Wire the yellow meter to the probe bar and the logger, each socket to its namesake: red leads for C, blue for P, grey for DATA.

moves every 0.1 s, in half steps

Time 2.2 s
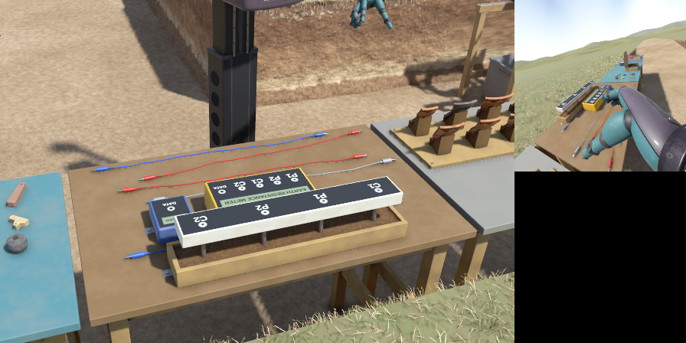C533 R594651700519556419412474461096t515488623i521606624m504606625r487607622l472604602e567554756

R496498500
Rm500498500
Ri498500500m500481499r500489501l500498501
Ri496500500m500456485r500458494l502476507
Ri495500500m502446462r502437467l506446496
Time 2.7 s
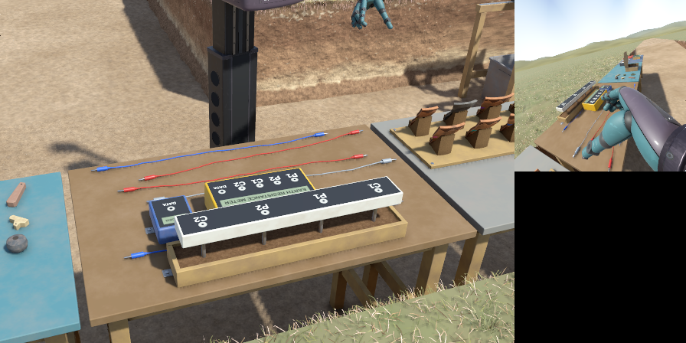C533 R594651700519556419412474461085t515488623i518605624m504570616r487575619l473588608e567554756

Rm502461457r503451448l507440468
Ri498500500m502484470l505463455
Rl501490466
Rm500499494
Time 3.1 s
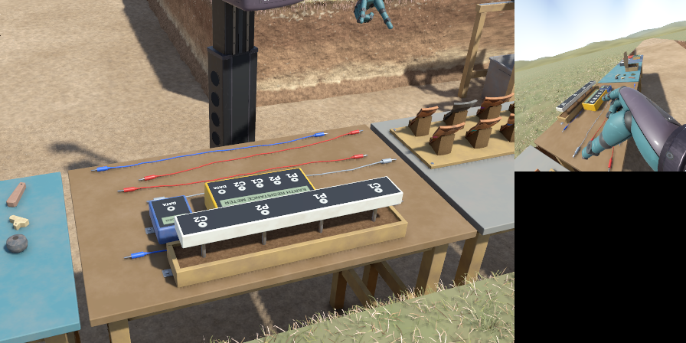C533 R594651700519556419412474461072t515488623i515605624m506544578r490539571l479538564e567554756

Rm500500496r500500498l500502495
Rr500501496l501501497 B501497499
Rr500501496 B504491496
Rr500500498l500500499 B509481491
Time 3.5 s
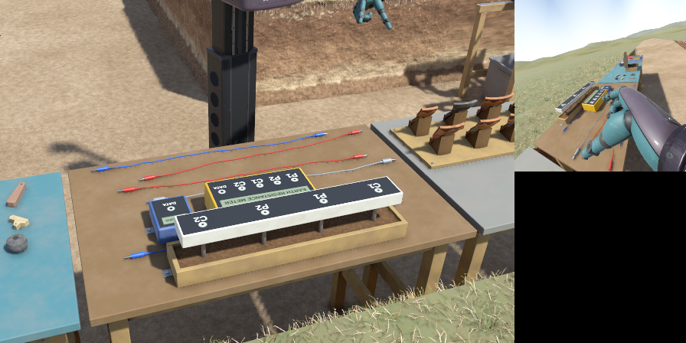C533 R592651697518556419411474462072t515488623i515606624m506544575r490540567l479539560e566554754

Rr500500499 B513472487
B516463483
B519456480
B522450477
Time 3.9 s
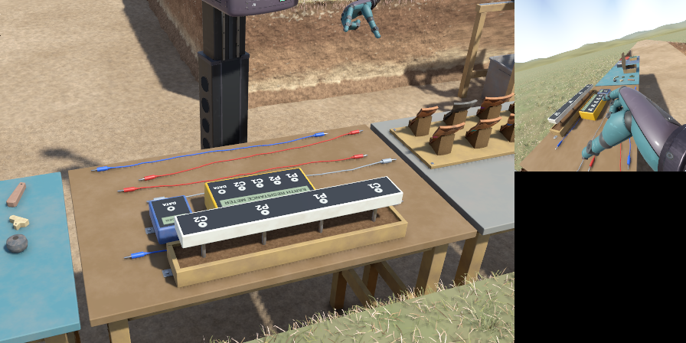C533 R577651675514556418409474467072t515488623i515606624m506544575r490540566l479539560e556554735

B524445474
B525441472
B526439472
B527439472
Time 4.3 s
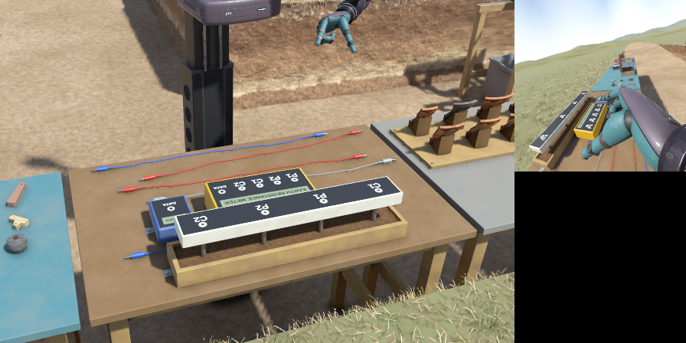C533 R554651644507556417407474475072t515488623i515606624m506544575r490540566l479539560e538554707

B526440472
B525442473
B523446475
B521451478
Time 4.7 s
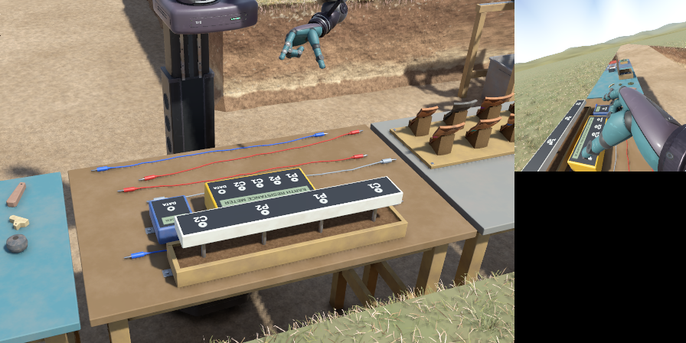C533 R528651616500556417405474482072t515488623i515606624m506544575r490540566l479539560e517554679

B519458480
B516466483
B512474487
B508482492
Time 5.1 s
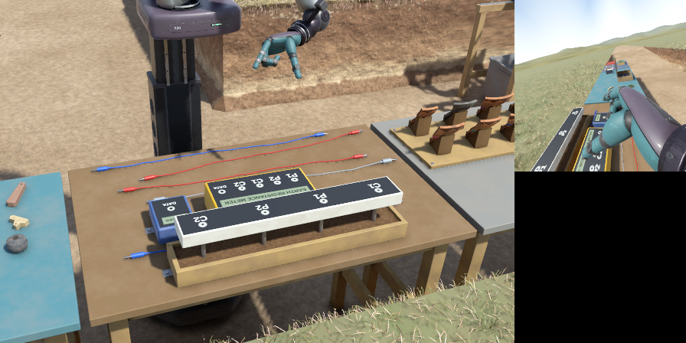C533 R513651601496556417404474487072t515488623i515606624m506544575r490540566l479539560e503554663

B504491497
hold
hold
hold
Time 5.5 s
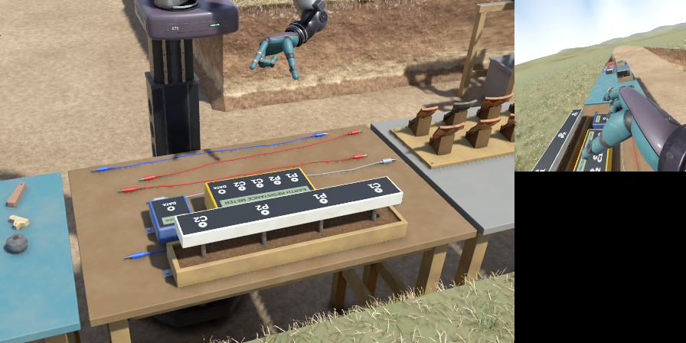C533 R512651600496556417404474487072t515488623i515606624m506544575r490540566l479539560e501554661

hold
hold
hold
hold
hold
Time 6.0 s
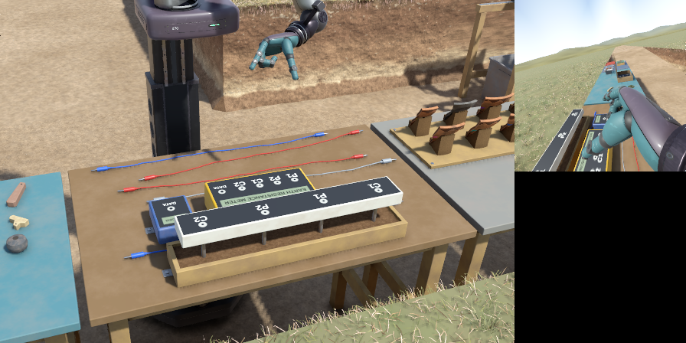C533 R512651600496556417404474487072t515488623i515606624m506544575r490540566l479539560e501554661

R496500501
R496508501e500510500
R496520501e500522500
R496536501e500538500
R498550500e504552499
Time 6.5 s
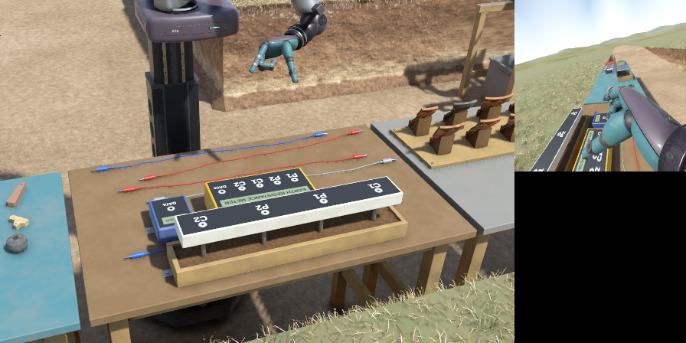C533 R512654600496556417404474487072t515488623i515606624m506544575r490540566l479539560e501557661

R498564500e508562498
R498562500e506562499
R497558503e504560499
R497554503e502556500
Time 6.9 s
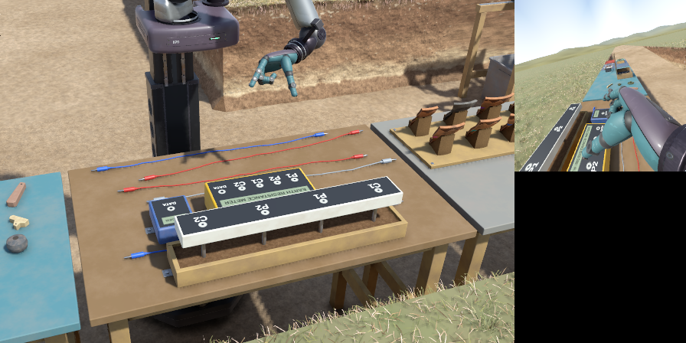C533 R512664600496556417404474487072t515488623i515606624m506544575r490540566l479539560e502567660

R497552503e500554500
R496552501e500554500
R498552500e500554500
R498552500e500554500
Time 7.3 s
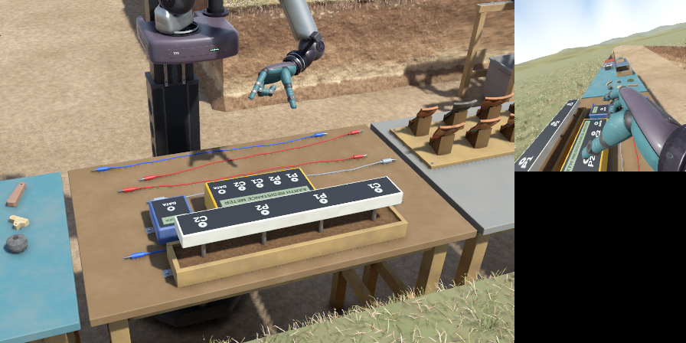C533 R512673600496556417404474487072t515488623i515606624m506544575r490540566l479539560e502576660

R498554500e502556500
R496552501e500554500
R496552501e500554500
R496550501e500554500
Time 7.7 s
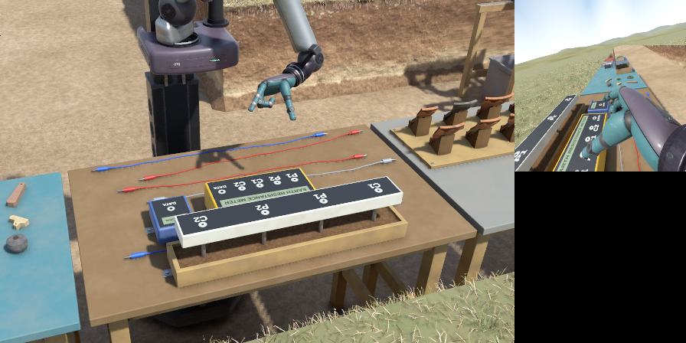C533 R512681600496556417404474487072t515488623i515606624m506544575r490540566l479539560e502584660

R497548503e498552500
R499538502e493546504
R499524502
hold
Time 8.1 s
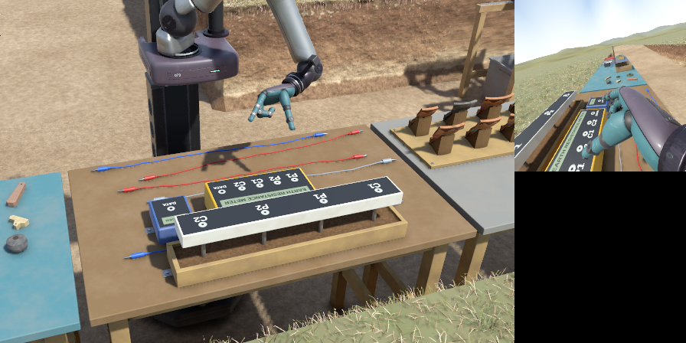C533 R512688600496556417404474487072t515488623i515606624m506544575r490540566l479539560e501592661

hold
R496502501
hold
hold
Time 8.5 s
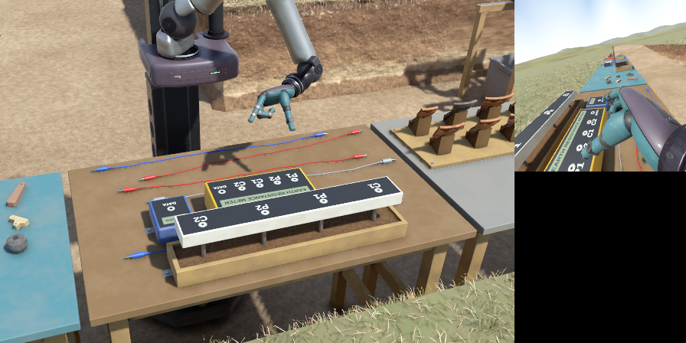C533 R512689600496556417404474487072t515488623i515606624m506544575r490540566l479539560e501592661

hold
R505500511502494501500t500506502i500494502
R515502525507486502500t500512501i500489501
R531504548513474503500t500511501i500488501
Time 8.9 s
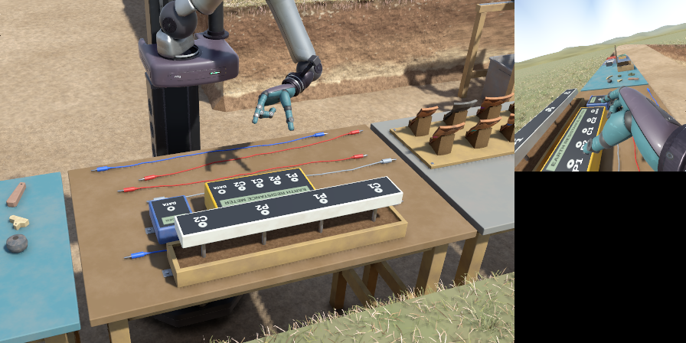C533 R513689602499558418405473482058t515497625i515596626m506544575r490540566l479539560e501592661

R545506571518462506500t500510499i500489496
R561508594525448508500t500509494i500488488
R573510609529438509500t500511488i501487483
R580510620534432510500t501511484i501490487
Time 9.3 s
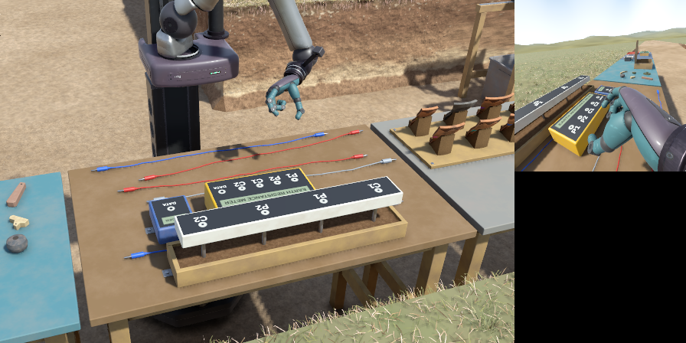C533 R524691617518569430416474453035t516511616i516578611m506544575r490540566l479539560e499587667

R583512623534430512500t501510488i501490494
R585512623534430512500t501512493i501490499
R585512625534430512500t501510498i501495500
R587512622535430510500t501509499i501495500
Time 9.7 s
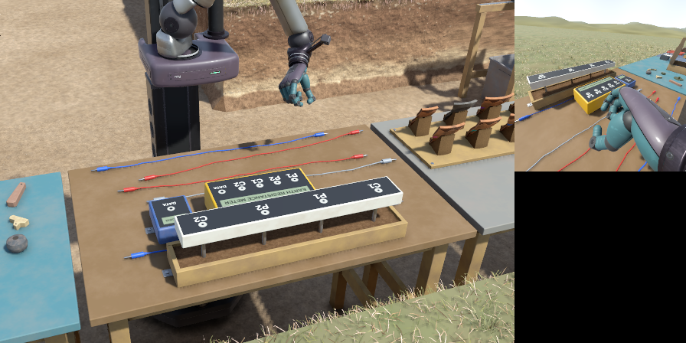C533 R539694638536582455443482420017t517524607i517569608m506544575r490540566l479539560e495582672

R586512620535430510500t500504498i501493497m500500498r500500499l500500499
R582512611532434511500t500498500i500498500m500499500r499500500l501500500
R573510599529442509500t500500501r499500500
R556506575522456507500t500502500i500497500r500501500
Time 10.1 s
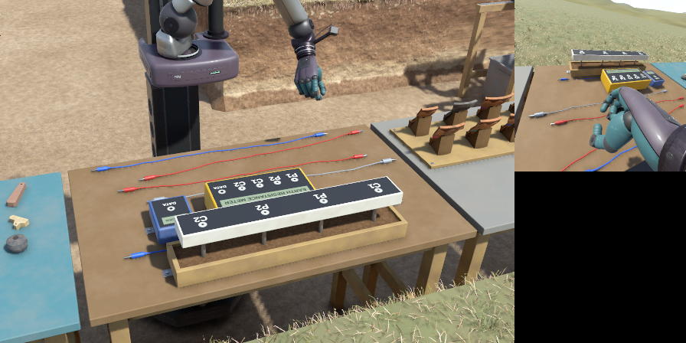C533 R553696657542590485475495403013t517526607i518566608m506543574r490540566l479539560e492580673

R538504552516470504500t501514494i502486493m500500498r500501498l500500498
R520502530509482502500t500501500i500501500m500501500r501500500l499500500
Rr500500501l500500501
hold
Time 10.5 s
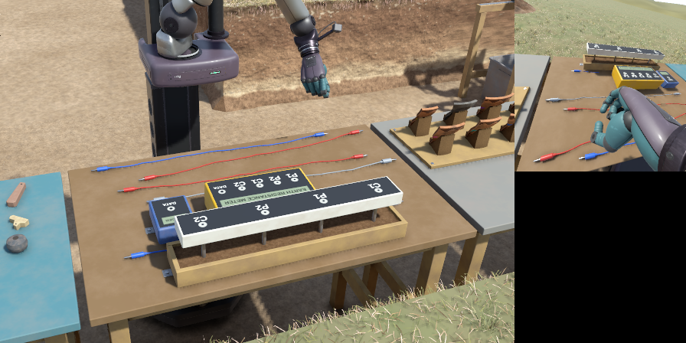C533 R557697662542591493485500401010t517529606i518565607m506544574r490540566l478539560e491580672

Rl501500500
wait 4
R496498501
hold
hold
R506504492500496498500i500499500
R520514481500492498500
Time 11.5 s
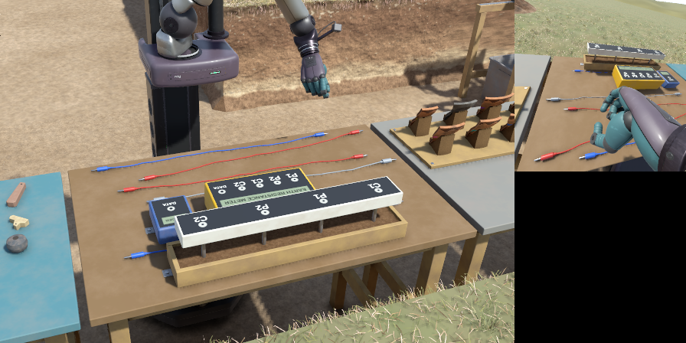C533 R557697662542591494486500401012t517528607i518566607m506544574r490541566l479539560e491580672

R542530461501484496500e523524486
R564544443501478496500
R584560425500470494500
R599572411500464494500
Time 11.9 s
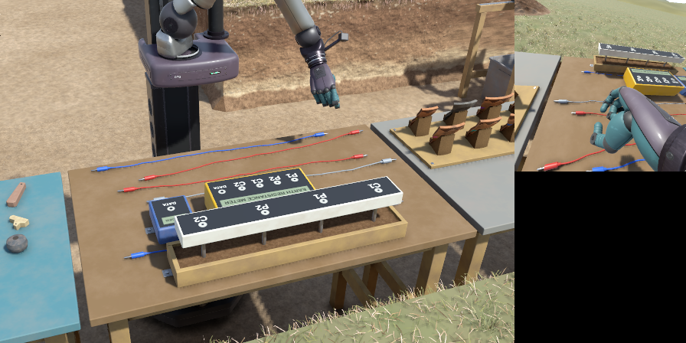C533 R567703654544590499497500400011t517528607i518565607m506544574r490541566l479539560e496585668

R605584403500460492500
R605590401500460492500
R593592410500464492500
R582588424500468492500
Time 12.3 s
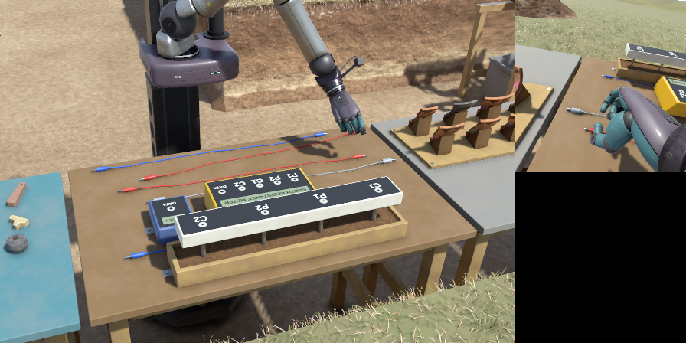C533 R584718639547588509518501402011t517528607i518565607m506544574r490541566l479539560e505599657

R561576441500476494500
R543562458501484496500
R525542477
R512526489
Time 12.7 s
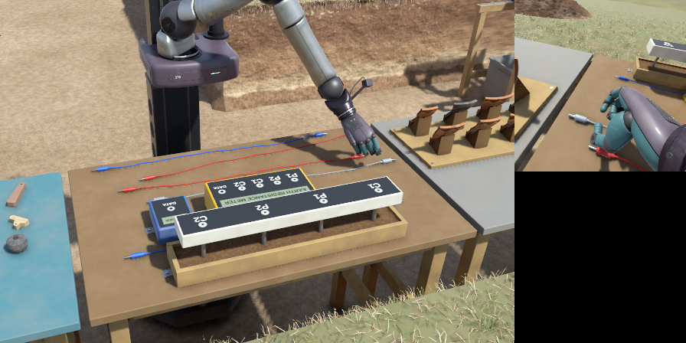C533 R593729631547587515529501404011t517528607i518565607m506544574r490541566l479539560e509611650

hold
hold
R498500500
hold
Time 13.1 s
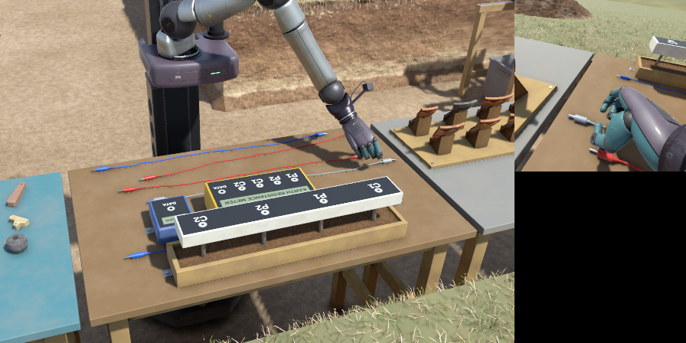C533 R593730631548587515529500404011t517528607i518565607m506544574r490541566l479539560e510613650

hold
R507504502
R516510506500498498500
R532522511500496498500
R541532514500494500500
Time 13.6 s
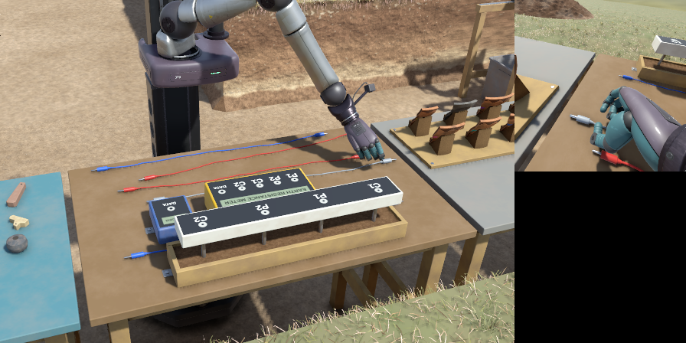C533 R596732631548586515530500405011t517528607i518565607m506544574r490541566l479539560e511616650

R541540516
R534540514500496500500
R523532509
R509522504
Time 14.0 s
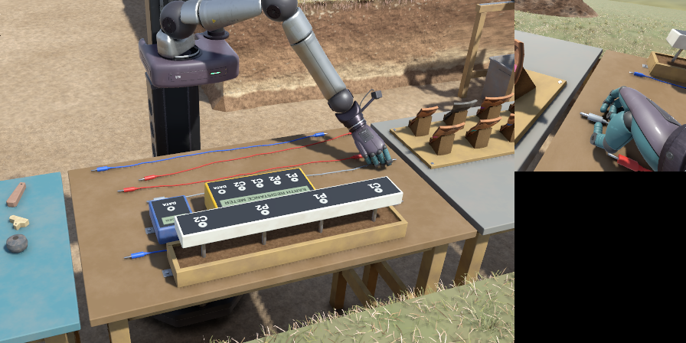C533 R602739634547587517532501405011t517528607i518565607m506544574r490541566l479539560e515623652

R502512501
hold
hold
hold
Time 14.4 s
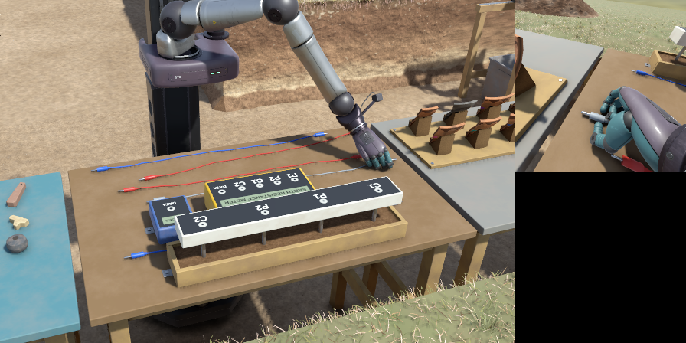C533 R603740634547587517533500405011t517528607i518565607m506544574r490541566l479539560e516625652

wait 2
R498502500
R498504500
R498506500
R497506503t500501500
R498498500
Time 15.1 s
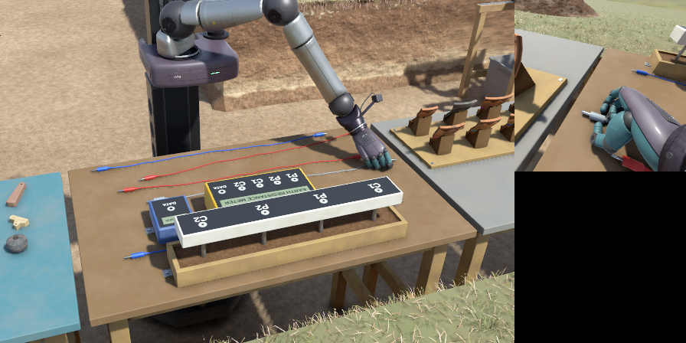C533 R603741634547587517533500405011t518528606i518565607m506544574r490541566l479539560e516626652

hold
hold
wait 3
R499500502t499505500i500495500
R500500502498500499500t500505500
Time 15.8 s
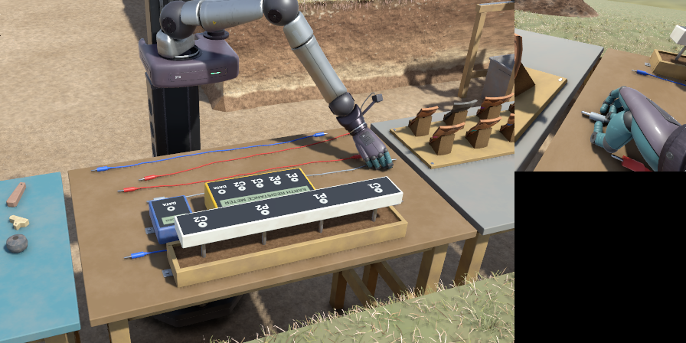C533 R603741634547587517533500405007t518531606i518563608m506544574r490541566l479539560e516625652

Ri501495500
Ri501495500
Ri501495500
Rt500498499i500499499
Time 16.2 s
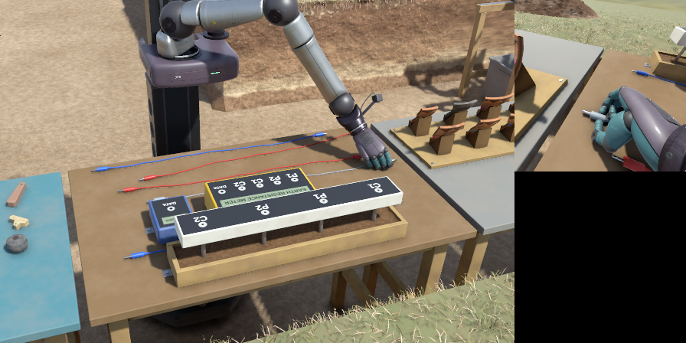C533 R603741634548587516533499405003t518533606i519558608m506544574r490541566l479539560e516626652

Rt500501498i500498498m500500498r500500498l500500499
Rt500505498i500496497m500500497r500500497l500500497
Rt500503499i500498499m500500497r500500497l501500497
Rt500502500i500498500m500500497r500500497
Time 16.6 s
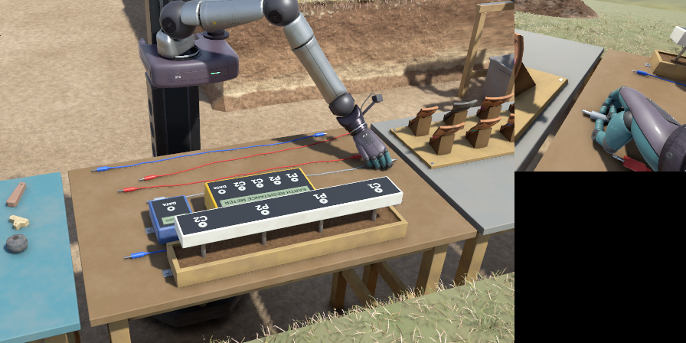C533 R603741634548587516533499405002t518534605i518558607m506544571r490540563l479539557e516626652

R498496500t500503499i501496499m500500497r500500497l501500498
R498490500t500505498i501494498m500500497r500500497l500500498
R491480496499498502500i501494497m500500497r500500497l500500498
R479466489493496506500t500506498i501493497m500500497r500500497l500500498
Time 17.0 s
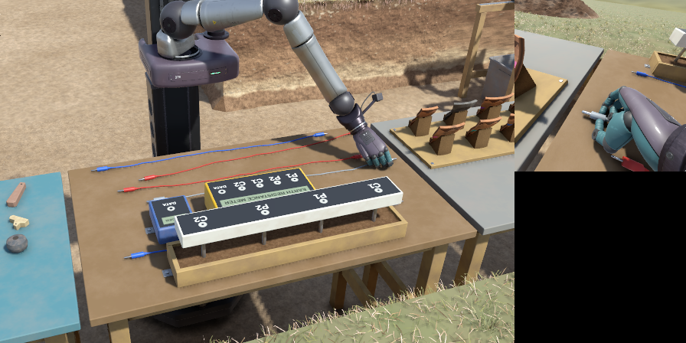C533 R603739633547587516533499406002t518534606i518558608m506544567r490540560l479539554e516625652

R455452476486492510500m500500497l500501498
R429438462477486516500m500500497r500501498l500501498
R404432446469482524500
R384428432462478530500t501507497m500501498r500501498l500501499
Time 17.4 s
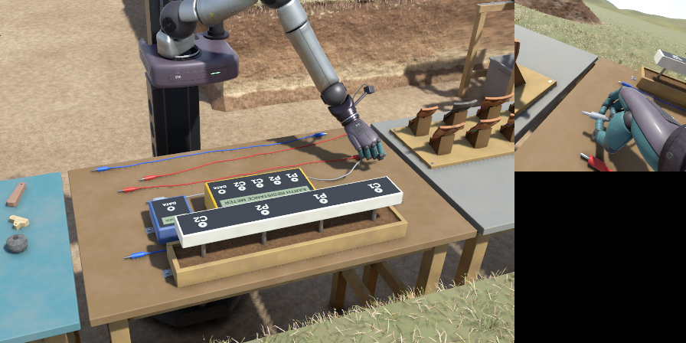C533 R591730627537592507541491409002t517534606i518558608m506544564r490541558l479540552e512614653

R372428425457474534500t502508496i502492495r500501499l500501499
R363428423455474534500t502510495i502490494l500501499
R361428424455474534500t501511495i502489494r499501499
R361430424455474534500t501512494i502488493r499501499
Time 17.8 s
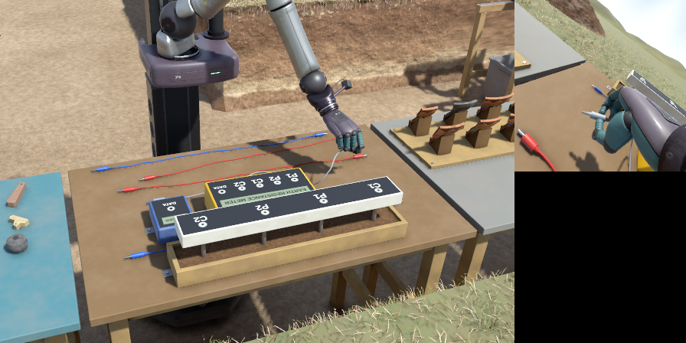C533 R569719613520597487556478420002t518534606i519557607m506545563r490542556l478541551e503599655

R361432424455472534500t502514493i503486492
R361434422455474536500t502515492
R359444422455474536500t502513494i502487493r500501500
R356454421455474534500t501508496i501492495r500501499
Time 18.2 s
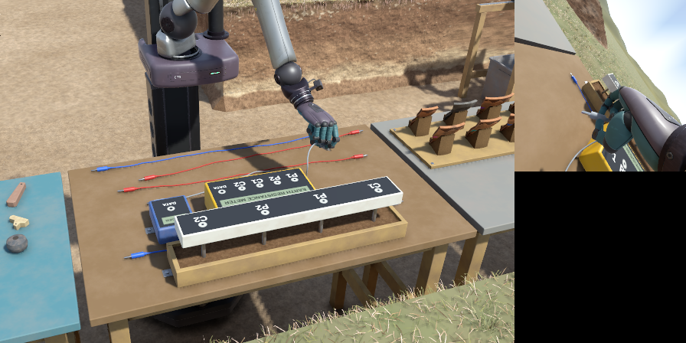C533 R546709599504593465572473436002t518534606i519557608m506545563r490543556l478542551e494588656

R352470422455472534500t501506497i501494496
R350482420455472534500
R348492421455474534500
R347498419455474534500i501493497
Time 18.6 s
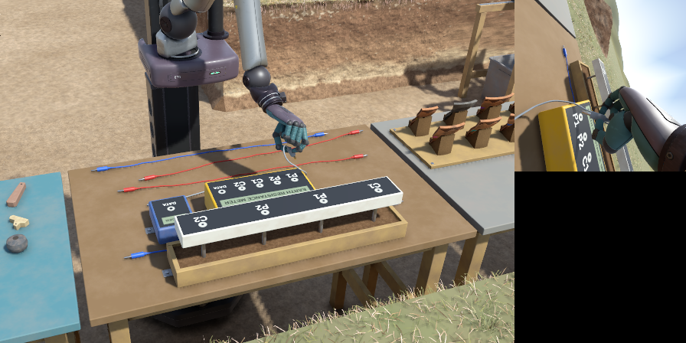C533 R522705585495581442586474456002t518534606i518557608m506545563r490543555l478542551e487585651

R347500419455474534500
R345502420455474534500
R350504420457474534500
R355508423459474533500
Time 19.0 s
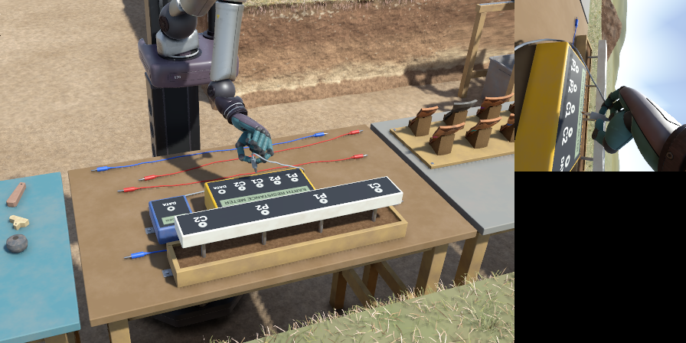C533 R497705571491563423595483475002t518534606i518557608m506545563r490543555l478542551e484590641

R373512431464478528500
R397516444470482522500t501509496i502491495
R428516459479488516500t501510495i502489494
R456516474t501512494i502488493
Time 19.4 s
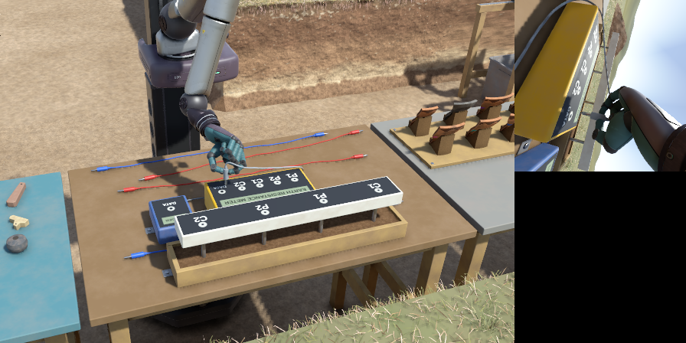C533 R482707561492549413599492486002t517534606i518557608m506545563r490543555l478542551e482599630

R478512487t501511495i502489494
Rt501507497i501492496
hold
hold
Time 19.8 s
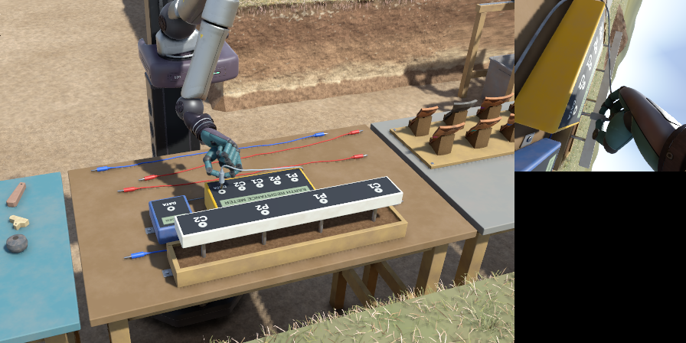C533 R480708560492547412599493487002t517534606i518557608m506545563r490543555l478542551e482601628

hold
hold
hold
R498500507
R495502514
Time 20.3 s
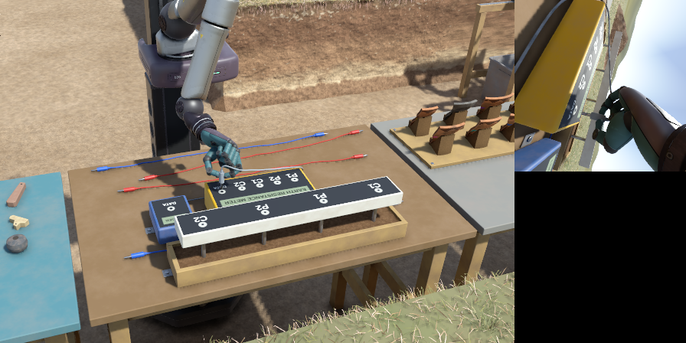C533 R480708560492547412599493487002t517534606i518557608m506545563r490543555l478542551e482601628

R495504514
R496506509
R497508505
R499510502
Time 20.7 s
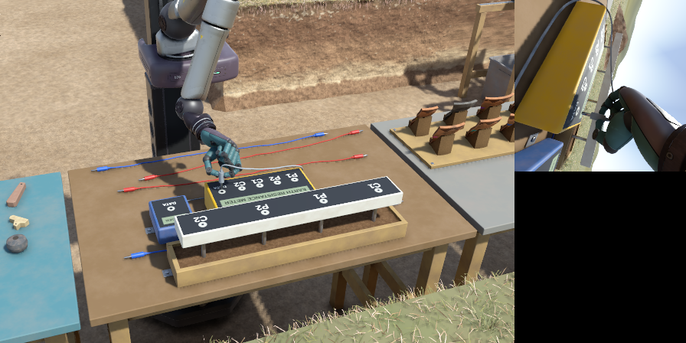C533 R480710562492548412599493487002t517534606i518557608m506545563r490543555l478542551e482602627

R498512500
R498512500
R498510500
R498508500
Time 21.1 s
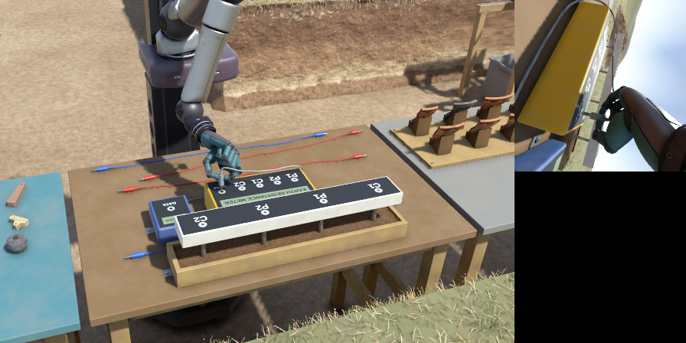C533 R480712562492548412599493487002t517534606i518557608m506545563r490543555l478542551e482604626

R498506500
hold
hold
hold
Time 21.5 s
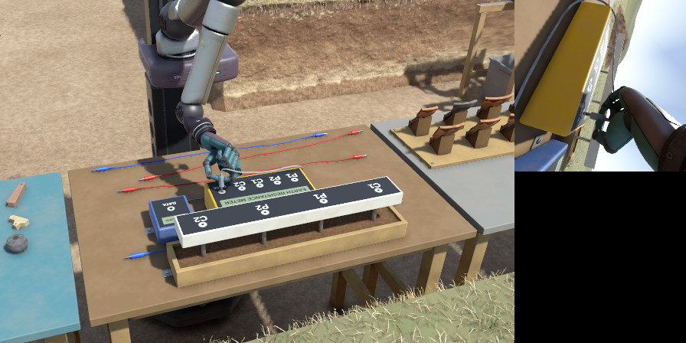C533 R480712562492548412599493487002t517534606i518557608m506545563r490543555l478542551e483605626

hold
R498500500t501511495i502489494r500500501
R498502499t502515492i503485491
R496506499
R494508501t502515492
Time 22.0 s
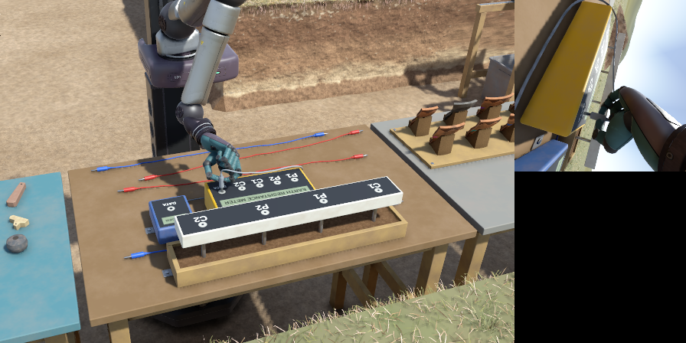C533 R480713561492548412599493487001t517535606i519557608m506545563r490543556l478542551e483606625

R492512502r500500499
R491516504t502518489i503482488
R489522505t503521487i504479485
R489524505t504523485i505477483
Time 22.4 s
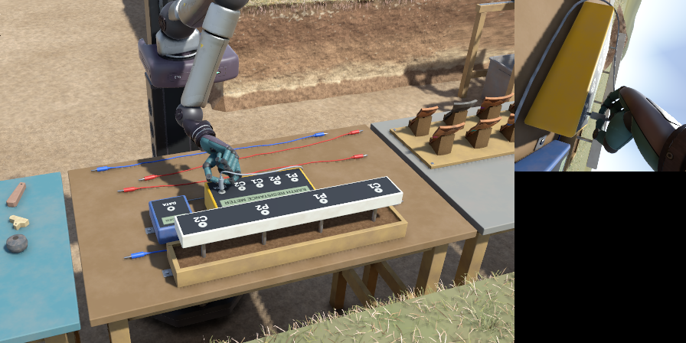C533 R479715561492547412599492487001t517535606i519558608m506545563r490543556l478542551e483608624

R487526505t505526482i506474480
R485528508t506528480i507472477
R484532508t506528478i507471475
R482532509
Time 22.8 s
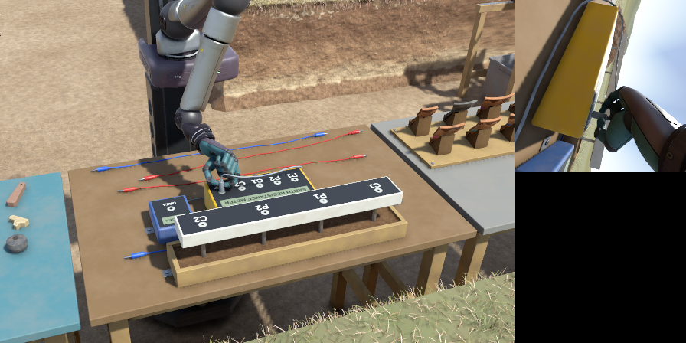C533 R479717561492547412599492487000t515539606i518560609m506545563r490543556l478542551e483610622

Ri508469474
hold
R488518509t508523481
hold
hold
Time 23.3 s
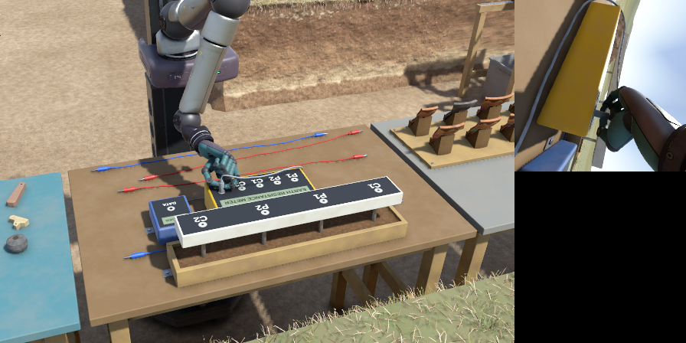C533 R478718561492547412599491487000t513542604i518564608m506545563r490543556l478542551e482612621

R492510508t508520484i507469479m500500501r500500501l500500501
R493502506t507509495i504480489m500499505r500499504l501499503
R497494505t505493502i501496497m500499509r500498508l501498507
R497490505t504487502i499503499m500501507r500499505l500499505
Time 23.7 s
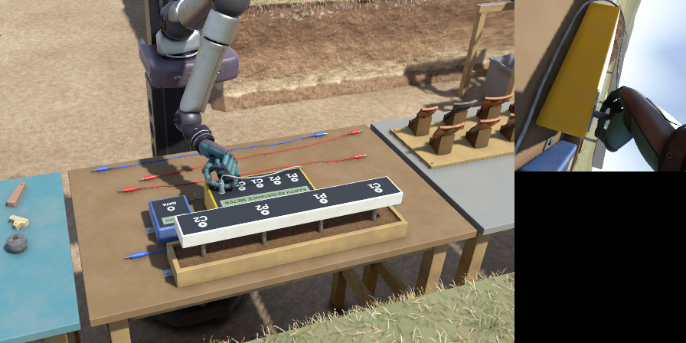C533 R479718562492548413599492487000t516538605i518563608m506544570r490541562l479540556e483611622

R496488509t503486502m500500506l500499502
R496484516t501491502i500504500r500500502l500500502
R502478532501502498500t500498501i500502500
R507466550507504494500i500501500r500499503l501500503
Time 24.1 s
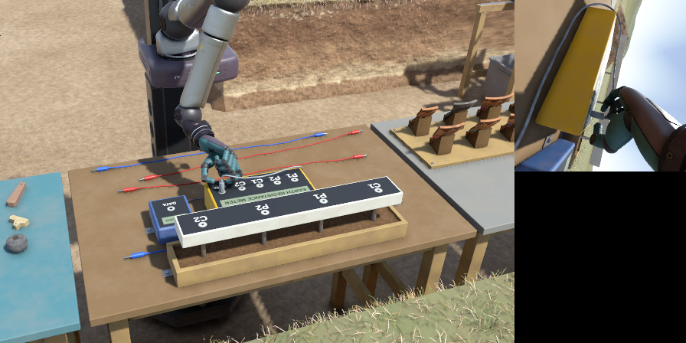C533 R478715565491548413599492486013t518527607i517567608m506544574r490541564l478540558e483608624

R517444566515510488500t500507497i501493497m500500499r500499501l501500500
R530422577526514481500t500502499i500497500m500500501r500499501l500500501
R549400578534520473500t501509496i501493497m500500499r500500499l500500499
R567390578542522469500t500498501i500501501m500500501r500500501l500500501
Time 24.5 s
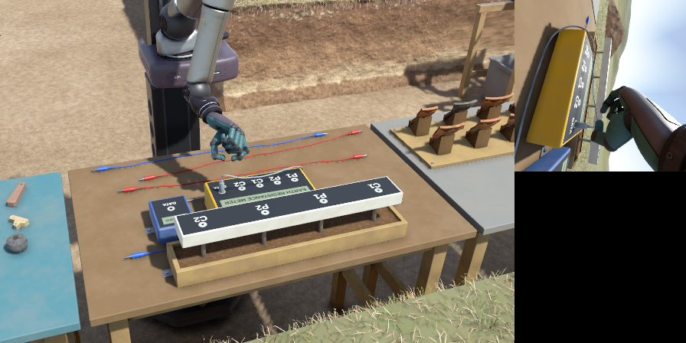C533 R484703577491561421596484476004t518534604i518561606m506544573r490540565l478539559e480592635

R588398577545526466500t500505499i501494498m500500499r500500499l501500499
R604416577549526465500t499496502i499503502m500500501r500500501l500500501
R620444583549526465500
R632468588549526465500
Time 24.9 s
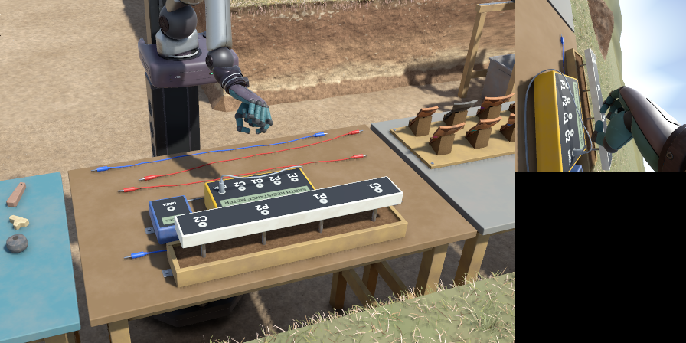C533 R501691590494581441587475457008t517531606i518564607m506544574r490540566l478539560e471573657

R637486593549526465500
R639496593551528464500
R637512591551528464500
R634528588548528463500
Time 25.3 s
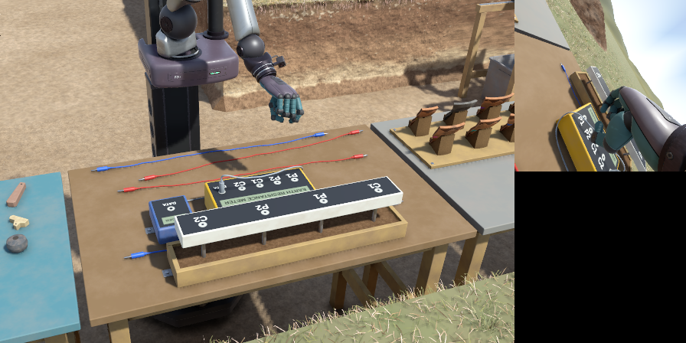C533 R525692605504594466573474437009t517530606i518564608m506544574r490540566l478539560e472571666

R626550583548526463500
R619572579549526465500
R614588574549528465500
R612598575549528465500
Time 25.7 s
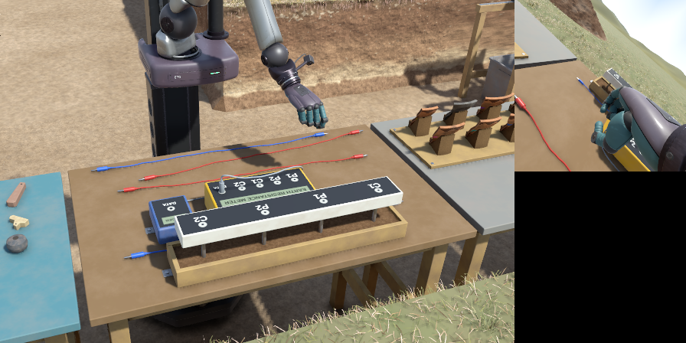C533 R545704619520597490558480421009t517530606i518564608m506544574r490540566l478539560e483577662

R609602573548528463500
R607604572546526463500
R597600566543524466500
R588592560538522472500
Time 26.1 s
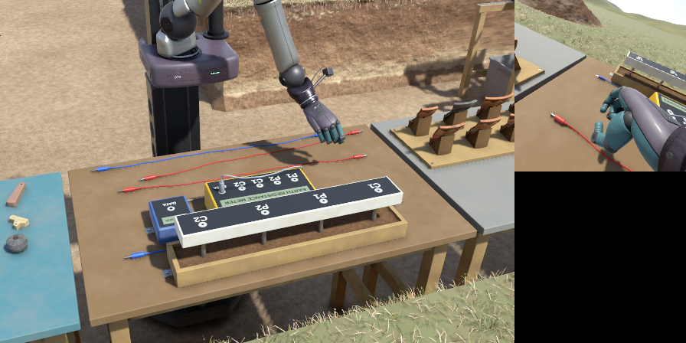C533 R564721631539592511543493410009t517530606i518564608m506544574r490540566l478539560e496593651

R568576547528516479500
R548560533519510485500
R528540520510506491500
R513526511
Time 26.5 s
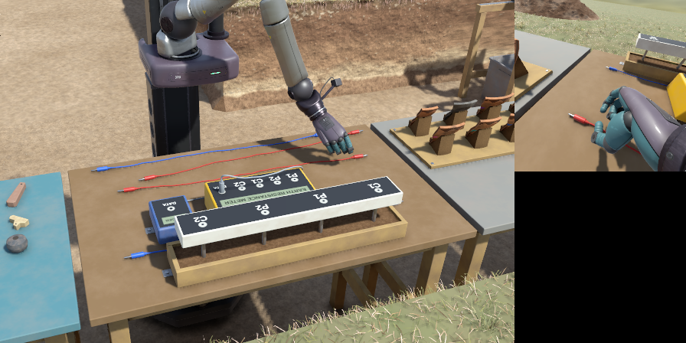C533 R572730636546587518537499407009t517530606i518564608m506544574r490540566l478539560e502605645

hold
R501504504
hold
hold
hold
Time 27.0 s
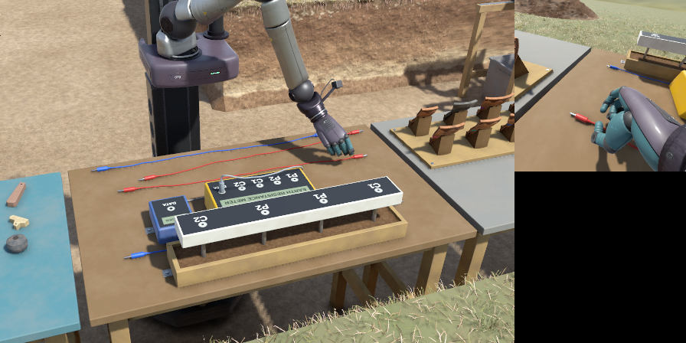C533 R573731637547586518536500407009t517530606i518564608m506544574r490540566l478539560e503607645

R505504505500502500500
R514512507500504500500
R530524513500508500500
R541532516500510500500
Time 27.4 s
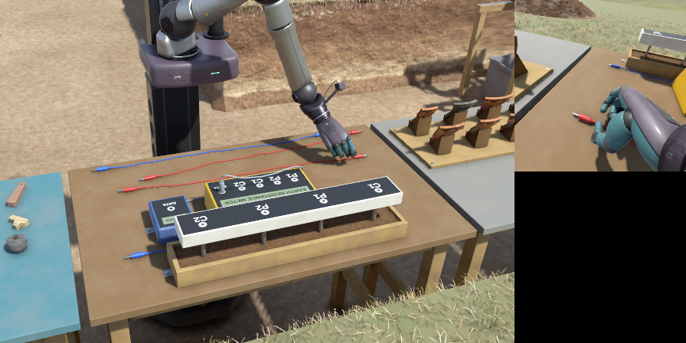C533 R576734638547587517534500406009t517530606i518564608m506544574r490540566l478539560e505609646

R541538516500510500500
R534538514500510500500
R521532509
R510522506
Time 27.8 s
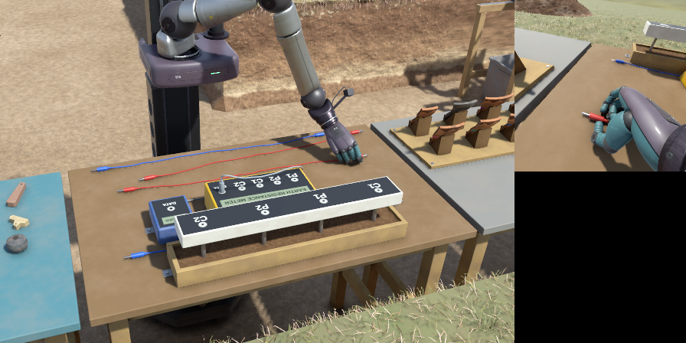C533 R581740640548587515529500404009t517530606i518564608m506544574r490540566l478539560e511616650

hold
R499504502
hold
Rt500505500i500495500
hold
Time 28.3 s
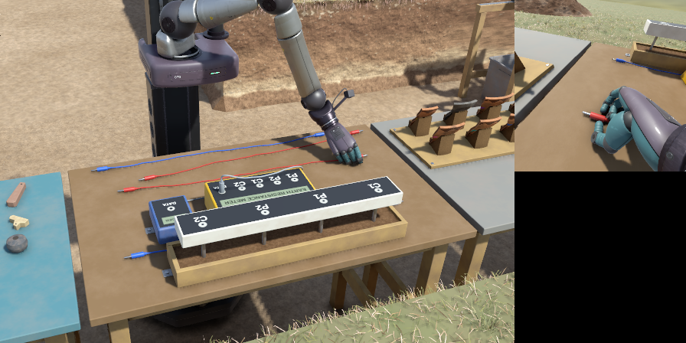C533 R582741640548587514529500404007t517531606i518563608m506544574r490540566l478539560e512617650

hold
Ri501495500
hold
Rt500497500i499500500
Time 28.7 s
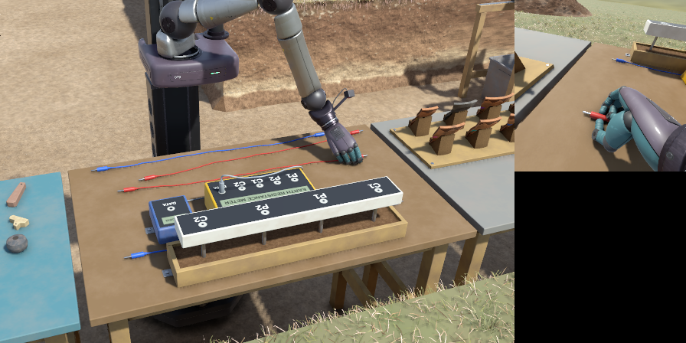C533 R582741640548587514529500404001t518534606i519558608m506544574r490540566l478539560e512617650

Rt500500499i500499499m500500499r500500499l501500499
Rt501504498i501497498m500500497r500500497l501500497
Rt501506498i501495498
Rm500500497r500500497l501500497
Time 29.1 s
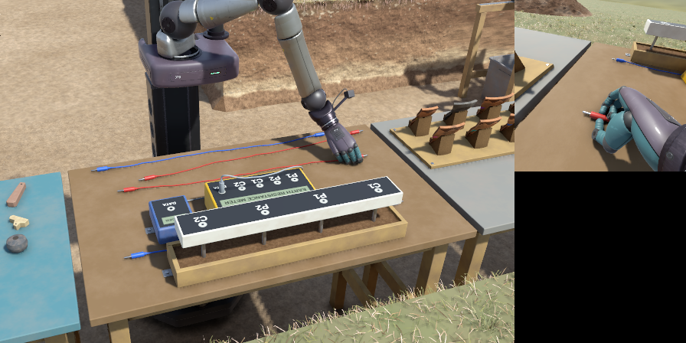C533 R582741640548587514529500404001t518535605i519558607m506544572r490540564l479539557e512617650

Rt500506498i501494498m500500497r500500497
Rm500500497r500500497l500500498
Rm500500497r500500497l500500498
Rm500500497r500500497l500500498
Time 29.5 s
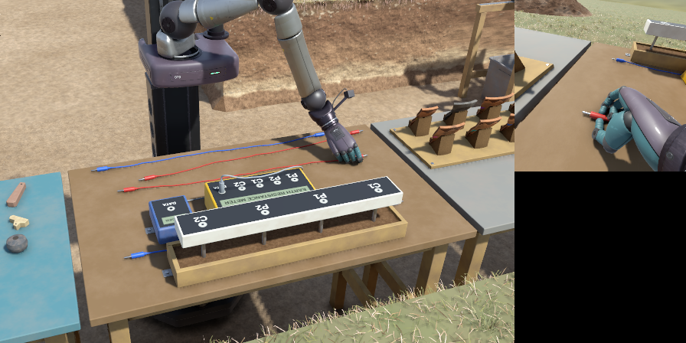C533 R582741640548587514529500404000t518535605i519557607m506544568r490540560l479540555e512617650

hold
Rm500500497r500501498l500501498
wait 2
R498494500t500510495i501490495m500501499r499501499l500501499
R496488499498500500500t501514493i502487493
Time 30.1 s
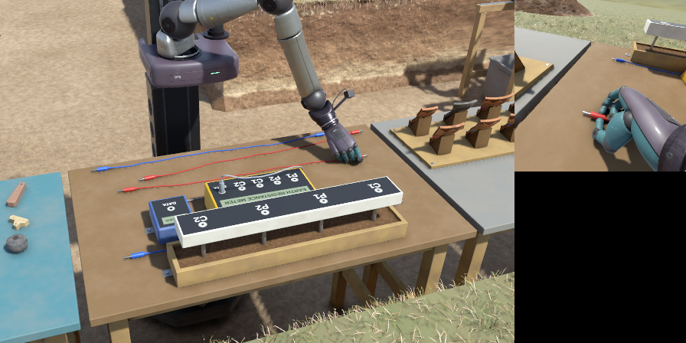C533 R582741640548587514529500404000t518535605i519557607m506544564r490541557l478541552e512617650

R488474493495496503500t501512494i502488494m500501499r500501499l500501499
R477458483489494507500t501508496i501492496r500501499
R456442466479488516500t501506497i501494497m500500499
R436432450470482522500r500501499
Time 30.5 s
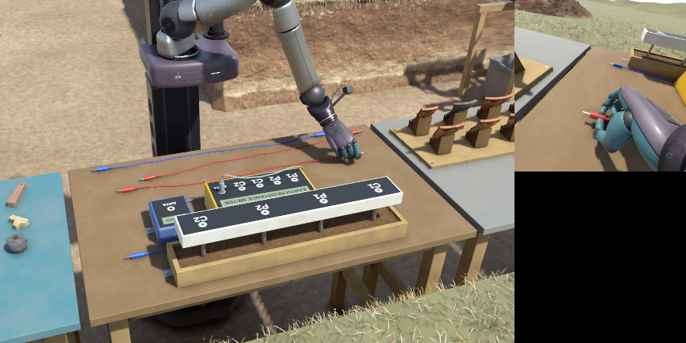C533 R579736637544589511532496405000t518535606i518557608m506545563r490542556l478542551e510611652

R417426434462476530500
R404424423455472536500
R396422417452470539500
R392422416450470539500
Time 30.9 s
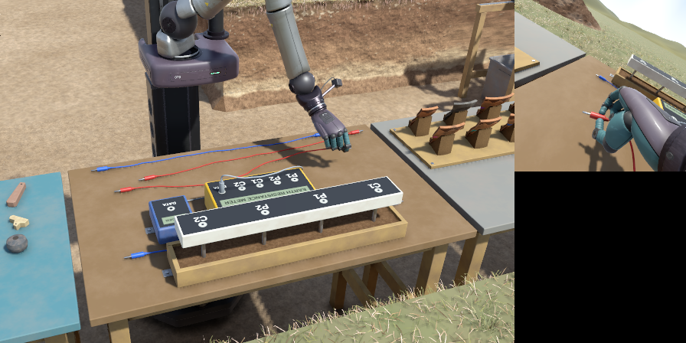C533 R564724625527596495547482414001t518535606i518557608m506545563r490543556l478542551e504598657

R392424414450470539500
R392426414450470539500
R390434415450470539500
R387442413450468539500
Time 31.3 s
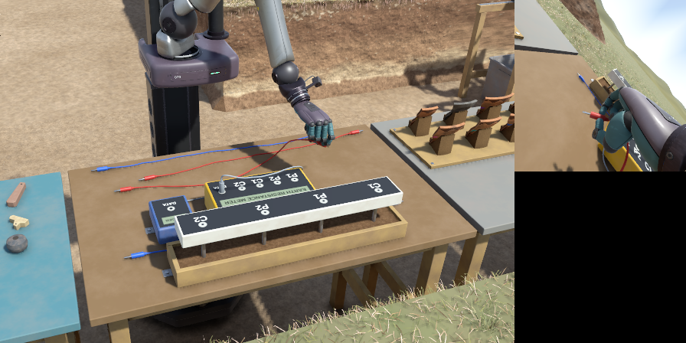C533 R546712610508595471566473430001t518535606i518557608m506545563r490543556l478542551e497588662

R383458412450468539500t501507497i502493497
R380470411450470539500i501494497
R377486407450470539500i501493496
R375494408450470539500
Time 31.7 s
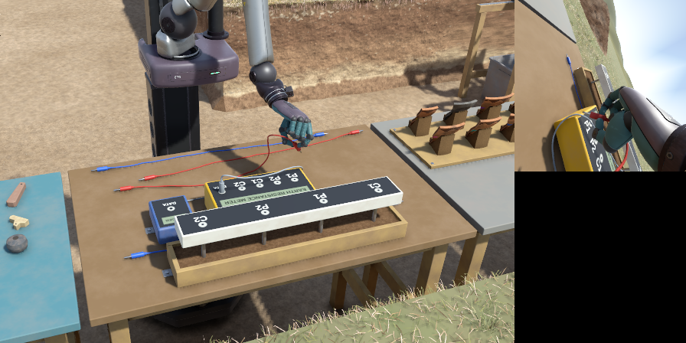C533 R527706594496584446583473451001t518535606i518557608m506545563r490543556l478542551e493586659

R373500406450470539500
R373502406450468539500i501494497e516550440
R378506411454470537500
R388508417457472534500
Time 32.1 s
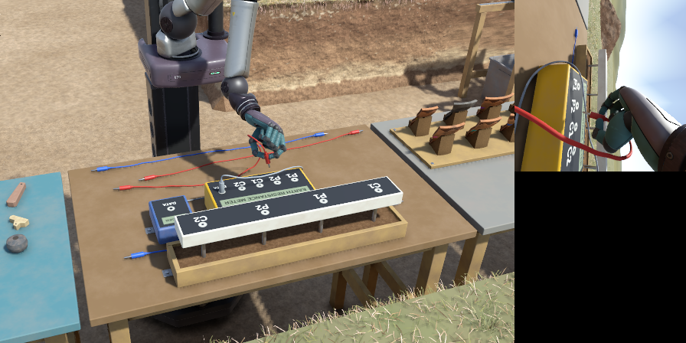C533 R506706578490564424595482473001t518535606i518557608m506545563r490543556l478542551e495593650

R408512430464478528500
R428516444472484521500
R454518464483490513500t500507497i501493496
R476514479
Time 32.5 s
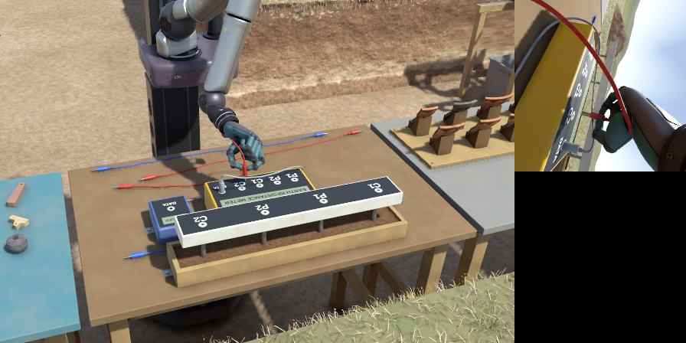C533 R494708567491549413599492486001t518535606i518557608m506545563r490543556l478542551e496602640

R489508490
hold
hold
hold
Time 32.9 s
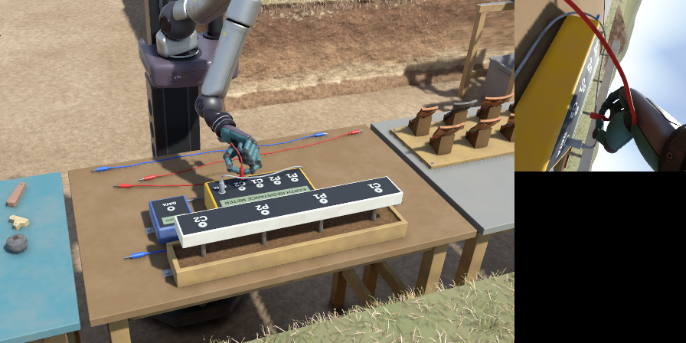C533 R493709566492547412599492487001t517535606i518557608m506545563r490543556l478542551e497604639

hold
hold
hold
hold
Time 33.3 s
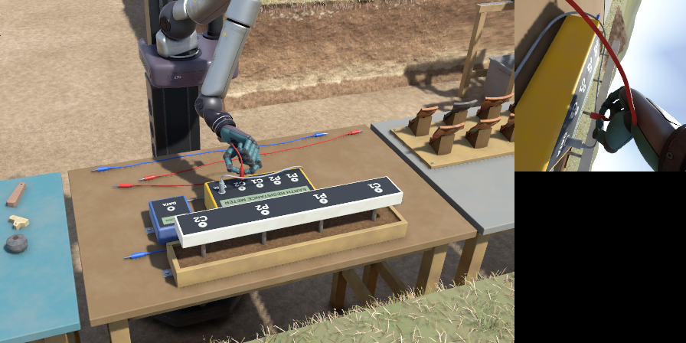C533 R493709566492547412599492487001t517535606i518557608m506545563r490543556l478542551e497605639

R496504501
R496510501
R496514501
R498514500
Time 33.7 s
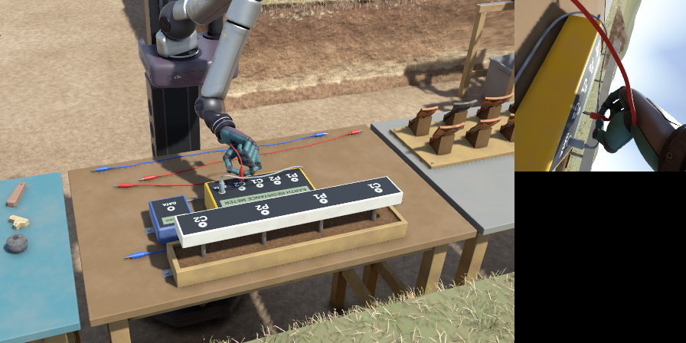C533 R493710566492547412599492487001t517535606i518557608m506545563r490543556l478542551e497606638

R499512502
R499512502
R496510501
R496510501
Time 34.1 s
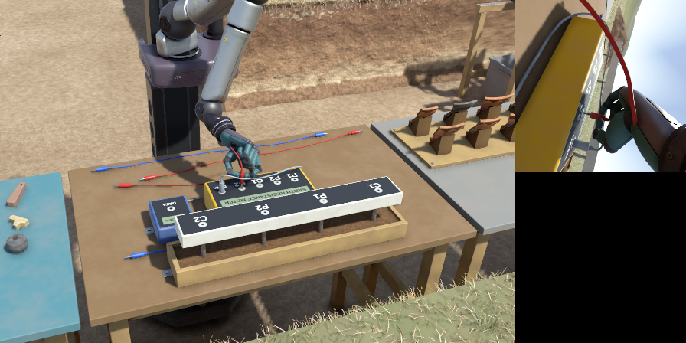C533 R493713566492547412599492487001t517535606i518557608m506545563r490543556l478542551e498608637

R498506500
hold
hold
R498502500t501508496i502491496r499500500
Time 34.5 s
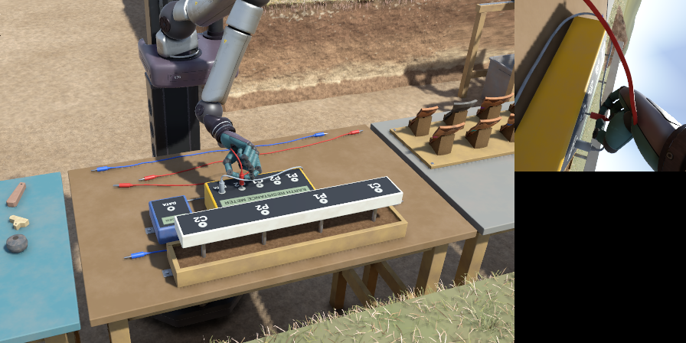C533 R493713566492547412599492487000t517535606i518557608m506545563r490543556l478542551e498609636

R498504500t502513493i503487493m500500501r500500501
R496506501t502515492i503486491
R496508501t502516491i503484490r500501500
R495514503t503519489i504482488
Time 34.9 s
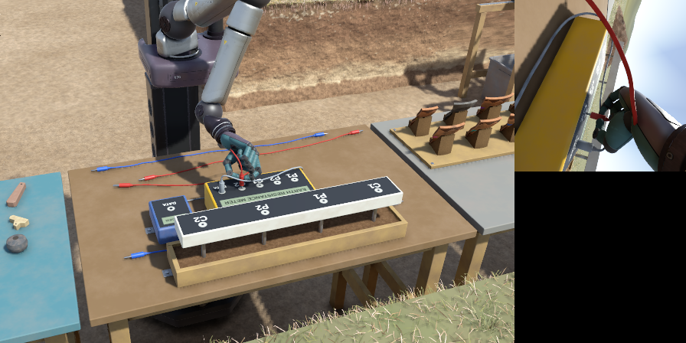C533 R493714566492547412599492487000t517536606i519557608m506545563r490543556l478542551e498609636

R493516504t504522486i505479485m500500499
R491518504t504525483i505477482
R489520505t505527480i507474479
R489524505t506529478i507472476
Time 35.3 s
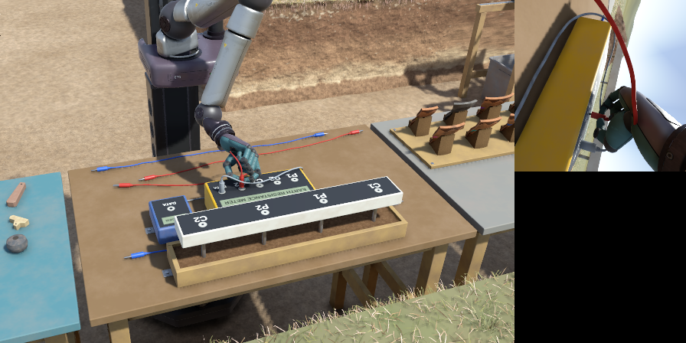C533 R492716566492547412599492487000t516537606i518558608m507545562r490543556l478542551e498611635

R487526507
R487528507
R487526507i508469475
R487526507
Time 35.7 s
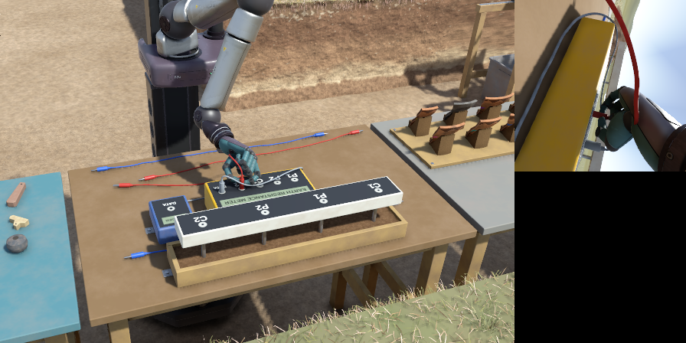C533 R492718566493546412599491487000t514541605i518561609m507545562r490543556l478542551e498614634

hold
hold
hold
hold
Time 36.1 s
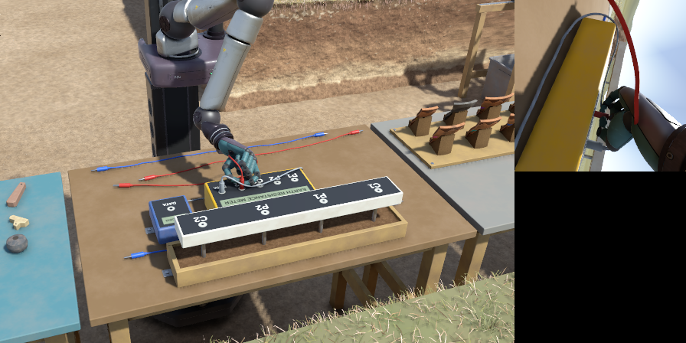C533 R491718566493546412599491487000t513542604i518562609m507545562r490543556l478542551e498614633

R493510506t509521483i508469477m500500501
R497502505t507509493i504481488m500499505r500500503l501498502
R499494502t505493501i501498497m500498508r500496506l501497505
R499490502t504487503i499505499m500500506r500498505l501498508
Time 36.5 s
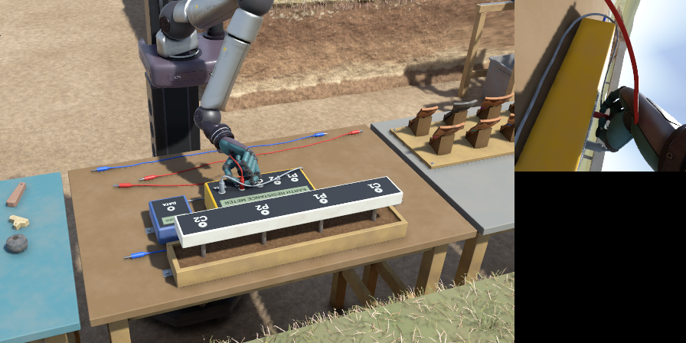C533 R492718566492547412599492487000t515539604i518560608m507543567r490542559l479540553e498613634

R498486509t503486504i499507500m500500506
R498484515t501490502i499506500m500500505r500500502
R502478532502500500500t501495500i500502500r500500502l500500502
R506468550507504496500t500500499r500499504
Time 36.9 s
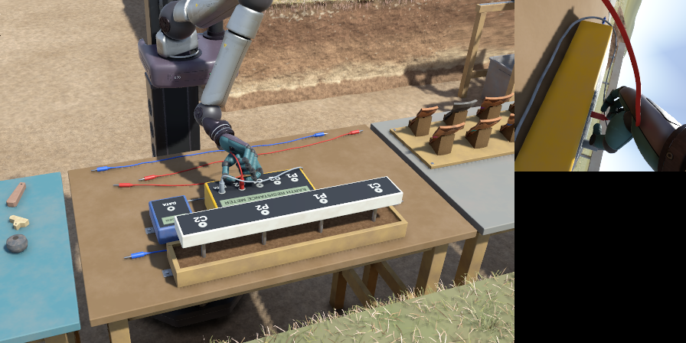C533 R492716568492548412599493487015t518525607i517567608m507543574r490541563l479539560e498611636

R514444571516508490500t500509497i501493498m500500499r500500502l500500499
R524424585523512484500t499504499i500497500m500501500r500500502l500500499
R538404592531516478500t500510496i501491496m500500499r500500499l500500499
R553394596539520474500t500499501i500501501m500500501r500500501l500500501
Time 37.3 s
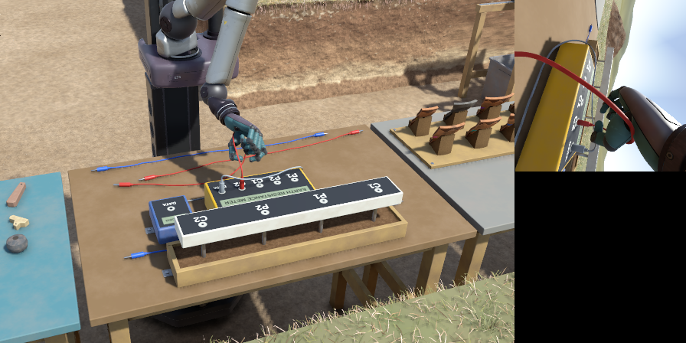C533 R496706580491557419597487480006t518532605i518562606m507544574r490540566l479539559e494594647

R569400600542520471500t500505498i501493497m500500499r500500499l500500499
R580416604544522470500t500495502i499504502m500500501r500500501l500500501
R593444613546522470500
R602466618546522470500l500500501
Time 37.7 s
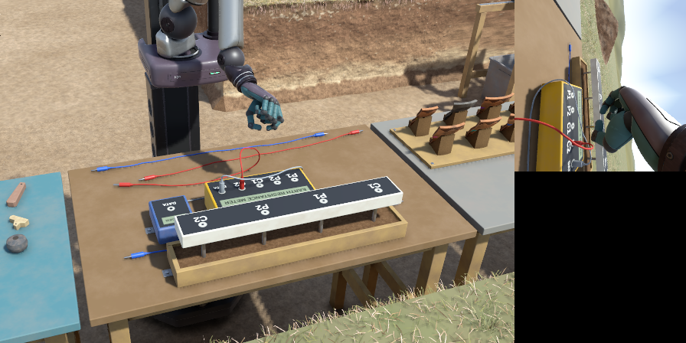C533 R508692597493576436591478464007t518531606i518562607m507543574r490540566l479539560e480574666

R606482626546522470500
R609492627546522470500
R609500627546522470500
R606508626546522470500
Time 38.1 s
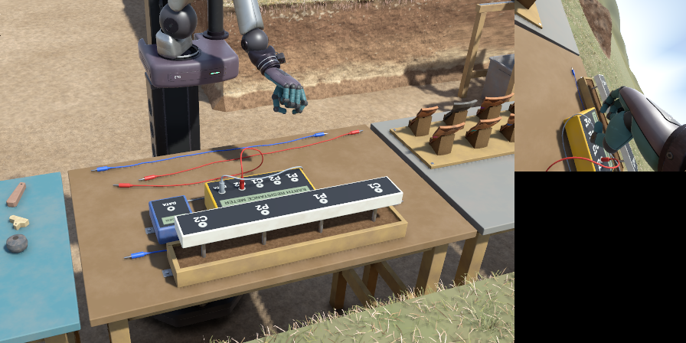C533 R526691618500591458581475447009t518529606i518564607m507543575r490540566l478539560e476570678

R603524620546522470500e534512535
R600542617546522470500
R594564612546522470500
R592578609546524470500
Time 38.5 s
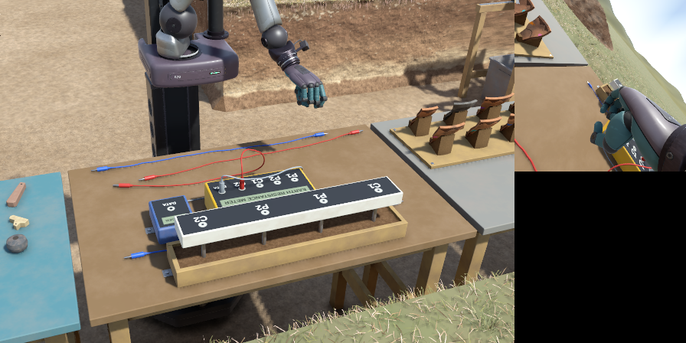C533 R544697638513597481569478431009t518529606i518564607m507543575r490540566l478539560e483573682

R589590605546524470500
R588594603546524470500
R588596603546522470500
R586596602544522470500
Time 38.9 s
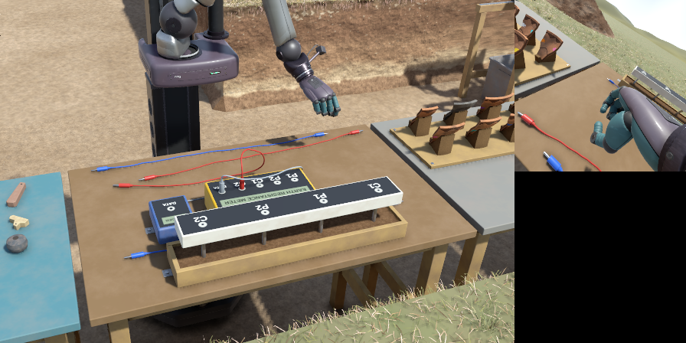C533 R560712656528596503556487418009t518529606i518564607m507543575r490540566l478539560e498584678

R578592596540520471500
R569584584535518475500
R552570567526514481500
R537556548517508487500
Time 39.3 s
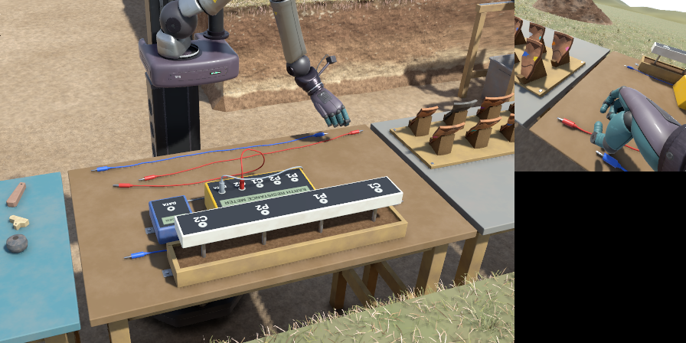C533 R572726670542589518546497411009t518529606i518564607m507543575r490540566l478539560e510599674

R522540530511504493500
R511524518
R504512507
hold
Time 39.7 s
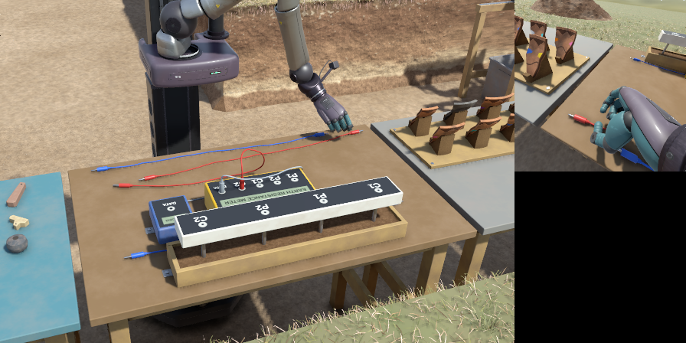C533 R576731674545587522544500410009t518529606i518564607m507543575r490540566l478539560e514605674

hold
hold
hold
R505504505
R513512509500502500500
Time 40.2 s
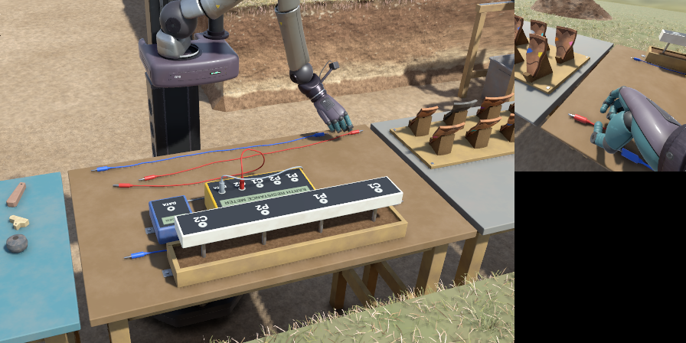C533 R576732675545587522544500410009t518529606i518564607m507543575r490540566l478539560e514605674

R529524517
R539532523
R541538523500502500500
R534538518
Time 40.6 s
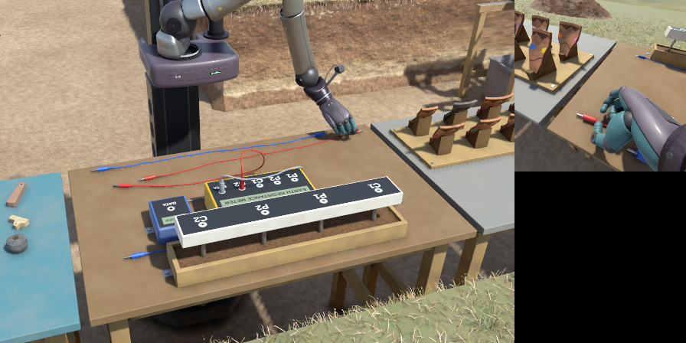C533 R581737677545587521543500410009t518529606i518564607m507543575r490540566l478539560e518611676

R519532512500502498500
R508522506
R501512504
hold
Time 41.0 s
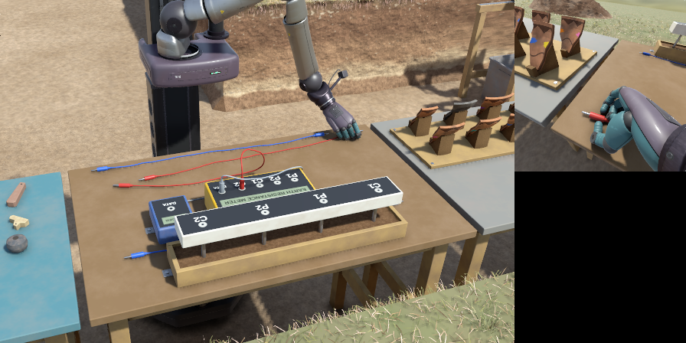C533 R584741679546587521543499410009t518529606i518564607m507543575r490540566l478539560e520615678

hold
Rt499505501i500496501
hold
Ri501495500
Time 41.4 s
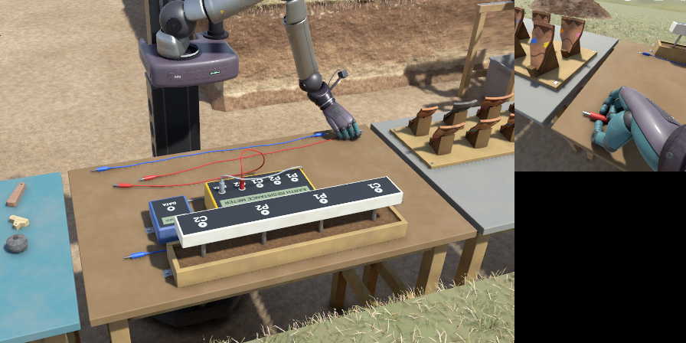C533 R584741679546586521543499410005t518532606i518561608m507543575r490540566l478539560e520616678

R498504500i501495500
Ri501495500
Rt500497500i500499500
Rt500501499i500498498m500500499r500500499l501500499
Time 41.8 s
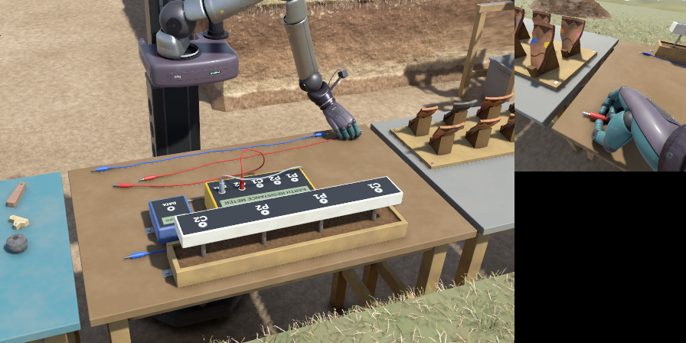C533 R584741679546586521543499410002t518533606i519557608m507543575r490540566l478539560e520616678

Rt500504498i500496497m500500497r500500497l501500497
Rt500507498i501494497
Rm500500497r500500497l501500497
Ri501494498m500500497r500500497l501500497
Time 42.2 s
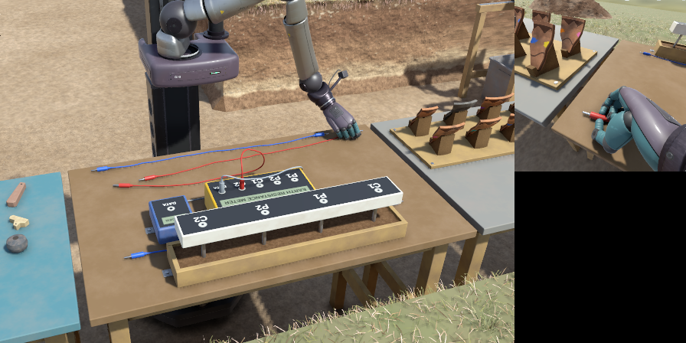C533 R584741679546586521543499410001t518534605i519556607m507543571r490540563l479539557e520616678

Rt500506498i501494498m500500497r500500497
Rm500500497r500500497l500500498
Rm500500497r500500497l500500498
hold
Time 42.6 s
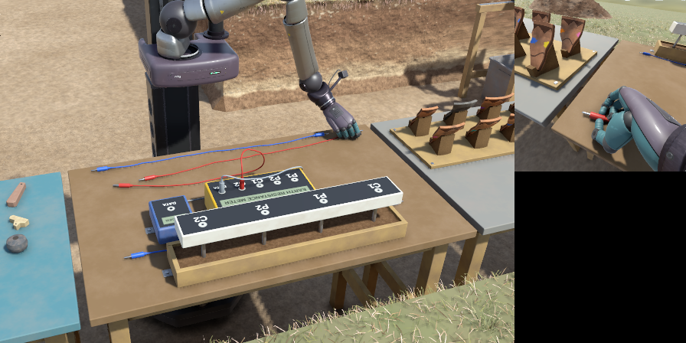C533 R584741679546586521543499410000t518535606i519556607m507544567r491540559l479539553e520616678

Ri501494497m500500497r500501498l500501498
hold
R498500500t501510495i502490495m500501498r499501499l500501499
R498494500t501514493i503487492r499501499l500501499
R493484496499500502500i502486492m500501499
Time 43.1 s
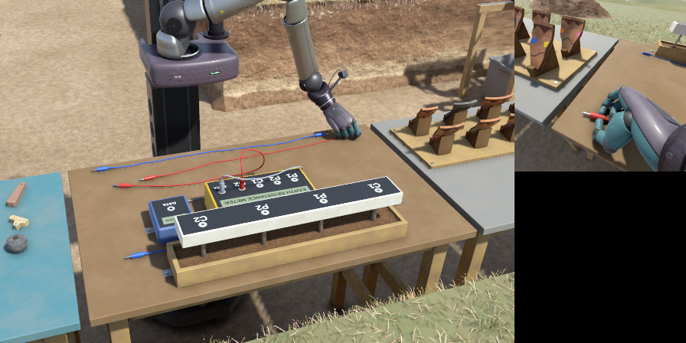C533 R584741679546587521543499410000t518535606i519556607m507544564r490541557l479541552e520616678

R486470485495498505500i502487493m500501499r500501499l500501499
R473454466486494510500t501509496i502491495m500501498r500501499l500501499
R457440443477488514500t500507497i501493496m500500499
R441434422468484520500r500502499
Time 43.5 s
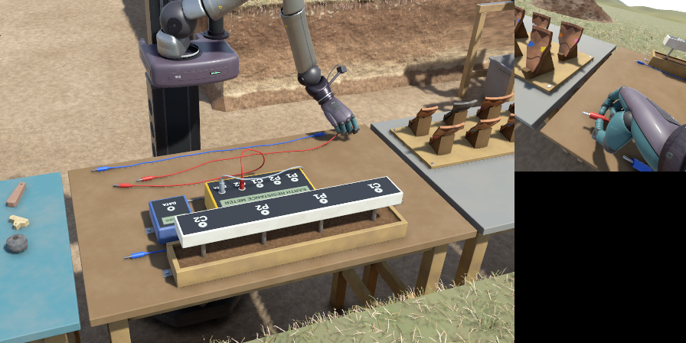C533 R580734673540591515546494412001t518535606i519556608m507545562r490542556l478542551e517609678

R427430401461480526500e454420514
R418428389456478530500e451422517
R413428384455476532500i502492496e449426517
R410428382453476533500
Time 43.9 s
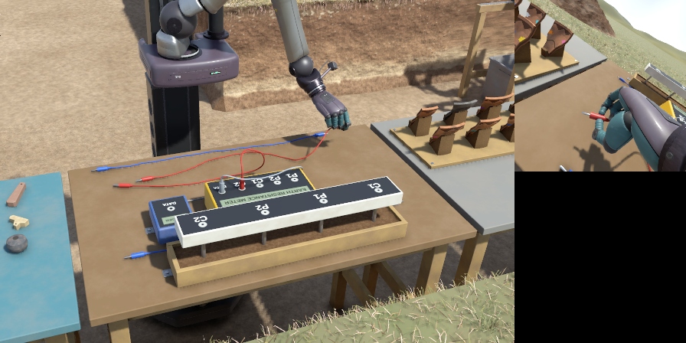C533 R566723654524597496559483421001t518535606i519556608m507545563r490544556l478542550e509596680

R410430381453476533500t501509496i502491495
R410432381453476533500t501508496i501492495
R408434381453476533500t501510495i500491494
R405442380453476533500t501507497i500493496
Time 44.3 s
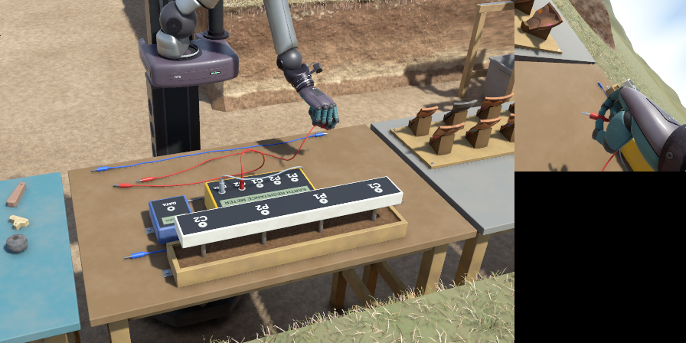C533 R551712634508596473573476436001t518535606i519556608m507545563r490544556l478542550e501587681

R405454378453476533500
R404468376453476533500t502509496i502492496
R402480374453476533500t502510495i502490495
R400490373453476533500t501509495i501492495
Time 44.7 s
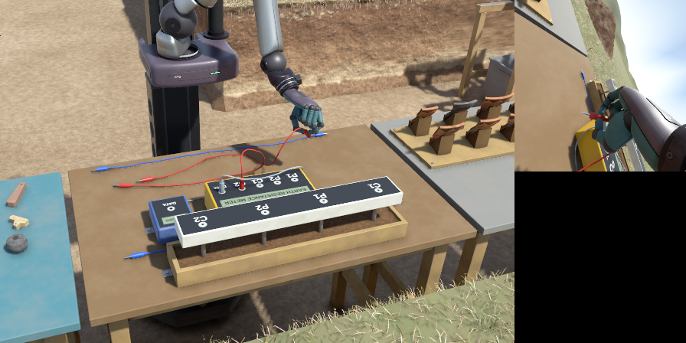C533 R536706612496586449585476454001t518534606i519556608m507545563r490544556l478542550e498584677

R397498371452476531500t501510495i501490494
R397500371452474531500t501512494i502489493
R397502371452474531500t501510495i502490494
R398504375455476532500t501512494i502489493
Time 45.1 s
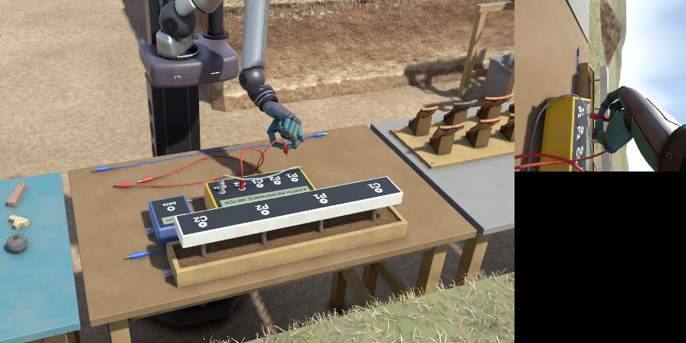C533 R519706590491568427594482472001t518535606i519556608m507545563r490544556l478542550e501590666

R404508382456478530500t502513493i502488492
R418512397463480526500t502515492i503486491e528576433
R436514417470484520500t502513493i502488492
R455516443481490513500t501509496i502491495
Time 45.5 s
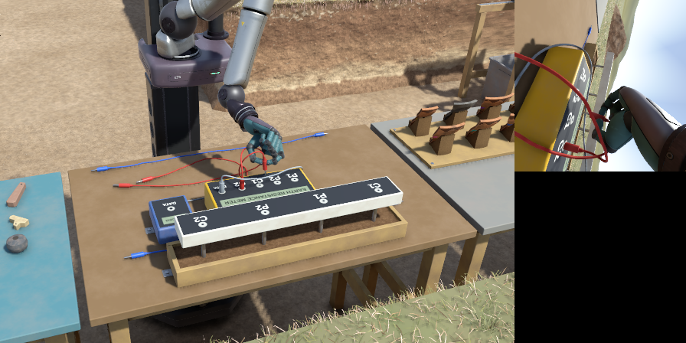C533 R507707573492551414599491485001t518535606i519556608m507545563r490544556l478542550e505602655

R473514466t501507497i502493496
R485510483494498501500t500507496
R494506493
hold
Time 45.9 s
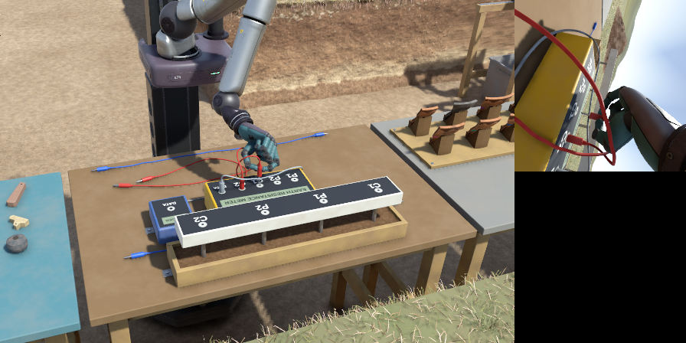C533 R505709570492547412599492487001t518534606i520556608m507545563r490544556l478542550e507607651

hold
hold
hold
hold
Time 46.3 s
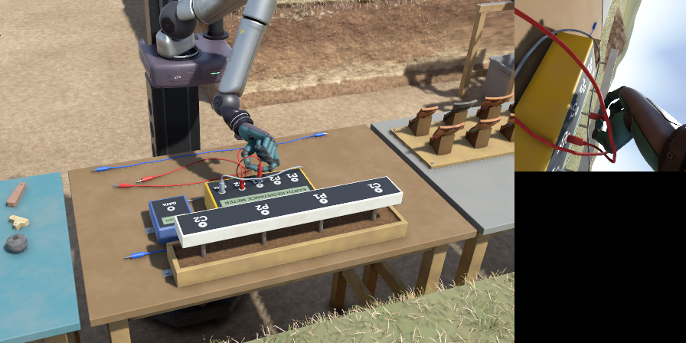C533 R505709570492547412599492487001t518534606i520556608m507545563r490544556l478542550e507607651

R497502503
R498506507
R498510507
R499512504
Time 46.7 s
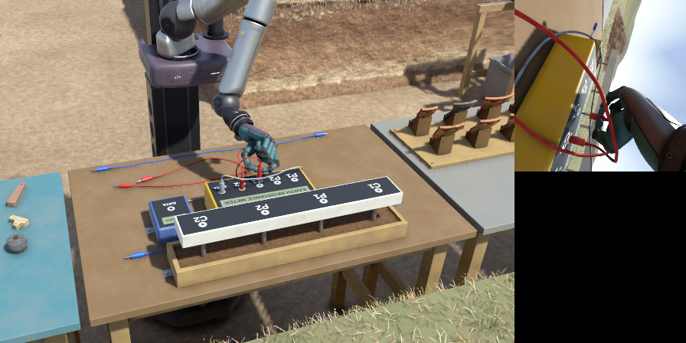C533 R505710570492547412599492487001t518534606i520556608m507545563r490544556l478542550e507608651

R499512502
R498512500
R498510500
R498508499
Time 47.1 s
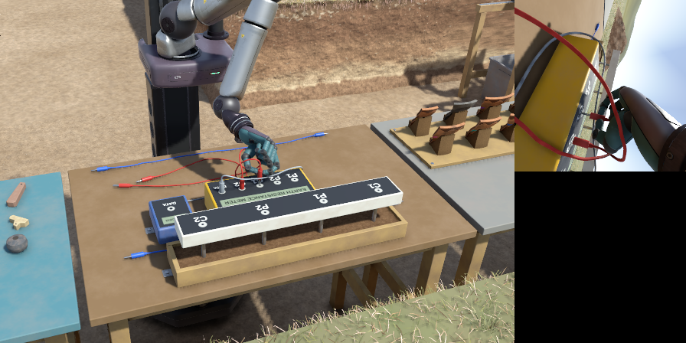C533 R505712570492547412599492487001t517535606i520556608m507545563r490544556l478542550e508610650

Rt501509496i500492495
R496506501t502510496i500490495
Rt503512495i501489494
Rt504513494i503488493
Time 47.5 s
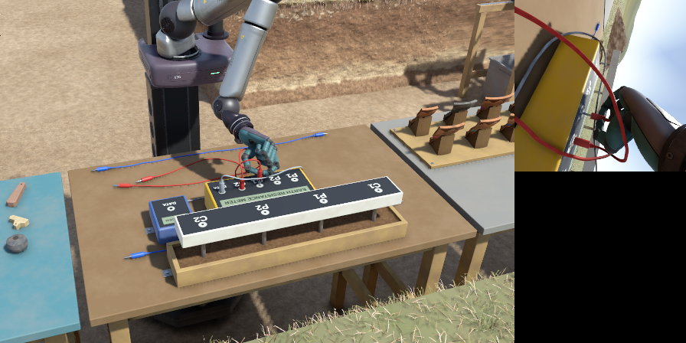C533 R505712570492547412599492487001t516535606i519556608m507545563r490544556l478542550e508610649

Rt504515493i503486492
Rt504516491i503485490
R498502500
R498496500
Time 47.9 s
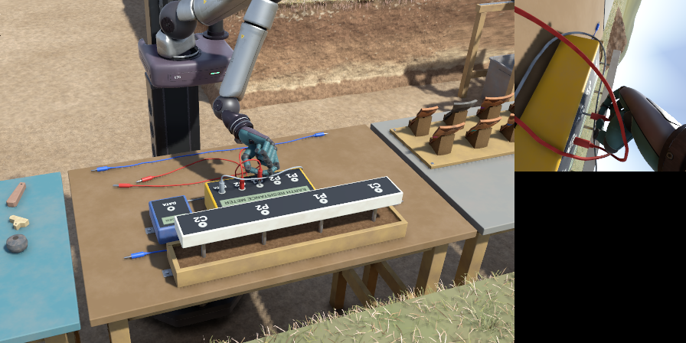C533 R505712570492547412599492487000t516535606i519556608m507545563r490544556l478542550e508610649

R496490501
R496486501
R498486500t503514493i502486492
Rt501509496i501491495
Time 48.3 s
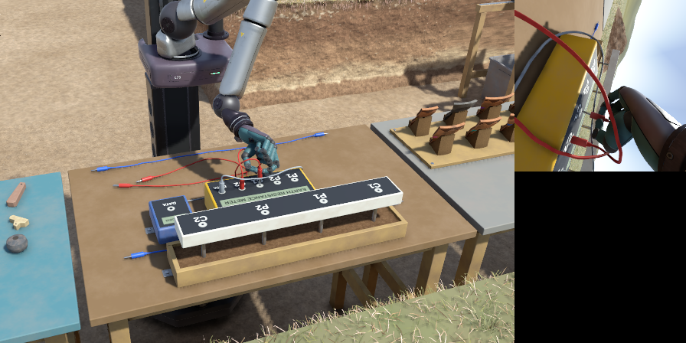C533 R505711570492547412599492487000t518535606i519556608m507545563r490544556l478542550e507609650

Rt501507497i501492496
hold
hold
R495498497
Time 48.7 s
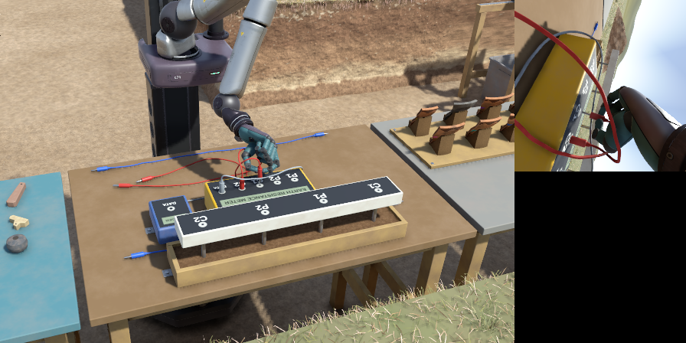C533 R505710570492547412599492487001t518535607i519556608m507545563r490544556l478542550e507608650

R494498491
R494500491
R497506495
R498508499
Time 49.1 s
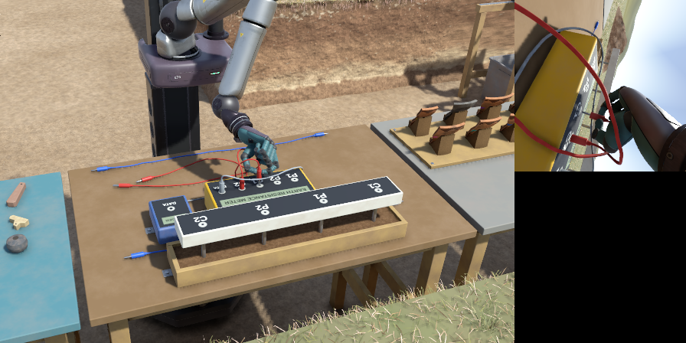C533 R504711569492547412599492487001t518535607i519556608m507545563r490544556l478542550e507609649

R498510500
R498510500
R498510500
hold
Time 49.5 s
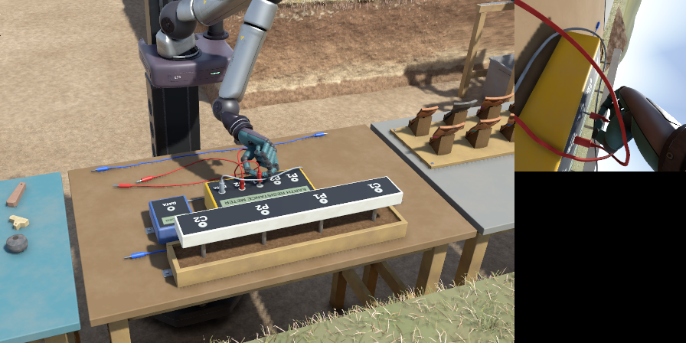C533 R504713569492547412599492487001t518535607i519556608m507545563r490544556l478542550e508610649

hold
hold
R499502504t501509496i502491495l500500501
R499504504t501514492i502487491m500500501r500499501
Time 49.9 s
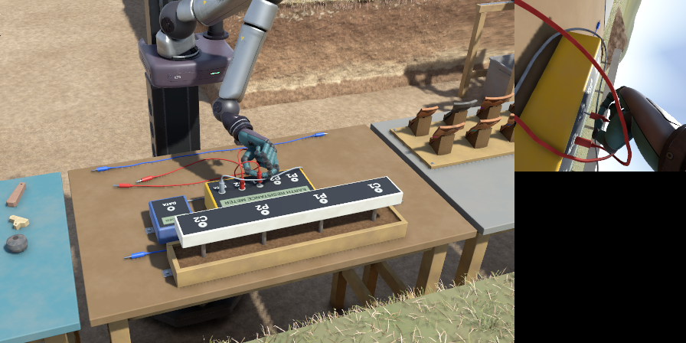C533 R505713569492547412599492487001t518535606i520556609m507545563r490544556l478542551e508611648

R497508505t502520488i503481487
R495510503t503523485i503479483
R493514504t504526482i504476480
R491518504t505528480i506474478m500500499r499501499
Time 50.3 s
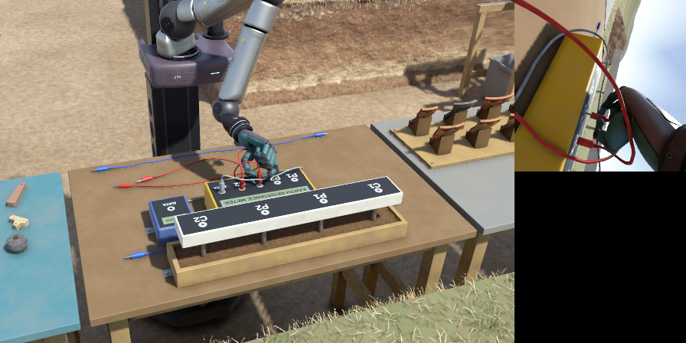C533 R504714569492547412599492487000t516536606i519556608m507545563r490543557l478542551e508612648

R491522504t506530477i507472475
R491522504
R489524505
R489528505
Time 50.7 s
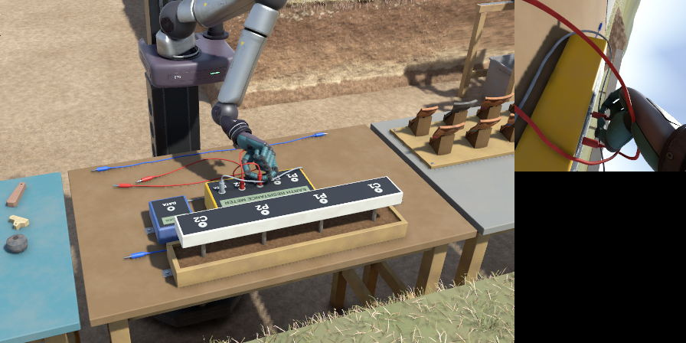C533 R504716570493547412599492487000t515539605i518559609m507545562r489543556l478542551e509614647

R489530505
R489530505
R489524505
hold
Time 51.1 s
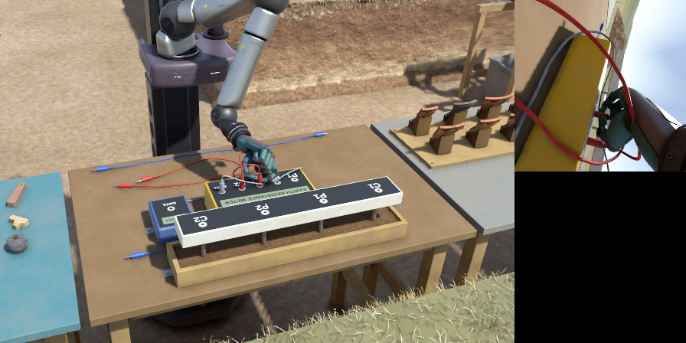C533 R503718570493547412599491487000t513541604i518561609m507545562r489543556l478542551e509616646

Rt509524480i508467474
hold
hold
hold
R493510504t509521484i507469478m500500501r500499501
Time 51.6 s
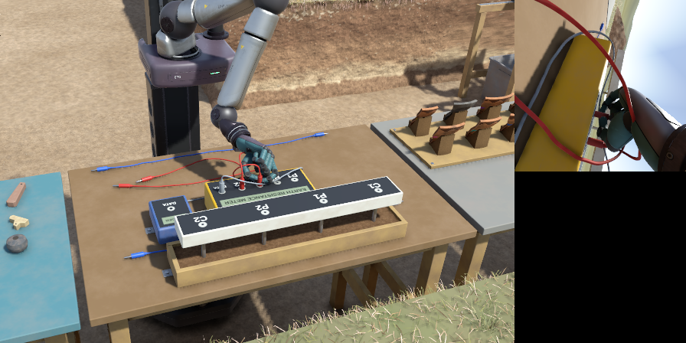C533 R503718570493547412599491487000t512541604i518561608m507545562r489543556l478542551e509617646

R497502503t507510494i504481489m500499505r500498504l500500501
R498494500501500504500t505494502i500498497m500499506r501498507l501499504
R499488502t504487503i499505499m500498508r500498508l501498505
R498486507t503486503i499507500m499499507r500499505
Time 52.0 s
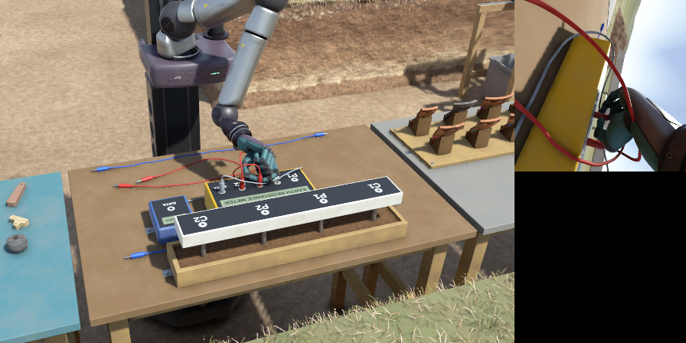C533 R504718570492548412599492487002t517535606i518562607m507543569r490541563l478540555e509615647

R500484515t501491501i499506500m499500505r500499503
R502480531503502497500t501498500i500502500l500500502
R506472546506506492500t500502499i500499500r500500501l501499503
R512452557514512484500t500509497i501492497m500500499r500501499l501499502
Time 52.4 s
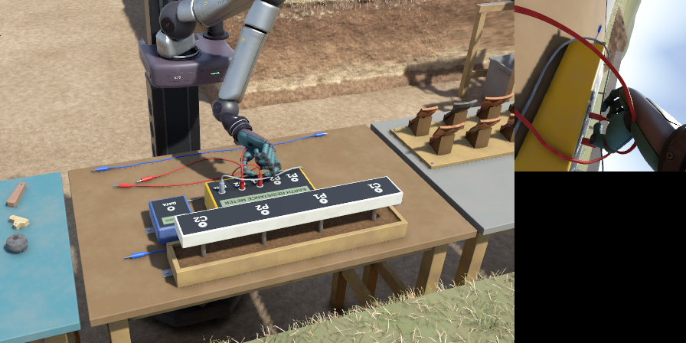C533 R504715574492549413599491486013t518528607i517567608m506543574r490540566l479539558e508611650

R519434559523520476500t500503500i500496500m500500501r500501500l500500501
R531412548531526469500t501509496i502491496m500500499r500500499l500500499
R543400532538530463500t500498501i500501501m500501501r500500501l500500501
R560400518541534459500t500505497i501492497m500501499r500500499l500500499
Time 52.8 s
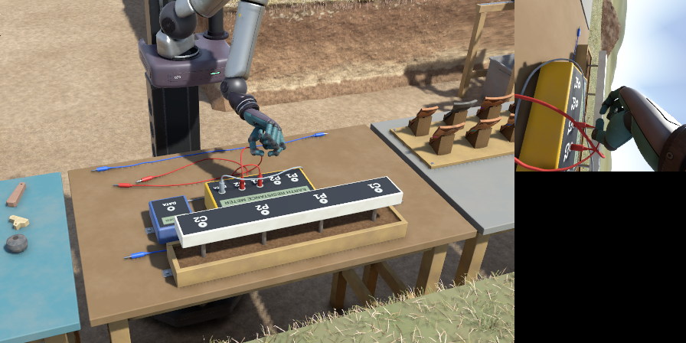C533 R509703582490563423594480471001t518535604i519560605m506543573r490540565l479539559e500593658

R578410505543536456500t500495502i499504502m500500501r500500501l500500501
R597430498544536456500t500496502
R610452495544536456500
R622472494544534456500
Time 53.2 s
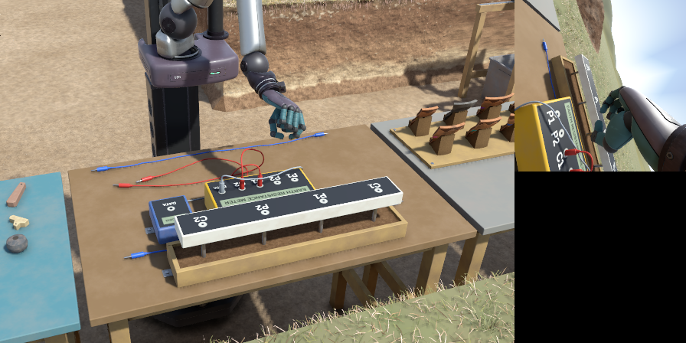C533 R523692582493581442579468447007t518531606i518563607m506543574r490540566l478539560e489580665

R629486494543534456500
R628500492543534456500
R626514493543536456500
R620532492544536456500
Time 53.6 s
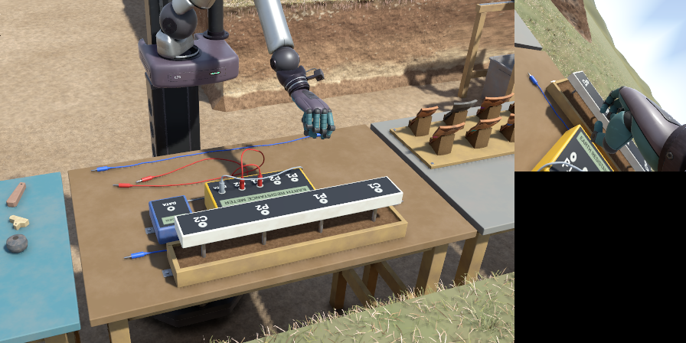C533 R545692582505593464558467425008t518531607i518564607m506543574r490540566l478539560e494583666

R614550494544536456500
R608566493543536456500
R604576494543536456500
R601582493543536456500
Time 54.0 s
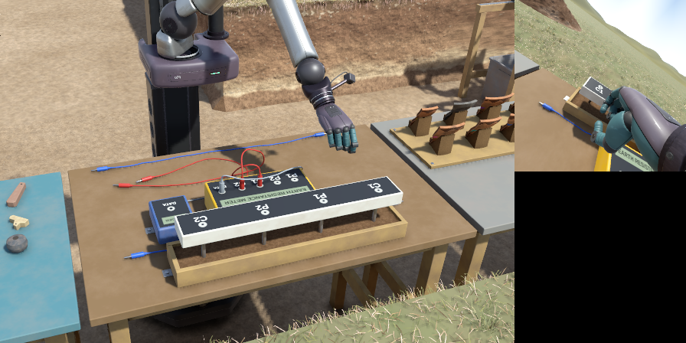C533 R564702581523596484534477409008t518531607i518564607m506543574r490540566l478539560e504595663

R597584494543534456500
R589582494537532460500
R580576496532528465500
R564566498524520473500
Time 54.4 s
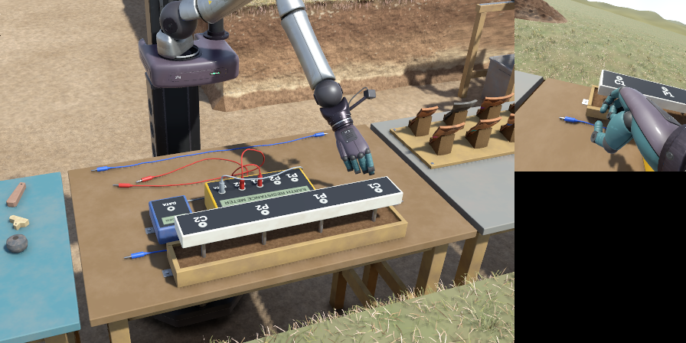C533 R580715580543590499512493401008t518531607i518564607m506543574r490540566l478539560e513611660

R546552501516512482500
R527536499
R512522499503504495500
R504512501
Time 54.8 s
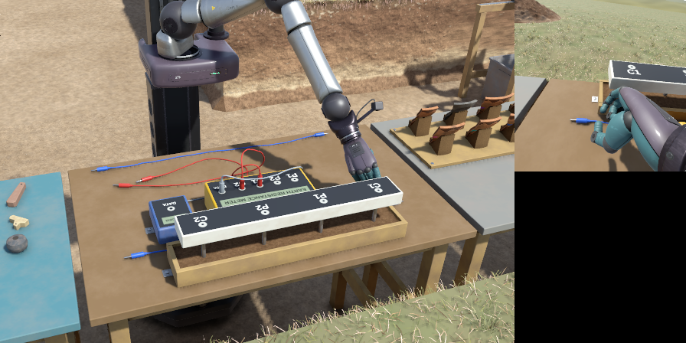C533 R587722580550587503506500400008t518531607i518564607m506543574r490540566l478539560e517620659

hold
hold
hold
hold
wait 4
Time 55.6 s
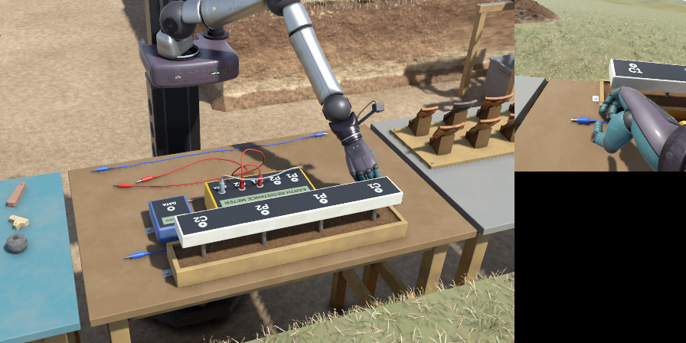C533 R587723580550586502506499400008t518531607i518564607m506543574r490540566l478539560e518621660

R496492501t498489500i498512500
R496484501t497482508i497522511
R496474501t498479515i497524518
R497466503t500483515i499515514
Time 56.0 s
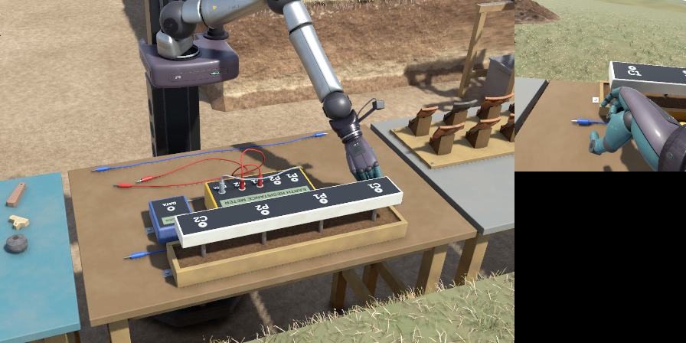C533 R587721580550586502506499400041t515510619i514589623m506543574r490540566l478539560e518620661

R494460501t501491508
R494458501t500497503
R496458501t500498501
R498458500t499498501
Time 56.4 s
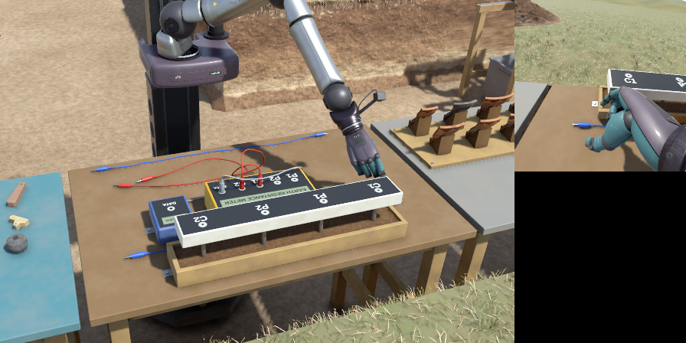C533 R587714580550586502506499400048t516504624i515591625m506543574r490540566l478539560e518618665

R501462504502496501500
R506464507504492501500
R515470511511482501500
R527476516517474502500
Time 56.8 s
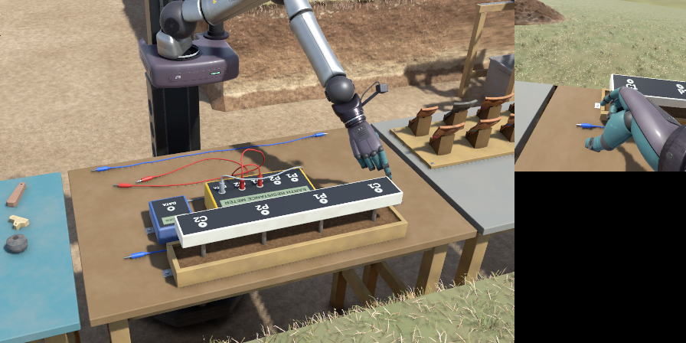C533 R589709582549587508512503401049t515503625i515590625m506543574r490540566l478539560e517615666

R534482518519468503500
R535488518519468503500
R527500516515474502500
R515514511511484501500
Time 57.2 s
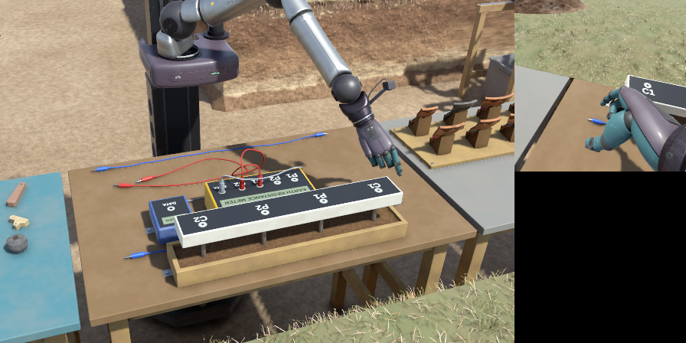C533 R594708585545586525527513405049t515503625i515590625m506543574r490540566l478539560e515616660

R506526507
R501532504
R500536502500498500500
R498538500
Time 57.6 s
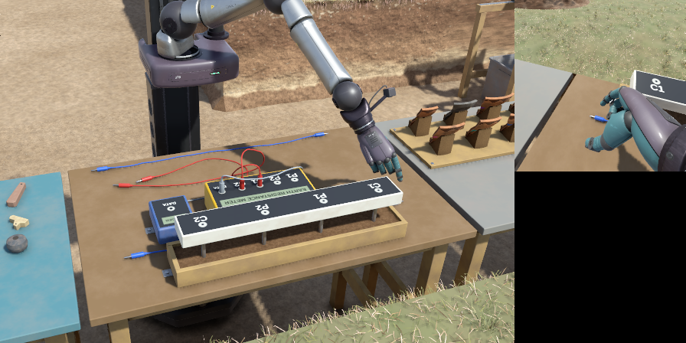C533 R595714585544586527530515406049t515503625i515590625m506543574r490540566l478539560e516619657

R498538500
R496538499
R496538501
R498538500
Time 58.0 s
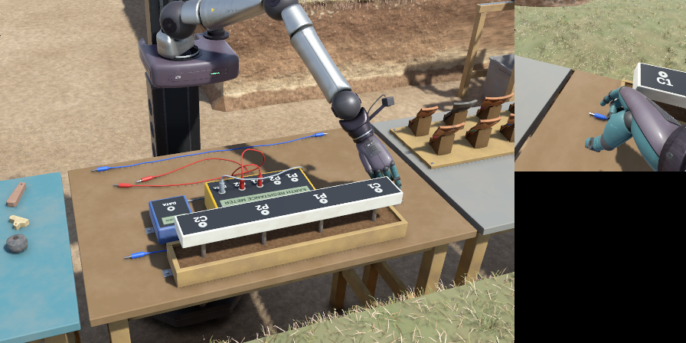C533 R595720585544586527530515406049t515503625i515590625m506543574r490540566l478539560e516623654

R498538500
R496538501
R496538501e507532494
R496536501
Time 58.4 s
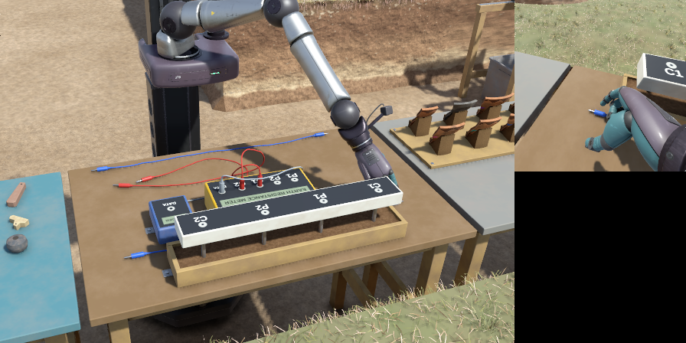C533 R595727585544586527530515406049t515503625i515590625m506543574r490540566l478539560e516627652

R498530500
R499524502
hold
hold
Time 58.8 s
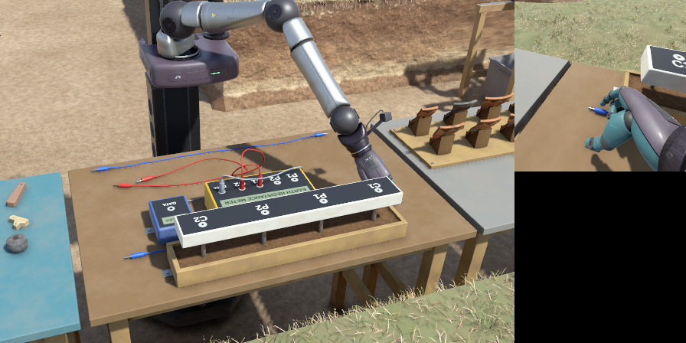C533 R595731585544586527530515406049t515503625i515590625m506543574r490540566l478539560e517630652

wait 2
R496500501
R496502501
R496506501
R498508500
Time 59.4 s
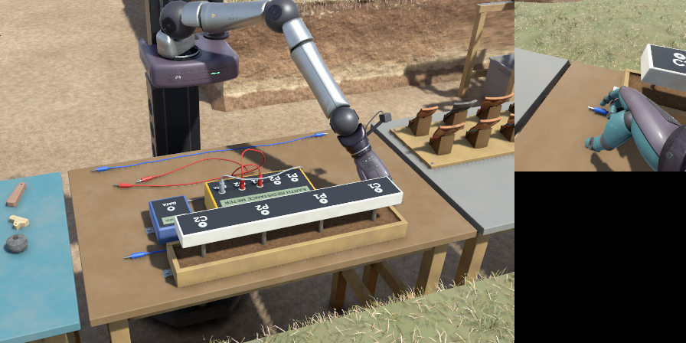C533 R595731585544586527530515406049t515503625i515590625m506543574r490540566l478539560e517631651

R498510500
R498508500
R497508503
R497506503
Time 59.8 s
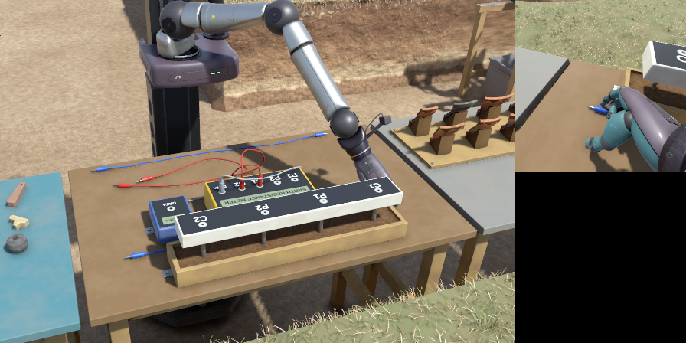C533 R595733585544586527530515406049t515503625i515590625m506543574r490540566l478539560e517632651

R496504501
R496502501
hold
hold
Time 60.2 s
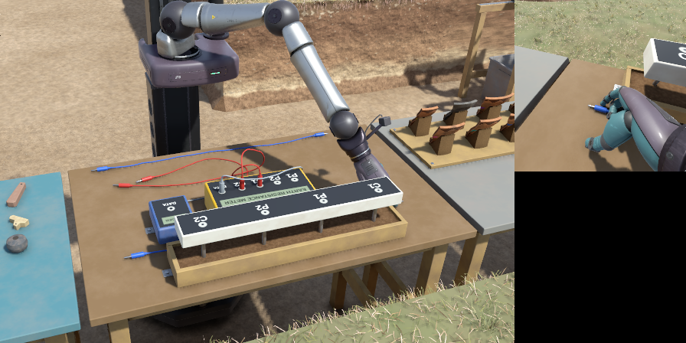C533 R595734585544586527530515406049t515503625i515590625m506543574r490540566l478539560e517632651

hold
R496498507
R493498514
R490498525
R488498534
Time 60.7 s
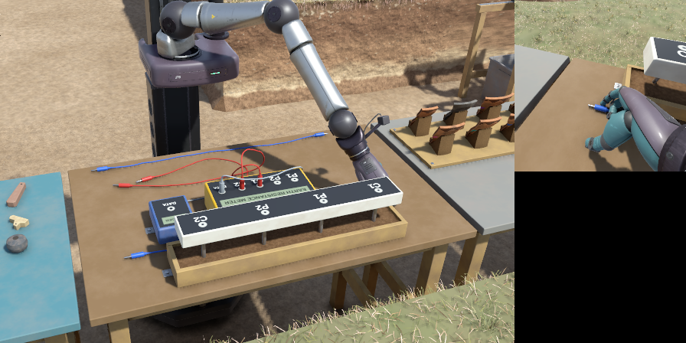C533 R594734588544586527530515406049t515503625i515591625m506543574r490540566l478539560e517631651

R486498541
R484498541
R484494541
R485488539
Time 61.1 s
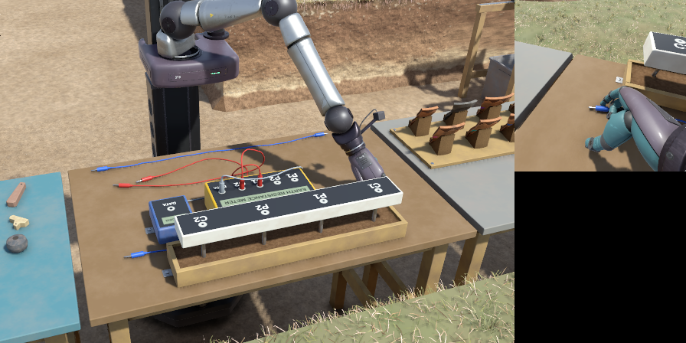C533 R592734594544586527530515406049t515503625i515591625m506543574r490540566l478539560e515625650

R489470530
R491450521
R492434510
R495422505
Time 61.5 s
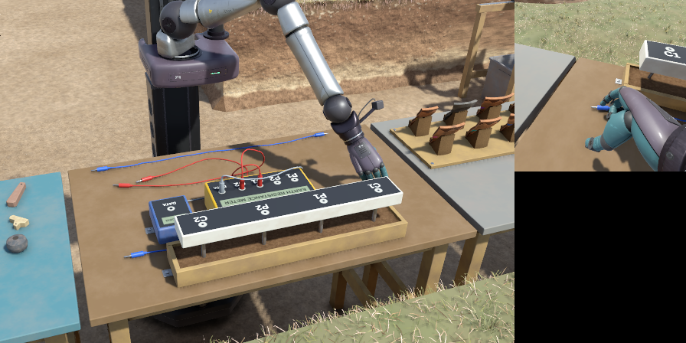C533 R591726597544586527530515406049t515503625i515591625m506543574r490540566l478539560e513618652

R497418503e506460554
R497416503e505462552
R497416503e502464549
R496418501
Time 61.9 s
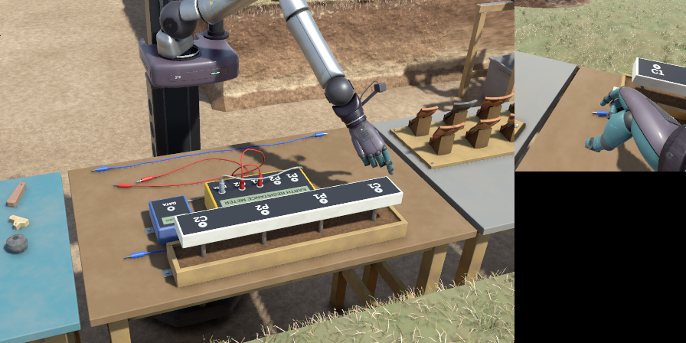C533 R591713597544586527530515406049t515503625i515591625m506543574r490540566l478539560e513611660

R496430501
R496446501
R496466501
hold
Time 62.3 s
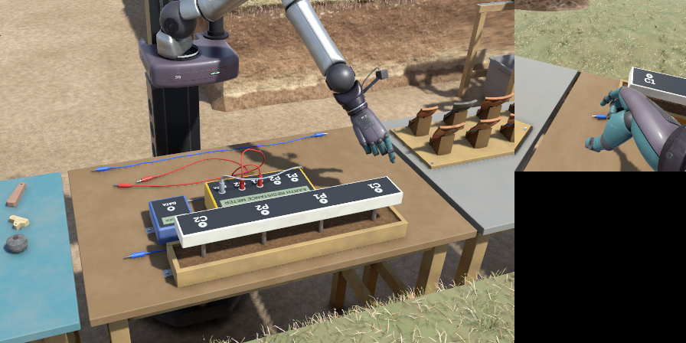C533 R591705597544586527530515406049t515503625i515591625m506543574r490540566l478539560e512606665

hold
hold
hold
R495510495498500499500t500501499i500497496
R489522488495500497500t501506494i501488483
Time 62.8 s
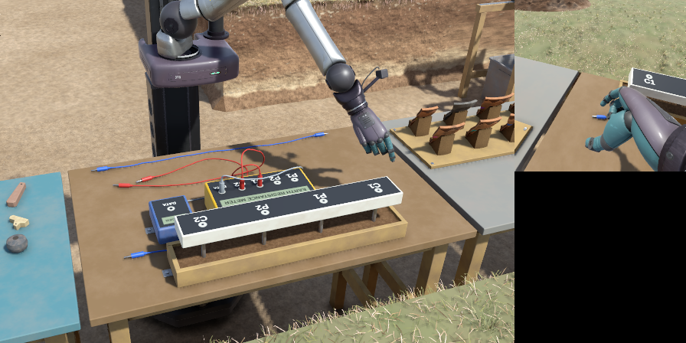C533 R591706597544586527530514406046t515504624i515587623m506543574r490540566l478539560e512606665

R482542480491500498500t500510486i501489483
R480554472489500497500t500511484i501491488
R478564470488500495500t500510488i501491497e458518393
R477564475489500497500t501511494i501488499e431520359
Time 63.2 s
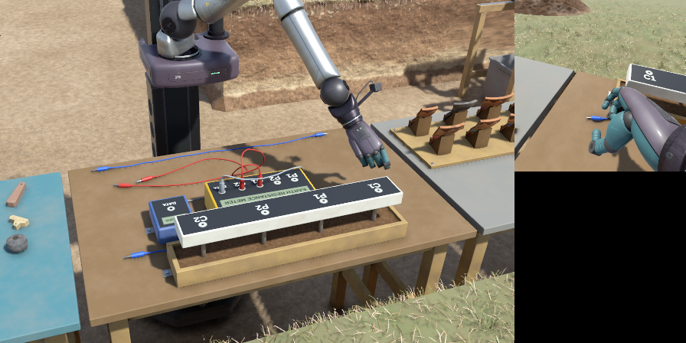C533 R588715592546586522530508405024t516518608i517572608m506543574r490540566l478539560e509608654

R478552479491502498500t502509498i501495500e419526353
R485536483491500496500t502510499i501495500e425534375
R492528485493500496500t500503498i501494497m500500499r500500499l501500499e440542404
R493532487493500496500t499497500i500497500m500501500r500500499l501500500e455546427
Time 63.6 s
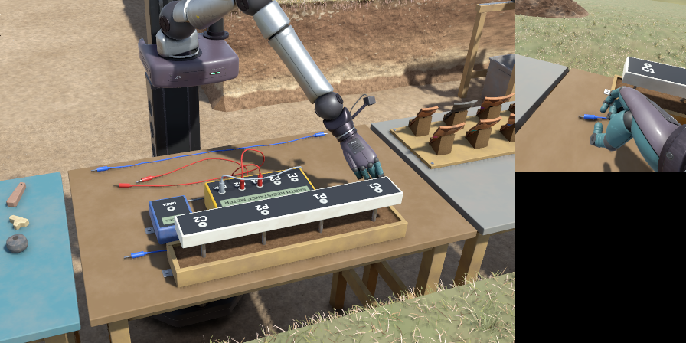C533 R586722589546587518530503405011t517527605i518564606m506543574r490540566l479539559e497613633

R492536485493500496500t500500501r500499500e466550440
R490542486t501502501m500500501r500500501e473552449
R491540488495500497500t501504500e479548460
R492532494t501509496i502491496m500500499r500501499l500500499e489538474
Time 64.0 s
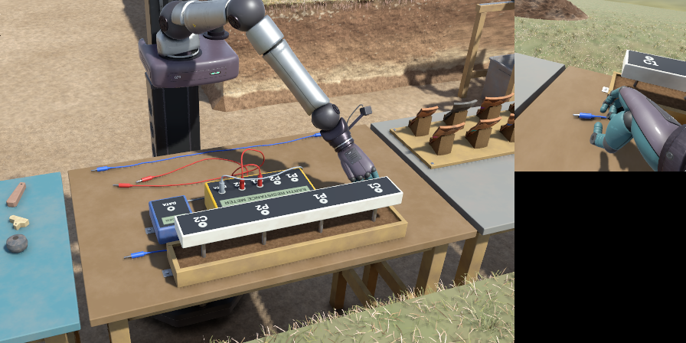C533 R585729586548587515530500405010t518529606i518564608m506543574r490540566l479539560e492620624

R495520497t501517492i503483491m500500497r500500497l500500497
Rt500499501i500502501m500500501r499500500l499500500
Ri498509504m500500502r500500501l500500501
hold
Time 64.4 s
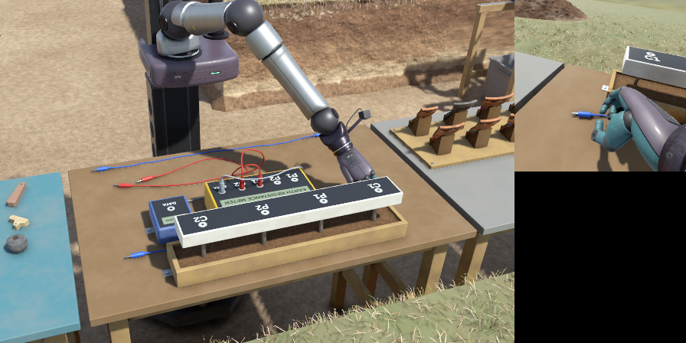C533 R585731586548587515530499405006t518531606i518563607m506543574r490540566l478539559e492623622

hold
hold
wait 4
R501498496500498500500
R506502490500496500500
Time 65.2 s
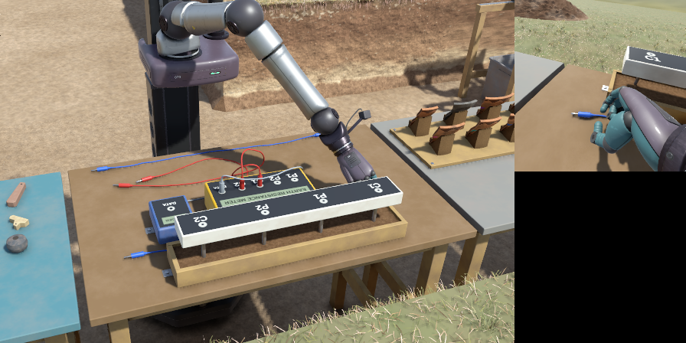C533 R585731586548587515531499405009t518529607i518564608m506543575r490540566l479539559e492623623

R517508487
R528518489500494500500
R538526496
R543534506
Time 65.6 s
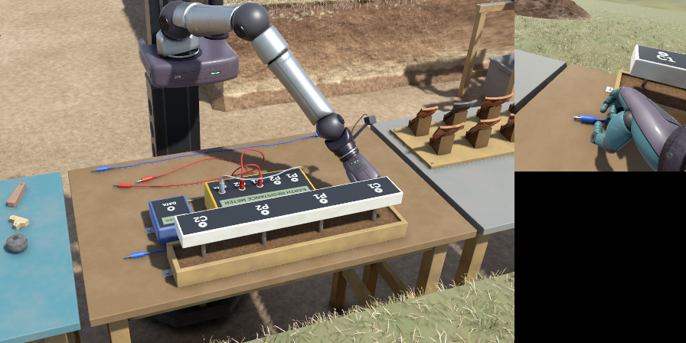C533 R590735584547587516533500406009t518529607i518564608m506543575r490540566l479539559e496627625

R537534509
R527532510
R514524507
R505516503
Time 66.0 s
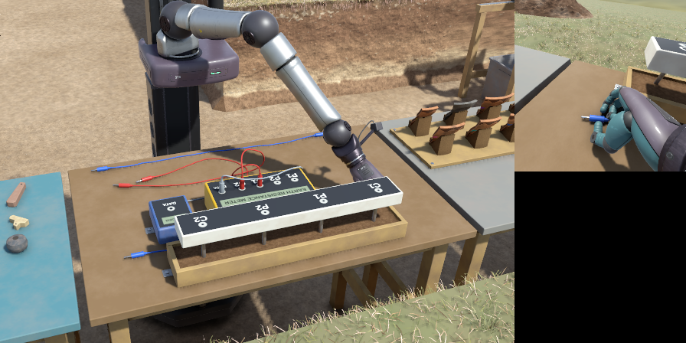C533 R595740585547587516533500406009t518529607i518564608m506543575r490540566l479539559e502633629

R500508500
hold
hold
Rt500505500i501495500
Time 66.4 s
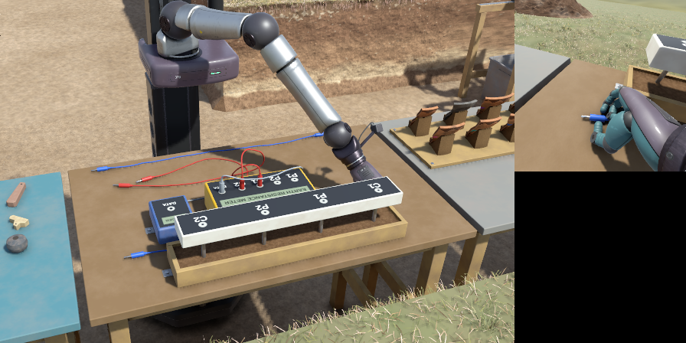C533 R595741585547587516533500406009t518530607i518564608m506543575r490540566l479539559e502635629

hold
Ri501495500
Ri500495500
Rt500501500i500495500
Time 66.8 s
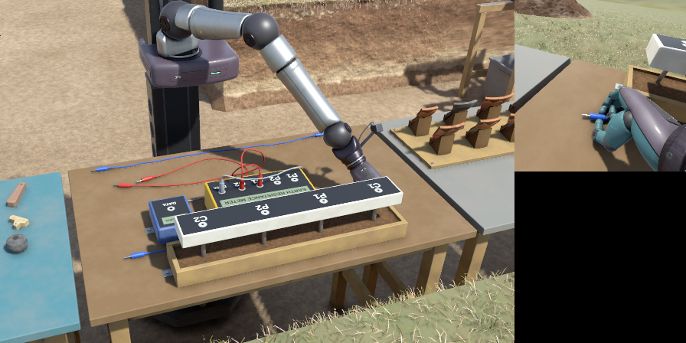C533 R595741585547587516533500406002t518534607i518558608m506543575r490540566l479539559e502635629

Rt500499499i500498499
R497498503t500502498i501497498m500500498r500500498l500500499
Rt500505496i501495496m500500497r500500497l501500497
Rt501506497i501494497m500500497r500500497
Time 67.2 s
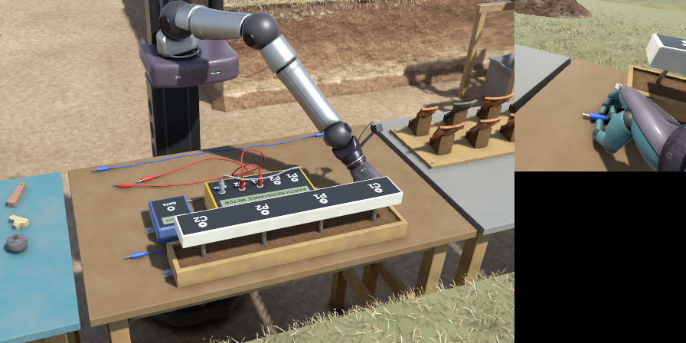C533 R595741585547587516533500406001t518534605i519557607m506543572r490540564l479539557e502635629

Rt501506497i501493497m500500497r500500497l501501497
Ri501494498m500500497r500500497
Rt500507497m500500497r500500497l500500498
Ri501494497m500500497r500500497l500500498
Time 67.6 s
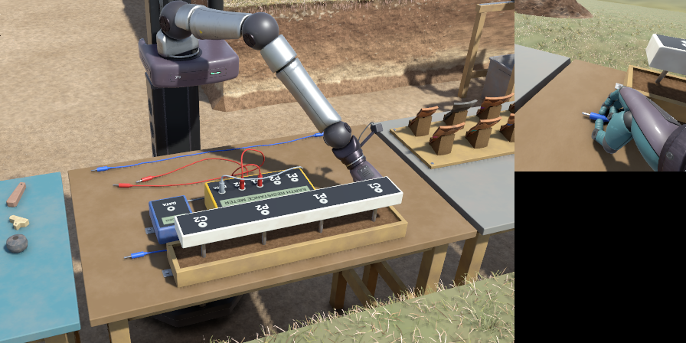C533 R595741585547587516533500406001t518534606i519556607m506544568r490540560l479540554e502635629

Rm500500497l500500498
Rm500500497r500501497l500501498
hold
Rm500501497l500501499
R496496501t501511495i502490495m500501498r499502499l500501499
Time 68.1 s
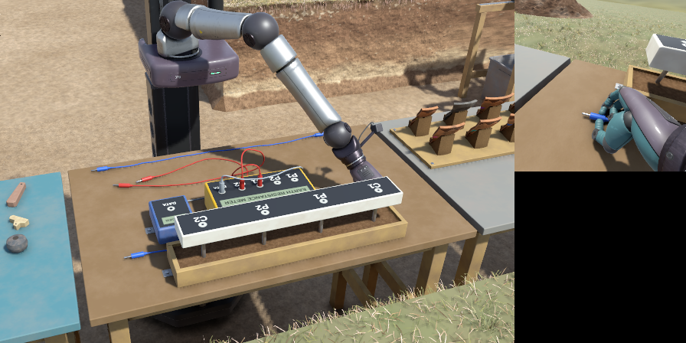C533 R595741585547587516533500406001t518534606i519556607m506544564r491541557l479541552e502635629

R496490501t501515492i503487492
R496476501i503486492
R497458503t501515491i503485491
R499438511
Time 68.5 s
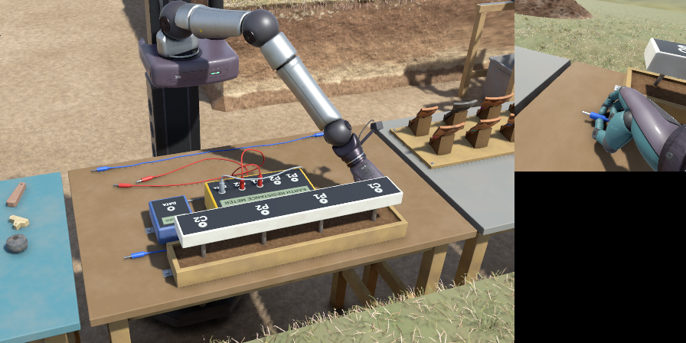C533 R595738585547587516533500406000t518535606i519556608m506545563r490543556l478542551e502632629

R500420523t501514493i503487492m500501499r500501499
R502412549t500509496i501491495l500500499
R506414579t500507497i502493496
R512420612
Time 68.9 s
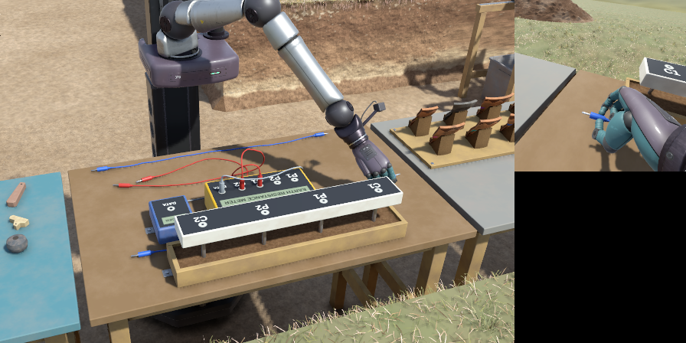C533 R596725592547587516533499406001t518535607i519556608m506545562r490543556l478542551e503619636

R514430637e503422559
R517436655t501508496i501492496e506430564
R519440662t501510495i501490495e508436572
R519440666
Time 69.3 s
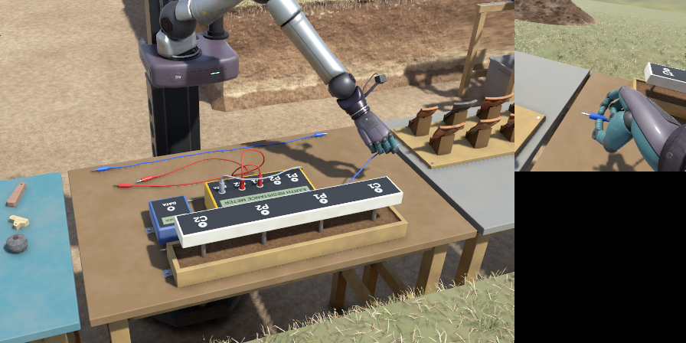C533 R599714614547587516533499406001t518535607i520556608m506545562r490543556l478542550e504607646

R520442666t501511493i501489493
R518442667t501512493i500489493
R518442667t501511494i498491494
R518442667t502508496i495494497
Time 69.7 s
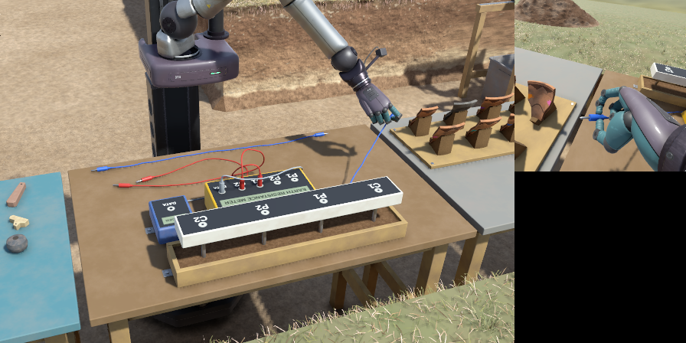C533 R603705641547587516533499406000t516535607i524555608m506545562r490543556l478542550e505598659

R520442666t503508496i496494496
R520442666
R520440666i500493496
R519442656
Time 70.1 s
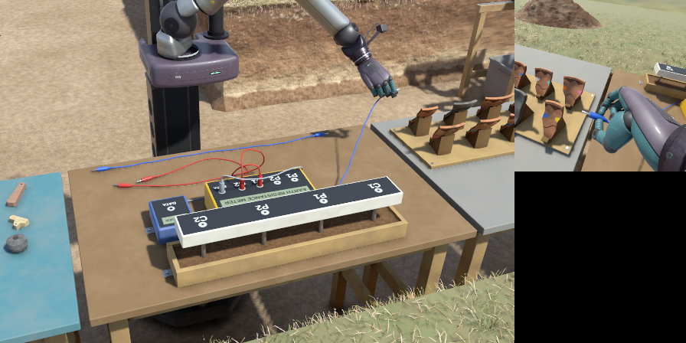C533 R606695668547587516533499406001t518535607i519556608m506545562r490543556l478542550e505594670

R516448644
R510458611
R499470570497498503500
R485482512491494506500
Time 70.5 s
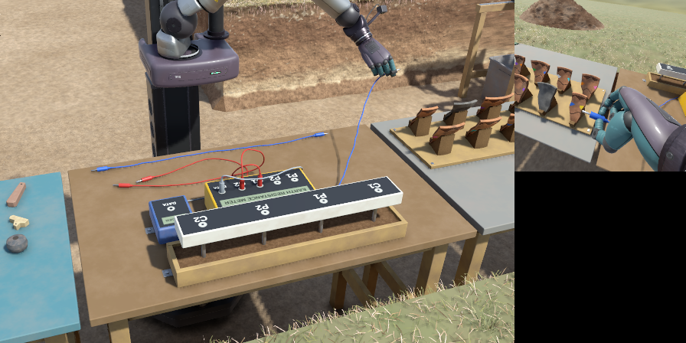C533 R609688688547587516533499406001t518535607i519556608m506545562r490543556l478542550e506593677

R466492457485490512500i502492495
R450500409477486516500
R439504375472482521500t502509495
R431508357467480525500t501510495i501491495e463470462
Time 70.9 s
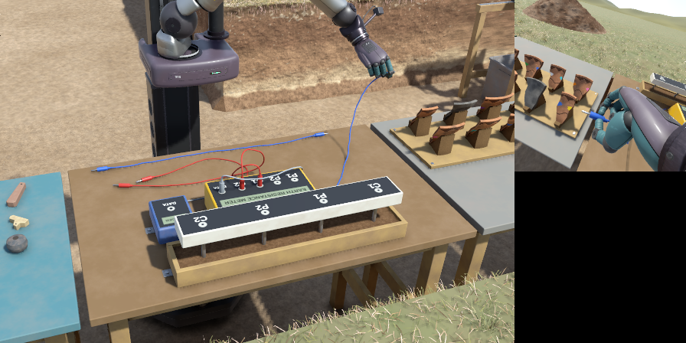C533 R602688677539592509540492409001t518535606i520556608m506545562r490543556l478542550e502589674

R426510347465480525500
R424510346465480525500
R424510346464480528500i502491494
R423508344464480528500t501511495i502490494
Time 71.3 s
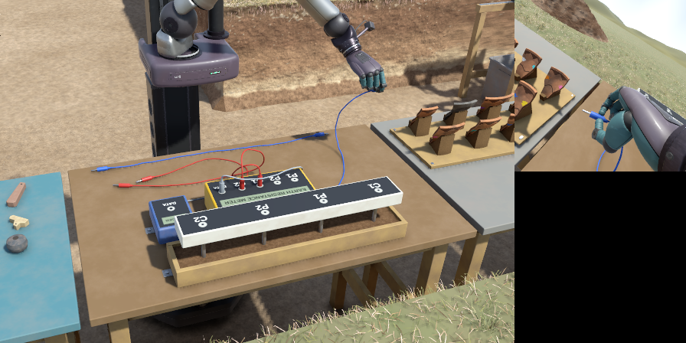C533 R590690651525597494552481417001t518535606i519556608m506545562r490543556l478542550e496585668

R424510346464480528500t501512494i502489493
R424510346464480528500t502514493i503487492
R424510346464480528500t502515491i502485490
R424510346463478526500t502516491
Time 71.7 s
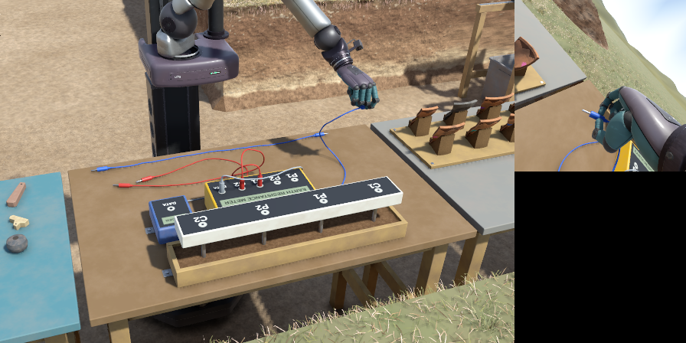C533 R578692625511597476565475428000t518535606i519556608m506545562r490543556l478542550e492583662

R422512347463478526500
R422512347466480527500
R422514348466480527500
R422512348466480527500
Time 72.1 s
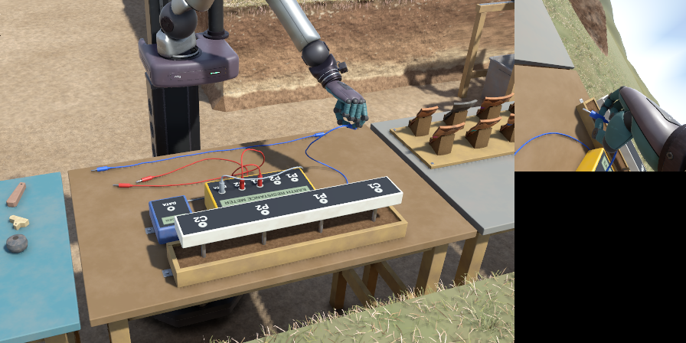C533 R565694599501591459577473442000t519535606i519556608m506545562r490543556l478542550e490585655

R422512348463478526500
R422514348463478526500
R422514348463478526500
R419516366463480526500
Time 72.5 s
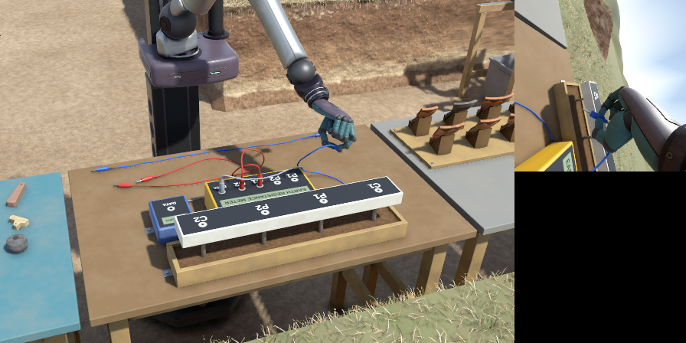C533 R553696574494580441587475457000t519535606i519556608m506545562r490543556l478542550e487589645

R411518395463480526500
R401524443466478527500
R390528497466478527500t501513493i503487491e471508468
R385534544465478525500t500508496i502491494
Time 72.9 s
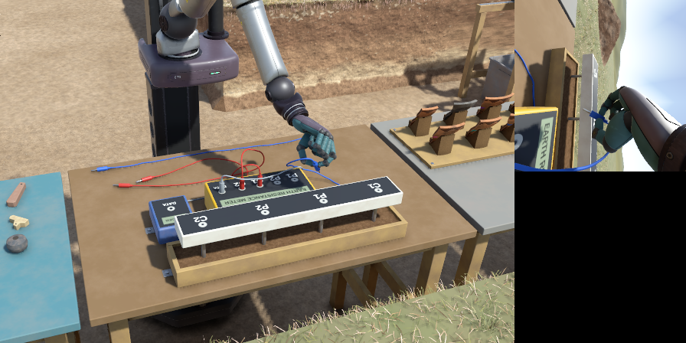C533 R537699560490566425594482472000t519535606i519556608m506545562r490543556l478542550e482592637

R384538573467480523500t500506497i501493496
R396540578470484520500t500507496i502492495
R414540567477486516500t500509495i502491494
R440534546485492512500t500511494i502489493
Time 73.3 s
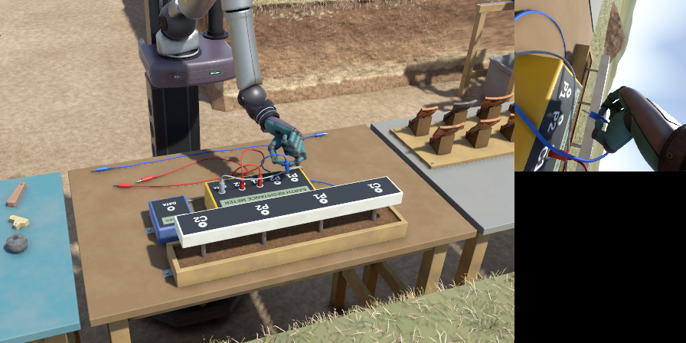C533 R521705571492551414598490484001t518535606i519556608m506545562r490543556l478542550e482594635

R463526524t501513494i502488492
R482516509495498503500
Rt502511495i499489493
Rt502507497i500493495
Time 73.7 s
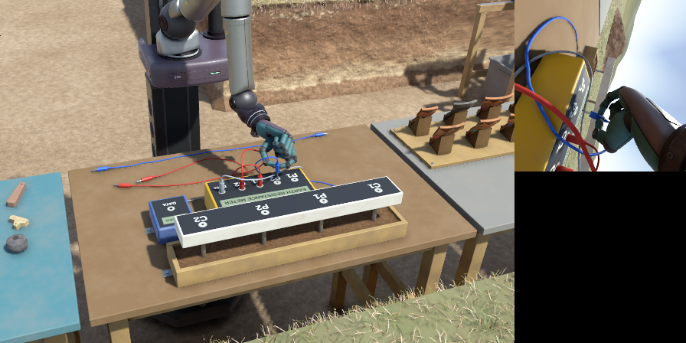C533 R516709574492547412599492487001t518535606i520556608m506545562r490543556l478542550e484597633

Rt501507497
hold
hold
hold
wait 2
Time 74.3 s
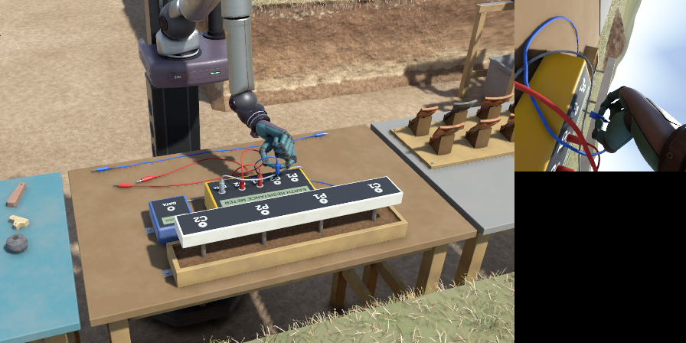C533 R516709574492547412599492487001t518535607i519556608m506545562r490543556l478542550e484597633

R497500495
R495502489
R495504489
R496506493
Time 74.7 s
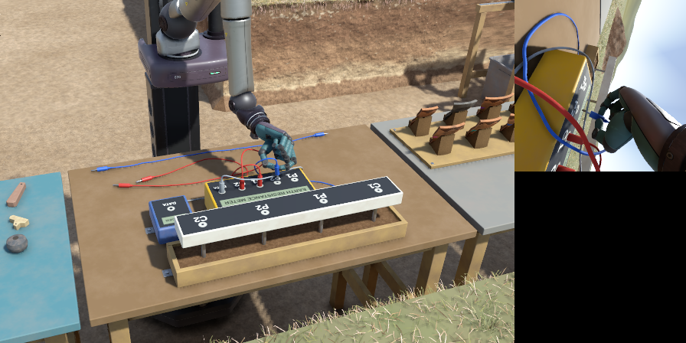C533 R516709572492547412599492487001t518535607i519556608m506545562r490543556l478542550e484597633

R497508497
R496510501
R496512501
R496512501
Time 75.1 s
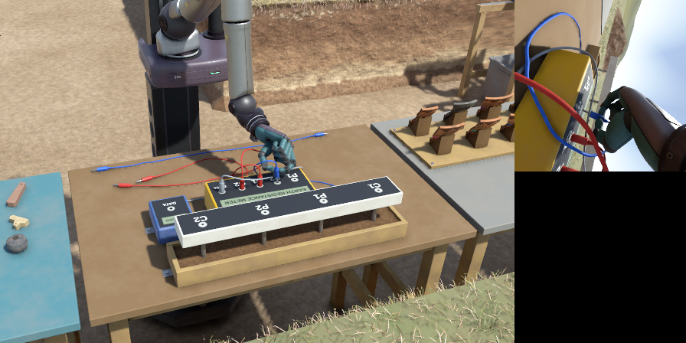C533 R516711572492547412599492487001t518535607i519556608m506545562r490543556l478542550e484599632

R499510502
R499508504
R500506506
Rt502508496i501491494
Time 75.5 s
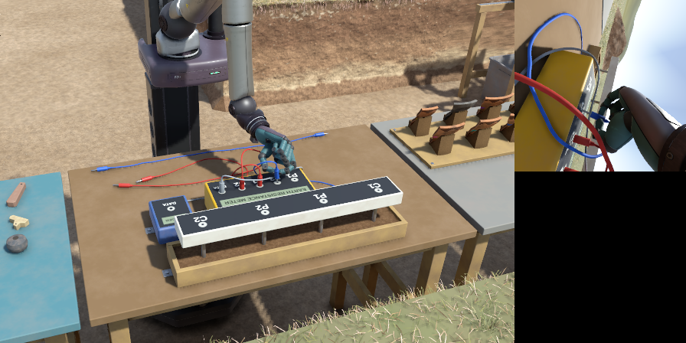C533 R516712572492547412599492487001t517535606i519556608m506545562r490543556l478542550e485600631

R499504504t502510495i501489493
Rt502511495
hold
Rt502512494i503488492
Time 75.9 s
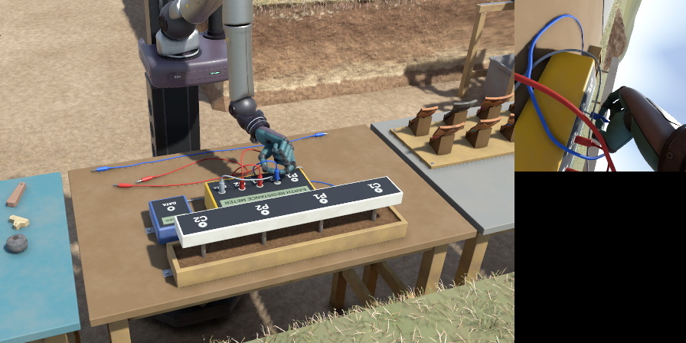C533 R516713573492547412599492487001t518535606i519556608m506545562r490543556l478542550e485601631

R499500504t503520488i504481486m500499501r500499501l501500501
R500502508t505529479i507474477
R501504512t505528480i507475478
R501508510t505529479i507474477r500501499
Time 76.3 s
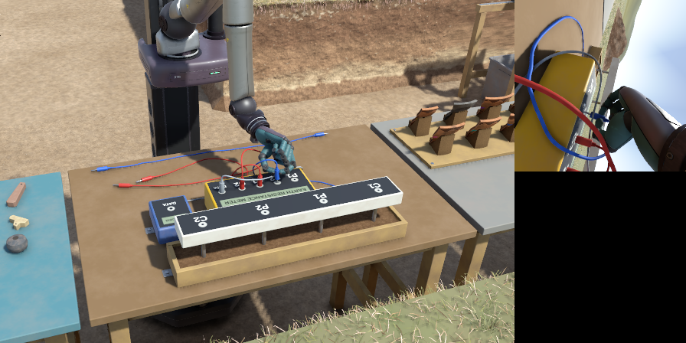C533 R516713573492547412599492487000t518536607i518556608m506544563r490543557l479542551e486601631

R498512509t505529477i508472475
R496516507m500501499
R494518508i508472474
R493518506
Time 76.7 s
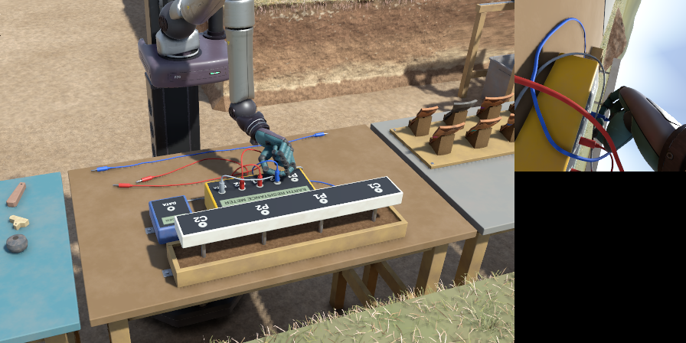C533 R516715574492546412599492487000t517537606i518557609m506545562r490543556l479542551e487603630

R492522508502500501500t505529476i508470474
R489526507
R487528507
R487528507
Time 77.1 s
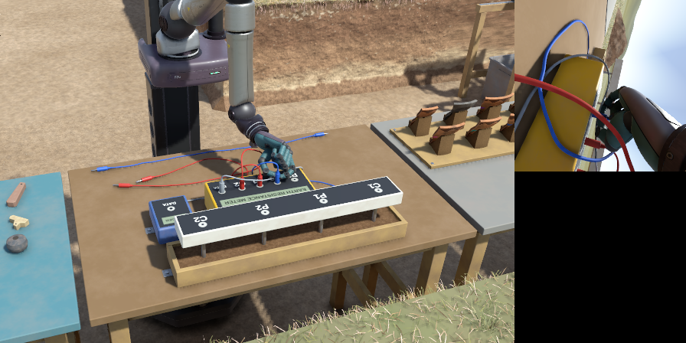C533 R516717574492546412599492487000t514540605i518560609m506545562r490543556l479542551e487605629

R487524507
R487524507
hold
Rt509525479i508466472
hold
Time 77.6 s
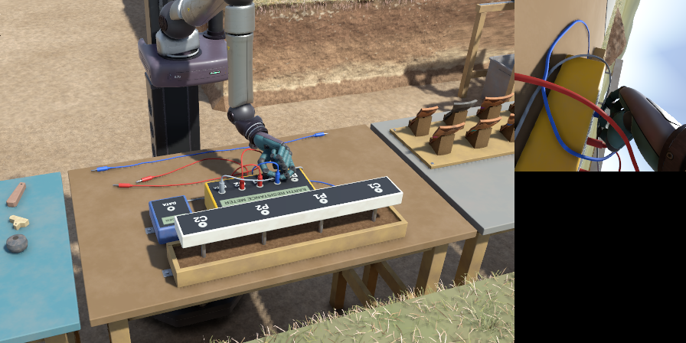C533 R515718574493546412599491487000t512541604i518561609m506545562r490543556l479542551e488606628

hold
R493510506t510524481i508468475
R495502505t508517489i506473481m500499503r500499502l500500501
R499494504t506501497i502489493m500499506r500499503l501498505
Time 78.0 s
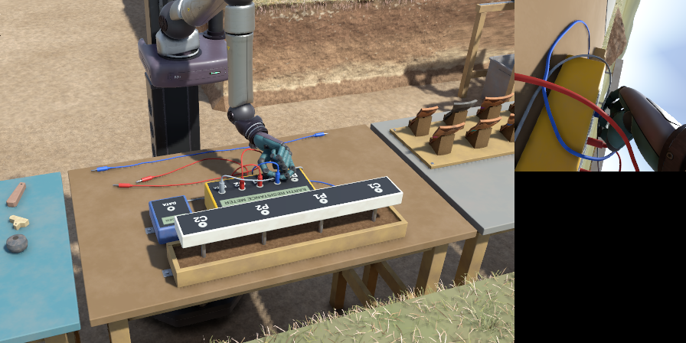C533 R515718574492547412599492487000t512541604i518562609m506545563r490543556l478542551e487606629

R499490504t505488502i500503498m500498508r500498508
R498488509t505487502i500506498m500500506r500498507l501498506
R498484517500500500500t503487503m500501504
R502478531503502497500t501495501m500500504r500499503l500500502
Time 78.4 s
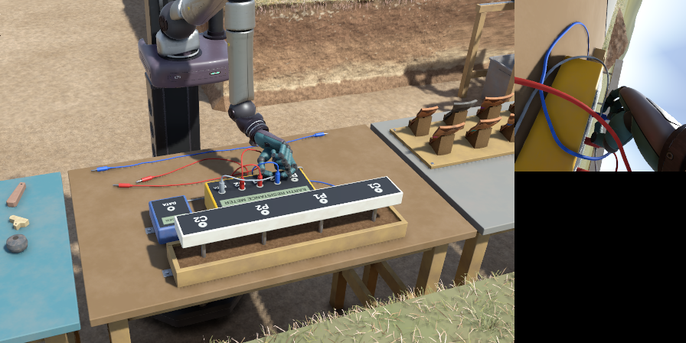C533 R515717575492547412599493487012t518528607i518566607m506544571r490541564l479539558e487604630

R504474548509504494500t500500499l500500501e488468518
R507468568519510485500t500508497i501494498m500499500r499500500
R511468586528516479500t500502500i500498501m500500501r499500500
R519474600538522472500t500509497i501492497m500500499r500500499l500501499
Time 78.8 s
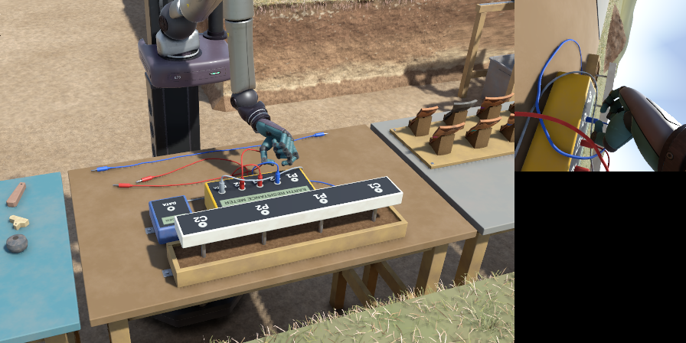C533 R517713585491555417597488481007t518531605i518563606m506543574r490540566l479539559e485597634

R528486609545526468500t499498501i499501501m500500501r501500500l500500501
R533498613551528464500l500500501
R533510615552530462500r500500501
R536516617554530461500t500498501
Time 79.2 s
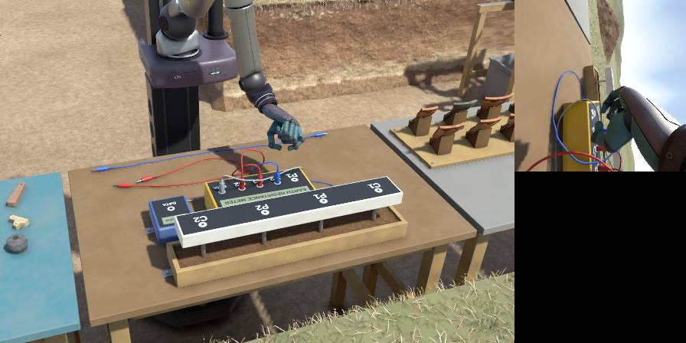C533 R522712603493576436590477462008t517530606i518564607m506543574r490540566l479539560e483591638

R536518617554530461500
R536518617554530461500
R536520617554530461500
R536522617552530462500e508530475
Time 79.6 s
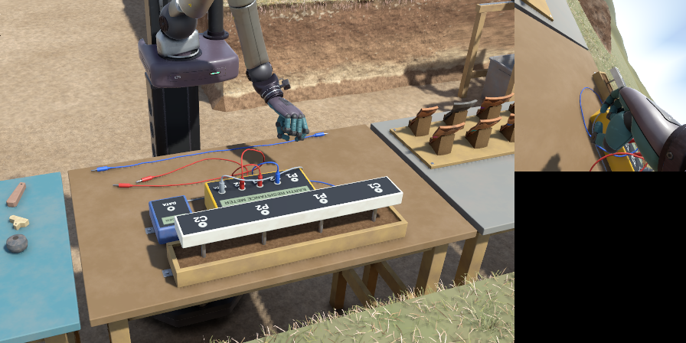C533 R529716623503593462576474440009t517529607i518564607m506543574r490540566l479539560e483592638

R535524615552528462500e512540468
R533526615552528462500
R533528615554530461500
R531530616554530461500
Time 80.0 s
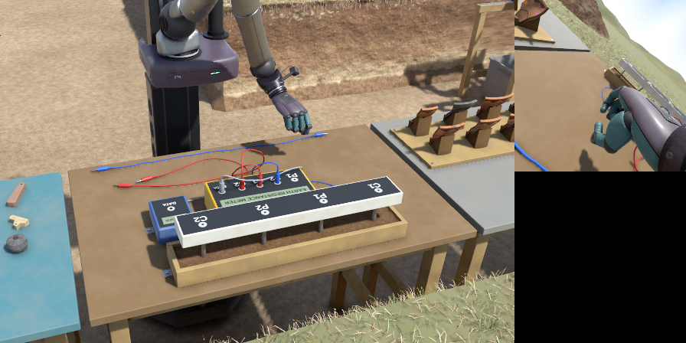C533 R535721643519597489559479422009t517529607i518564607m506543574r490540566l479539560e486599633

R533532613552530462500
R529534608548526463500
R528536600544524468500
R523534581535518475500e534596479
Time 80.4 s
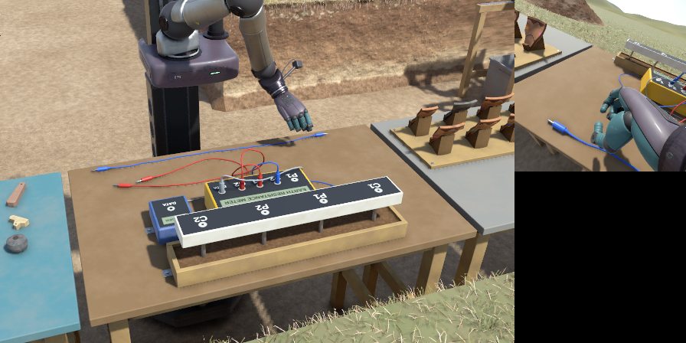C533 R542726662539592511543492410009t517529607i518564607m506543574r490540566l479539560e492614628

R518532562524512481500
R510526541514508488500
R504518524
R501510512
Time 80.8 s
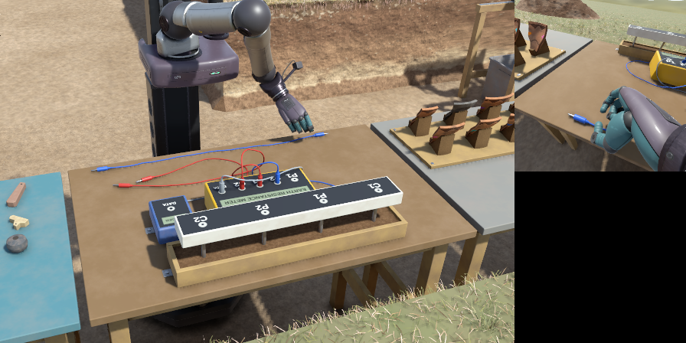C533 R544731670547587518537499407009t517529607i518564607m506543574r490540566l479539560e497625626

hold
hold
hold
hold
R505504503
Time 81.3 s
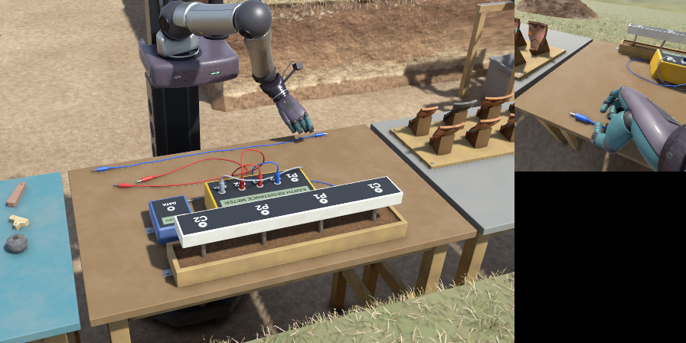C533 R545732670547586518537499407009t517529607i518564607m506543574r490540566l479539560e497626627

R514512507500502500500
R530524513500504500500
R542532518500506500500
R544538518500506500500
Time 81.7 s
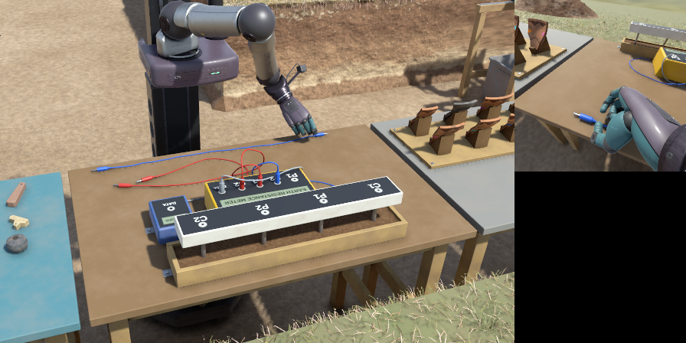C533 R549735672547587517535499406009t517529607i518564607m506543574r490540566l479539560e501629629

R534538514500506500500
R521532509
R509522504
hold
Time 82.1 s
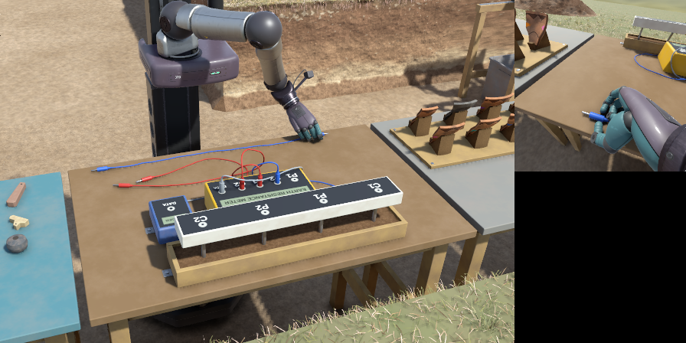C533 R554741674547587516533499406009t517529607i518564607m506543574r490540566l479539560e505635631

hold
hold
Rt500505500i501495500
hold
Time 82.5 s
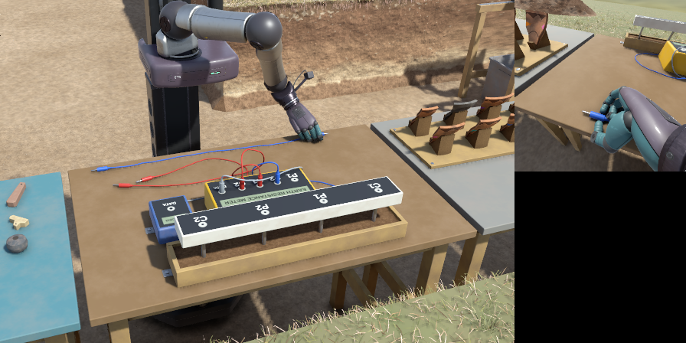C533 R554741674548587516533499406006t518532606i518562608m506543574r490540566l479539560e505635631

hold
R498502500i500495500
hold
Rt500498500i500499500
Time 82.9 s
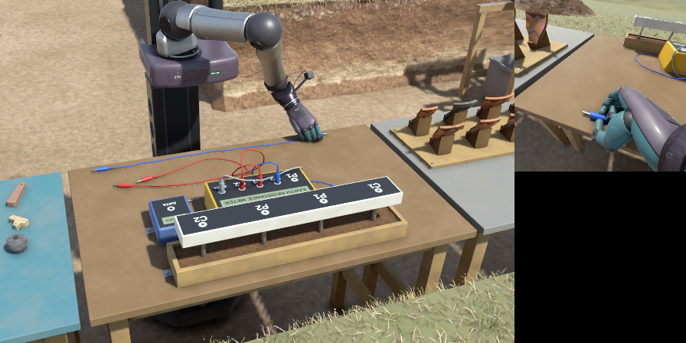C533 R554741674548586516533499406002t518534606i518558608m506543574r490540566l479539560e505635631

Rt500501499i501498499m500500498r500500498l500500498
Rt500504497i501496497m500500497r500500497l501500497
Rt500505498m500500497r500500497
Rt500506498i501494498m500500497r500500497l501501497
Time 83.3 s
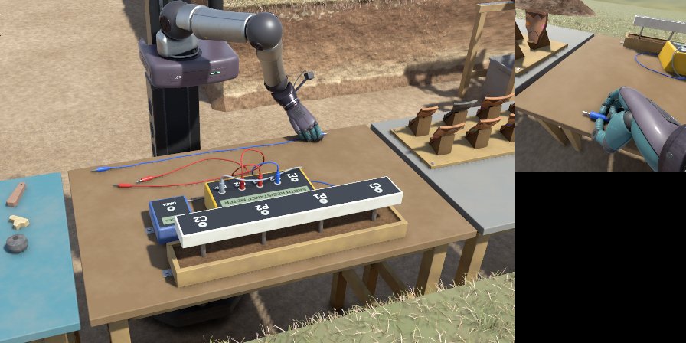C533 R554741674548587516533499406001t518535605i519557606m506543571r490540563l479539557e505636631

Rm500500497r500500497
Rm500500497r500500497l500500498
Rt500506498m500500497r500500497l500500498
hold
Rm500500497r500501497l500501498
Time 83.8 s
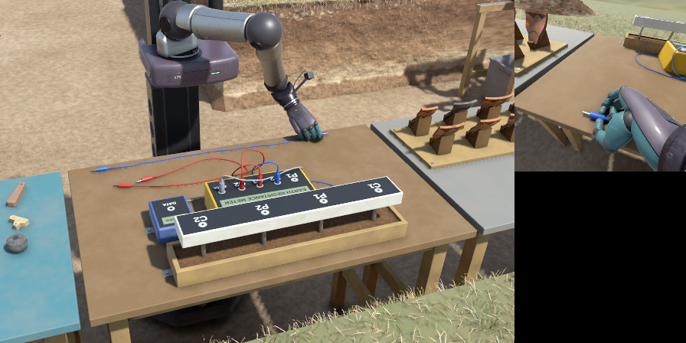C533 R554741674548587516533499406000t518535605i519557607m506543566r490540559l479540553e505635631

hold
Rt500508497i501493497m500501497l500501498
R498496500t501512494i502488494r499502499l500501499
R498488499t501514493i502487492l500501499
R496474491495498503500t501515492i503486492
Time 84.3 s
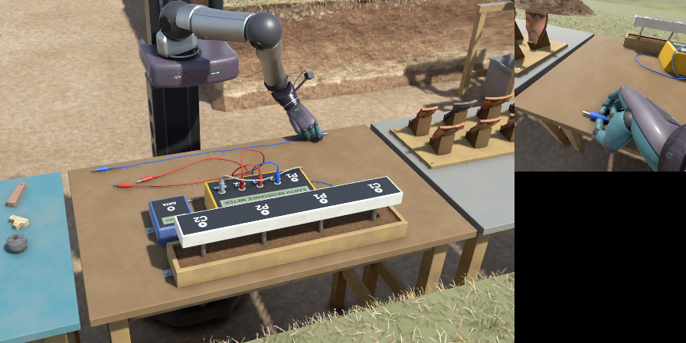C533 R554741674547587516533499406000t518535606i519556607m507544563r490542557l478542552e505635631

R493458479489494507500t501511495i502489495m500501499r500501499
R487444458481488515500t500507497i501493497l500500499
R482434437470482522500
R476428415462476530500t501507497
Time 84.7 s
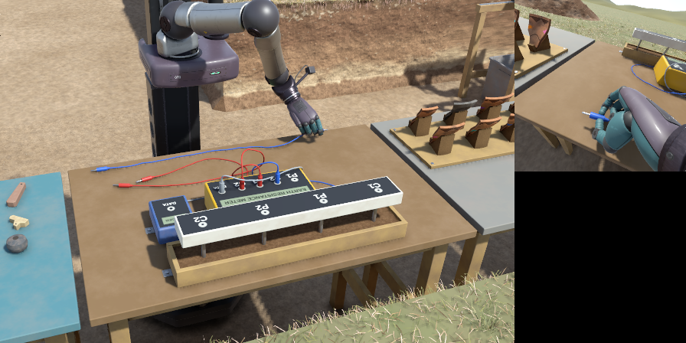C533 R552733668541591510538493408001t518535606i518556608m506545563r490543556l478542551e501624631

R473424402455474534500e448378515
R471424394452472537500
R472424391450472538500
R470424390450470538500
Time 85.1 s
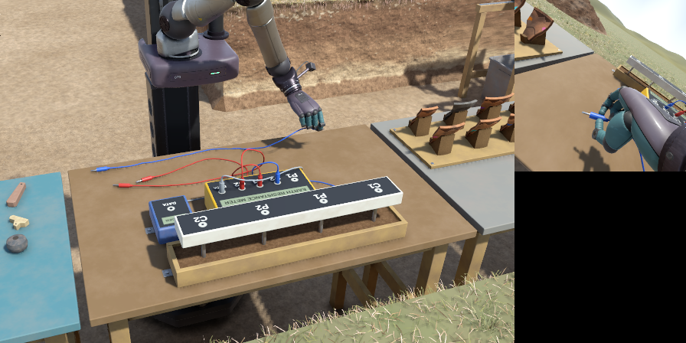C533 R548722650522597491554480419001t518535606i518556608m506545563r490543556l478542550e493605634

R471426392448470540500t501509495i502492495
R470432388448470540500t501511494i502490494
R469440386448470538500t501512494i502489494
R468454382448470538500t501513493i502488493
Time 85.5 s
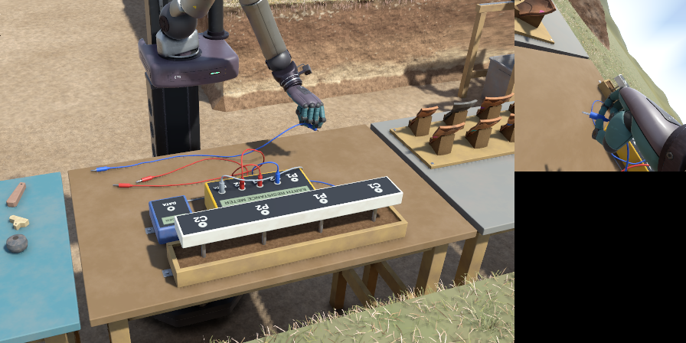C533 R542711631505594465572473437001t518535606i518556608m506545563r490543556l478542550e485591641

R466466381448470538500t502515492i503487491e477478506
R465480377448472538500t502516491i502486490
R462490374450472538500
R461498372450470538500
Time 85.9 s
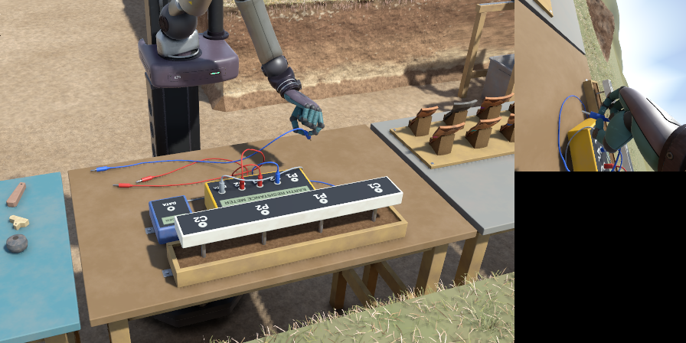C533 R537706610494580440587475458000t518535606i519556608m506545563r490543556l478542550e482588641

R461500372450470538500
R460504376452472537500
R463508386455474534500
R470512405464478528500
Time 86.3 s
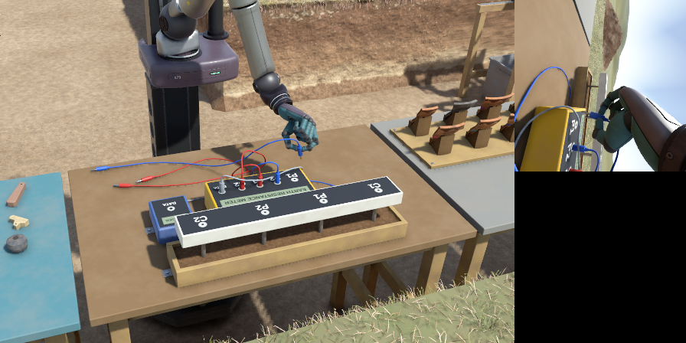C533 R531706589490559420596485478000t518535606i520556608m506545563r490543556l478542550e483592637

R477516425472484521500
R484516453483490513500t502511494i501489493
R489514474t501507497i500493496
hold
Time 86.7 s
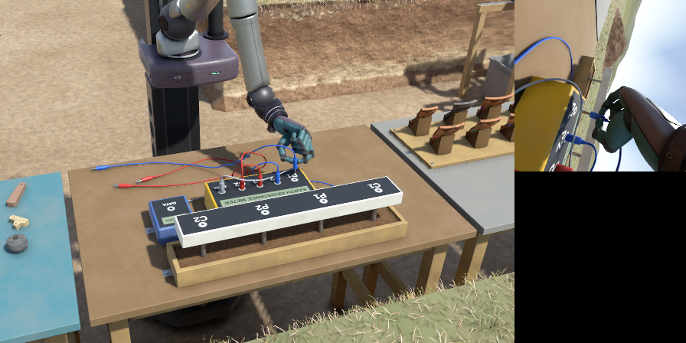C533 R528708578491548412599493486001t518535606i518556608m506545563r490543556l478542550e485597634

hold
hold
R498500500
hold
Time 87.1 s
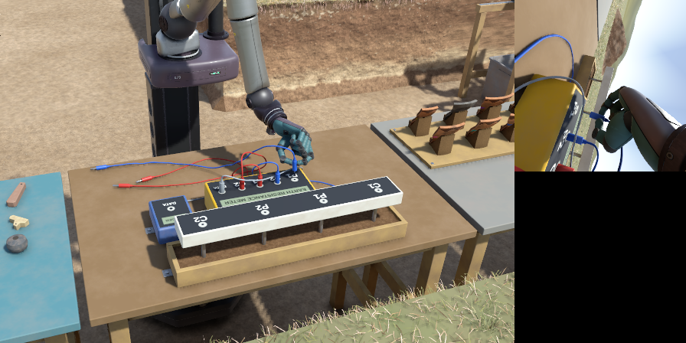C533 R528709578492547412599493487001t518535606i518556608m506545563r490543556l478542550e485598633

hold
hold
R498502500
R496508501
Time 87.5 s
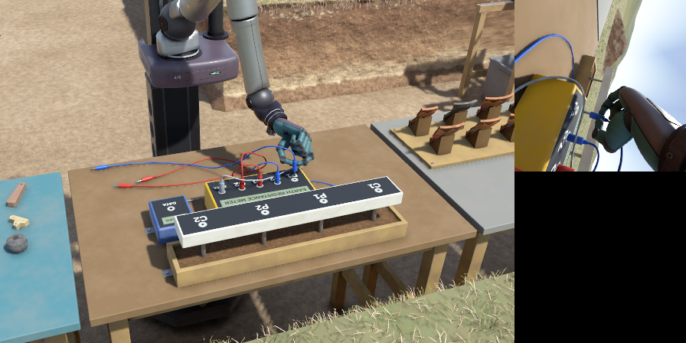C533 R528709578492547412599493487001t518535606i518556608m506545563r490543556l478542550e485598633

R496510501
R496512501
R498510500
R498510500
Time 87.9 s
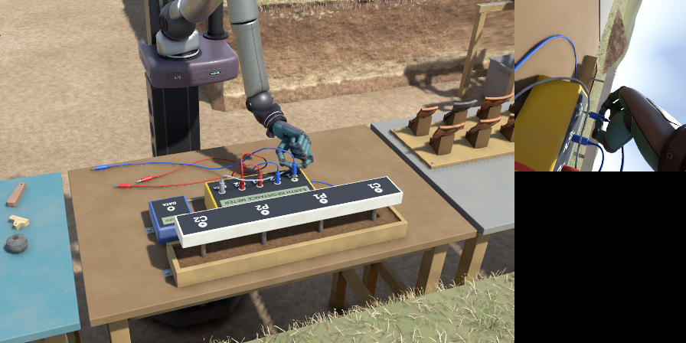C533 R528711578492547412599493487001t518535606i518556608m506545563r490543556l478542550e486600632

R500510500e501512489
R500510502
hold
hold
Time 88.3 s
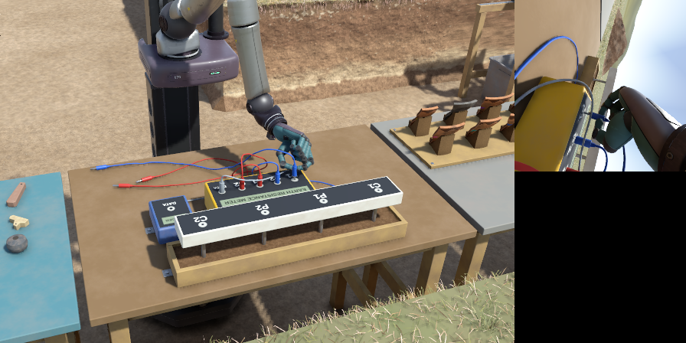C533 R528713578492547412599493487001t518535606i518556608m506545563r490543556l478542550e486601631

hold
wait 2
R498500500
hold
hold
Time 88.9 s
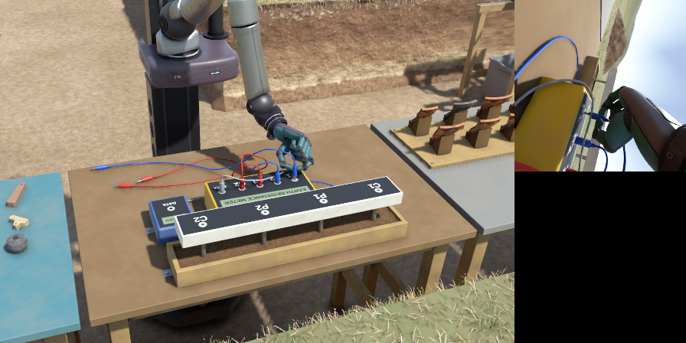C533 R528713578492547412599493487001t518535606i518556608m506545563r490543556l478542550e486602631

R498494500
R498488500
R498484500
R498484500
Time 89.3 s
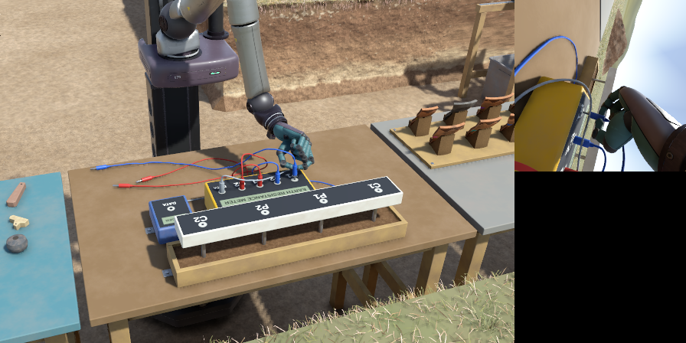C533 R528712578492547412599493487001t518535606i518556608m506545563r490543556l478542550e486601631

R498488500
hold
hold
hold
hold
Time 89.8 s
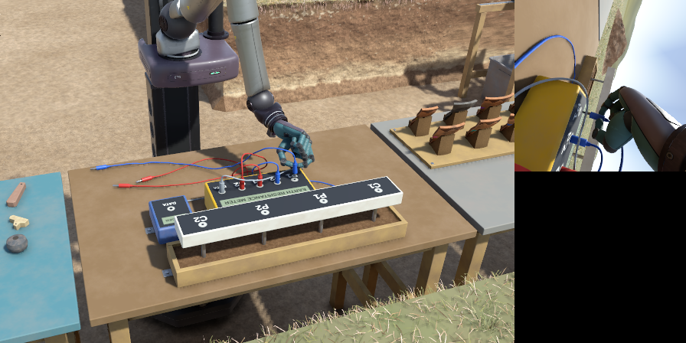C533 R528711578492547412599493487001t518535606i518556608m506545563r490543556l478542550e485599632

hold
R498500499
R497502497
R497506497
R498508499
R498510500
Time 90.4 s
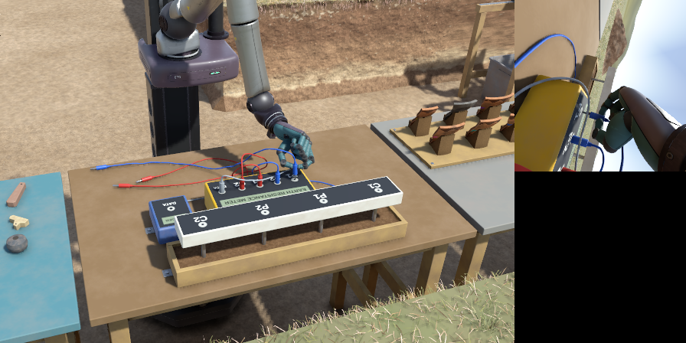C533 R528712577492547412599493487001t518535606i518556608m506545563r490543556l478542550e485600631

R498510500
hold
Rt502509495i502492495
Rt503510495i502490494
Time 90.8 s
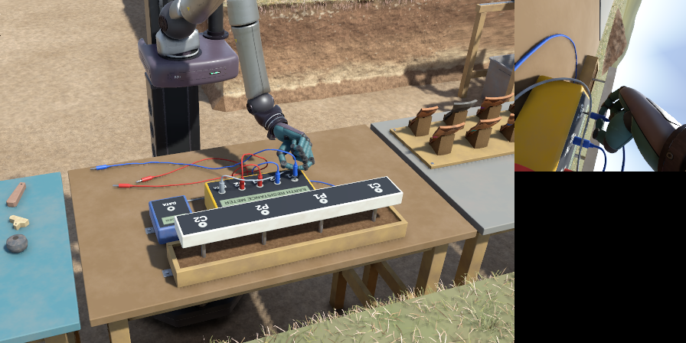C533 R528712577492547412599492487001t517535606i518557608m506545563r490543556l478542550e486601631

Rt503512494i502489493
Rt503513493i502487492
Rt503514492i503486491
R497502503t504515492i503485491
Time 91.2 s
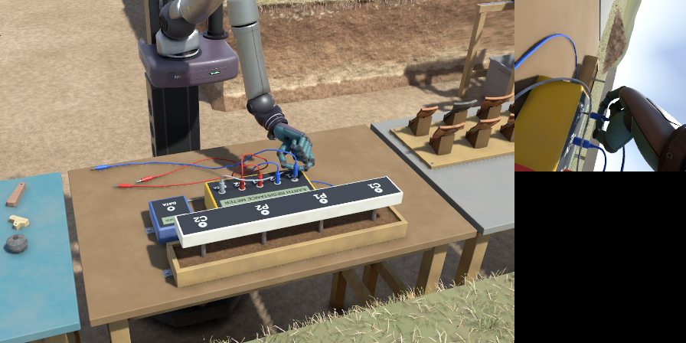C533 R529712577492547412599492487001t517536606i521557608m506545563r490543556l478542550e486601631

R497496503i501485490
R497488503
R499484502
R496486501t501511494i502489493
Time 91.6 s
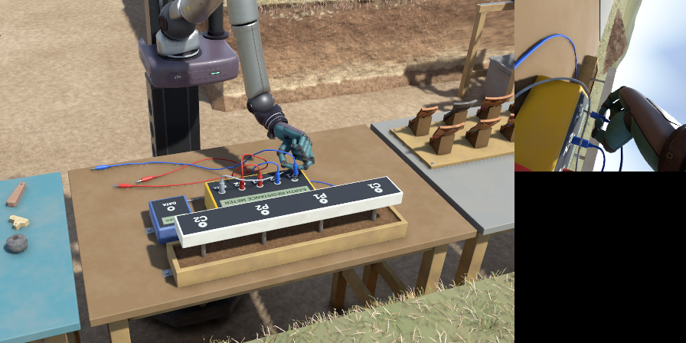C533 R528711577492547412599493487000t519536606i518557608m506545563r490543556l478542550e485600631

R496490501t500506497i501493496
hold
R498496500
hold
hold
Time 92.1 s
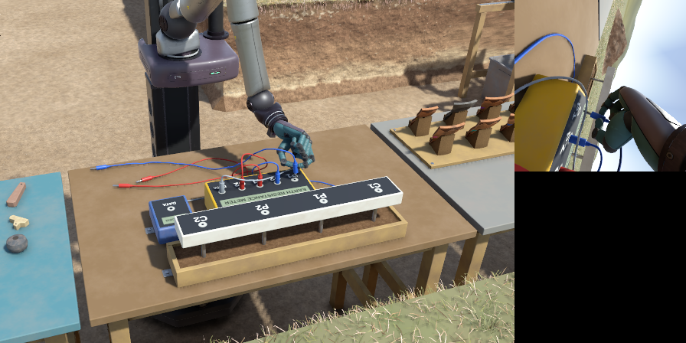C533 R528710577492547412599493487001t519535606i518557608m506545563r490543556l478542550e485599632

R493498506
R490500509
R489504507
R493508504
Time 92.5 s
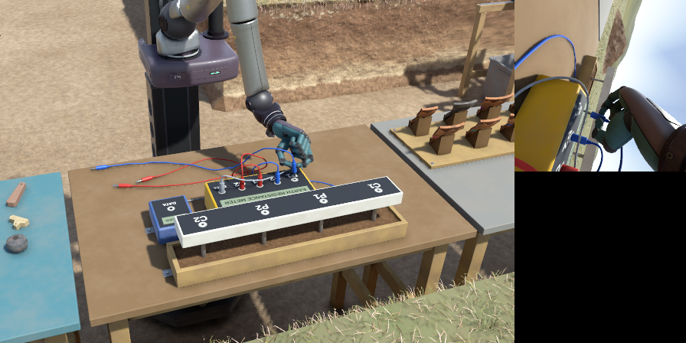C533 R527711578492547412599493487001t519535606i518557608m506545563r490543556l478542550e485599632

R496510501
R498510500
R499510502
R499510504
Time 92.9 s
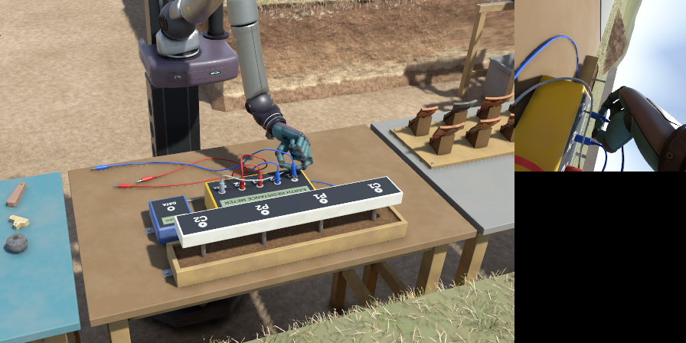C533 R527713578492547412599493487001t519535606i518557608m506545563r490543556l478542550e486601631

hold
hold
R499500502
hold
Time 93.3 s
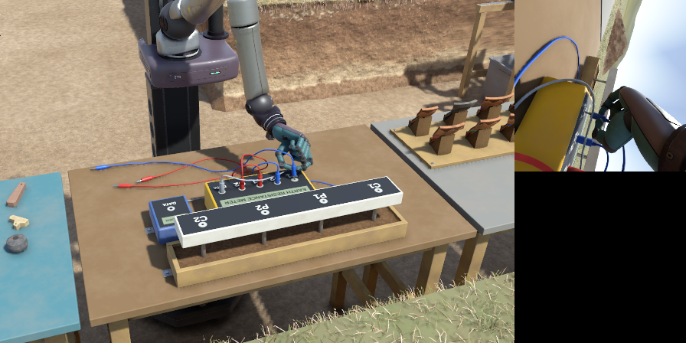C533 R528713578492547412599493487001t518535606i518557608m506545563r490543556l478542550e486602631

hold
hold
R498494500t501507497i502492495
R496488501t501506497
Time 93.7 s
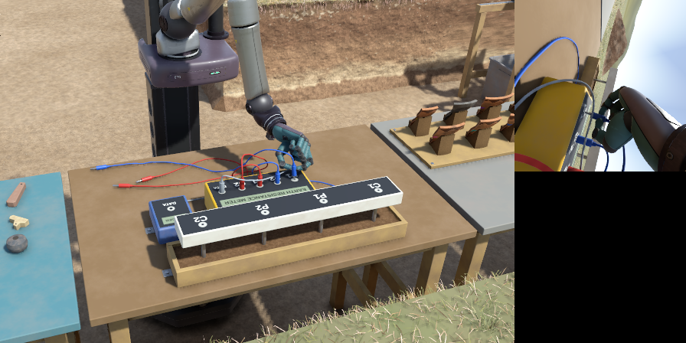C533 R528713578492547412599493487001t518535606i519557608m506545563r490543556l478542550e486602631

R496484501
R496482501
hold
hold
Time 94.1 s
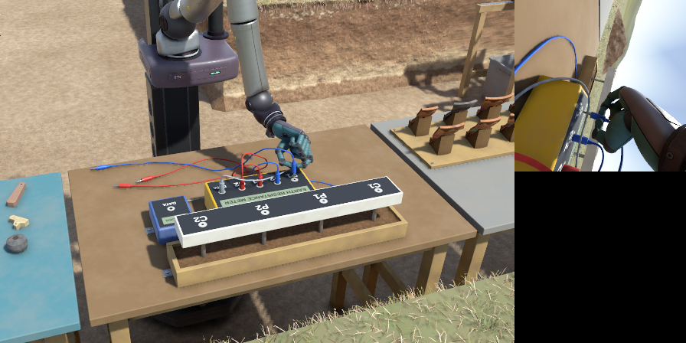C533 R527711578492547412599493487001t518535606i519557608m506545563r490543556l478542550e485600632

hold
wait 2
R502500493
R507502486
R505506486
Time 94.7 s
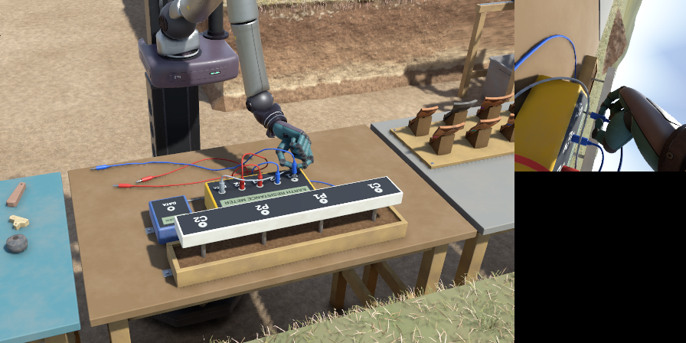C533 R528711577492547412599493487001t518535606i519557608m506545563r490543556l478542550e485600632

R502508491
R500510498
R500510500
hold
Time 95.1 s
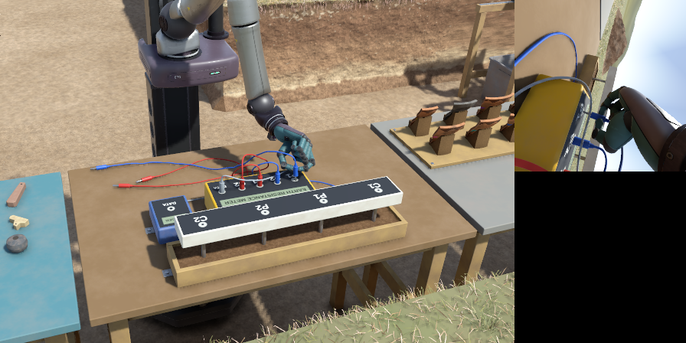C533 R529712576492547412599493487001t518535606i519557608m506545563r490543556l478542550e486601631

Rt502508497i501491495
Rt502510496i501490494
Rt502512494i502489493
Rt502514493i503488492
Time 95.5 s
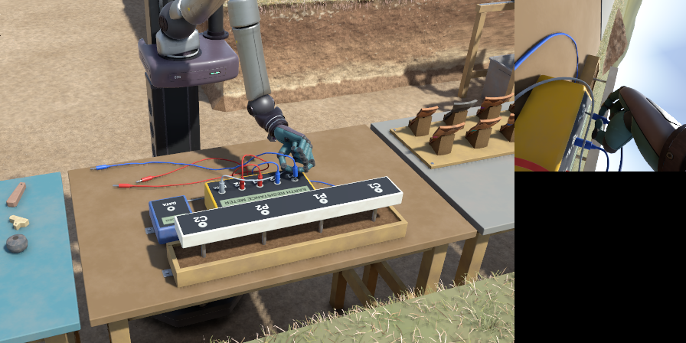C533 R529713576492547412599493487001t518534607i519556608m506545563r490543556l478542550e486602631

Rt502516492i503486491
Rt502516491
Rt502513493i503488493
Rt501508496i501492496
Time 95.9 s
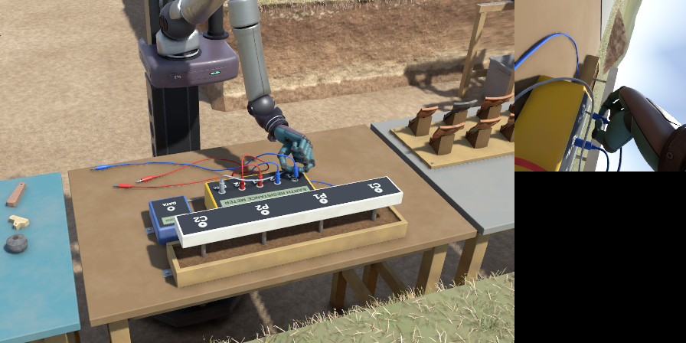C533 R529713576492547412599493487001t519535607i518556608m506545563r490543556l478542550e486602631

R496496501t501507496i501493496
R498492500t501509495i502492495
R498486500t501507496i502493496
R498482500
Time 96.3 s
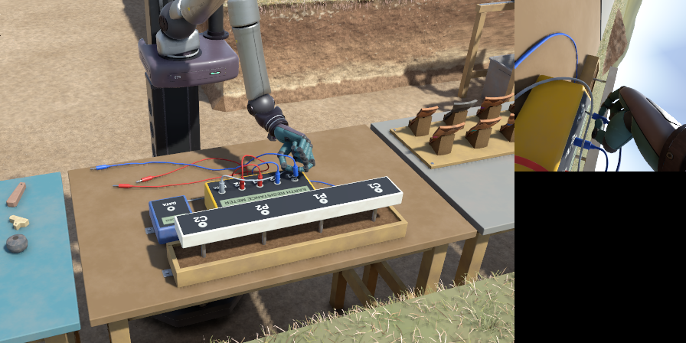C533 R529713576492547412599493487001t519535607i519556608m506545563r490543556l478542550e486601631

R498484500i501493496
hold
hold
hold
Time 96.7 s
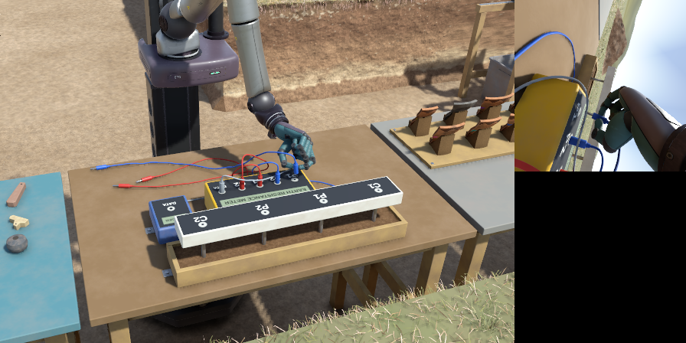C533 R529711576492547412599493487001t519534607i519556608m506545563r490543556l478542550e486600632

R492498517
R487500528e498500499
R487504528
R490508517
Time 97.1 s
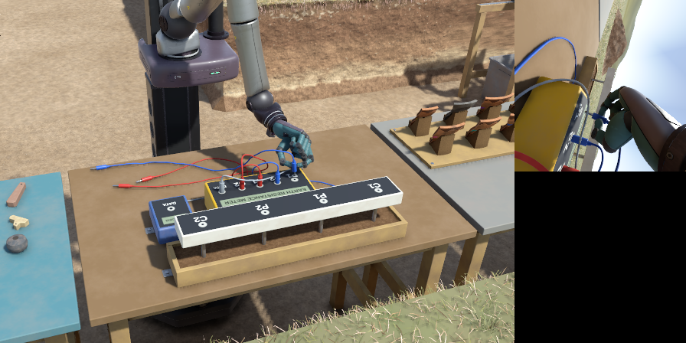C533 R528711579492547412599493487001t519534607i519556608m506545563r490543556l478542550e485600632

R496512507
R497512503
R499510502
R499508502
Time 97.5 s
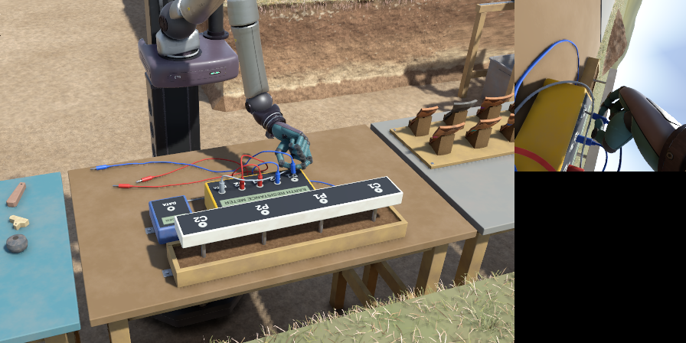C533 R527713580492547412599493487001t519534607i519556608m506545563r490543556l478542550e486601631

hold
Rt501509495i501492495
Rt501511494i501490494
R498502500t502513493i502489493
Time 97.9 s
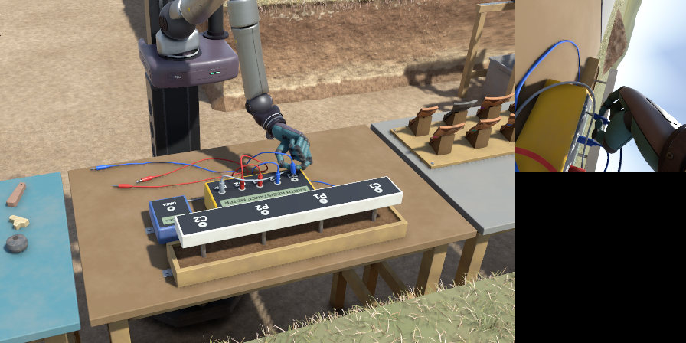C533 R527714580492547412599493487002t518534607i518556608m506545563r490543556l478542550e486602631

Rt502514492i503488492
Rt502516491i503487491
R499498502t502517491i503486491
R499492502
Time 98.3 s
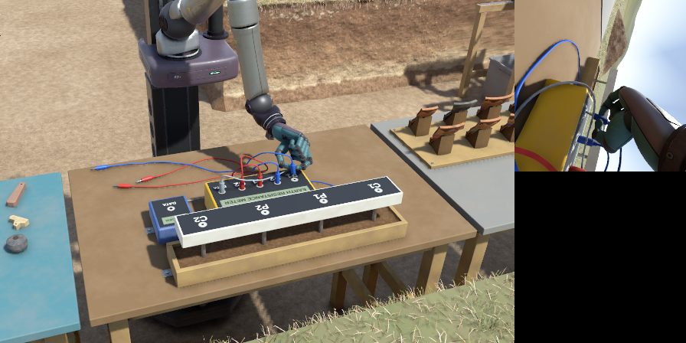C533 R527714580492547412599493487002t518534607i519556608m506545563r490543556l478542550e486602631

R499488502
R498484500t502515492i503487492
R498484500t501510494i501491495
Rt501508496i501493497
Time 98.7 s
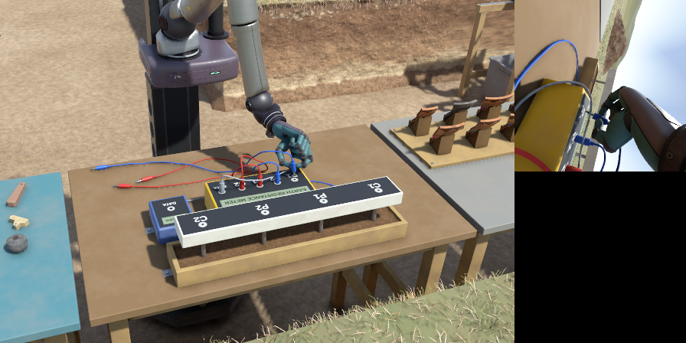C533 R528712580492547412599493487001t519535607i518556608m506545563r490543556l478542550e486600631

hold
hold
hold
hold
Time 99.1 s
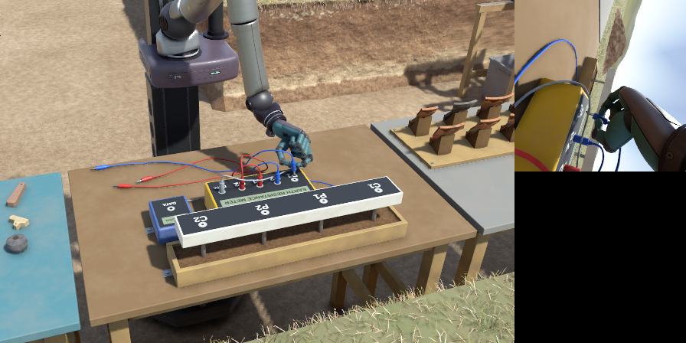C533 R528711580492547412599493487001t519535607i518556608m506545563r490543556l478542550e486600632

R496492501
R497486503
R500474506501500498500
R502464516505502495500
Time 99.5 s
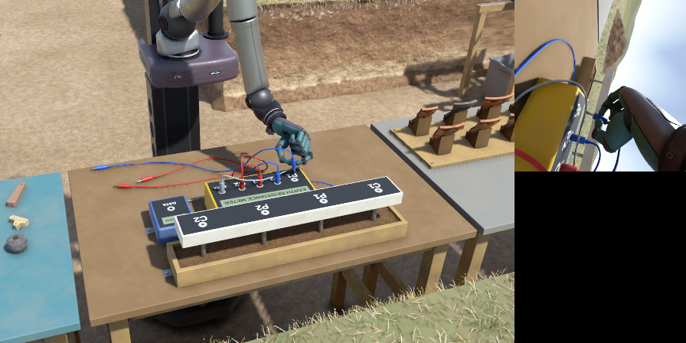C533 R528709580492548412599492487001t519535607i518556608m506545563r490543556l478542550e485598632

R509458537514508490500
R515460560523514484500
R523466589533520475500
R528472610540524469500
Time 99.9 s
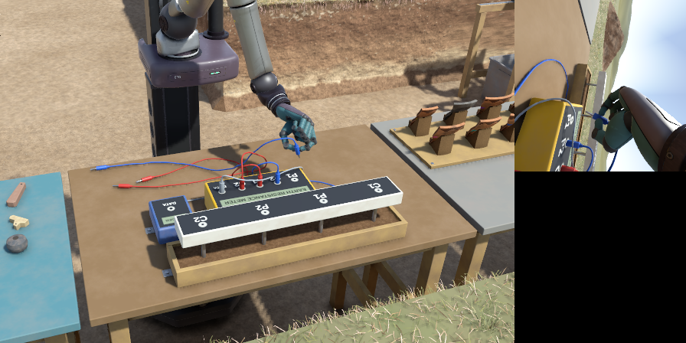C533 R531704591491560420596485477001t519535607i518556608m506545563r490543556l478542550e482591638

R531478624547528465500
R533482632548528463500
R534482634550530462500e487470530
R534484634550530462500
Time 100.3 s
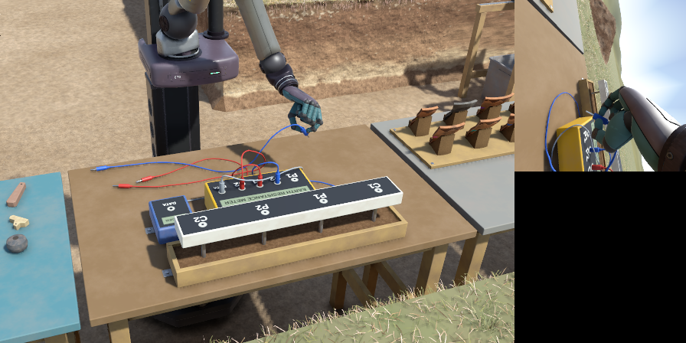C533 R537702612494580441587475457001t519535607i518556608m506545563r490543556l478542550e480585644

R533494632550530462500
R532506628550530462500
R529526623552530462500
R526544617552530462500
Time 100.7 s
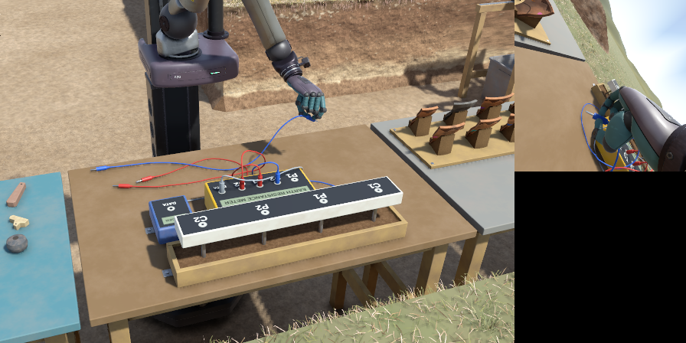C533 R543704634505594466572473436001t519535607i518556608m506545563r490543556l478542550e481584646

R524562611552530460500
R526574609550530461500t500508496i501493496
R525580607550530461500
R523584608550530462500e567614456
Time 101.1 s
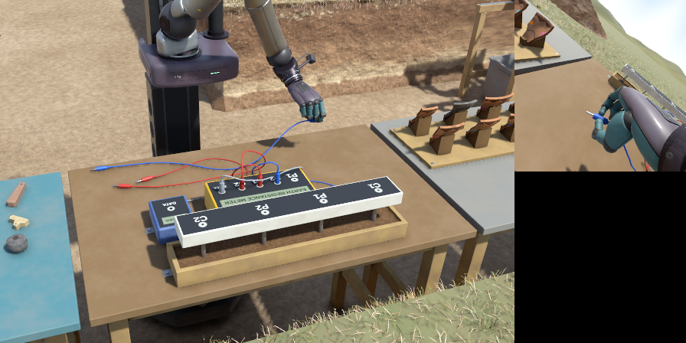C533 R548716652522597491554480418001t518535607i518556608m506545563r490543556l478542550e490595641

R523584606550530462500
R521582600548528463500
R518578588543524466500
R514572573534520473500
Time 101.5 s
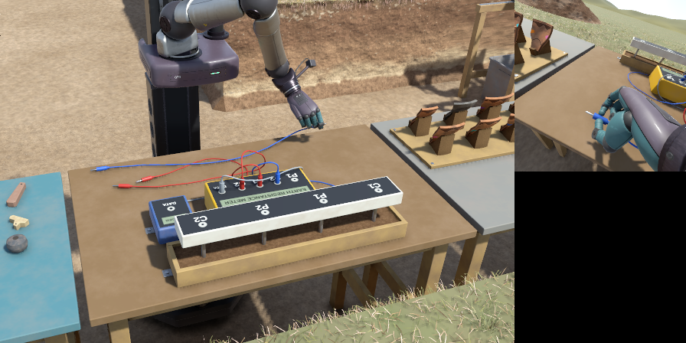C533 R552729669541591511538494408001t518535607i518556608m506545563r490543556l478542550e501615635

R509562551524514481500
R504552532514508490500
R500542515507504494500
R498534507
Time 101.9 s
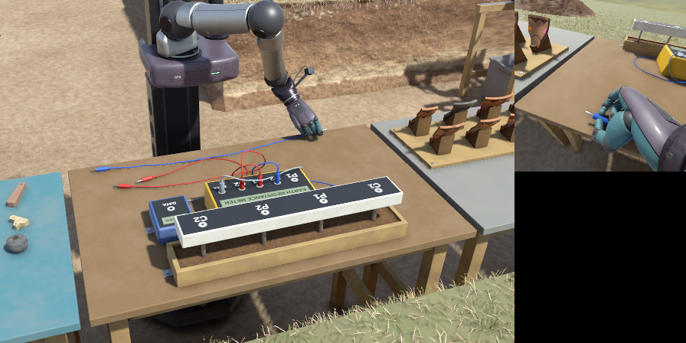C533 R554738674547587516533499406001t518535607i518556608m506545563r490543556l478542550e506628635

R499526502
R498518500
hold
hold
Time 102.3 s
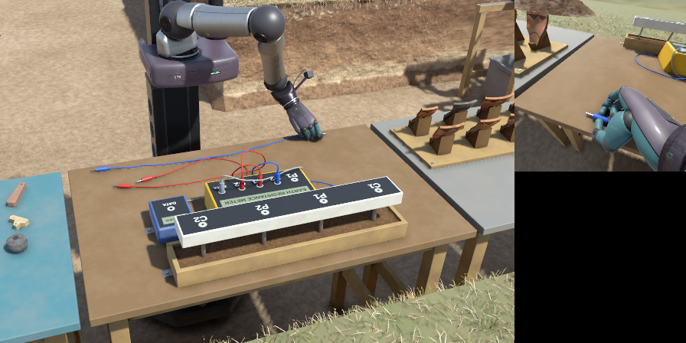C533 R554740674548586516533499406001t519535606i518556608m506545563r490543556l478542550e507632635

Rt500509495i502492495
Rt500510494i502490494
Rt500512494i502489493
Rt501513493i503487492
R498498500t501514493
hold
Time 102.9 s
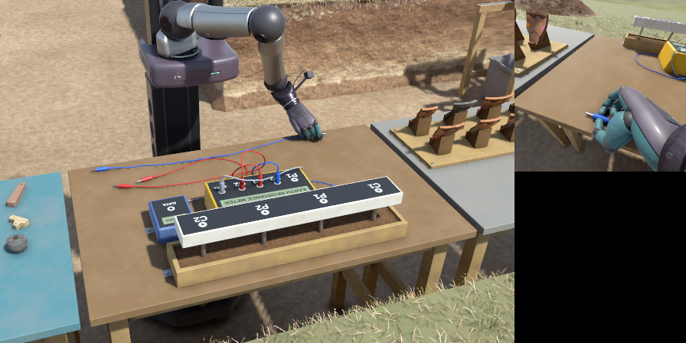C533 R554740674548586516533499406001t519535606i518557608m506545563r490543556l478542550e507632635

hold
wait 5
Rt501510495i502490494
Rt500503499i500497499
Rt500499500i500501500
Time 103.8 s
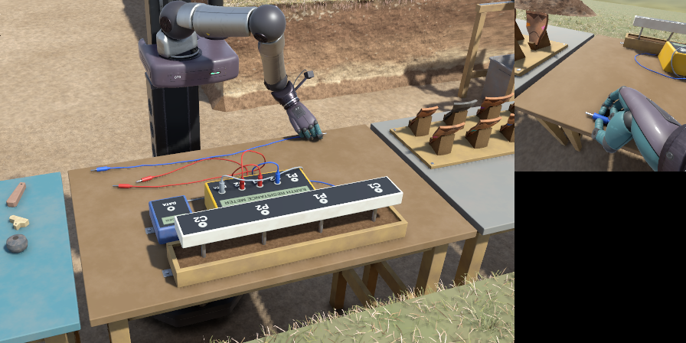C533 R554740674548587516533499406001t519535606i518557608m506545563r490543556l478542550e507631635

Rt500496500i500504500
Rt500494500i499507500m500500501
Rt499491500i499510499m500499505r500499502l500499501
Rt499496500i499506499m500499506r500498506l501498505
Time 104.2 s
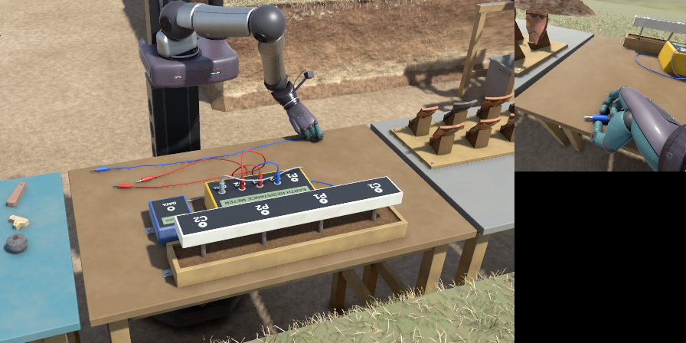C533 R554741674548587516533499406011t518528606i518564608m506545564r490543556l478541551e507632635

Ri500502500m500500506r500499505l501497505
Rm500500506r500497504l501499506
R498494500t500501500m500499505r500498504
R496490501l500501503
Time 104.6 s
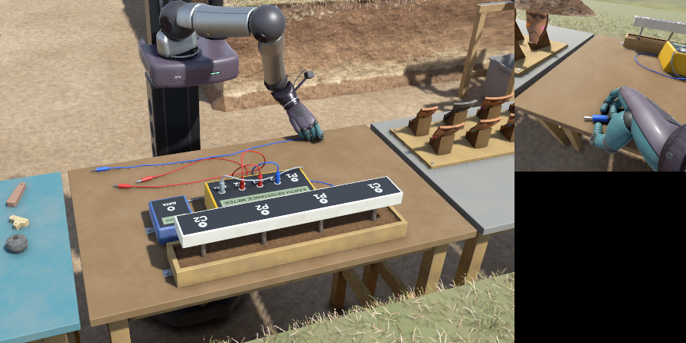C533 R554740674548587516533499406013t518527606i518566608m506544572r490539563l479539558e507631635

R496482501l500500502
R496478501m500500501r500501501
R498476500r500501501
R498480500r500501501
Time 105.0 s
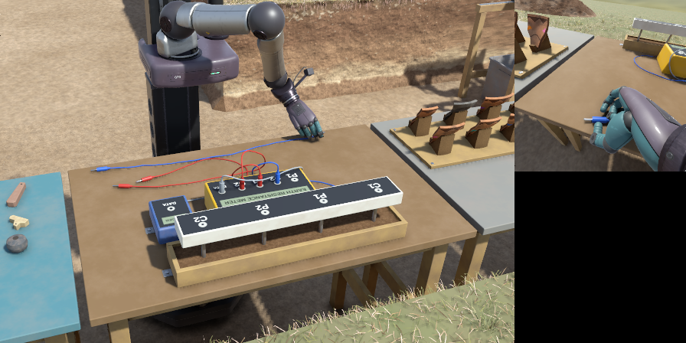C533 R554737674548586516533499406012t518528606i518566608m506543574r490540565l478539559e506629635

hold
hold
hold
Rt500501500i500499500
R494496500t500502499i500497499
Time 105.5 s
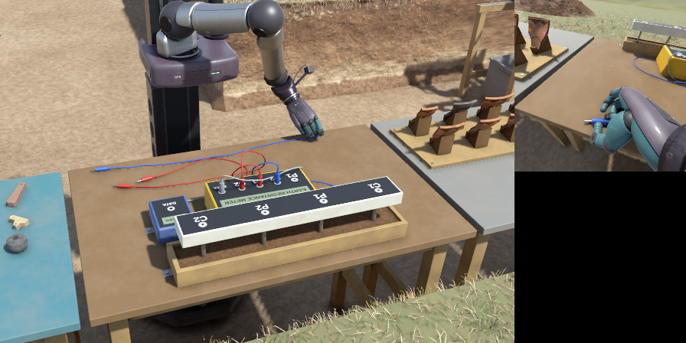C533 R554736674548587516533499406011t518528606i518565608m506544574r490540566l478539560e506627635

R487492497t500507498i501493497m500500498r500500498l501500498
R478488493t500503499i500497499m499500500r499500500l501500500
R469484491t500499501i500502501m500500501r500500501
R462482489l500500501
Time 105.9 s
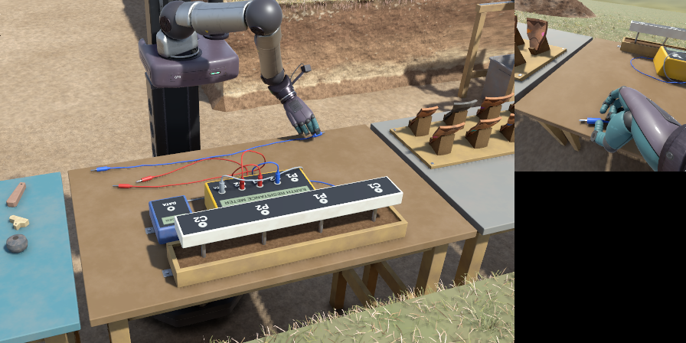C533 R550734673548587516533499406007t518531606i518563607m506543574r490540566l479539559e504626634

R460480488
R466484490
R475488492
R485492498
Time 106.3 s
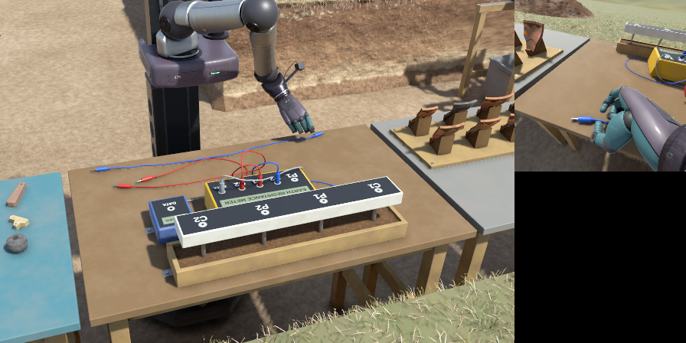C533 R545732671548586516533499406009t518530606i518564608m507543575r490540566l479539560e502623632

R491496498
hold
hold
hold
R498500499500494500500
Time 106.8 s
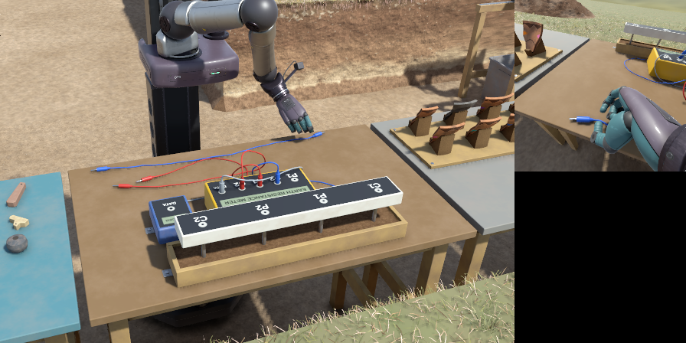C533 R545732671548586516533499406009t518530606i518564608m507543575r490540566l479539560e501623632

R499502496500486500500
R498504490500474500500
R501508487500462500500
R506512490500460500500
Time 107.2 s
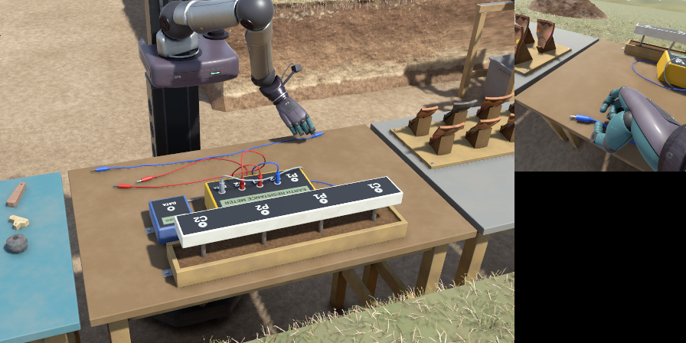C533 R545733670545587523547499412009t518530606i518564608m507543575r490540566l479539560e498621629

R516518496500462500500
R527522510500474500500
R534528520500484500500
R533528523
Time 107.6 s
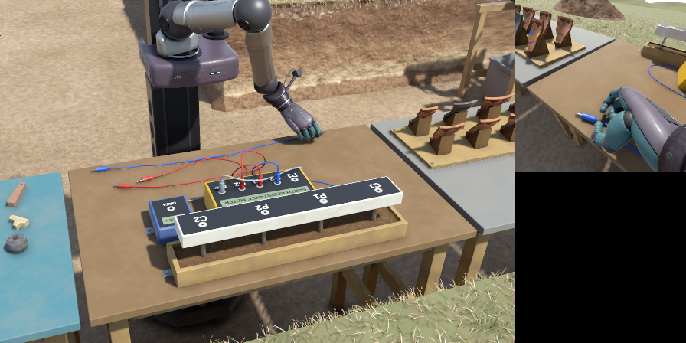C533 R549737671541587529559500419009t518530606i518564608m507543575r490540566l479539560e497622628

R526528520
R516522513
R508516506
hold
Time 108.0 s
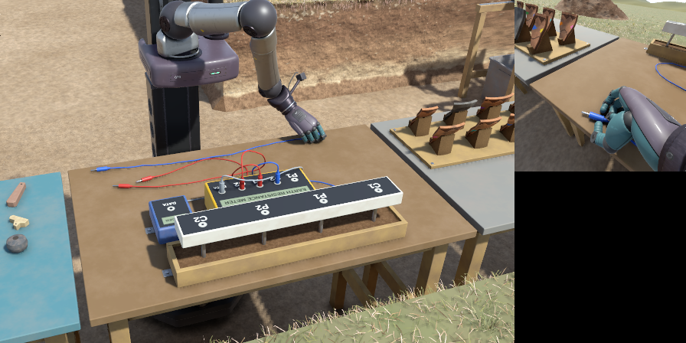C533 R552741673540587529559500420009t518530606i518564608m507543575r490540566l479539560e501626630

R498504500
hold
Rt499505500i500495500
hold
Ri500495500
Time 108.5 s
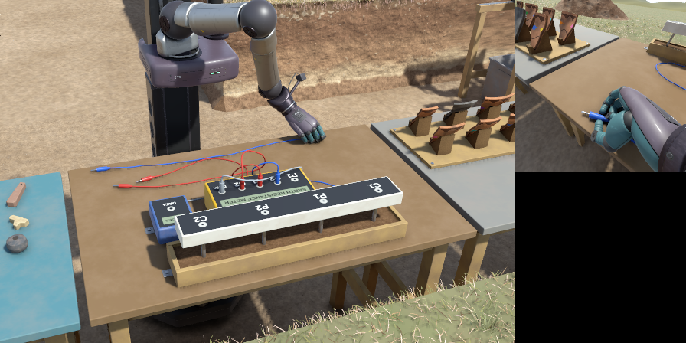C533 R552741673541587529559500420004t518533606i518561608m507543575r490540566l479539560e501626630

Ri501495500
Ri501495500
Rt500498500i500499500
Rt500501498i500498498m500500498r500500498l500500499
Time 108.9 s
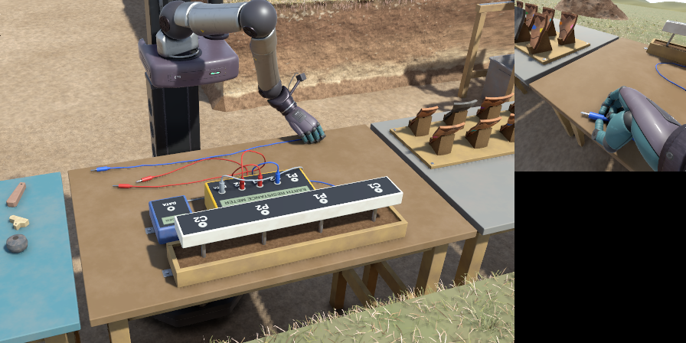C533 R552741673541587529559500419002t518534606i519558608m507543575r490540566l479539560e501626630

Rt501504497i501496497m500500497r500500497l501500497
Rt501505497m500500497r500500497
Rt500504499i500496499m500500497r500500497l501501497
Rt500501500i500498500m500500497r500500497
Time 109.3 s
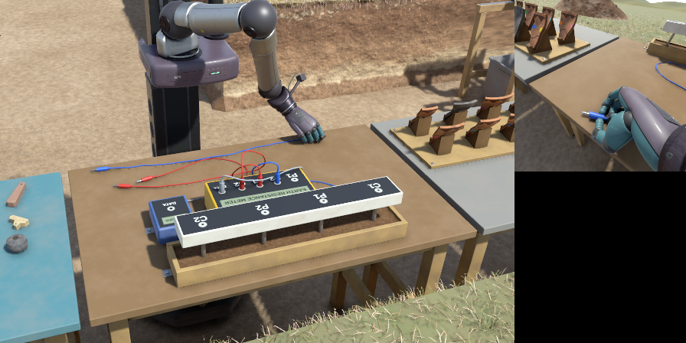C533 R552741673541587529559500419001t518535605i519557607m507544571r490540562l479539556e501627630

Rm500500497r500500497l500500498
Rt500502499i501497499m500500497r500501497l500500498
Rt500503499m500500497l500500498
Rt500502499i500497499m500500497r500501498l500501498
Ri500498499m500501498r499501499
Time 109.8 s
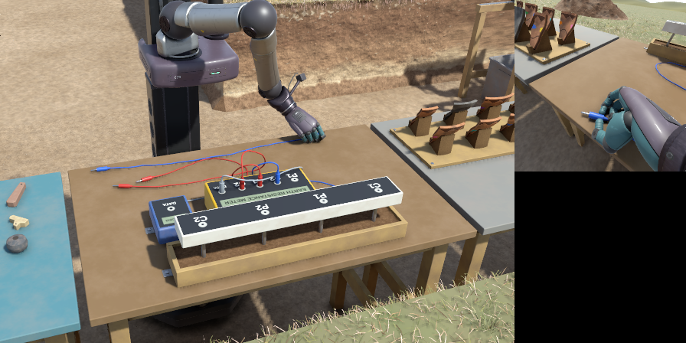C533 R552741673541587529559500419001t518535605i519557607m507544566r490541558l479540553e501626630

Rt500503499i500496499
R499494502t500507497i501493497
R498488500498498500500t501511495i502489494r500501499
R496476493494498501500t501510495i502490494m500500499l500501499
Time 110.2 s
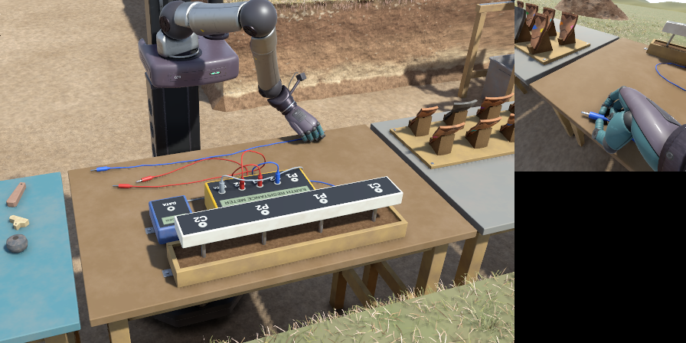C533 R552740673540587529560499420001t518535606i519557607m507545565r490542558l478541552e501626630

R493462481489496505500t500505497i501495497m500500498r500501498
R488448460480492511500l500501499
R483436440471488516500r500501499
R479428419460484522500e461380543
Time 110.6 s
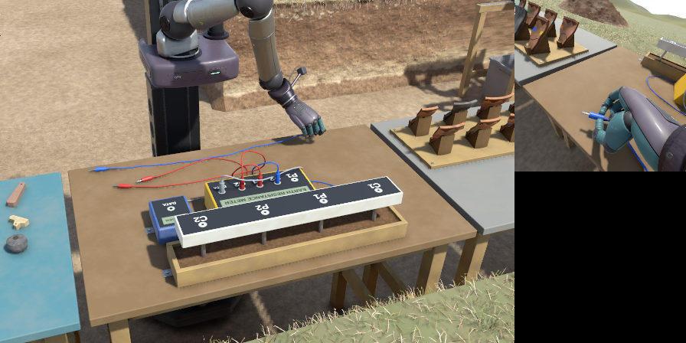C533 R550732666533592520564494423001t518535606i519557607m507545563r490543556l478542551e498614633

R476424405453482526500
R474422397447480528500
R472422391444478531500
R472424391444478531500
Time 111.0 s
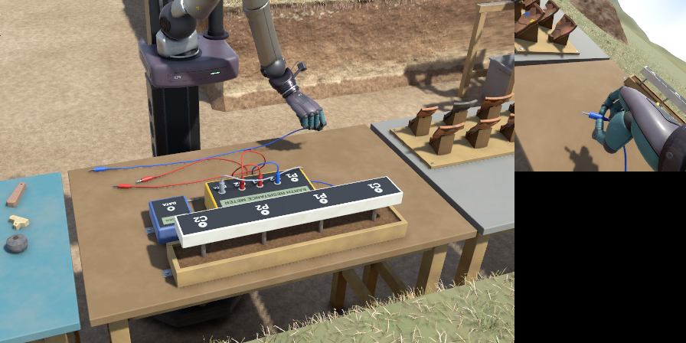C533 R546720648517598495574484435001t518535606i519557607m507545563r490543556l478542551e491595642

R472426390444480531500
R470432388444480531500t501506497i501494497
R469440386444480531500t501508496i502493496
R468452382444478531500t501506497i501495497
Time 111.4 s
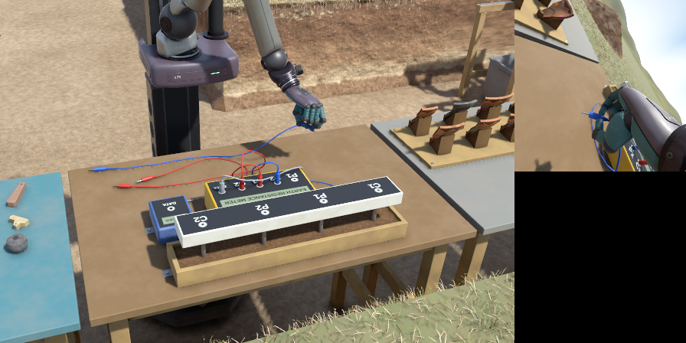C533 R541710628503594466584479450001t518535606i519557607m507545563r490543556l478542551e486584652

R468466380443478529500
R466480374443478529500t501507497i501493497
R464492373443478529500t501509496i502492496
R463498369444480531500t501510495i502490495
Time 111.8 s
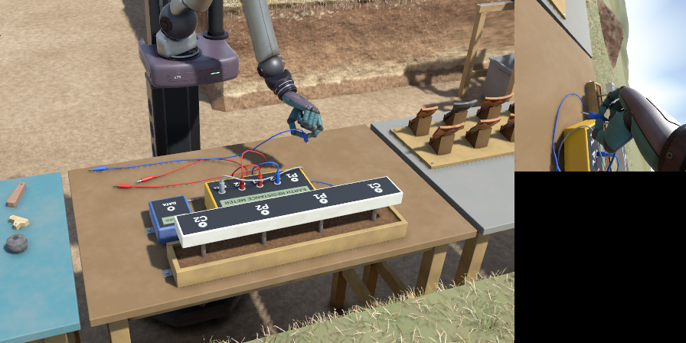C533 R535706607494579438593481467001t518535606i520557608m507545563r490543556l478542551e487584653

R463500371444480531500t501512494i501489493
R465504377447480528500t501513493i501488492
R467508387451482525500t501514492i502487492e526552456
R473514408462484520500t501512493i502489493
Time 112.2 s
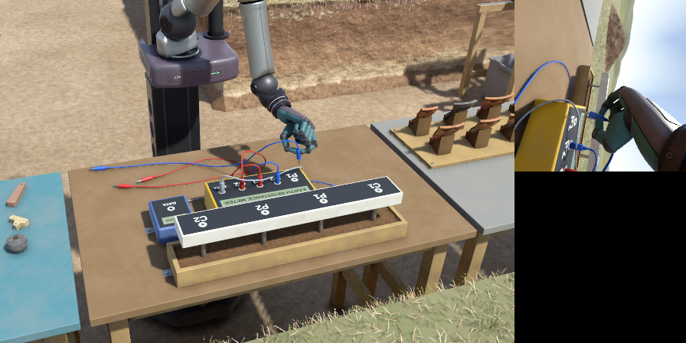C533 R530706586491556418598489482000t518535606i519557607m507545563r490543556l478542551e491591647

R478516429471488516500t501511494
R485516456t500506497i501494497m500501499r500500499l500500499
R490514478491496504500t500505497i501495497
hold
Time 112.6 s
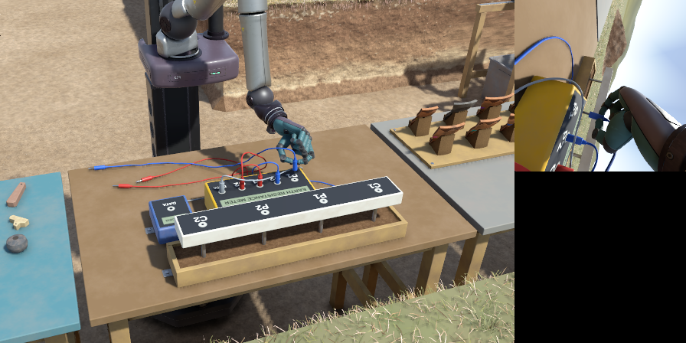C533 R528709578492547412599493487001t518535606i519557607m507545562r490543555l478542550e493597642

hold
hold
R498500500
hold
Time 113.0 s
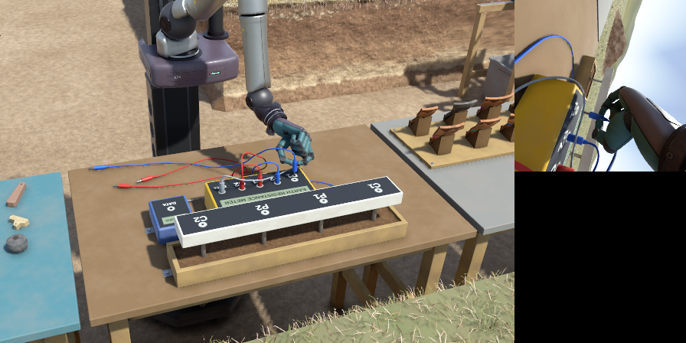C533 R528709578492547412599493487001t518535605i519557607m507546562r490543555l478542550e494598642

hold
R498502500
R498504499
R498508499
R498510499
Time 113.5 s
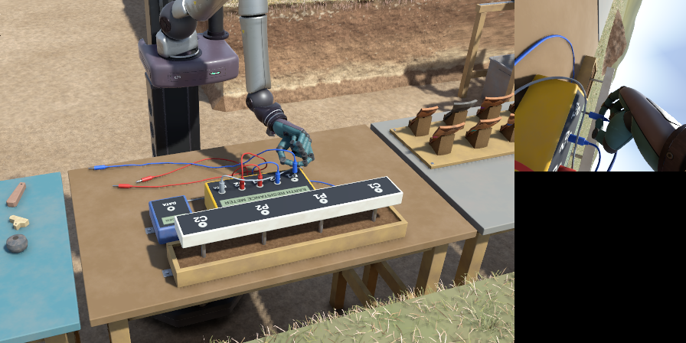C533 R528710578492547412599493487001t518535605i519557607m507546562r490543555l478542550e494599642

R498510500
R498510500
R498508500
R498508500
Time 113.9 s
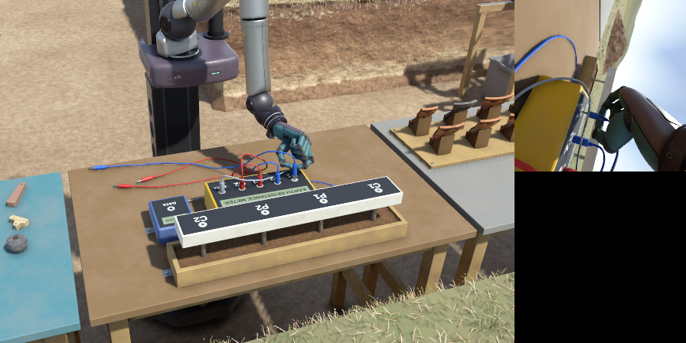C533 R528712577492547412599493487001t518535605i519557607m507546562r490543555l478542550e495600641

R498506500
hold
hold
hold
R499502502t501509496i502491495m500499501r500500501l501500501
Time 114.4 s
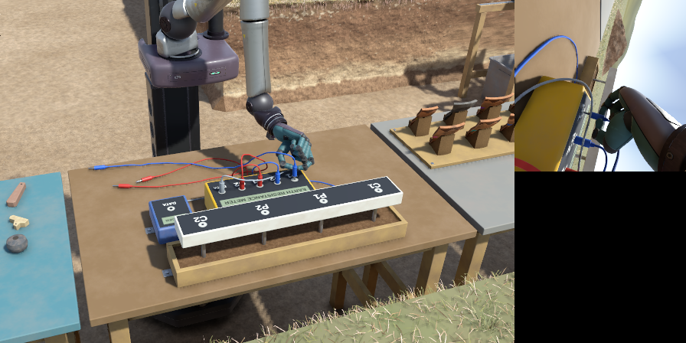C533 R528713577492547412599493487001t518535605i519557607m507546562r490543555l478542550e495601640

R500502502t502514493i503486492
R499506504t502518490i503483489
R497510503t503521487i504481486
R495514503t504523485i505479484
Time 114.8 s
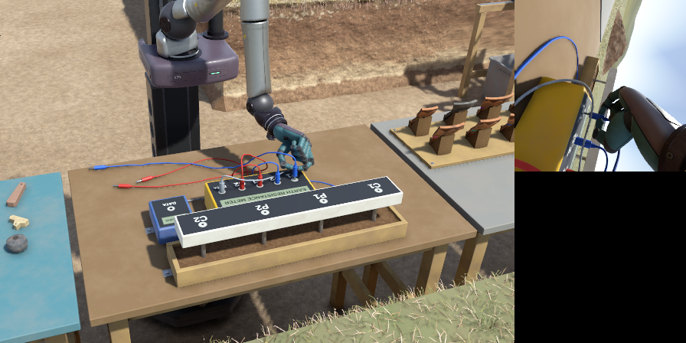C533 R528713578492547412599493487000t517535605i519557608m507545563r490543556l478542551e496602640

R493520504t505525482i506476481
R491522504t505528479i506475478
R489522505
R489526507
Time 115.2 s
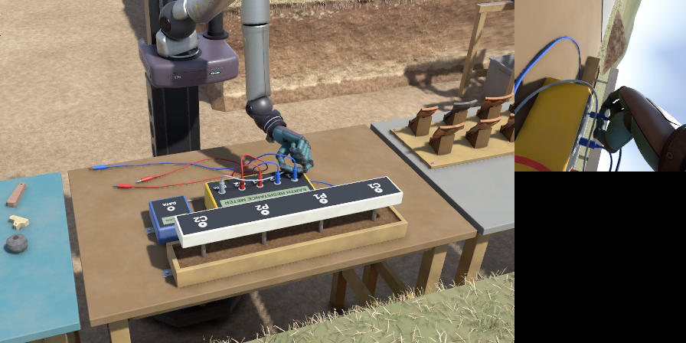C533 R528715578492547412599492487000t516537605i518558608m507545563r490543556l478542551e497604639

R487530507t506526480i507473477
R487532507
R485532508
R487528507t507526480i508470475
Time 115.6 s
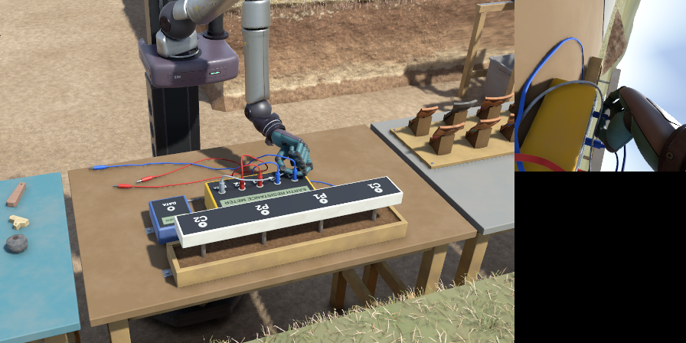C533 R527718578493547412599492487000t515539604i518560608m507545563r490543556l478542551e497606638

hold
hold
hold
hold
R493510506t507521485i507470478
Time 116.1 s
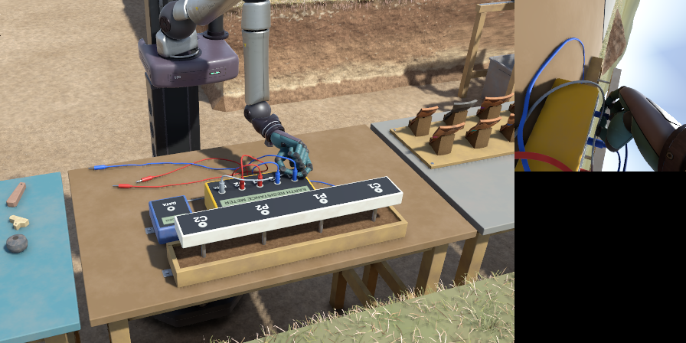C533 R527718578493547412599491487000t514541604i518562608m507545563r490543556l478542551e498607638

R495502505t506509494i504481489m500499505r500499504l500499501
R497496505t504493501i501498497m500501507r500496506l501499504
R497492505t504487503i500505499m499501508r500499505l501498505
R496490509t502486504i499506500m499500506r500500503l500499503
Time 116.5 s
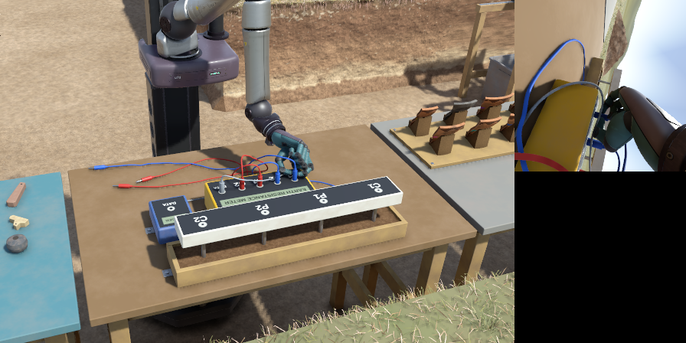C533 R527718578492548412599493487004t517535605i518562607m506545570r490540562l479541555e497606638

R497486513t500492502i499505501m500499504r500500502l500500502
R500484525501504496500t500498500i500502500r500500502l500500502
R503482534502508491500i500499500r500500502
R504478540505516480500i500499500m500500501r500500502l500500502
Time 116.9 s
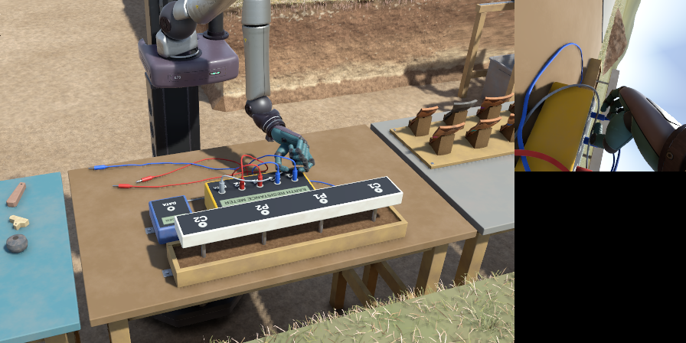C533 R527716581491548413599491485013t517527607i518567608m506544574r490541564l478540558e497604640

R505476542507524471500l500500501
R502476539511534462500r500500501
R503476534513540455500t499494500i499506500l500499501
R504476530514544451500t498485505i498517507
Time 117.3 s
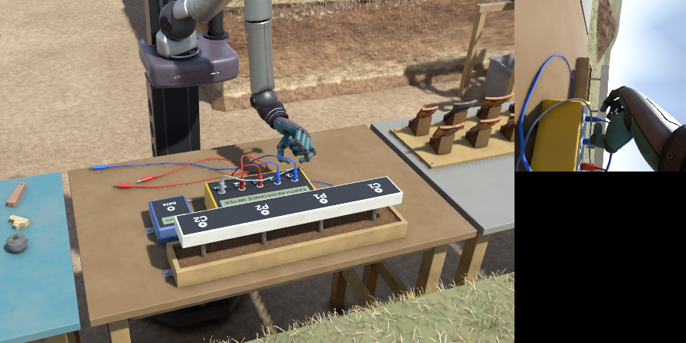C533 R528713588487555417591474469014t517526607i517568608m506544574r490540566l478540559e497601642

R508480525516546449500t498482513i498523517
R513486519516546449500t500482516i499516515l501500500
R518492514516546449500t501490511i500507507
R525498510516546449500t500495504
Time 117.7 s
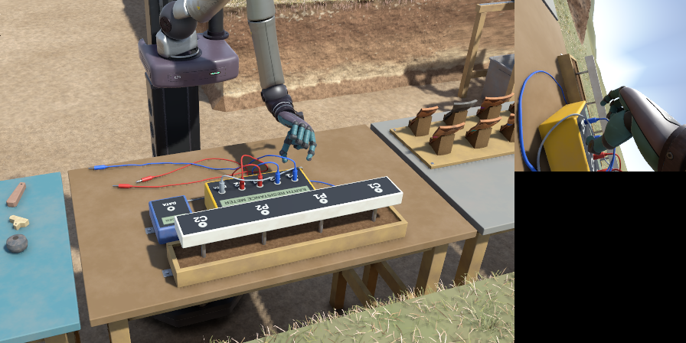C533 R530711592485566426570455445048t516504623i515590625m506544574r490541566l479539559e497601642

R529502507516546449500t499499501
R532504504516546449500t500499500
R532506504516546449500t499499500e503526479
R532506504516546449500e500526477
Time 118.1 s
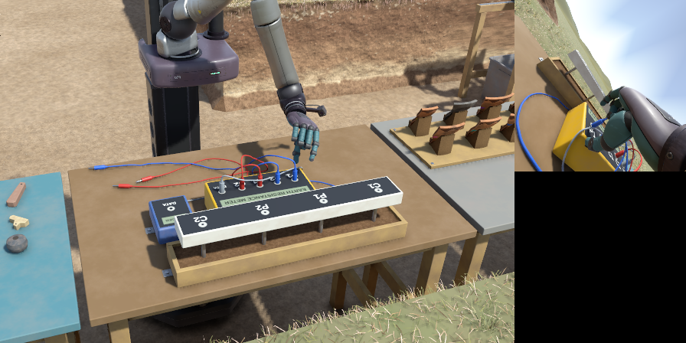C533 R536712593488576437538445426049t516503624i515590625m506544574r490541566l479539559e497604639

R532506502516546449500
R532506502516546449500
R532506502516546449500
R530508505514544449500
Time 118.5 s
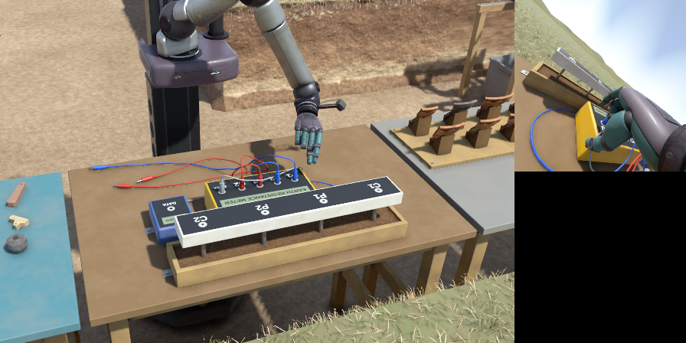C533 R542713593496584446501446416049t515503624i515590625m506544574r490541566l479539559e497608636

R530508505516544449500
R530508505515546447500
R530506505515546447500
R530506505516546449500
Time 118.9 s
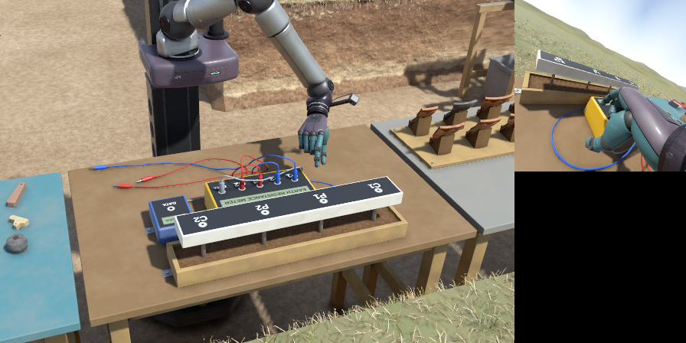C533 R547715594509588453465458416049t515503624i515590625m506544574r490541566l479539559e497612633

R530506505516546449500
R530508505516546449500
R530508505516546449500
R530508505516544449500
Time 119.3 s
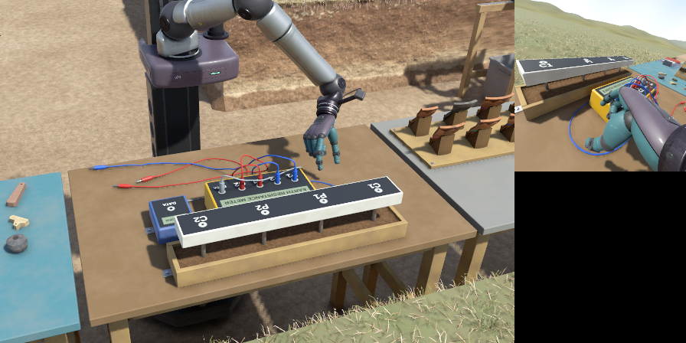C533 R553716595522587457435480427049t515503624i515590625m506544574r490541566l479539559e497616631

R530510505516544449500
R528512505515540453500
R526516506512536458500
R524520506509526469500
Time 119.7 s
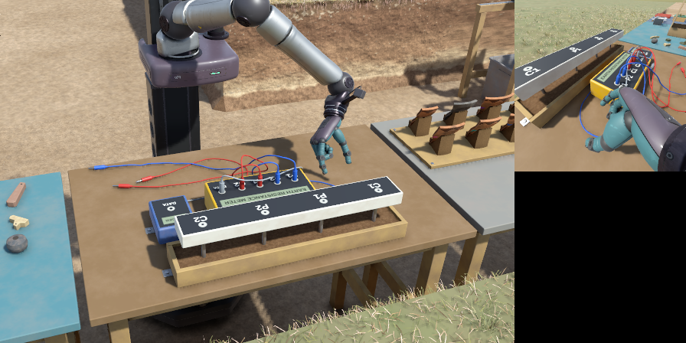C533 R559719596535583457418506444049t515503624i515590625m506544574r490541566l479539559e496619628

R522522505507518478500
R516518504
R511514503502504493500
R505508503
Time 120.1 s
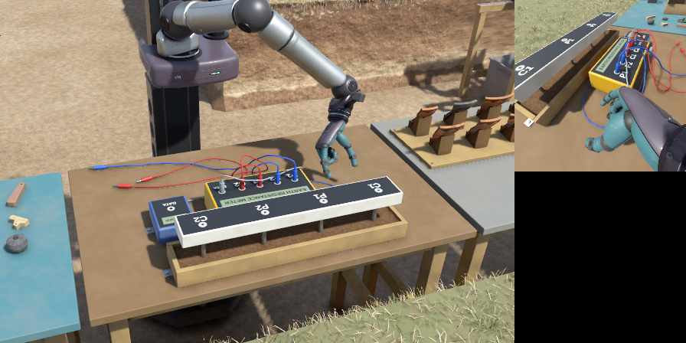C533 R562722596540581456414515451049t515503624i515590625m506544574r490541566l479539559e497622627

hold
hold
hold
hold
R500504492
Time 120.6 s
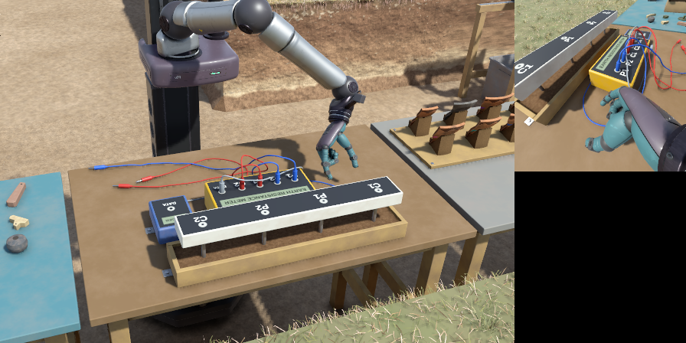C533 R563723596540581456414516451049t515503624i515590625m506544574r490541566l479539559e497623627

R503510479
R507520463
R509526454
R506534459
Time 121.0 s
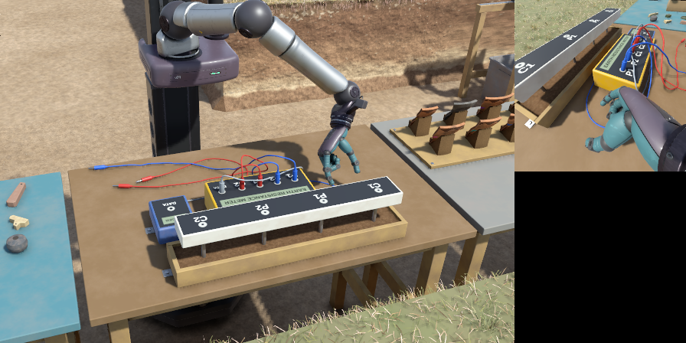C533 R564725591540581456414516451049t515503624i515590625m506544574r490541566l479539559e498626627

R503538472
R500534485
R499528494
hold
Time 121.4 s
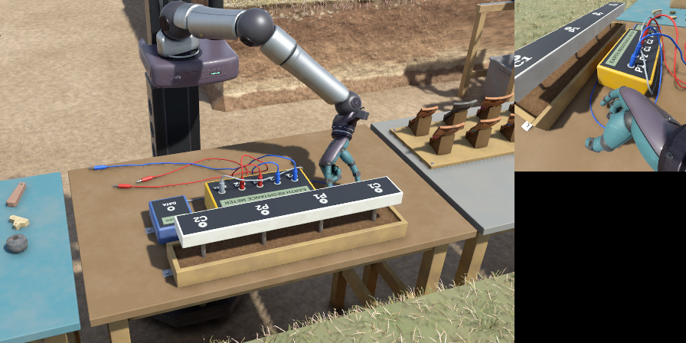C533 R565731588540581456414516451049t515503624i515590625m506544574r490541566l479539559e499632626

R498508500
hold
hold
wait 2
R498502500
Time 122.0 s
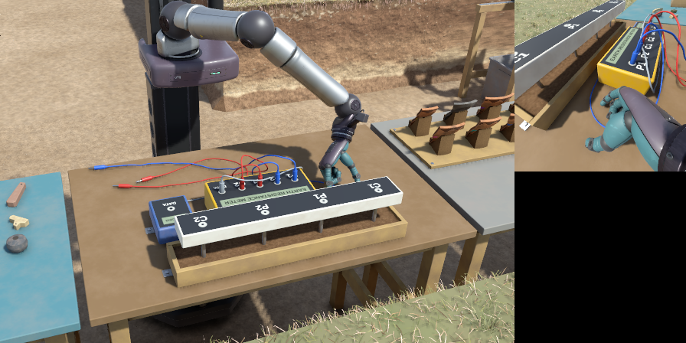C533 R565732587540581456414516451049t515503624i515590625m506544574r490541566l479539559e499632626

R498504500
R498508500
R496508501
R496506501
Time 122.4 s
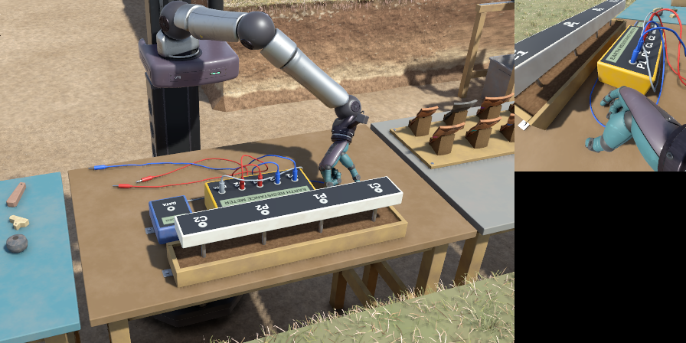C533 R565734587540581456414516451049t515503624i515590625m506544574r490541566l479539559e499633626

R496504501
R498502500
hold
hold
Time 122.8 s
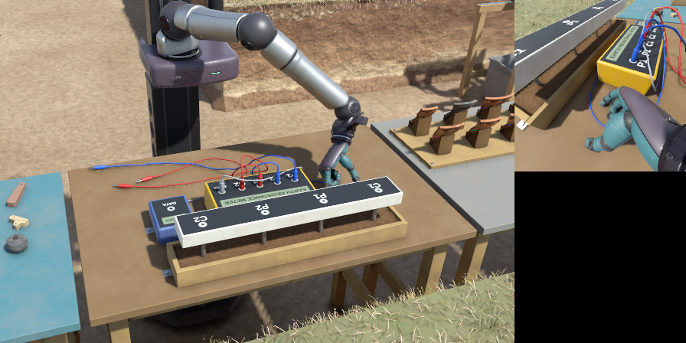C533 R565735587540581456414516451049t515503624i515590625m506544574r490541566l479539559e499634626

hold
R503498505
R512498507
R528498513
R542498518
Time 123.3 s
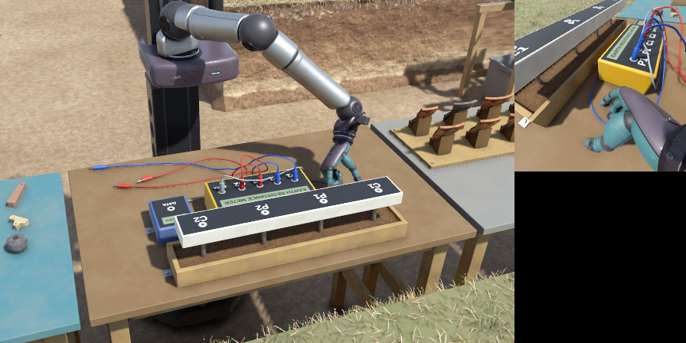C533 R567735588540581456414516451049t515503624i515590625m506544574r490541566l479539559e501635627

R555498521
R560498524
R562498525
R562498525
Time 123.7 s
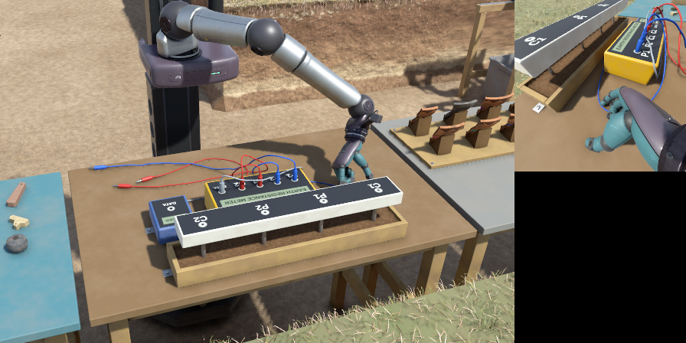C533 R576735592540581456414516451049t515503624i515591625m506544574r490541566l479539559e506640632

R562498525
R564498525
R564498525
R558498526
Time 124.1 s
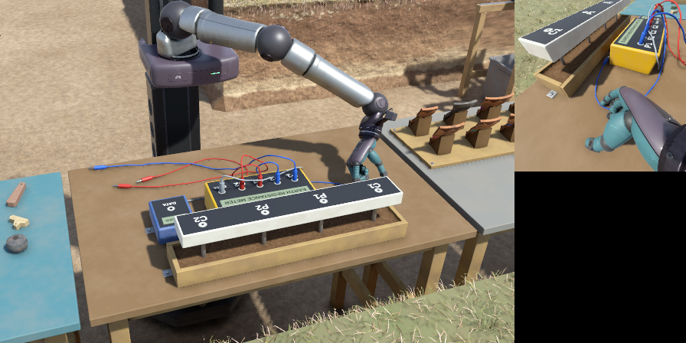C533 R587735595540581456414516451049t515503624i515591625m506544574r490541566l479539559e513648640

R546498534
R529498542
R506498556
R488498567
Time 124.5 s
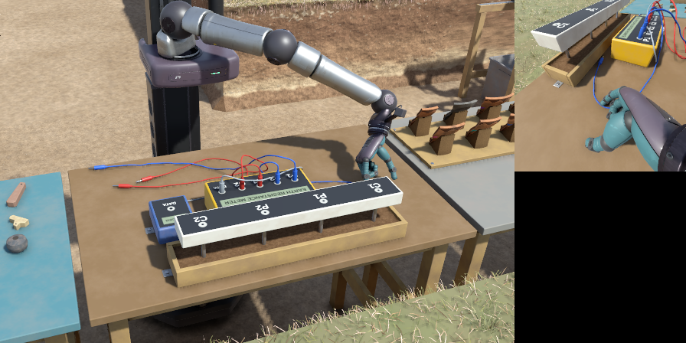C533 R593735602540581456414516451049t515503624i515591625m506544574r490541566l479539559e517652647

R475498572
R469498574
R468498576
R468498576
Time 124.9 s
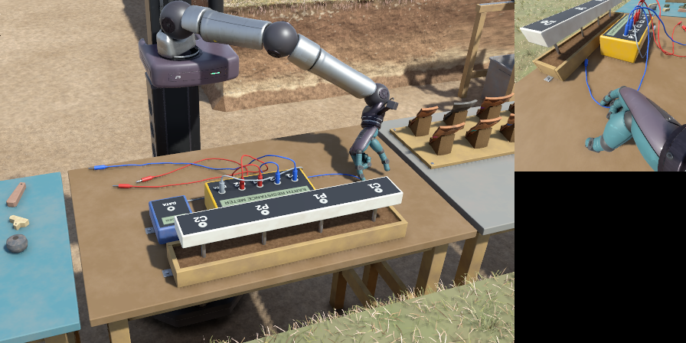C533 R589735613540580456414516451049t515503624i515591625m506544574r490541566l479539559e516646646

R468498578
R468498576
R468498576
R466498577
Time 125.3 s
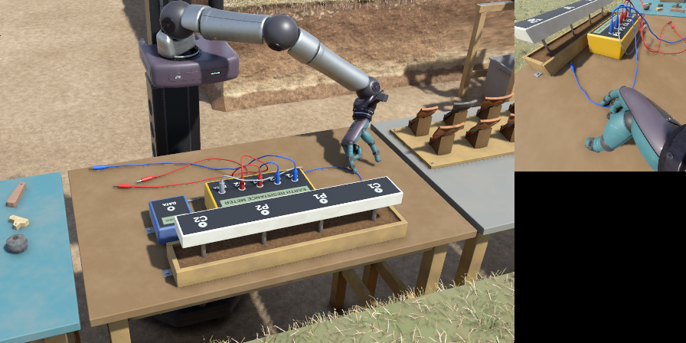C533 R585735626540580456414516451049t515503624i515591625m506544574r490541566l479539559e516641647

R466500577
R468500576
R468500576
R468498576
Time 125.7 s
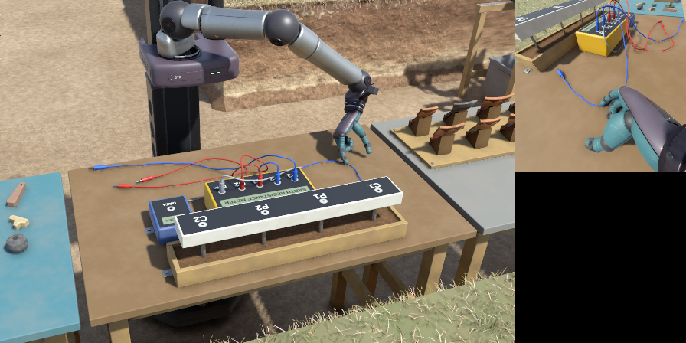C533 R580735638540580456414516451049t515503624i515591625m506544574r490541566l479539559e517638649

R469496574
R471488565i499500500
R477474549
R485458529
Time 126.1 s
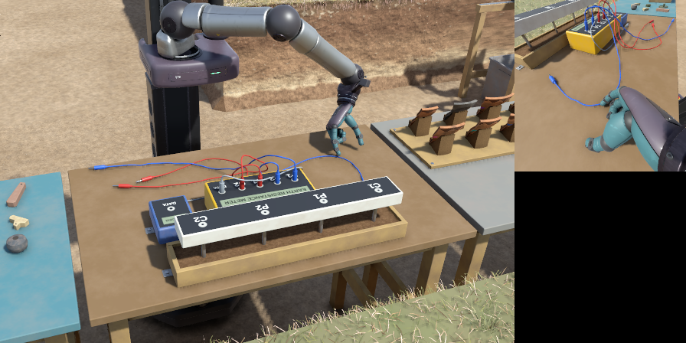C533 R575733649540580456415516451049t515503624i515591625m506544574r490541566l479539559e518636652

R488444503
R493434479
R493432465
R495432458
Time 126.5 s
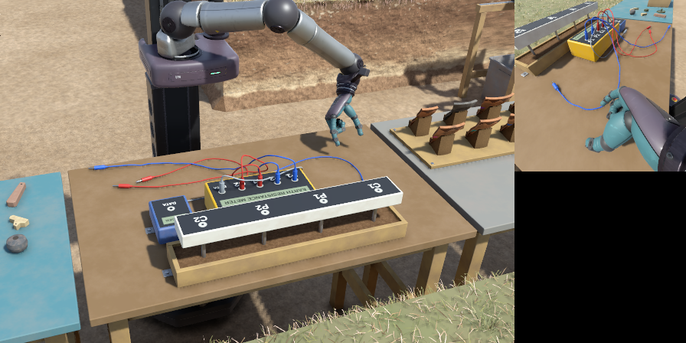C533 R574724647540580456414516451049t515503624i515591625m506544574r490541566l479539559e515629649

R495444462
R495458472
R496476484
hold
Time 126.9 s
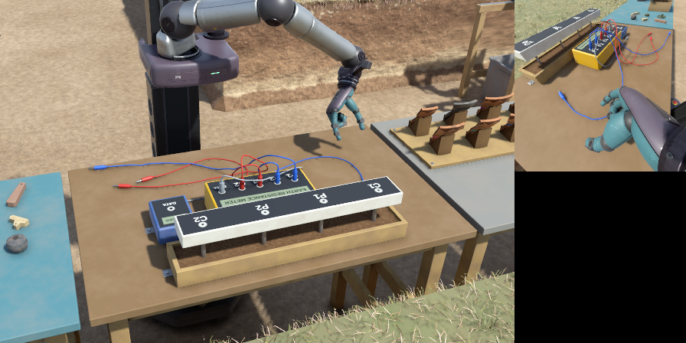C533 R574717642540581456414516451049t515503624i515591625m506544574r490541566l479539559e512623646

hold
hold
R498484499500502500500t500502499i500497496
R499466494500502502500t501508493i501488482
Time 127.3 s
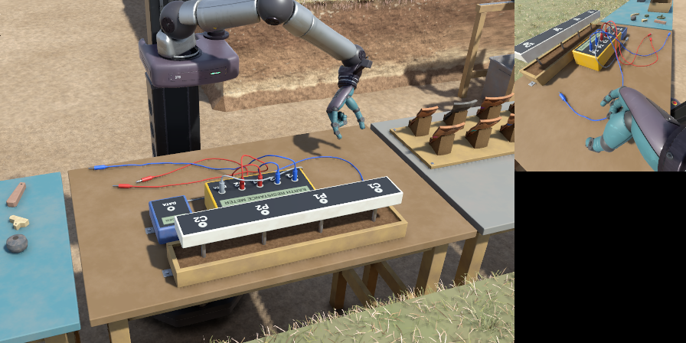C533 R574715642540581456414516451046t515504624i515587623m506544574r490541566l479539559e512623646

R499434490499504504500t501512484i501489483
R501408481500504506500t500510484i501491488
R503390464500506508500t500509489i501490497
R506392443501506510500t501510496i502488500
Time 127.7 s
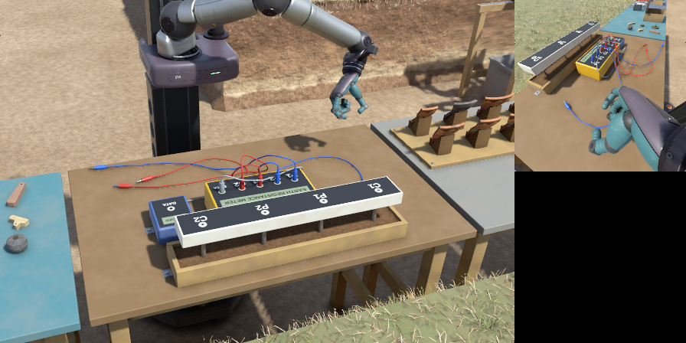C533 R574701638536582455412512453024t516519607i517571607m506544574r490541566l479539559e509616646

R509422421501508510500t502511499i501495500
R511466404501508510500t501507500i500498500
R511522398501508510500t500503498i501494497m500500498r500500499l500500499
R512570400501508510500t499496500i500497500m500499500r500499500l500500501
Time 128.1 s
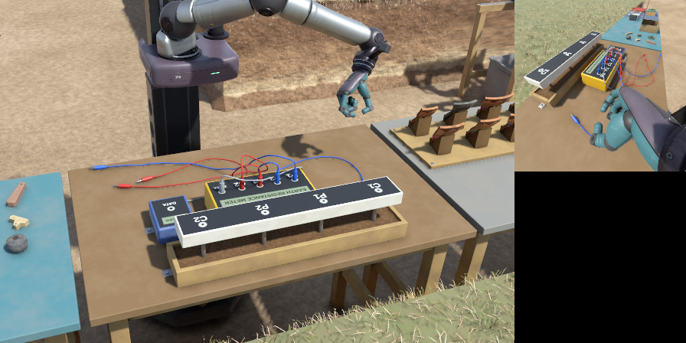C533 R576697623528584455410507457011t517527606i518564606m506544573r490540565l479539559e507616643

R510610409499506511500t500501500i500499501m500500501l500500501
R509630421499506511500t501505499i501495499m499500500r499500500l500499500
R506634434498506509500t502518493i503484492m500500497r500501498l500500497
R505624447500504506500t500500501i499502501m500501500r500501500l501500500
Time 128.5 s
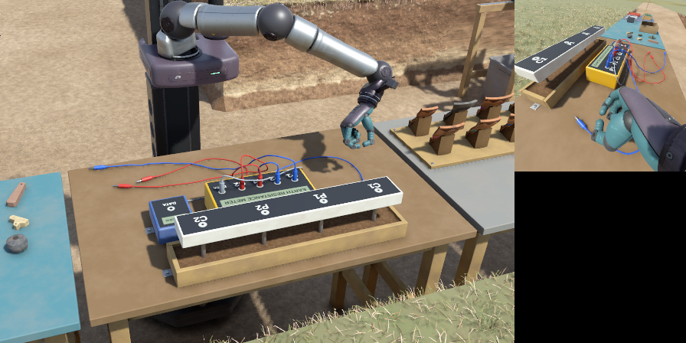C533 R578718609521586454408502461000t518537603i519554603m506543572r490540565l479539558e512632642

R503602462499502504500m500500501r500500501l500500501
R499576473i498510504m500500502
R498548486t500497501
R499528494500500500500
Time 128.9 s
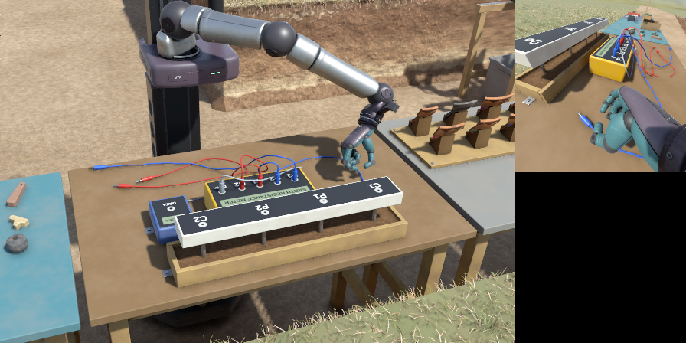C533 R578730605520586453408500462010t517529607i517565608m506543574r490540566l478539560e515645644

R498514499
hold
hold
hold
hold
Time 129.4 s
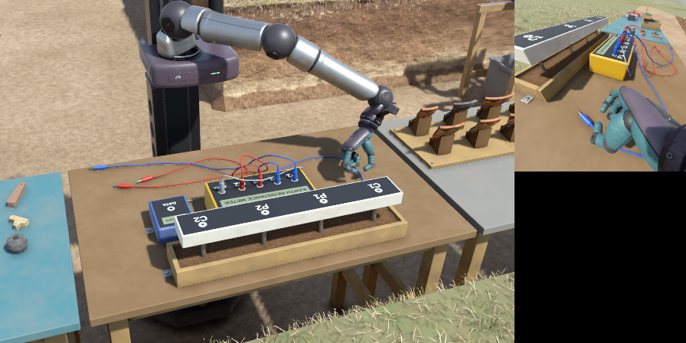C533 R578731605520586453408500462010t517529607i517565608m506543574r490540566l478539560e515647645

R499504494
R503510487
R506524476
R511534468
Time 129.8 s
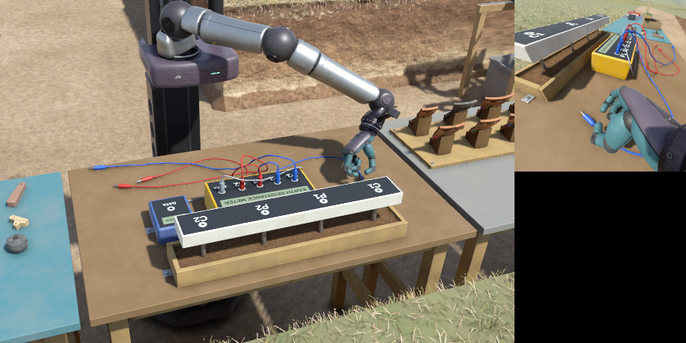C533 R579734602519586453408500462010t517529607i517565608m506543574r490540566l478539560e516650645

R511540468
R508538473
R504528483
R500518492
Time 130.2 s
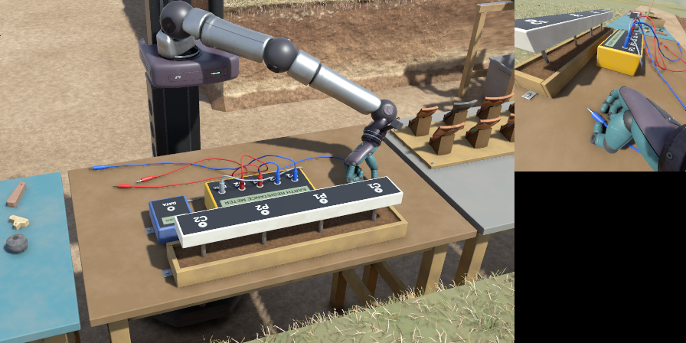C533 R581740598519586454408500462010t517529607i517565608m506543574r490540566l478539560e517659649

R498510499
hold
hold
Rt500505500i501495500
hold
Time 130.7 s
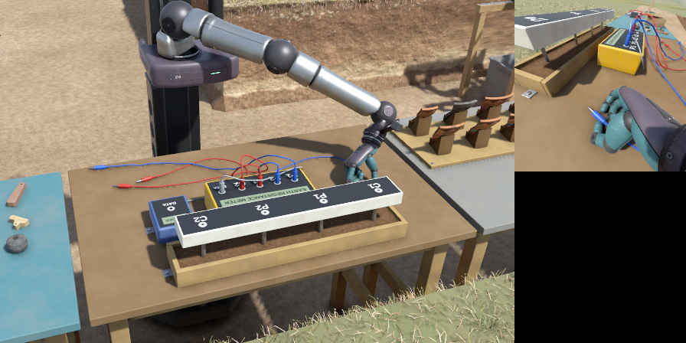C533 R581741598520586453408500462009t518530606i518564608m506543574r490540566l478539560e517661650

Ri501495500
Ri500495500
Rt500499500i500498500
Rt500499499i500499499m500500499
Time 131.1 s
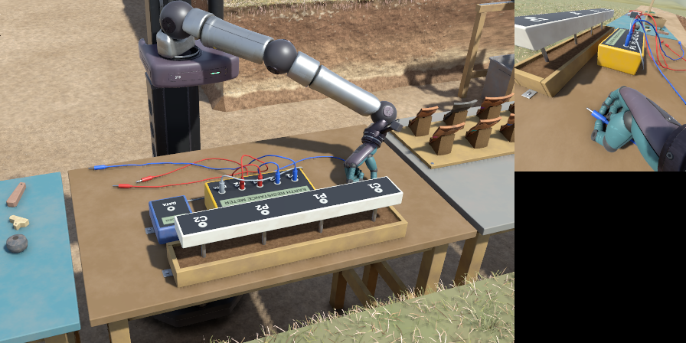C533 R581741598520586453408500462003t518533607i518559608m506543574r490540566l478539560e517661650

Rt500502498i501497498m500500497r500500497l501501498
Rt500505497i501495497
Rm500500497r500500497l501500497
R498498500t500503499i500496499m500500497r500500497l501500498
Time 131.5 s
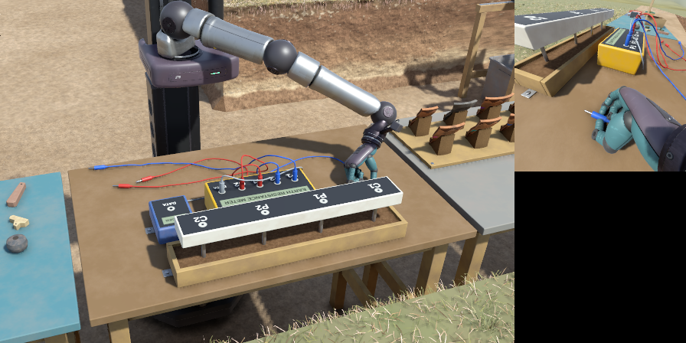C533 R581741598519586453408500462001t518534604i519558606m506543571r490540563l479540557e517661650

Rt500501501i500498500m500500497l500500498
Rm500500497r500500497l500500498
Rt500502500i500497499m500500497l500500498
Rm500500497r500501497l500501498
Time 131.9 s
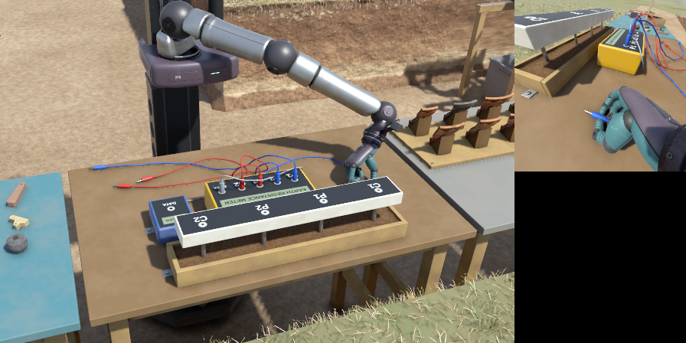C533 R581741598519586453408500462001t518534606i518558607m506544567r490540560l479540554e517661650

Rt501503498i501496498m500500497l500501498
Rt501504498i501495498m500501498r500501498l500501498
Rt501505498m500501498r500501498l500501498
R496496501t501509496i502491495m500501499r500501499
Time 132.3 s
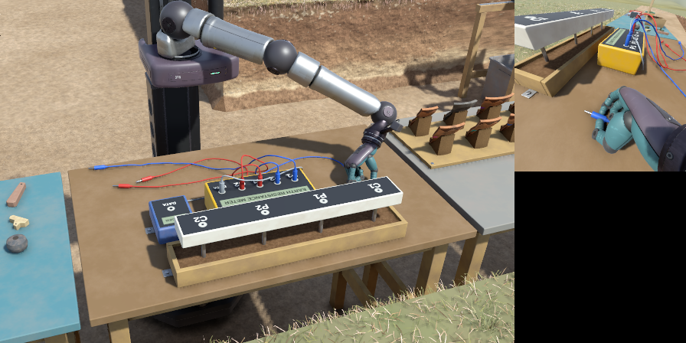C533 R581741598519586453408500462001t518535605i519557607m506544564r490541557l478541552e517661650

R496490501t501513494i502487493r500502499
R496476499499498502500t501511495i502489494
R493458496498494507500t501507497i499491496m500500499
R487436491493486514500t502506498i497493497
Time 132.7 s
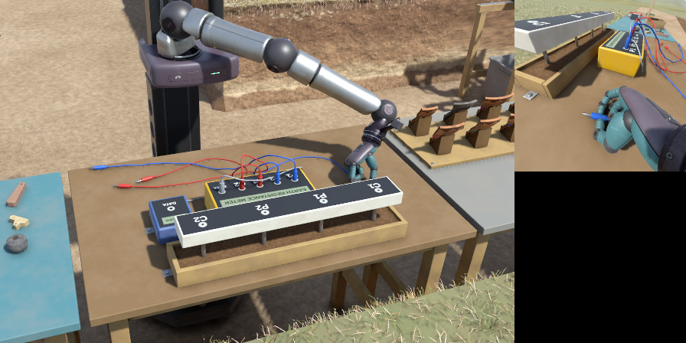C533 R581738597519586453408499461000t516535606i521557608m506545563r490543556l478542551e517658649

R482416484489476523500r499500499
R474400478485466531500
R468390473483460539500t502506497i501494496
R465384470482456544500t502507497i501493496
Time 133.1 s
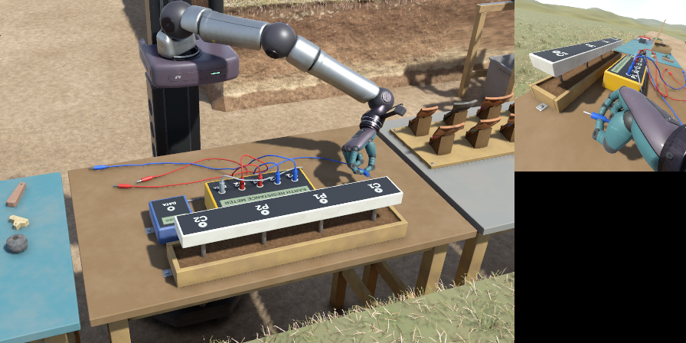C533 R578724594514585450417482447001t517535606i518557608m506545562r490543556l478542551e515644643

R465380468481454546500t502509496i502492495
R463380468479452547500t502510495i502490494
R463380468479452547500t502512494i502489493
R463380468479452547500t502513493i502488492
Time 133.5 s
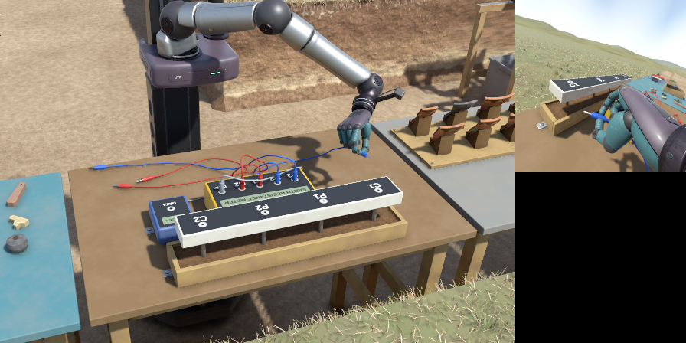C533 R572705588506582443442457431000t518535606i518556608m506545562r490543556l478542551e509626641

R463380468479452547500t502514492i503486491
R461382467479452549500
R460386465479452547500t503515492i501485490
R455396460479452547500
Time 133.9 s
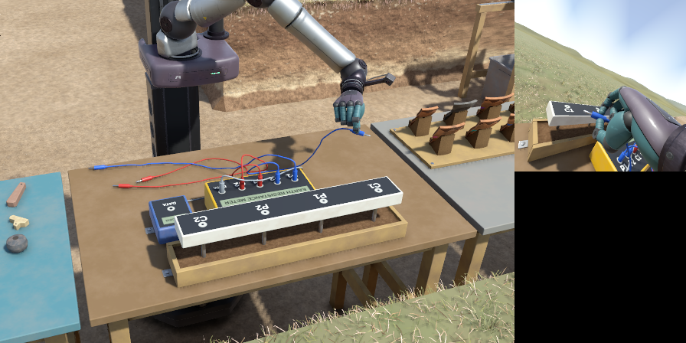C533 R566685582502576435476437426000t517535606i519556608m506545562r490543556l478542551e501608641

R446412452479452547500
R435434440479452547500
R426454428479452547500
R417472418481452546500
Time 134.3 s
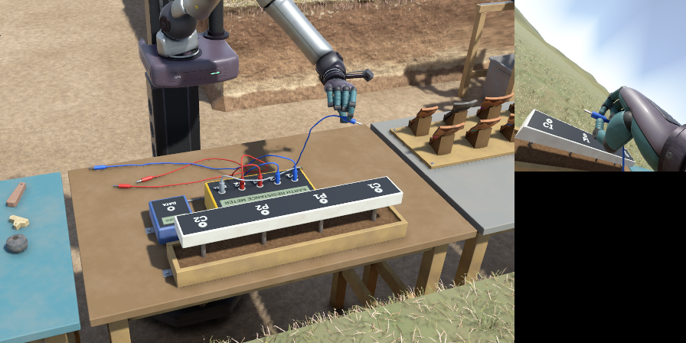C533 R557673573502568427514427433000t518535606i519556608m506545562r490543556l478542551e489594641

R412482413481450548500
R408486412481450548500
R406488413481450546500
R406490413481452546500
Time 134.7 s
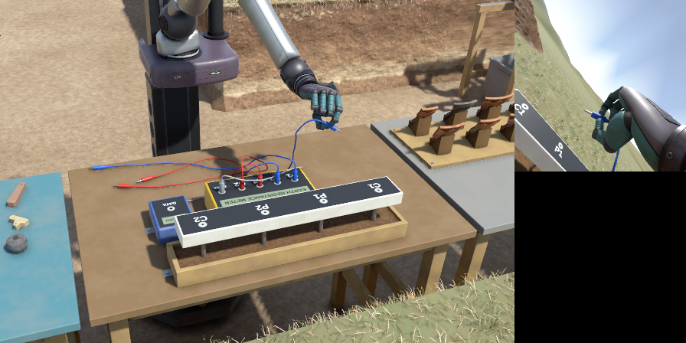C533 R544670558506561421550429450000t518535606i519556608m506545562r490543556l478542551e477587639

R405490411481452546500
R407490410479450547500
R405492411479450549500
R408502414479450549500
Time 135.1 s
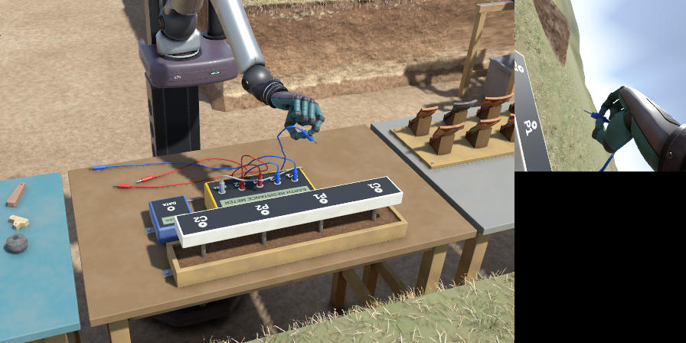C533 R529668543513554417578442475000t518535606i519556608m506545562r490543556l478542551e466585634

R414518421479450549500
R420542429481450548500
R428568438481450546500
R437586446481452546500
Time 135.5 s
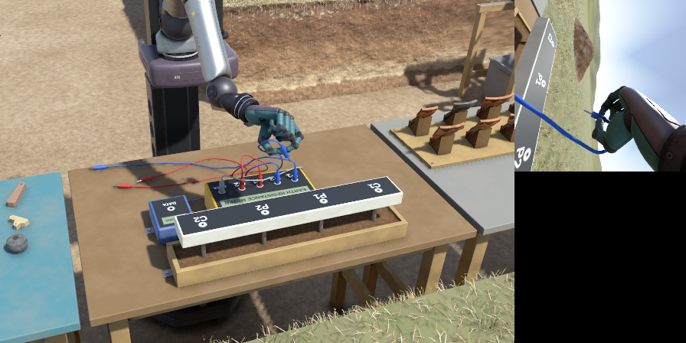C533 R517673530522549416593464504000t518535606i519556608m506545562r490543556l478542551e456590625

R443596453482454544500
R453592460485460539500t501513493i503487492
R465582468487468530500t501509496i502491495
R478562477491476521500t500507497i501493496
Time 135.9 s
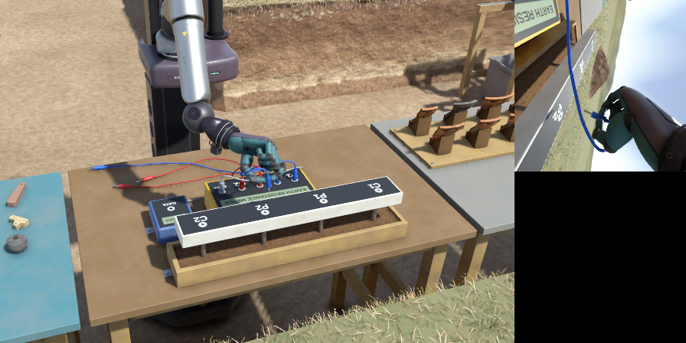C533 R509688523531547417595487528000t518535606i519556608m506545562r490543556l478542551e453601616

R488542486
R494524493
hold
hold
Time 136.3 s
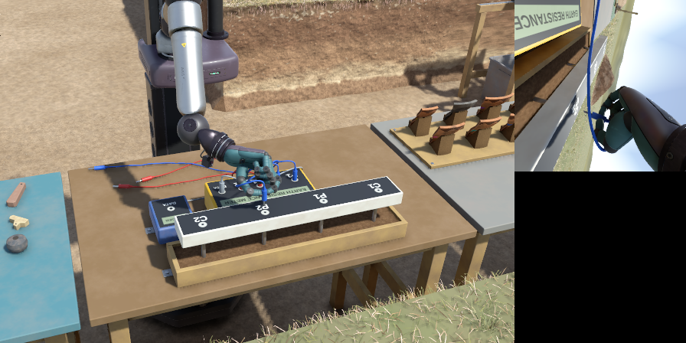C533 R508694521533547418594492534000t517535606i518556608m506545562r490543556l478542551e454606613

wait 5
R500496502
hold
hold
hold
R500506498
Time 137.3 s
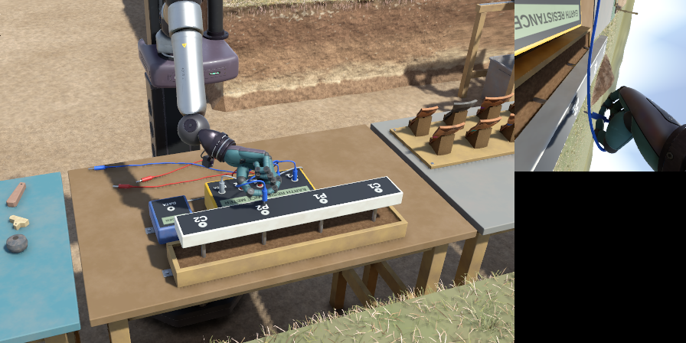C533 R508694521533547418594492534000t517535606i518556608m506545562r490543556l478542551e454606613

R499514496
R499518494
R499516496
R500512500
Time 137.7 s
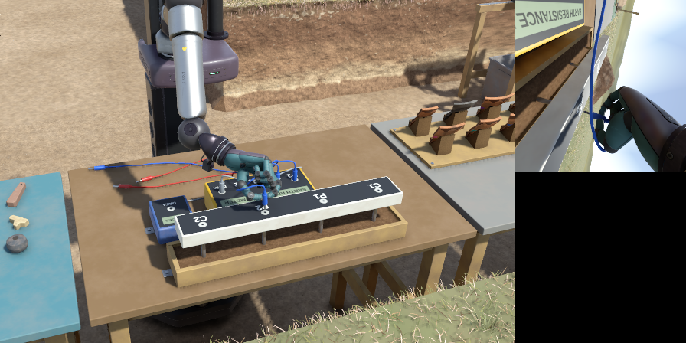C533 R508696520533547418594492534000t517535606i518556608m506545562r490543556l478542551e454608612

R499510502
R499510504
R499510504
hold
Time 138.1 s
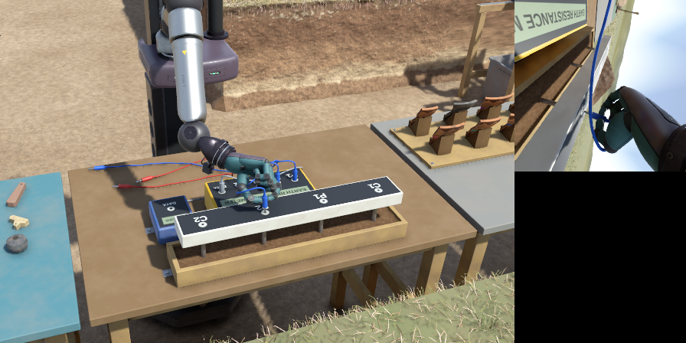C533 R508698520533547418594492534000t517535606i518557608m506545562r490543556l478542551e454610611

hold
hold
hold
R499500504t502511495i502489494m500500501r500500501
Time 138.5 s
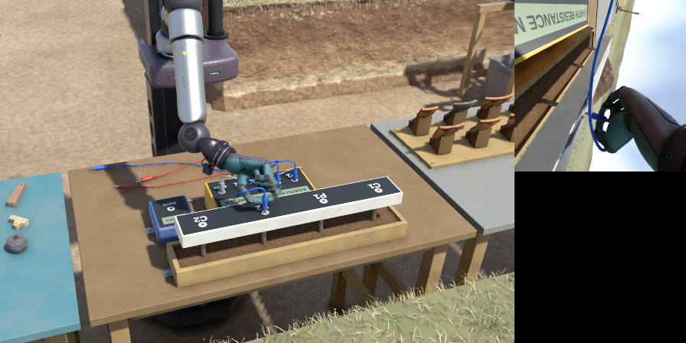C533 R508699520533547418594492534000t517535606i518556608m506545562r490543556l478542551e454610611

R500502506t502515492i503486491
R500506506i503485491
R497510505r500501499
R495514503t503516491i503484489m500500499
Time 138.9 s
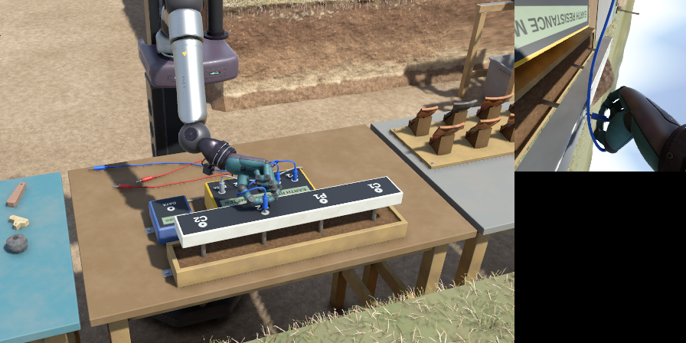C533 R508699520534547418594492534000t516536606i519557608m506545563r490543556l478542551e454610611

R492518502t504519488i504481486
R492522500t505522486i505478484
R490524501500500502500t505525483i505476481
R488522501t506527481i507474478
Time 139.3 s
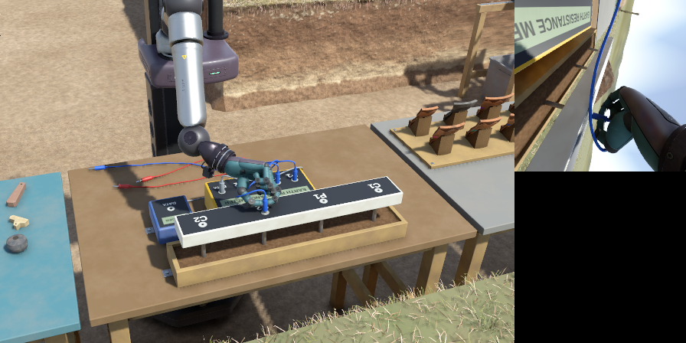C533 R508701520534546418594492534000t515536606i518557609m506545562r490543556l478542551e454612610

R486526503t507529478i507472475
R486530501i508471474
R486532501
R486530503
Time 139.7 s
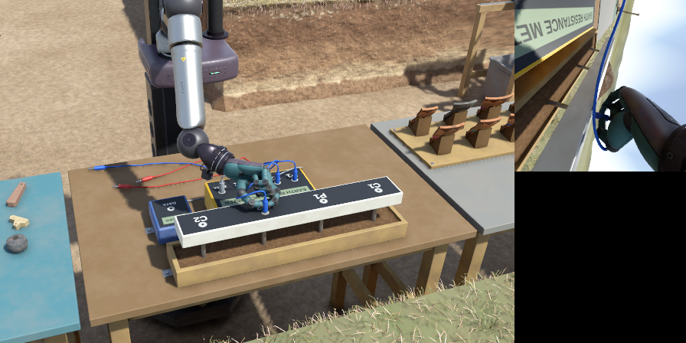C533 R508703520534546418594492534000t513540605i518560609m506545562r490543556l478542551e454613609

R488524503
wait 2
R491512504t508523482i507470477m500500501r500499501
R493506504t506511493i504482488m500499505r500498504l501498502
R495502505t505495501i501499497m500499509r500498507l500499504
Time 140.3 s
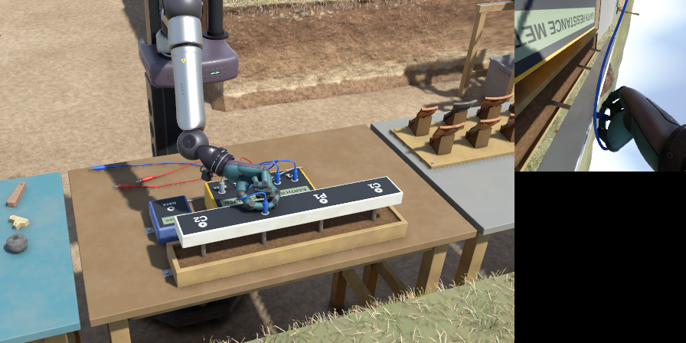C533 R508703520534547418594492534000t513540605i518560609m506544564r490542557l478541552e454613609

R495496505t504488501i499506498m500501508r500498508l500499505
R494492508t503487502i499507499m500500506
R491484515t501489501i499506500e489484505
R486478533501498504500t501493500i500502500r500500502l501500502
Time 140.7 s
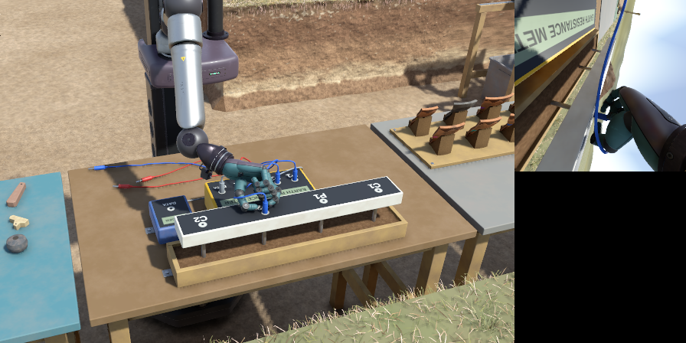C533 R507703521533547418594493534013t517527607i517567607m506544573r490540565l478540557e453612610

R475470550504494509500t500498500m500500501r500500501l501499503
R456454569509486518500t500509497i501492497m500500499r500500499l501499502
R435444587513480526500t499504500i500497500m500500501r501500500
R411440597520472536500t500506498i501495498m499500500r500500499
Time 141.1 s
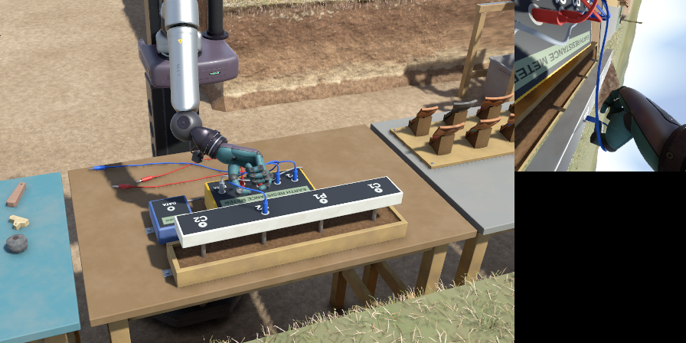C533 R501697531534553422592499539007t517531605i518562606m507543573r490540565l479539559e452601616

R392444604523468544500t502515494i503486493m500500498r500501498l500501498
R376458606527466549500t500501500i500497500m500501500r499500500l500501500
R368470606527464551500t500494503i498506504m500500501r500500501l500500501
R364482607527464551500m500500502
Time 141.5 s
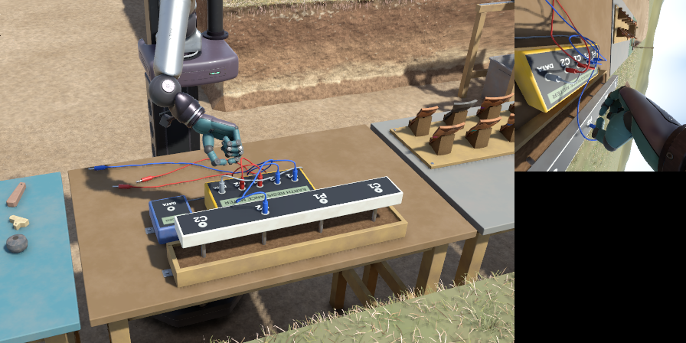C533 R483690548532570436581515556002t518534605i519559606m506544573r490540565l479540559e452587627

R360490608528464553500i499506502
R360494608528464553500
R362498607530462552500
R364504607530462552500
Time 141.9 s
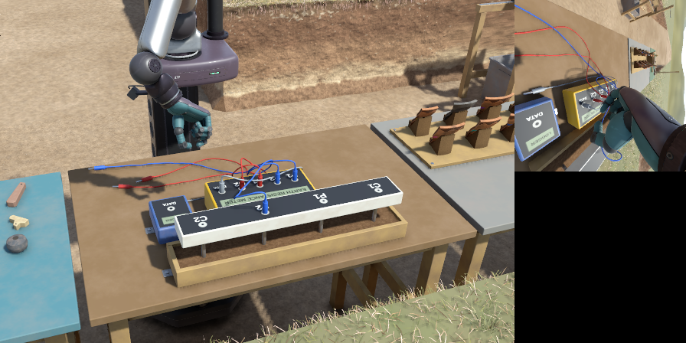C533 R461690566521585453562526574009t518530606i518565608m506544574r490540566l479539559e453581634

R366516604528462553500
R371532601528464553500
R375552600528464553500
R382570596528462553500e571546472
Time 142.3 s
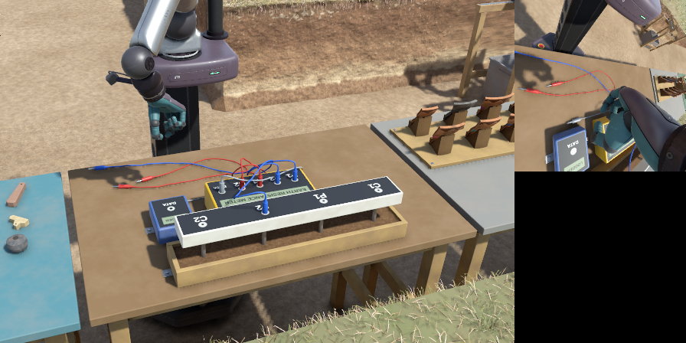C533 R439695583503595469538528588009t518530606i518565608m506544574r490540566l479539559e456581635

R383584594527462551500e607578458
R387590593528462553500e636612451
R387592593528462553500e647642452
R387592591526462553500e651672460
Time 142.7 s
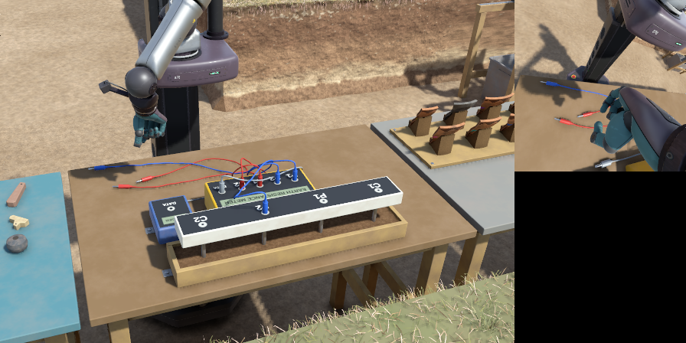C533 R421709598482597482511520597009t518530606i518565608m506544574r490540566l479539559e474596628

R387592591525462551500e641700468
R393588583522464548500e610692478
R403582574521468542500
R424570558514476531500
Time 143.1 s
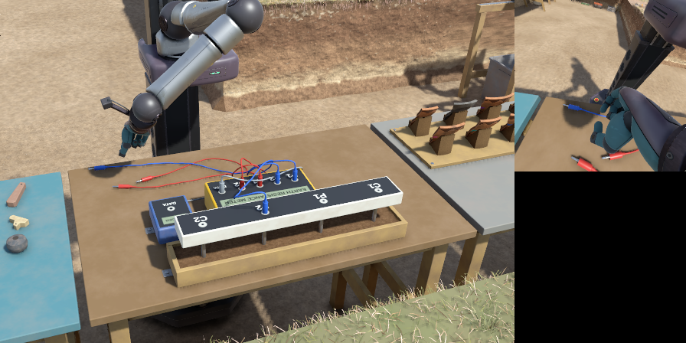C533 R403724612460591489488507599009t518530606i518565608m506544574r490540566l479539559e493625623

R445558545510484522500
R466542527
R482528517
hold
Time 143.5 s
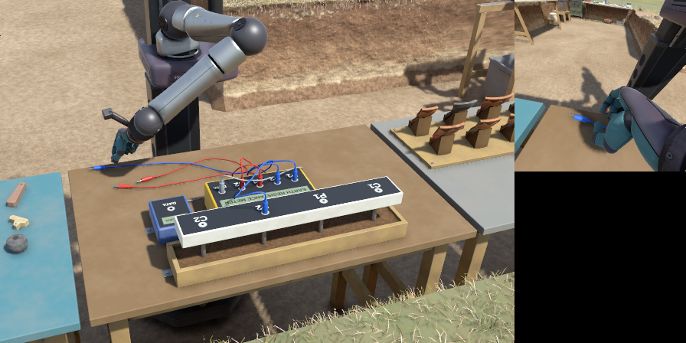C533 R396731618452587490481501598009t518530606i518565608m506544574r490540566l479539559e495636621

hold
hold
R498500500
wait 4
R498500500
hold
hold
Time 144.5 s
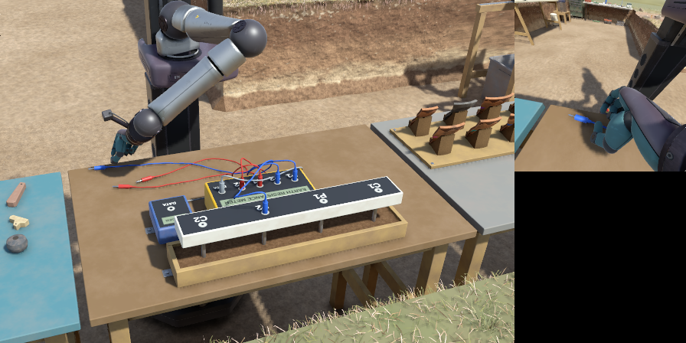C533 R395732618452587490481501598009t518530606i518565608m506544574r490540566l479539559e495637621

R490506501
R481512497500498500500
R466522494
R452530491500496500500
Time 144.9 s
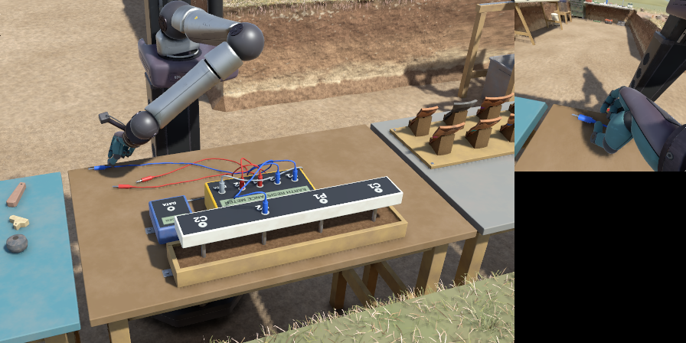C533 R392735617452587489480501598009t518530606i518565608m506544574r490540566l479539559e493639619

R452536491
R459538492500496500500
R474532494
R485522500
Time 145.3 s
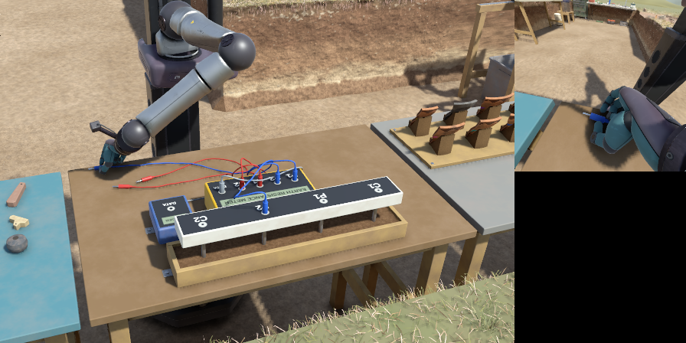C533 R386740616452587489478501598009t518530606i518565608m506544574r490540566l479539559e487644615

R494512501
hold
hold
Rt499505500i500496501
hold
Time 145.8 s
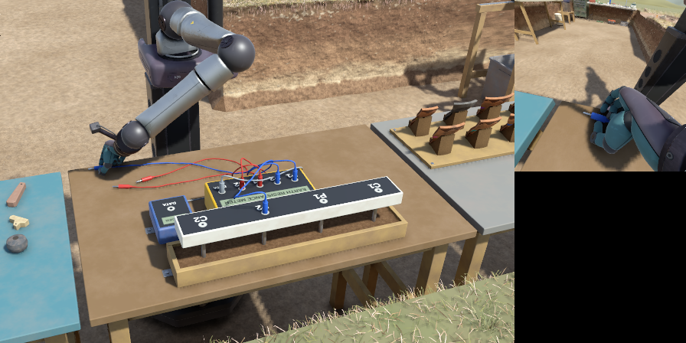C533 R386741616452587489478501598008t518530606i518564607m506544574r490540566l479539559e487645615

Ri500496500
Ri501495500
hold
Rt500498500i500500501
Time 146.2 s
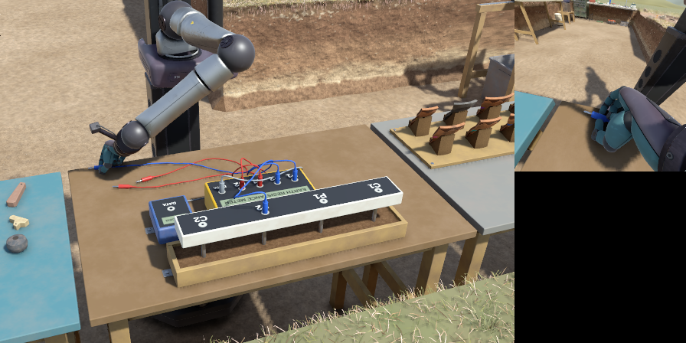C533 R385741616452587489478501598002t518534606i519559607m506544574r490540566l479539559e487645615

Rt500501499i500498499m500500499
Rt500504498i500496498m500500497r500500497l500500498
Rt500506497i501494497l501500497
Rt500506498i501494498m500500497r500500497
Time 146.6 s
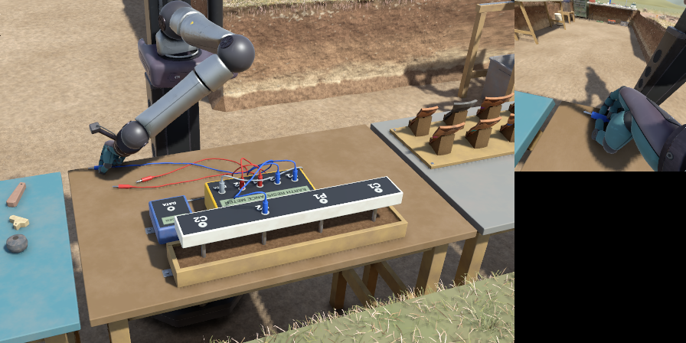C533 R385741616452587489478501598001t518535605i519557606m506544572r490540564l479539558e487645615

Rm500500497r500500497l501501497
Rt500506498m500500497r500500497
Ri501494498m500500497r500500497l500500498
Rm500500497r500500497l500500498
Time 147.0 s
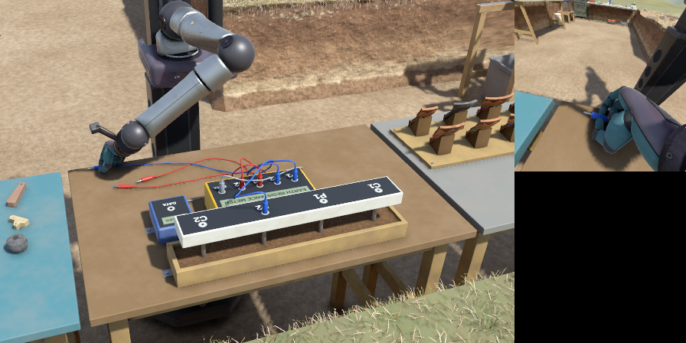C533 R385741616452587489478501598000t518535605i519557607m506544568r490540560l479540554e487645615

hold
Rm500500497r500501498l500501498
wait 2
R498498500t500510495i501491495m500501499r499501499l500501499
R500490500t501514493i502487493
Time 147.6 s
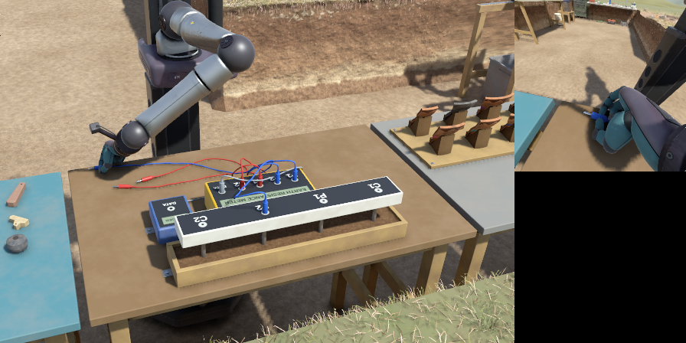C533 R385741616452587488478501598000t518535605i519557607m506544564r490542557l478541551e487645615

R509472496499502496500m500501499r499501499
R522450488498506492500r500501499
R544426477494510485500t501508496i502492496m500500499
R564408467490516478500t501506497i501494497r500501499
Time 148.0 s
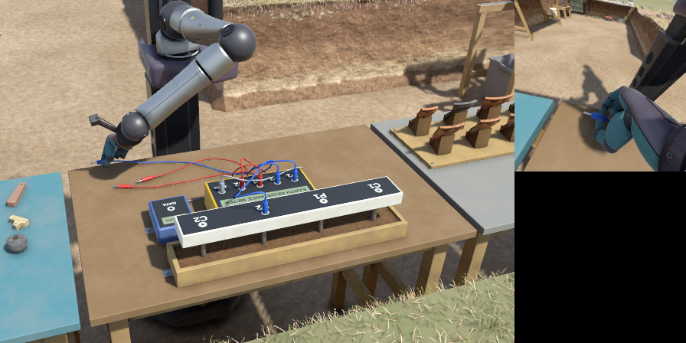C533 R390733613456589488482504598001t518535606i519557608m506545563r490542556l478542551e488638616

R584394456488520470500
R597386451487522464500t501508496i501492495e488358542
R604380445486524460500t501510495i502491495
R606378444486524460500t501511494i502489494
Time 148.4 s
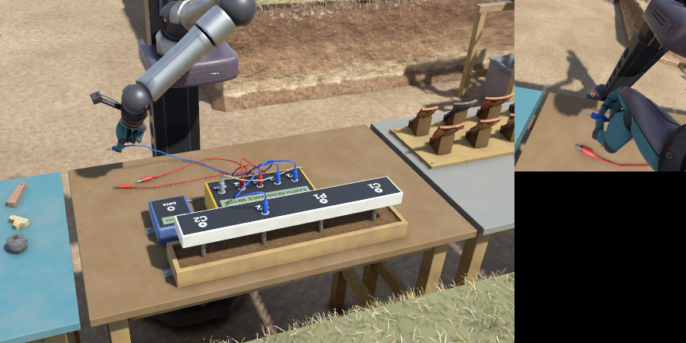C533 R406715605472595486496514599001t518535606i519557607m506545562r490543556l478542551e487616622

R607378444486524460500t501513493i502488493
R607378444486524460500t502514493i503487492
R607380444486524460500t502515492i502486491
R609382443485524458500t503516491i501486491
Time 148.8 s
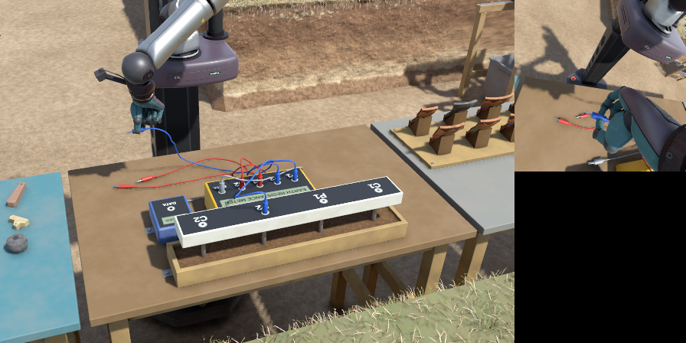C533 R425695595491598480513521597000t517536606i519556607m506545562r490543556l478542551e483599631

R613392440485526458500
R619406439485526458500
R628430435485524458500
R637452430485524458500
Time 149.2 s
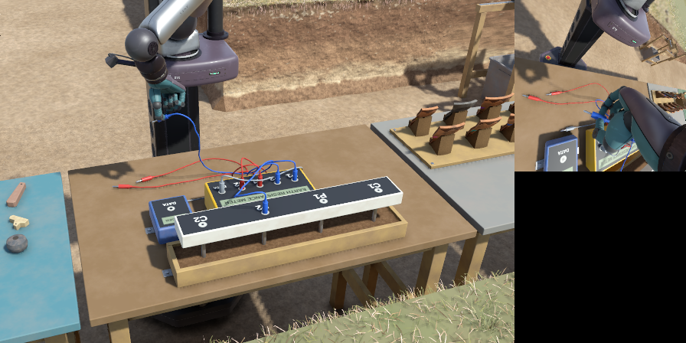C533 R445681585509596472531524592000t518536606i519556607m506545562r490543556l478542551e479589638

R644472426485524458500
R648486423485526458500
R652494422483526459500
R652498422483526459500
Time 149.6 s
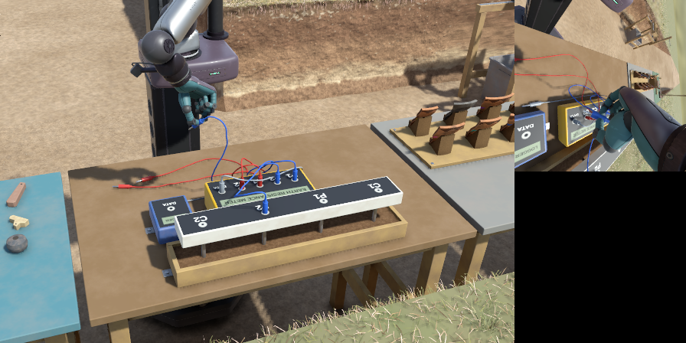C533 R469678572525589462549522585000t518536606i519556608m506545562r490543556l478542551e479588639

R654500424483526459500
R653500422485526458500
R653500422485526458500
R653500422485526458500
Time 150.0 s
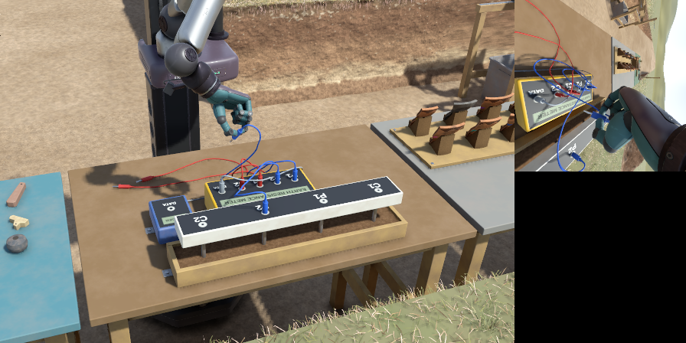C533 R495678559538578451564516575000t518536606i519556608m506545562r490543556l478542551e480590637

R654502424483526459500
R654504424483526459500
R651516427483526459500
R645530428483526459500e531560467
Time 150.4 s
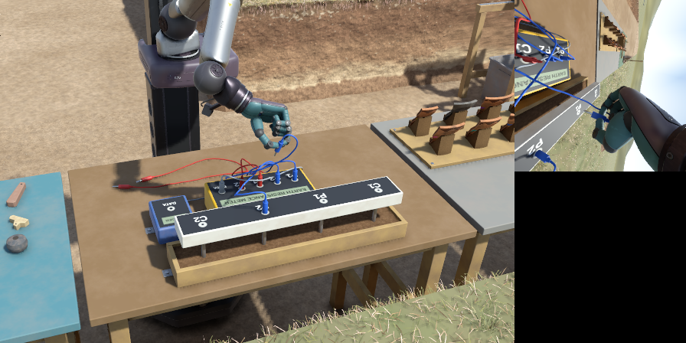C533 R520678546546564439576507564000t518536606i519556608m506545562r490543556l478542551e483596634

R634552435486524460500
R620570443487522464500
R595576453488520470500
R571570463490516478500
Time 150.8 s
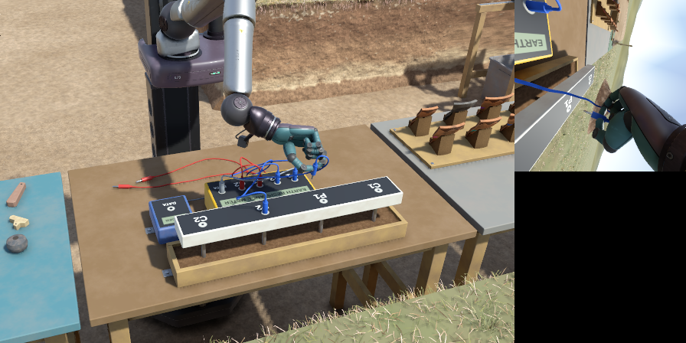C533 R539688536549551429583496555000t518536606i519556608m506545562r490543556l478542551e488607628

R544554477494510485500
R521536486
R507520494t502514493i503487493
R501510498500502498500t501509496i502491496
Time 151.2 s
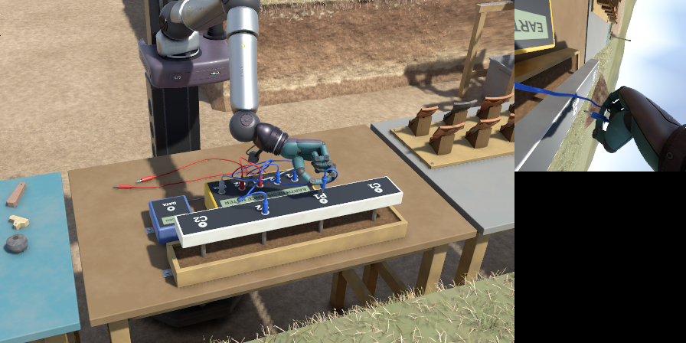C533 R544693534549547427585493553000t518536606i518556608m506545562r490543556l478542551e489614625

Rt500507497i501493497
hold
hold
hold
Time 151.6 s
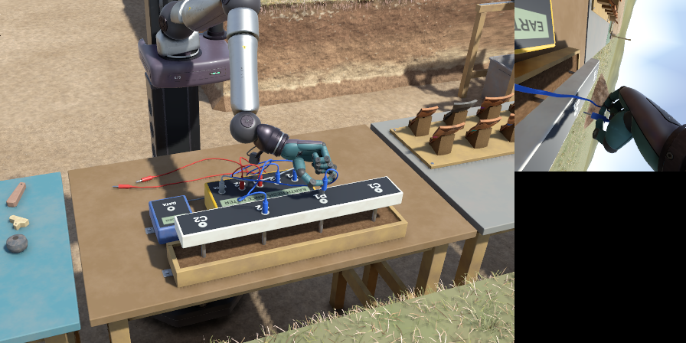C533 R544694533549547427585493552000t517535606i518557608m506545562r490543556l478542551e489615625

R499502496
R501506489
R501510489
R500510494
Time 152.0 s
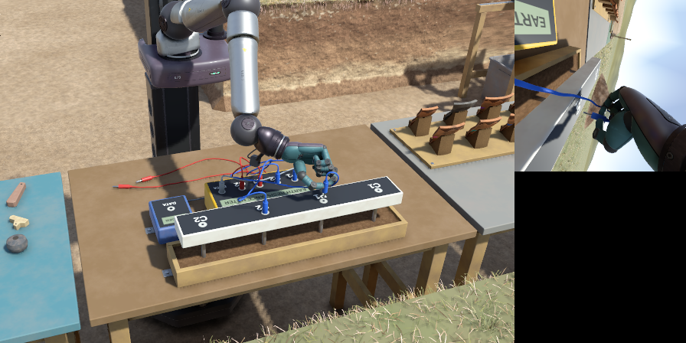C533 R544695532549547427585493552000t517535606i518557608m506545562r490543556l478542551e489616624

R500510498
R498510500
R498510500
R496510501
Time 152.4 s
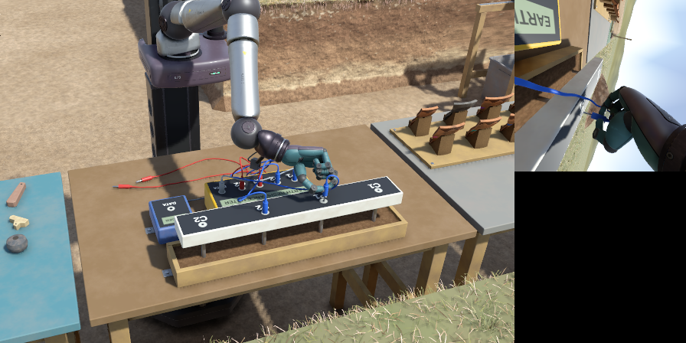C533 R545697532549547427585493552000t517535606i518557608m506545562r490543556l478542551e489618623

R497510503
R495508505
R495506505
Rt502509496i502491495
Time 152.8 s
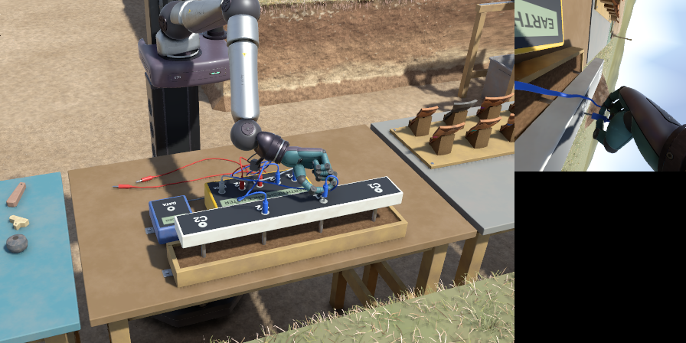C533 R544698532549547427585493552000t516535606i518557608m506545562r490543556l478542551e489618623

Rt502511495i502489494
Rt503512494i503488493
Rt503514493i503487492
Rt503515492i503485491
R498500500t503516491i503485490
R499496502
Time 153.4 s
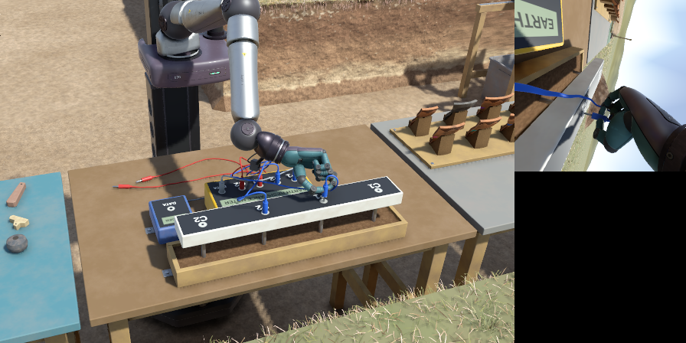C533 R544698532549547427585493552000t517536606i519557608m506545562r490543556l478542551e489619623

R496490501
R496486501
R496486501t502514492i502486491
R499488502t502509495i501490494
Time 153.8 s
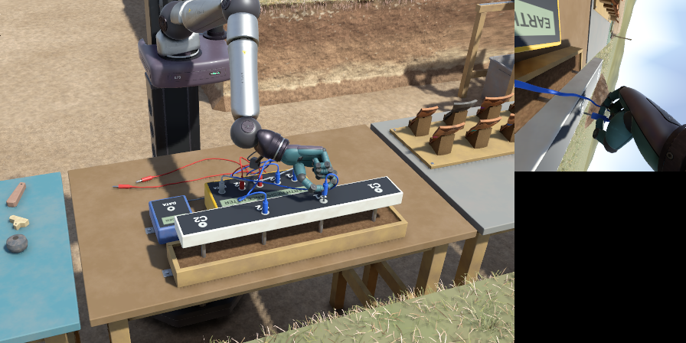C533 R544696532549547427585493552000t517536606i519557608m506545562r490543556l478542551e489617623

R499494502t502507496i501492495
Ri501492496
hold
hold
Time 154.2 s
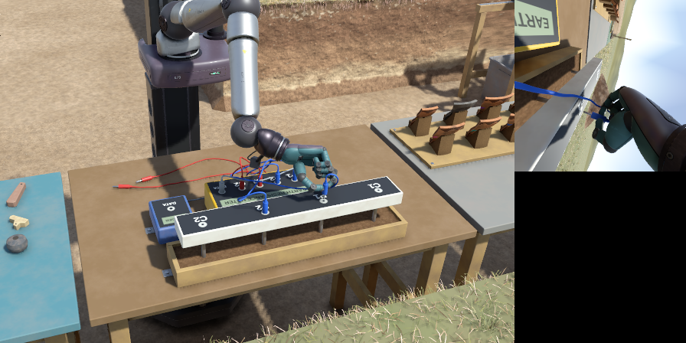C533 R544696532549547427585493552000t518535606i518556608m506545562r490543556l478542551e489617623

hold
hold
R496496501
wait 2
R500500500
R504504499
R506508499
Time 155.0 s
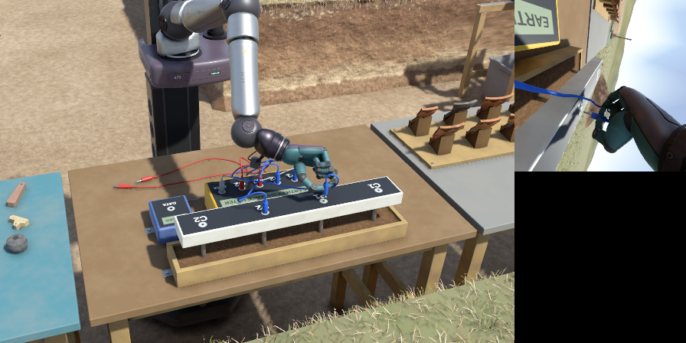C533 R545696532549547427585493552000t518535606i518556608m506545562r490543556l478542551e489617623

R502510500
R499510502
R497508503
hold
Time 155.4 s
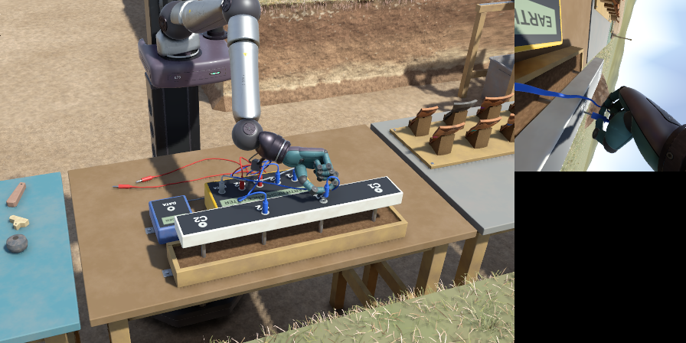C533 R545698532549547427585493552000t517535606i518556608m506545562r490543556l478542551e490619623

R497504503t501509496i502492495
Rt501510495i502490494
Rt502512494i503489493
Rt502513493i503487492
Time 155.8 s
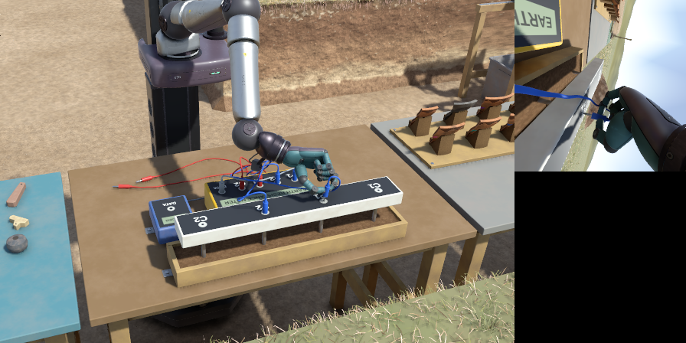C533 R545698532549547427585493552000t517536606i524557609m506545562r490543556l478542551e490619623

Rt502515492i500486491
Rt503516491i498485490
Rt503512494i501488493
Rt503507497i501492496
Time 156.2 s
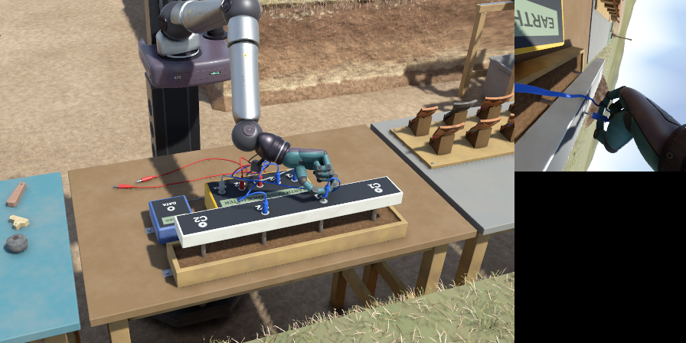C533 R545698532549547427585493552000t516536606i523557609m506545562r490543556l478542551e490619623

Rt503508496i499491495
R490502502t503514492i498486490m500500501r500500501
R491502506t503516491i502485490
R492504508
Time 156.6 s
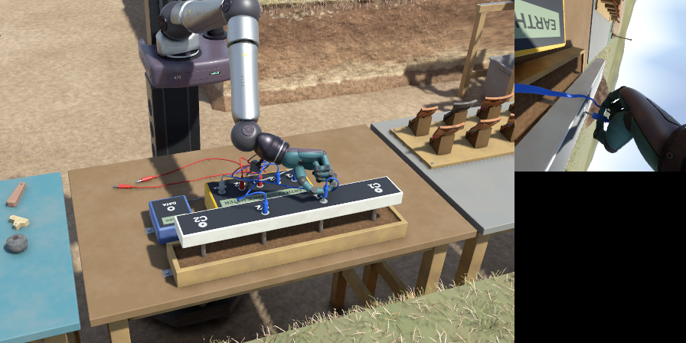C533 R544699532549547427585493552000t516536606i519557609m506545563r490543557l478542551e490619623

R493506506r500500499
R493510504m500500499
R492516500t504517490i504483489
R490520501t505520488i505480486
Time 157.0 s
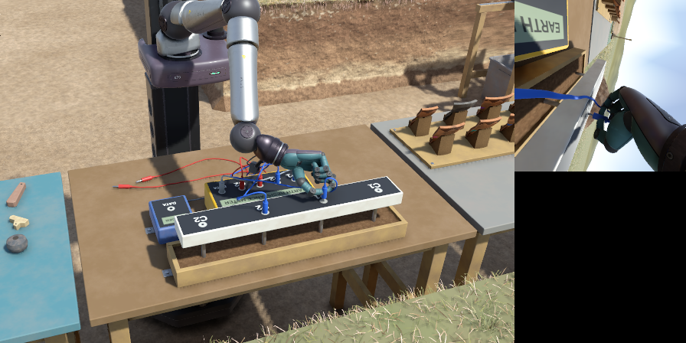C533 R544700533549547427585493552000t515536606i518557609m506545563r490543556l478542551e489619623

R489522499t505523485i505478483
R487524499t505525482i506475480
R485526498t506527480i507473477
R485532498t508529477i508471474
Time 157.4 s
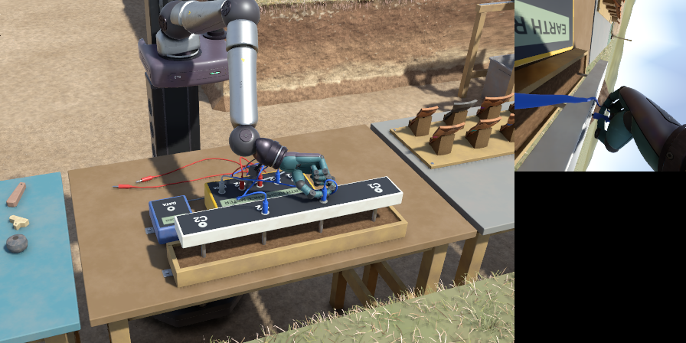C533 R544702533550546427585492553000t514538606i518558609m506545562r490543556l478542551e489621622

R483532496t508529477
R485528498i508469473
hold
hold
hold
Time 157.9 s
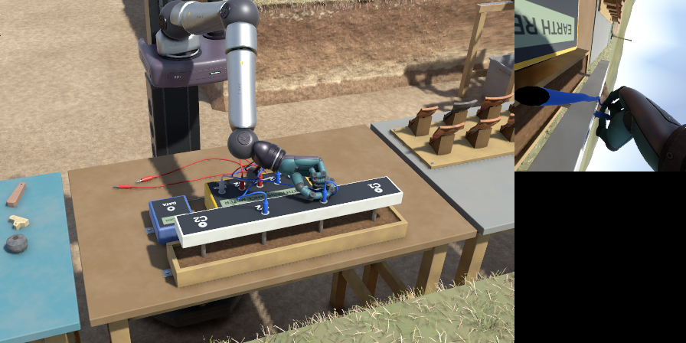C533 R543704532550546427585492553000t514542605i518562609m506545562r490543556l478542551e489622621

R490514501t508523482i507469477m500500501r500500501
R492508502t506512492i504479487m500499505r500498502l500500502
R494502501t504494499i501496496m500501507r500498506l501497505
R495498503t503487503i499504499m500499509l501498507
R491496506t503486503i499506499m500499507
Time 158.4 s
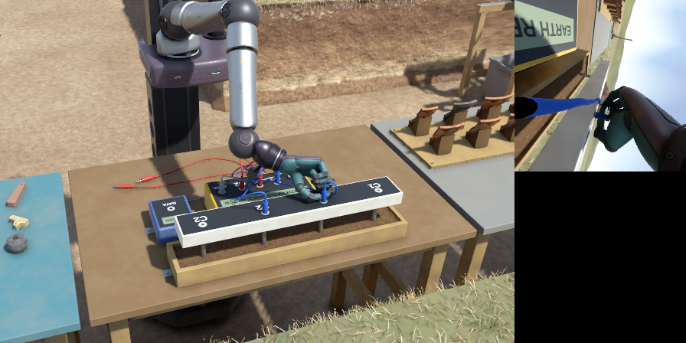C533 R543704533549547427585493552002t517536605i518562607m506544570r490540561l479539556e489622621

R486486512t501490502i499506500r500500502l500500504
R480476528499496504500t500497500r500500502l500500502
R468466543502492510500t500501499i500501500r500500504
R451446558503486520500t500508497i501493498m500500499r500500502l500500499
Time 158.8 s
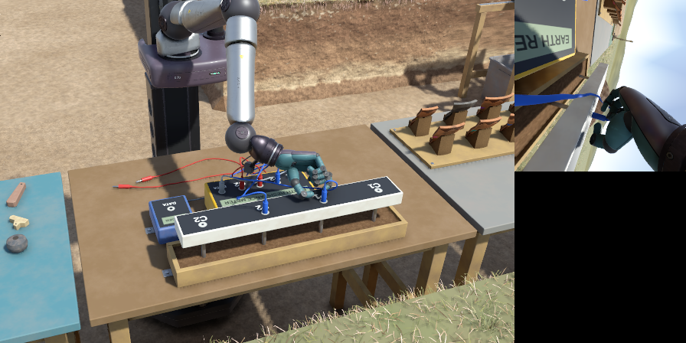C533 R540701536549548428584495554013t517527607i517568607m506543574r490540564l479539560e489617623

R433426569505478530500t500502499i500497500m500500501r500500502l501500500
R416410575508470539500t501510496i502491496m500500499r500500499l500500499
R399404575510466549500t500498501i500500501m500500501r500500501l500500501e495412563
R385414577512462555500t500505498i501493497m500500499r500500499l500500499
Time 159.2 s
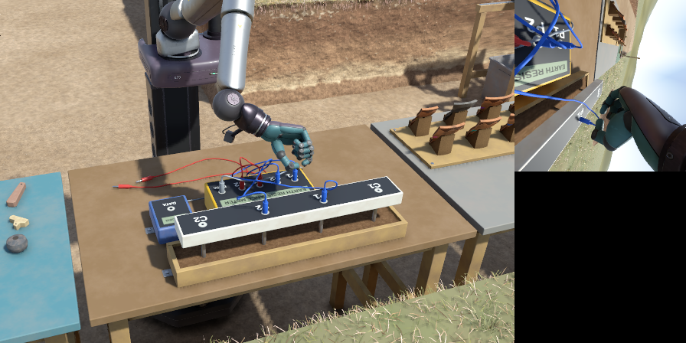C533 R529689548549560436575508565002t518535604i519560605m507543574r490540565l479539559e488602632

R373432578513462559500t500495502i499504502m500500501r500500501l500500501
R362456582513460559500i499504502
R355474586515460558500t500495502
R351486587515460558500
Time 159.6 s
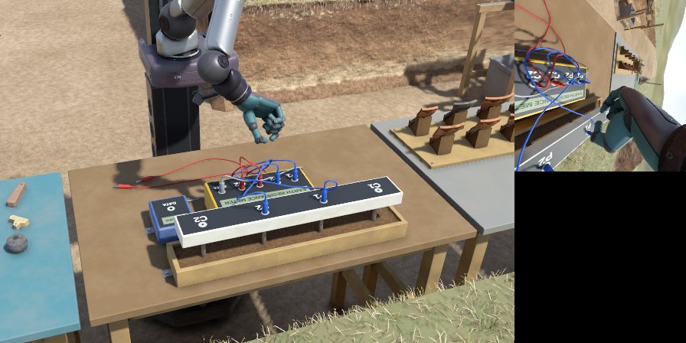C533 R508681561540577450554524581008t518530606i518564608m507543574r490540566l478539560e487593640

R351496589513460559500
R355508588513460559500
R361522587513460559500
R368544583513460561500
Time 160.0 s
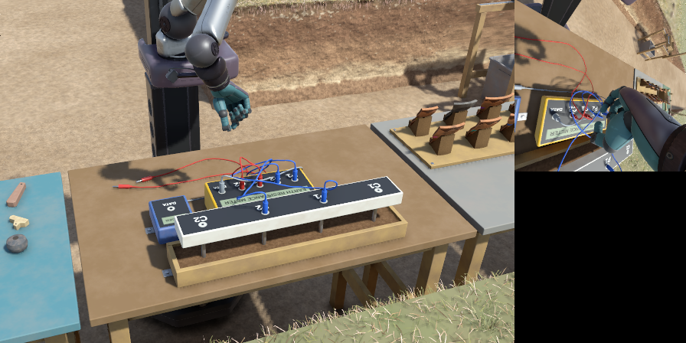C533 R484682576523590463526532591009t518529606i518564608m507543574r490540566l478539560e489590646

R375566577513458561500
R380588574513458561500
R384602571513458559500
R388610572513458559500
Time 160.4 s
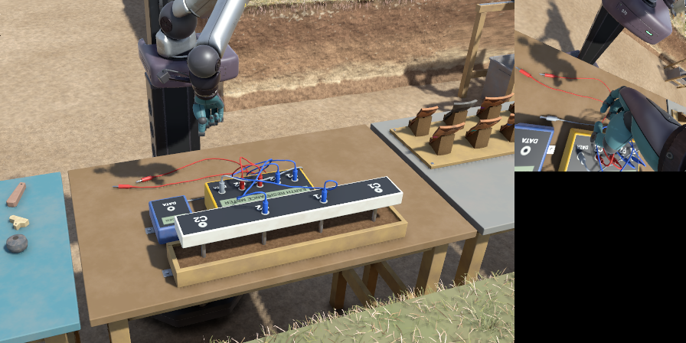C533 R464695588500596472494528596009t518529606i518564608m507543574r490540566l478539560e497596648

R390614571513458559500
R390616571511458559500
R392616569510460557500e582634514
R399610565509464553500e585658526
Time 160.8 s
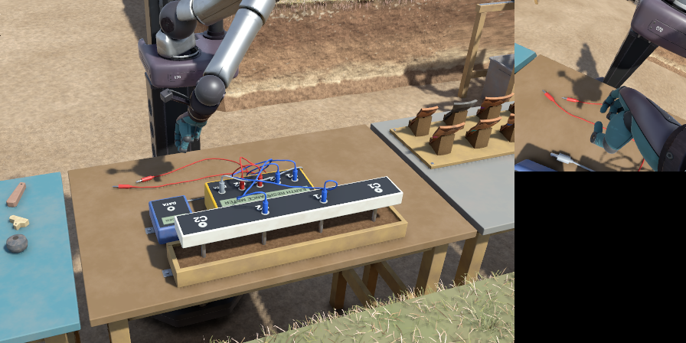C533 R446714600475594475465515593009t518529606i518564608m507543574r490540566l478539560e509612649

R409600558509468545500e570658525
R429582545506476533500
R448564532503484522500
R468546520
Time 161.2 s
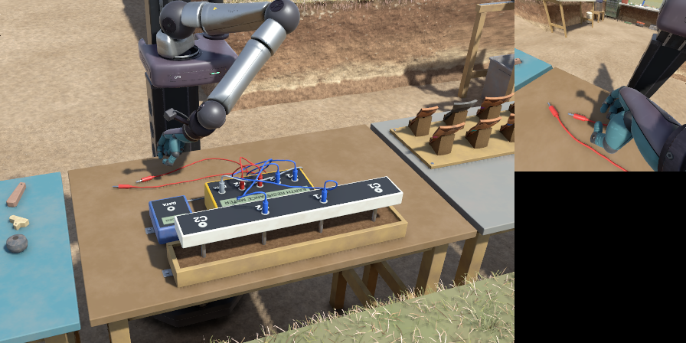C533 R433728607459588474450503587009t518529606i518564608m507543574r490540566l478539560e518633652

R480528511501496506500
hold
R495506503
R498502500
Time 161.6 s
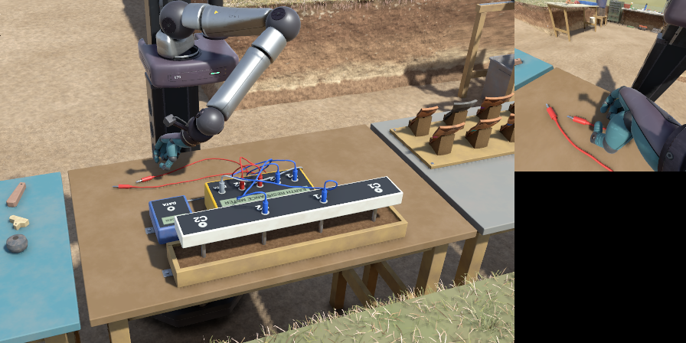C533 R431732609457587474449501586009t518529606i518564608m507543574r490540566l478539560e518637652

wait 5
R498500500
hold
hold
R491506496
R483512490500498500500
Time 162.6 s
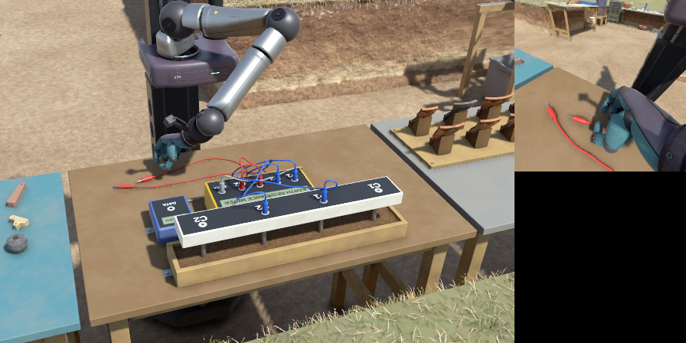C533 R431732609458587474449501586009t518529606i518564608m507543574r490540566l478539560e518638651

R470522481
R460530473500496500500
R458536472
R465538476
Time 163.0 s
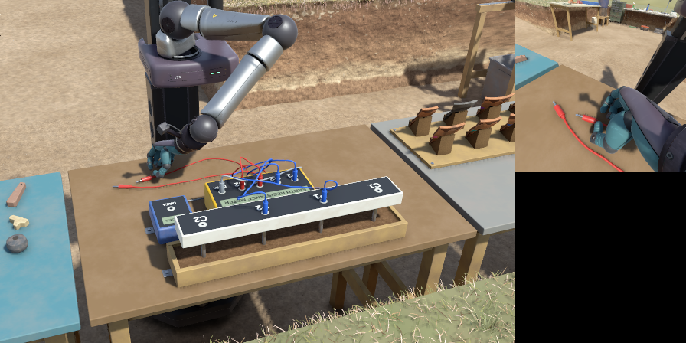C533 R426737605458587473447501585009t518529606i518564608m507543574r490540566l478539560e516642646

R476532486
R486524493
hold
hold
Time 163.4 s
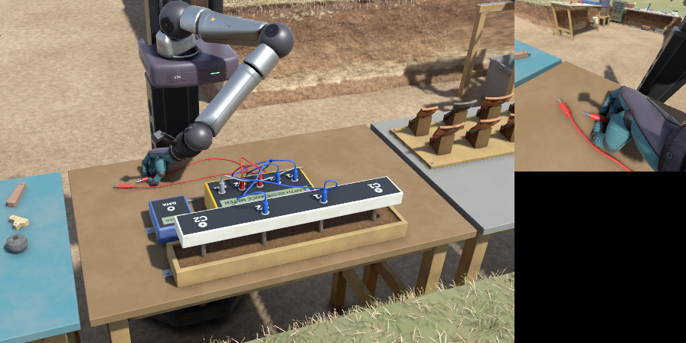C533 R423741603458587473447500585009t518529606i518564607m507543574r490540566l478539560e514646642

R498504500
Rt500505500i501496500
hold
hold
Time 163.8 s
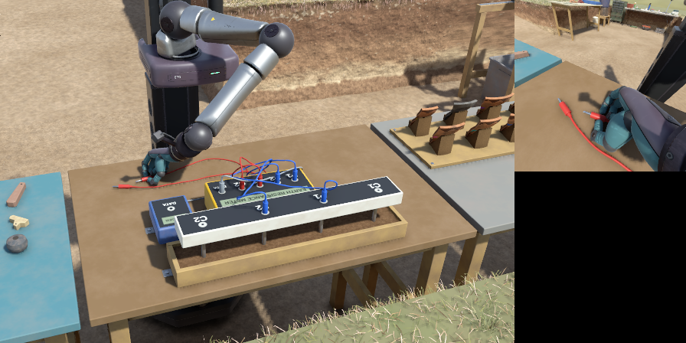C533 R423741603458587473447501585004t519533606i519561607m507543574r490540566l478539560e514646642

Ri500496501
Ri500496501
Rt499498501i500496501
Rt499500500i500500499
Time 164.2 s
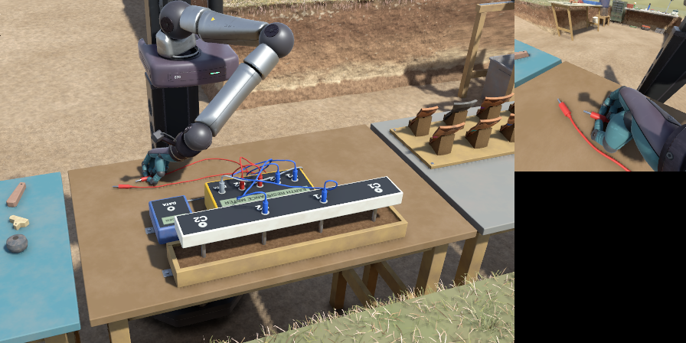C533 R423741603458587473447500585002t518533606i519558608m507543574r490540566l478539560e514646642

Rt499503498i500498498m500500498r500500498l501500498
Rt500506497i501496497m500500497r500500497
Ri501495498m500500497r500500497l501500497
Rt500506498i501494498m500500497r500500497
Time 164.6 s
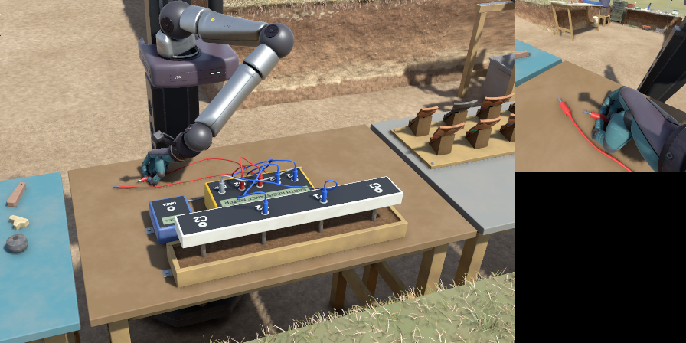C533 R423741603458587473447501585001t518535605i519557606m507543571r490540563l479539557e514646642

Rm500500497r500500497l501500497
Rm500500497r500500497
Rt500506498m500500497r500500497l500500498
Rm500500497r500500497l500500498
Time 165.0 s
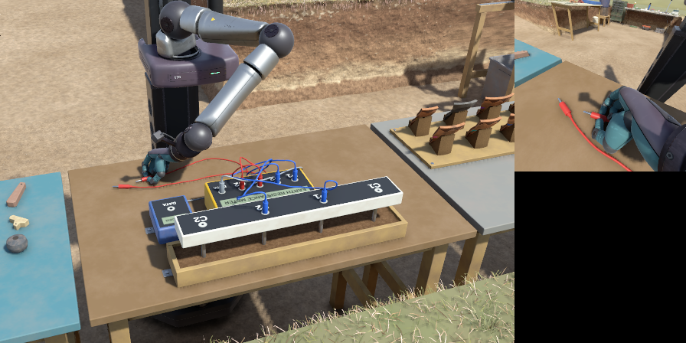C533 R423741603458587473447501585000t518535605i519557607m507543567r490540560l479539554e514646642

hold
Rm500500497r500501498l500501498
hold
Rt500508497i501493497m500501498
R498496500t501513494i502488494r499501499l500501499
R500490500500500498500t501514493i502487493m500501499
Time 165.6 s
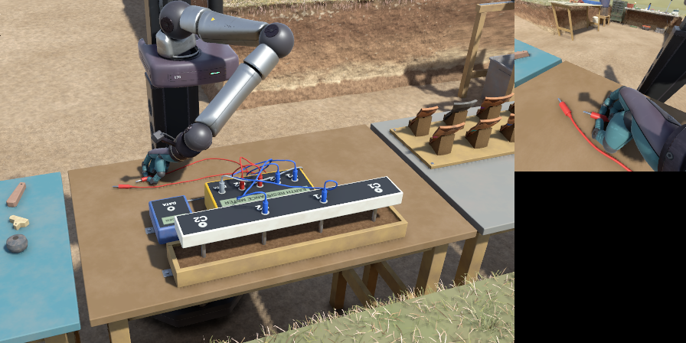C533 R423741603458587473447501585000t518535605i519557607m507544564r490541557l479541552e514646642

R508474498499502496500t502514492i503486492r499501499l500501499
R519454493498504492500t501511495i501489495r500501499
R538430486498510484500t501506497i500493497
R557412479498516476500i501494497r500501499
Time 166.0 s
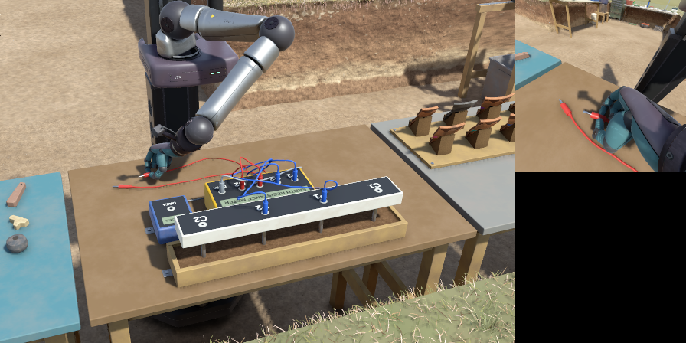C533 R426735602461588473449503586000t518535606i518557608m507545563r490542556l478542551e514639643

R577396470498520468500
R590388465496524462500t501507497i501493496
R600382462496526460500t501509496i502492495
R602380462495528458500t501511495i502490494
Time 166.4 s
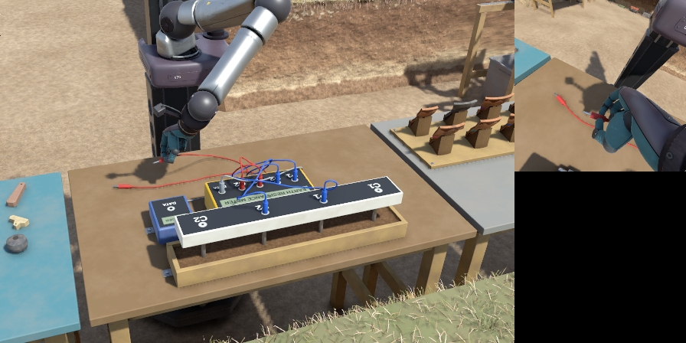C533 R440718596475594476461514591000t518535606i519557608m507545563r490543556l478542551e510619645

R604378461495528458500t501512494i502489493
R604378461497528455500t502513493i503487492
R604378461497528455500t502515492i503486491
R606382461497528455500
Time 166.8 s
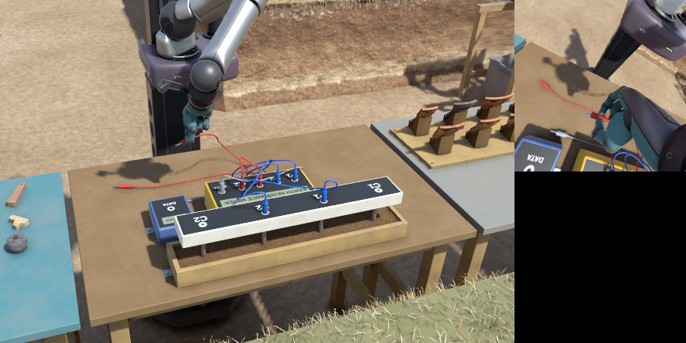C533 R459699590494597476481523595000t518535606i518557608m507545563r490543556l478542551e502603648

R609392460495528456500
R613404459495528456500
R623426456495526456500
R632446452497526455500
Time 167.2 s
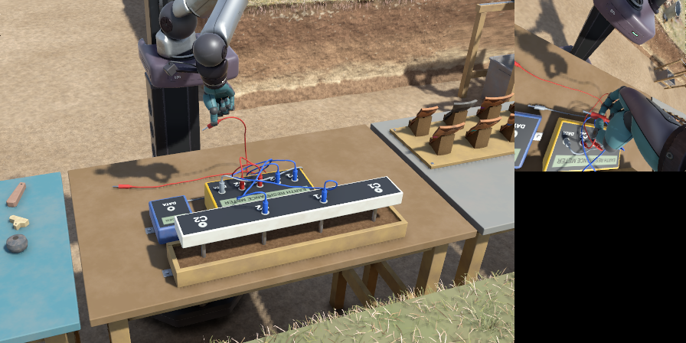C533 R478682583514595472502528596000t518536606i519557608m507545563r490543556l478542551e495593649

R640468450497528455500
R648484448497528455500
R652494447495528456500
R652498447495528454500
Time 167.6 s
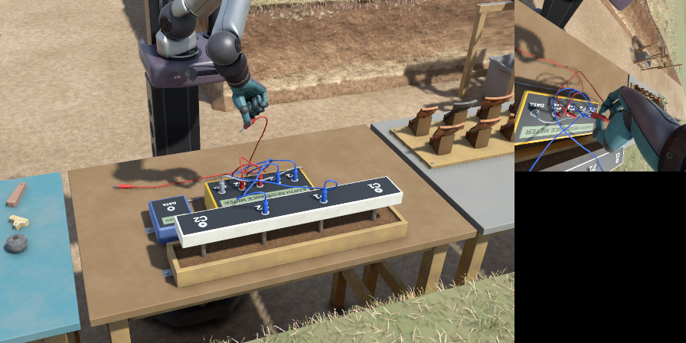C533 R502678574531589467523526594000t518536606i519557608m507545563r490543556l478542551e493594646

R654500447495528454500
R654500447495528454500
R654500447495528456500
R654502449495528456500
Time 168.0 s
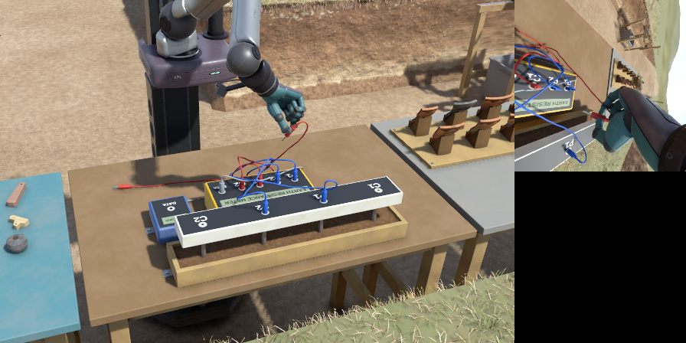C533 R528677565546579459543521588000t518536606i519557608m507545563r490543556l478542551e494597642

R654504449495530454500
R654508449496530453500
R650520450496530453500
R642536451495530456500
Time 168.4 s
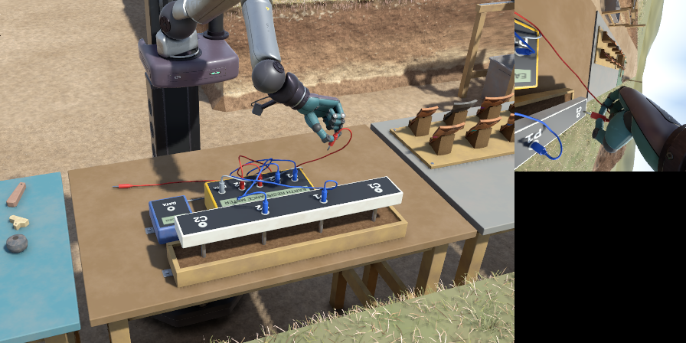C533 R554678556557565449560510580000t518536606i519557608m507545563r490543556l478542551e496604638

R629556457495528458500
R614570463495526462500
R589574469496520470500
R564570477498516476500
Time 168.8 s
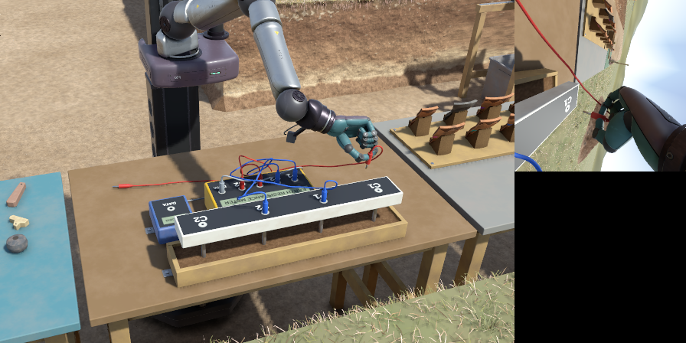C533 R574686549561551440571497570000t518536606i519557608m507545563r490543556l478542551e499616633

R537554484
R518538491498506492500
R507520496t502510495i502489493r500501500
Rt502506497i501493496m500501499
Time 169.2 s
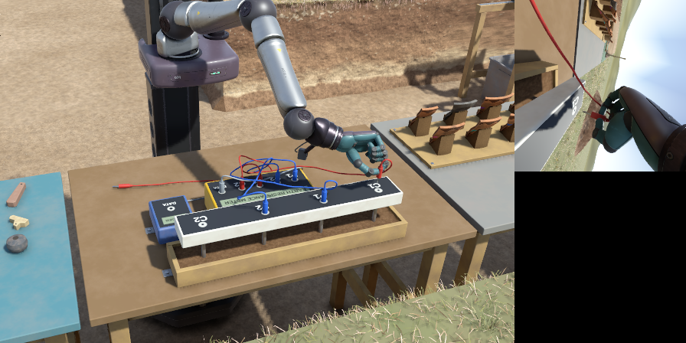C533 R579693546562547437574493567000t518536606i519557608m507545563r490543556l478542551e500624630

hold
hold
hold
hold
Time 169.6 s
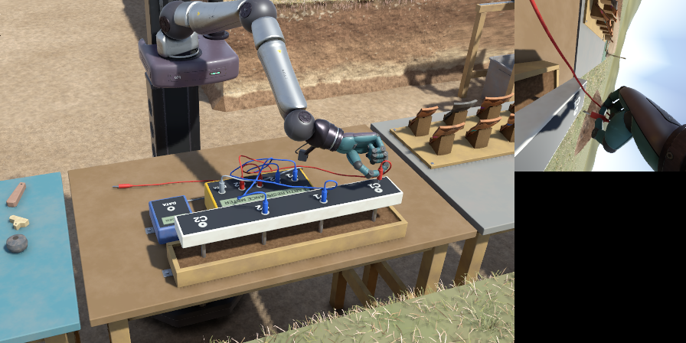C533 R579694546562547437574493567001t519535606i519557608m507546562r490543556l478542551e500624630

R503504495
R506510492
R506512490
R503512495
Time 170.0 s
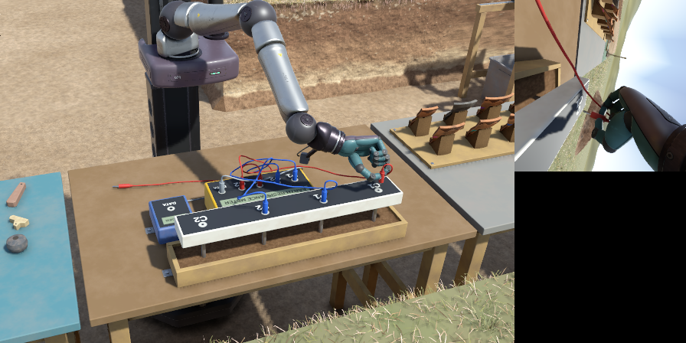C533 R580695545562547437574493567001t519535606i519557608m507546562r490543556l478542551e500626629

R500508498
R498510500
R496510501
R496510501
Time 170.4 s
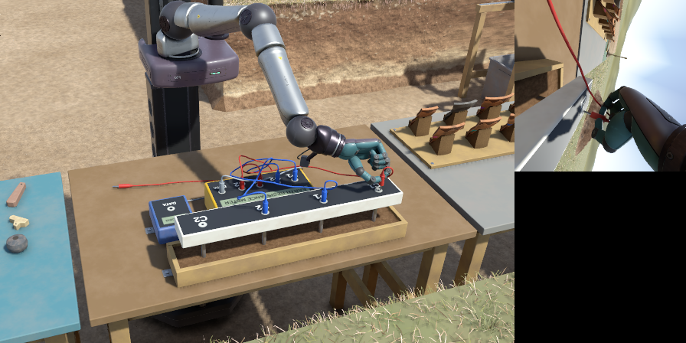C533 R581697545562547437574494567001t519535606i519557608m507546562r490543556l478542551e500628629

R497510503
R495508505t499507497
R495508505t500508496i502492496m500499501
Rt501509496i502491495
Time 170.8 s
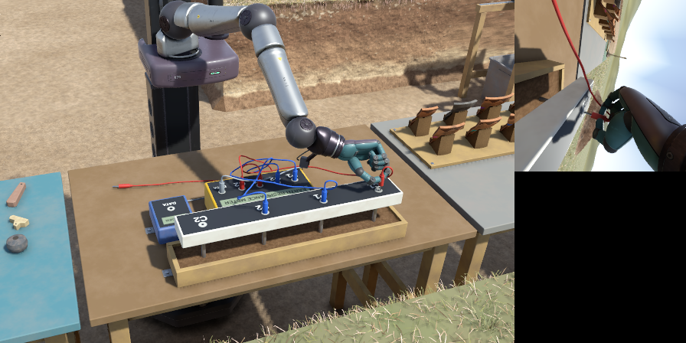C533 R580698545562547437574493567001t517536606i519557608m507545563r490543556l478542551e500629628

Rt501511495i502489494
Rt502512494i502488493
R496506501t502514493i502486492
Rt503515492i503485491
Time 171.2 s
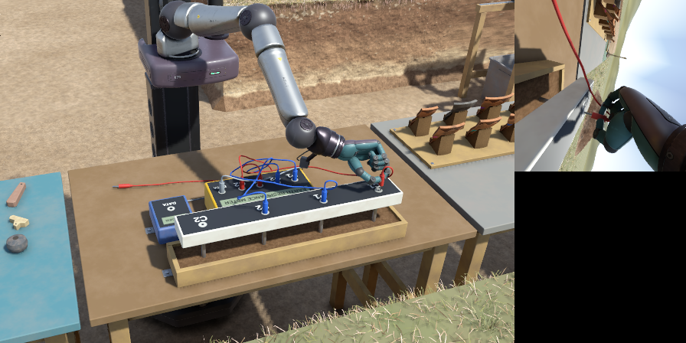C533 R581698545562547437574493567000t517536606i519557608m507545563r490543556l478542551e500629629

R496502501
R494496501i502484490
R496492501
R496486501
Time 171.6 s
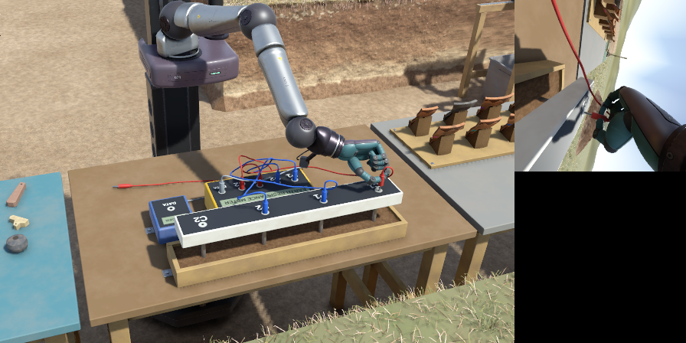C533 R580698545562547437574494567000t517536606i519557608m507545563r490543556l478542551e500628629

Rt502514492i502486491
R497488503t502509496i502490495m500501499
Rt501507497i500492496
hold
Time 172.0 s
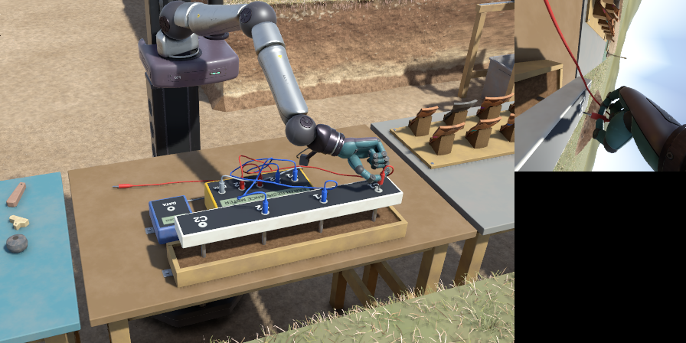C533 R580696545562547437574493567001t517536606i519557609m507546562r490543556l478542551e500627629

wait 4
R496496501
hold
hold
hold
R502500501
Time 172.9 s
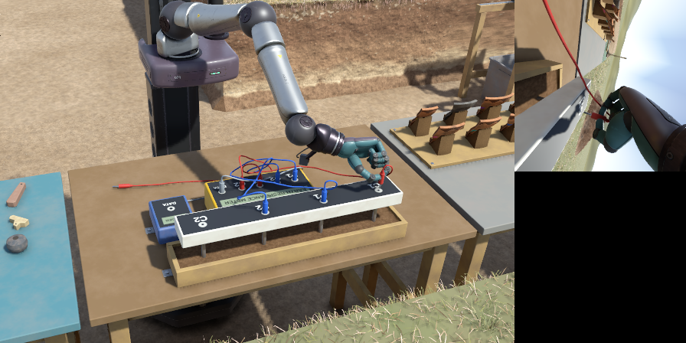C533 R580696545562547437574493567001t517535606i518557609m507546562r490543556l478542551e500627629

R506502500
R506506500
R502510501
R496510501
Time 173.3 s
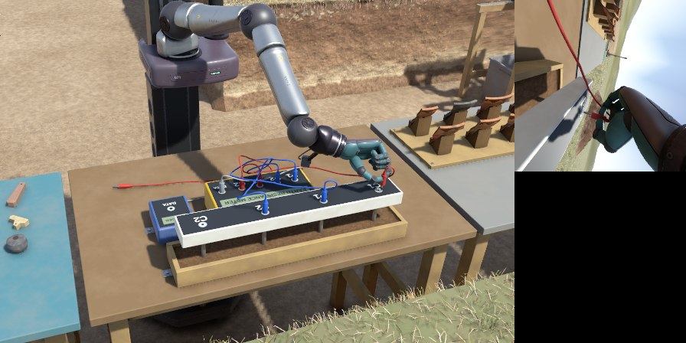C533 R581697545562547437574494567001t517535606i518557609m507546562r490543556l478542551e501628629

R495508503
hold
R497504503t502509496i502491495m500499501
Rt502510495i502490494
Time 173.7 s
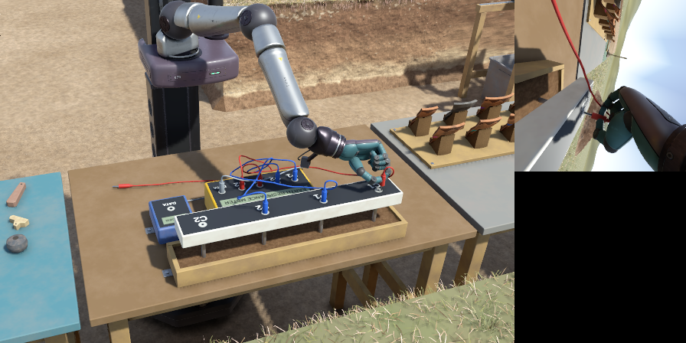C533 R581698545562547437574493567000t517536606i518557609m507545563r490543556l478542551e501629629

Rt502512494i502488493
Rt503513493i503487492
Rt503515492i502485491
Rt503516491i501484489
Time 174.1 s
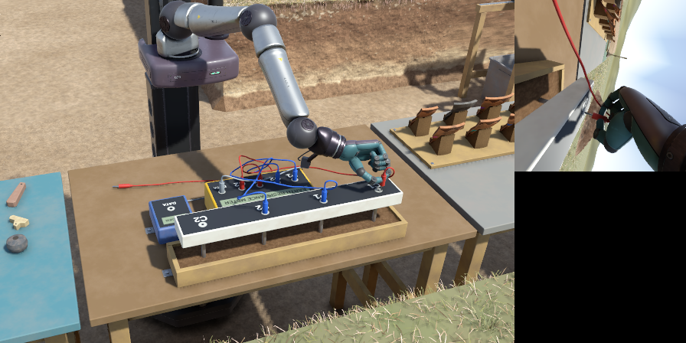C533 R581698545562547437574493567000t516536606i519557609m507545563r490543556l478542551e501629629

hold
R496500501i503484489
R496494501
R494490501
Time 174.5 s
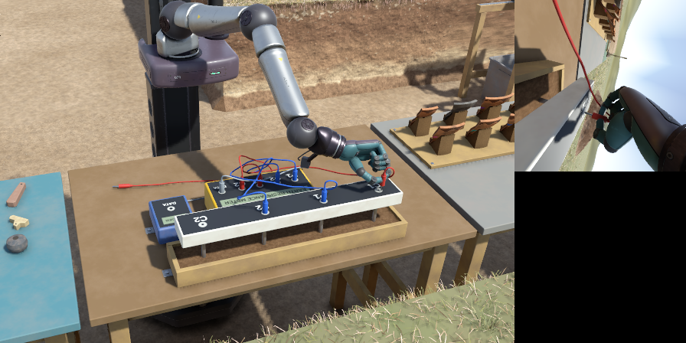C533 R581698545562547437574493567000t516536606i519557609m507545563r490543556l478542551e501629629

R496484501t503515492i503485490
R499484502t502511494i502489493m500501499
R498488500t502508496i502492495
hold
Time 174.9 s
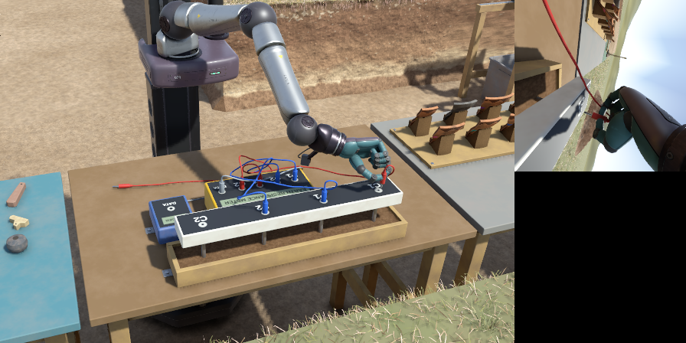C533 R581696545562547437574493567001t517536606i519557609m507546562r490543556l478542551e501628629

R496496501
hold
hold
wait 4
R491498504
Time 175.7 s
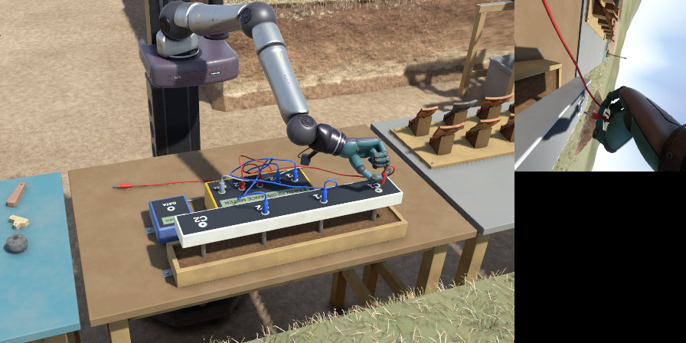C533 R581696545562547437574493567001t517536606i520557609m507546562r490543556l478542551e500627629

R485498506
R485502506
R491504504
R494510501
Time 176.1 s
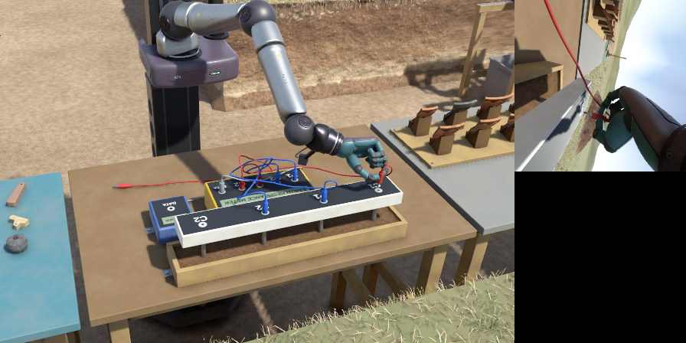C533 R579696546562547437574493567001t517536606i520557609m507546562r490543556l478542551e500626629

R496510501
R496510501
R497508503
hold
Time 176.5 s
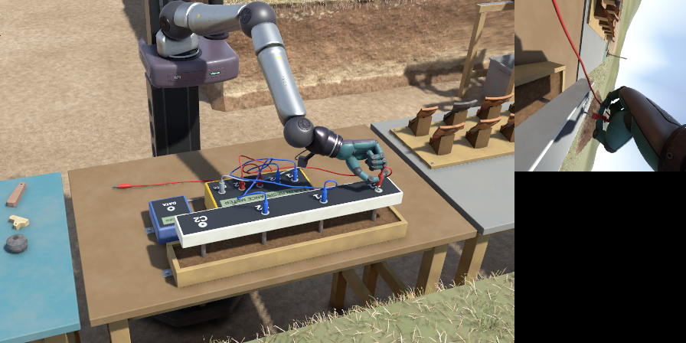C533 R579698546562547437574493567001t517536606i520557609m507546562r490543556l478542551e500627629

Rt502509495i501490494m500499501
Rt502511494i501488493
Rt503512493i502487492
Rt503514492i502486491
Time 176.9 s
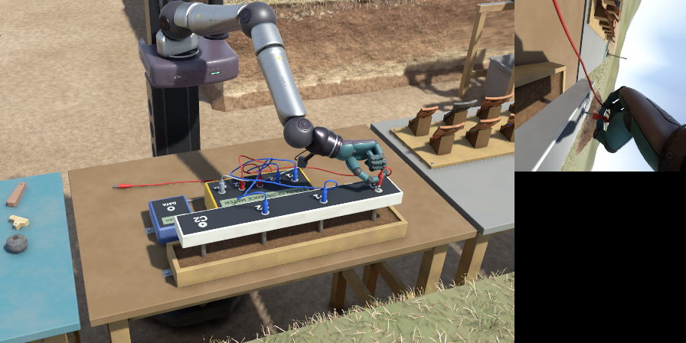C533 R579698546562547437574493567000t516536606i518557609m507545563r490543556l478542551e500628629

R497504503t503515491i503485490
Rt503516491i503484490
hold
hold
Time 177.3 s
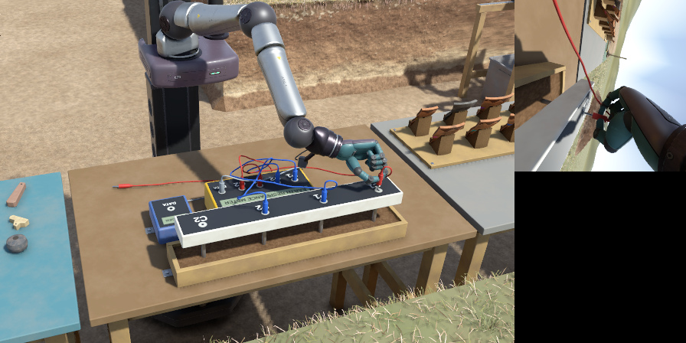C533 R579698546562547437574493567000t516536606i519557609m507545563r490543556l478542551e500627629

hold
R494498501
R494494501
R496488501
R496486501t503514492i502485490
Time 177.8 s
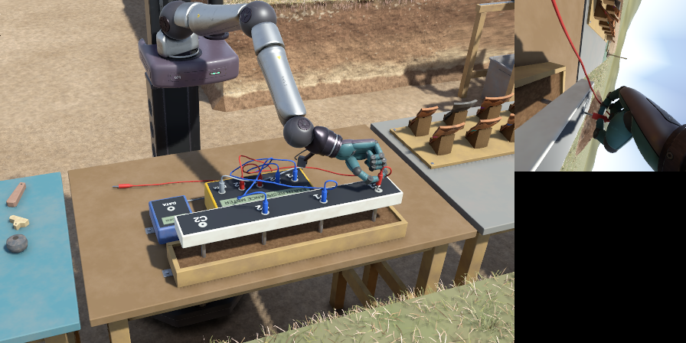C533 R579698546562547437574493567000t517536606i520557609m507545563r490543556l478542551e500627629

R498486500t502510495i501490493m500501499
Rt502508496i501491495
Rt501508496
Ri501492495
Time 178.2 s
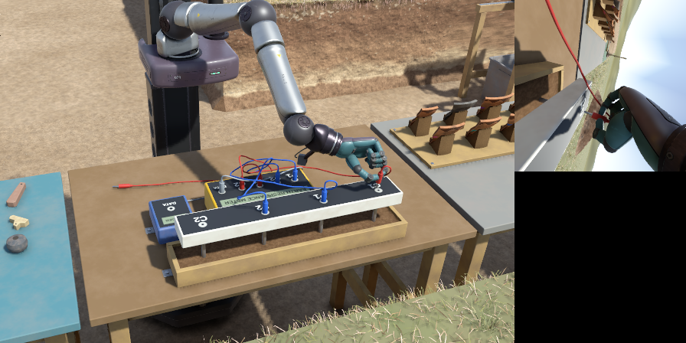C533 R579697546562547437574493567001t517536606i519557609m507546562r490543556l478542551e500626629

hold
hold
hold
R509500496
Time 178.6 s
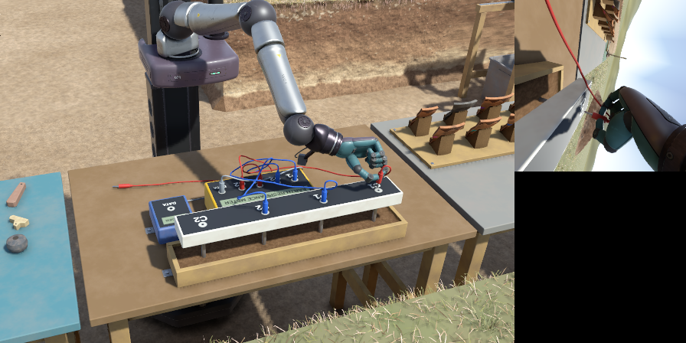C533 R579696546562547437574493567001t517536606i518557609m507546562r490543556l478542551e500626629

R518504491
R518508489
R511508493
R502508500
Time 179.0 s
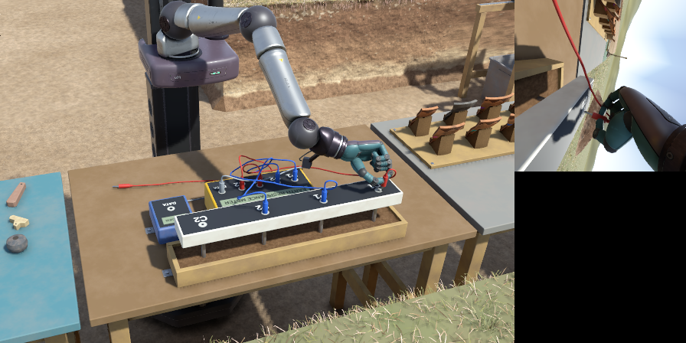C533 R582698544562547437574494567001t517536606i518557609m507546562r490543556l478542551e500630628

R497508503
hold
Ri502491495m500499501
Rt502510495i502489494
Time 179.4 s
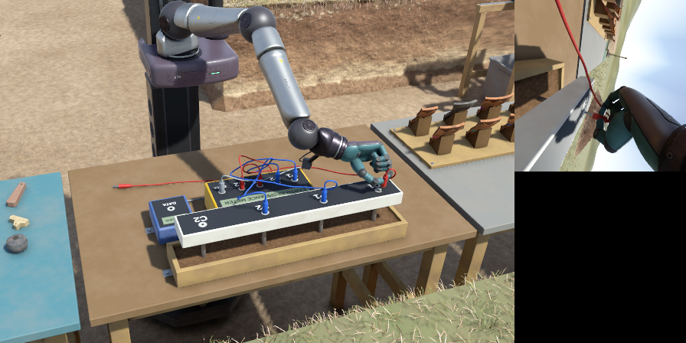C533 R582698545562547437574493567000t516536606i518557609m507545563r490543556l478542551e500630628

Rt503512494i503488493
R497504503t503513493i503486492
Rt503514492i502485490
Rt503513493i499487491
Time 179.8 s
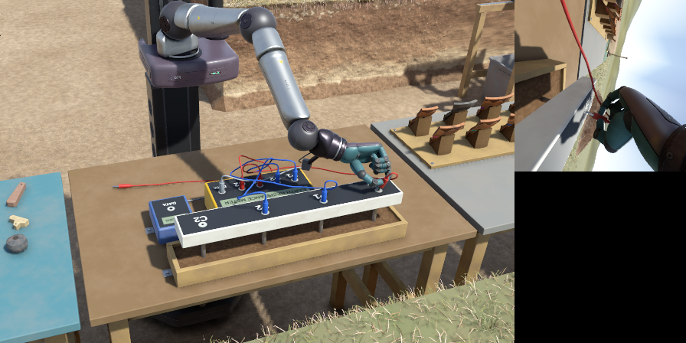C533 R582699544562547437574494567000t516536606i518557609m507545563r490543556l478542551e500631628

Rt503512494i502488492
Rt503513493i503487492
R499496502t503516491i503485490
R499490502i504484489
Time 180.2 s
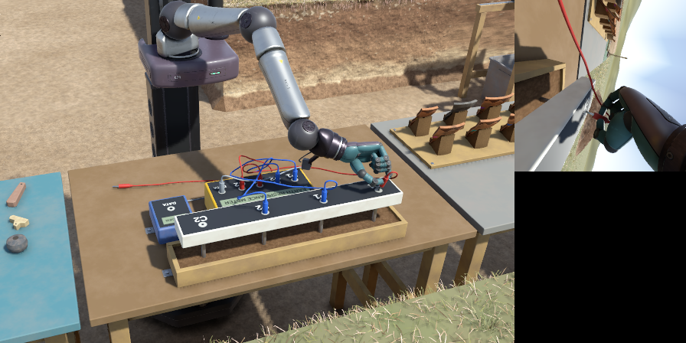C533 R582699545562547437574494567000t516536606i519557609m507545563r490543556l478542551e500630628

R498486500t504516491
R498484500t503513493i502487492
R496484501t502508496i502491495m500501499
Ri501492495
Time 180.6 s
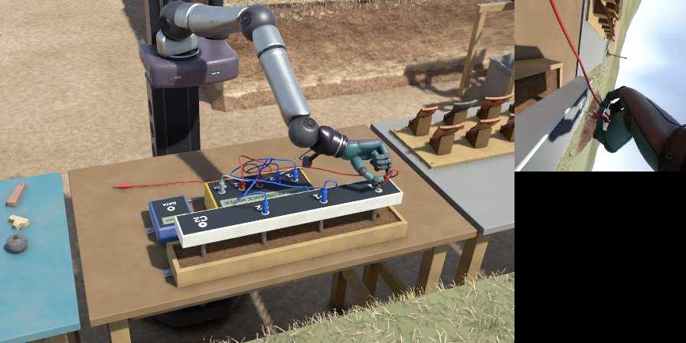C533 R582697545562547437574493567000t517536606i520557609m507545562r490543556l478542551e500629628

hold
hold
hold
R484496504
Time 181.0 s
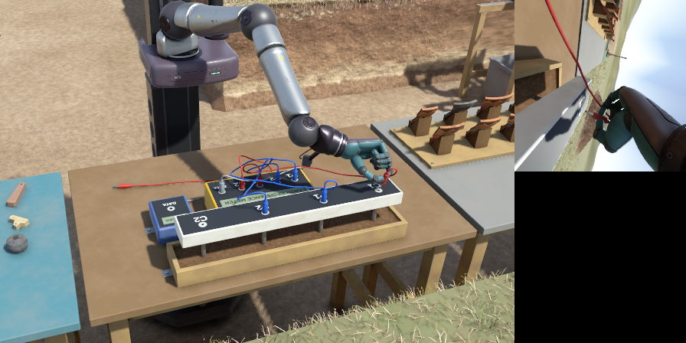C533 R582697545562547437574494567000t517536606i518557609m507546562r490543556l478542551e500629629

R473496507
R473500507
R483506506
R492508502
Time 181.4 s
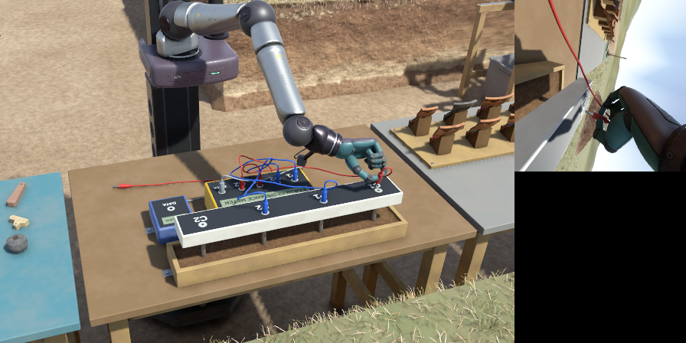C533 R579697546562547437574493567001t517536606i518557609m507546562r490543556l478542551e500627629

R496510501
R497510503
R495508505
R495506505
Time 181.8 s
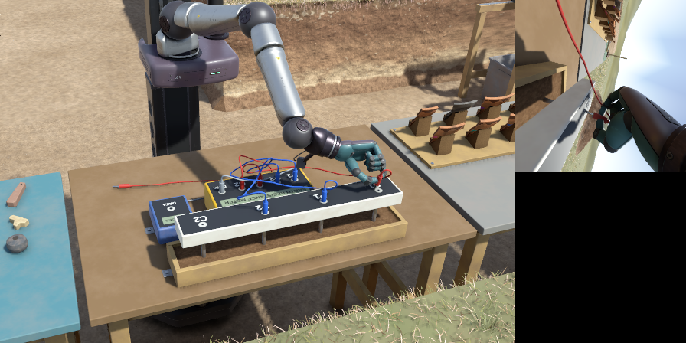C533 R578699546562547437574493567000t516536606i518557609m507546562r490543556l478542551e500627629

Rt502509496i502491495m500499501
Rt502510495i502489494
Rt503512494i502488493
Rt503513493i503486491
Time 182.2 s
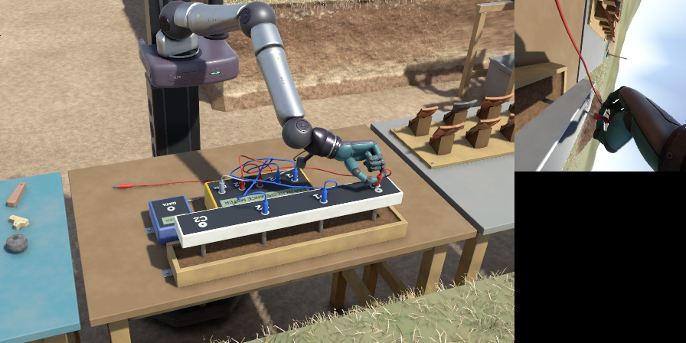C533 R578699546562547437574493567000t516536606i518557609m507545563r490543556l478542551e500627629

Rt504515492i504485490
R496500501t504516491i504484489
R496494501
R496490501
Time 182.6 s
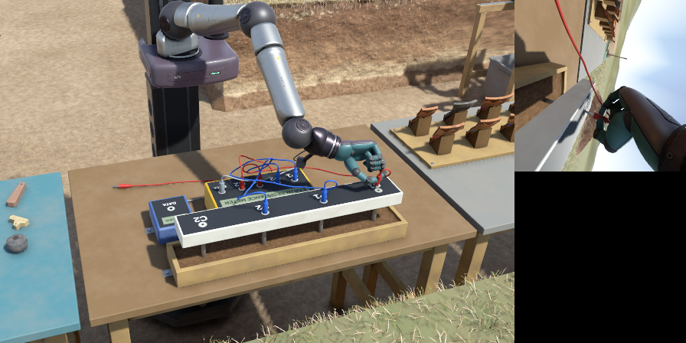C533 R578699546562547437574493567000t516536606i518556609m507545563r490543556l478542551e500627629

R496484501
R499484502t503512493i503488492
Rt502508496i502492495m500501499
Rt501508496
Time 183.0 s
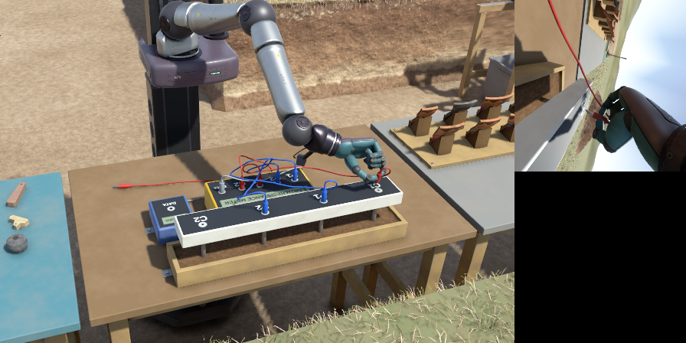C533 R578697546562547437574494567000t517536607i519556609m507545562r490543556l478542551e500626629

hold
hold
hold
R496492501
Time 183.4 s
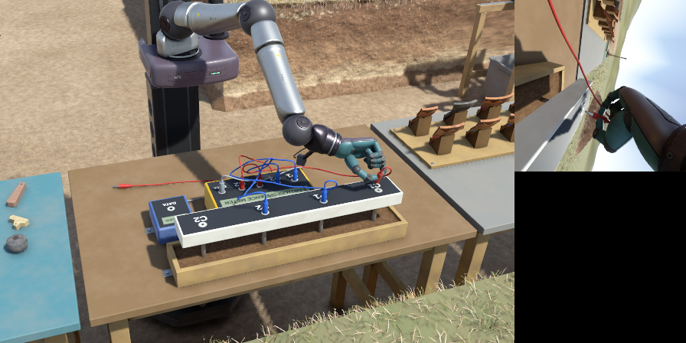C533 R578697546562547437574494567000t517536606i519557609m507546562r490543556l478542551e500626629

R496484501
R490474502
R481466507501498504500
R458462515501492512500e500464515
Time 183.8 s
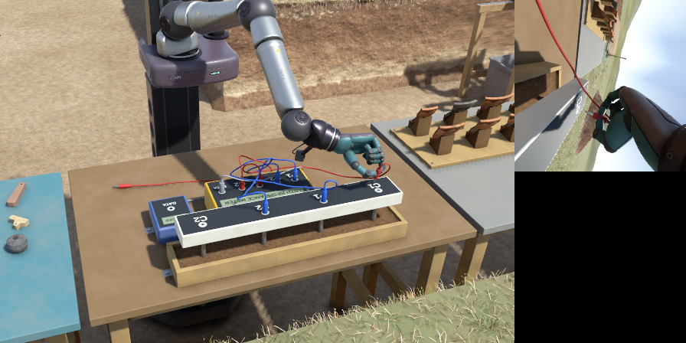C533 R577693546562548437573494568000t517536606i519557609m507546562r490543556l478542551e500623630

R434460525502486518500
R400468536503482528500
R373474545503478536500t501510495i501490494m500499501
R354482551505474542500t502511494i502489493
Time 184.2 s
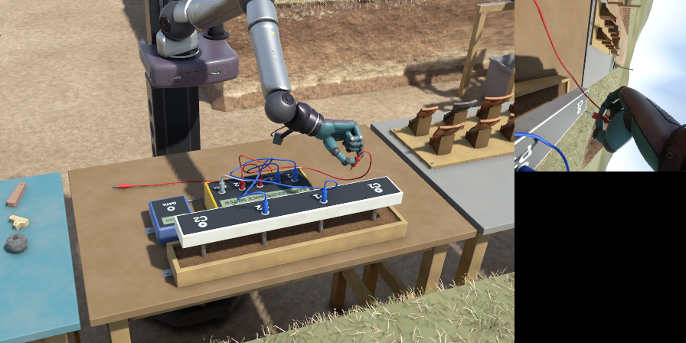C533 R561689552560558444566504575000t517536606i519557609m507545563r490543556l478542551e499614634

R344486554505470546500t502513493i502487492
R341488555506470548500t502514492i501486491
R339488555506470548500t503516491i498485491
R339488557506470548500t504517490i501484489
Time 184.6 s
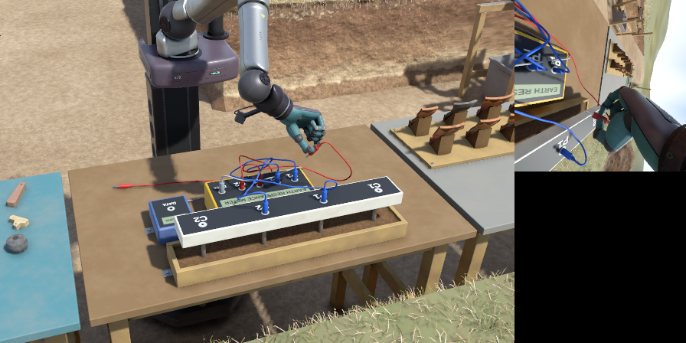C533 R536687561551573455550517585000t517536607i518556609m507545563r490543556l478542551e496604638

R339490557506470548500
R341490557506470550500
R341492557506470550500
R343498556506470550500e510490522
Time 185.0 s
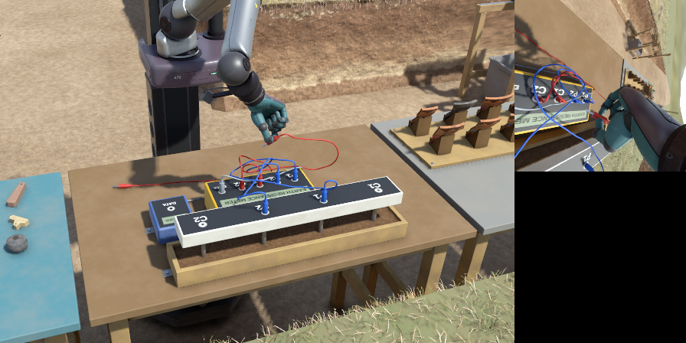C533 R510687571536586464530526592000t518536607i518556609m507545563r490543556l478542551e495599642

R345506556506468548500
R351524554506468548500
R355542553506468548500
R360562552506470548500
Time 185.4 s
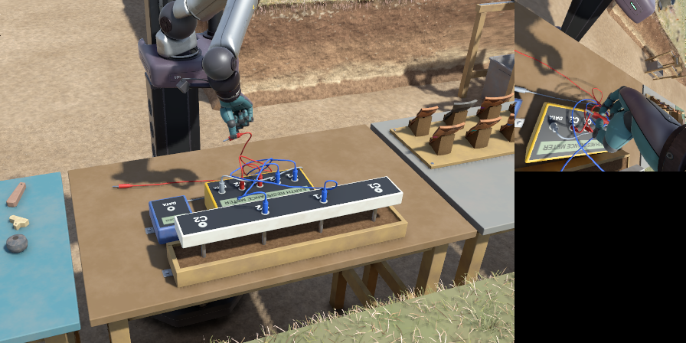C533 R486691580519594471506528596000t518536607i518556609m507545563r490543556l478542551e497599645

R362576551506470550500
R366584550505470550500
R366588550504468548500
R366590550504468548500
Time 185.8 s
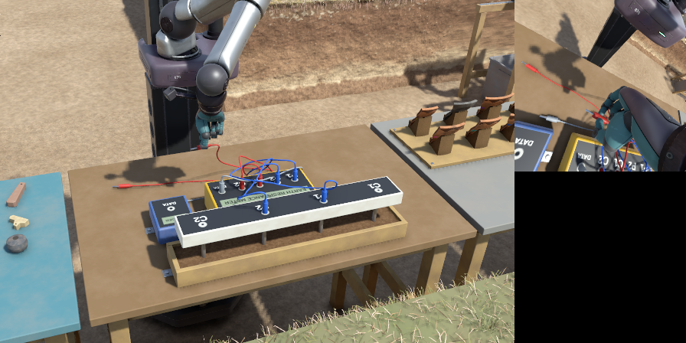C533 R464705588498597475483524596000t518536607i518556609m507545563r490543556l478542551e503606646

R366590550506468548500
R366592550504470548500
R366592550504470548500
R370590549504470548500
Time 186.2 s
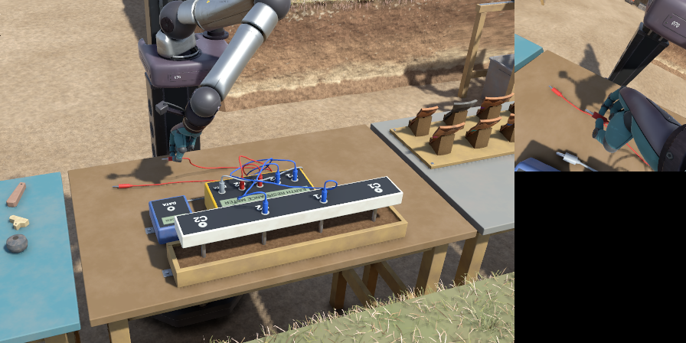C533 R442720596476594475463515592000t518536607i518556609m507545563r490543556l478542551e510620645

R376588548505470544500t501517490i503484490
R393580542504474538500
R413572532504480530500
R442562523501486520500
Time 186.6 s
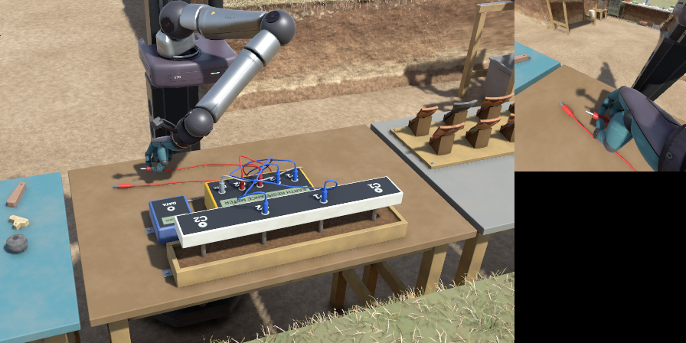C533 R425732602461588473449503586000t516536607i520556609m507545563r490543556l478542551e515638644

R466554513501492512500
R484544508t503514492i502486491
R493534504t502510495i501490494m500501499
R496526501t502508496i501492495
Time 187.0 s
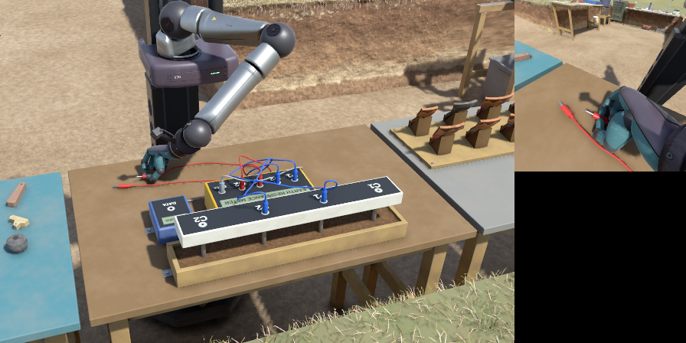C533 R422739603458587473447501584000t517536607i519556609m507545562r490543556l478542551e515646644

R498518500
Rt501509495
Rt501511494i502489494m500499501
Rt501512494i502488493
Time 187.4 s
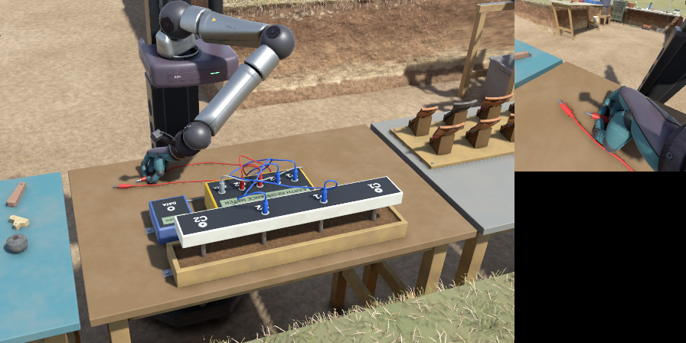C533 R422740603458587473447501584000t518536606i519557609m507545563r490543556l478542551e515648643

Rt501514493i502487492
Rt501515492i502485491
Rt501517491i501484490
Rt502517490
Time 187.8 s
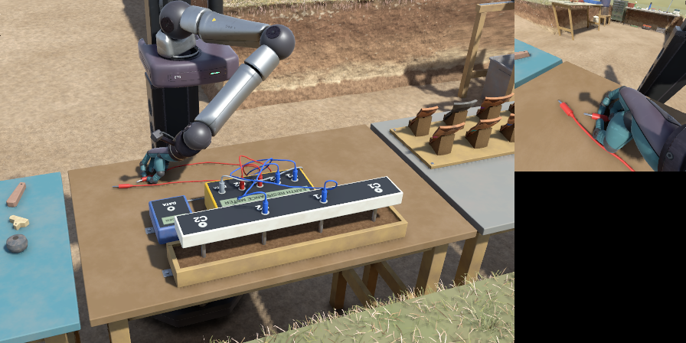C533 R422741603458587473447501584000t517536606i520557609m507545563r490543556l478542551e515648643

R498500500
hold
hold
hold
R498500500
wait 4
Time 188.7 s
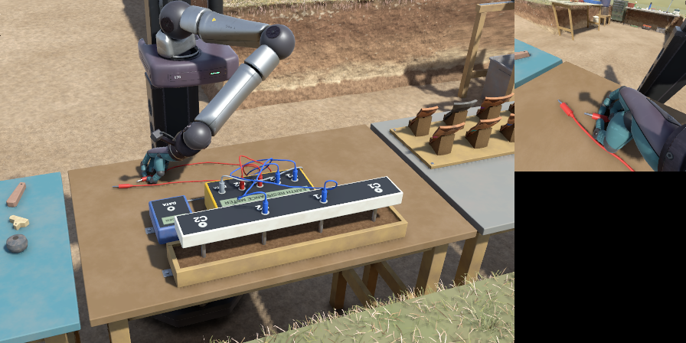C533 R422740603458587473447501584000t517536606i519557609m507545563r490543556l478542551e515647643

hold
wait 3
Rt502509496i501491495
Rt500499500i500499500
Rt500498500i500502500
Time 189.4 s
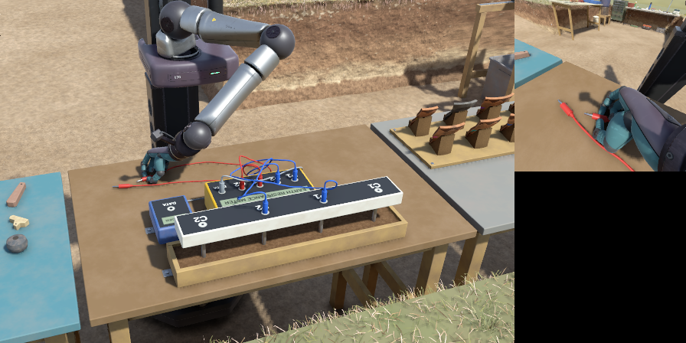C533 R422740603458587473447501585000t517535606i519557609m507545563r490543556l478542551e515647643

R498500500t500496500i500504500
Rt500492500i499510499m500499503r500499502l500499501
Rt500491501i498509499m500500506r500496504l501497503
Rt501497500i499505499m500500506r500499505l501498505
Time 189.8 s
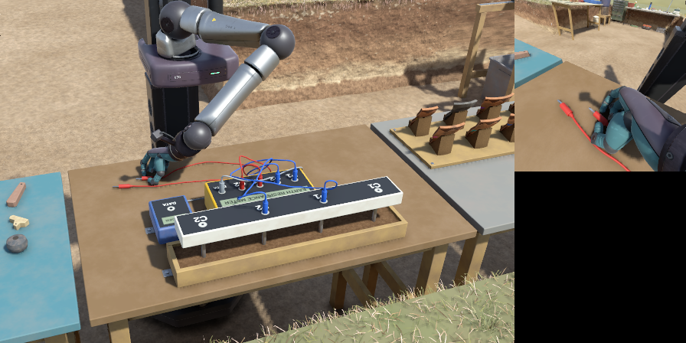C533 R422741603458587473447501584013t517527607i518566608m507544566r490542558l478540552e515647643

Ri499500500m500500506r500499503l500499503
Rm500499505r500501504l500500502
R498496500l500500502
R499488502m500500502r500500503
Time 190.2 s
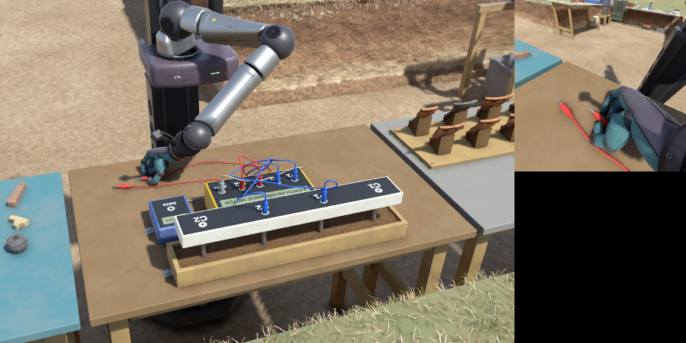C533 R422740603458587473447501584012t518528606i517566608m507543573r490541563l478539556e515647643

R497480503l501500502
R497478503r500500502
R496478501r500500502l500500502
R498484500r500499501
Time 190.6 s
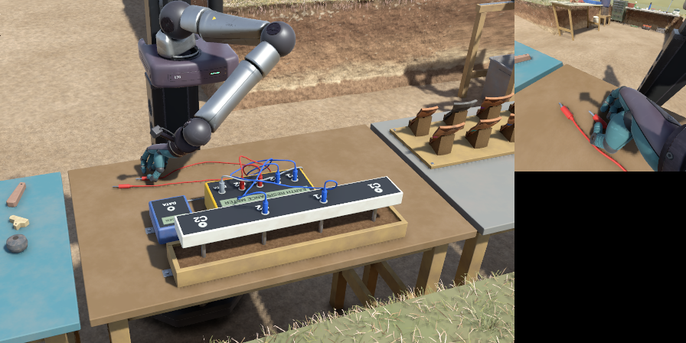C533 R422737603458587472447501585012t518528606i517566608m507544574r490541565l479539558e515645644

Rl500500501
hold
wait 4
R498502500
hold
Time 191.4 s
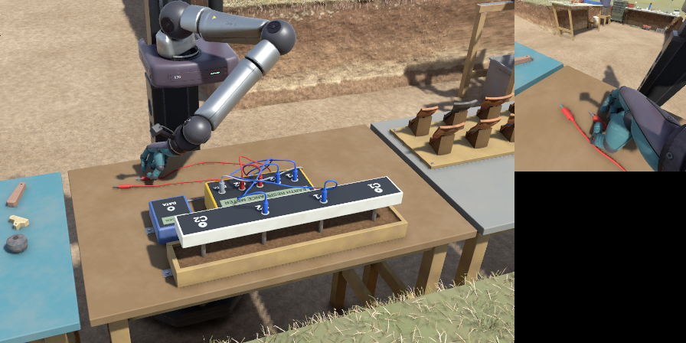C533 R422736603458587473447501584012t518528606i517566608m507544574r490540566l479539559e515645644

hold
hold
R501496504i500499499
R508494506t500504499i501495498r500500499l500500499
R518488512t500501500i500499500r500500501l501500500
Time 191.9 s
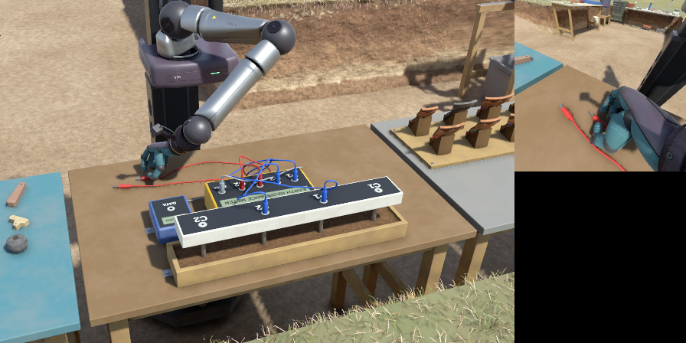C533 R423736603458587473446501584010t518529606i518565607m507544574r490540566l479539559e515644645

R525486518t500506498i501495498m500500499r500500499l500500499
R529482524t500500501i500501501m500500501r500500501l500500501
R531482523t500499501
R525484518
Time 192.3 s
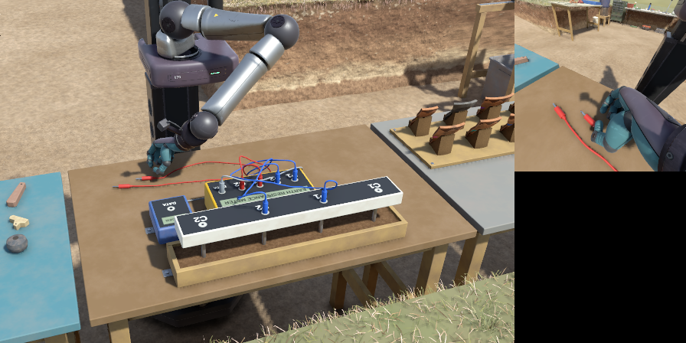C533 R427734606458587472446501584008t518531606i518563608m507544574r490540566l478539559e518642650

R518488514
hold
hold
R500498502
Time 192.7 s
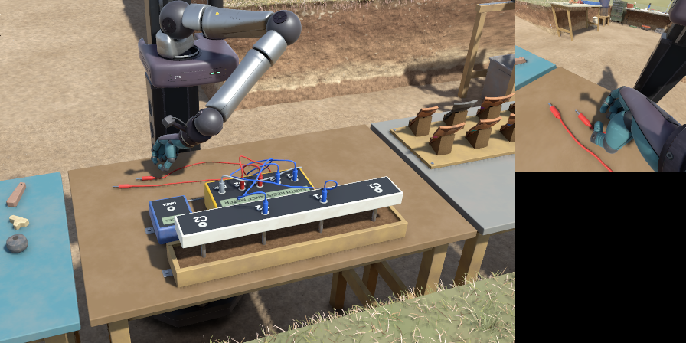C533 R430732608458587473447501585009t518530607i518564608m507544575r490540566l478539560e519640653

hold
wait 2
R500500498500508500500
R501502496500516500500
R504506491500532500500
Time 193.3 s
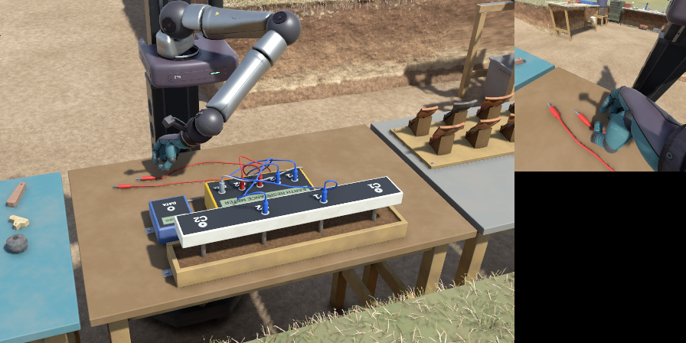C533 R430732608457587474449501586009t518530607i518564608m507544575r490540566l478539560e519641652

R505508486500546500500
R504510483500554500500
R495514481502554500500
R479520483500542498500
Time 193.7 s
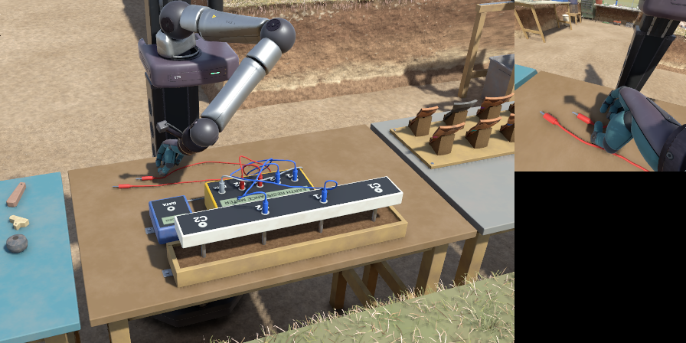C533 R431734605452586486474501597009t518530607i518564608m507544575r490540566l478539560e514644642

R464526487500530498500
R456530490
R459532494
R472528497
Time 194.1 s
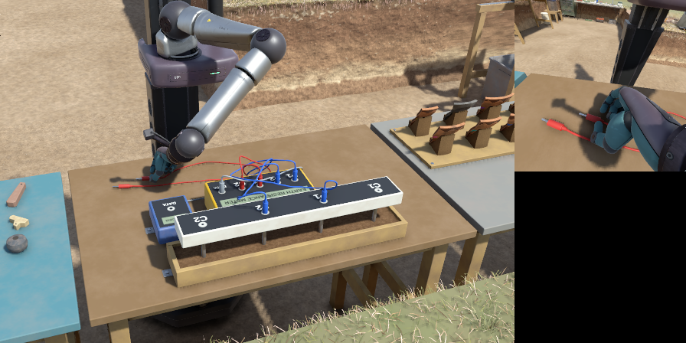C533 R425738604451587493487501599009t518530607i518564608m507544575r490540566l478539560e508648633

R485520500t500505500i500495500
R494512500
Ri501495500
Ri501495500
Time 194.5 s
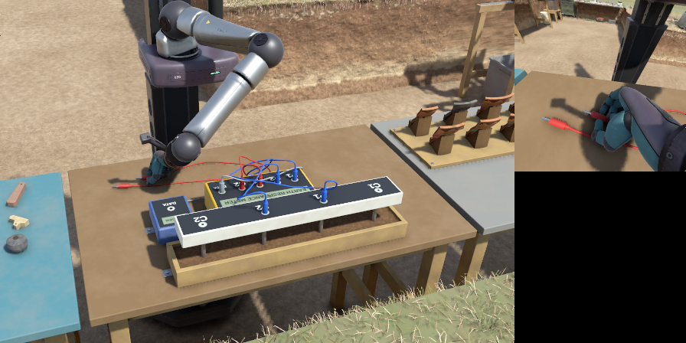C533 R424741603451587493487501599003t518534607i518560608m507544575r490540566l478539560e507649632

Ri501495500
Rt500499499i500498499r500500499
Rt500503498i500496498m500500498r500500498l500500498
Rt500507497i501493497m500500497r500500497l501500497
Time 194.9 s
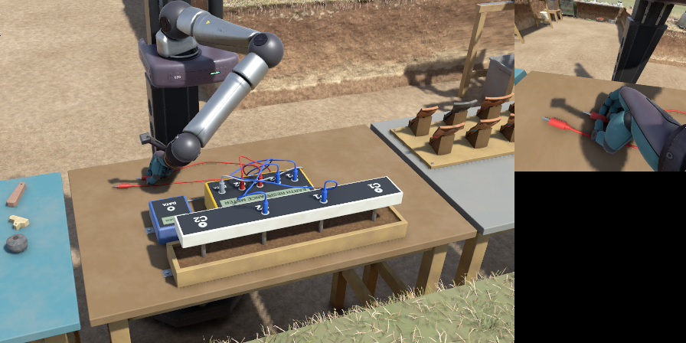C533 R424741603451587493487501599002t518533606i519557607m507544574r490540565l478539559e507649632

Rm500500497r500500497
Rm500500497r500500497l501501497
Rt500507497m500500497r500500497
Rm500500497r500500497l500500498
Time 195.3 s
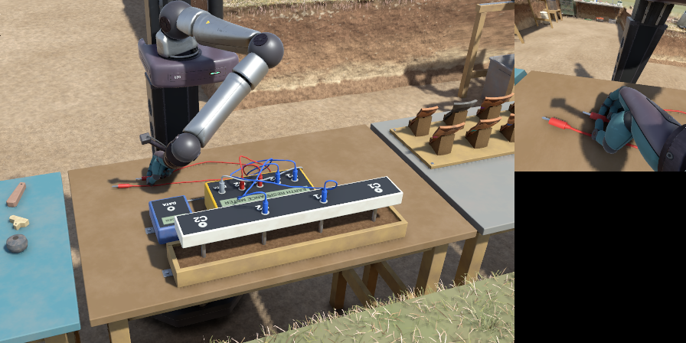C533 R424741603451587493487501599001t518534606i519556607m507544570r490540562l479540555e506649632

Ri501493497m500500497r500500497l500500498
hold
Rm500500497r500501497l500501498
hold
Rm500500497l500501498
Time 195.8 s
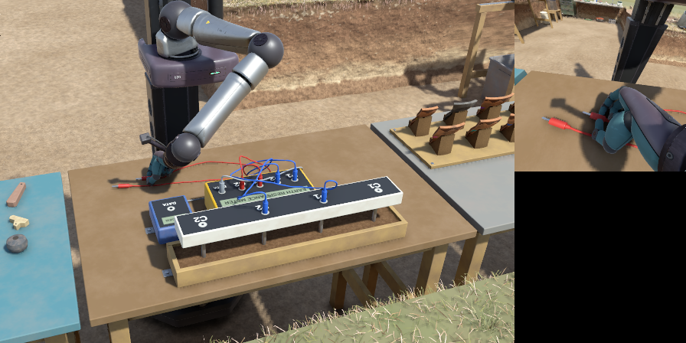C533 R424741603451587493487501599001t518534606i519556607m507544565r491541557l479541552e506649632

R498498500t501511495i502490495m500501498r499501499l500501499
R498494500t502515492i503486492
R504480499500500498500t501516492r499502499
R513460495499502494500t501512494i501489494m500501499l500500499
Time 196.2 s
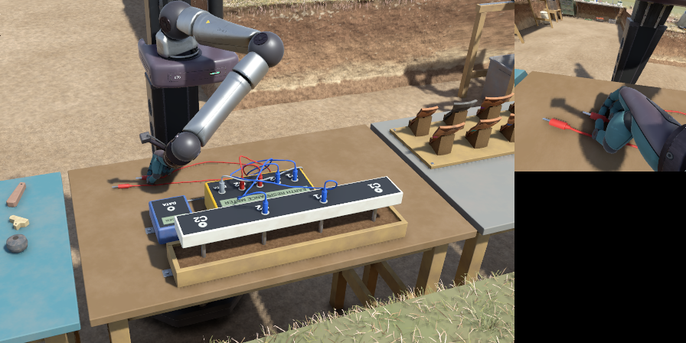C533 R424739603451587493487501599000t518535606i519556608m507545563r490542556l478542551e507649632

R534434487497506486500t500507497i501493497
R555412480493512479500
R578394472491516471500
R593382466489518464500i502492496
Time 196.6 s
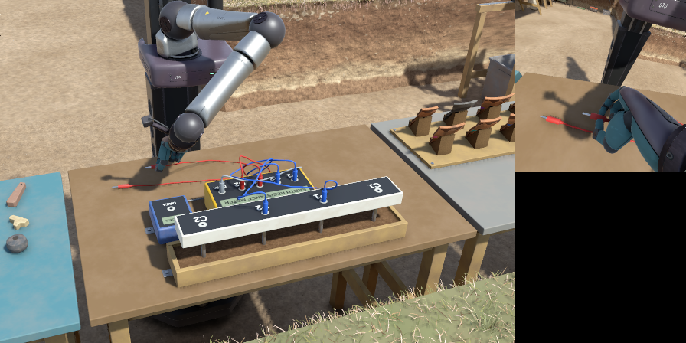C533 R434726599461592492494506600001t517535606i518556608m507546563r490543556l478541551e507636634

R602376464488520460500t501509496i502491495
R608374460487520458500t502511495i502490494
R609372460487520458500t502512493i502488492
R609372460487520458500t502514492i502487491
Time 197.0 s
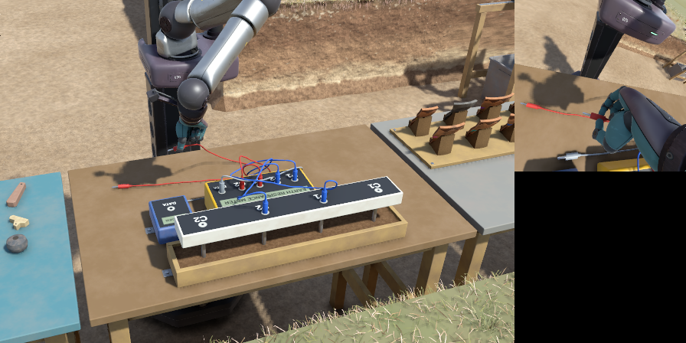C533 R453705593482598488508514599001t518535606i519556608m507546563r490543556l478541551e503615638

R611374459487520458500t502515492i503486491
R611376459487522458500t502516491i503485490
R615388458487522458500
R621404457487522456500
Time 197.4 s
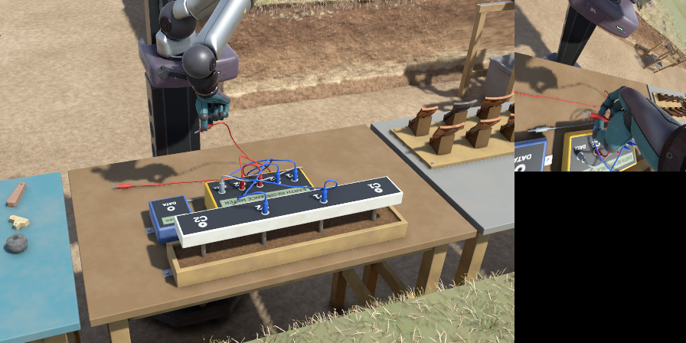C533 R472686585503598481523517596001t518535606i519556608m507546563r490543556l478541551e497600643

R633430454487520456500
R642454450485520456500
R651474445485520456500
R657488444485522456500
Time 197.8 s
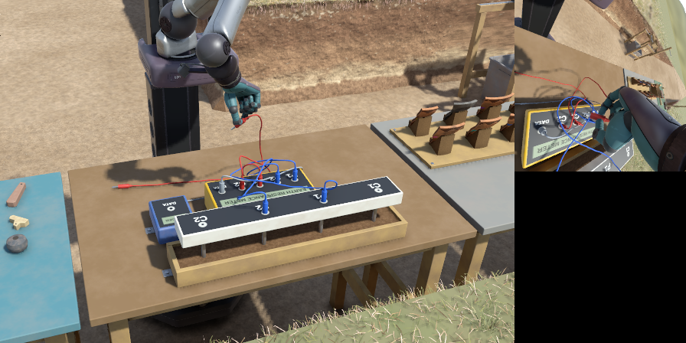C533 R497679577523593472538518591001t518535606i519556608m507546563r490543556l478541551e494595645

R659496443487522456500e508516490
R661500443487522456500e512524489
R661500443487520456500
R661500443485520456500
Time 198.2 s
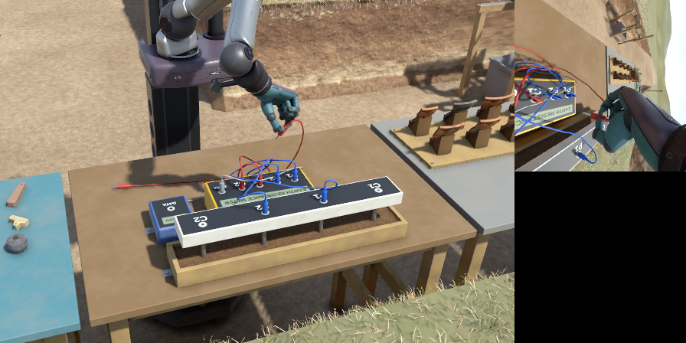C533 R524678567540583462552513585001t518535606i519556608m507546563r490543556l478541551e496598644

R661502443485522456500
R661502445485522456500
R659510445485522456500
R656520446485522456500
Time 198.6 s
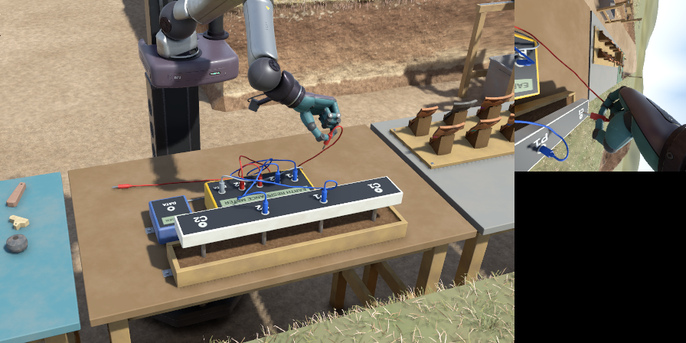C533 R551678557553569451563506577001t518535606i519556608m507546563r490543556l478541551e498604641

R646540449485522456500
R635562453487522458500
R612576461489520464500
R587578470491516471500
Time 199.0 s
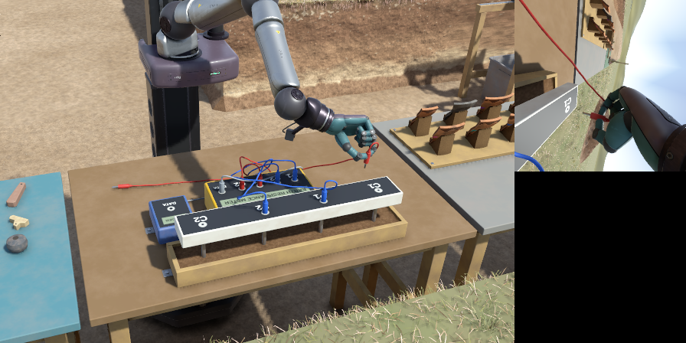C533 R573686549561553441572496570001t518535606i519556608m507546563r490543556l478541551e501616636

R556566477493512481500
R531550486495506489500
R513532493
R503516497t501512494i502488493
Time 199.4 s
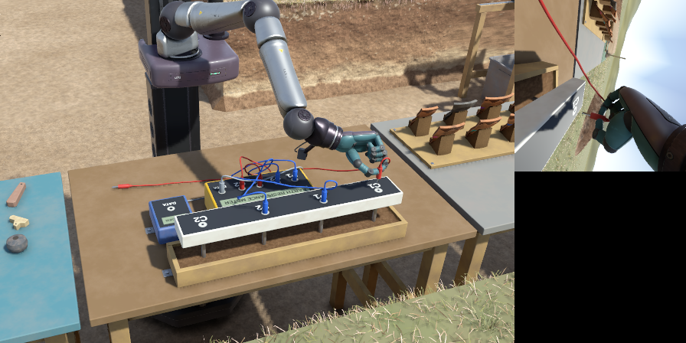C533 R579693547562547437574493567001t518535606i519556608m507546563r490543556l478541551e502625632

Rt501508497i501492496
hold
Rt501508496
hold
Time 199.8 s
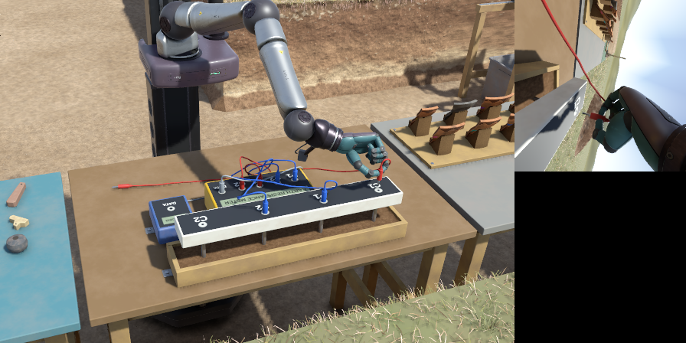C533 R579694546562547437574493567001t517535607i518556609m507546563r490543556l478541551e502626632

hold
R500506500
R502512500
R502514500
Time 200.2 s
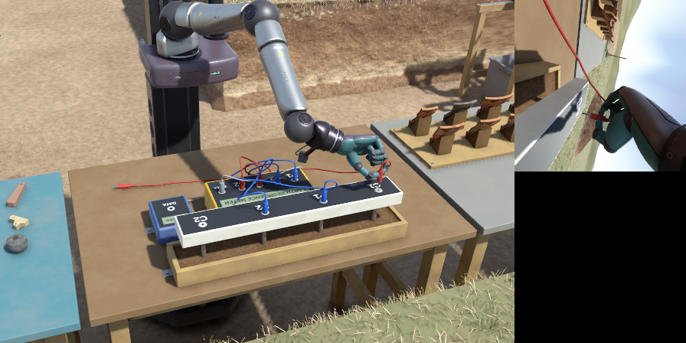C533 R580695546562547437574493567001t517535607i518556609m507546563r490543556l478541551e502627631

R502512500
R498510500
R498512500
R496510501
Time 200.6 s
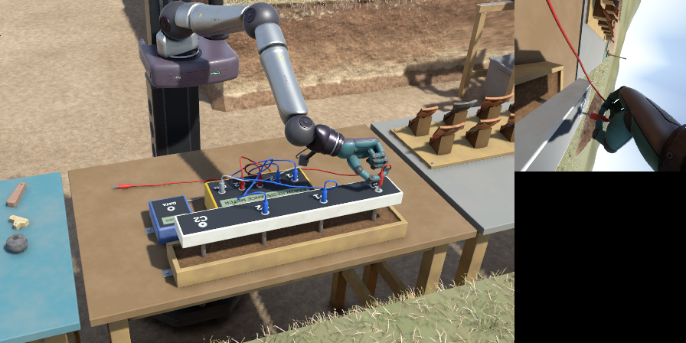C533 R580697546562547437574493567001t517535607i518556609m507546563r490543556l478541551e503628631

R496510501
hold
hold
hold
R494500501t501510495i502490494
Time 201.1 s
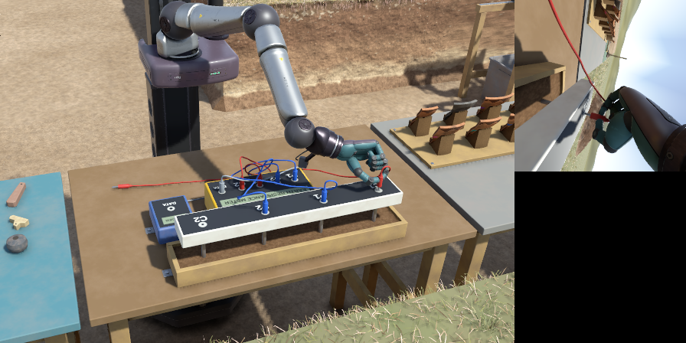C533 R580698546562547437574493567001t517535607i518556609m507546563r490543556l478541551e502629631

R494502501t502514492i503486491m500499501l501500501
R492504502t502516491i503485490
R492508502
R492512500m500500499
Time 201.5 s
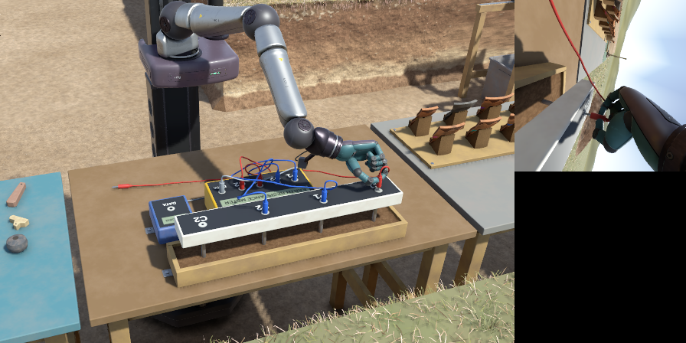C533 R579699546562547437573493567000t517535606i519556609m507545564r490543556l478541551e502629630

R491516498t503519489i504482488
R489520497t503521486i504479485
R489522497t504524484i505477482
R487524497t505526481i507474479
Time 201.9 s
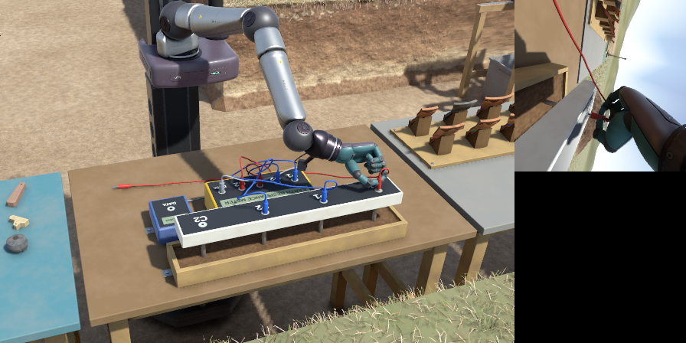C533 R579700546562546437573493568000t516536606i518557609m507545562r490543556l478541551e502631630

R484528496t506528478i508472475
R484532496t506529476i508471473
R484534496i508470473
R485528498t507527478
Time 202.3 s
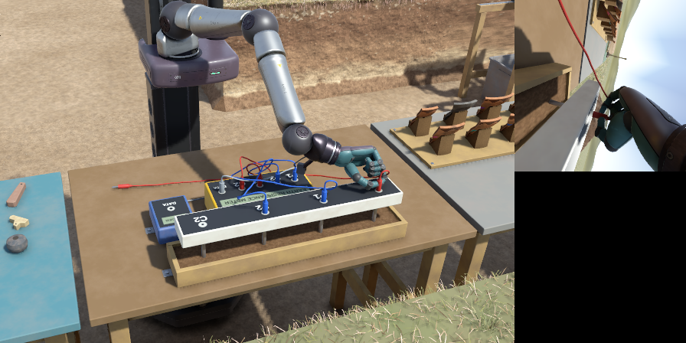C533 R579703545563546437573493568000t515540605i518560609m507545562r490543556l478541551e502633629

R485522500
hold
hold
R488514501t508524480i508468475
R490508502t506517487i506473482m500500503r500499502l500500501
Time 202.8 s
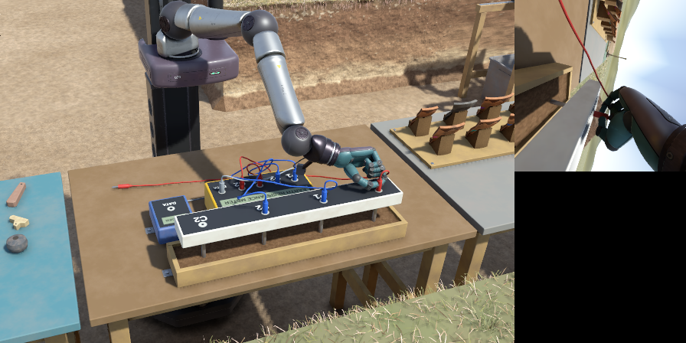C533 R578703545563546437573492568000t514541605i518562609m507545563r490543556l478541551e502633629

R493502504t504502497i502489493m500499506r501496504l501497503
R493498504t503489501i500503498m499501508r500498508l501497506
R489496507t503486502i499506499m499499508r500499507l500499506
R484488510t502487503i500506499
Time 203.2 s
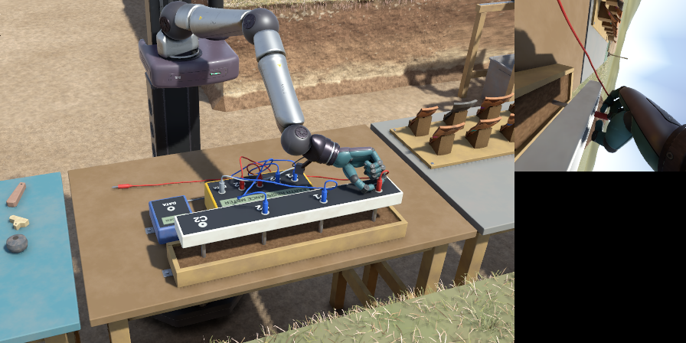C533 R577703546562547437574493567010t517530606i517566608m506544572r490540564l478539558e502632629

R475476525500498502500t501495501i500503499m500499503r500500502l500500503
R460468539501496506500t500500499i500500499r500500501
R438448549504492516500t500507497i501493498m500500499r500500499l501500500e506422540
R417432554508488523500t499502500i500497501m500500501r500500501l501500500e500408548
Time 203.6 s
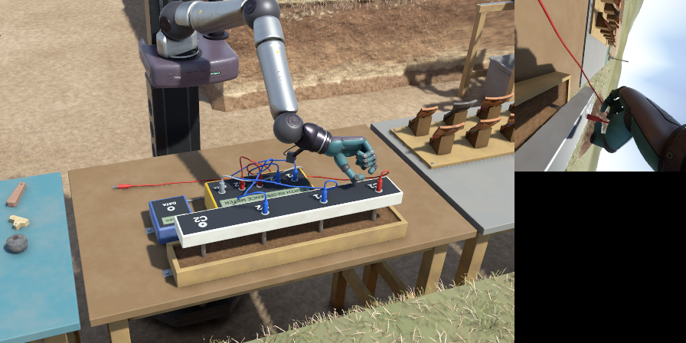C533 R571697552561551439572496569008t518531605i518564606m506543573r490540565l479539559e503623633

R396414553510484532500t500509497i501493497m500500499r500500499l500501499
R378410548514482538500t500498501i500501501m500500501r500500501l500500501
R364416543515480542500
R353432539515480544500i499503502
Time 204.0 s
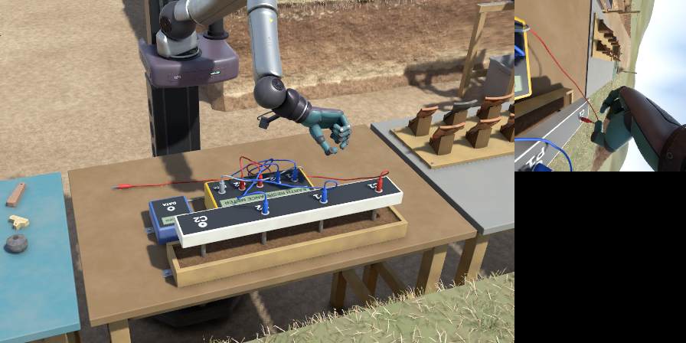C533 R552685560555566449565505576008t518530606i518564607m506543574r490540566l479539560e500608640

R342454538516478546500
R335472540516478546500
R331484541516478547500l500500499
R329490541516478547500
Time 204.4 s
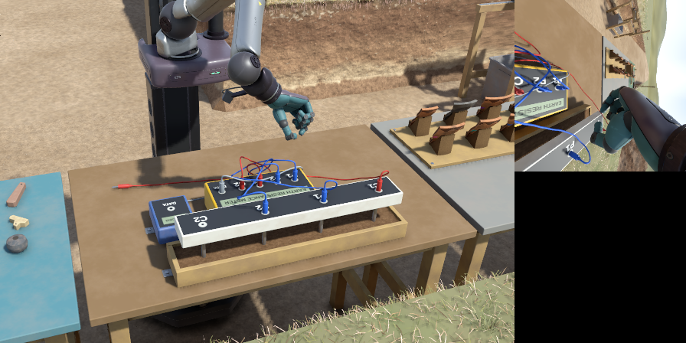C533 R526681567542582461553513584009t518529606i518564608m506543574r490540566l478539560e496600643

R329494541516478547500e493494498
R328498539516480546500
R331504541516480546500
R335514540516478546500
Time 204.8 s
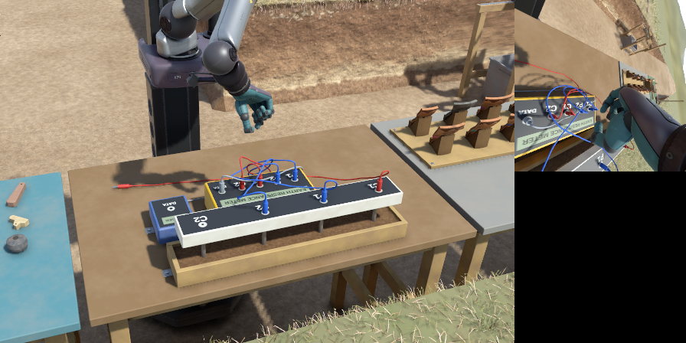C533 R498681574525593472539518591009t518529606i518564608m506543574r490540566l478539559e495598643

R341532538516478546500
R346550537516478546500
R352570535516478547500
R356584534516478547500
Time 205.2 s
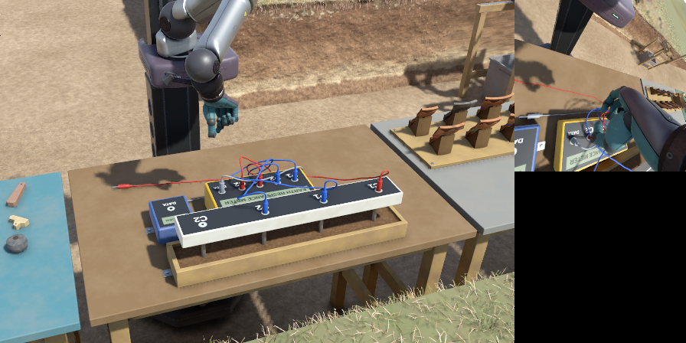C533 R473690580504598481523517596009t518529606i518564608m506543574r490540566l478539559e496602640

R358592534516478546500
R360598535516478546500
R360600535514478546500
R362600535514478546500
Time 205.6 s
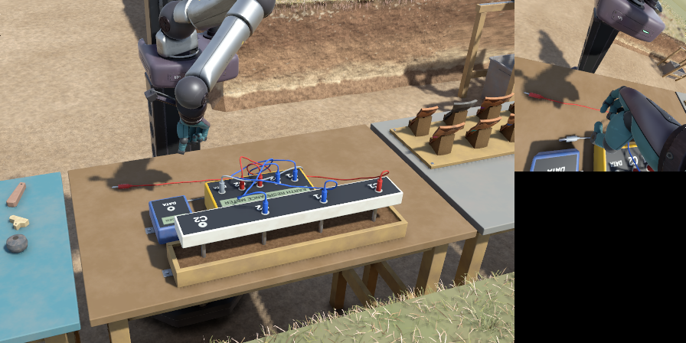C533 R450706585481598489507513599009t518529606i518564608m506543574r490540566l478539559e499615634

R362600535514478546500
R364598534513478544500e517624471
R374596532512480540500e513620476
R388588530511482534500
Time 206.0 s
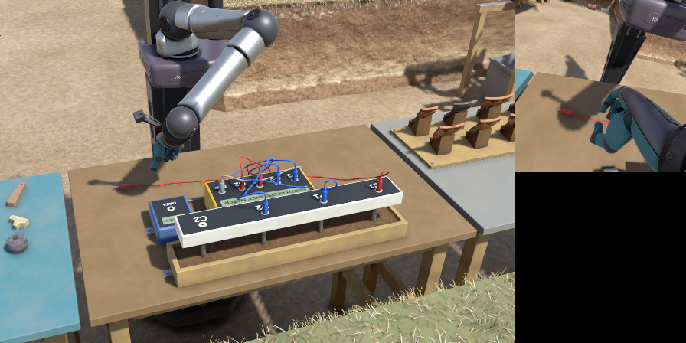C533 R429721591460591492493505600009t518529606i518564608m506543574r490540566l478539559e502633629

R413574524509486527500
R437560518506490517500
R459542510
R477526506501498504500
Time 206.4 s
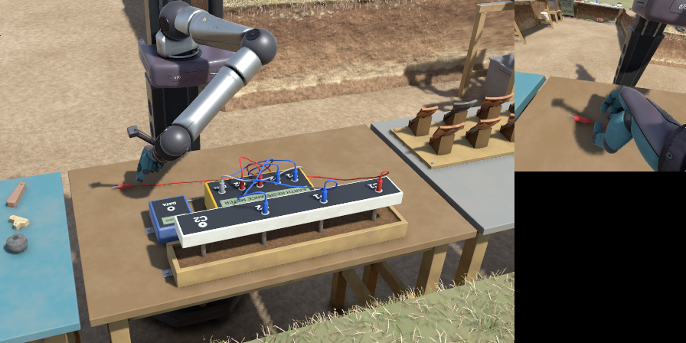C533 R418731594451587493488501599009t518529606i518564608m506543574r490540566l478539559e502645627

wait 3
R499500502
hold
hold
R490504501
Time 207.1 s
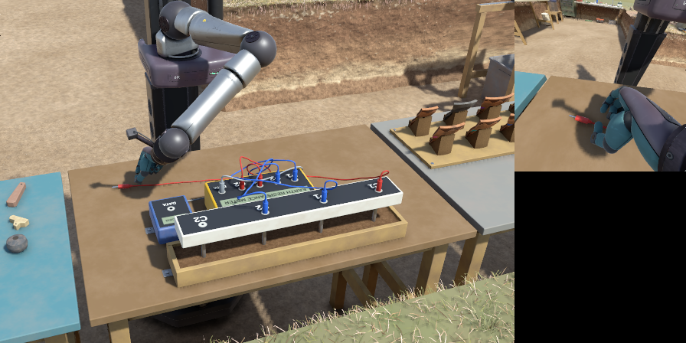C533 R418732594451587493488501599009t518529606i518564608m506543574r490540566l478539559e501646626

R481512499
R466524496
R455532493
R455538493
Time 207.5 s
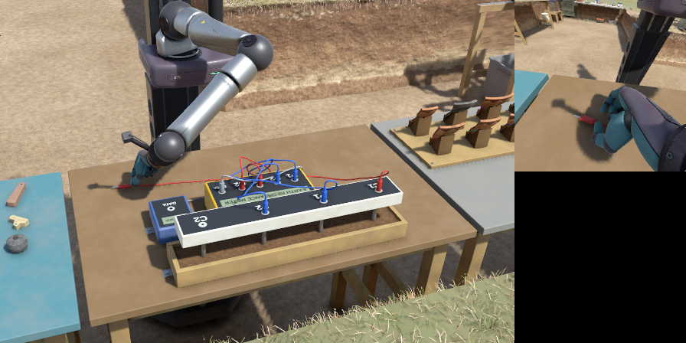C533 R413735593451587493488501599009t518529606i518564608m506543574r490540566l478539559e499649624

R462538495
R475532498
R487522499
R494512500
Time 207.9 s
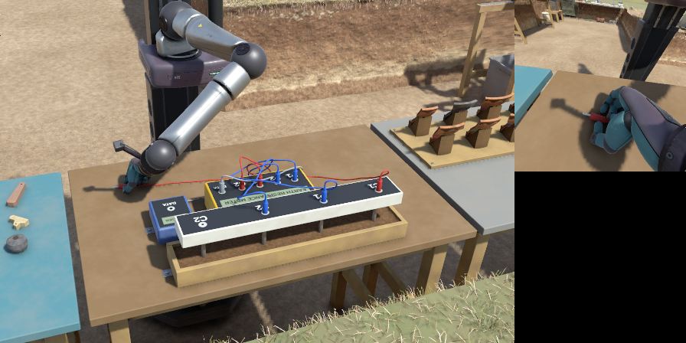C533 R409740592451587493488501599009t518529606i518564608m506543574r490540566l478539559e495653621

hold
R498504500
Rt500505500i501496500
hold
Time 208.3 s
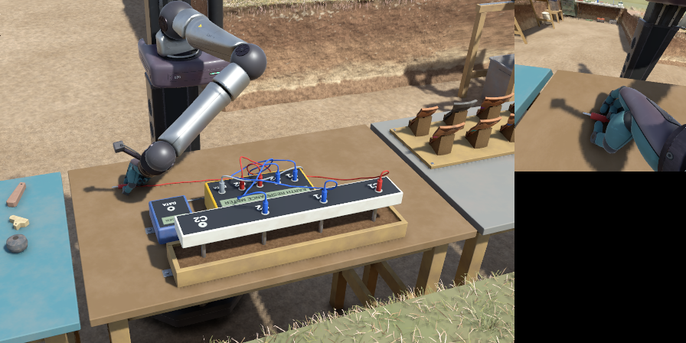C533 R409741592451587493488501599006t518531606i518562607m506543574r490540566l478539559e495653621

Ri500496500
Ri500496500
Ri500496501
Rt499498500i500496501
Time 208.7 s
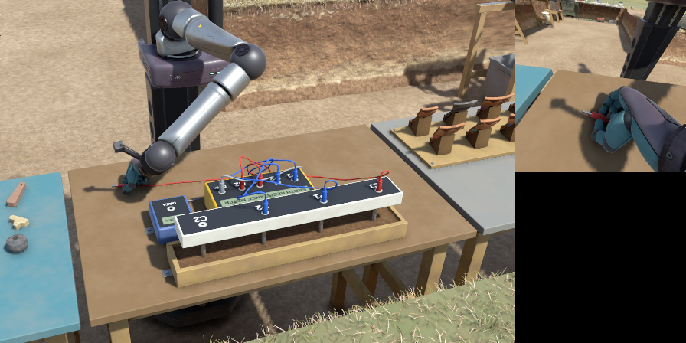C533 R408741592451587493488501599002t518533606i518558608m506543574r490540566l478539559e495653621

Rt499500500i500499500
Rt500504498i501497498m500500498r500500498l501501499
Rt500508497i501494497m500500497r500500497l501501497
Rm500500497r500500497
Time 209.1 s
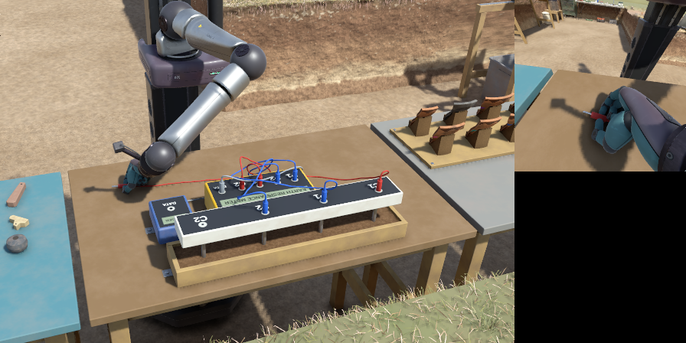C533 R408741592451587493488501599001t518534605i519557607m506543572r490540564l479540557e495654621

Rm500500497r500500497l501500498
Rm500500497r500500497l500500498
Ri501494498m500500497r500500497l500500498
Rm500500497r500500497l500500498
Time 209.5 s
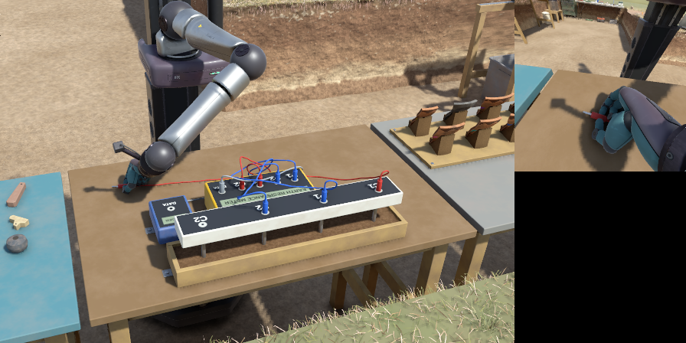C533 R408741592451587493488501599000t518535606i519557607m506543568r490540561l479540555e495653621

hold
Rm500500497r500501497l500501498
hold
hold
R500496502t501511495i502491495m500501499r500501499l500501499
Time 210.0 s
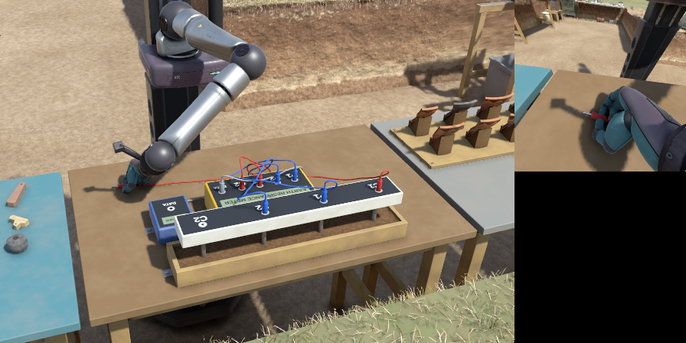C533 R408741592451587493488501599000t518535606i519557607m506543565r490541557l478541552e495653621

R500490500t501515492i502487492
R503472495497502497500i502487492m500501499r500501499
R507454488494506491500t501511495i500490495m500501499r499501499l500500499
R515432478487514483500t502507497i498494497m500501498
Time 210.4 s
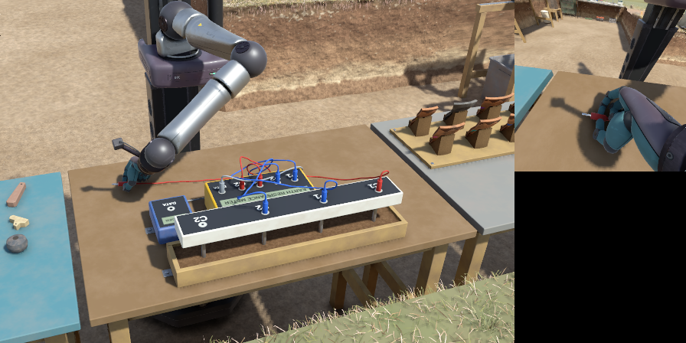C533 R409738591452588493489502599000t516535606i520556607m506545564r490542557l478542551e495650621

R524414465481522476500r500501499
R531400453477530467500i501494497
R537390443473534459500
R542386438470536456500
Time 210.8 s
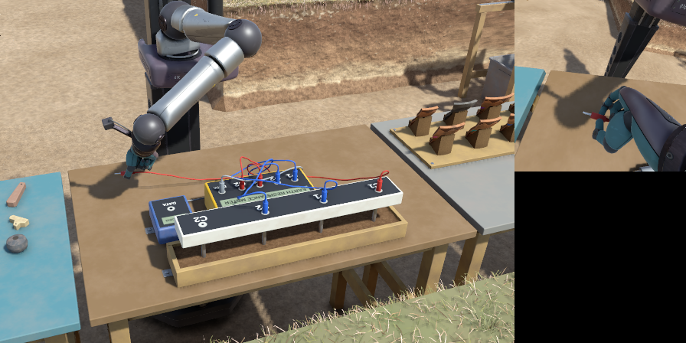C533 R415723584466593488505514599001t517535606i519556607m506545562r490543556l478542551e490634618

R541384436468538455500t502509495i502492496m500500501
R543384435468538455500t501508496i501493497
R543384435468540455500t502510495i502492496
R545390435467540453500t502511494i502490494
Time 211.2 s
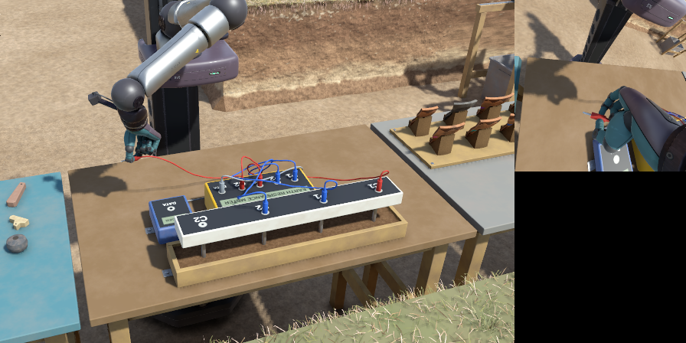C533 R423705573486596476531527591001t518535606i519557608m506545563r490543556l478542551e480615618

R549400432467538453500t502513493i502489493
R556418426467538453500t502514492i500487492
R562440418468538455500t502515491i499486491
R570464408468538455500t504515491i499487492
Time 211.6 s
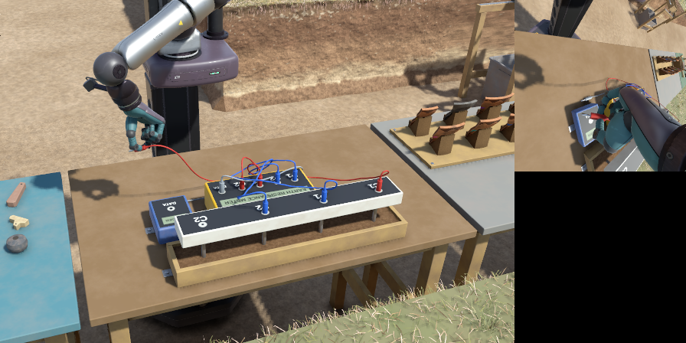C533 R432691560503592460557531576000t517535606i522556607m506545563r490543556l478542551e472604620

R576484400467540453500
R581498397467540453500
R583504394467540453500
R583508394467540453500
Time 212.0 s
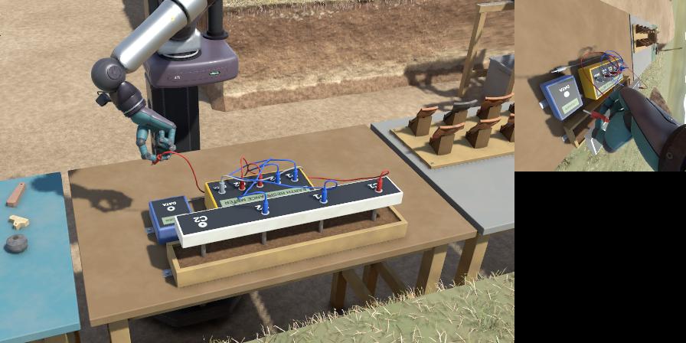C533 R446688543515581443579525556000t519536606i519556607m506545563r490543556l478542551e466603619

R585510394465538453500
R585512394466540455500
R585512394468540455500
R582514399468538456500e500540477
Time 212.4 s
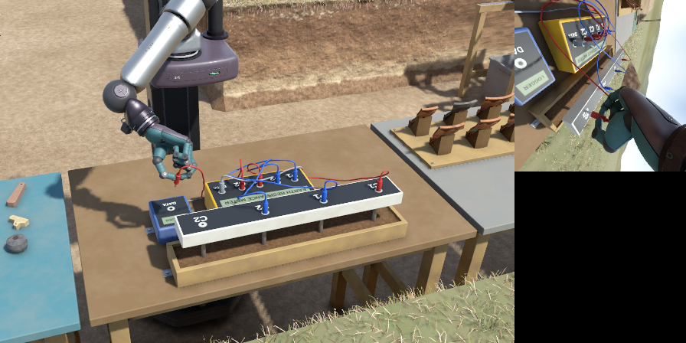C533 R460689524519564426594511533000t519535606i519556607m506545563r490543556l478542551e464606616

R573518407471534460500
R559522425478528469500t501515492i503486492
R545524443484522477500
R528524464488514486500
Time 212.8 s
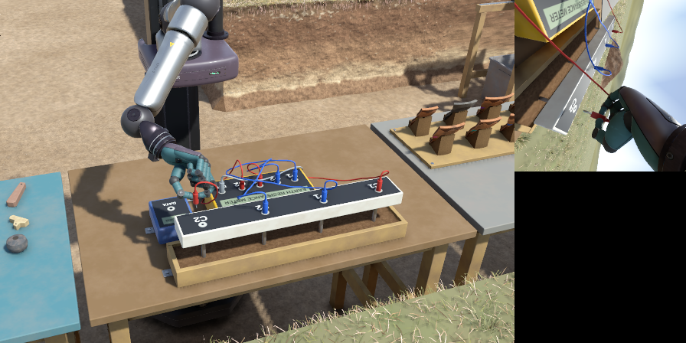C533 R470691510517550415598496517000t518536606i519556607m506545563r490543556l478542551e464612612

R515520480
Rt501514493i502487493
Rt501509496i502491496m500500499
Rt500507497i500493497
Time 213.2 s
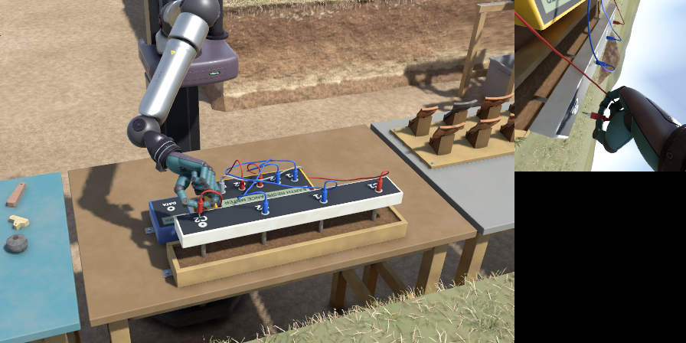C533 R472694507515547413599493514000t517535606i521556608m506545563r490543556l478542551e464615611

Rt501508496
Ri500493496
hold
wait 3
R501498504
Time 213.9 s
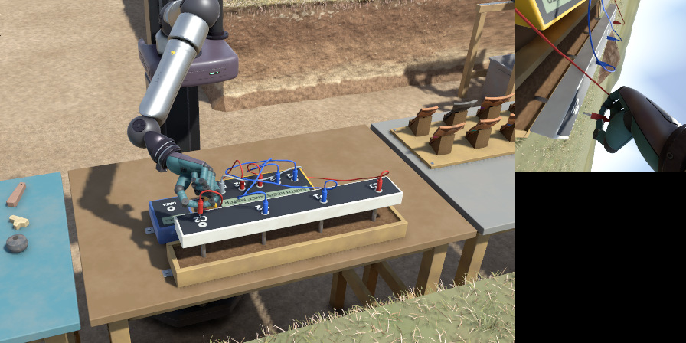C533 R472694507515547413599493514001t517535606i518556608m506545562r490543556l478542551e464615611

hold
hold
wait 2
R504504499
R507508496
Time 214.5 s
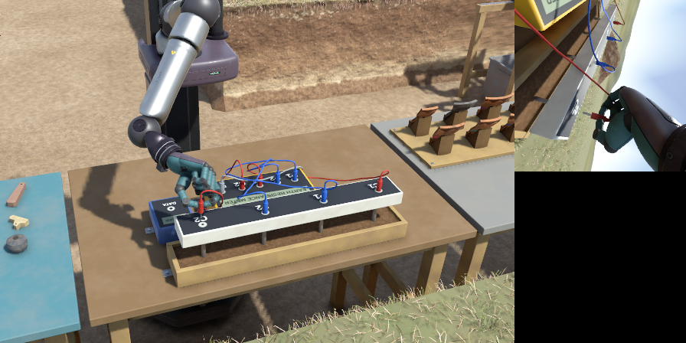C533 R472694508515547413599493514001t517535606i518556608m506545562r490543556l478542551e464615611

R507510496
R504510499
R500510500
R499510502
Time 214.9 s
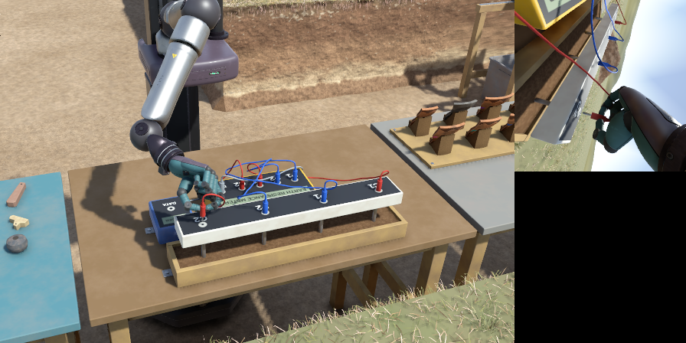C533 R473696507516547413599493514001t517535606i518556608m506545562r490543556l478542551e465617611

R499512502
R500512502
R499510502
R499508502
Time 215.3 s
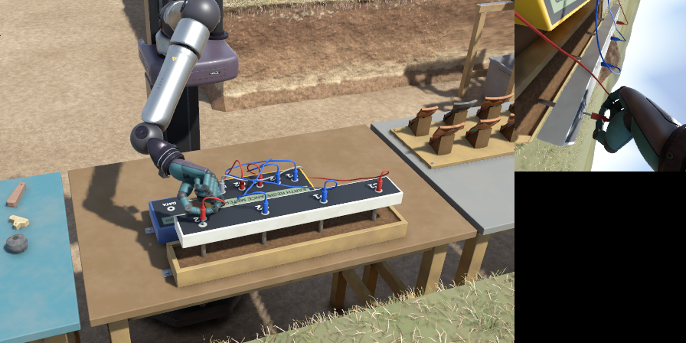C533 R473698507515547413599493514001t517535606i518556608m506545562r490543556l478542551e464618610

R499506502
hold
hold
hold
R497502505t502512494i502489494m500500501r500500501
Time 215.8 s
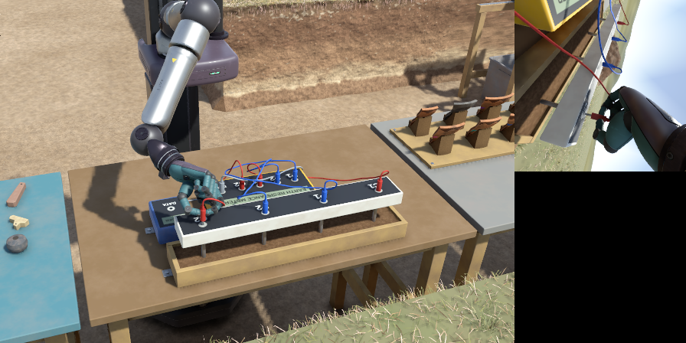C533 R473699507516547413599493514001t516535606i518556608m506545562r490543556l478542551e464619610

Rt503516491i503486491
R495506505t503518490i503484490
R495510503t504520487i504482487r499500500
R493514504t505523485i505479485
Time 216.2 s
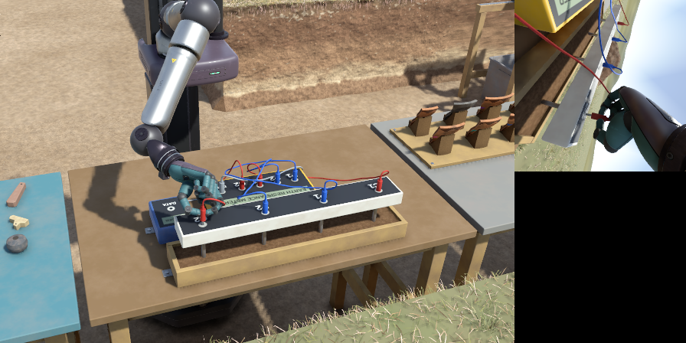C533 R473699507516547413599493514000t516536606i519557608m506545563r490543557l478542551e464619610

R490518502t505525482i505477482
R490522502t506528479i506475479r500501499
R490520502t506530476i507472476
R489524505i507472476
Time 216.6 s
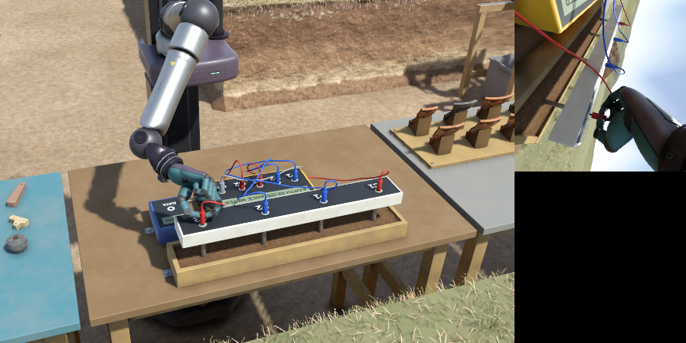C533 R473701507516546413599493514000t516537606i518557608m506545563r490543556l478542551e464620609

R487528505
R487530505
R487532505
hold
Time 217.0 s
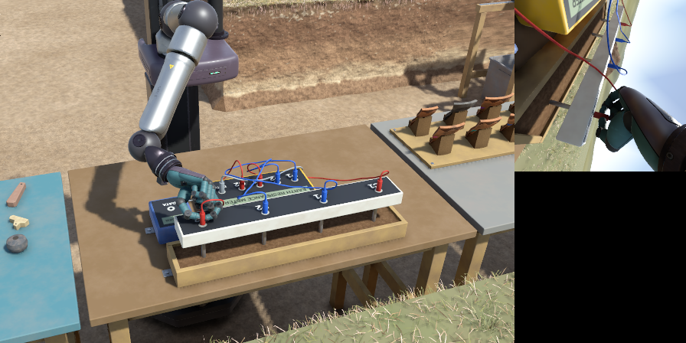C533 R472703507516546413599492514000t513540605i518560609m506545563r490543556l478542551e463622608

hold
hold
R493514506502500501500t509525479i508470476
R495508505t508518488i506475483m500499502r500499502l501500501
R497502505t505502497i502491494m500498507r500498505l501498506
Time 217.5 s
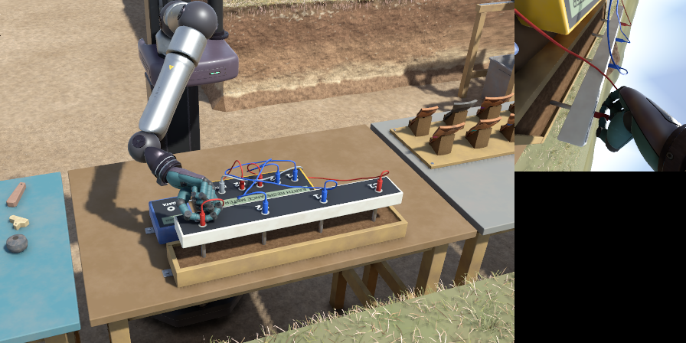C533 R472703507516547413599492514000t513540605i518560609m506544564r490543557l478541551e463622608

R497498505t505490503i500504499m500500508r500496507l501498505
R494496510t504488501i499507499m500500506r500498508l501498506
R494490516t502487502i499508500m500500502
R494482526499496502500t500495500i499504500m500500502r500500502l500500502
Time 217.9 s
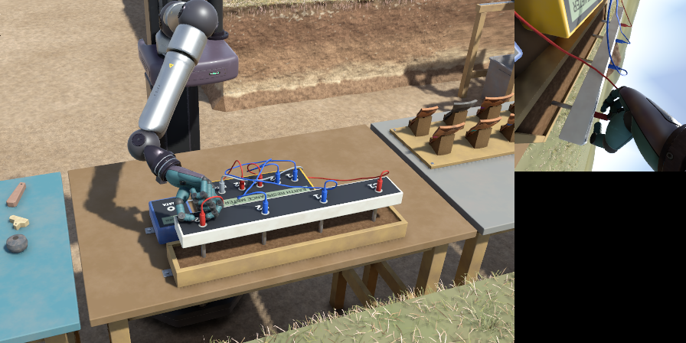C533 R471703509516547413599493514014t518527607i517567607m506544571r490540565l479539558e463621609

R493478539500492508500i500501500m500500503r500501501l500500501
R490472550504486516500i500499500l500500501
R488464559506478525500i500499500
R487458561509468535500t500506498i501495498m500500499r500500499l500500499
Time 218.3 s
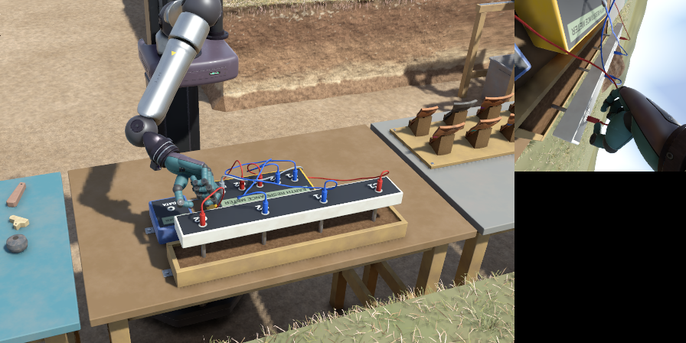C533 R470698517519550416597502523013t518527606i517566607m506544574r490541566l479539559e465615612

R485454562511462543500t500501500i500499500m500500501r500499500l501500500
R482454560512458547500t500506498i501494498m500500499r500500499l501500499
R480456561512456548500t500498501i500501501m500500501r500500501l500500501
R479464563513454550500t500498501
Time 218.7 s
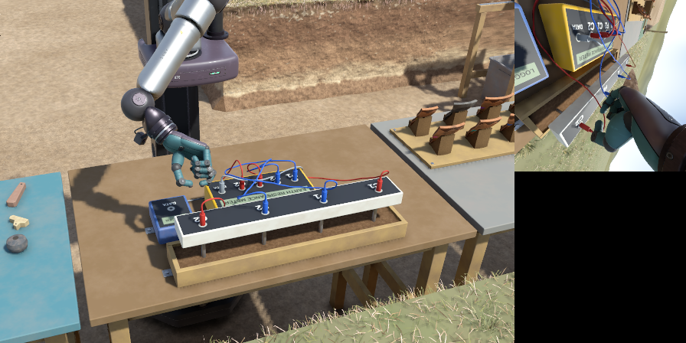C533 R468692527523560424586524545008t518531606i518563607m506544574r490540566l479539559e470607617

R477472566513454550500
R478480569513454550500e544490528
R479488571513454550500
R479494573513454550500
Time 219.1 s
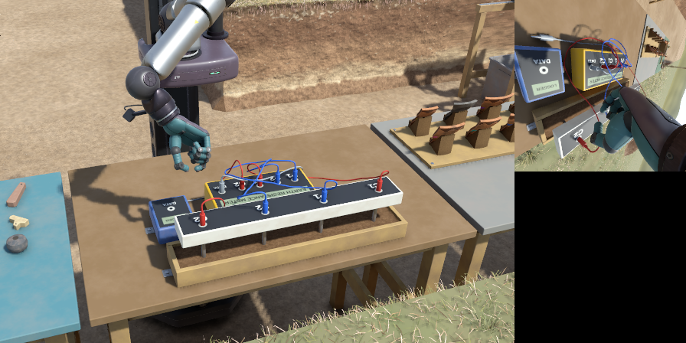C533 R465689538523572434562541567011t518529607i518565608m506544574r490540566l478539560e476604622

R479496573513454550500
R481498573513454550500
R481502571513454550500
R484512568513454550500
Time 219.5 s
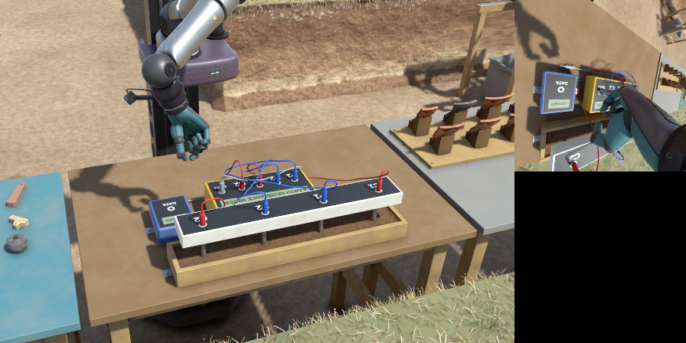C533 R461690550517582445530549582011t518529607i518565608m506544575r490540566l478539560e484604628

R485524564513454550500
R488536557511454551500
R487546553511454551500
R488552550511454551500
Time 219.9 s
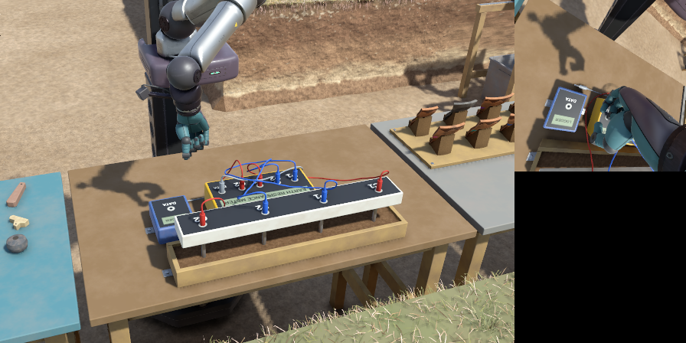C533 R459696559506588453494547588011t518529607i518565608m506544575r490540566l478539560e495608634

R490556550513454550500
R489558548513454550500
R489558548513456550500
R488558549511456551500
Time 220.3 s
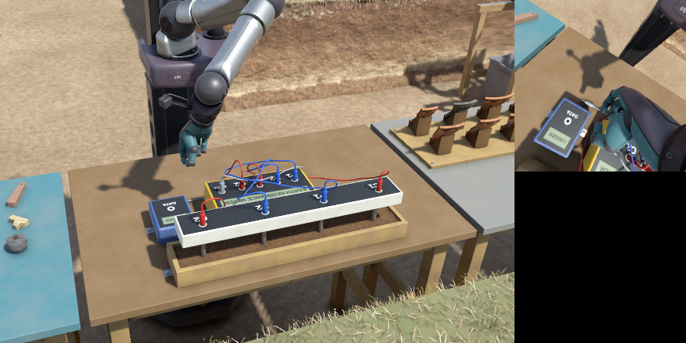C533 R457706568492591459460534585011t518529607i518565608m506544575r490540566l478539560e506617640

R489558548511454551500
R490558550510454549500
R489558548510456549500
R489558546509462543500
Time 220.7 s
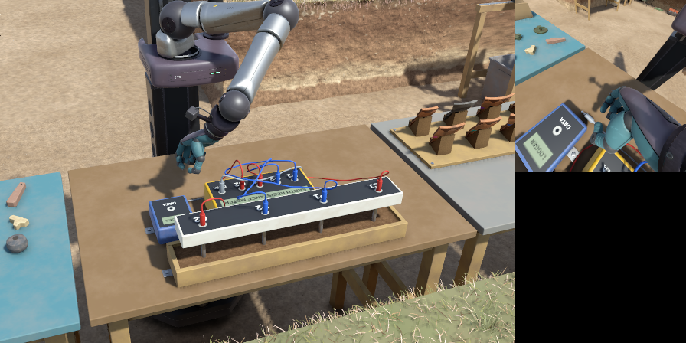C533 R455715575477589461433515573011t518529607i518565608m506544575r490540566l478539560e517630651

R489556540509468537500
R491550531506476525500
R492544525504484517500
R494532516
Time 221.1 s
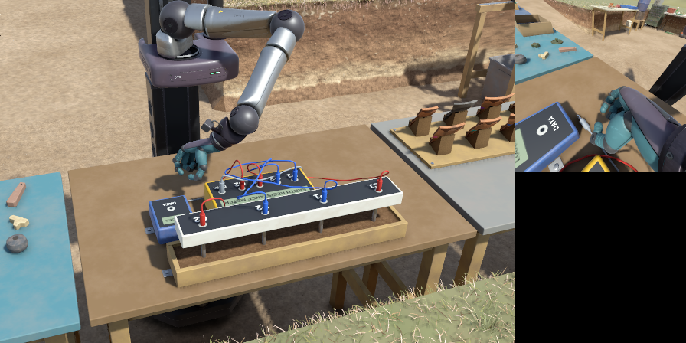C533 R454723580469587460423502563011t518529607i518565608m506544575r490540566l478539560e522642659

R497522511
hold
hold
hold
hold
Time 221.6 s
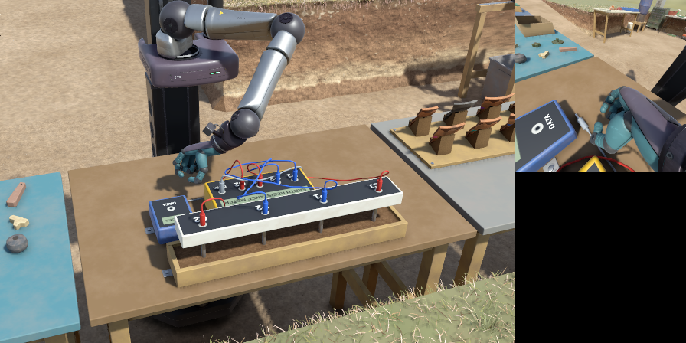C533 R454726581469586460422501563011t518529607i518565608m506544575r490540566l478539560e522644660

hold
hold
R496500501
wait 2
R496494501t498489501i498512500
R496486501t497482509i497521513
R498474500t498480515i498522517
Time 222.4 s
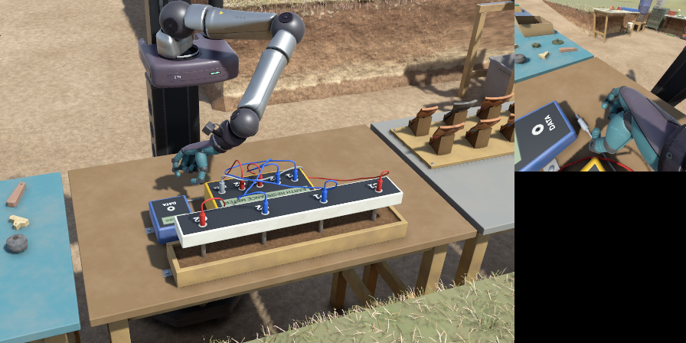C533 R454725581469586460422501563032t516516613i515582617m506544575r490540566l478539560e522644660

R496466501t501485515i499513513
R493464498502498501500t499491508i500505505e502492508
R484466496503496505500t500497502e501506504
R473474492507494511500t499499500e503530503
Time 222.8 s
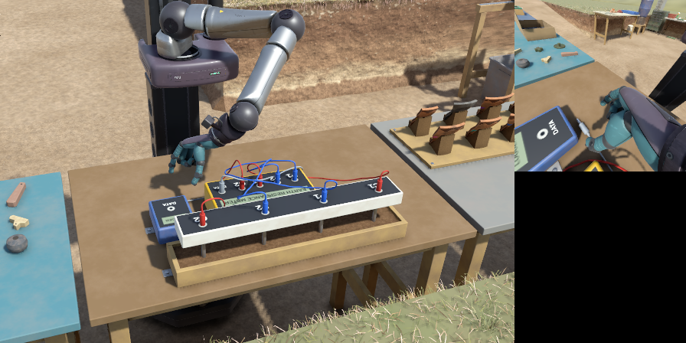C533 R452719581468586461421499562048t515504624i515591626m506544575r490540566l478539560e522642661

R465480490510490514500t500499500e502538500
R460486488512488515500
R462494487512488515500
R471508491509492512500e497558495
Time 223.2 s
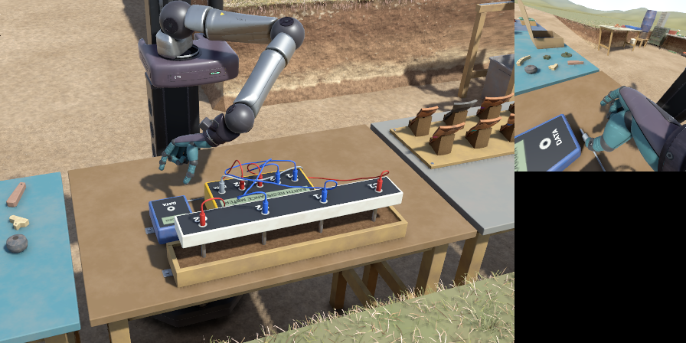C533 R446717579463586465418488556049t515503624i515591626m506544575r490540566l478539560e522647660

R480520495
R489530499
R496536501
R498540500
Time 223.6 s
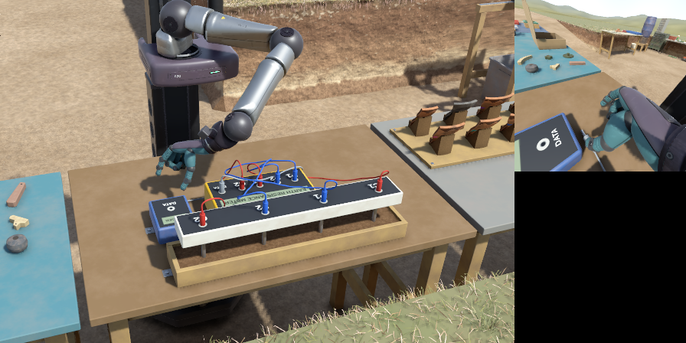C533 R445722578461586466418485555049t515503624i515591626m506544575r490540566l478539560e522655660

R498540500
R498540500
R498538500
R499534502
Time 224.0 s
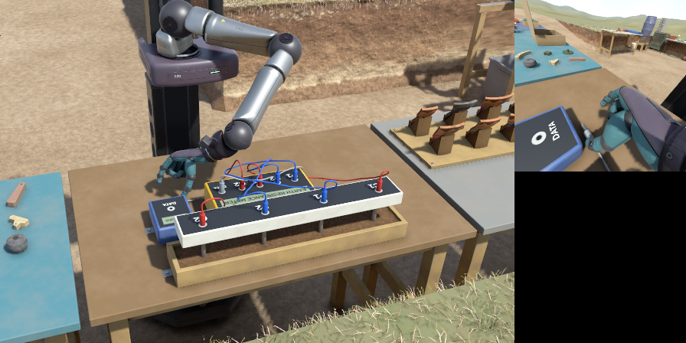C533 R445729578461586466418485555049t515503624i515591626m506544575r490540566l478539560e521659659

R499526502
hold
R498506500
hold
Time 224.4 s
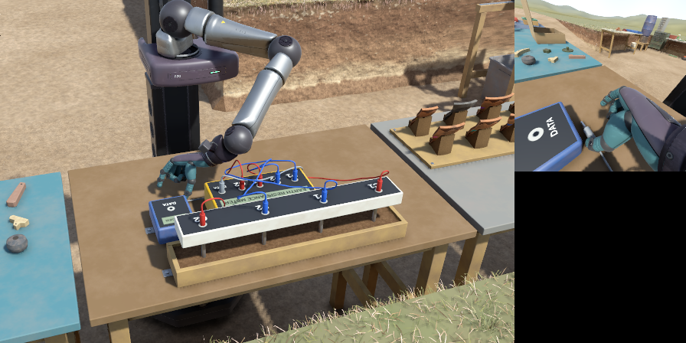C533 R445731578461586466418485555049t515503624i515591626m506544575r490540566l478539560e521661659

hold
R498500500
R498504500
R498508500
R496510501
R496510501
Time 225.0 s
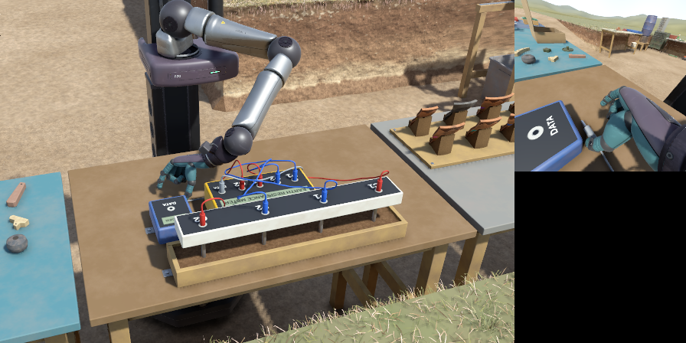C533 R445732578461586466418485555049t515503624i515591626m506544575r490540566l478539560e521662658

R497510503
R499510502
R499508502
R498506500
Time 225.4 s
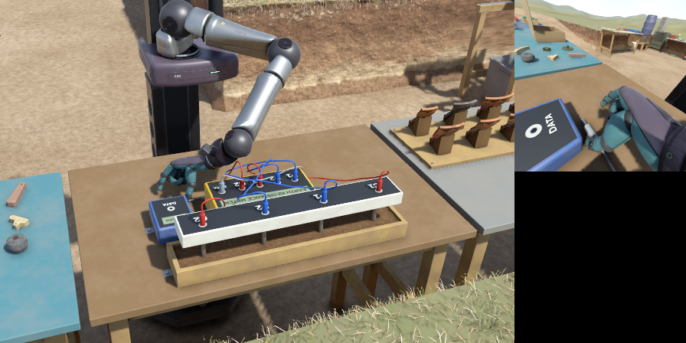C533 R445734578461586465418485555049t515503624i515591626m506544575r490540566l478539560e520662658

hold
hold
hold
R496500507
R492500517
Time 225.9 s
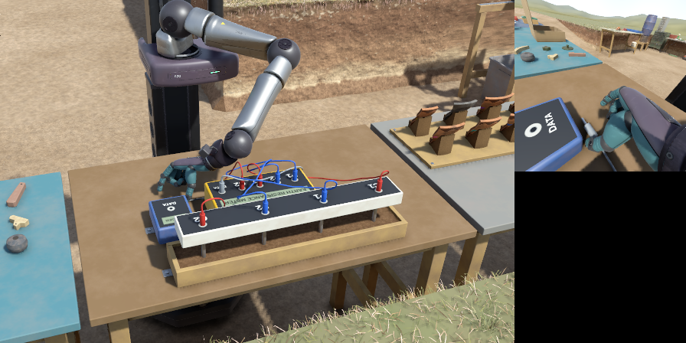C533 R445735578461586465418485555050t515503624i515591626m506544575r490540566l478539560e520663658

R488500528
R485500537t499500500
R482500542
R480500544
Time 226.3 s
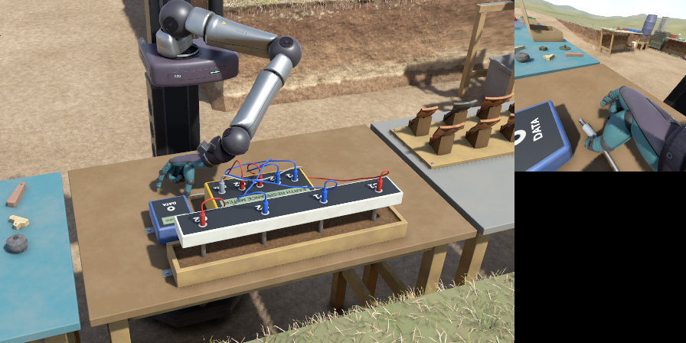C533 R443735583462586465418486555050t516502624i515591626m506544575r490540566l478539560e522662661

R481500546
R481500546t498501500
R481500546
R480498544
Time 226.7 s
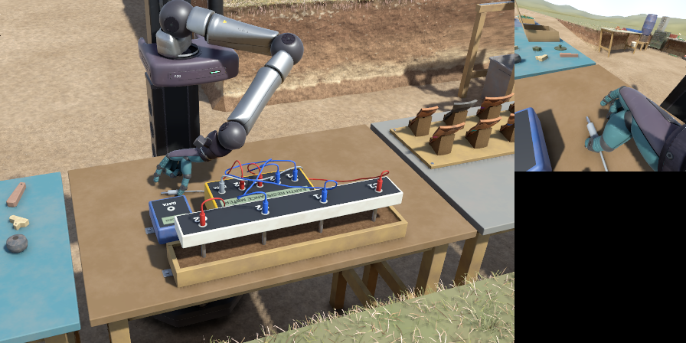C533 R440735590462586465418486555050t516502624i515591626m506544575r490540566l478539560e523661666

R481490540
R486478533
R489454523
R493434514t501500500
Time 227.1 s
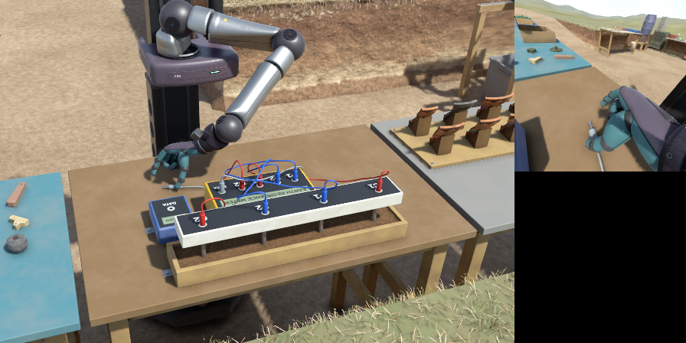C533 R438732596462586465418485555049t514503624i515591626m506544575r490540566l478539560e524658670

R496420507
R497416503
R496426501
R496440501
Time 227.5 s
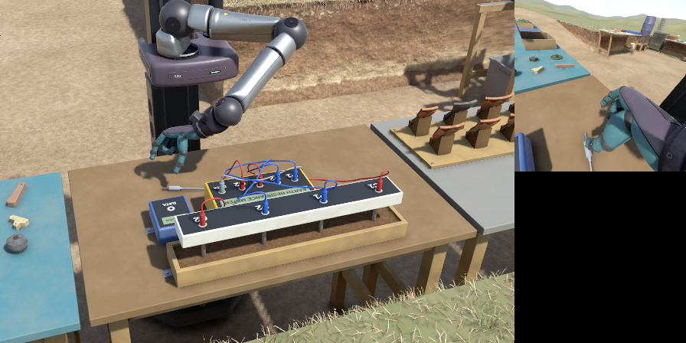C533 R438719597462586466418486555049t515503624i515591626m506544575r490540566l478539560e525651672

R496464501
hold
R499494502
hold
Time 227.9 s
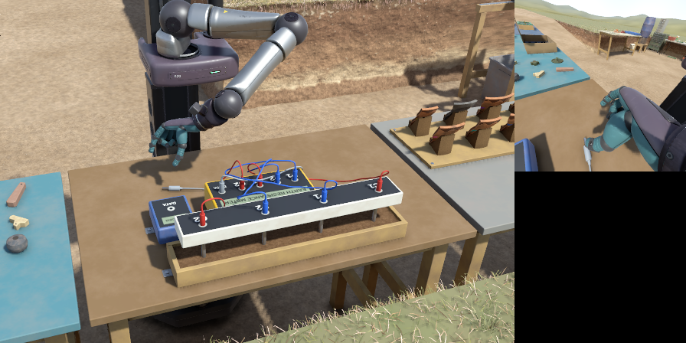C533 R438714597462586466418485555049t515503624i515591626m506544575r490540566l478539560e526648672

hold
hold
R502504500498504500500t501505496i500493492
R508512498498508499500t501511489i500490486
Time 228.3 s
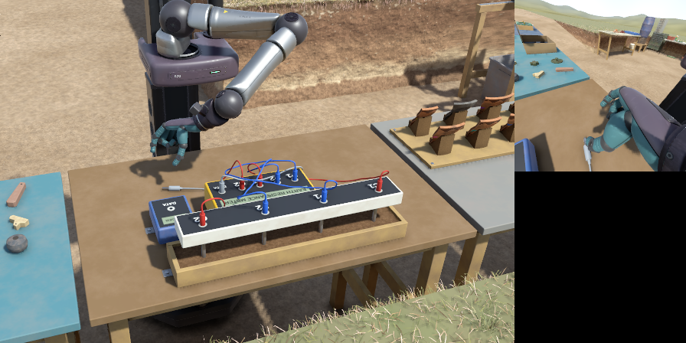C533 R438715597461585466419485556042t516507622i515585621m506544575r490540566l478539560e526648673

R517526494495518495500t500511483i501489483
R526540489492526492500t500509487i502491490
R536554487491536490500t501510493i502490496
R542562485489540488500t501510497i501490499
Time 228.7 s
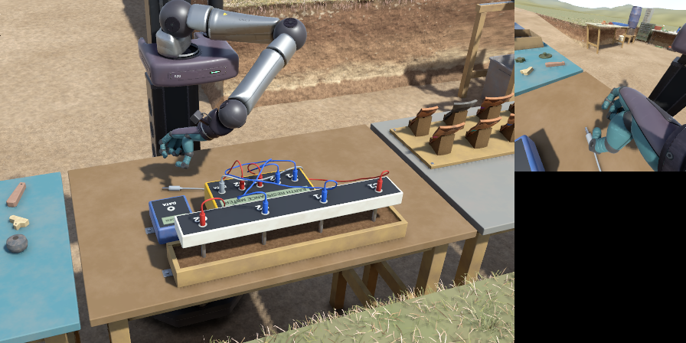C533 R443721595459586468428491568022t517521607i517572608m506544575r490540566l478539560e525651669

R544562485488540486500t501509499i500495500
R540556486489538488500t500503500i500499500
R531542490493530489500t500502498i501493497m500500498r500500498l501500499
R521530493494522493500t500499500i500497500m500500499r500500499l501500500
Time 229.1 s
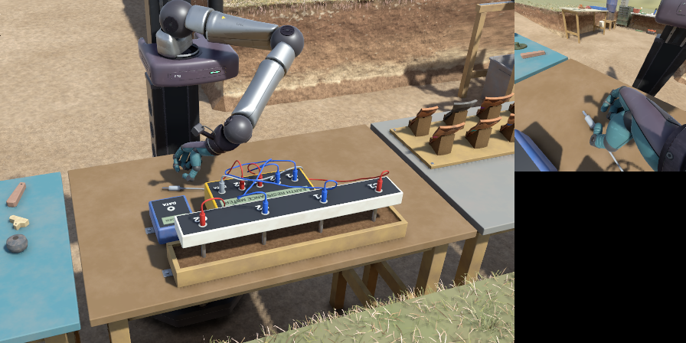C533 R449730593458586471442499582012t517527606i518565606m506544573r490540566l479539559e522654661

Rt500501500i500499500m500500501
R504508499t501511497i502490496m500500499r500500499l500501499
R500502500500502498500t500501500i500499500m500500501r500500501l500501500
Ri499503502
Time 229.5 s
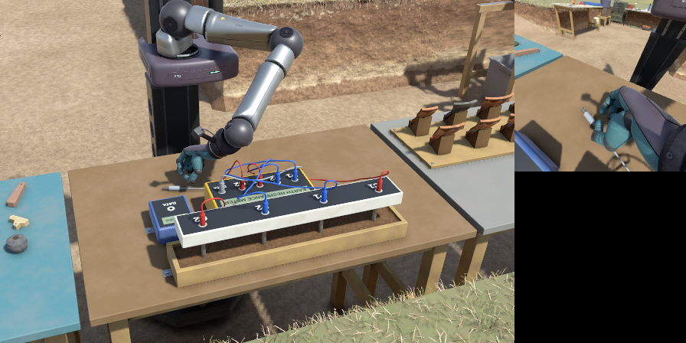C533 R450732593458586472446501584006t517531605i518561606m506544574r490540566l479540559e522655659

Rr500500501l500500501
hold
Ri500501500
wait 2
R492504500500502500500
R487512497500506500500
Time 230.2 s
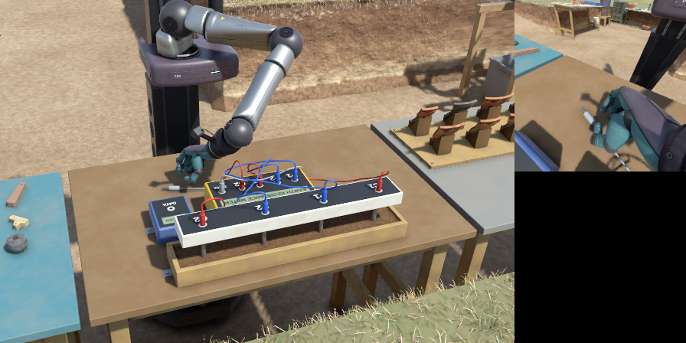C533 R450732592458586472446501584012t517528606i517566608m506544575r490540566l479540560e522654659

R476524494500514500500
R468534489500518500500
R468538489500518498500
R475538492500516498500
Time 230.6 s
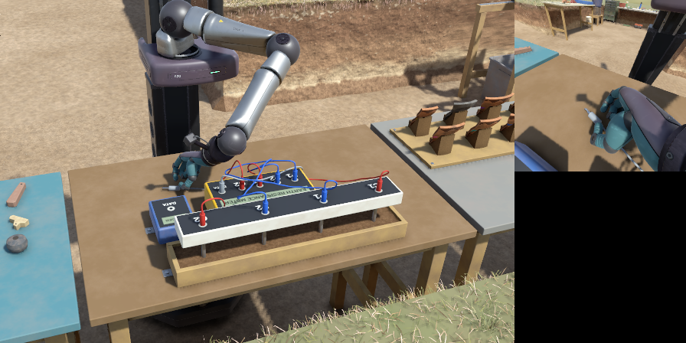C533 R446737591456586476453501588012t517528606i517566608m506544575r490540566l479540560e519658652

R484530496
R491522498
hold
hold
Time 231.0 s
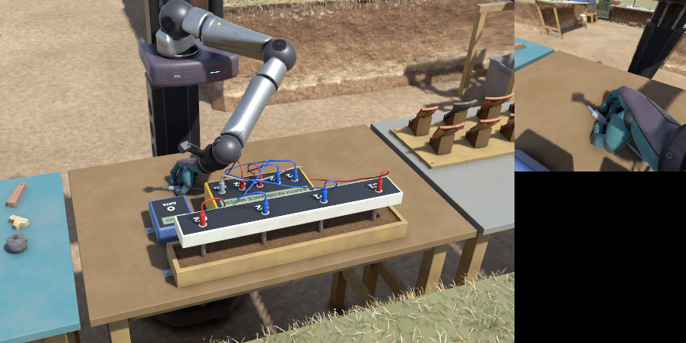C533 R444741591455587478457501590012t517528606i518566608m506544575r490540566l479540560e517660649

R498502500500500500500
Rt500505500i500495500
hold
hold
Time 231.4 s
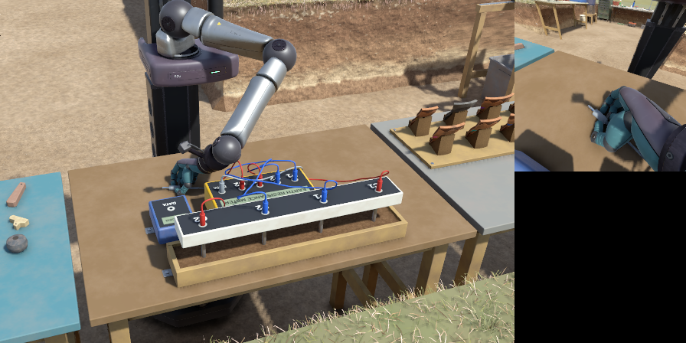C533 R444741591455587478457501590006t518531606i518562607m506544575r490540566l479540560e517660649

Ri500496500
Rt500502500i501496500
Rt500499500i500499500
Rt500501499i500498499m500500498r500500498l500500498
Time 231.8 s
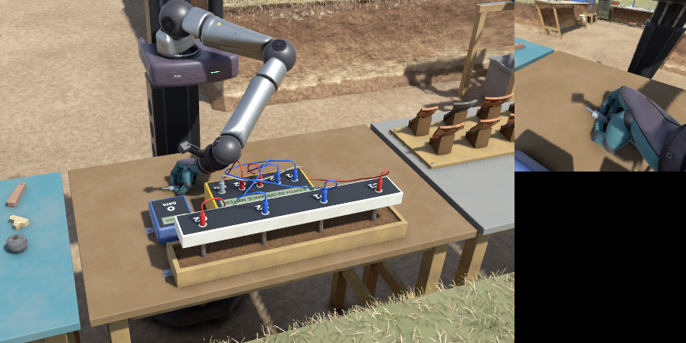C533 R444741591455587478457501590005t518532606i518560607m506544574r490540566l479540560e517660649

Rt500504497i500496497m500500497r500500497
Rt501505498m500500497r500500497l501500497
Rt501505499i501495499m500500497r500500497
Rt500502500i500497500m500500497r500500497l501501498
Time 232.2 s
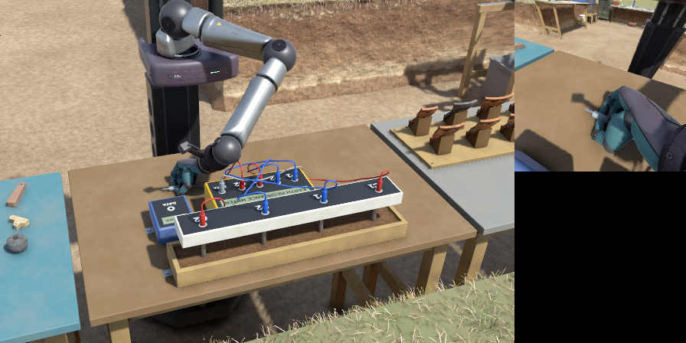C533 R444741591455587478457501590003t518534605i518559607m507544570r490540562l479540556e517660649

Rt500501500m500500497r500500497l500500498
Rt500502499m500500497r500500497l500500498
Rt501503499i501496499m500500497l500500498
Rt500504498i501495498m500500497r500501498l500501498
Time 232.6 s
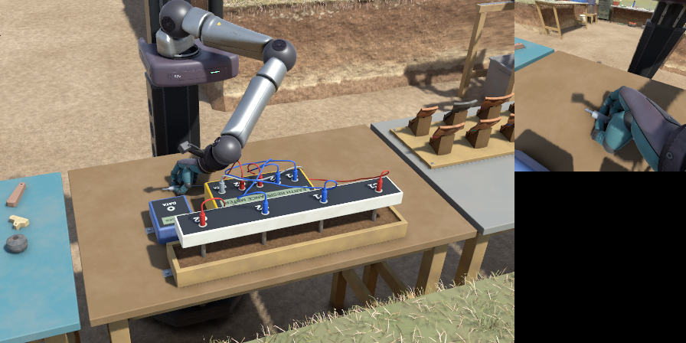C533 R444741591455587478457501590002t518534606i518559607m507544566r490540559l479540554e517660649

Rm500500497r500501498l500501498
Rt500506497i501492496m500501498
R498496500t501511494i502488493r500501499l500501499
R498488500t502513493i503487492m500501499l500501499
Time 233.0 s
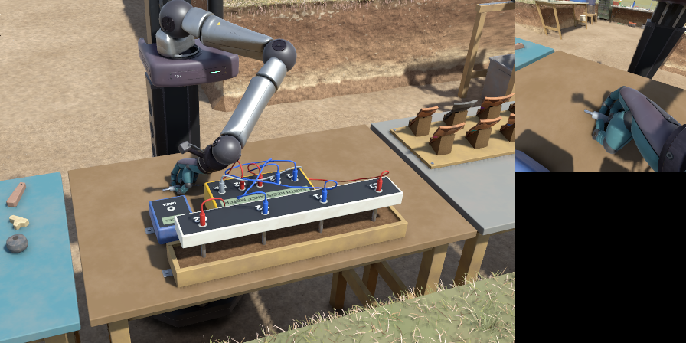C533 R444741591455587478457501590001t517535605i518558607m507545564r490541557l478541552e517660649

R497476497497504495500t502512495i502487494r499501499
R496466493495510489500t502507498i502491496m500500499r499501499l500500499
R495458487490518478500t502505499i500493497m500500499
R495454481488526468500t502506497r500501499
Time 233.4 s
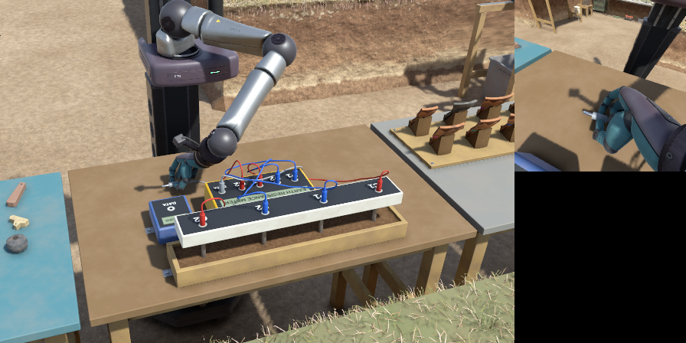C533 R444736589460589477463507593002t517534606i520558608m507545563r490542556l478542551e516655647

R496452474483534459500t502506497r500501499
R495452470480538454500
R494454468477542450500
R494454468477544448500
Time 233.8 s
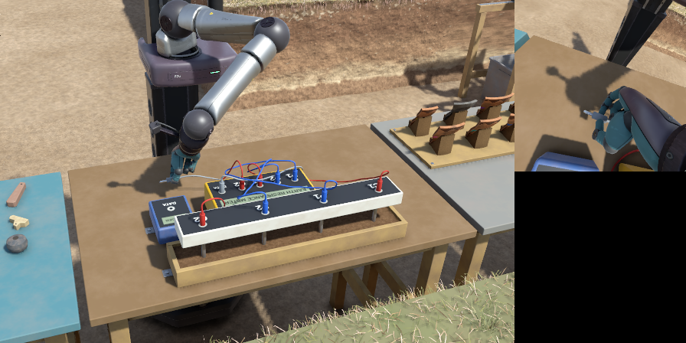C533 R445728584479594474488524596002t517534606i519558608m507545563r490543556l478542551e510640637

R494456467478544448500e436418442
R496456466478544448500
R496458468478542448500
R496456468477542448500
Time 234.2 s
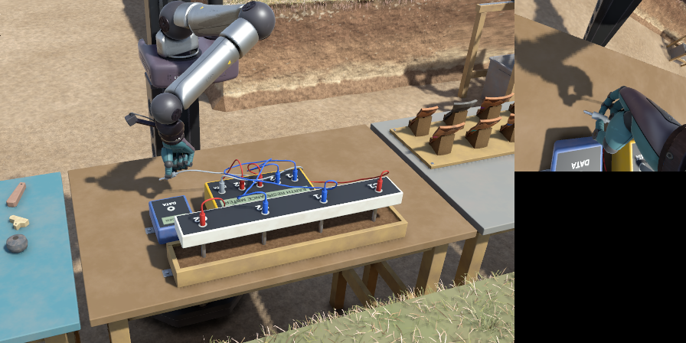C533 R445722578499594465520535592002t517534606i519558608m507545563r490543556l478542551e500627628

R494458468477544448500
R496458468477544448500t502506497
R496462468477544448500t502507497i501493496
R497466466477544448500t502508496i501491495
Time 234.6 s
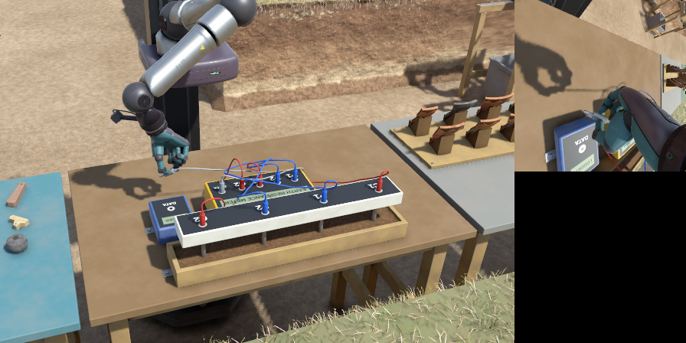C533 R446715572514586451551535578002t518534606i519558608m507545563r490543556l478542551e487617622

R496476462477544448500t502510496i502490494
R498484459476542446500t502511495i502489493
R499490455476542446500t503513493i503487491
R498496453476544446500t503514492i503485490
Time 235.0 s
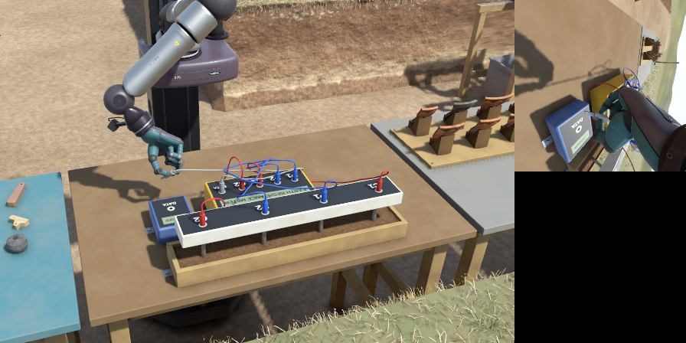C533 R447712565525573436577525559001t517535606i518558608m507545563r490543556l478542551e475612617

R500498451478544448500
R497500449478544448500t504513493e431518466
R497502449479542450500
R496506453480540453500
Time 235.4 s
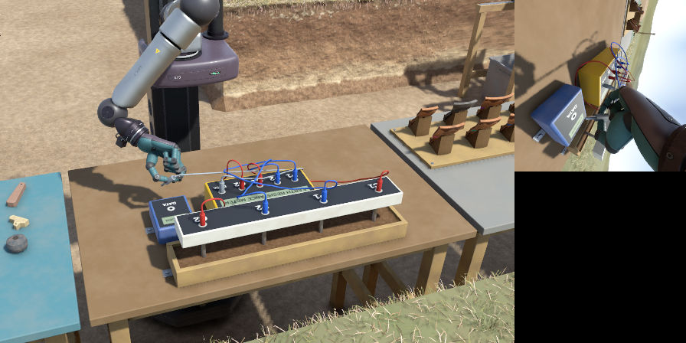C533 R448712556526557422593507536001t513536605i519559608m507545563r490543556l478542551e464613612

R496512460482534461500
R496516466486526470500
R494518475491516482500t510513493
R494514483495508489500
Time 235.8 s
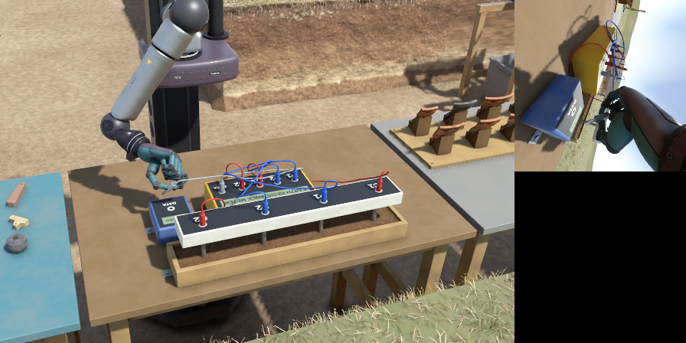C533 R448714551523548415597495523001t511536605i519558607m507545563r490543556l478542551e457617608

R493510489
hold
hold
hold
Rt512513493
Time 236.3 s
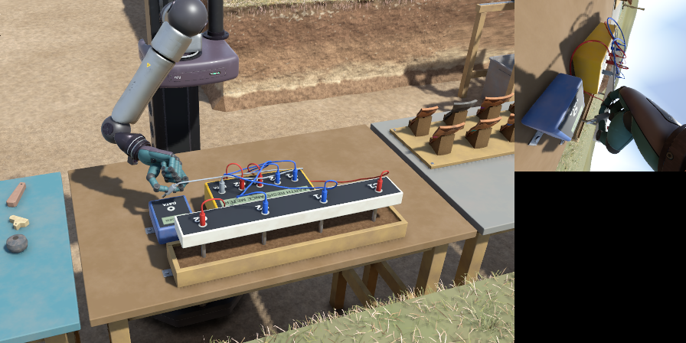C533 R449715551523546415597493523001t511536605i519558607m507545563r490543556l478542551e456619608

hold
hold
R492492502
R494482508
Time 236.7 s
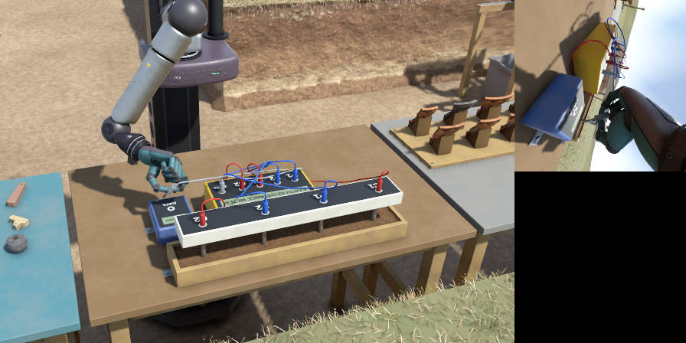C533 R449715551523546414597493523001t512536605i519559607m507545563r490543556l478542551e456619608

R498466517
R500452525
R504438532t512514493i502485492
R507432537
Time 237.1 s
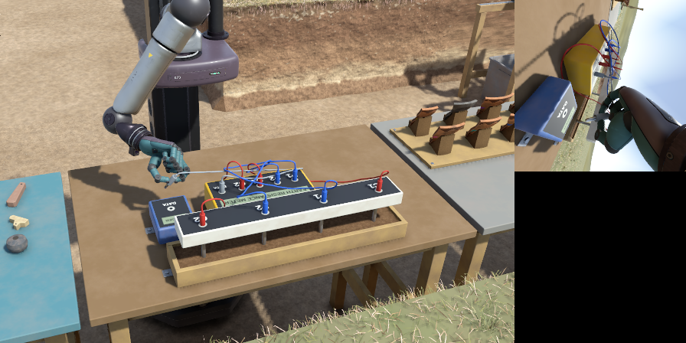C533 R449708554523546414597493522001t514535606i519559607m507545563r490543556l478542551e458612611

R506428542
R507428546
R506428548
R506428550
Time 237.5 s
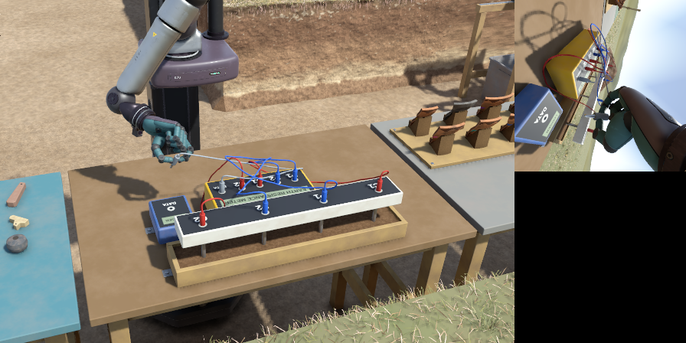C533 R451696561523546414597494522001t518535606i519559608m507545563r490543556l478542551e461601618

R506430550
R506430550e514438556
R507432552e513438559
R507432554e510438565
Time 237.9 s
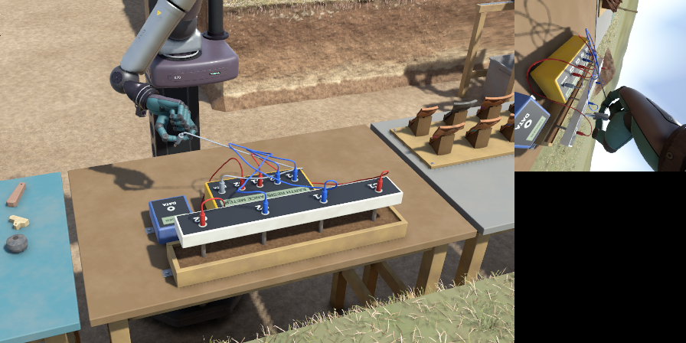C533 R454685569523547415597493522001t518536606i519559608m507545563r490543556l478542551e463591627

R508434556e506436571
R510434557e503436576
R510436555t506513494i502484490
R509442551
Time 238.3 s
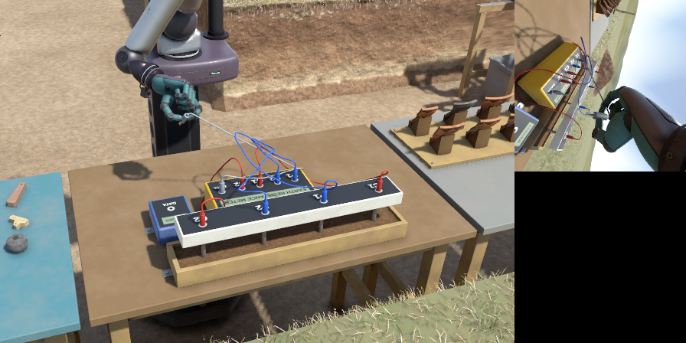C533 R456675578523547415597494523001t519536606i519560609m507545563r490543556l478542551e464580639

R505452542
R502464532i502483488
hold
R496488509
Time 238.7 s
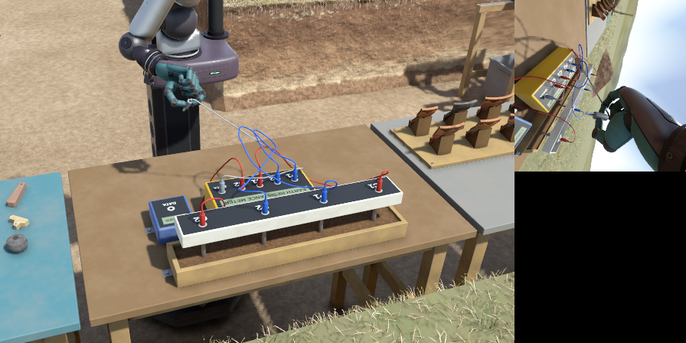C533 R458669584523547415597493523001t519536606i518560609m507545563r490543556l478542551e463574648

hold
hold
hold
hold
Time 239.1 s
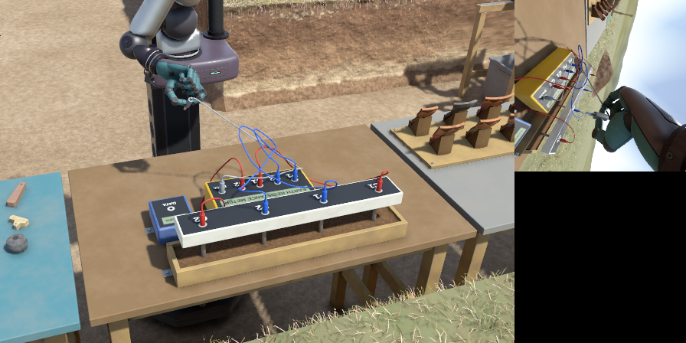C533 R458669584523547415597493523001t519536606i518560609m507545563r490543556l478542551e463574649

hold
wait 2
R497490503
R506482507
R520470514
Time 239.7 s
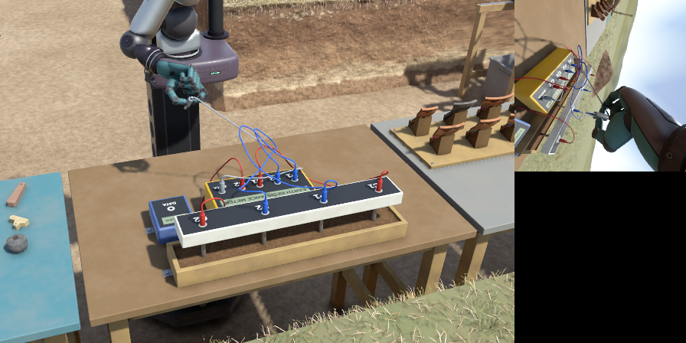C533 R459668585523547415597493523001t519536606i518560609m507545563r490543556l478542551e463573651

R532458519
R543450524t505512495
R550444527
R552442528
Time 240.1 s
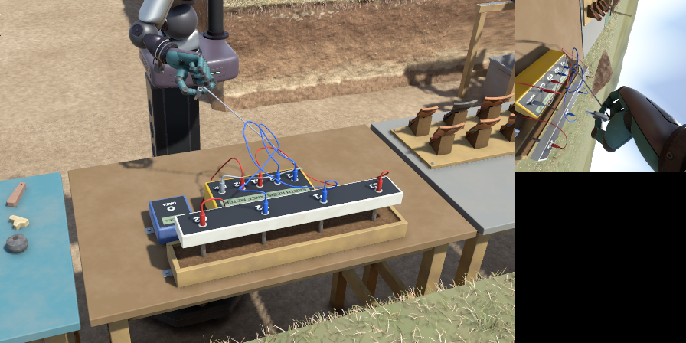C533 R466662588523547415597494523001t520536606i518559609m507545563r490543556l478542551e459566665

R555442529
R557444531
R559446530
R562448532
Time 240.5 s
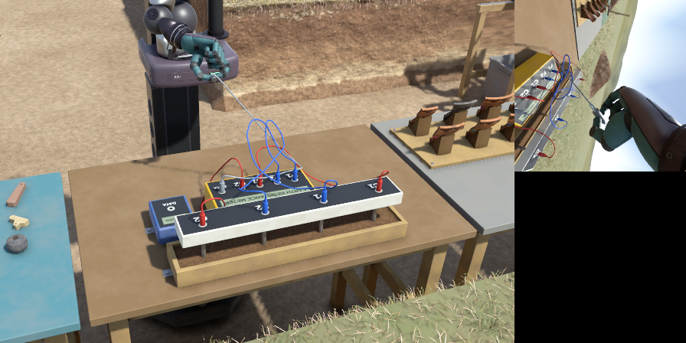C533 R475653592523547415597493522001t524536606i518558608m507545563r490543556l478542551e444561685

R564450531t498512494
R561452530
R556454527e406516545
R545464524
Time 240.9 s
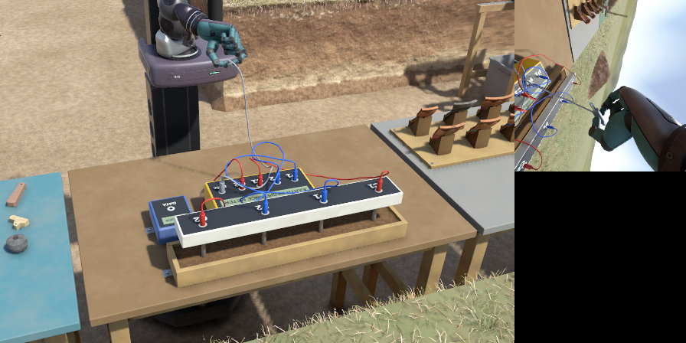C533 R485645597523547415597493522001t525536606i518557608m507545563r490543556l478542551e426562696

R533472516t496507497i502489493
R519484510t494503498i501493496
Rt495504498
hold
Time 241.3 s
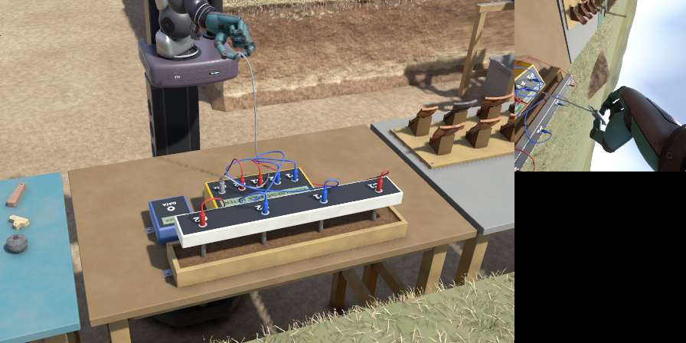C533 R490642599523547415597493522003t521533607i518557608m507545563r490543556l478542551e421564698

Rt499506497
hold
hold
R489508497503496503500
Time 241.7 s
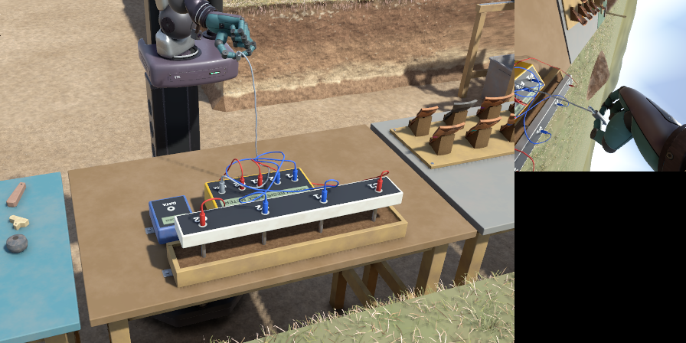C533 R490642599523547415597493523002t520534607i518557608m507545563r490543556l478542551e421564698

R477518489506492507500
R453536479512482514500
R432556470516474521500
R412572462521468528500
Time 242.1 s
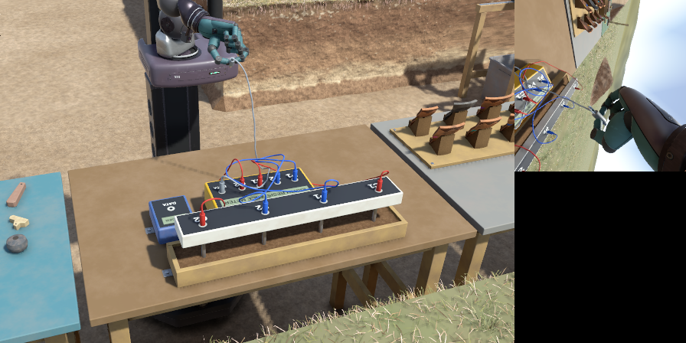C533 R484647596527552419595497530002t520534607i518557608m507545563r490543556l478542551e430562694

R401582461525464533500e686508362
R392590457529460534500t498508497i502492495e676536323
R385598453532456537500t498509496i502490494
R381606454534452537500t499511495i503489493
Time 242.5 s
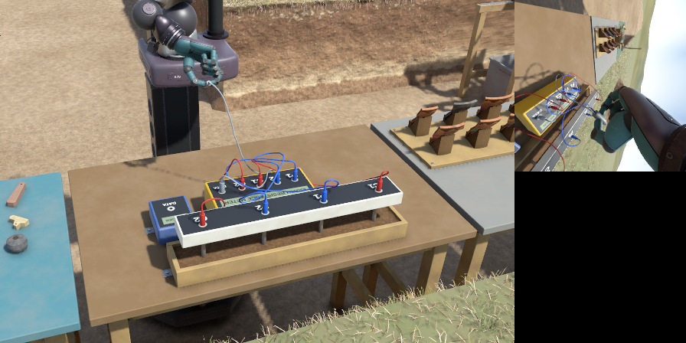C533 R469661590531568434586509550002t519534607i518557608m507545563r490543556l478542551e458565669

R384612459535452539500t500512494i503487491
R394622471534452537500t500513493i501486490
R407630484533452539500t501514493i499485489
R423640499533452539500
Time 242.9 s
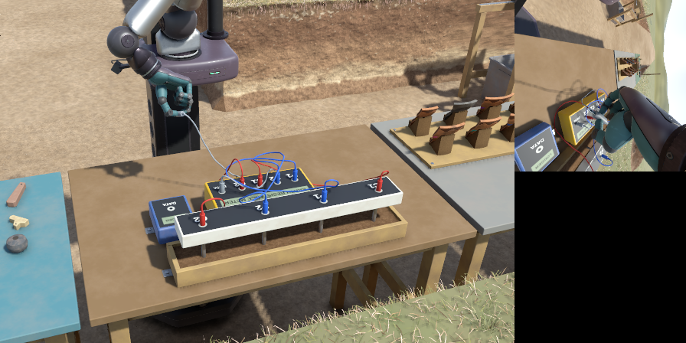C533 R451681585530585457566514574002t518534606i519557608m507545563r490543556l478542551e467581639

R435646510533452539500
R443650519531452540500e540626407
R448654522531452540500e554642418
R450650523530454538500e553644433
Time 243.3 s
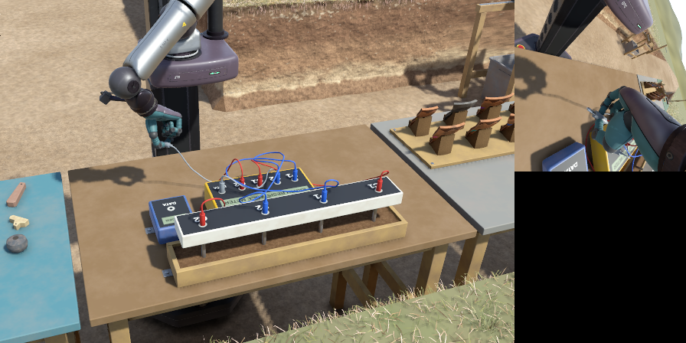C533 R441706587518596480541511591002t519535606i519557608m507545563r490543556l478542551e472601622

R454644522527456534500e546642445
R463626518522464530500e533622461
R471608516516472523500e524602471
R482586511510482514500
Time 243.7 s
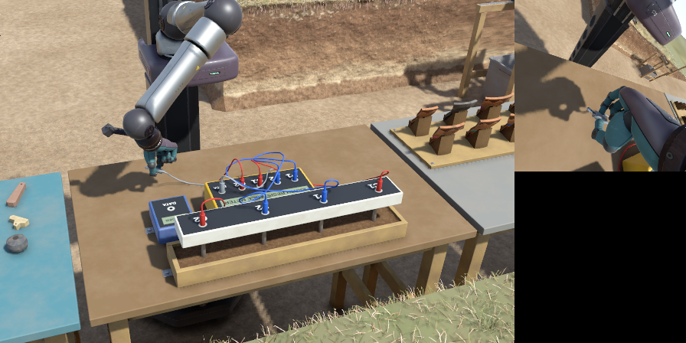C533 R434727591504600497519502598002t519535606i519557608m507545563r490543556l478542551e479622615

R489568507
R495552503503496503500t500509496i501489492
R498542500t500505498i501493495
R500532500
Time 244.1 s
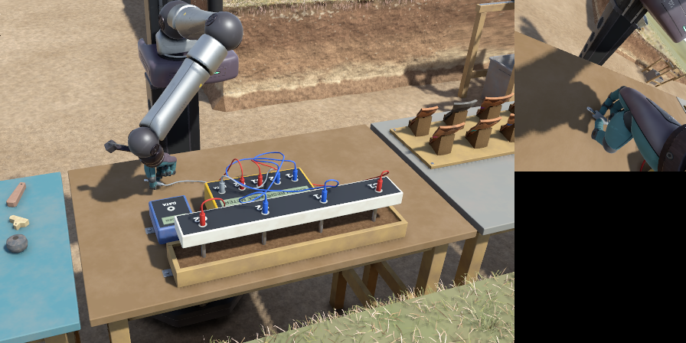C533 R432738592501600500514500599002t519534606i518558608m507545563r490543556l478542551e479630612

R500524500
R499514502
hold
hold
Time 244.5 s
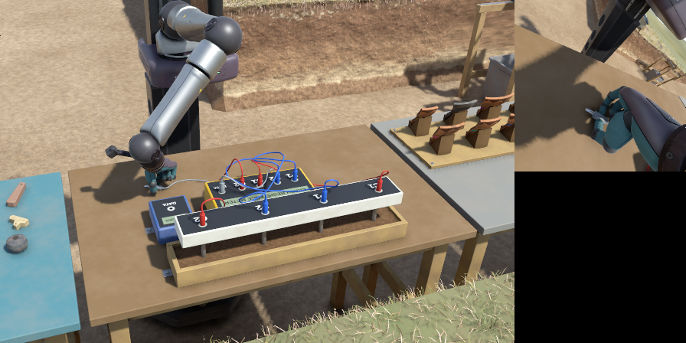C533 R432741591500600500514500599002t519534606i520557607m507545563r490543556l478542551e478632611

hold
Rt500503499i500496498
Rt500499500i500501500
Rt500497500i500502500
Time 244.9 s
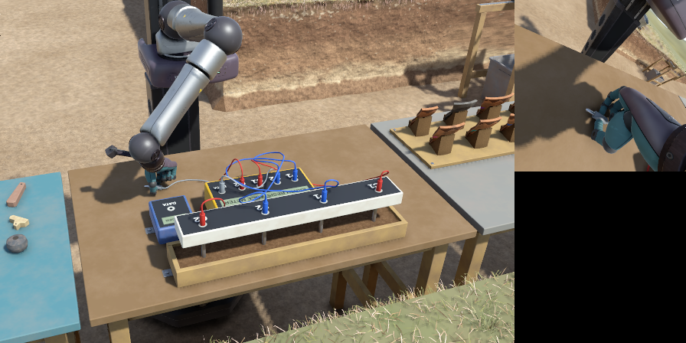C533 R432741591500600500514500599004t519533606i519558607m507545563r490543556l478542551e478632611

Rt500495501i500504500
Rt499493501i499507500m500499503r500499502l500499502
Rt499496500m500499506r500499504l500499503
Rt499499499m500500506r500497505l501498506
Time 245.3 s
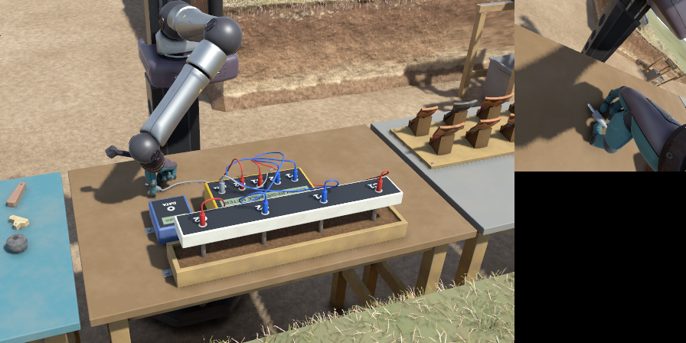C533 R432741592500600500514500599013t518526607i519565607m507544567r490542559l478541553e478633611

Ri499502500m500500506r500499506l501499504
R500496500t500501500i499501501m500500505r500500504l500500503
R500490500t500501500m500499504r500500504l500500502
R500482502499500502500r500500502
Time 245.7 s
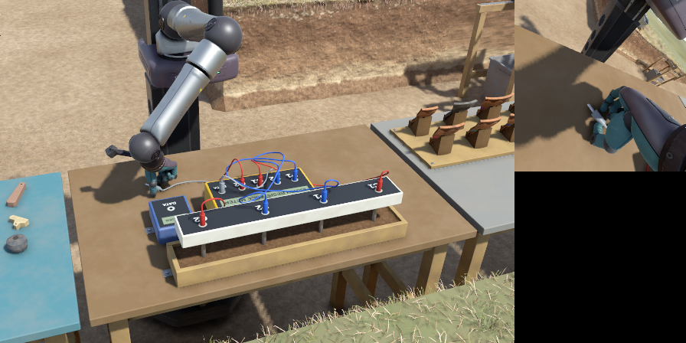C533 R433740591500600500514500599012t518527607i518566608m507543573r490540565l478540558e479632612

R500472502499500504500m500500502r500500502l501500501
R506468500501500510500r500500501l501500501
R512470499503500520500
R520478499505500530500
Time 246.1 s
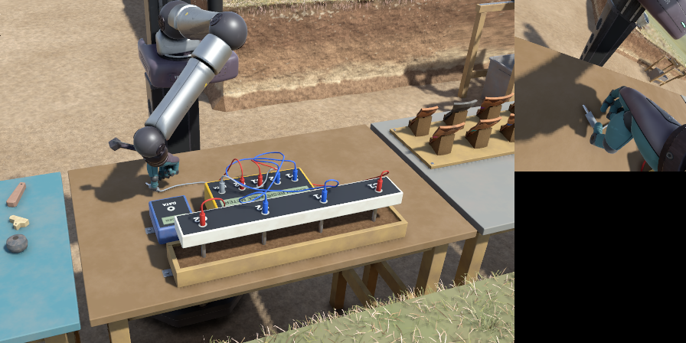C533 R434735591493600500514501599012t518528606i518566608m507544575r490540566l479540559e482630614

R524482498505500538500l500499501
R526488497506500542500
R528490497505500544500
R528490497505500544500
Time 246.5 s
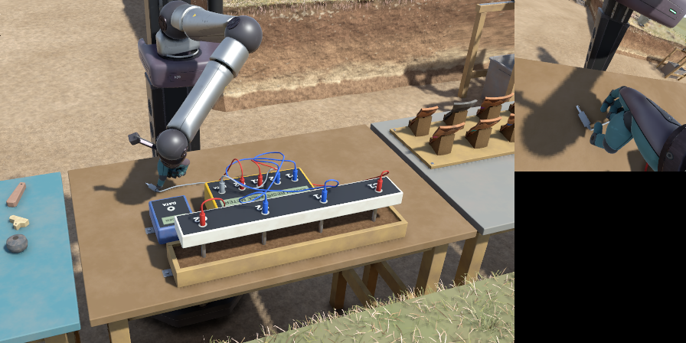C533 R437733591471596504514501599012t518528606i518566608m507544575r490540566l478539560e491634619

R526492497505500542500
R522492498505500536500
R516496498504502526500
R508496500502500516500
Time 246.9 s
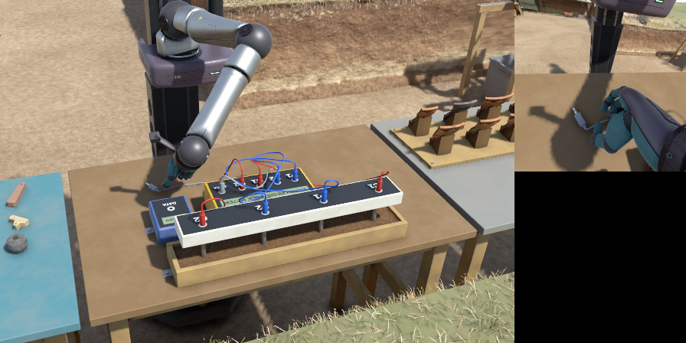C533 R440732590453588506514501599012t518528606i518566608m507544575r490540566l478539560e498640624

hold
hold
hold
R498500500500502500500t500501500i500499500
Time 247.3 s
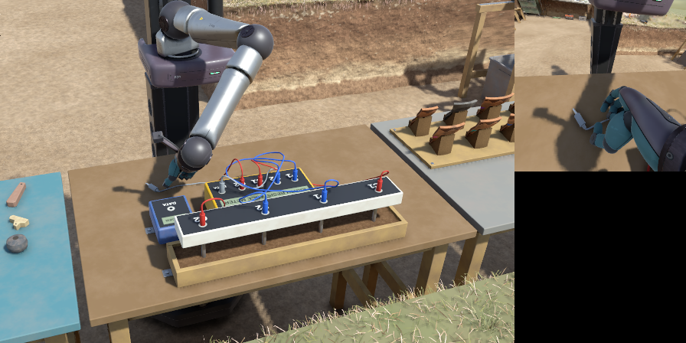C533 R440732590451587506514501599012t518528606i518566608m507544575r490540566l478539560e499641624

R498500499500506500500
R495500495500514500500
R491500490500526500500
R486500485500540500500
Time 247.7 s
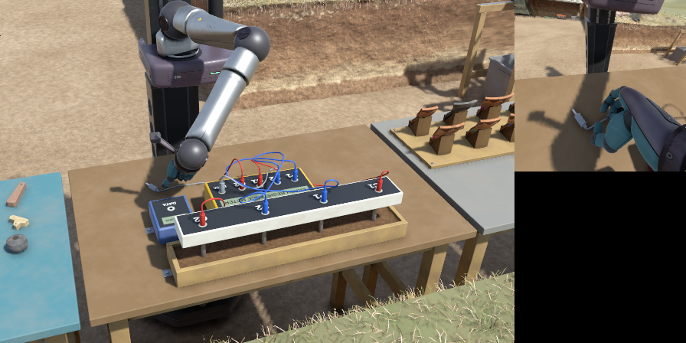C533 R440732589451587511523501597011t518529606i518565608m507544575r490540566l478539560e497642622

R484498477502554500500
R481498474501562498500
R479498474500562498500
R480498478500556498500
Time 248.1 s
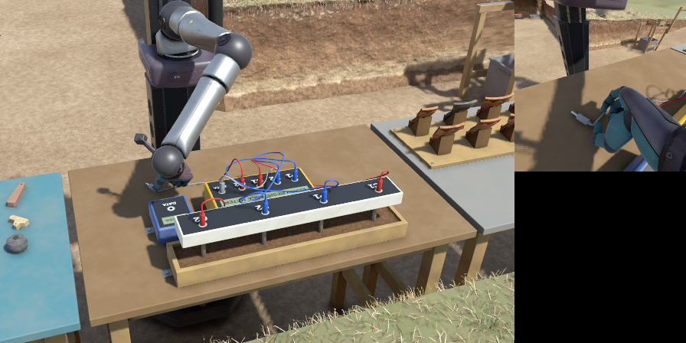C533 R437732586458587526554500584011t518529606i518565608m507544575r490540566l478539560e485644614

R485498483500544500500
R489498488500532500500
hold
hold
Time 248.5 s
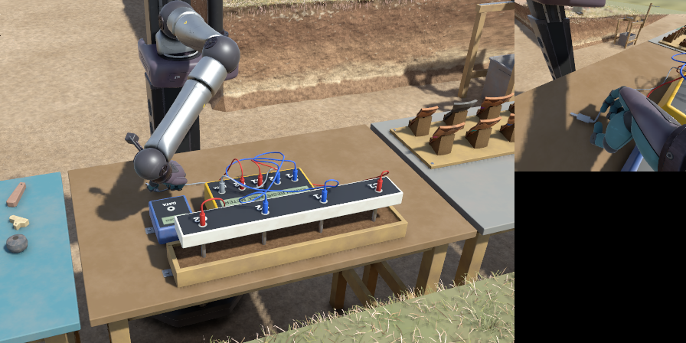C533 R436732584463587533568500574011t518529606i518565608m507544575r490540566l478539560e477644609

R498500500
hold
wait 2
R494504508
R489512513
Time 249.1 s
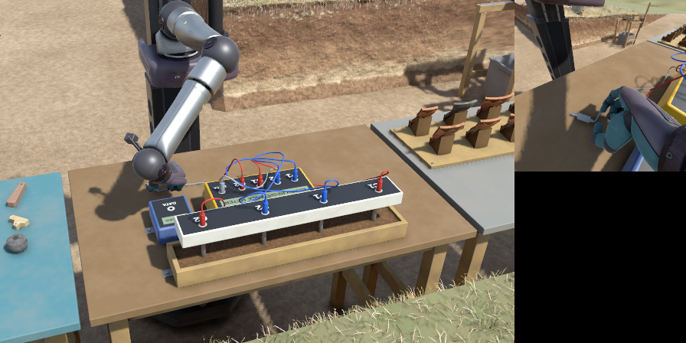C533 R436732584463587533568500573011t518529606i518565608m507544575r490540566l478539560e477644609

R479524524
R472532530
R471538530
R475538525
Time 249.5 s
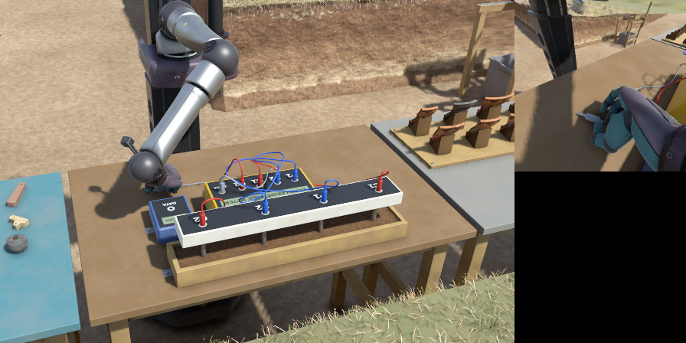C533 R432737589463587533568500573011t518529606i518565608m507544575r490540566l478539560e477647609

R484532517
R492522508
hold
R499504502
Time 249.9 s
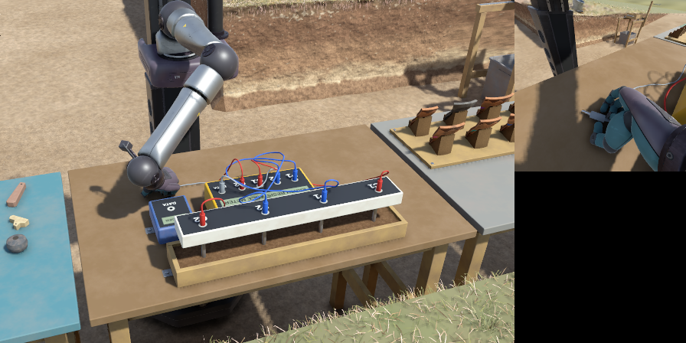C533 R430741590463587533568500574011t518529606i518565608m507544575r490540566l478539560e476649609

Rt500504500i501495500
hold
Ri500495500
Rt499503500i500495500
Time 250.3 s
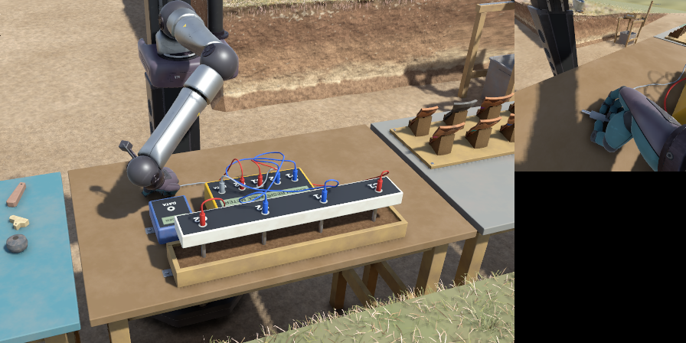C533 R430741590463587533568500574005t518532606i518560608m507544575r490540566l478539560e476649609

Ri500495500
Rt500499500i500500501
Rt500502499i501497499m500500499l501500499
Rt500505498i501495498m500500497r500500497l501501498
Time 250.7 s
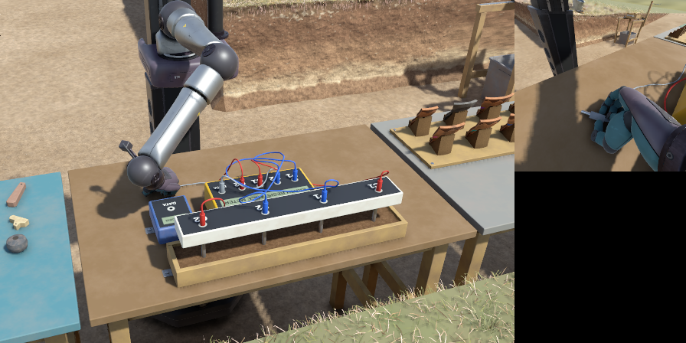C533 R430741590463587533568500574003t518532606i519558608m507544574r490540566l479539559e476649609

Rt500507497i501493497l501500497
Rt500507497i501493497m500500497r500500497l501500497
Rm500500497r500500497
Rm500500497r500500497l501500498
Ri501493497m500500497r500500497l500500498
hold
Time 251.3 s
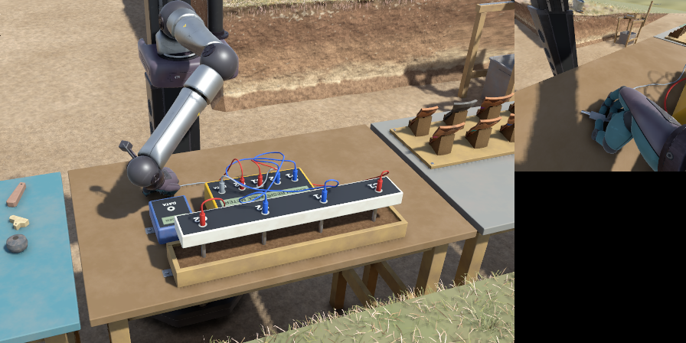C533 R430741590463587533568500574002t518534606i519557607m507544568r490540560l479539554e476649609

Rt500507497m500500497r500501497l500500498
hold
Rm500500497r500501498l500501498
R500500502t501511495i502489495m500501498r500501499l500501499
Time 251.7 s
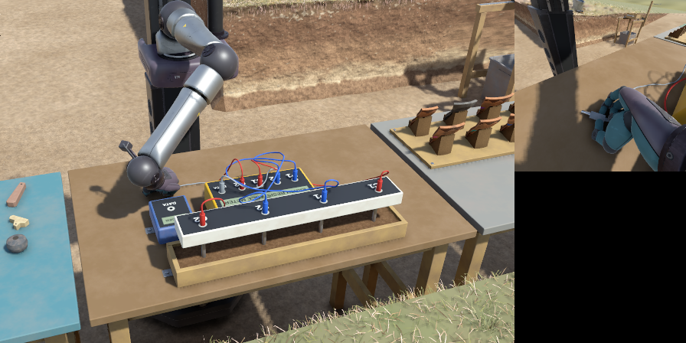C533 R430741590463587533568500574002t518534606i519557607m507544565r490541557l479540552e476649609

R499494502t501515492i502486492m500501498l500501499
R500484500498500499500i502485491r499501499l500501499
R501472498493502496500t501514493i501487492r499501499
R502460491485506489500t501509495i499491495m500500499l500501499
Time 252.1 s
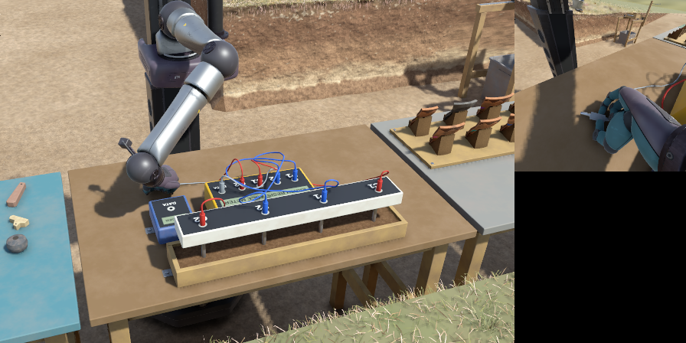C533 R431738590465588532568501573001t517534606i519556608m507545563r490542556l478541551e476647609

R504452484475510484500t502507497i500493497r500501499
R507446478466512480500l500501500
R509442471458516473500
R512442468453518469500t501508496
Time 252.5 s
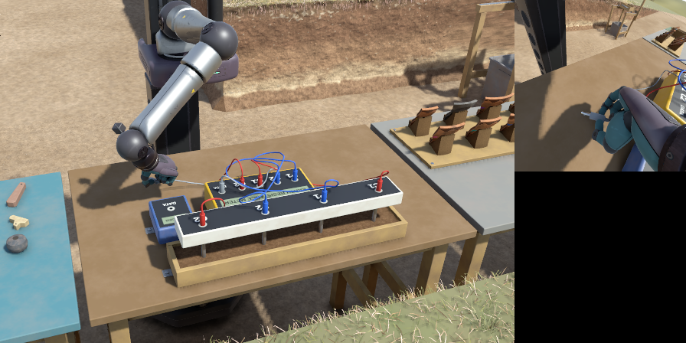C533 R432730585478596516574506567002t517534607i518557608m507545563r490543556l478542551e476635610

R512442466448520468500
R512444466446520466500
R512444464446520466500
R513446464446520466500
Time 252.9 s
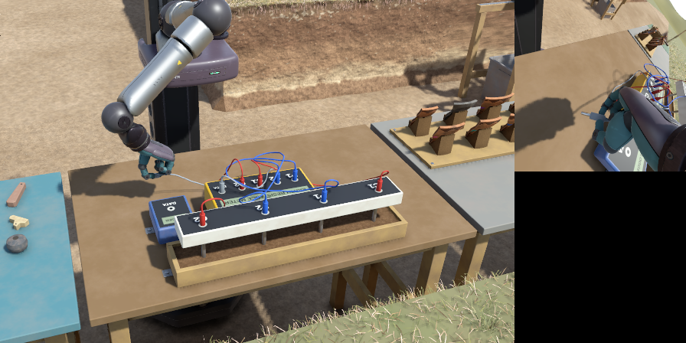C533 R435722578497599488582510556002t517534607i518557608m507545563r490543556l478542551e472619612

R513448464446520466500
R515454463446520466500
R516460459446520466500
R520470456446520466500
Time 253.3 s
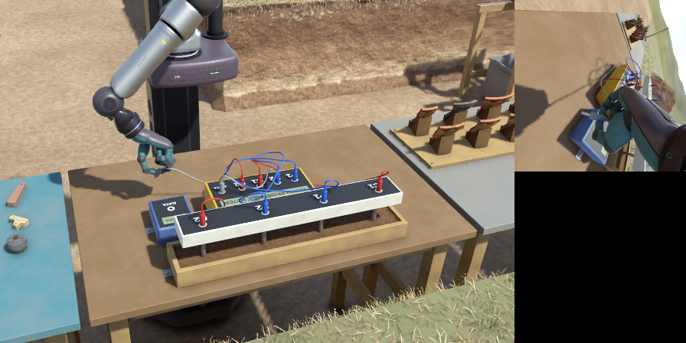C533 R439714570512590459590508544002t517534607i518557608m507545563r490543556l478542551e465608615

R520482449446520466500
R522490447446520464500e453500487
R523496445446520464500t502509496i502491496
R524502447448520468500t502510495i502490495
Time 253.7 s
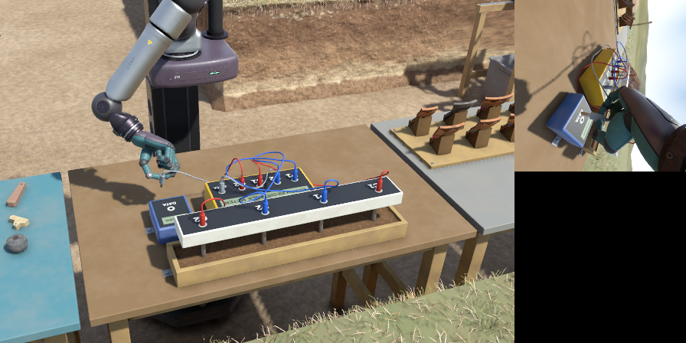C533 R443712560522570432595501532002t517534607i519557608m507545563r490543556l478542551e457607613

R524506447451520471500t502512494i502488493
R521510453459516475500t502514493i502487492
R517514461468512479500t502515492i502486491
R512516472478508485500t502514492i501487492
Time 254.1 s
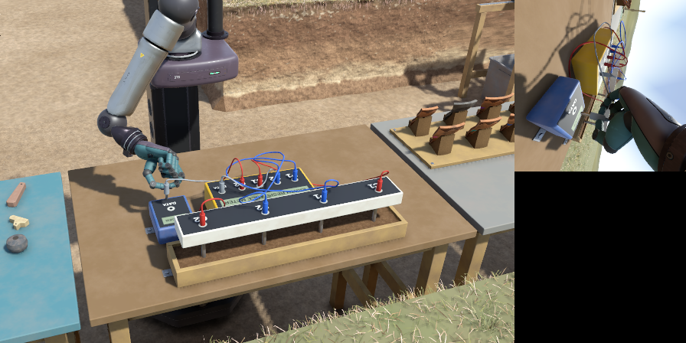C533 R447713552523551417597494524002t517534607i519556608m507545562r490543556l478542551e451612610

R506514484t501510495i501491495
R502512493t501508496i501492496
hold
hold
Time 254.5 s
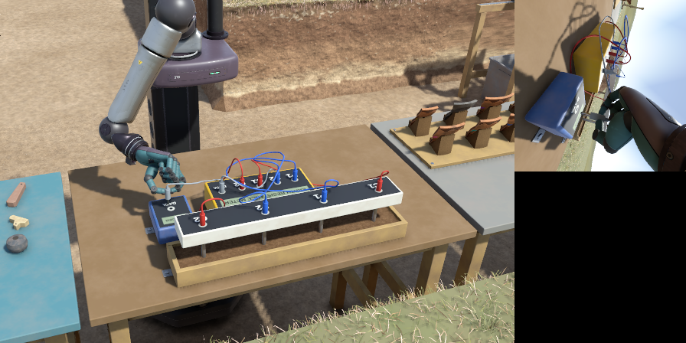C533 R447715550523547415597493523002t517534607i519557608m507545562r490543556l478542551e449615608

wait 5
R500498502
hold
hold
R507498502
R511500503
R511502503
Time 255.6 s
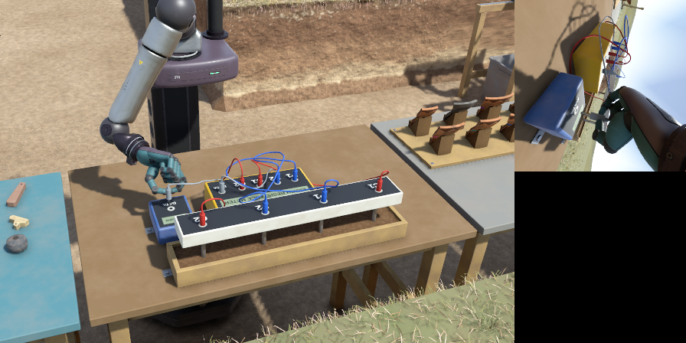C533 R448715550523547415597493523002t517534607i519557608m507545562r490543556l478542551e450615608

R505506503
R500508502
R499510502
R500510502
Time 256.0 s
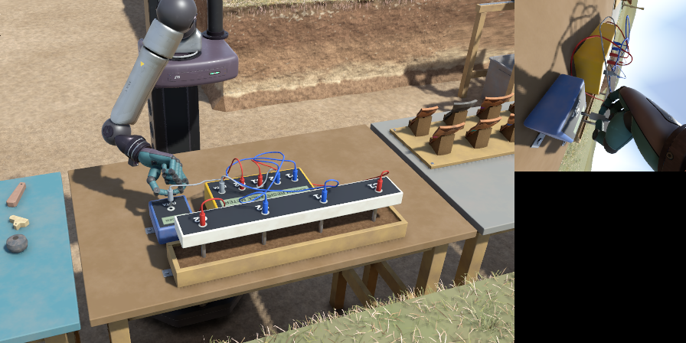C533 R449716550523547415597493523002t517534607i519557608m507545562r490543556l478542551e450616608

R500510502
R500510500
R498510500
hold
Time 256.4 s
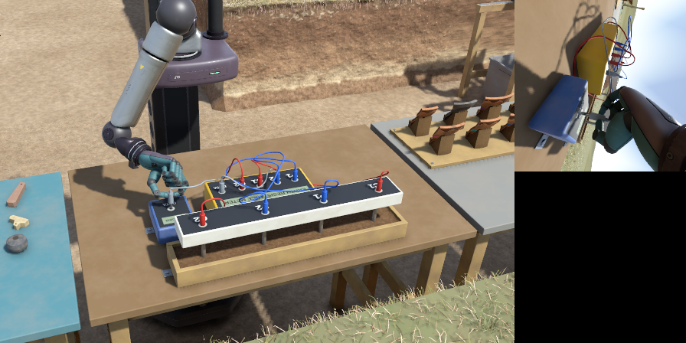C533 R449718550523547415597493523002t517534607i519557608m507545562r490543556l478542551e450618607

R499504502
hold
hold
hold
hold
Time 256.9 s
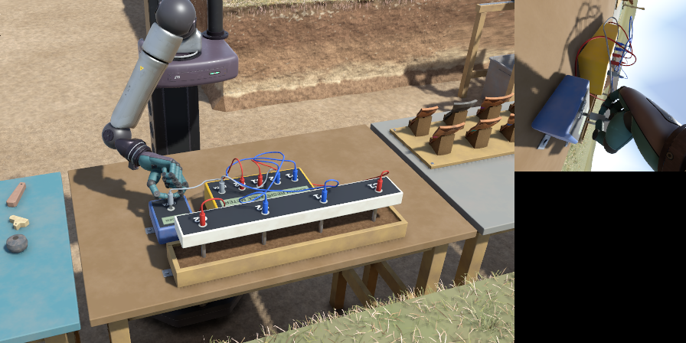C533 R449719550523547415597493523002t517534607i519557608m507545562r490543556l478542551e450618607

R499500502t502510495i502490495
R497502503t502515492i502486491m500500501r500500501
R496506501t502516491i502485490
R494510501t502518490i501483489
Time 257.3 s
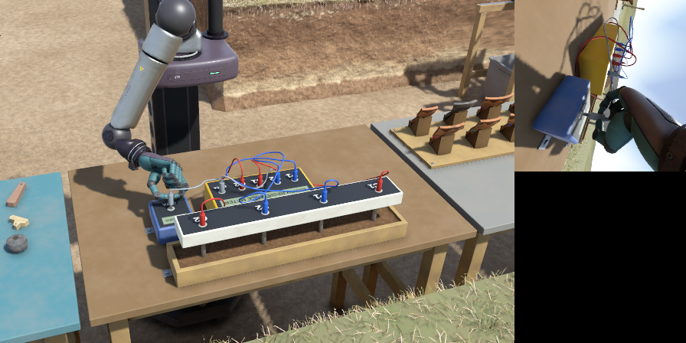C533 R449719550524547415597493523001t517534607i520557609m507545563r490543557l478542551e450618607

R492514502t503521487i502481486r500500499
R492516502t504523485i504478484
R490520502t505526482i505476481m500500499
R490522502t505528479i506474478
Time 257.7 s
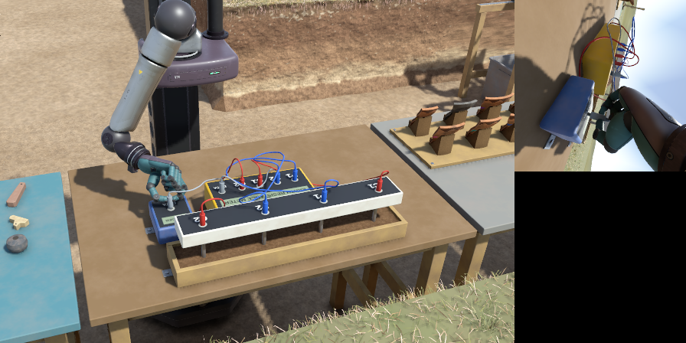C533 R448721550524547415597492523001t516535606i518557609m507545563r490543556l478542551e449620606

R488522503t506530477i508472475
R486526503
R486530503i508470475
R489530505i508469474
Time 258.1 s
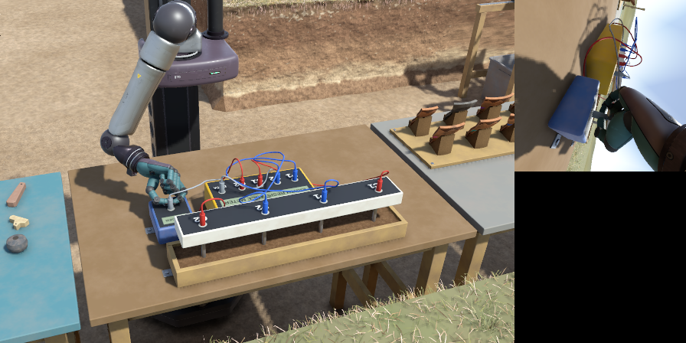C533 R447724550524547415597492523000t515539605i518561609m507545562r490543556l478542551e448623605

R489522505
hold
hold
Rt507524480
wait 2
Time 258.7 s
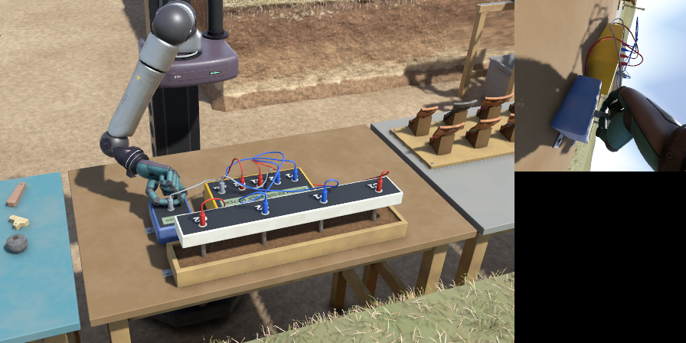C533 R447724550524547415597492523000t514541604i518563609m507545562r490543556l478542551e447624604

R496508507t507521484i507469478m500500501r500500501
R498500507t506510493i504480489m500499505r500499504l501498503
R500494506t504494500i501497497m500499509r500498508l501498506
R500490506t504488503i500504499m499501508r500499506l501498507
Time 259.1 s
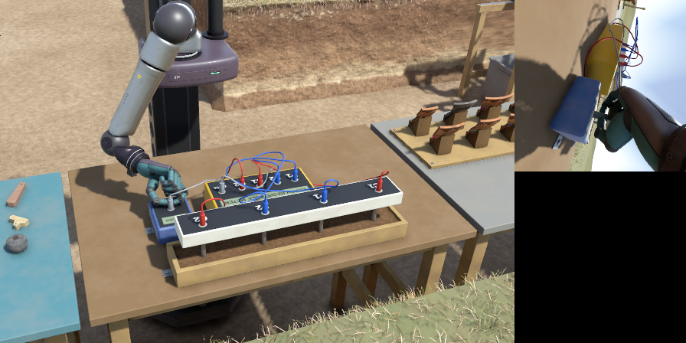C533 R447724550523547415597492523001t516537604i518562608m507543569r490541562l479540555e448623605

R496488509t503487503i499505499m499500507r500500502
R494484516t501491502i499505500m500500505r500500502
R492480533t500498500i500502500r500500502l500500502
R486470551500500500500t499495499i499506500m500500501l500500501
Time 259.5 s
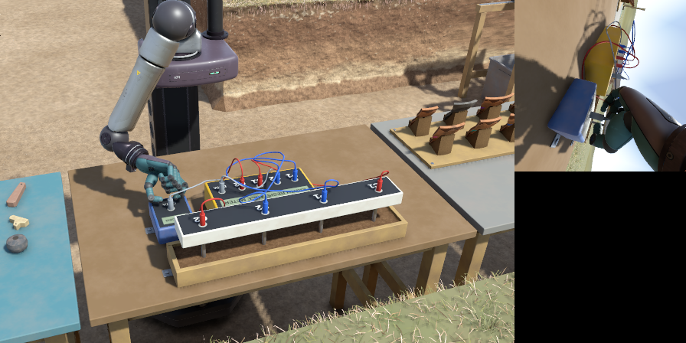C533 R446722553523547415597493523014t518527607i517567608m506544575r490541565l479539559e448621606

R481454573507500502500t497485505i497516507r500500502
R477442588514500505500t498481513i498524517m500500499r500499501
R475430595524500506500t498478516i499519515
R473424598535500510500t501484511e530406554
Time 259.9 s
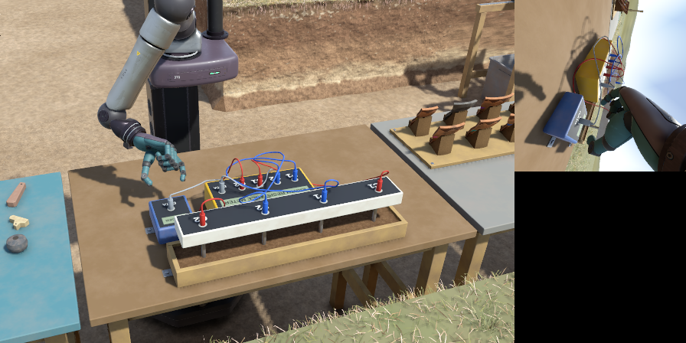C533 R442713567522555419597493522050t515503622i515593624m506544574r490540566l479539560e449611610

R475420595544500511500t500492504i500504502e539402564
R476420593547500513500t499497501e541404570
R478426584546500511500t499499500e537414571
R479436573542500510500e531430564
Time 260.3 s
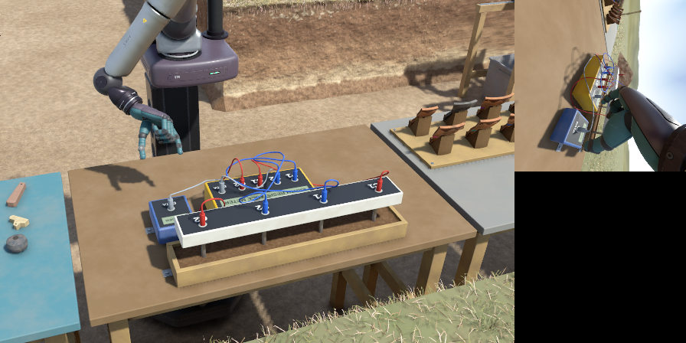C533 R439701582518574435598495521057t515498624i515596626m506544574r490540566l479539560e455595620

R484450558533500508500
R488464540524500506500
R492480525
R495490512507500502500
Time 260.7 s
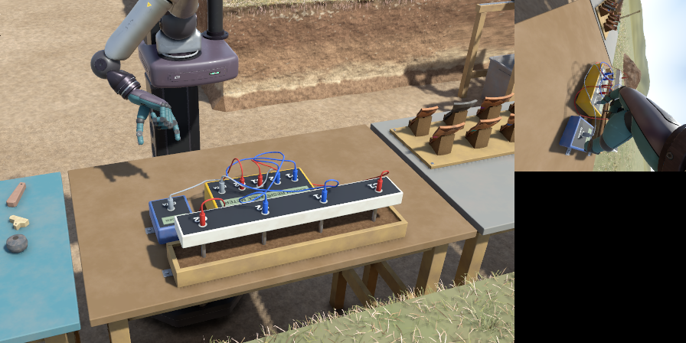C533 R437696589515582445598495520057t515498624i515596626m506544574r490540566l479539560e458588627

R497496505
hold
hold
hold
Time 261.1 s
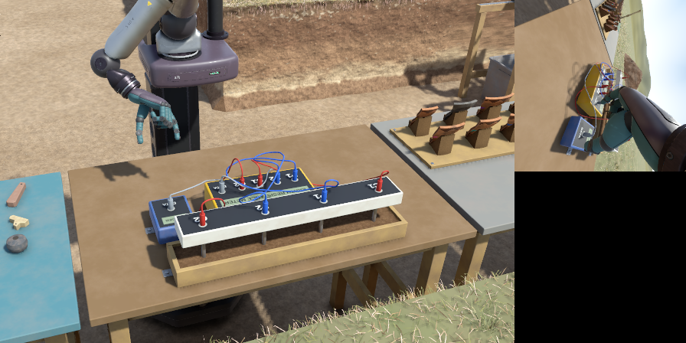C533 R437696589515583446598496520057t515498624i515596626m506544574r490540566l479539560e458588628

hold
hold
hold
hold
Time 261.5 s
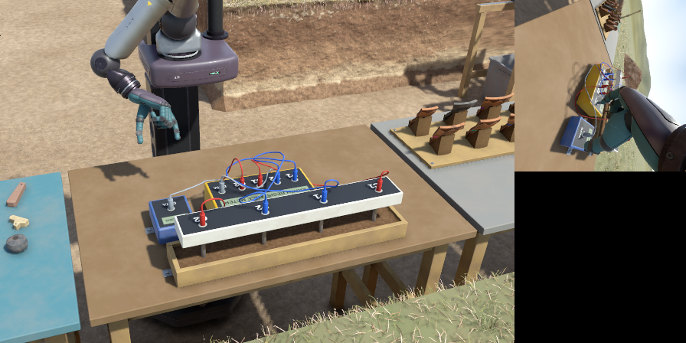C533 R437696589515583446598495520057t515498624i515596626m506544574r490540566l479539560e458588628

done
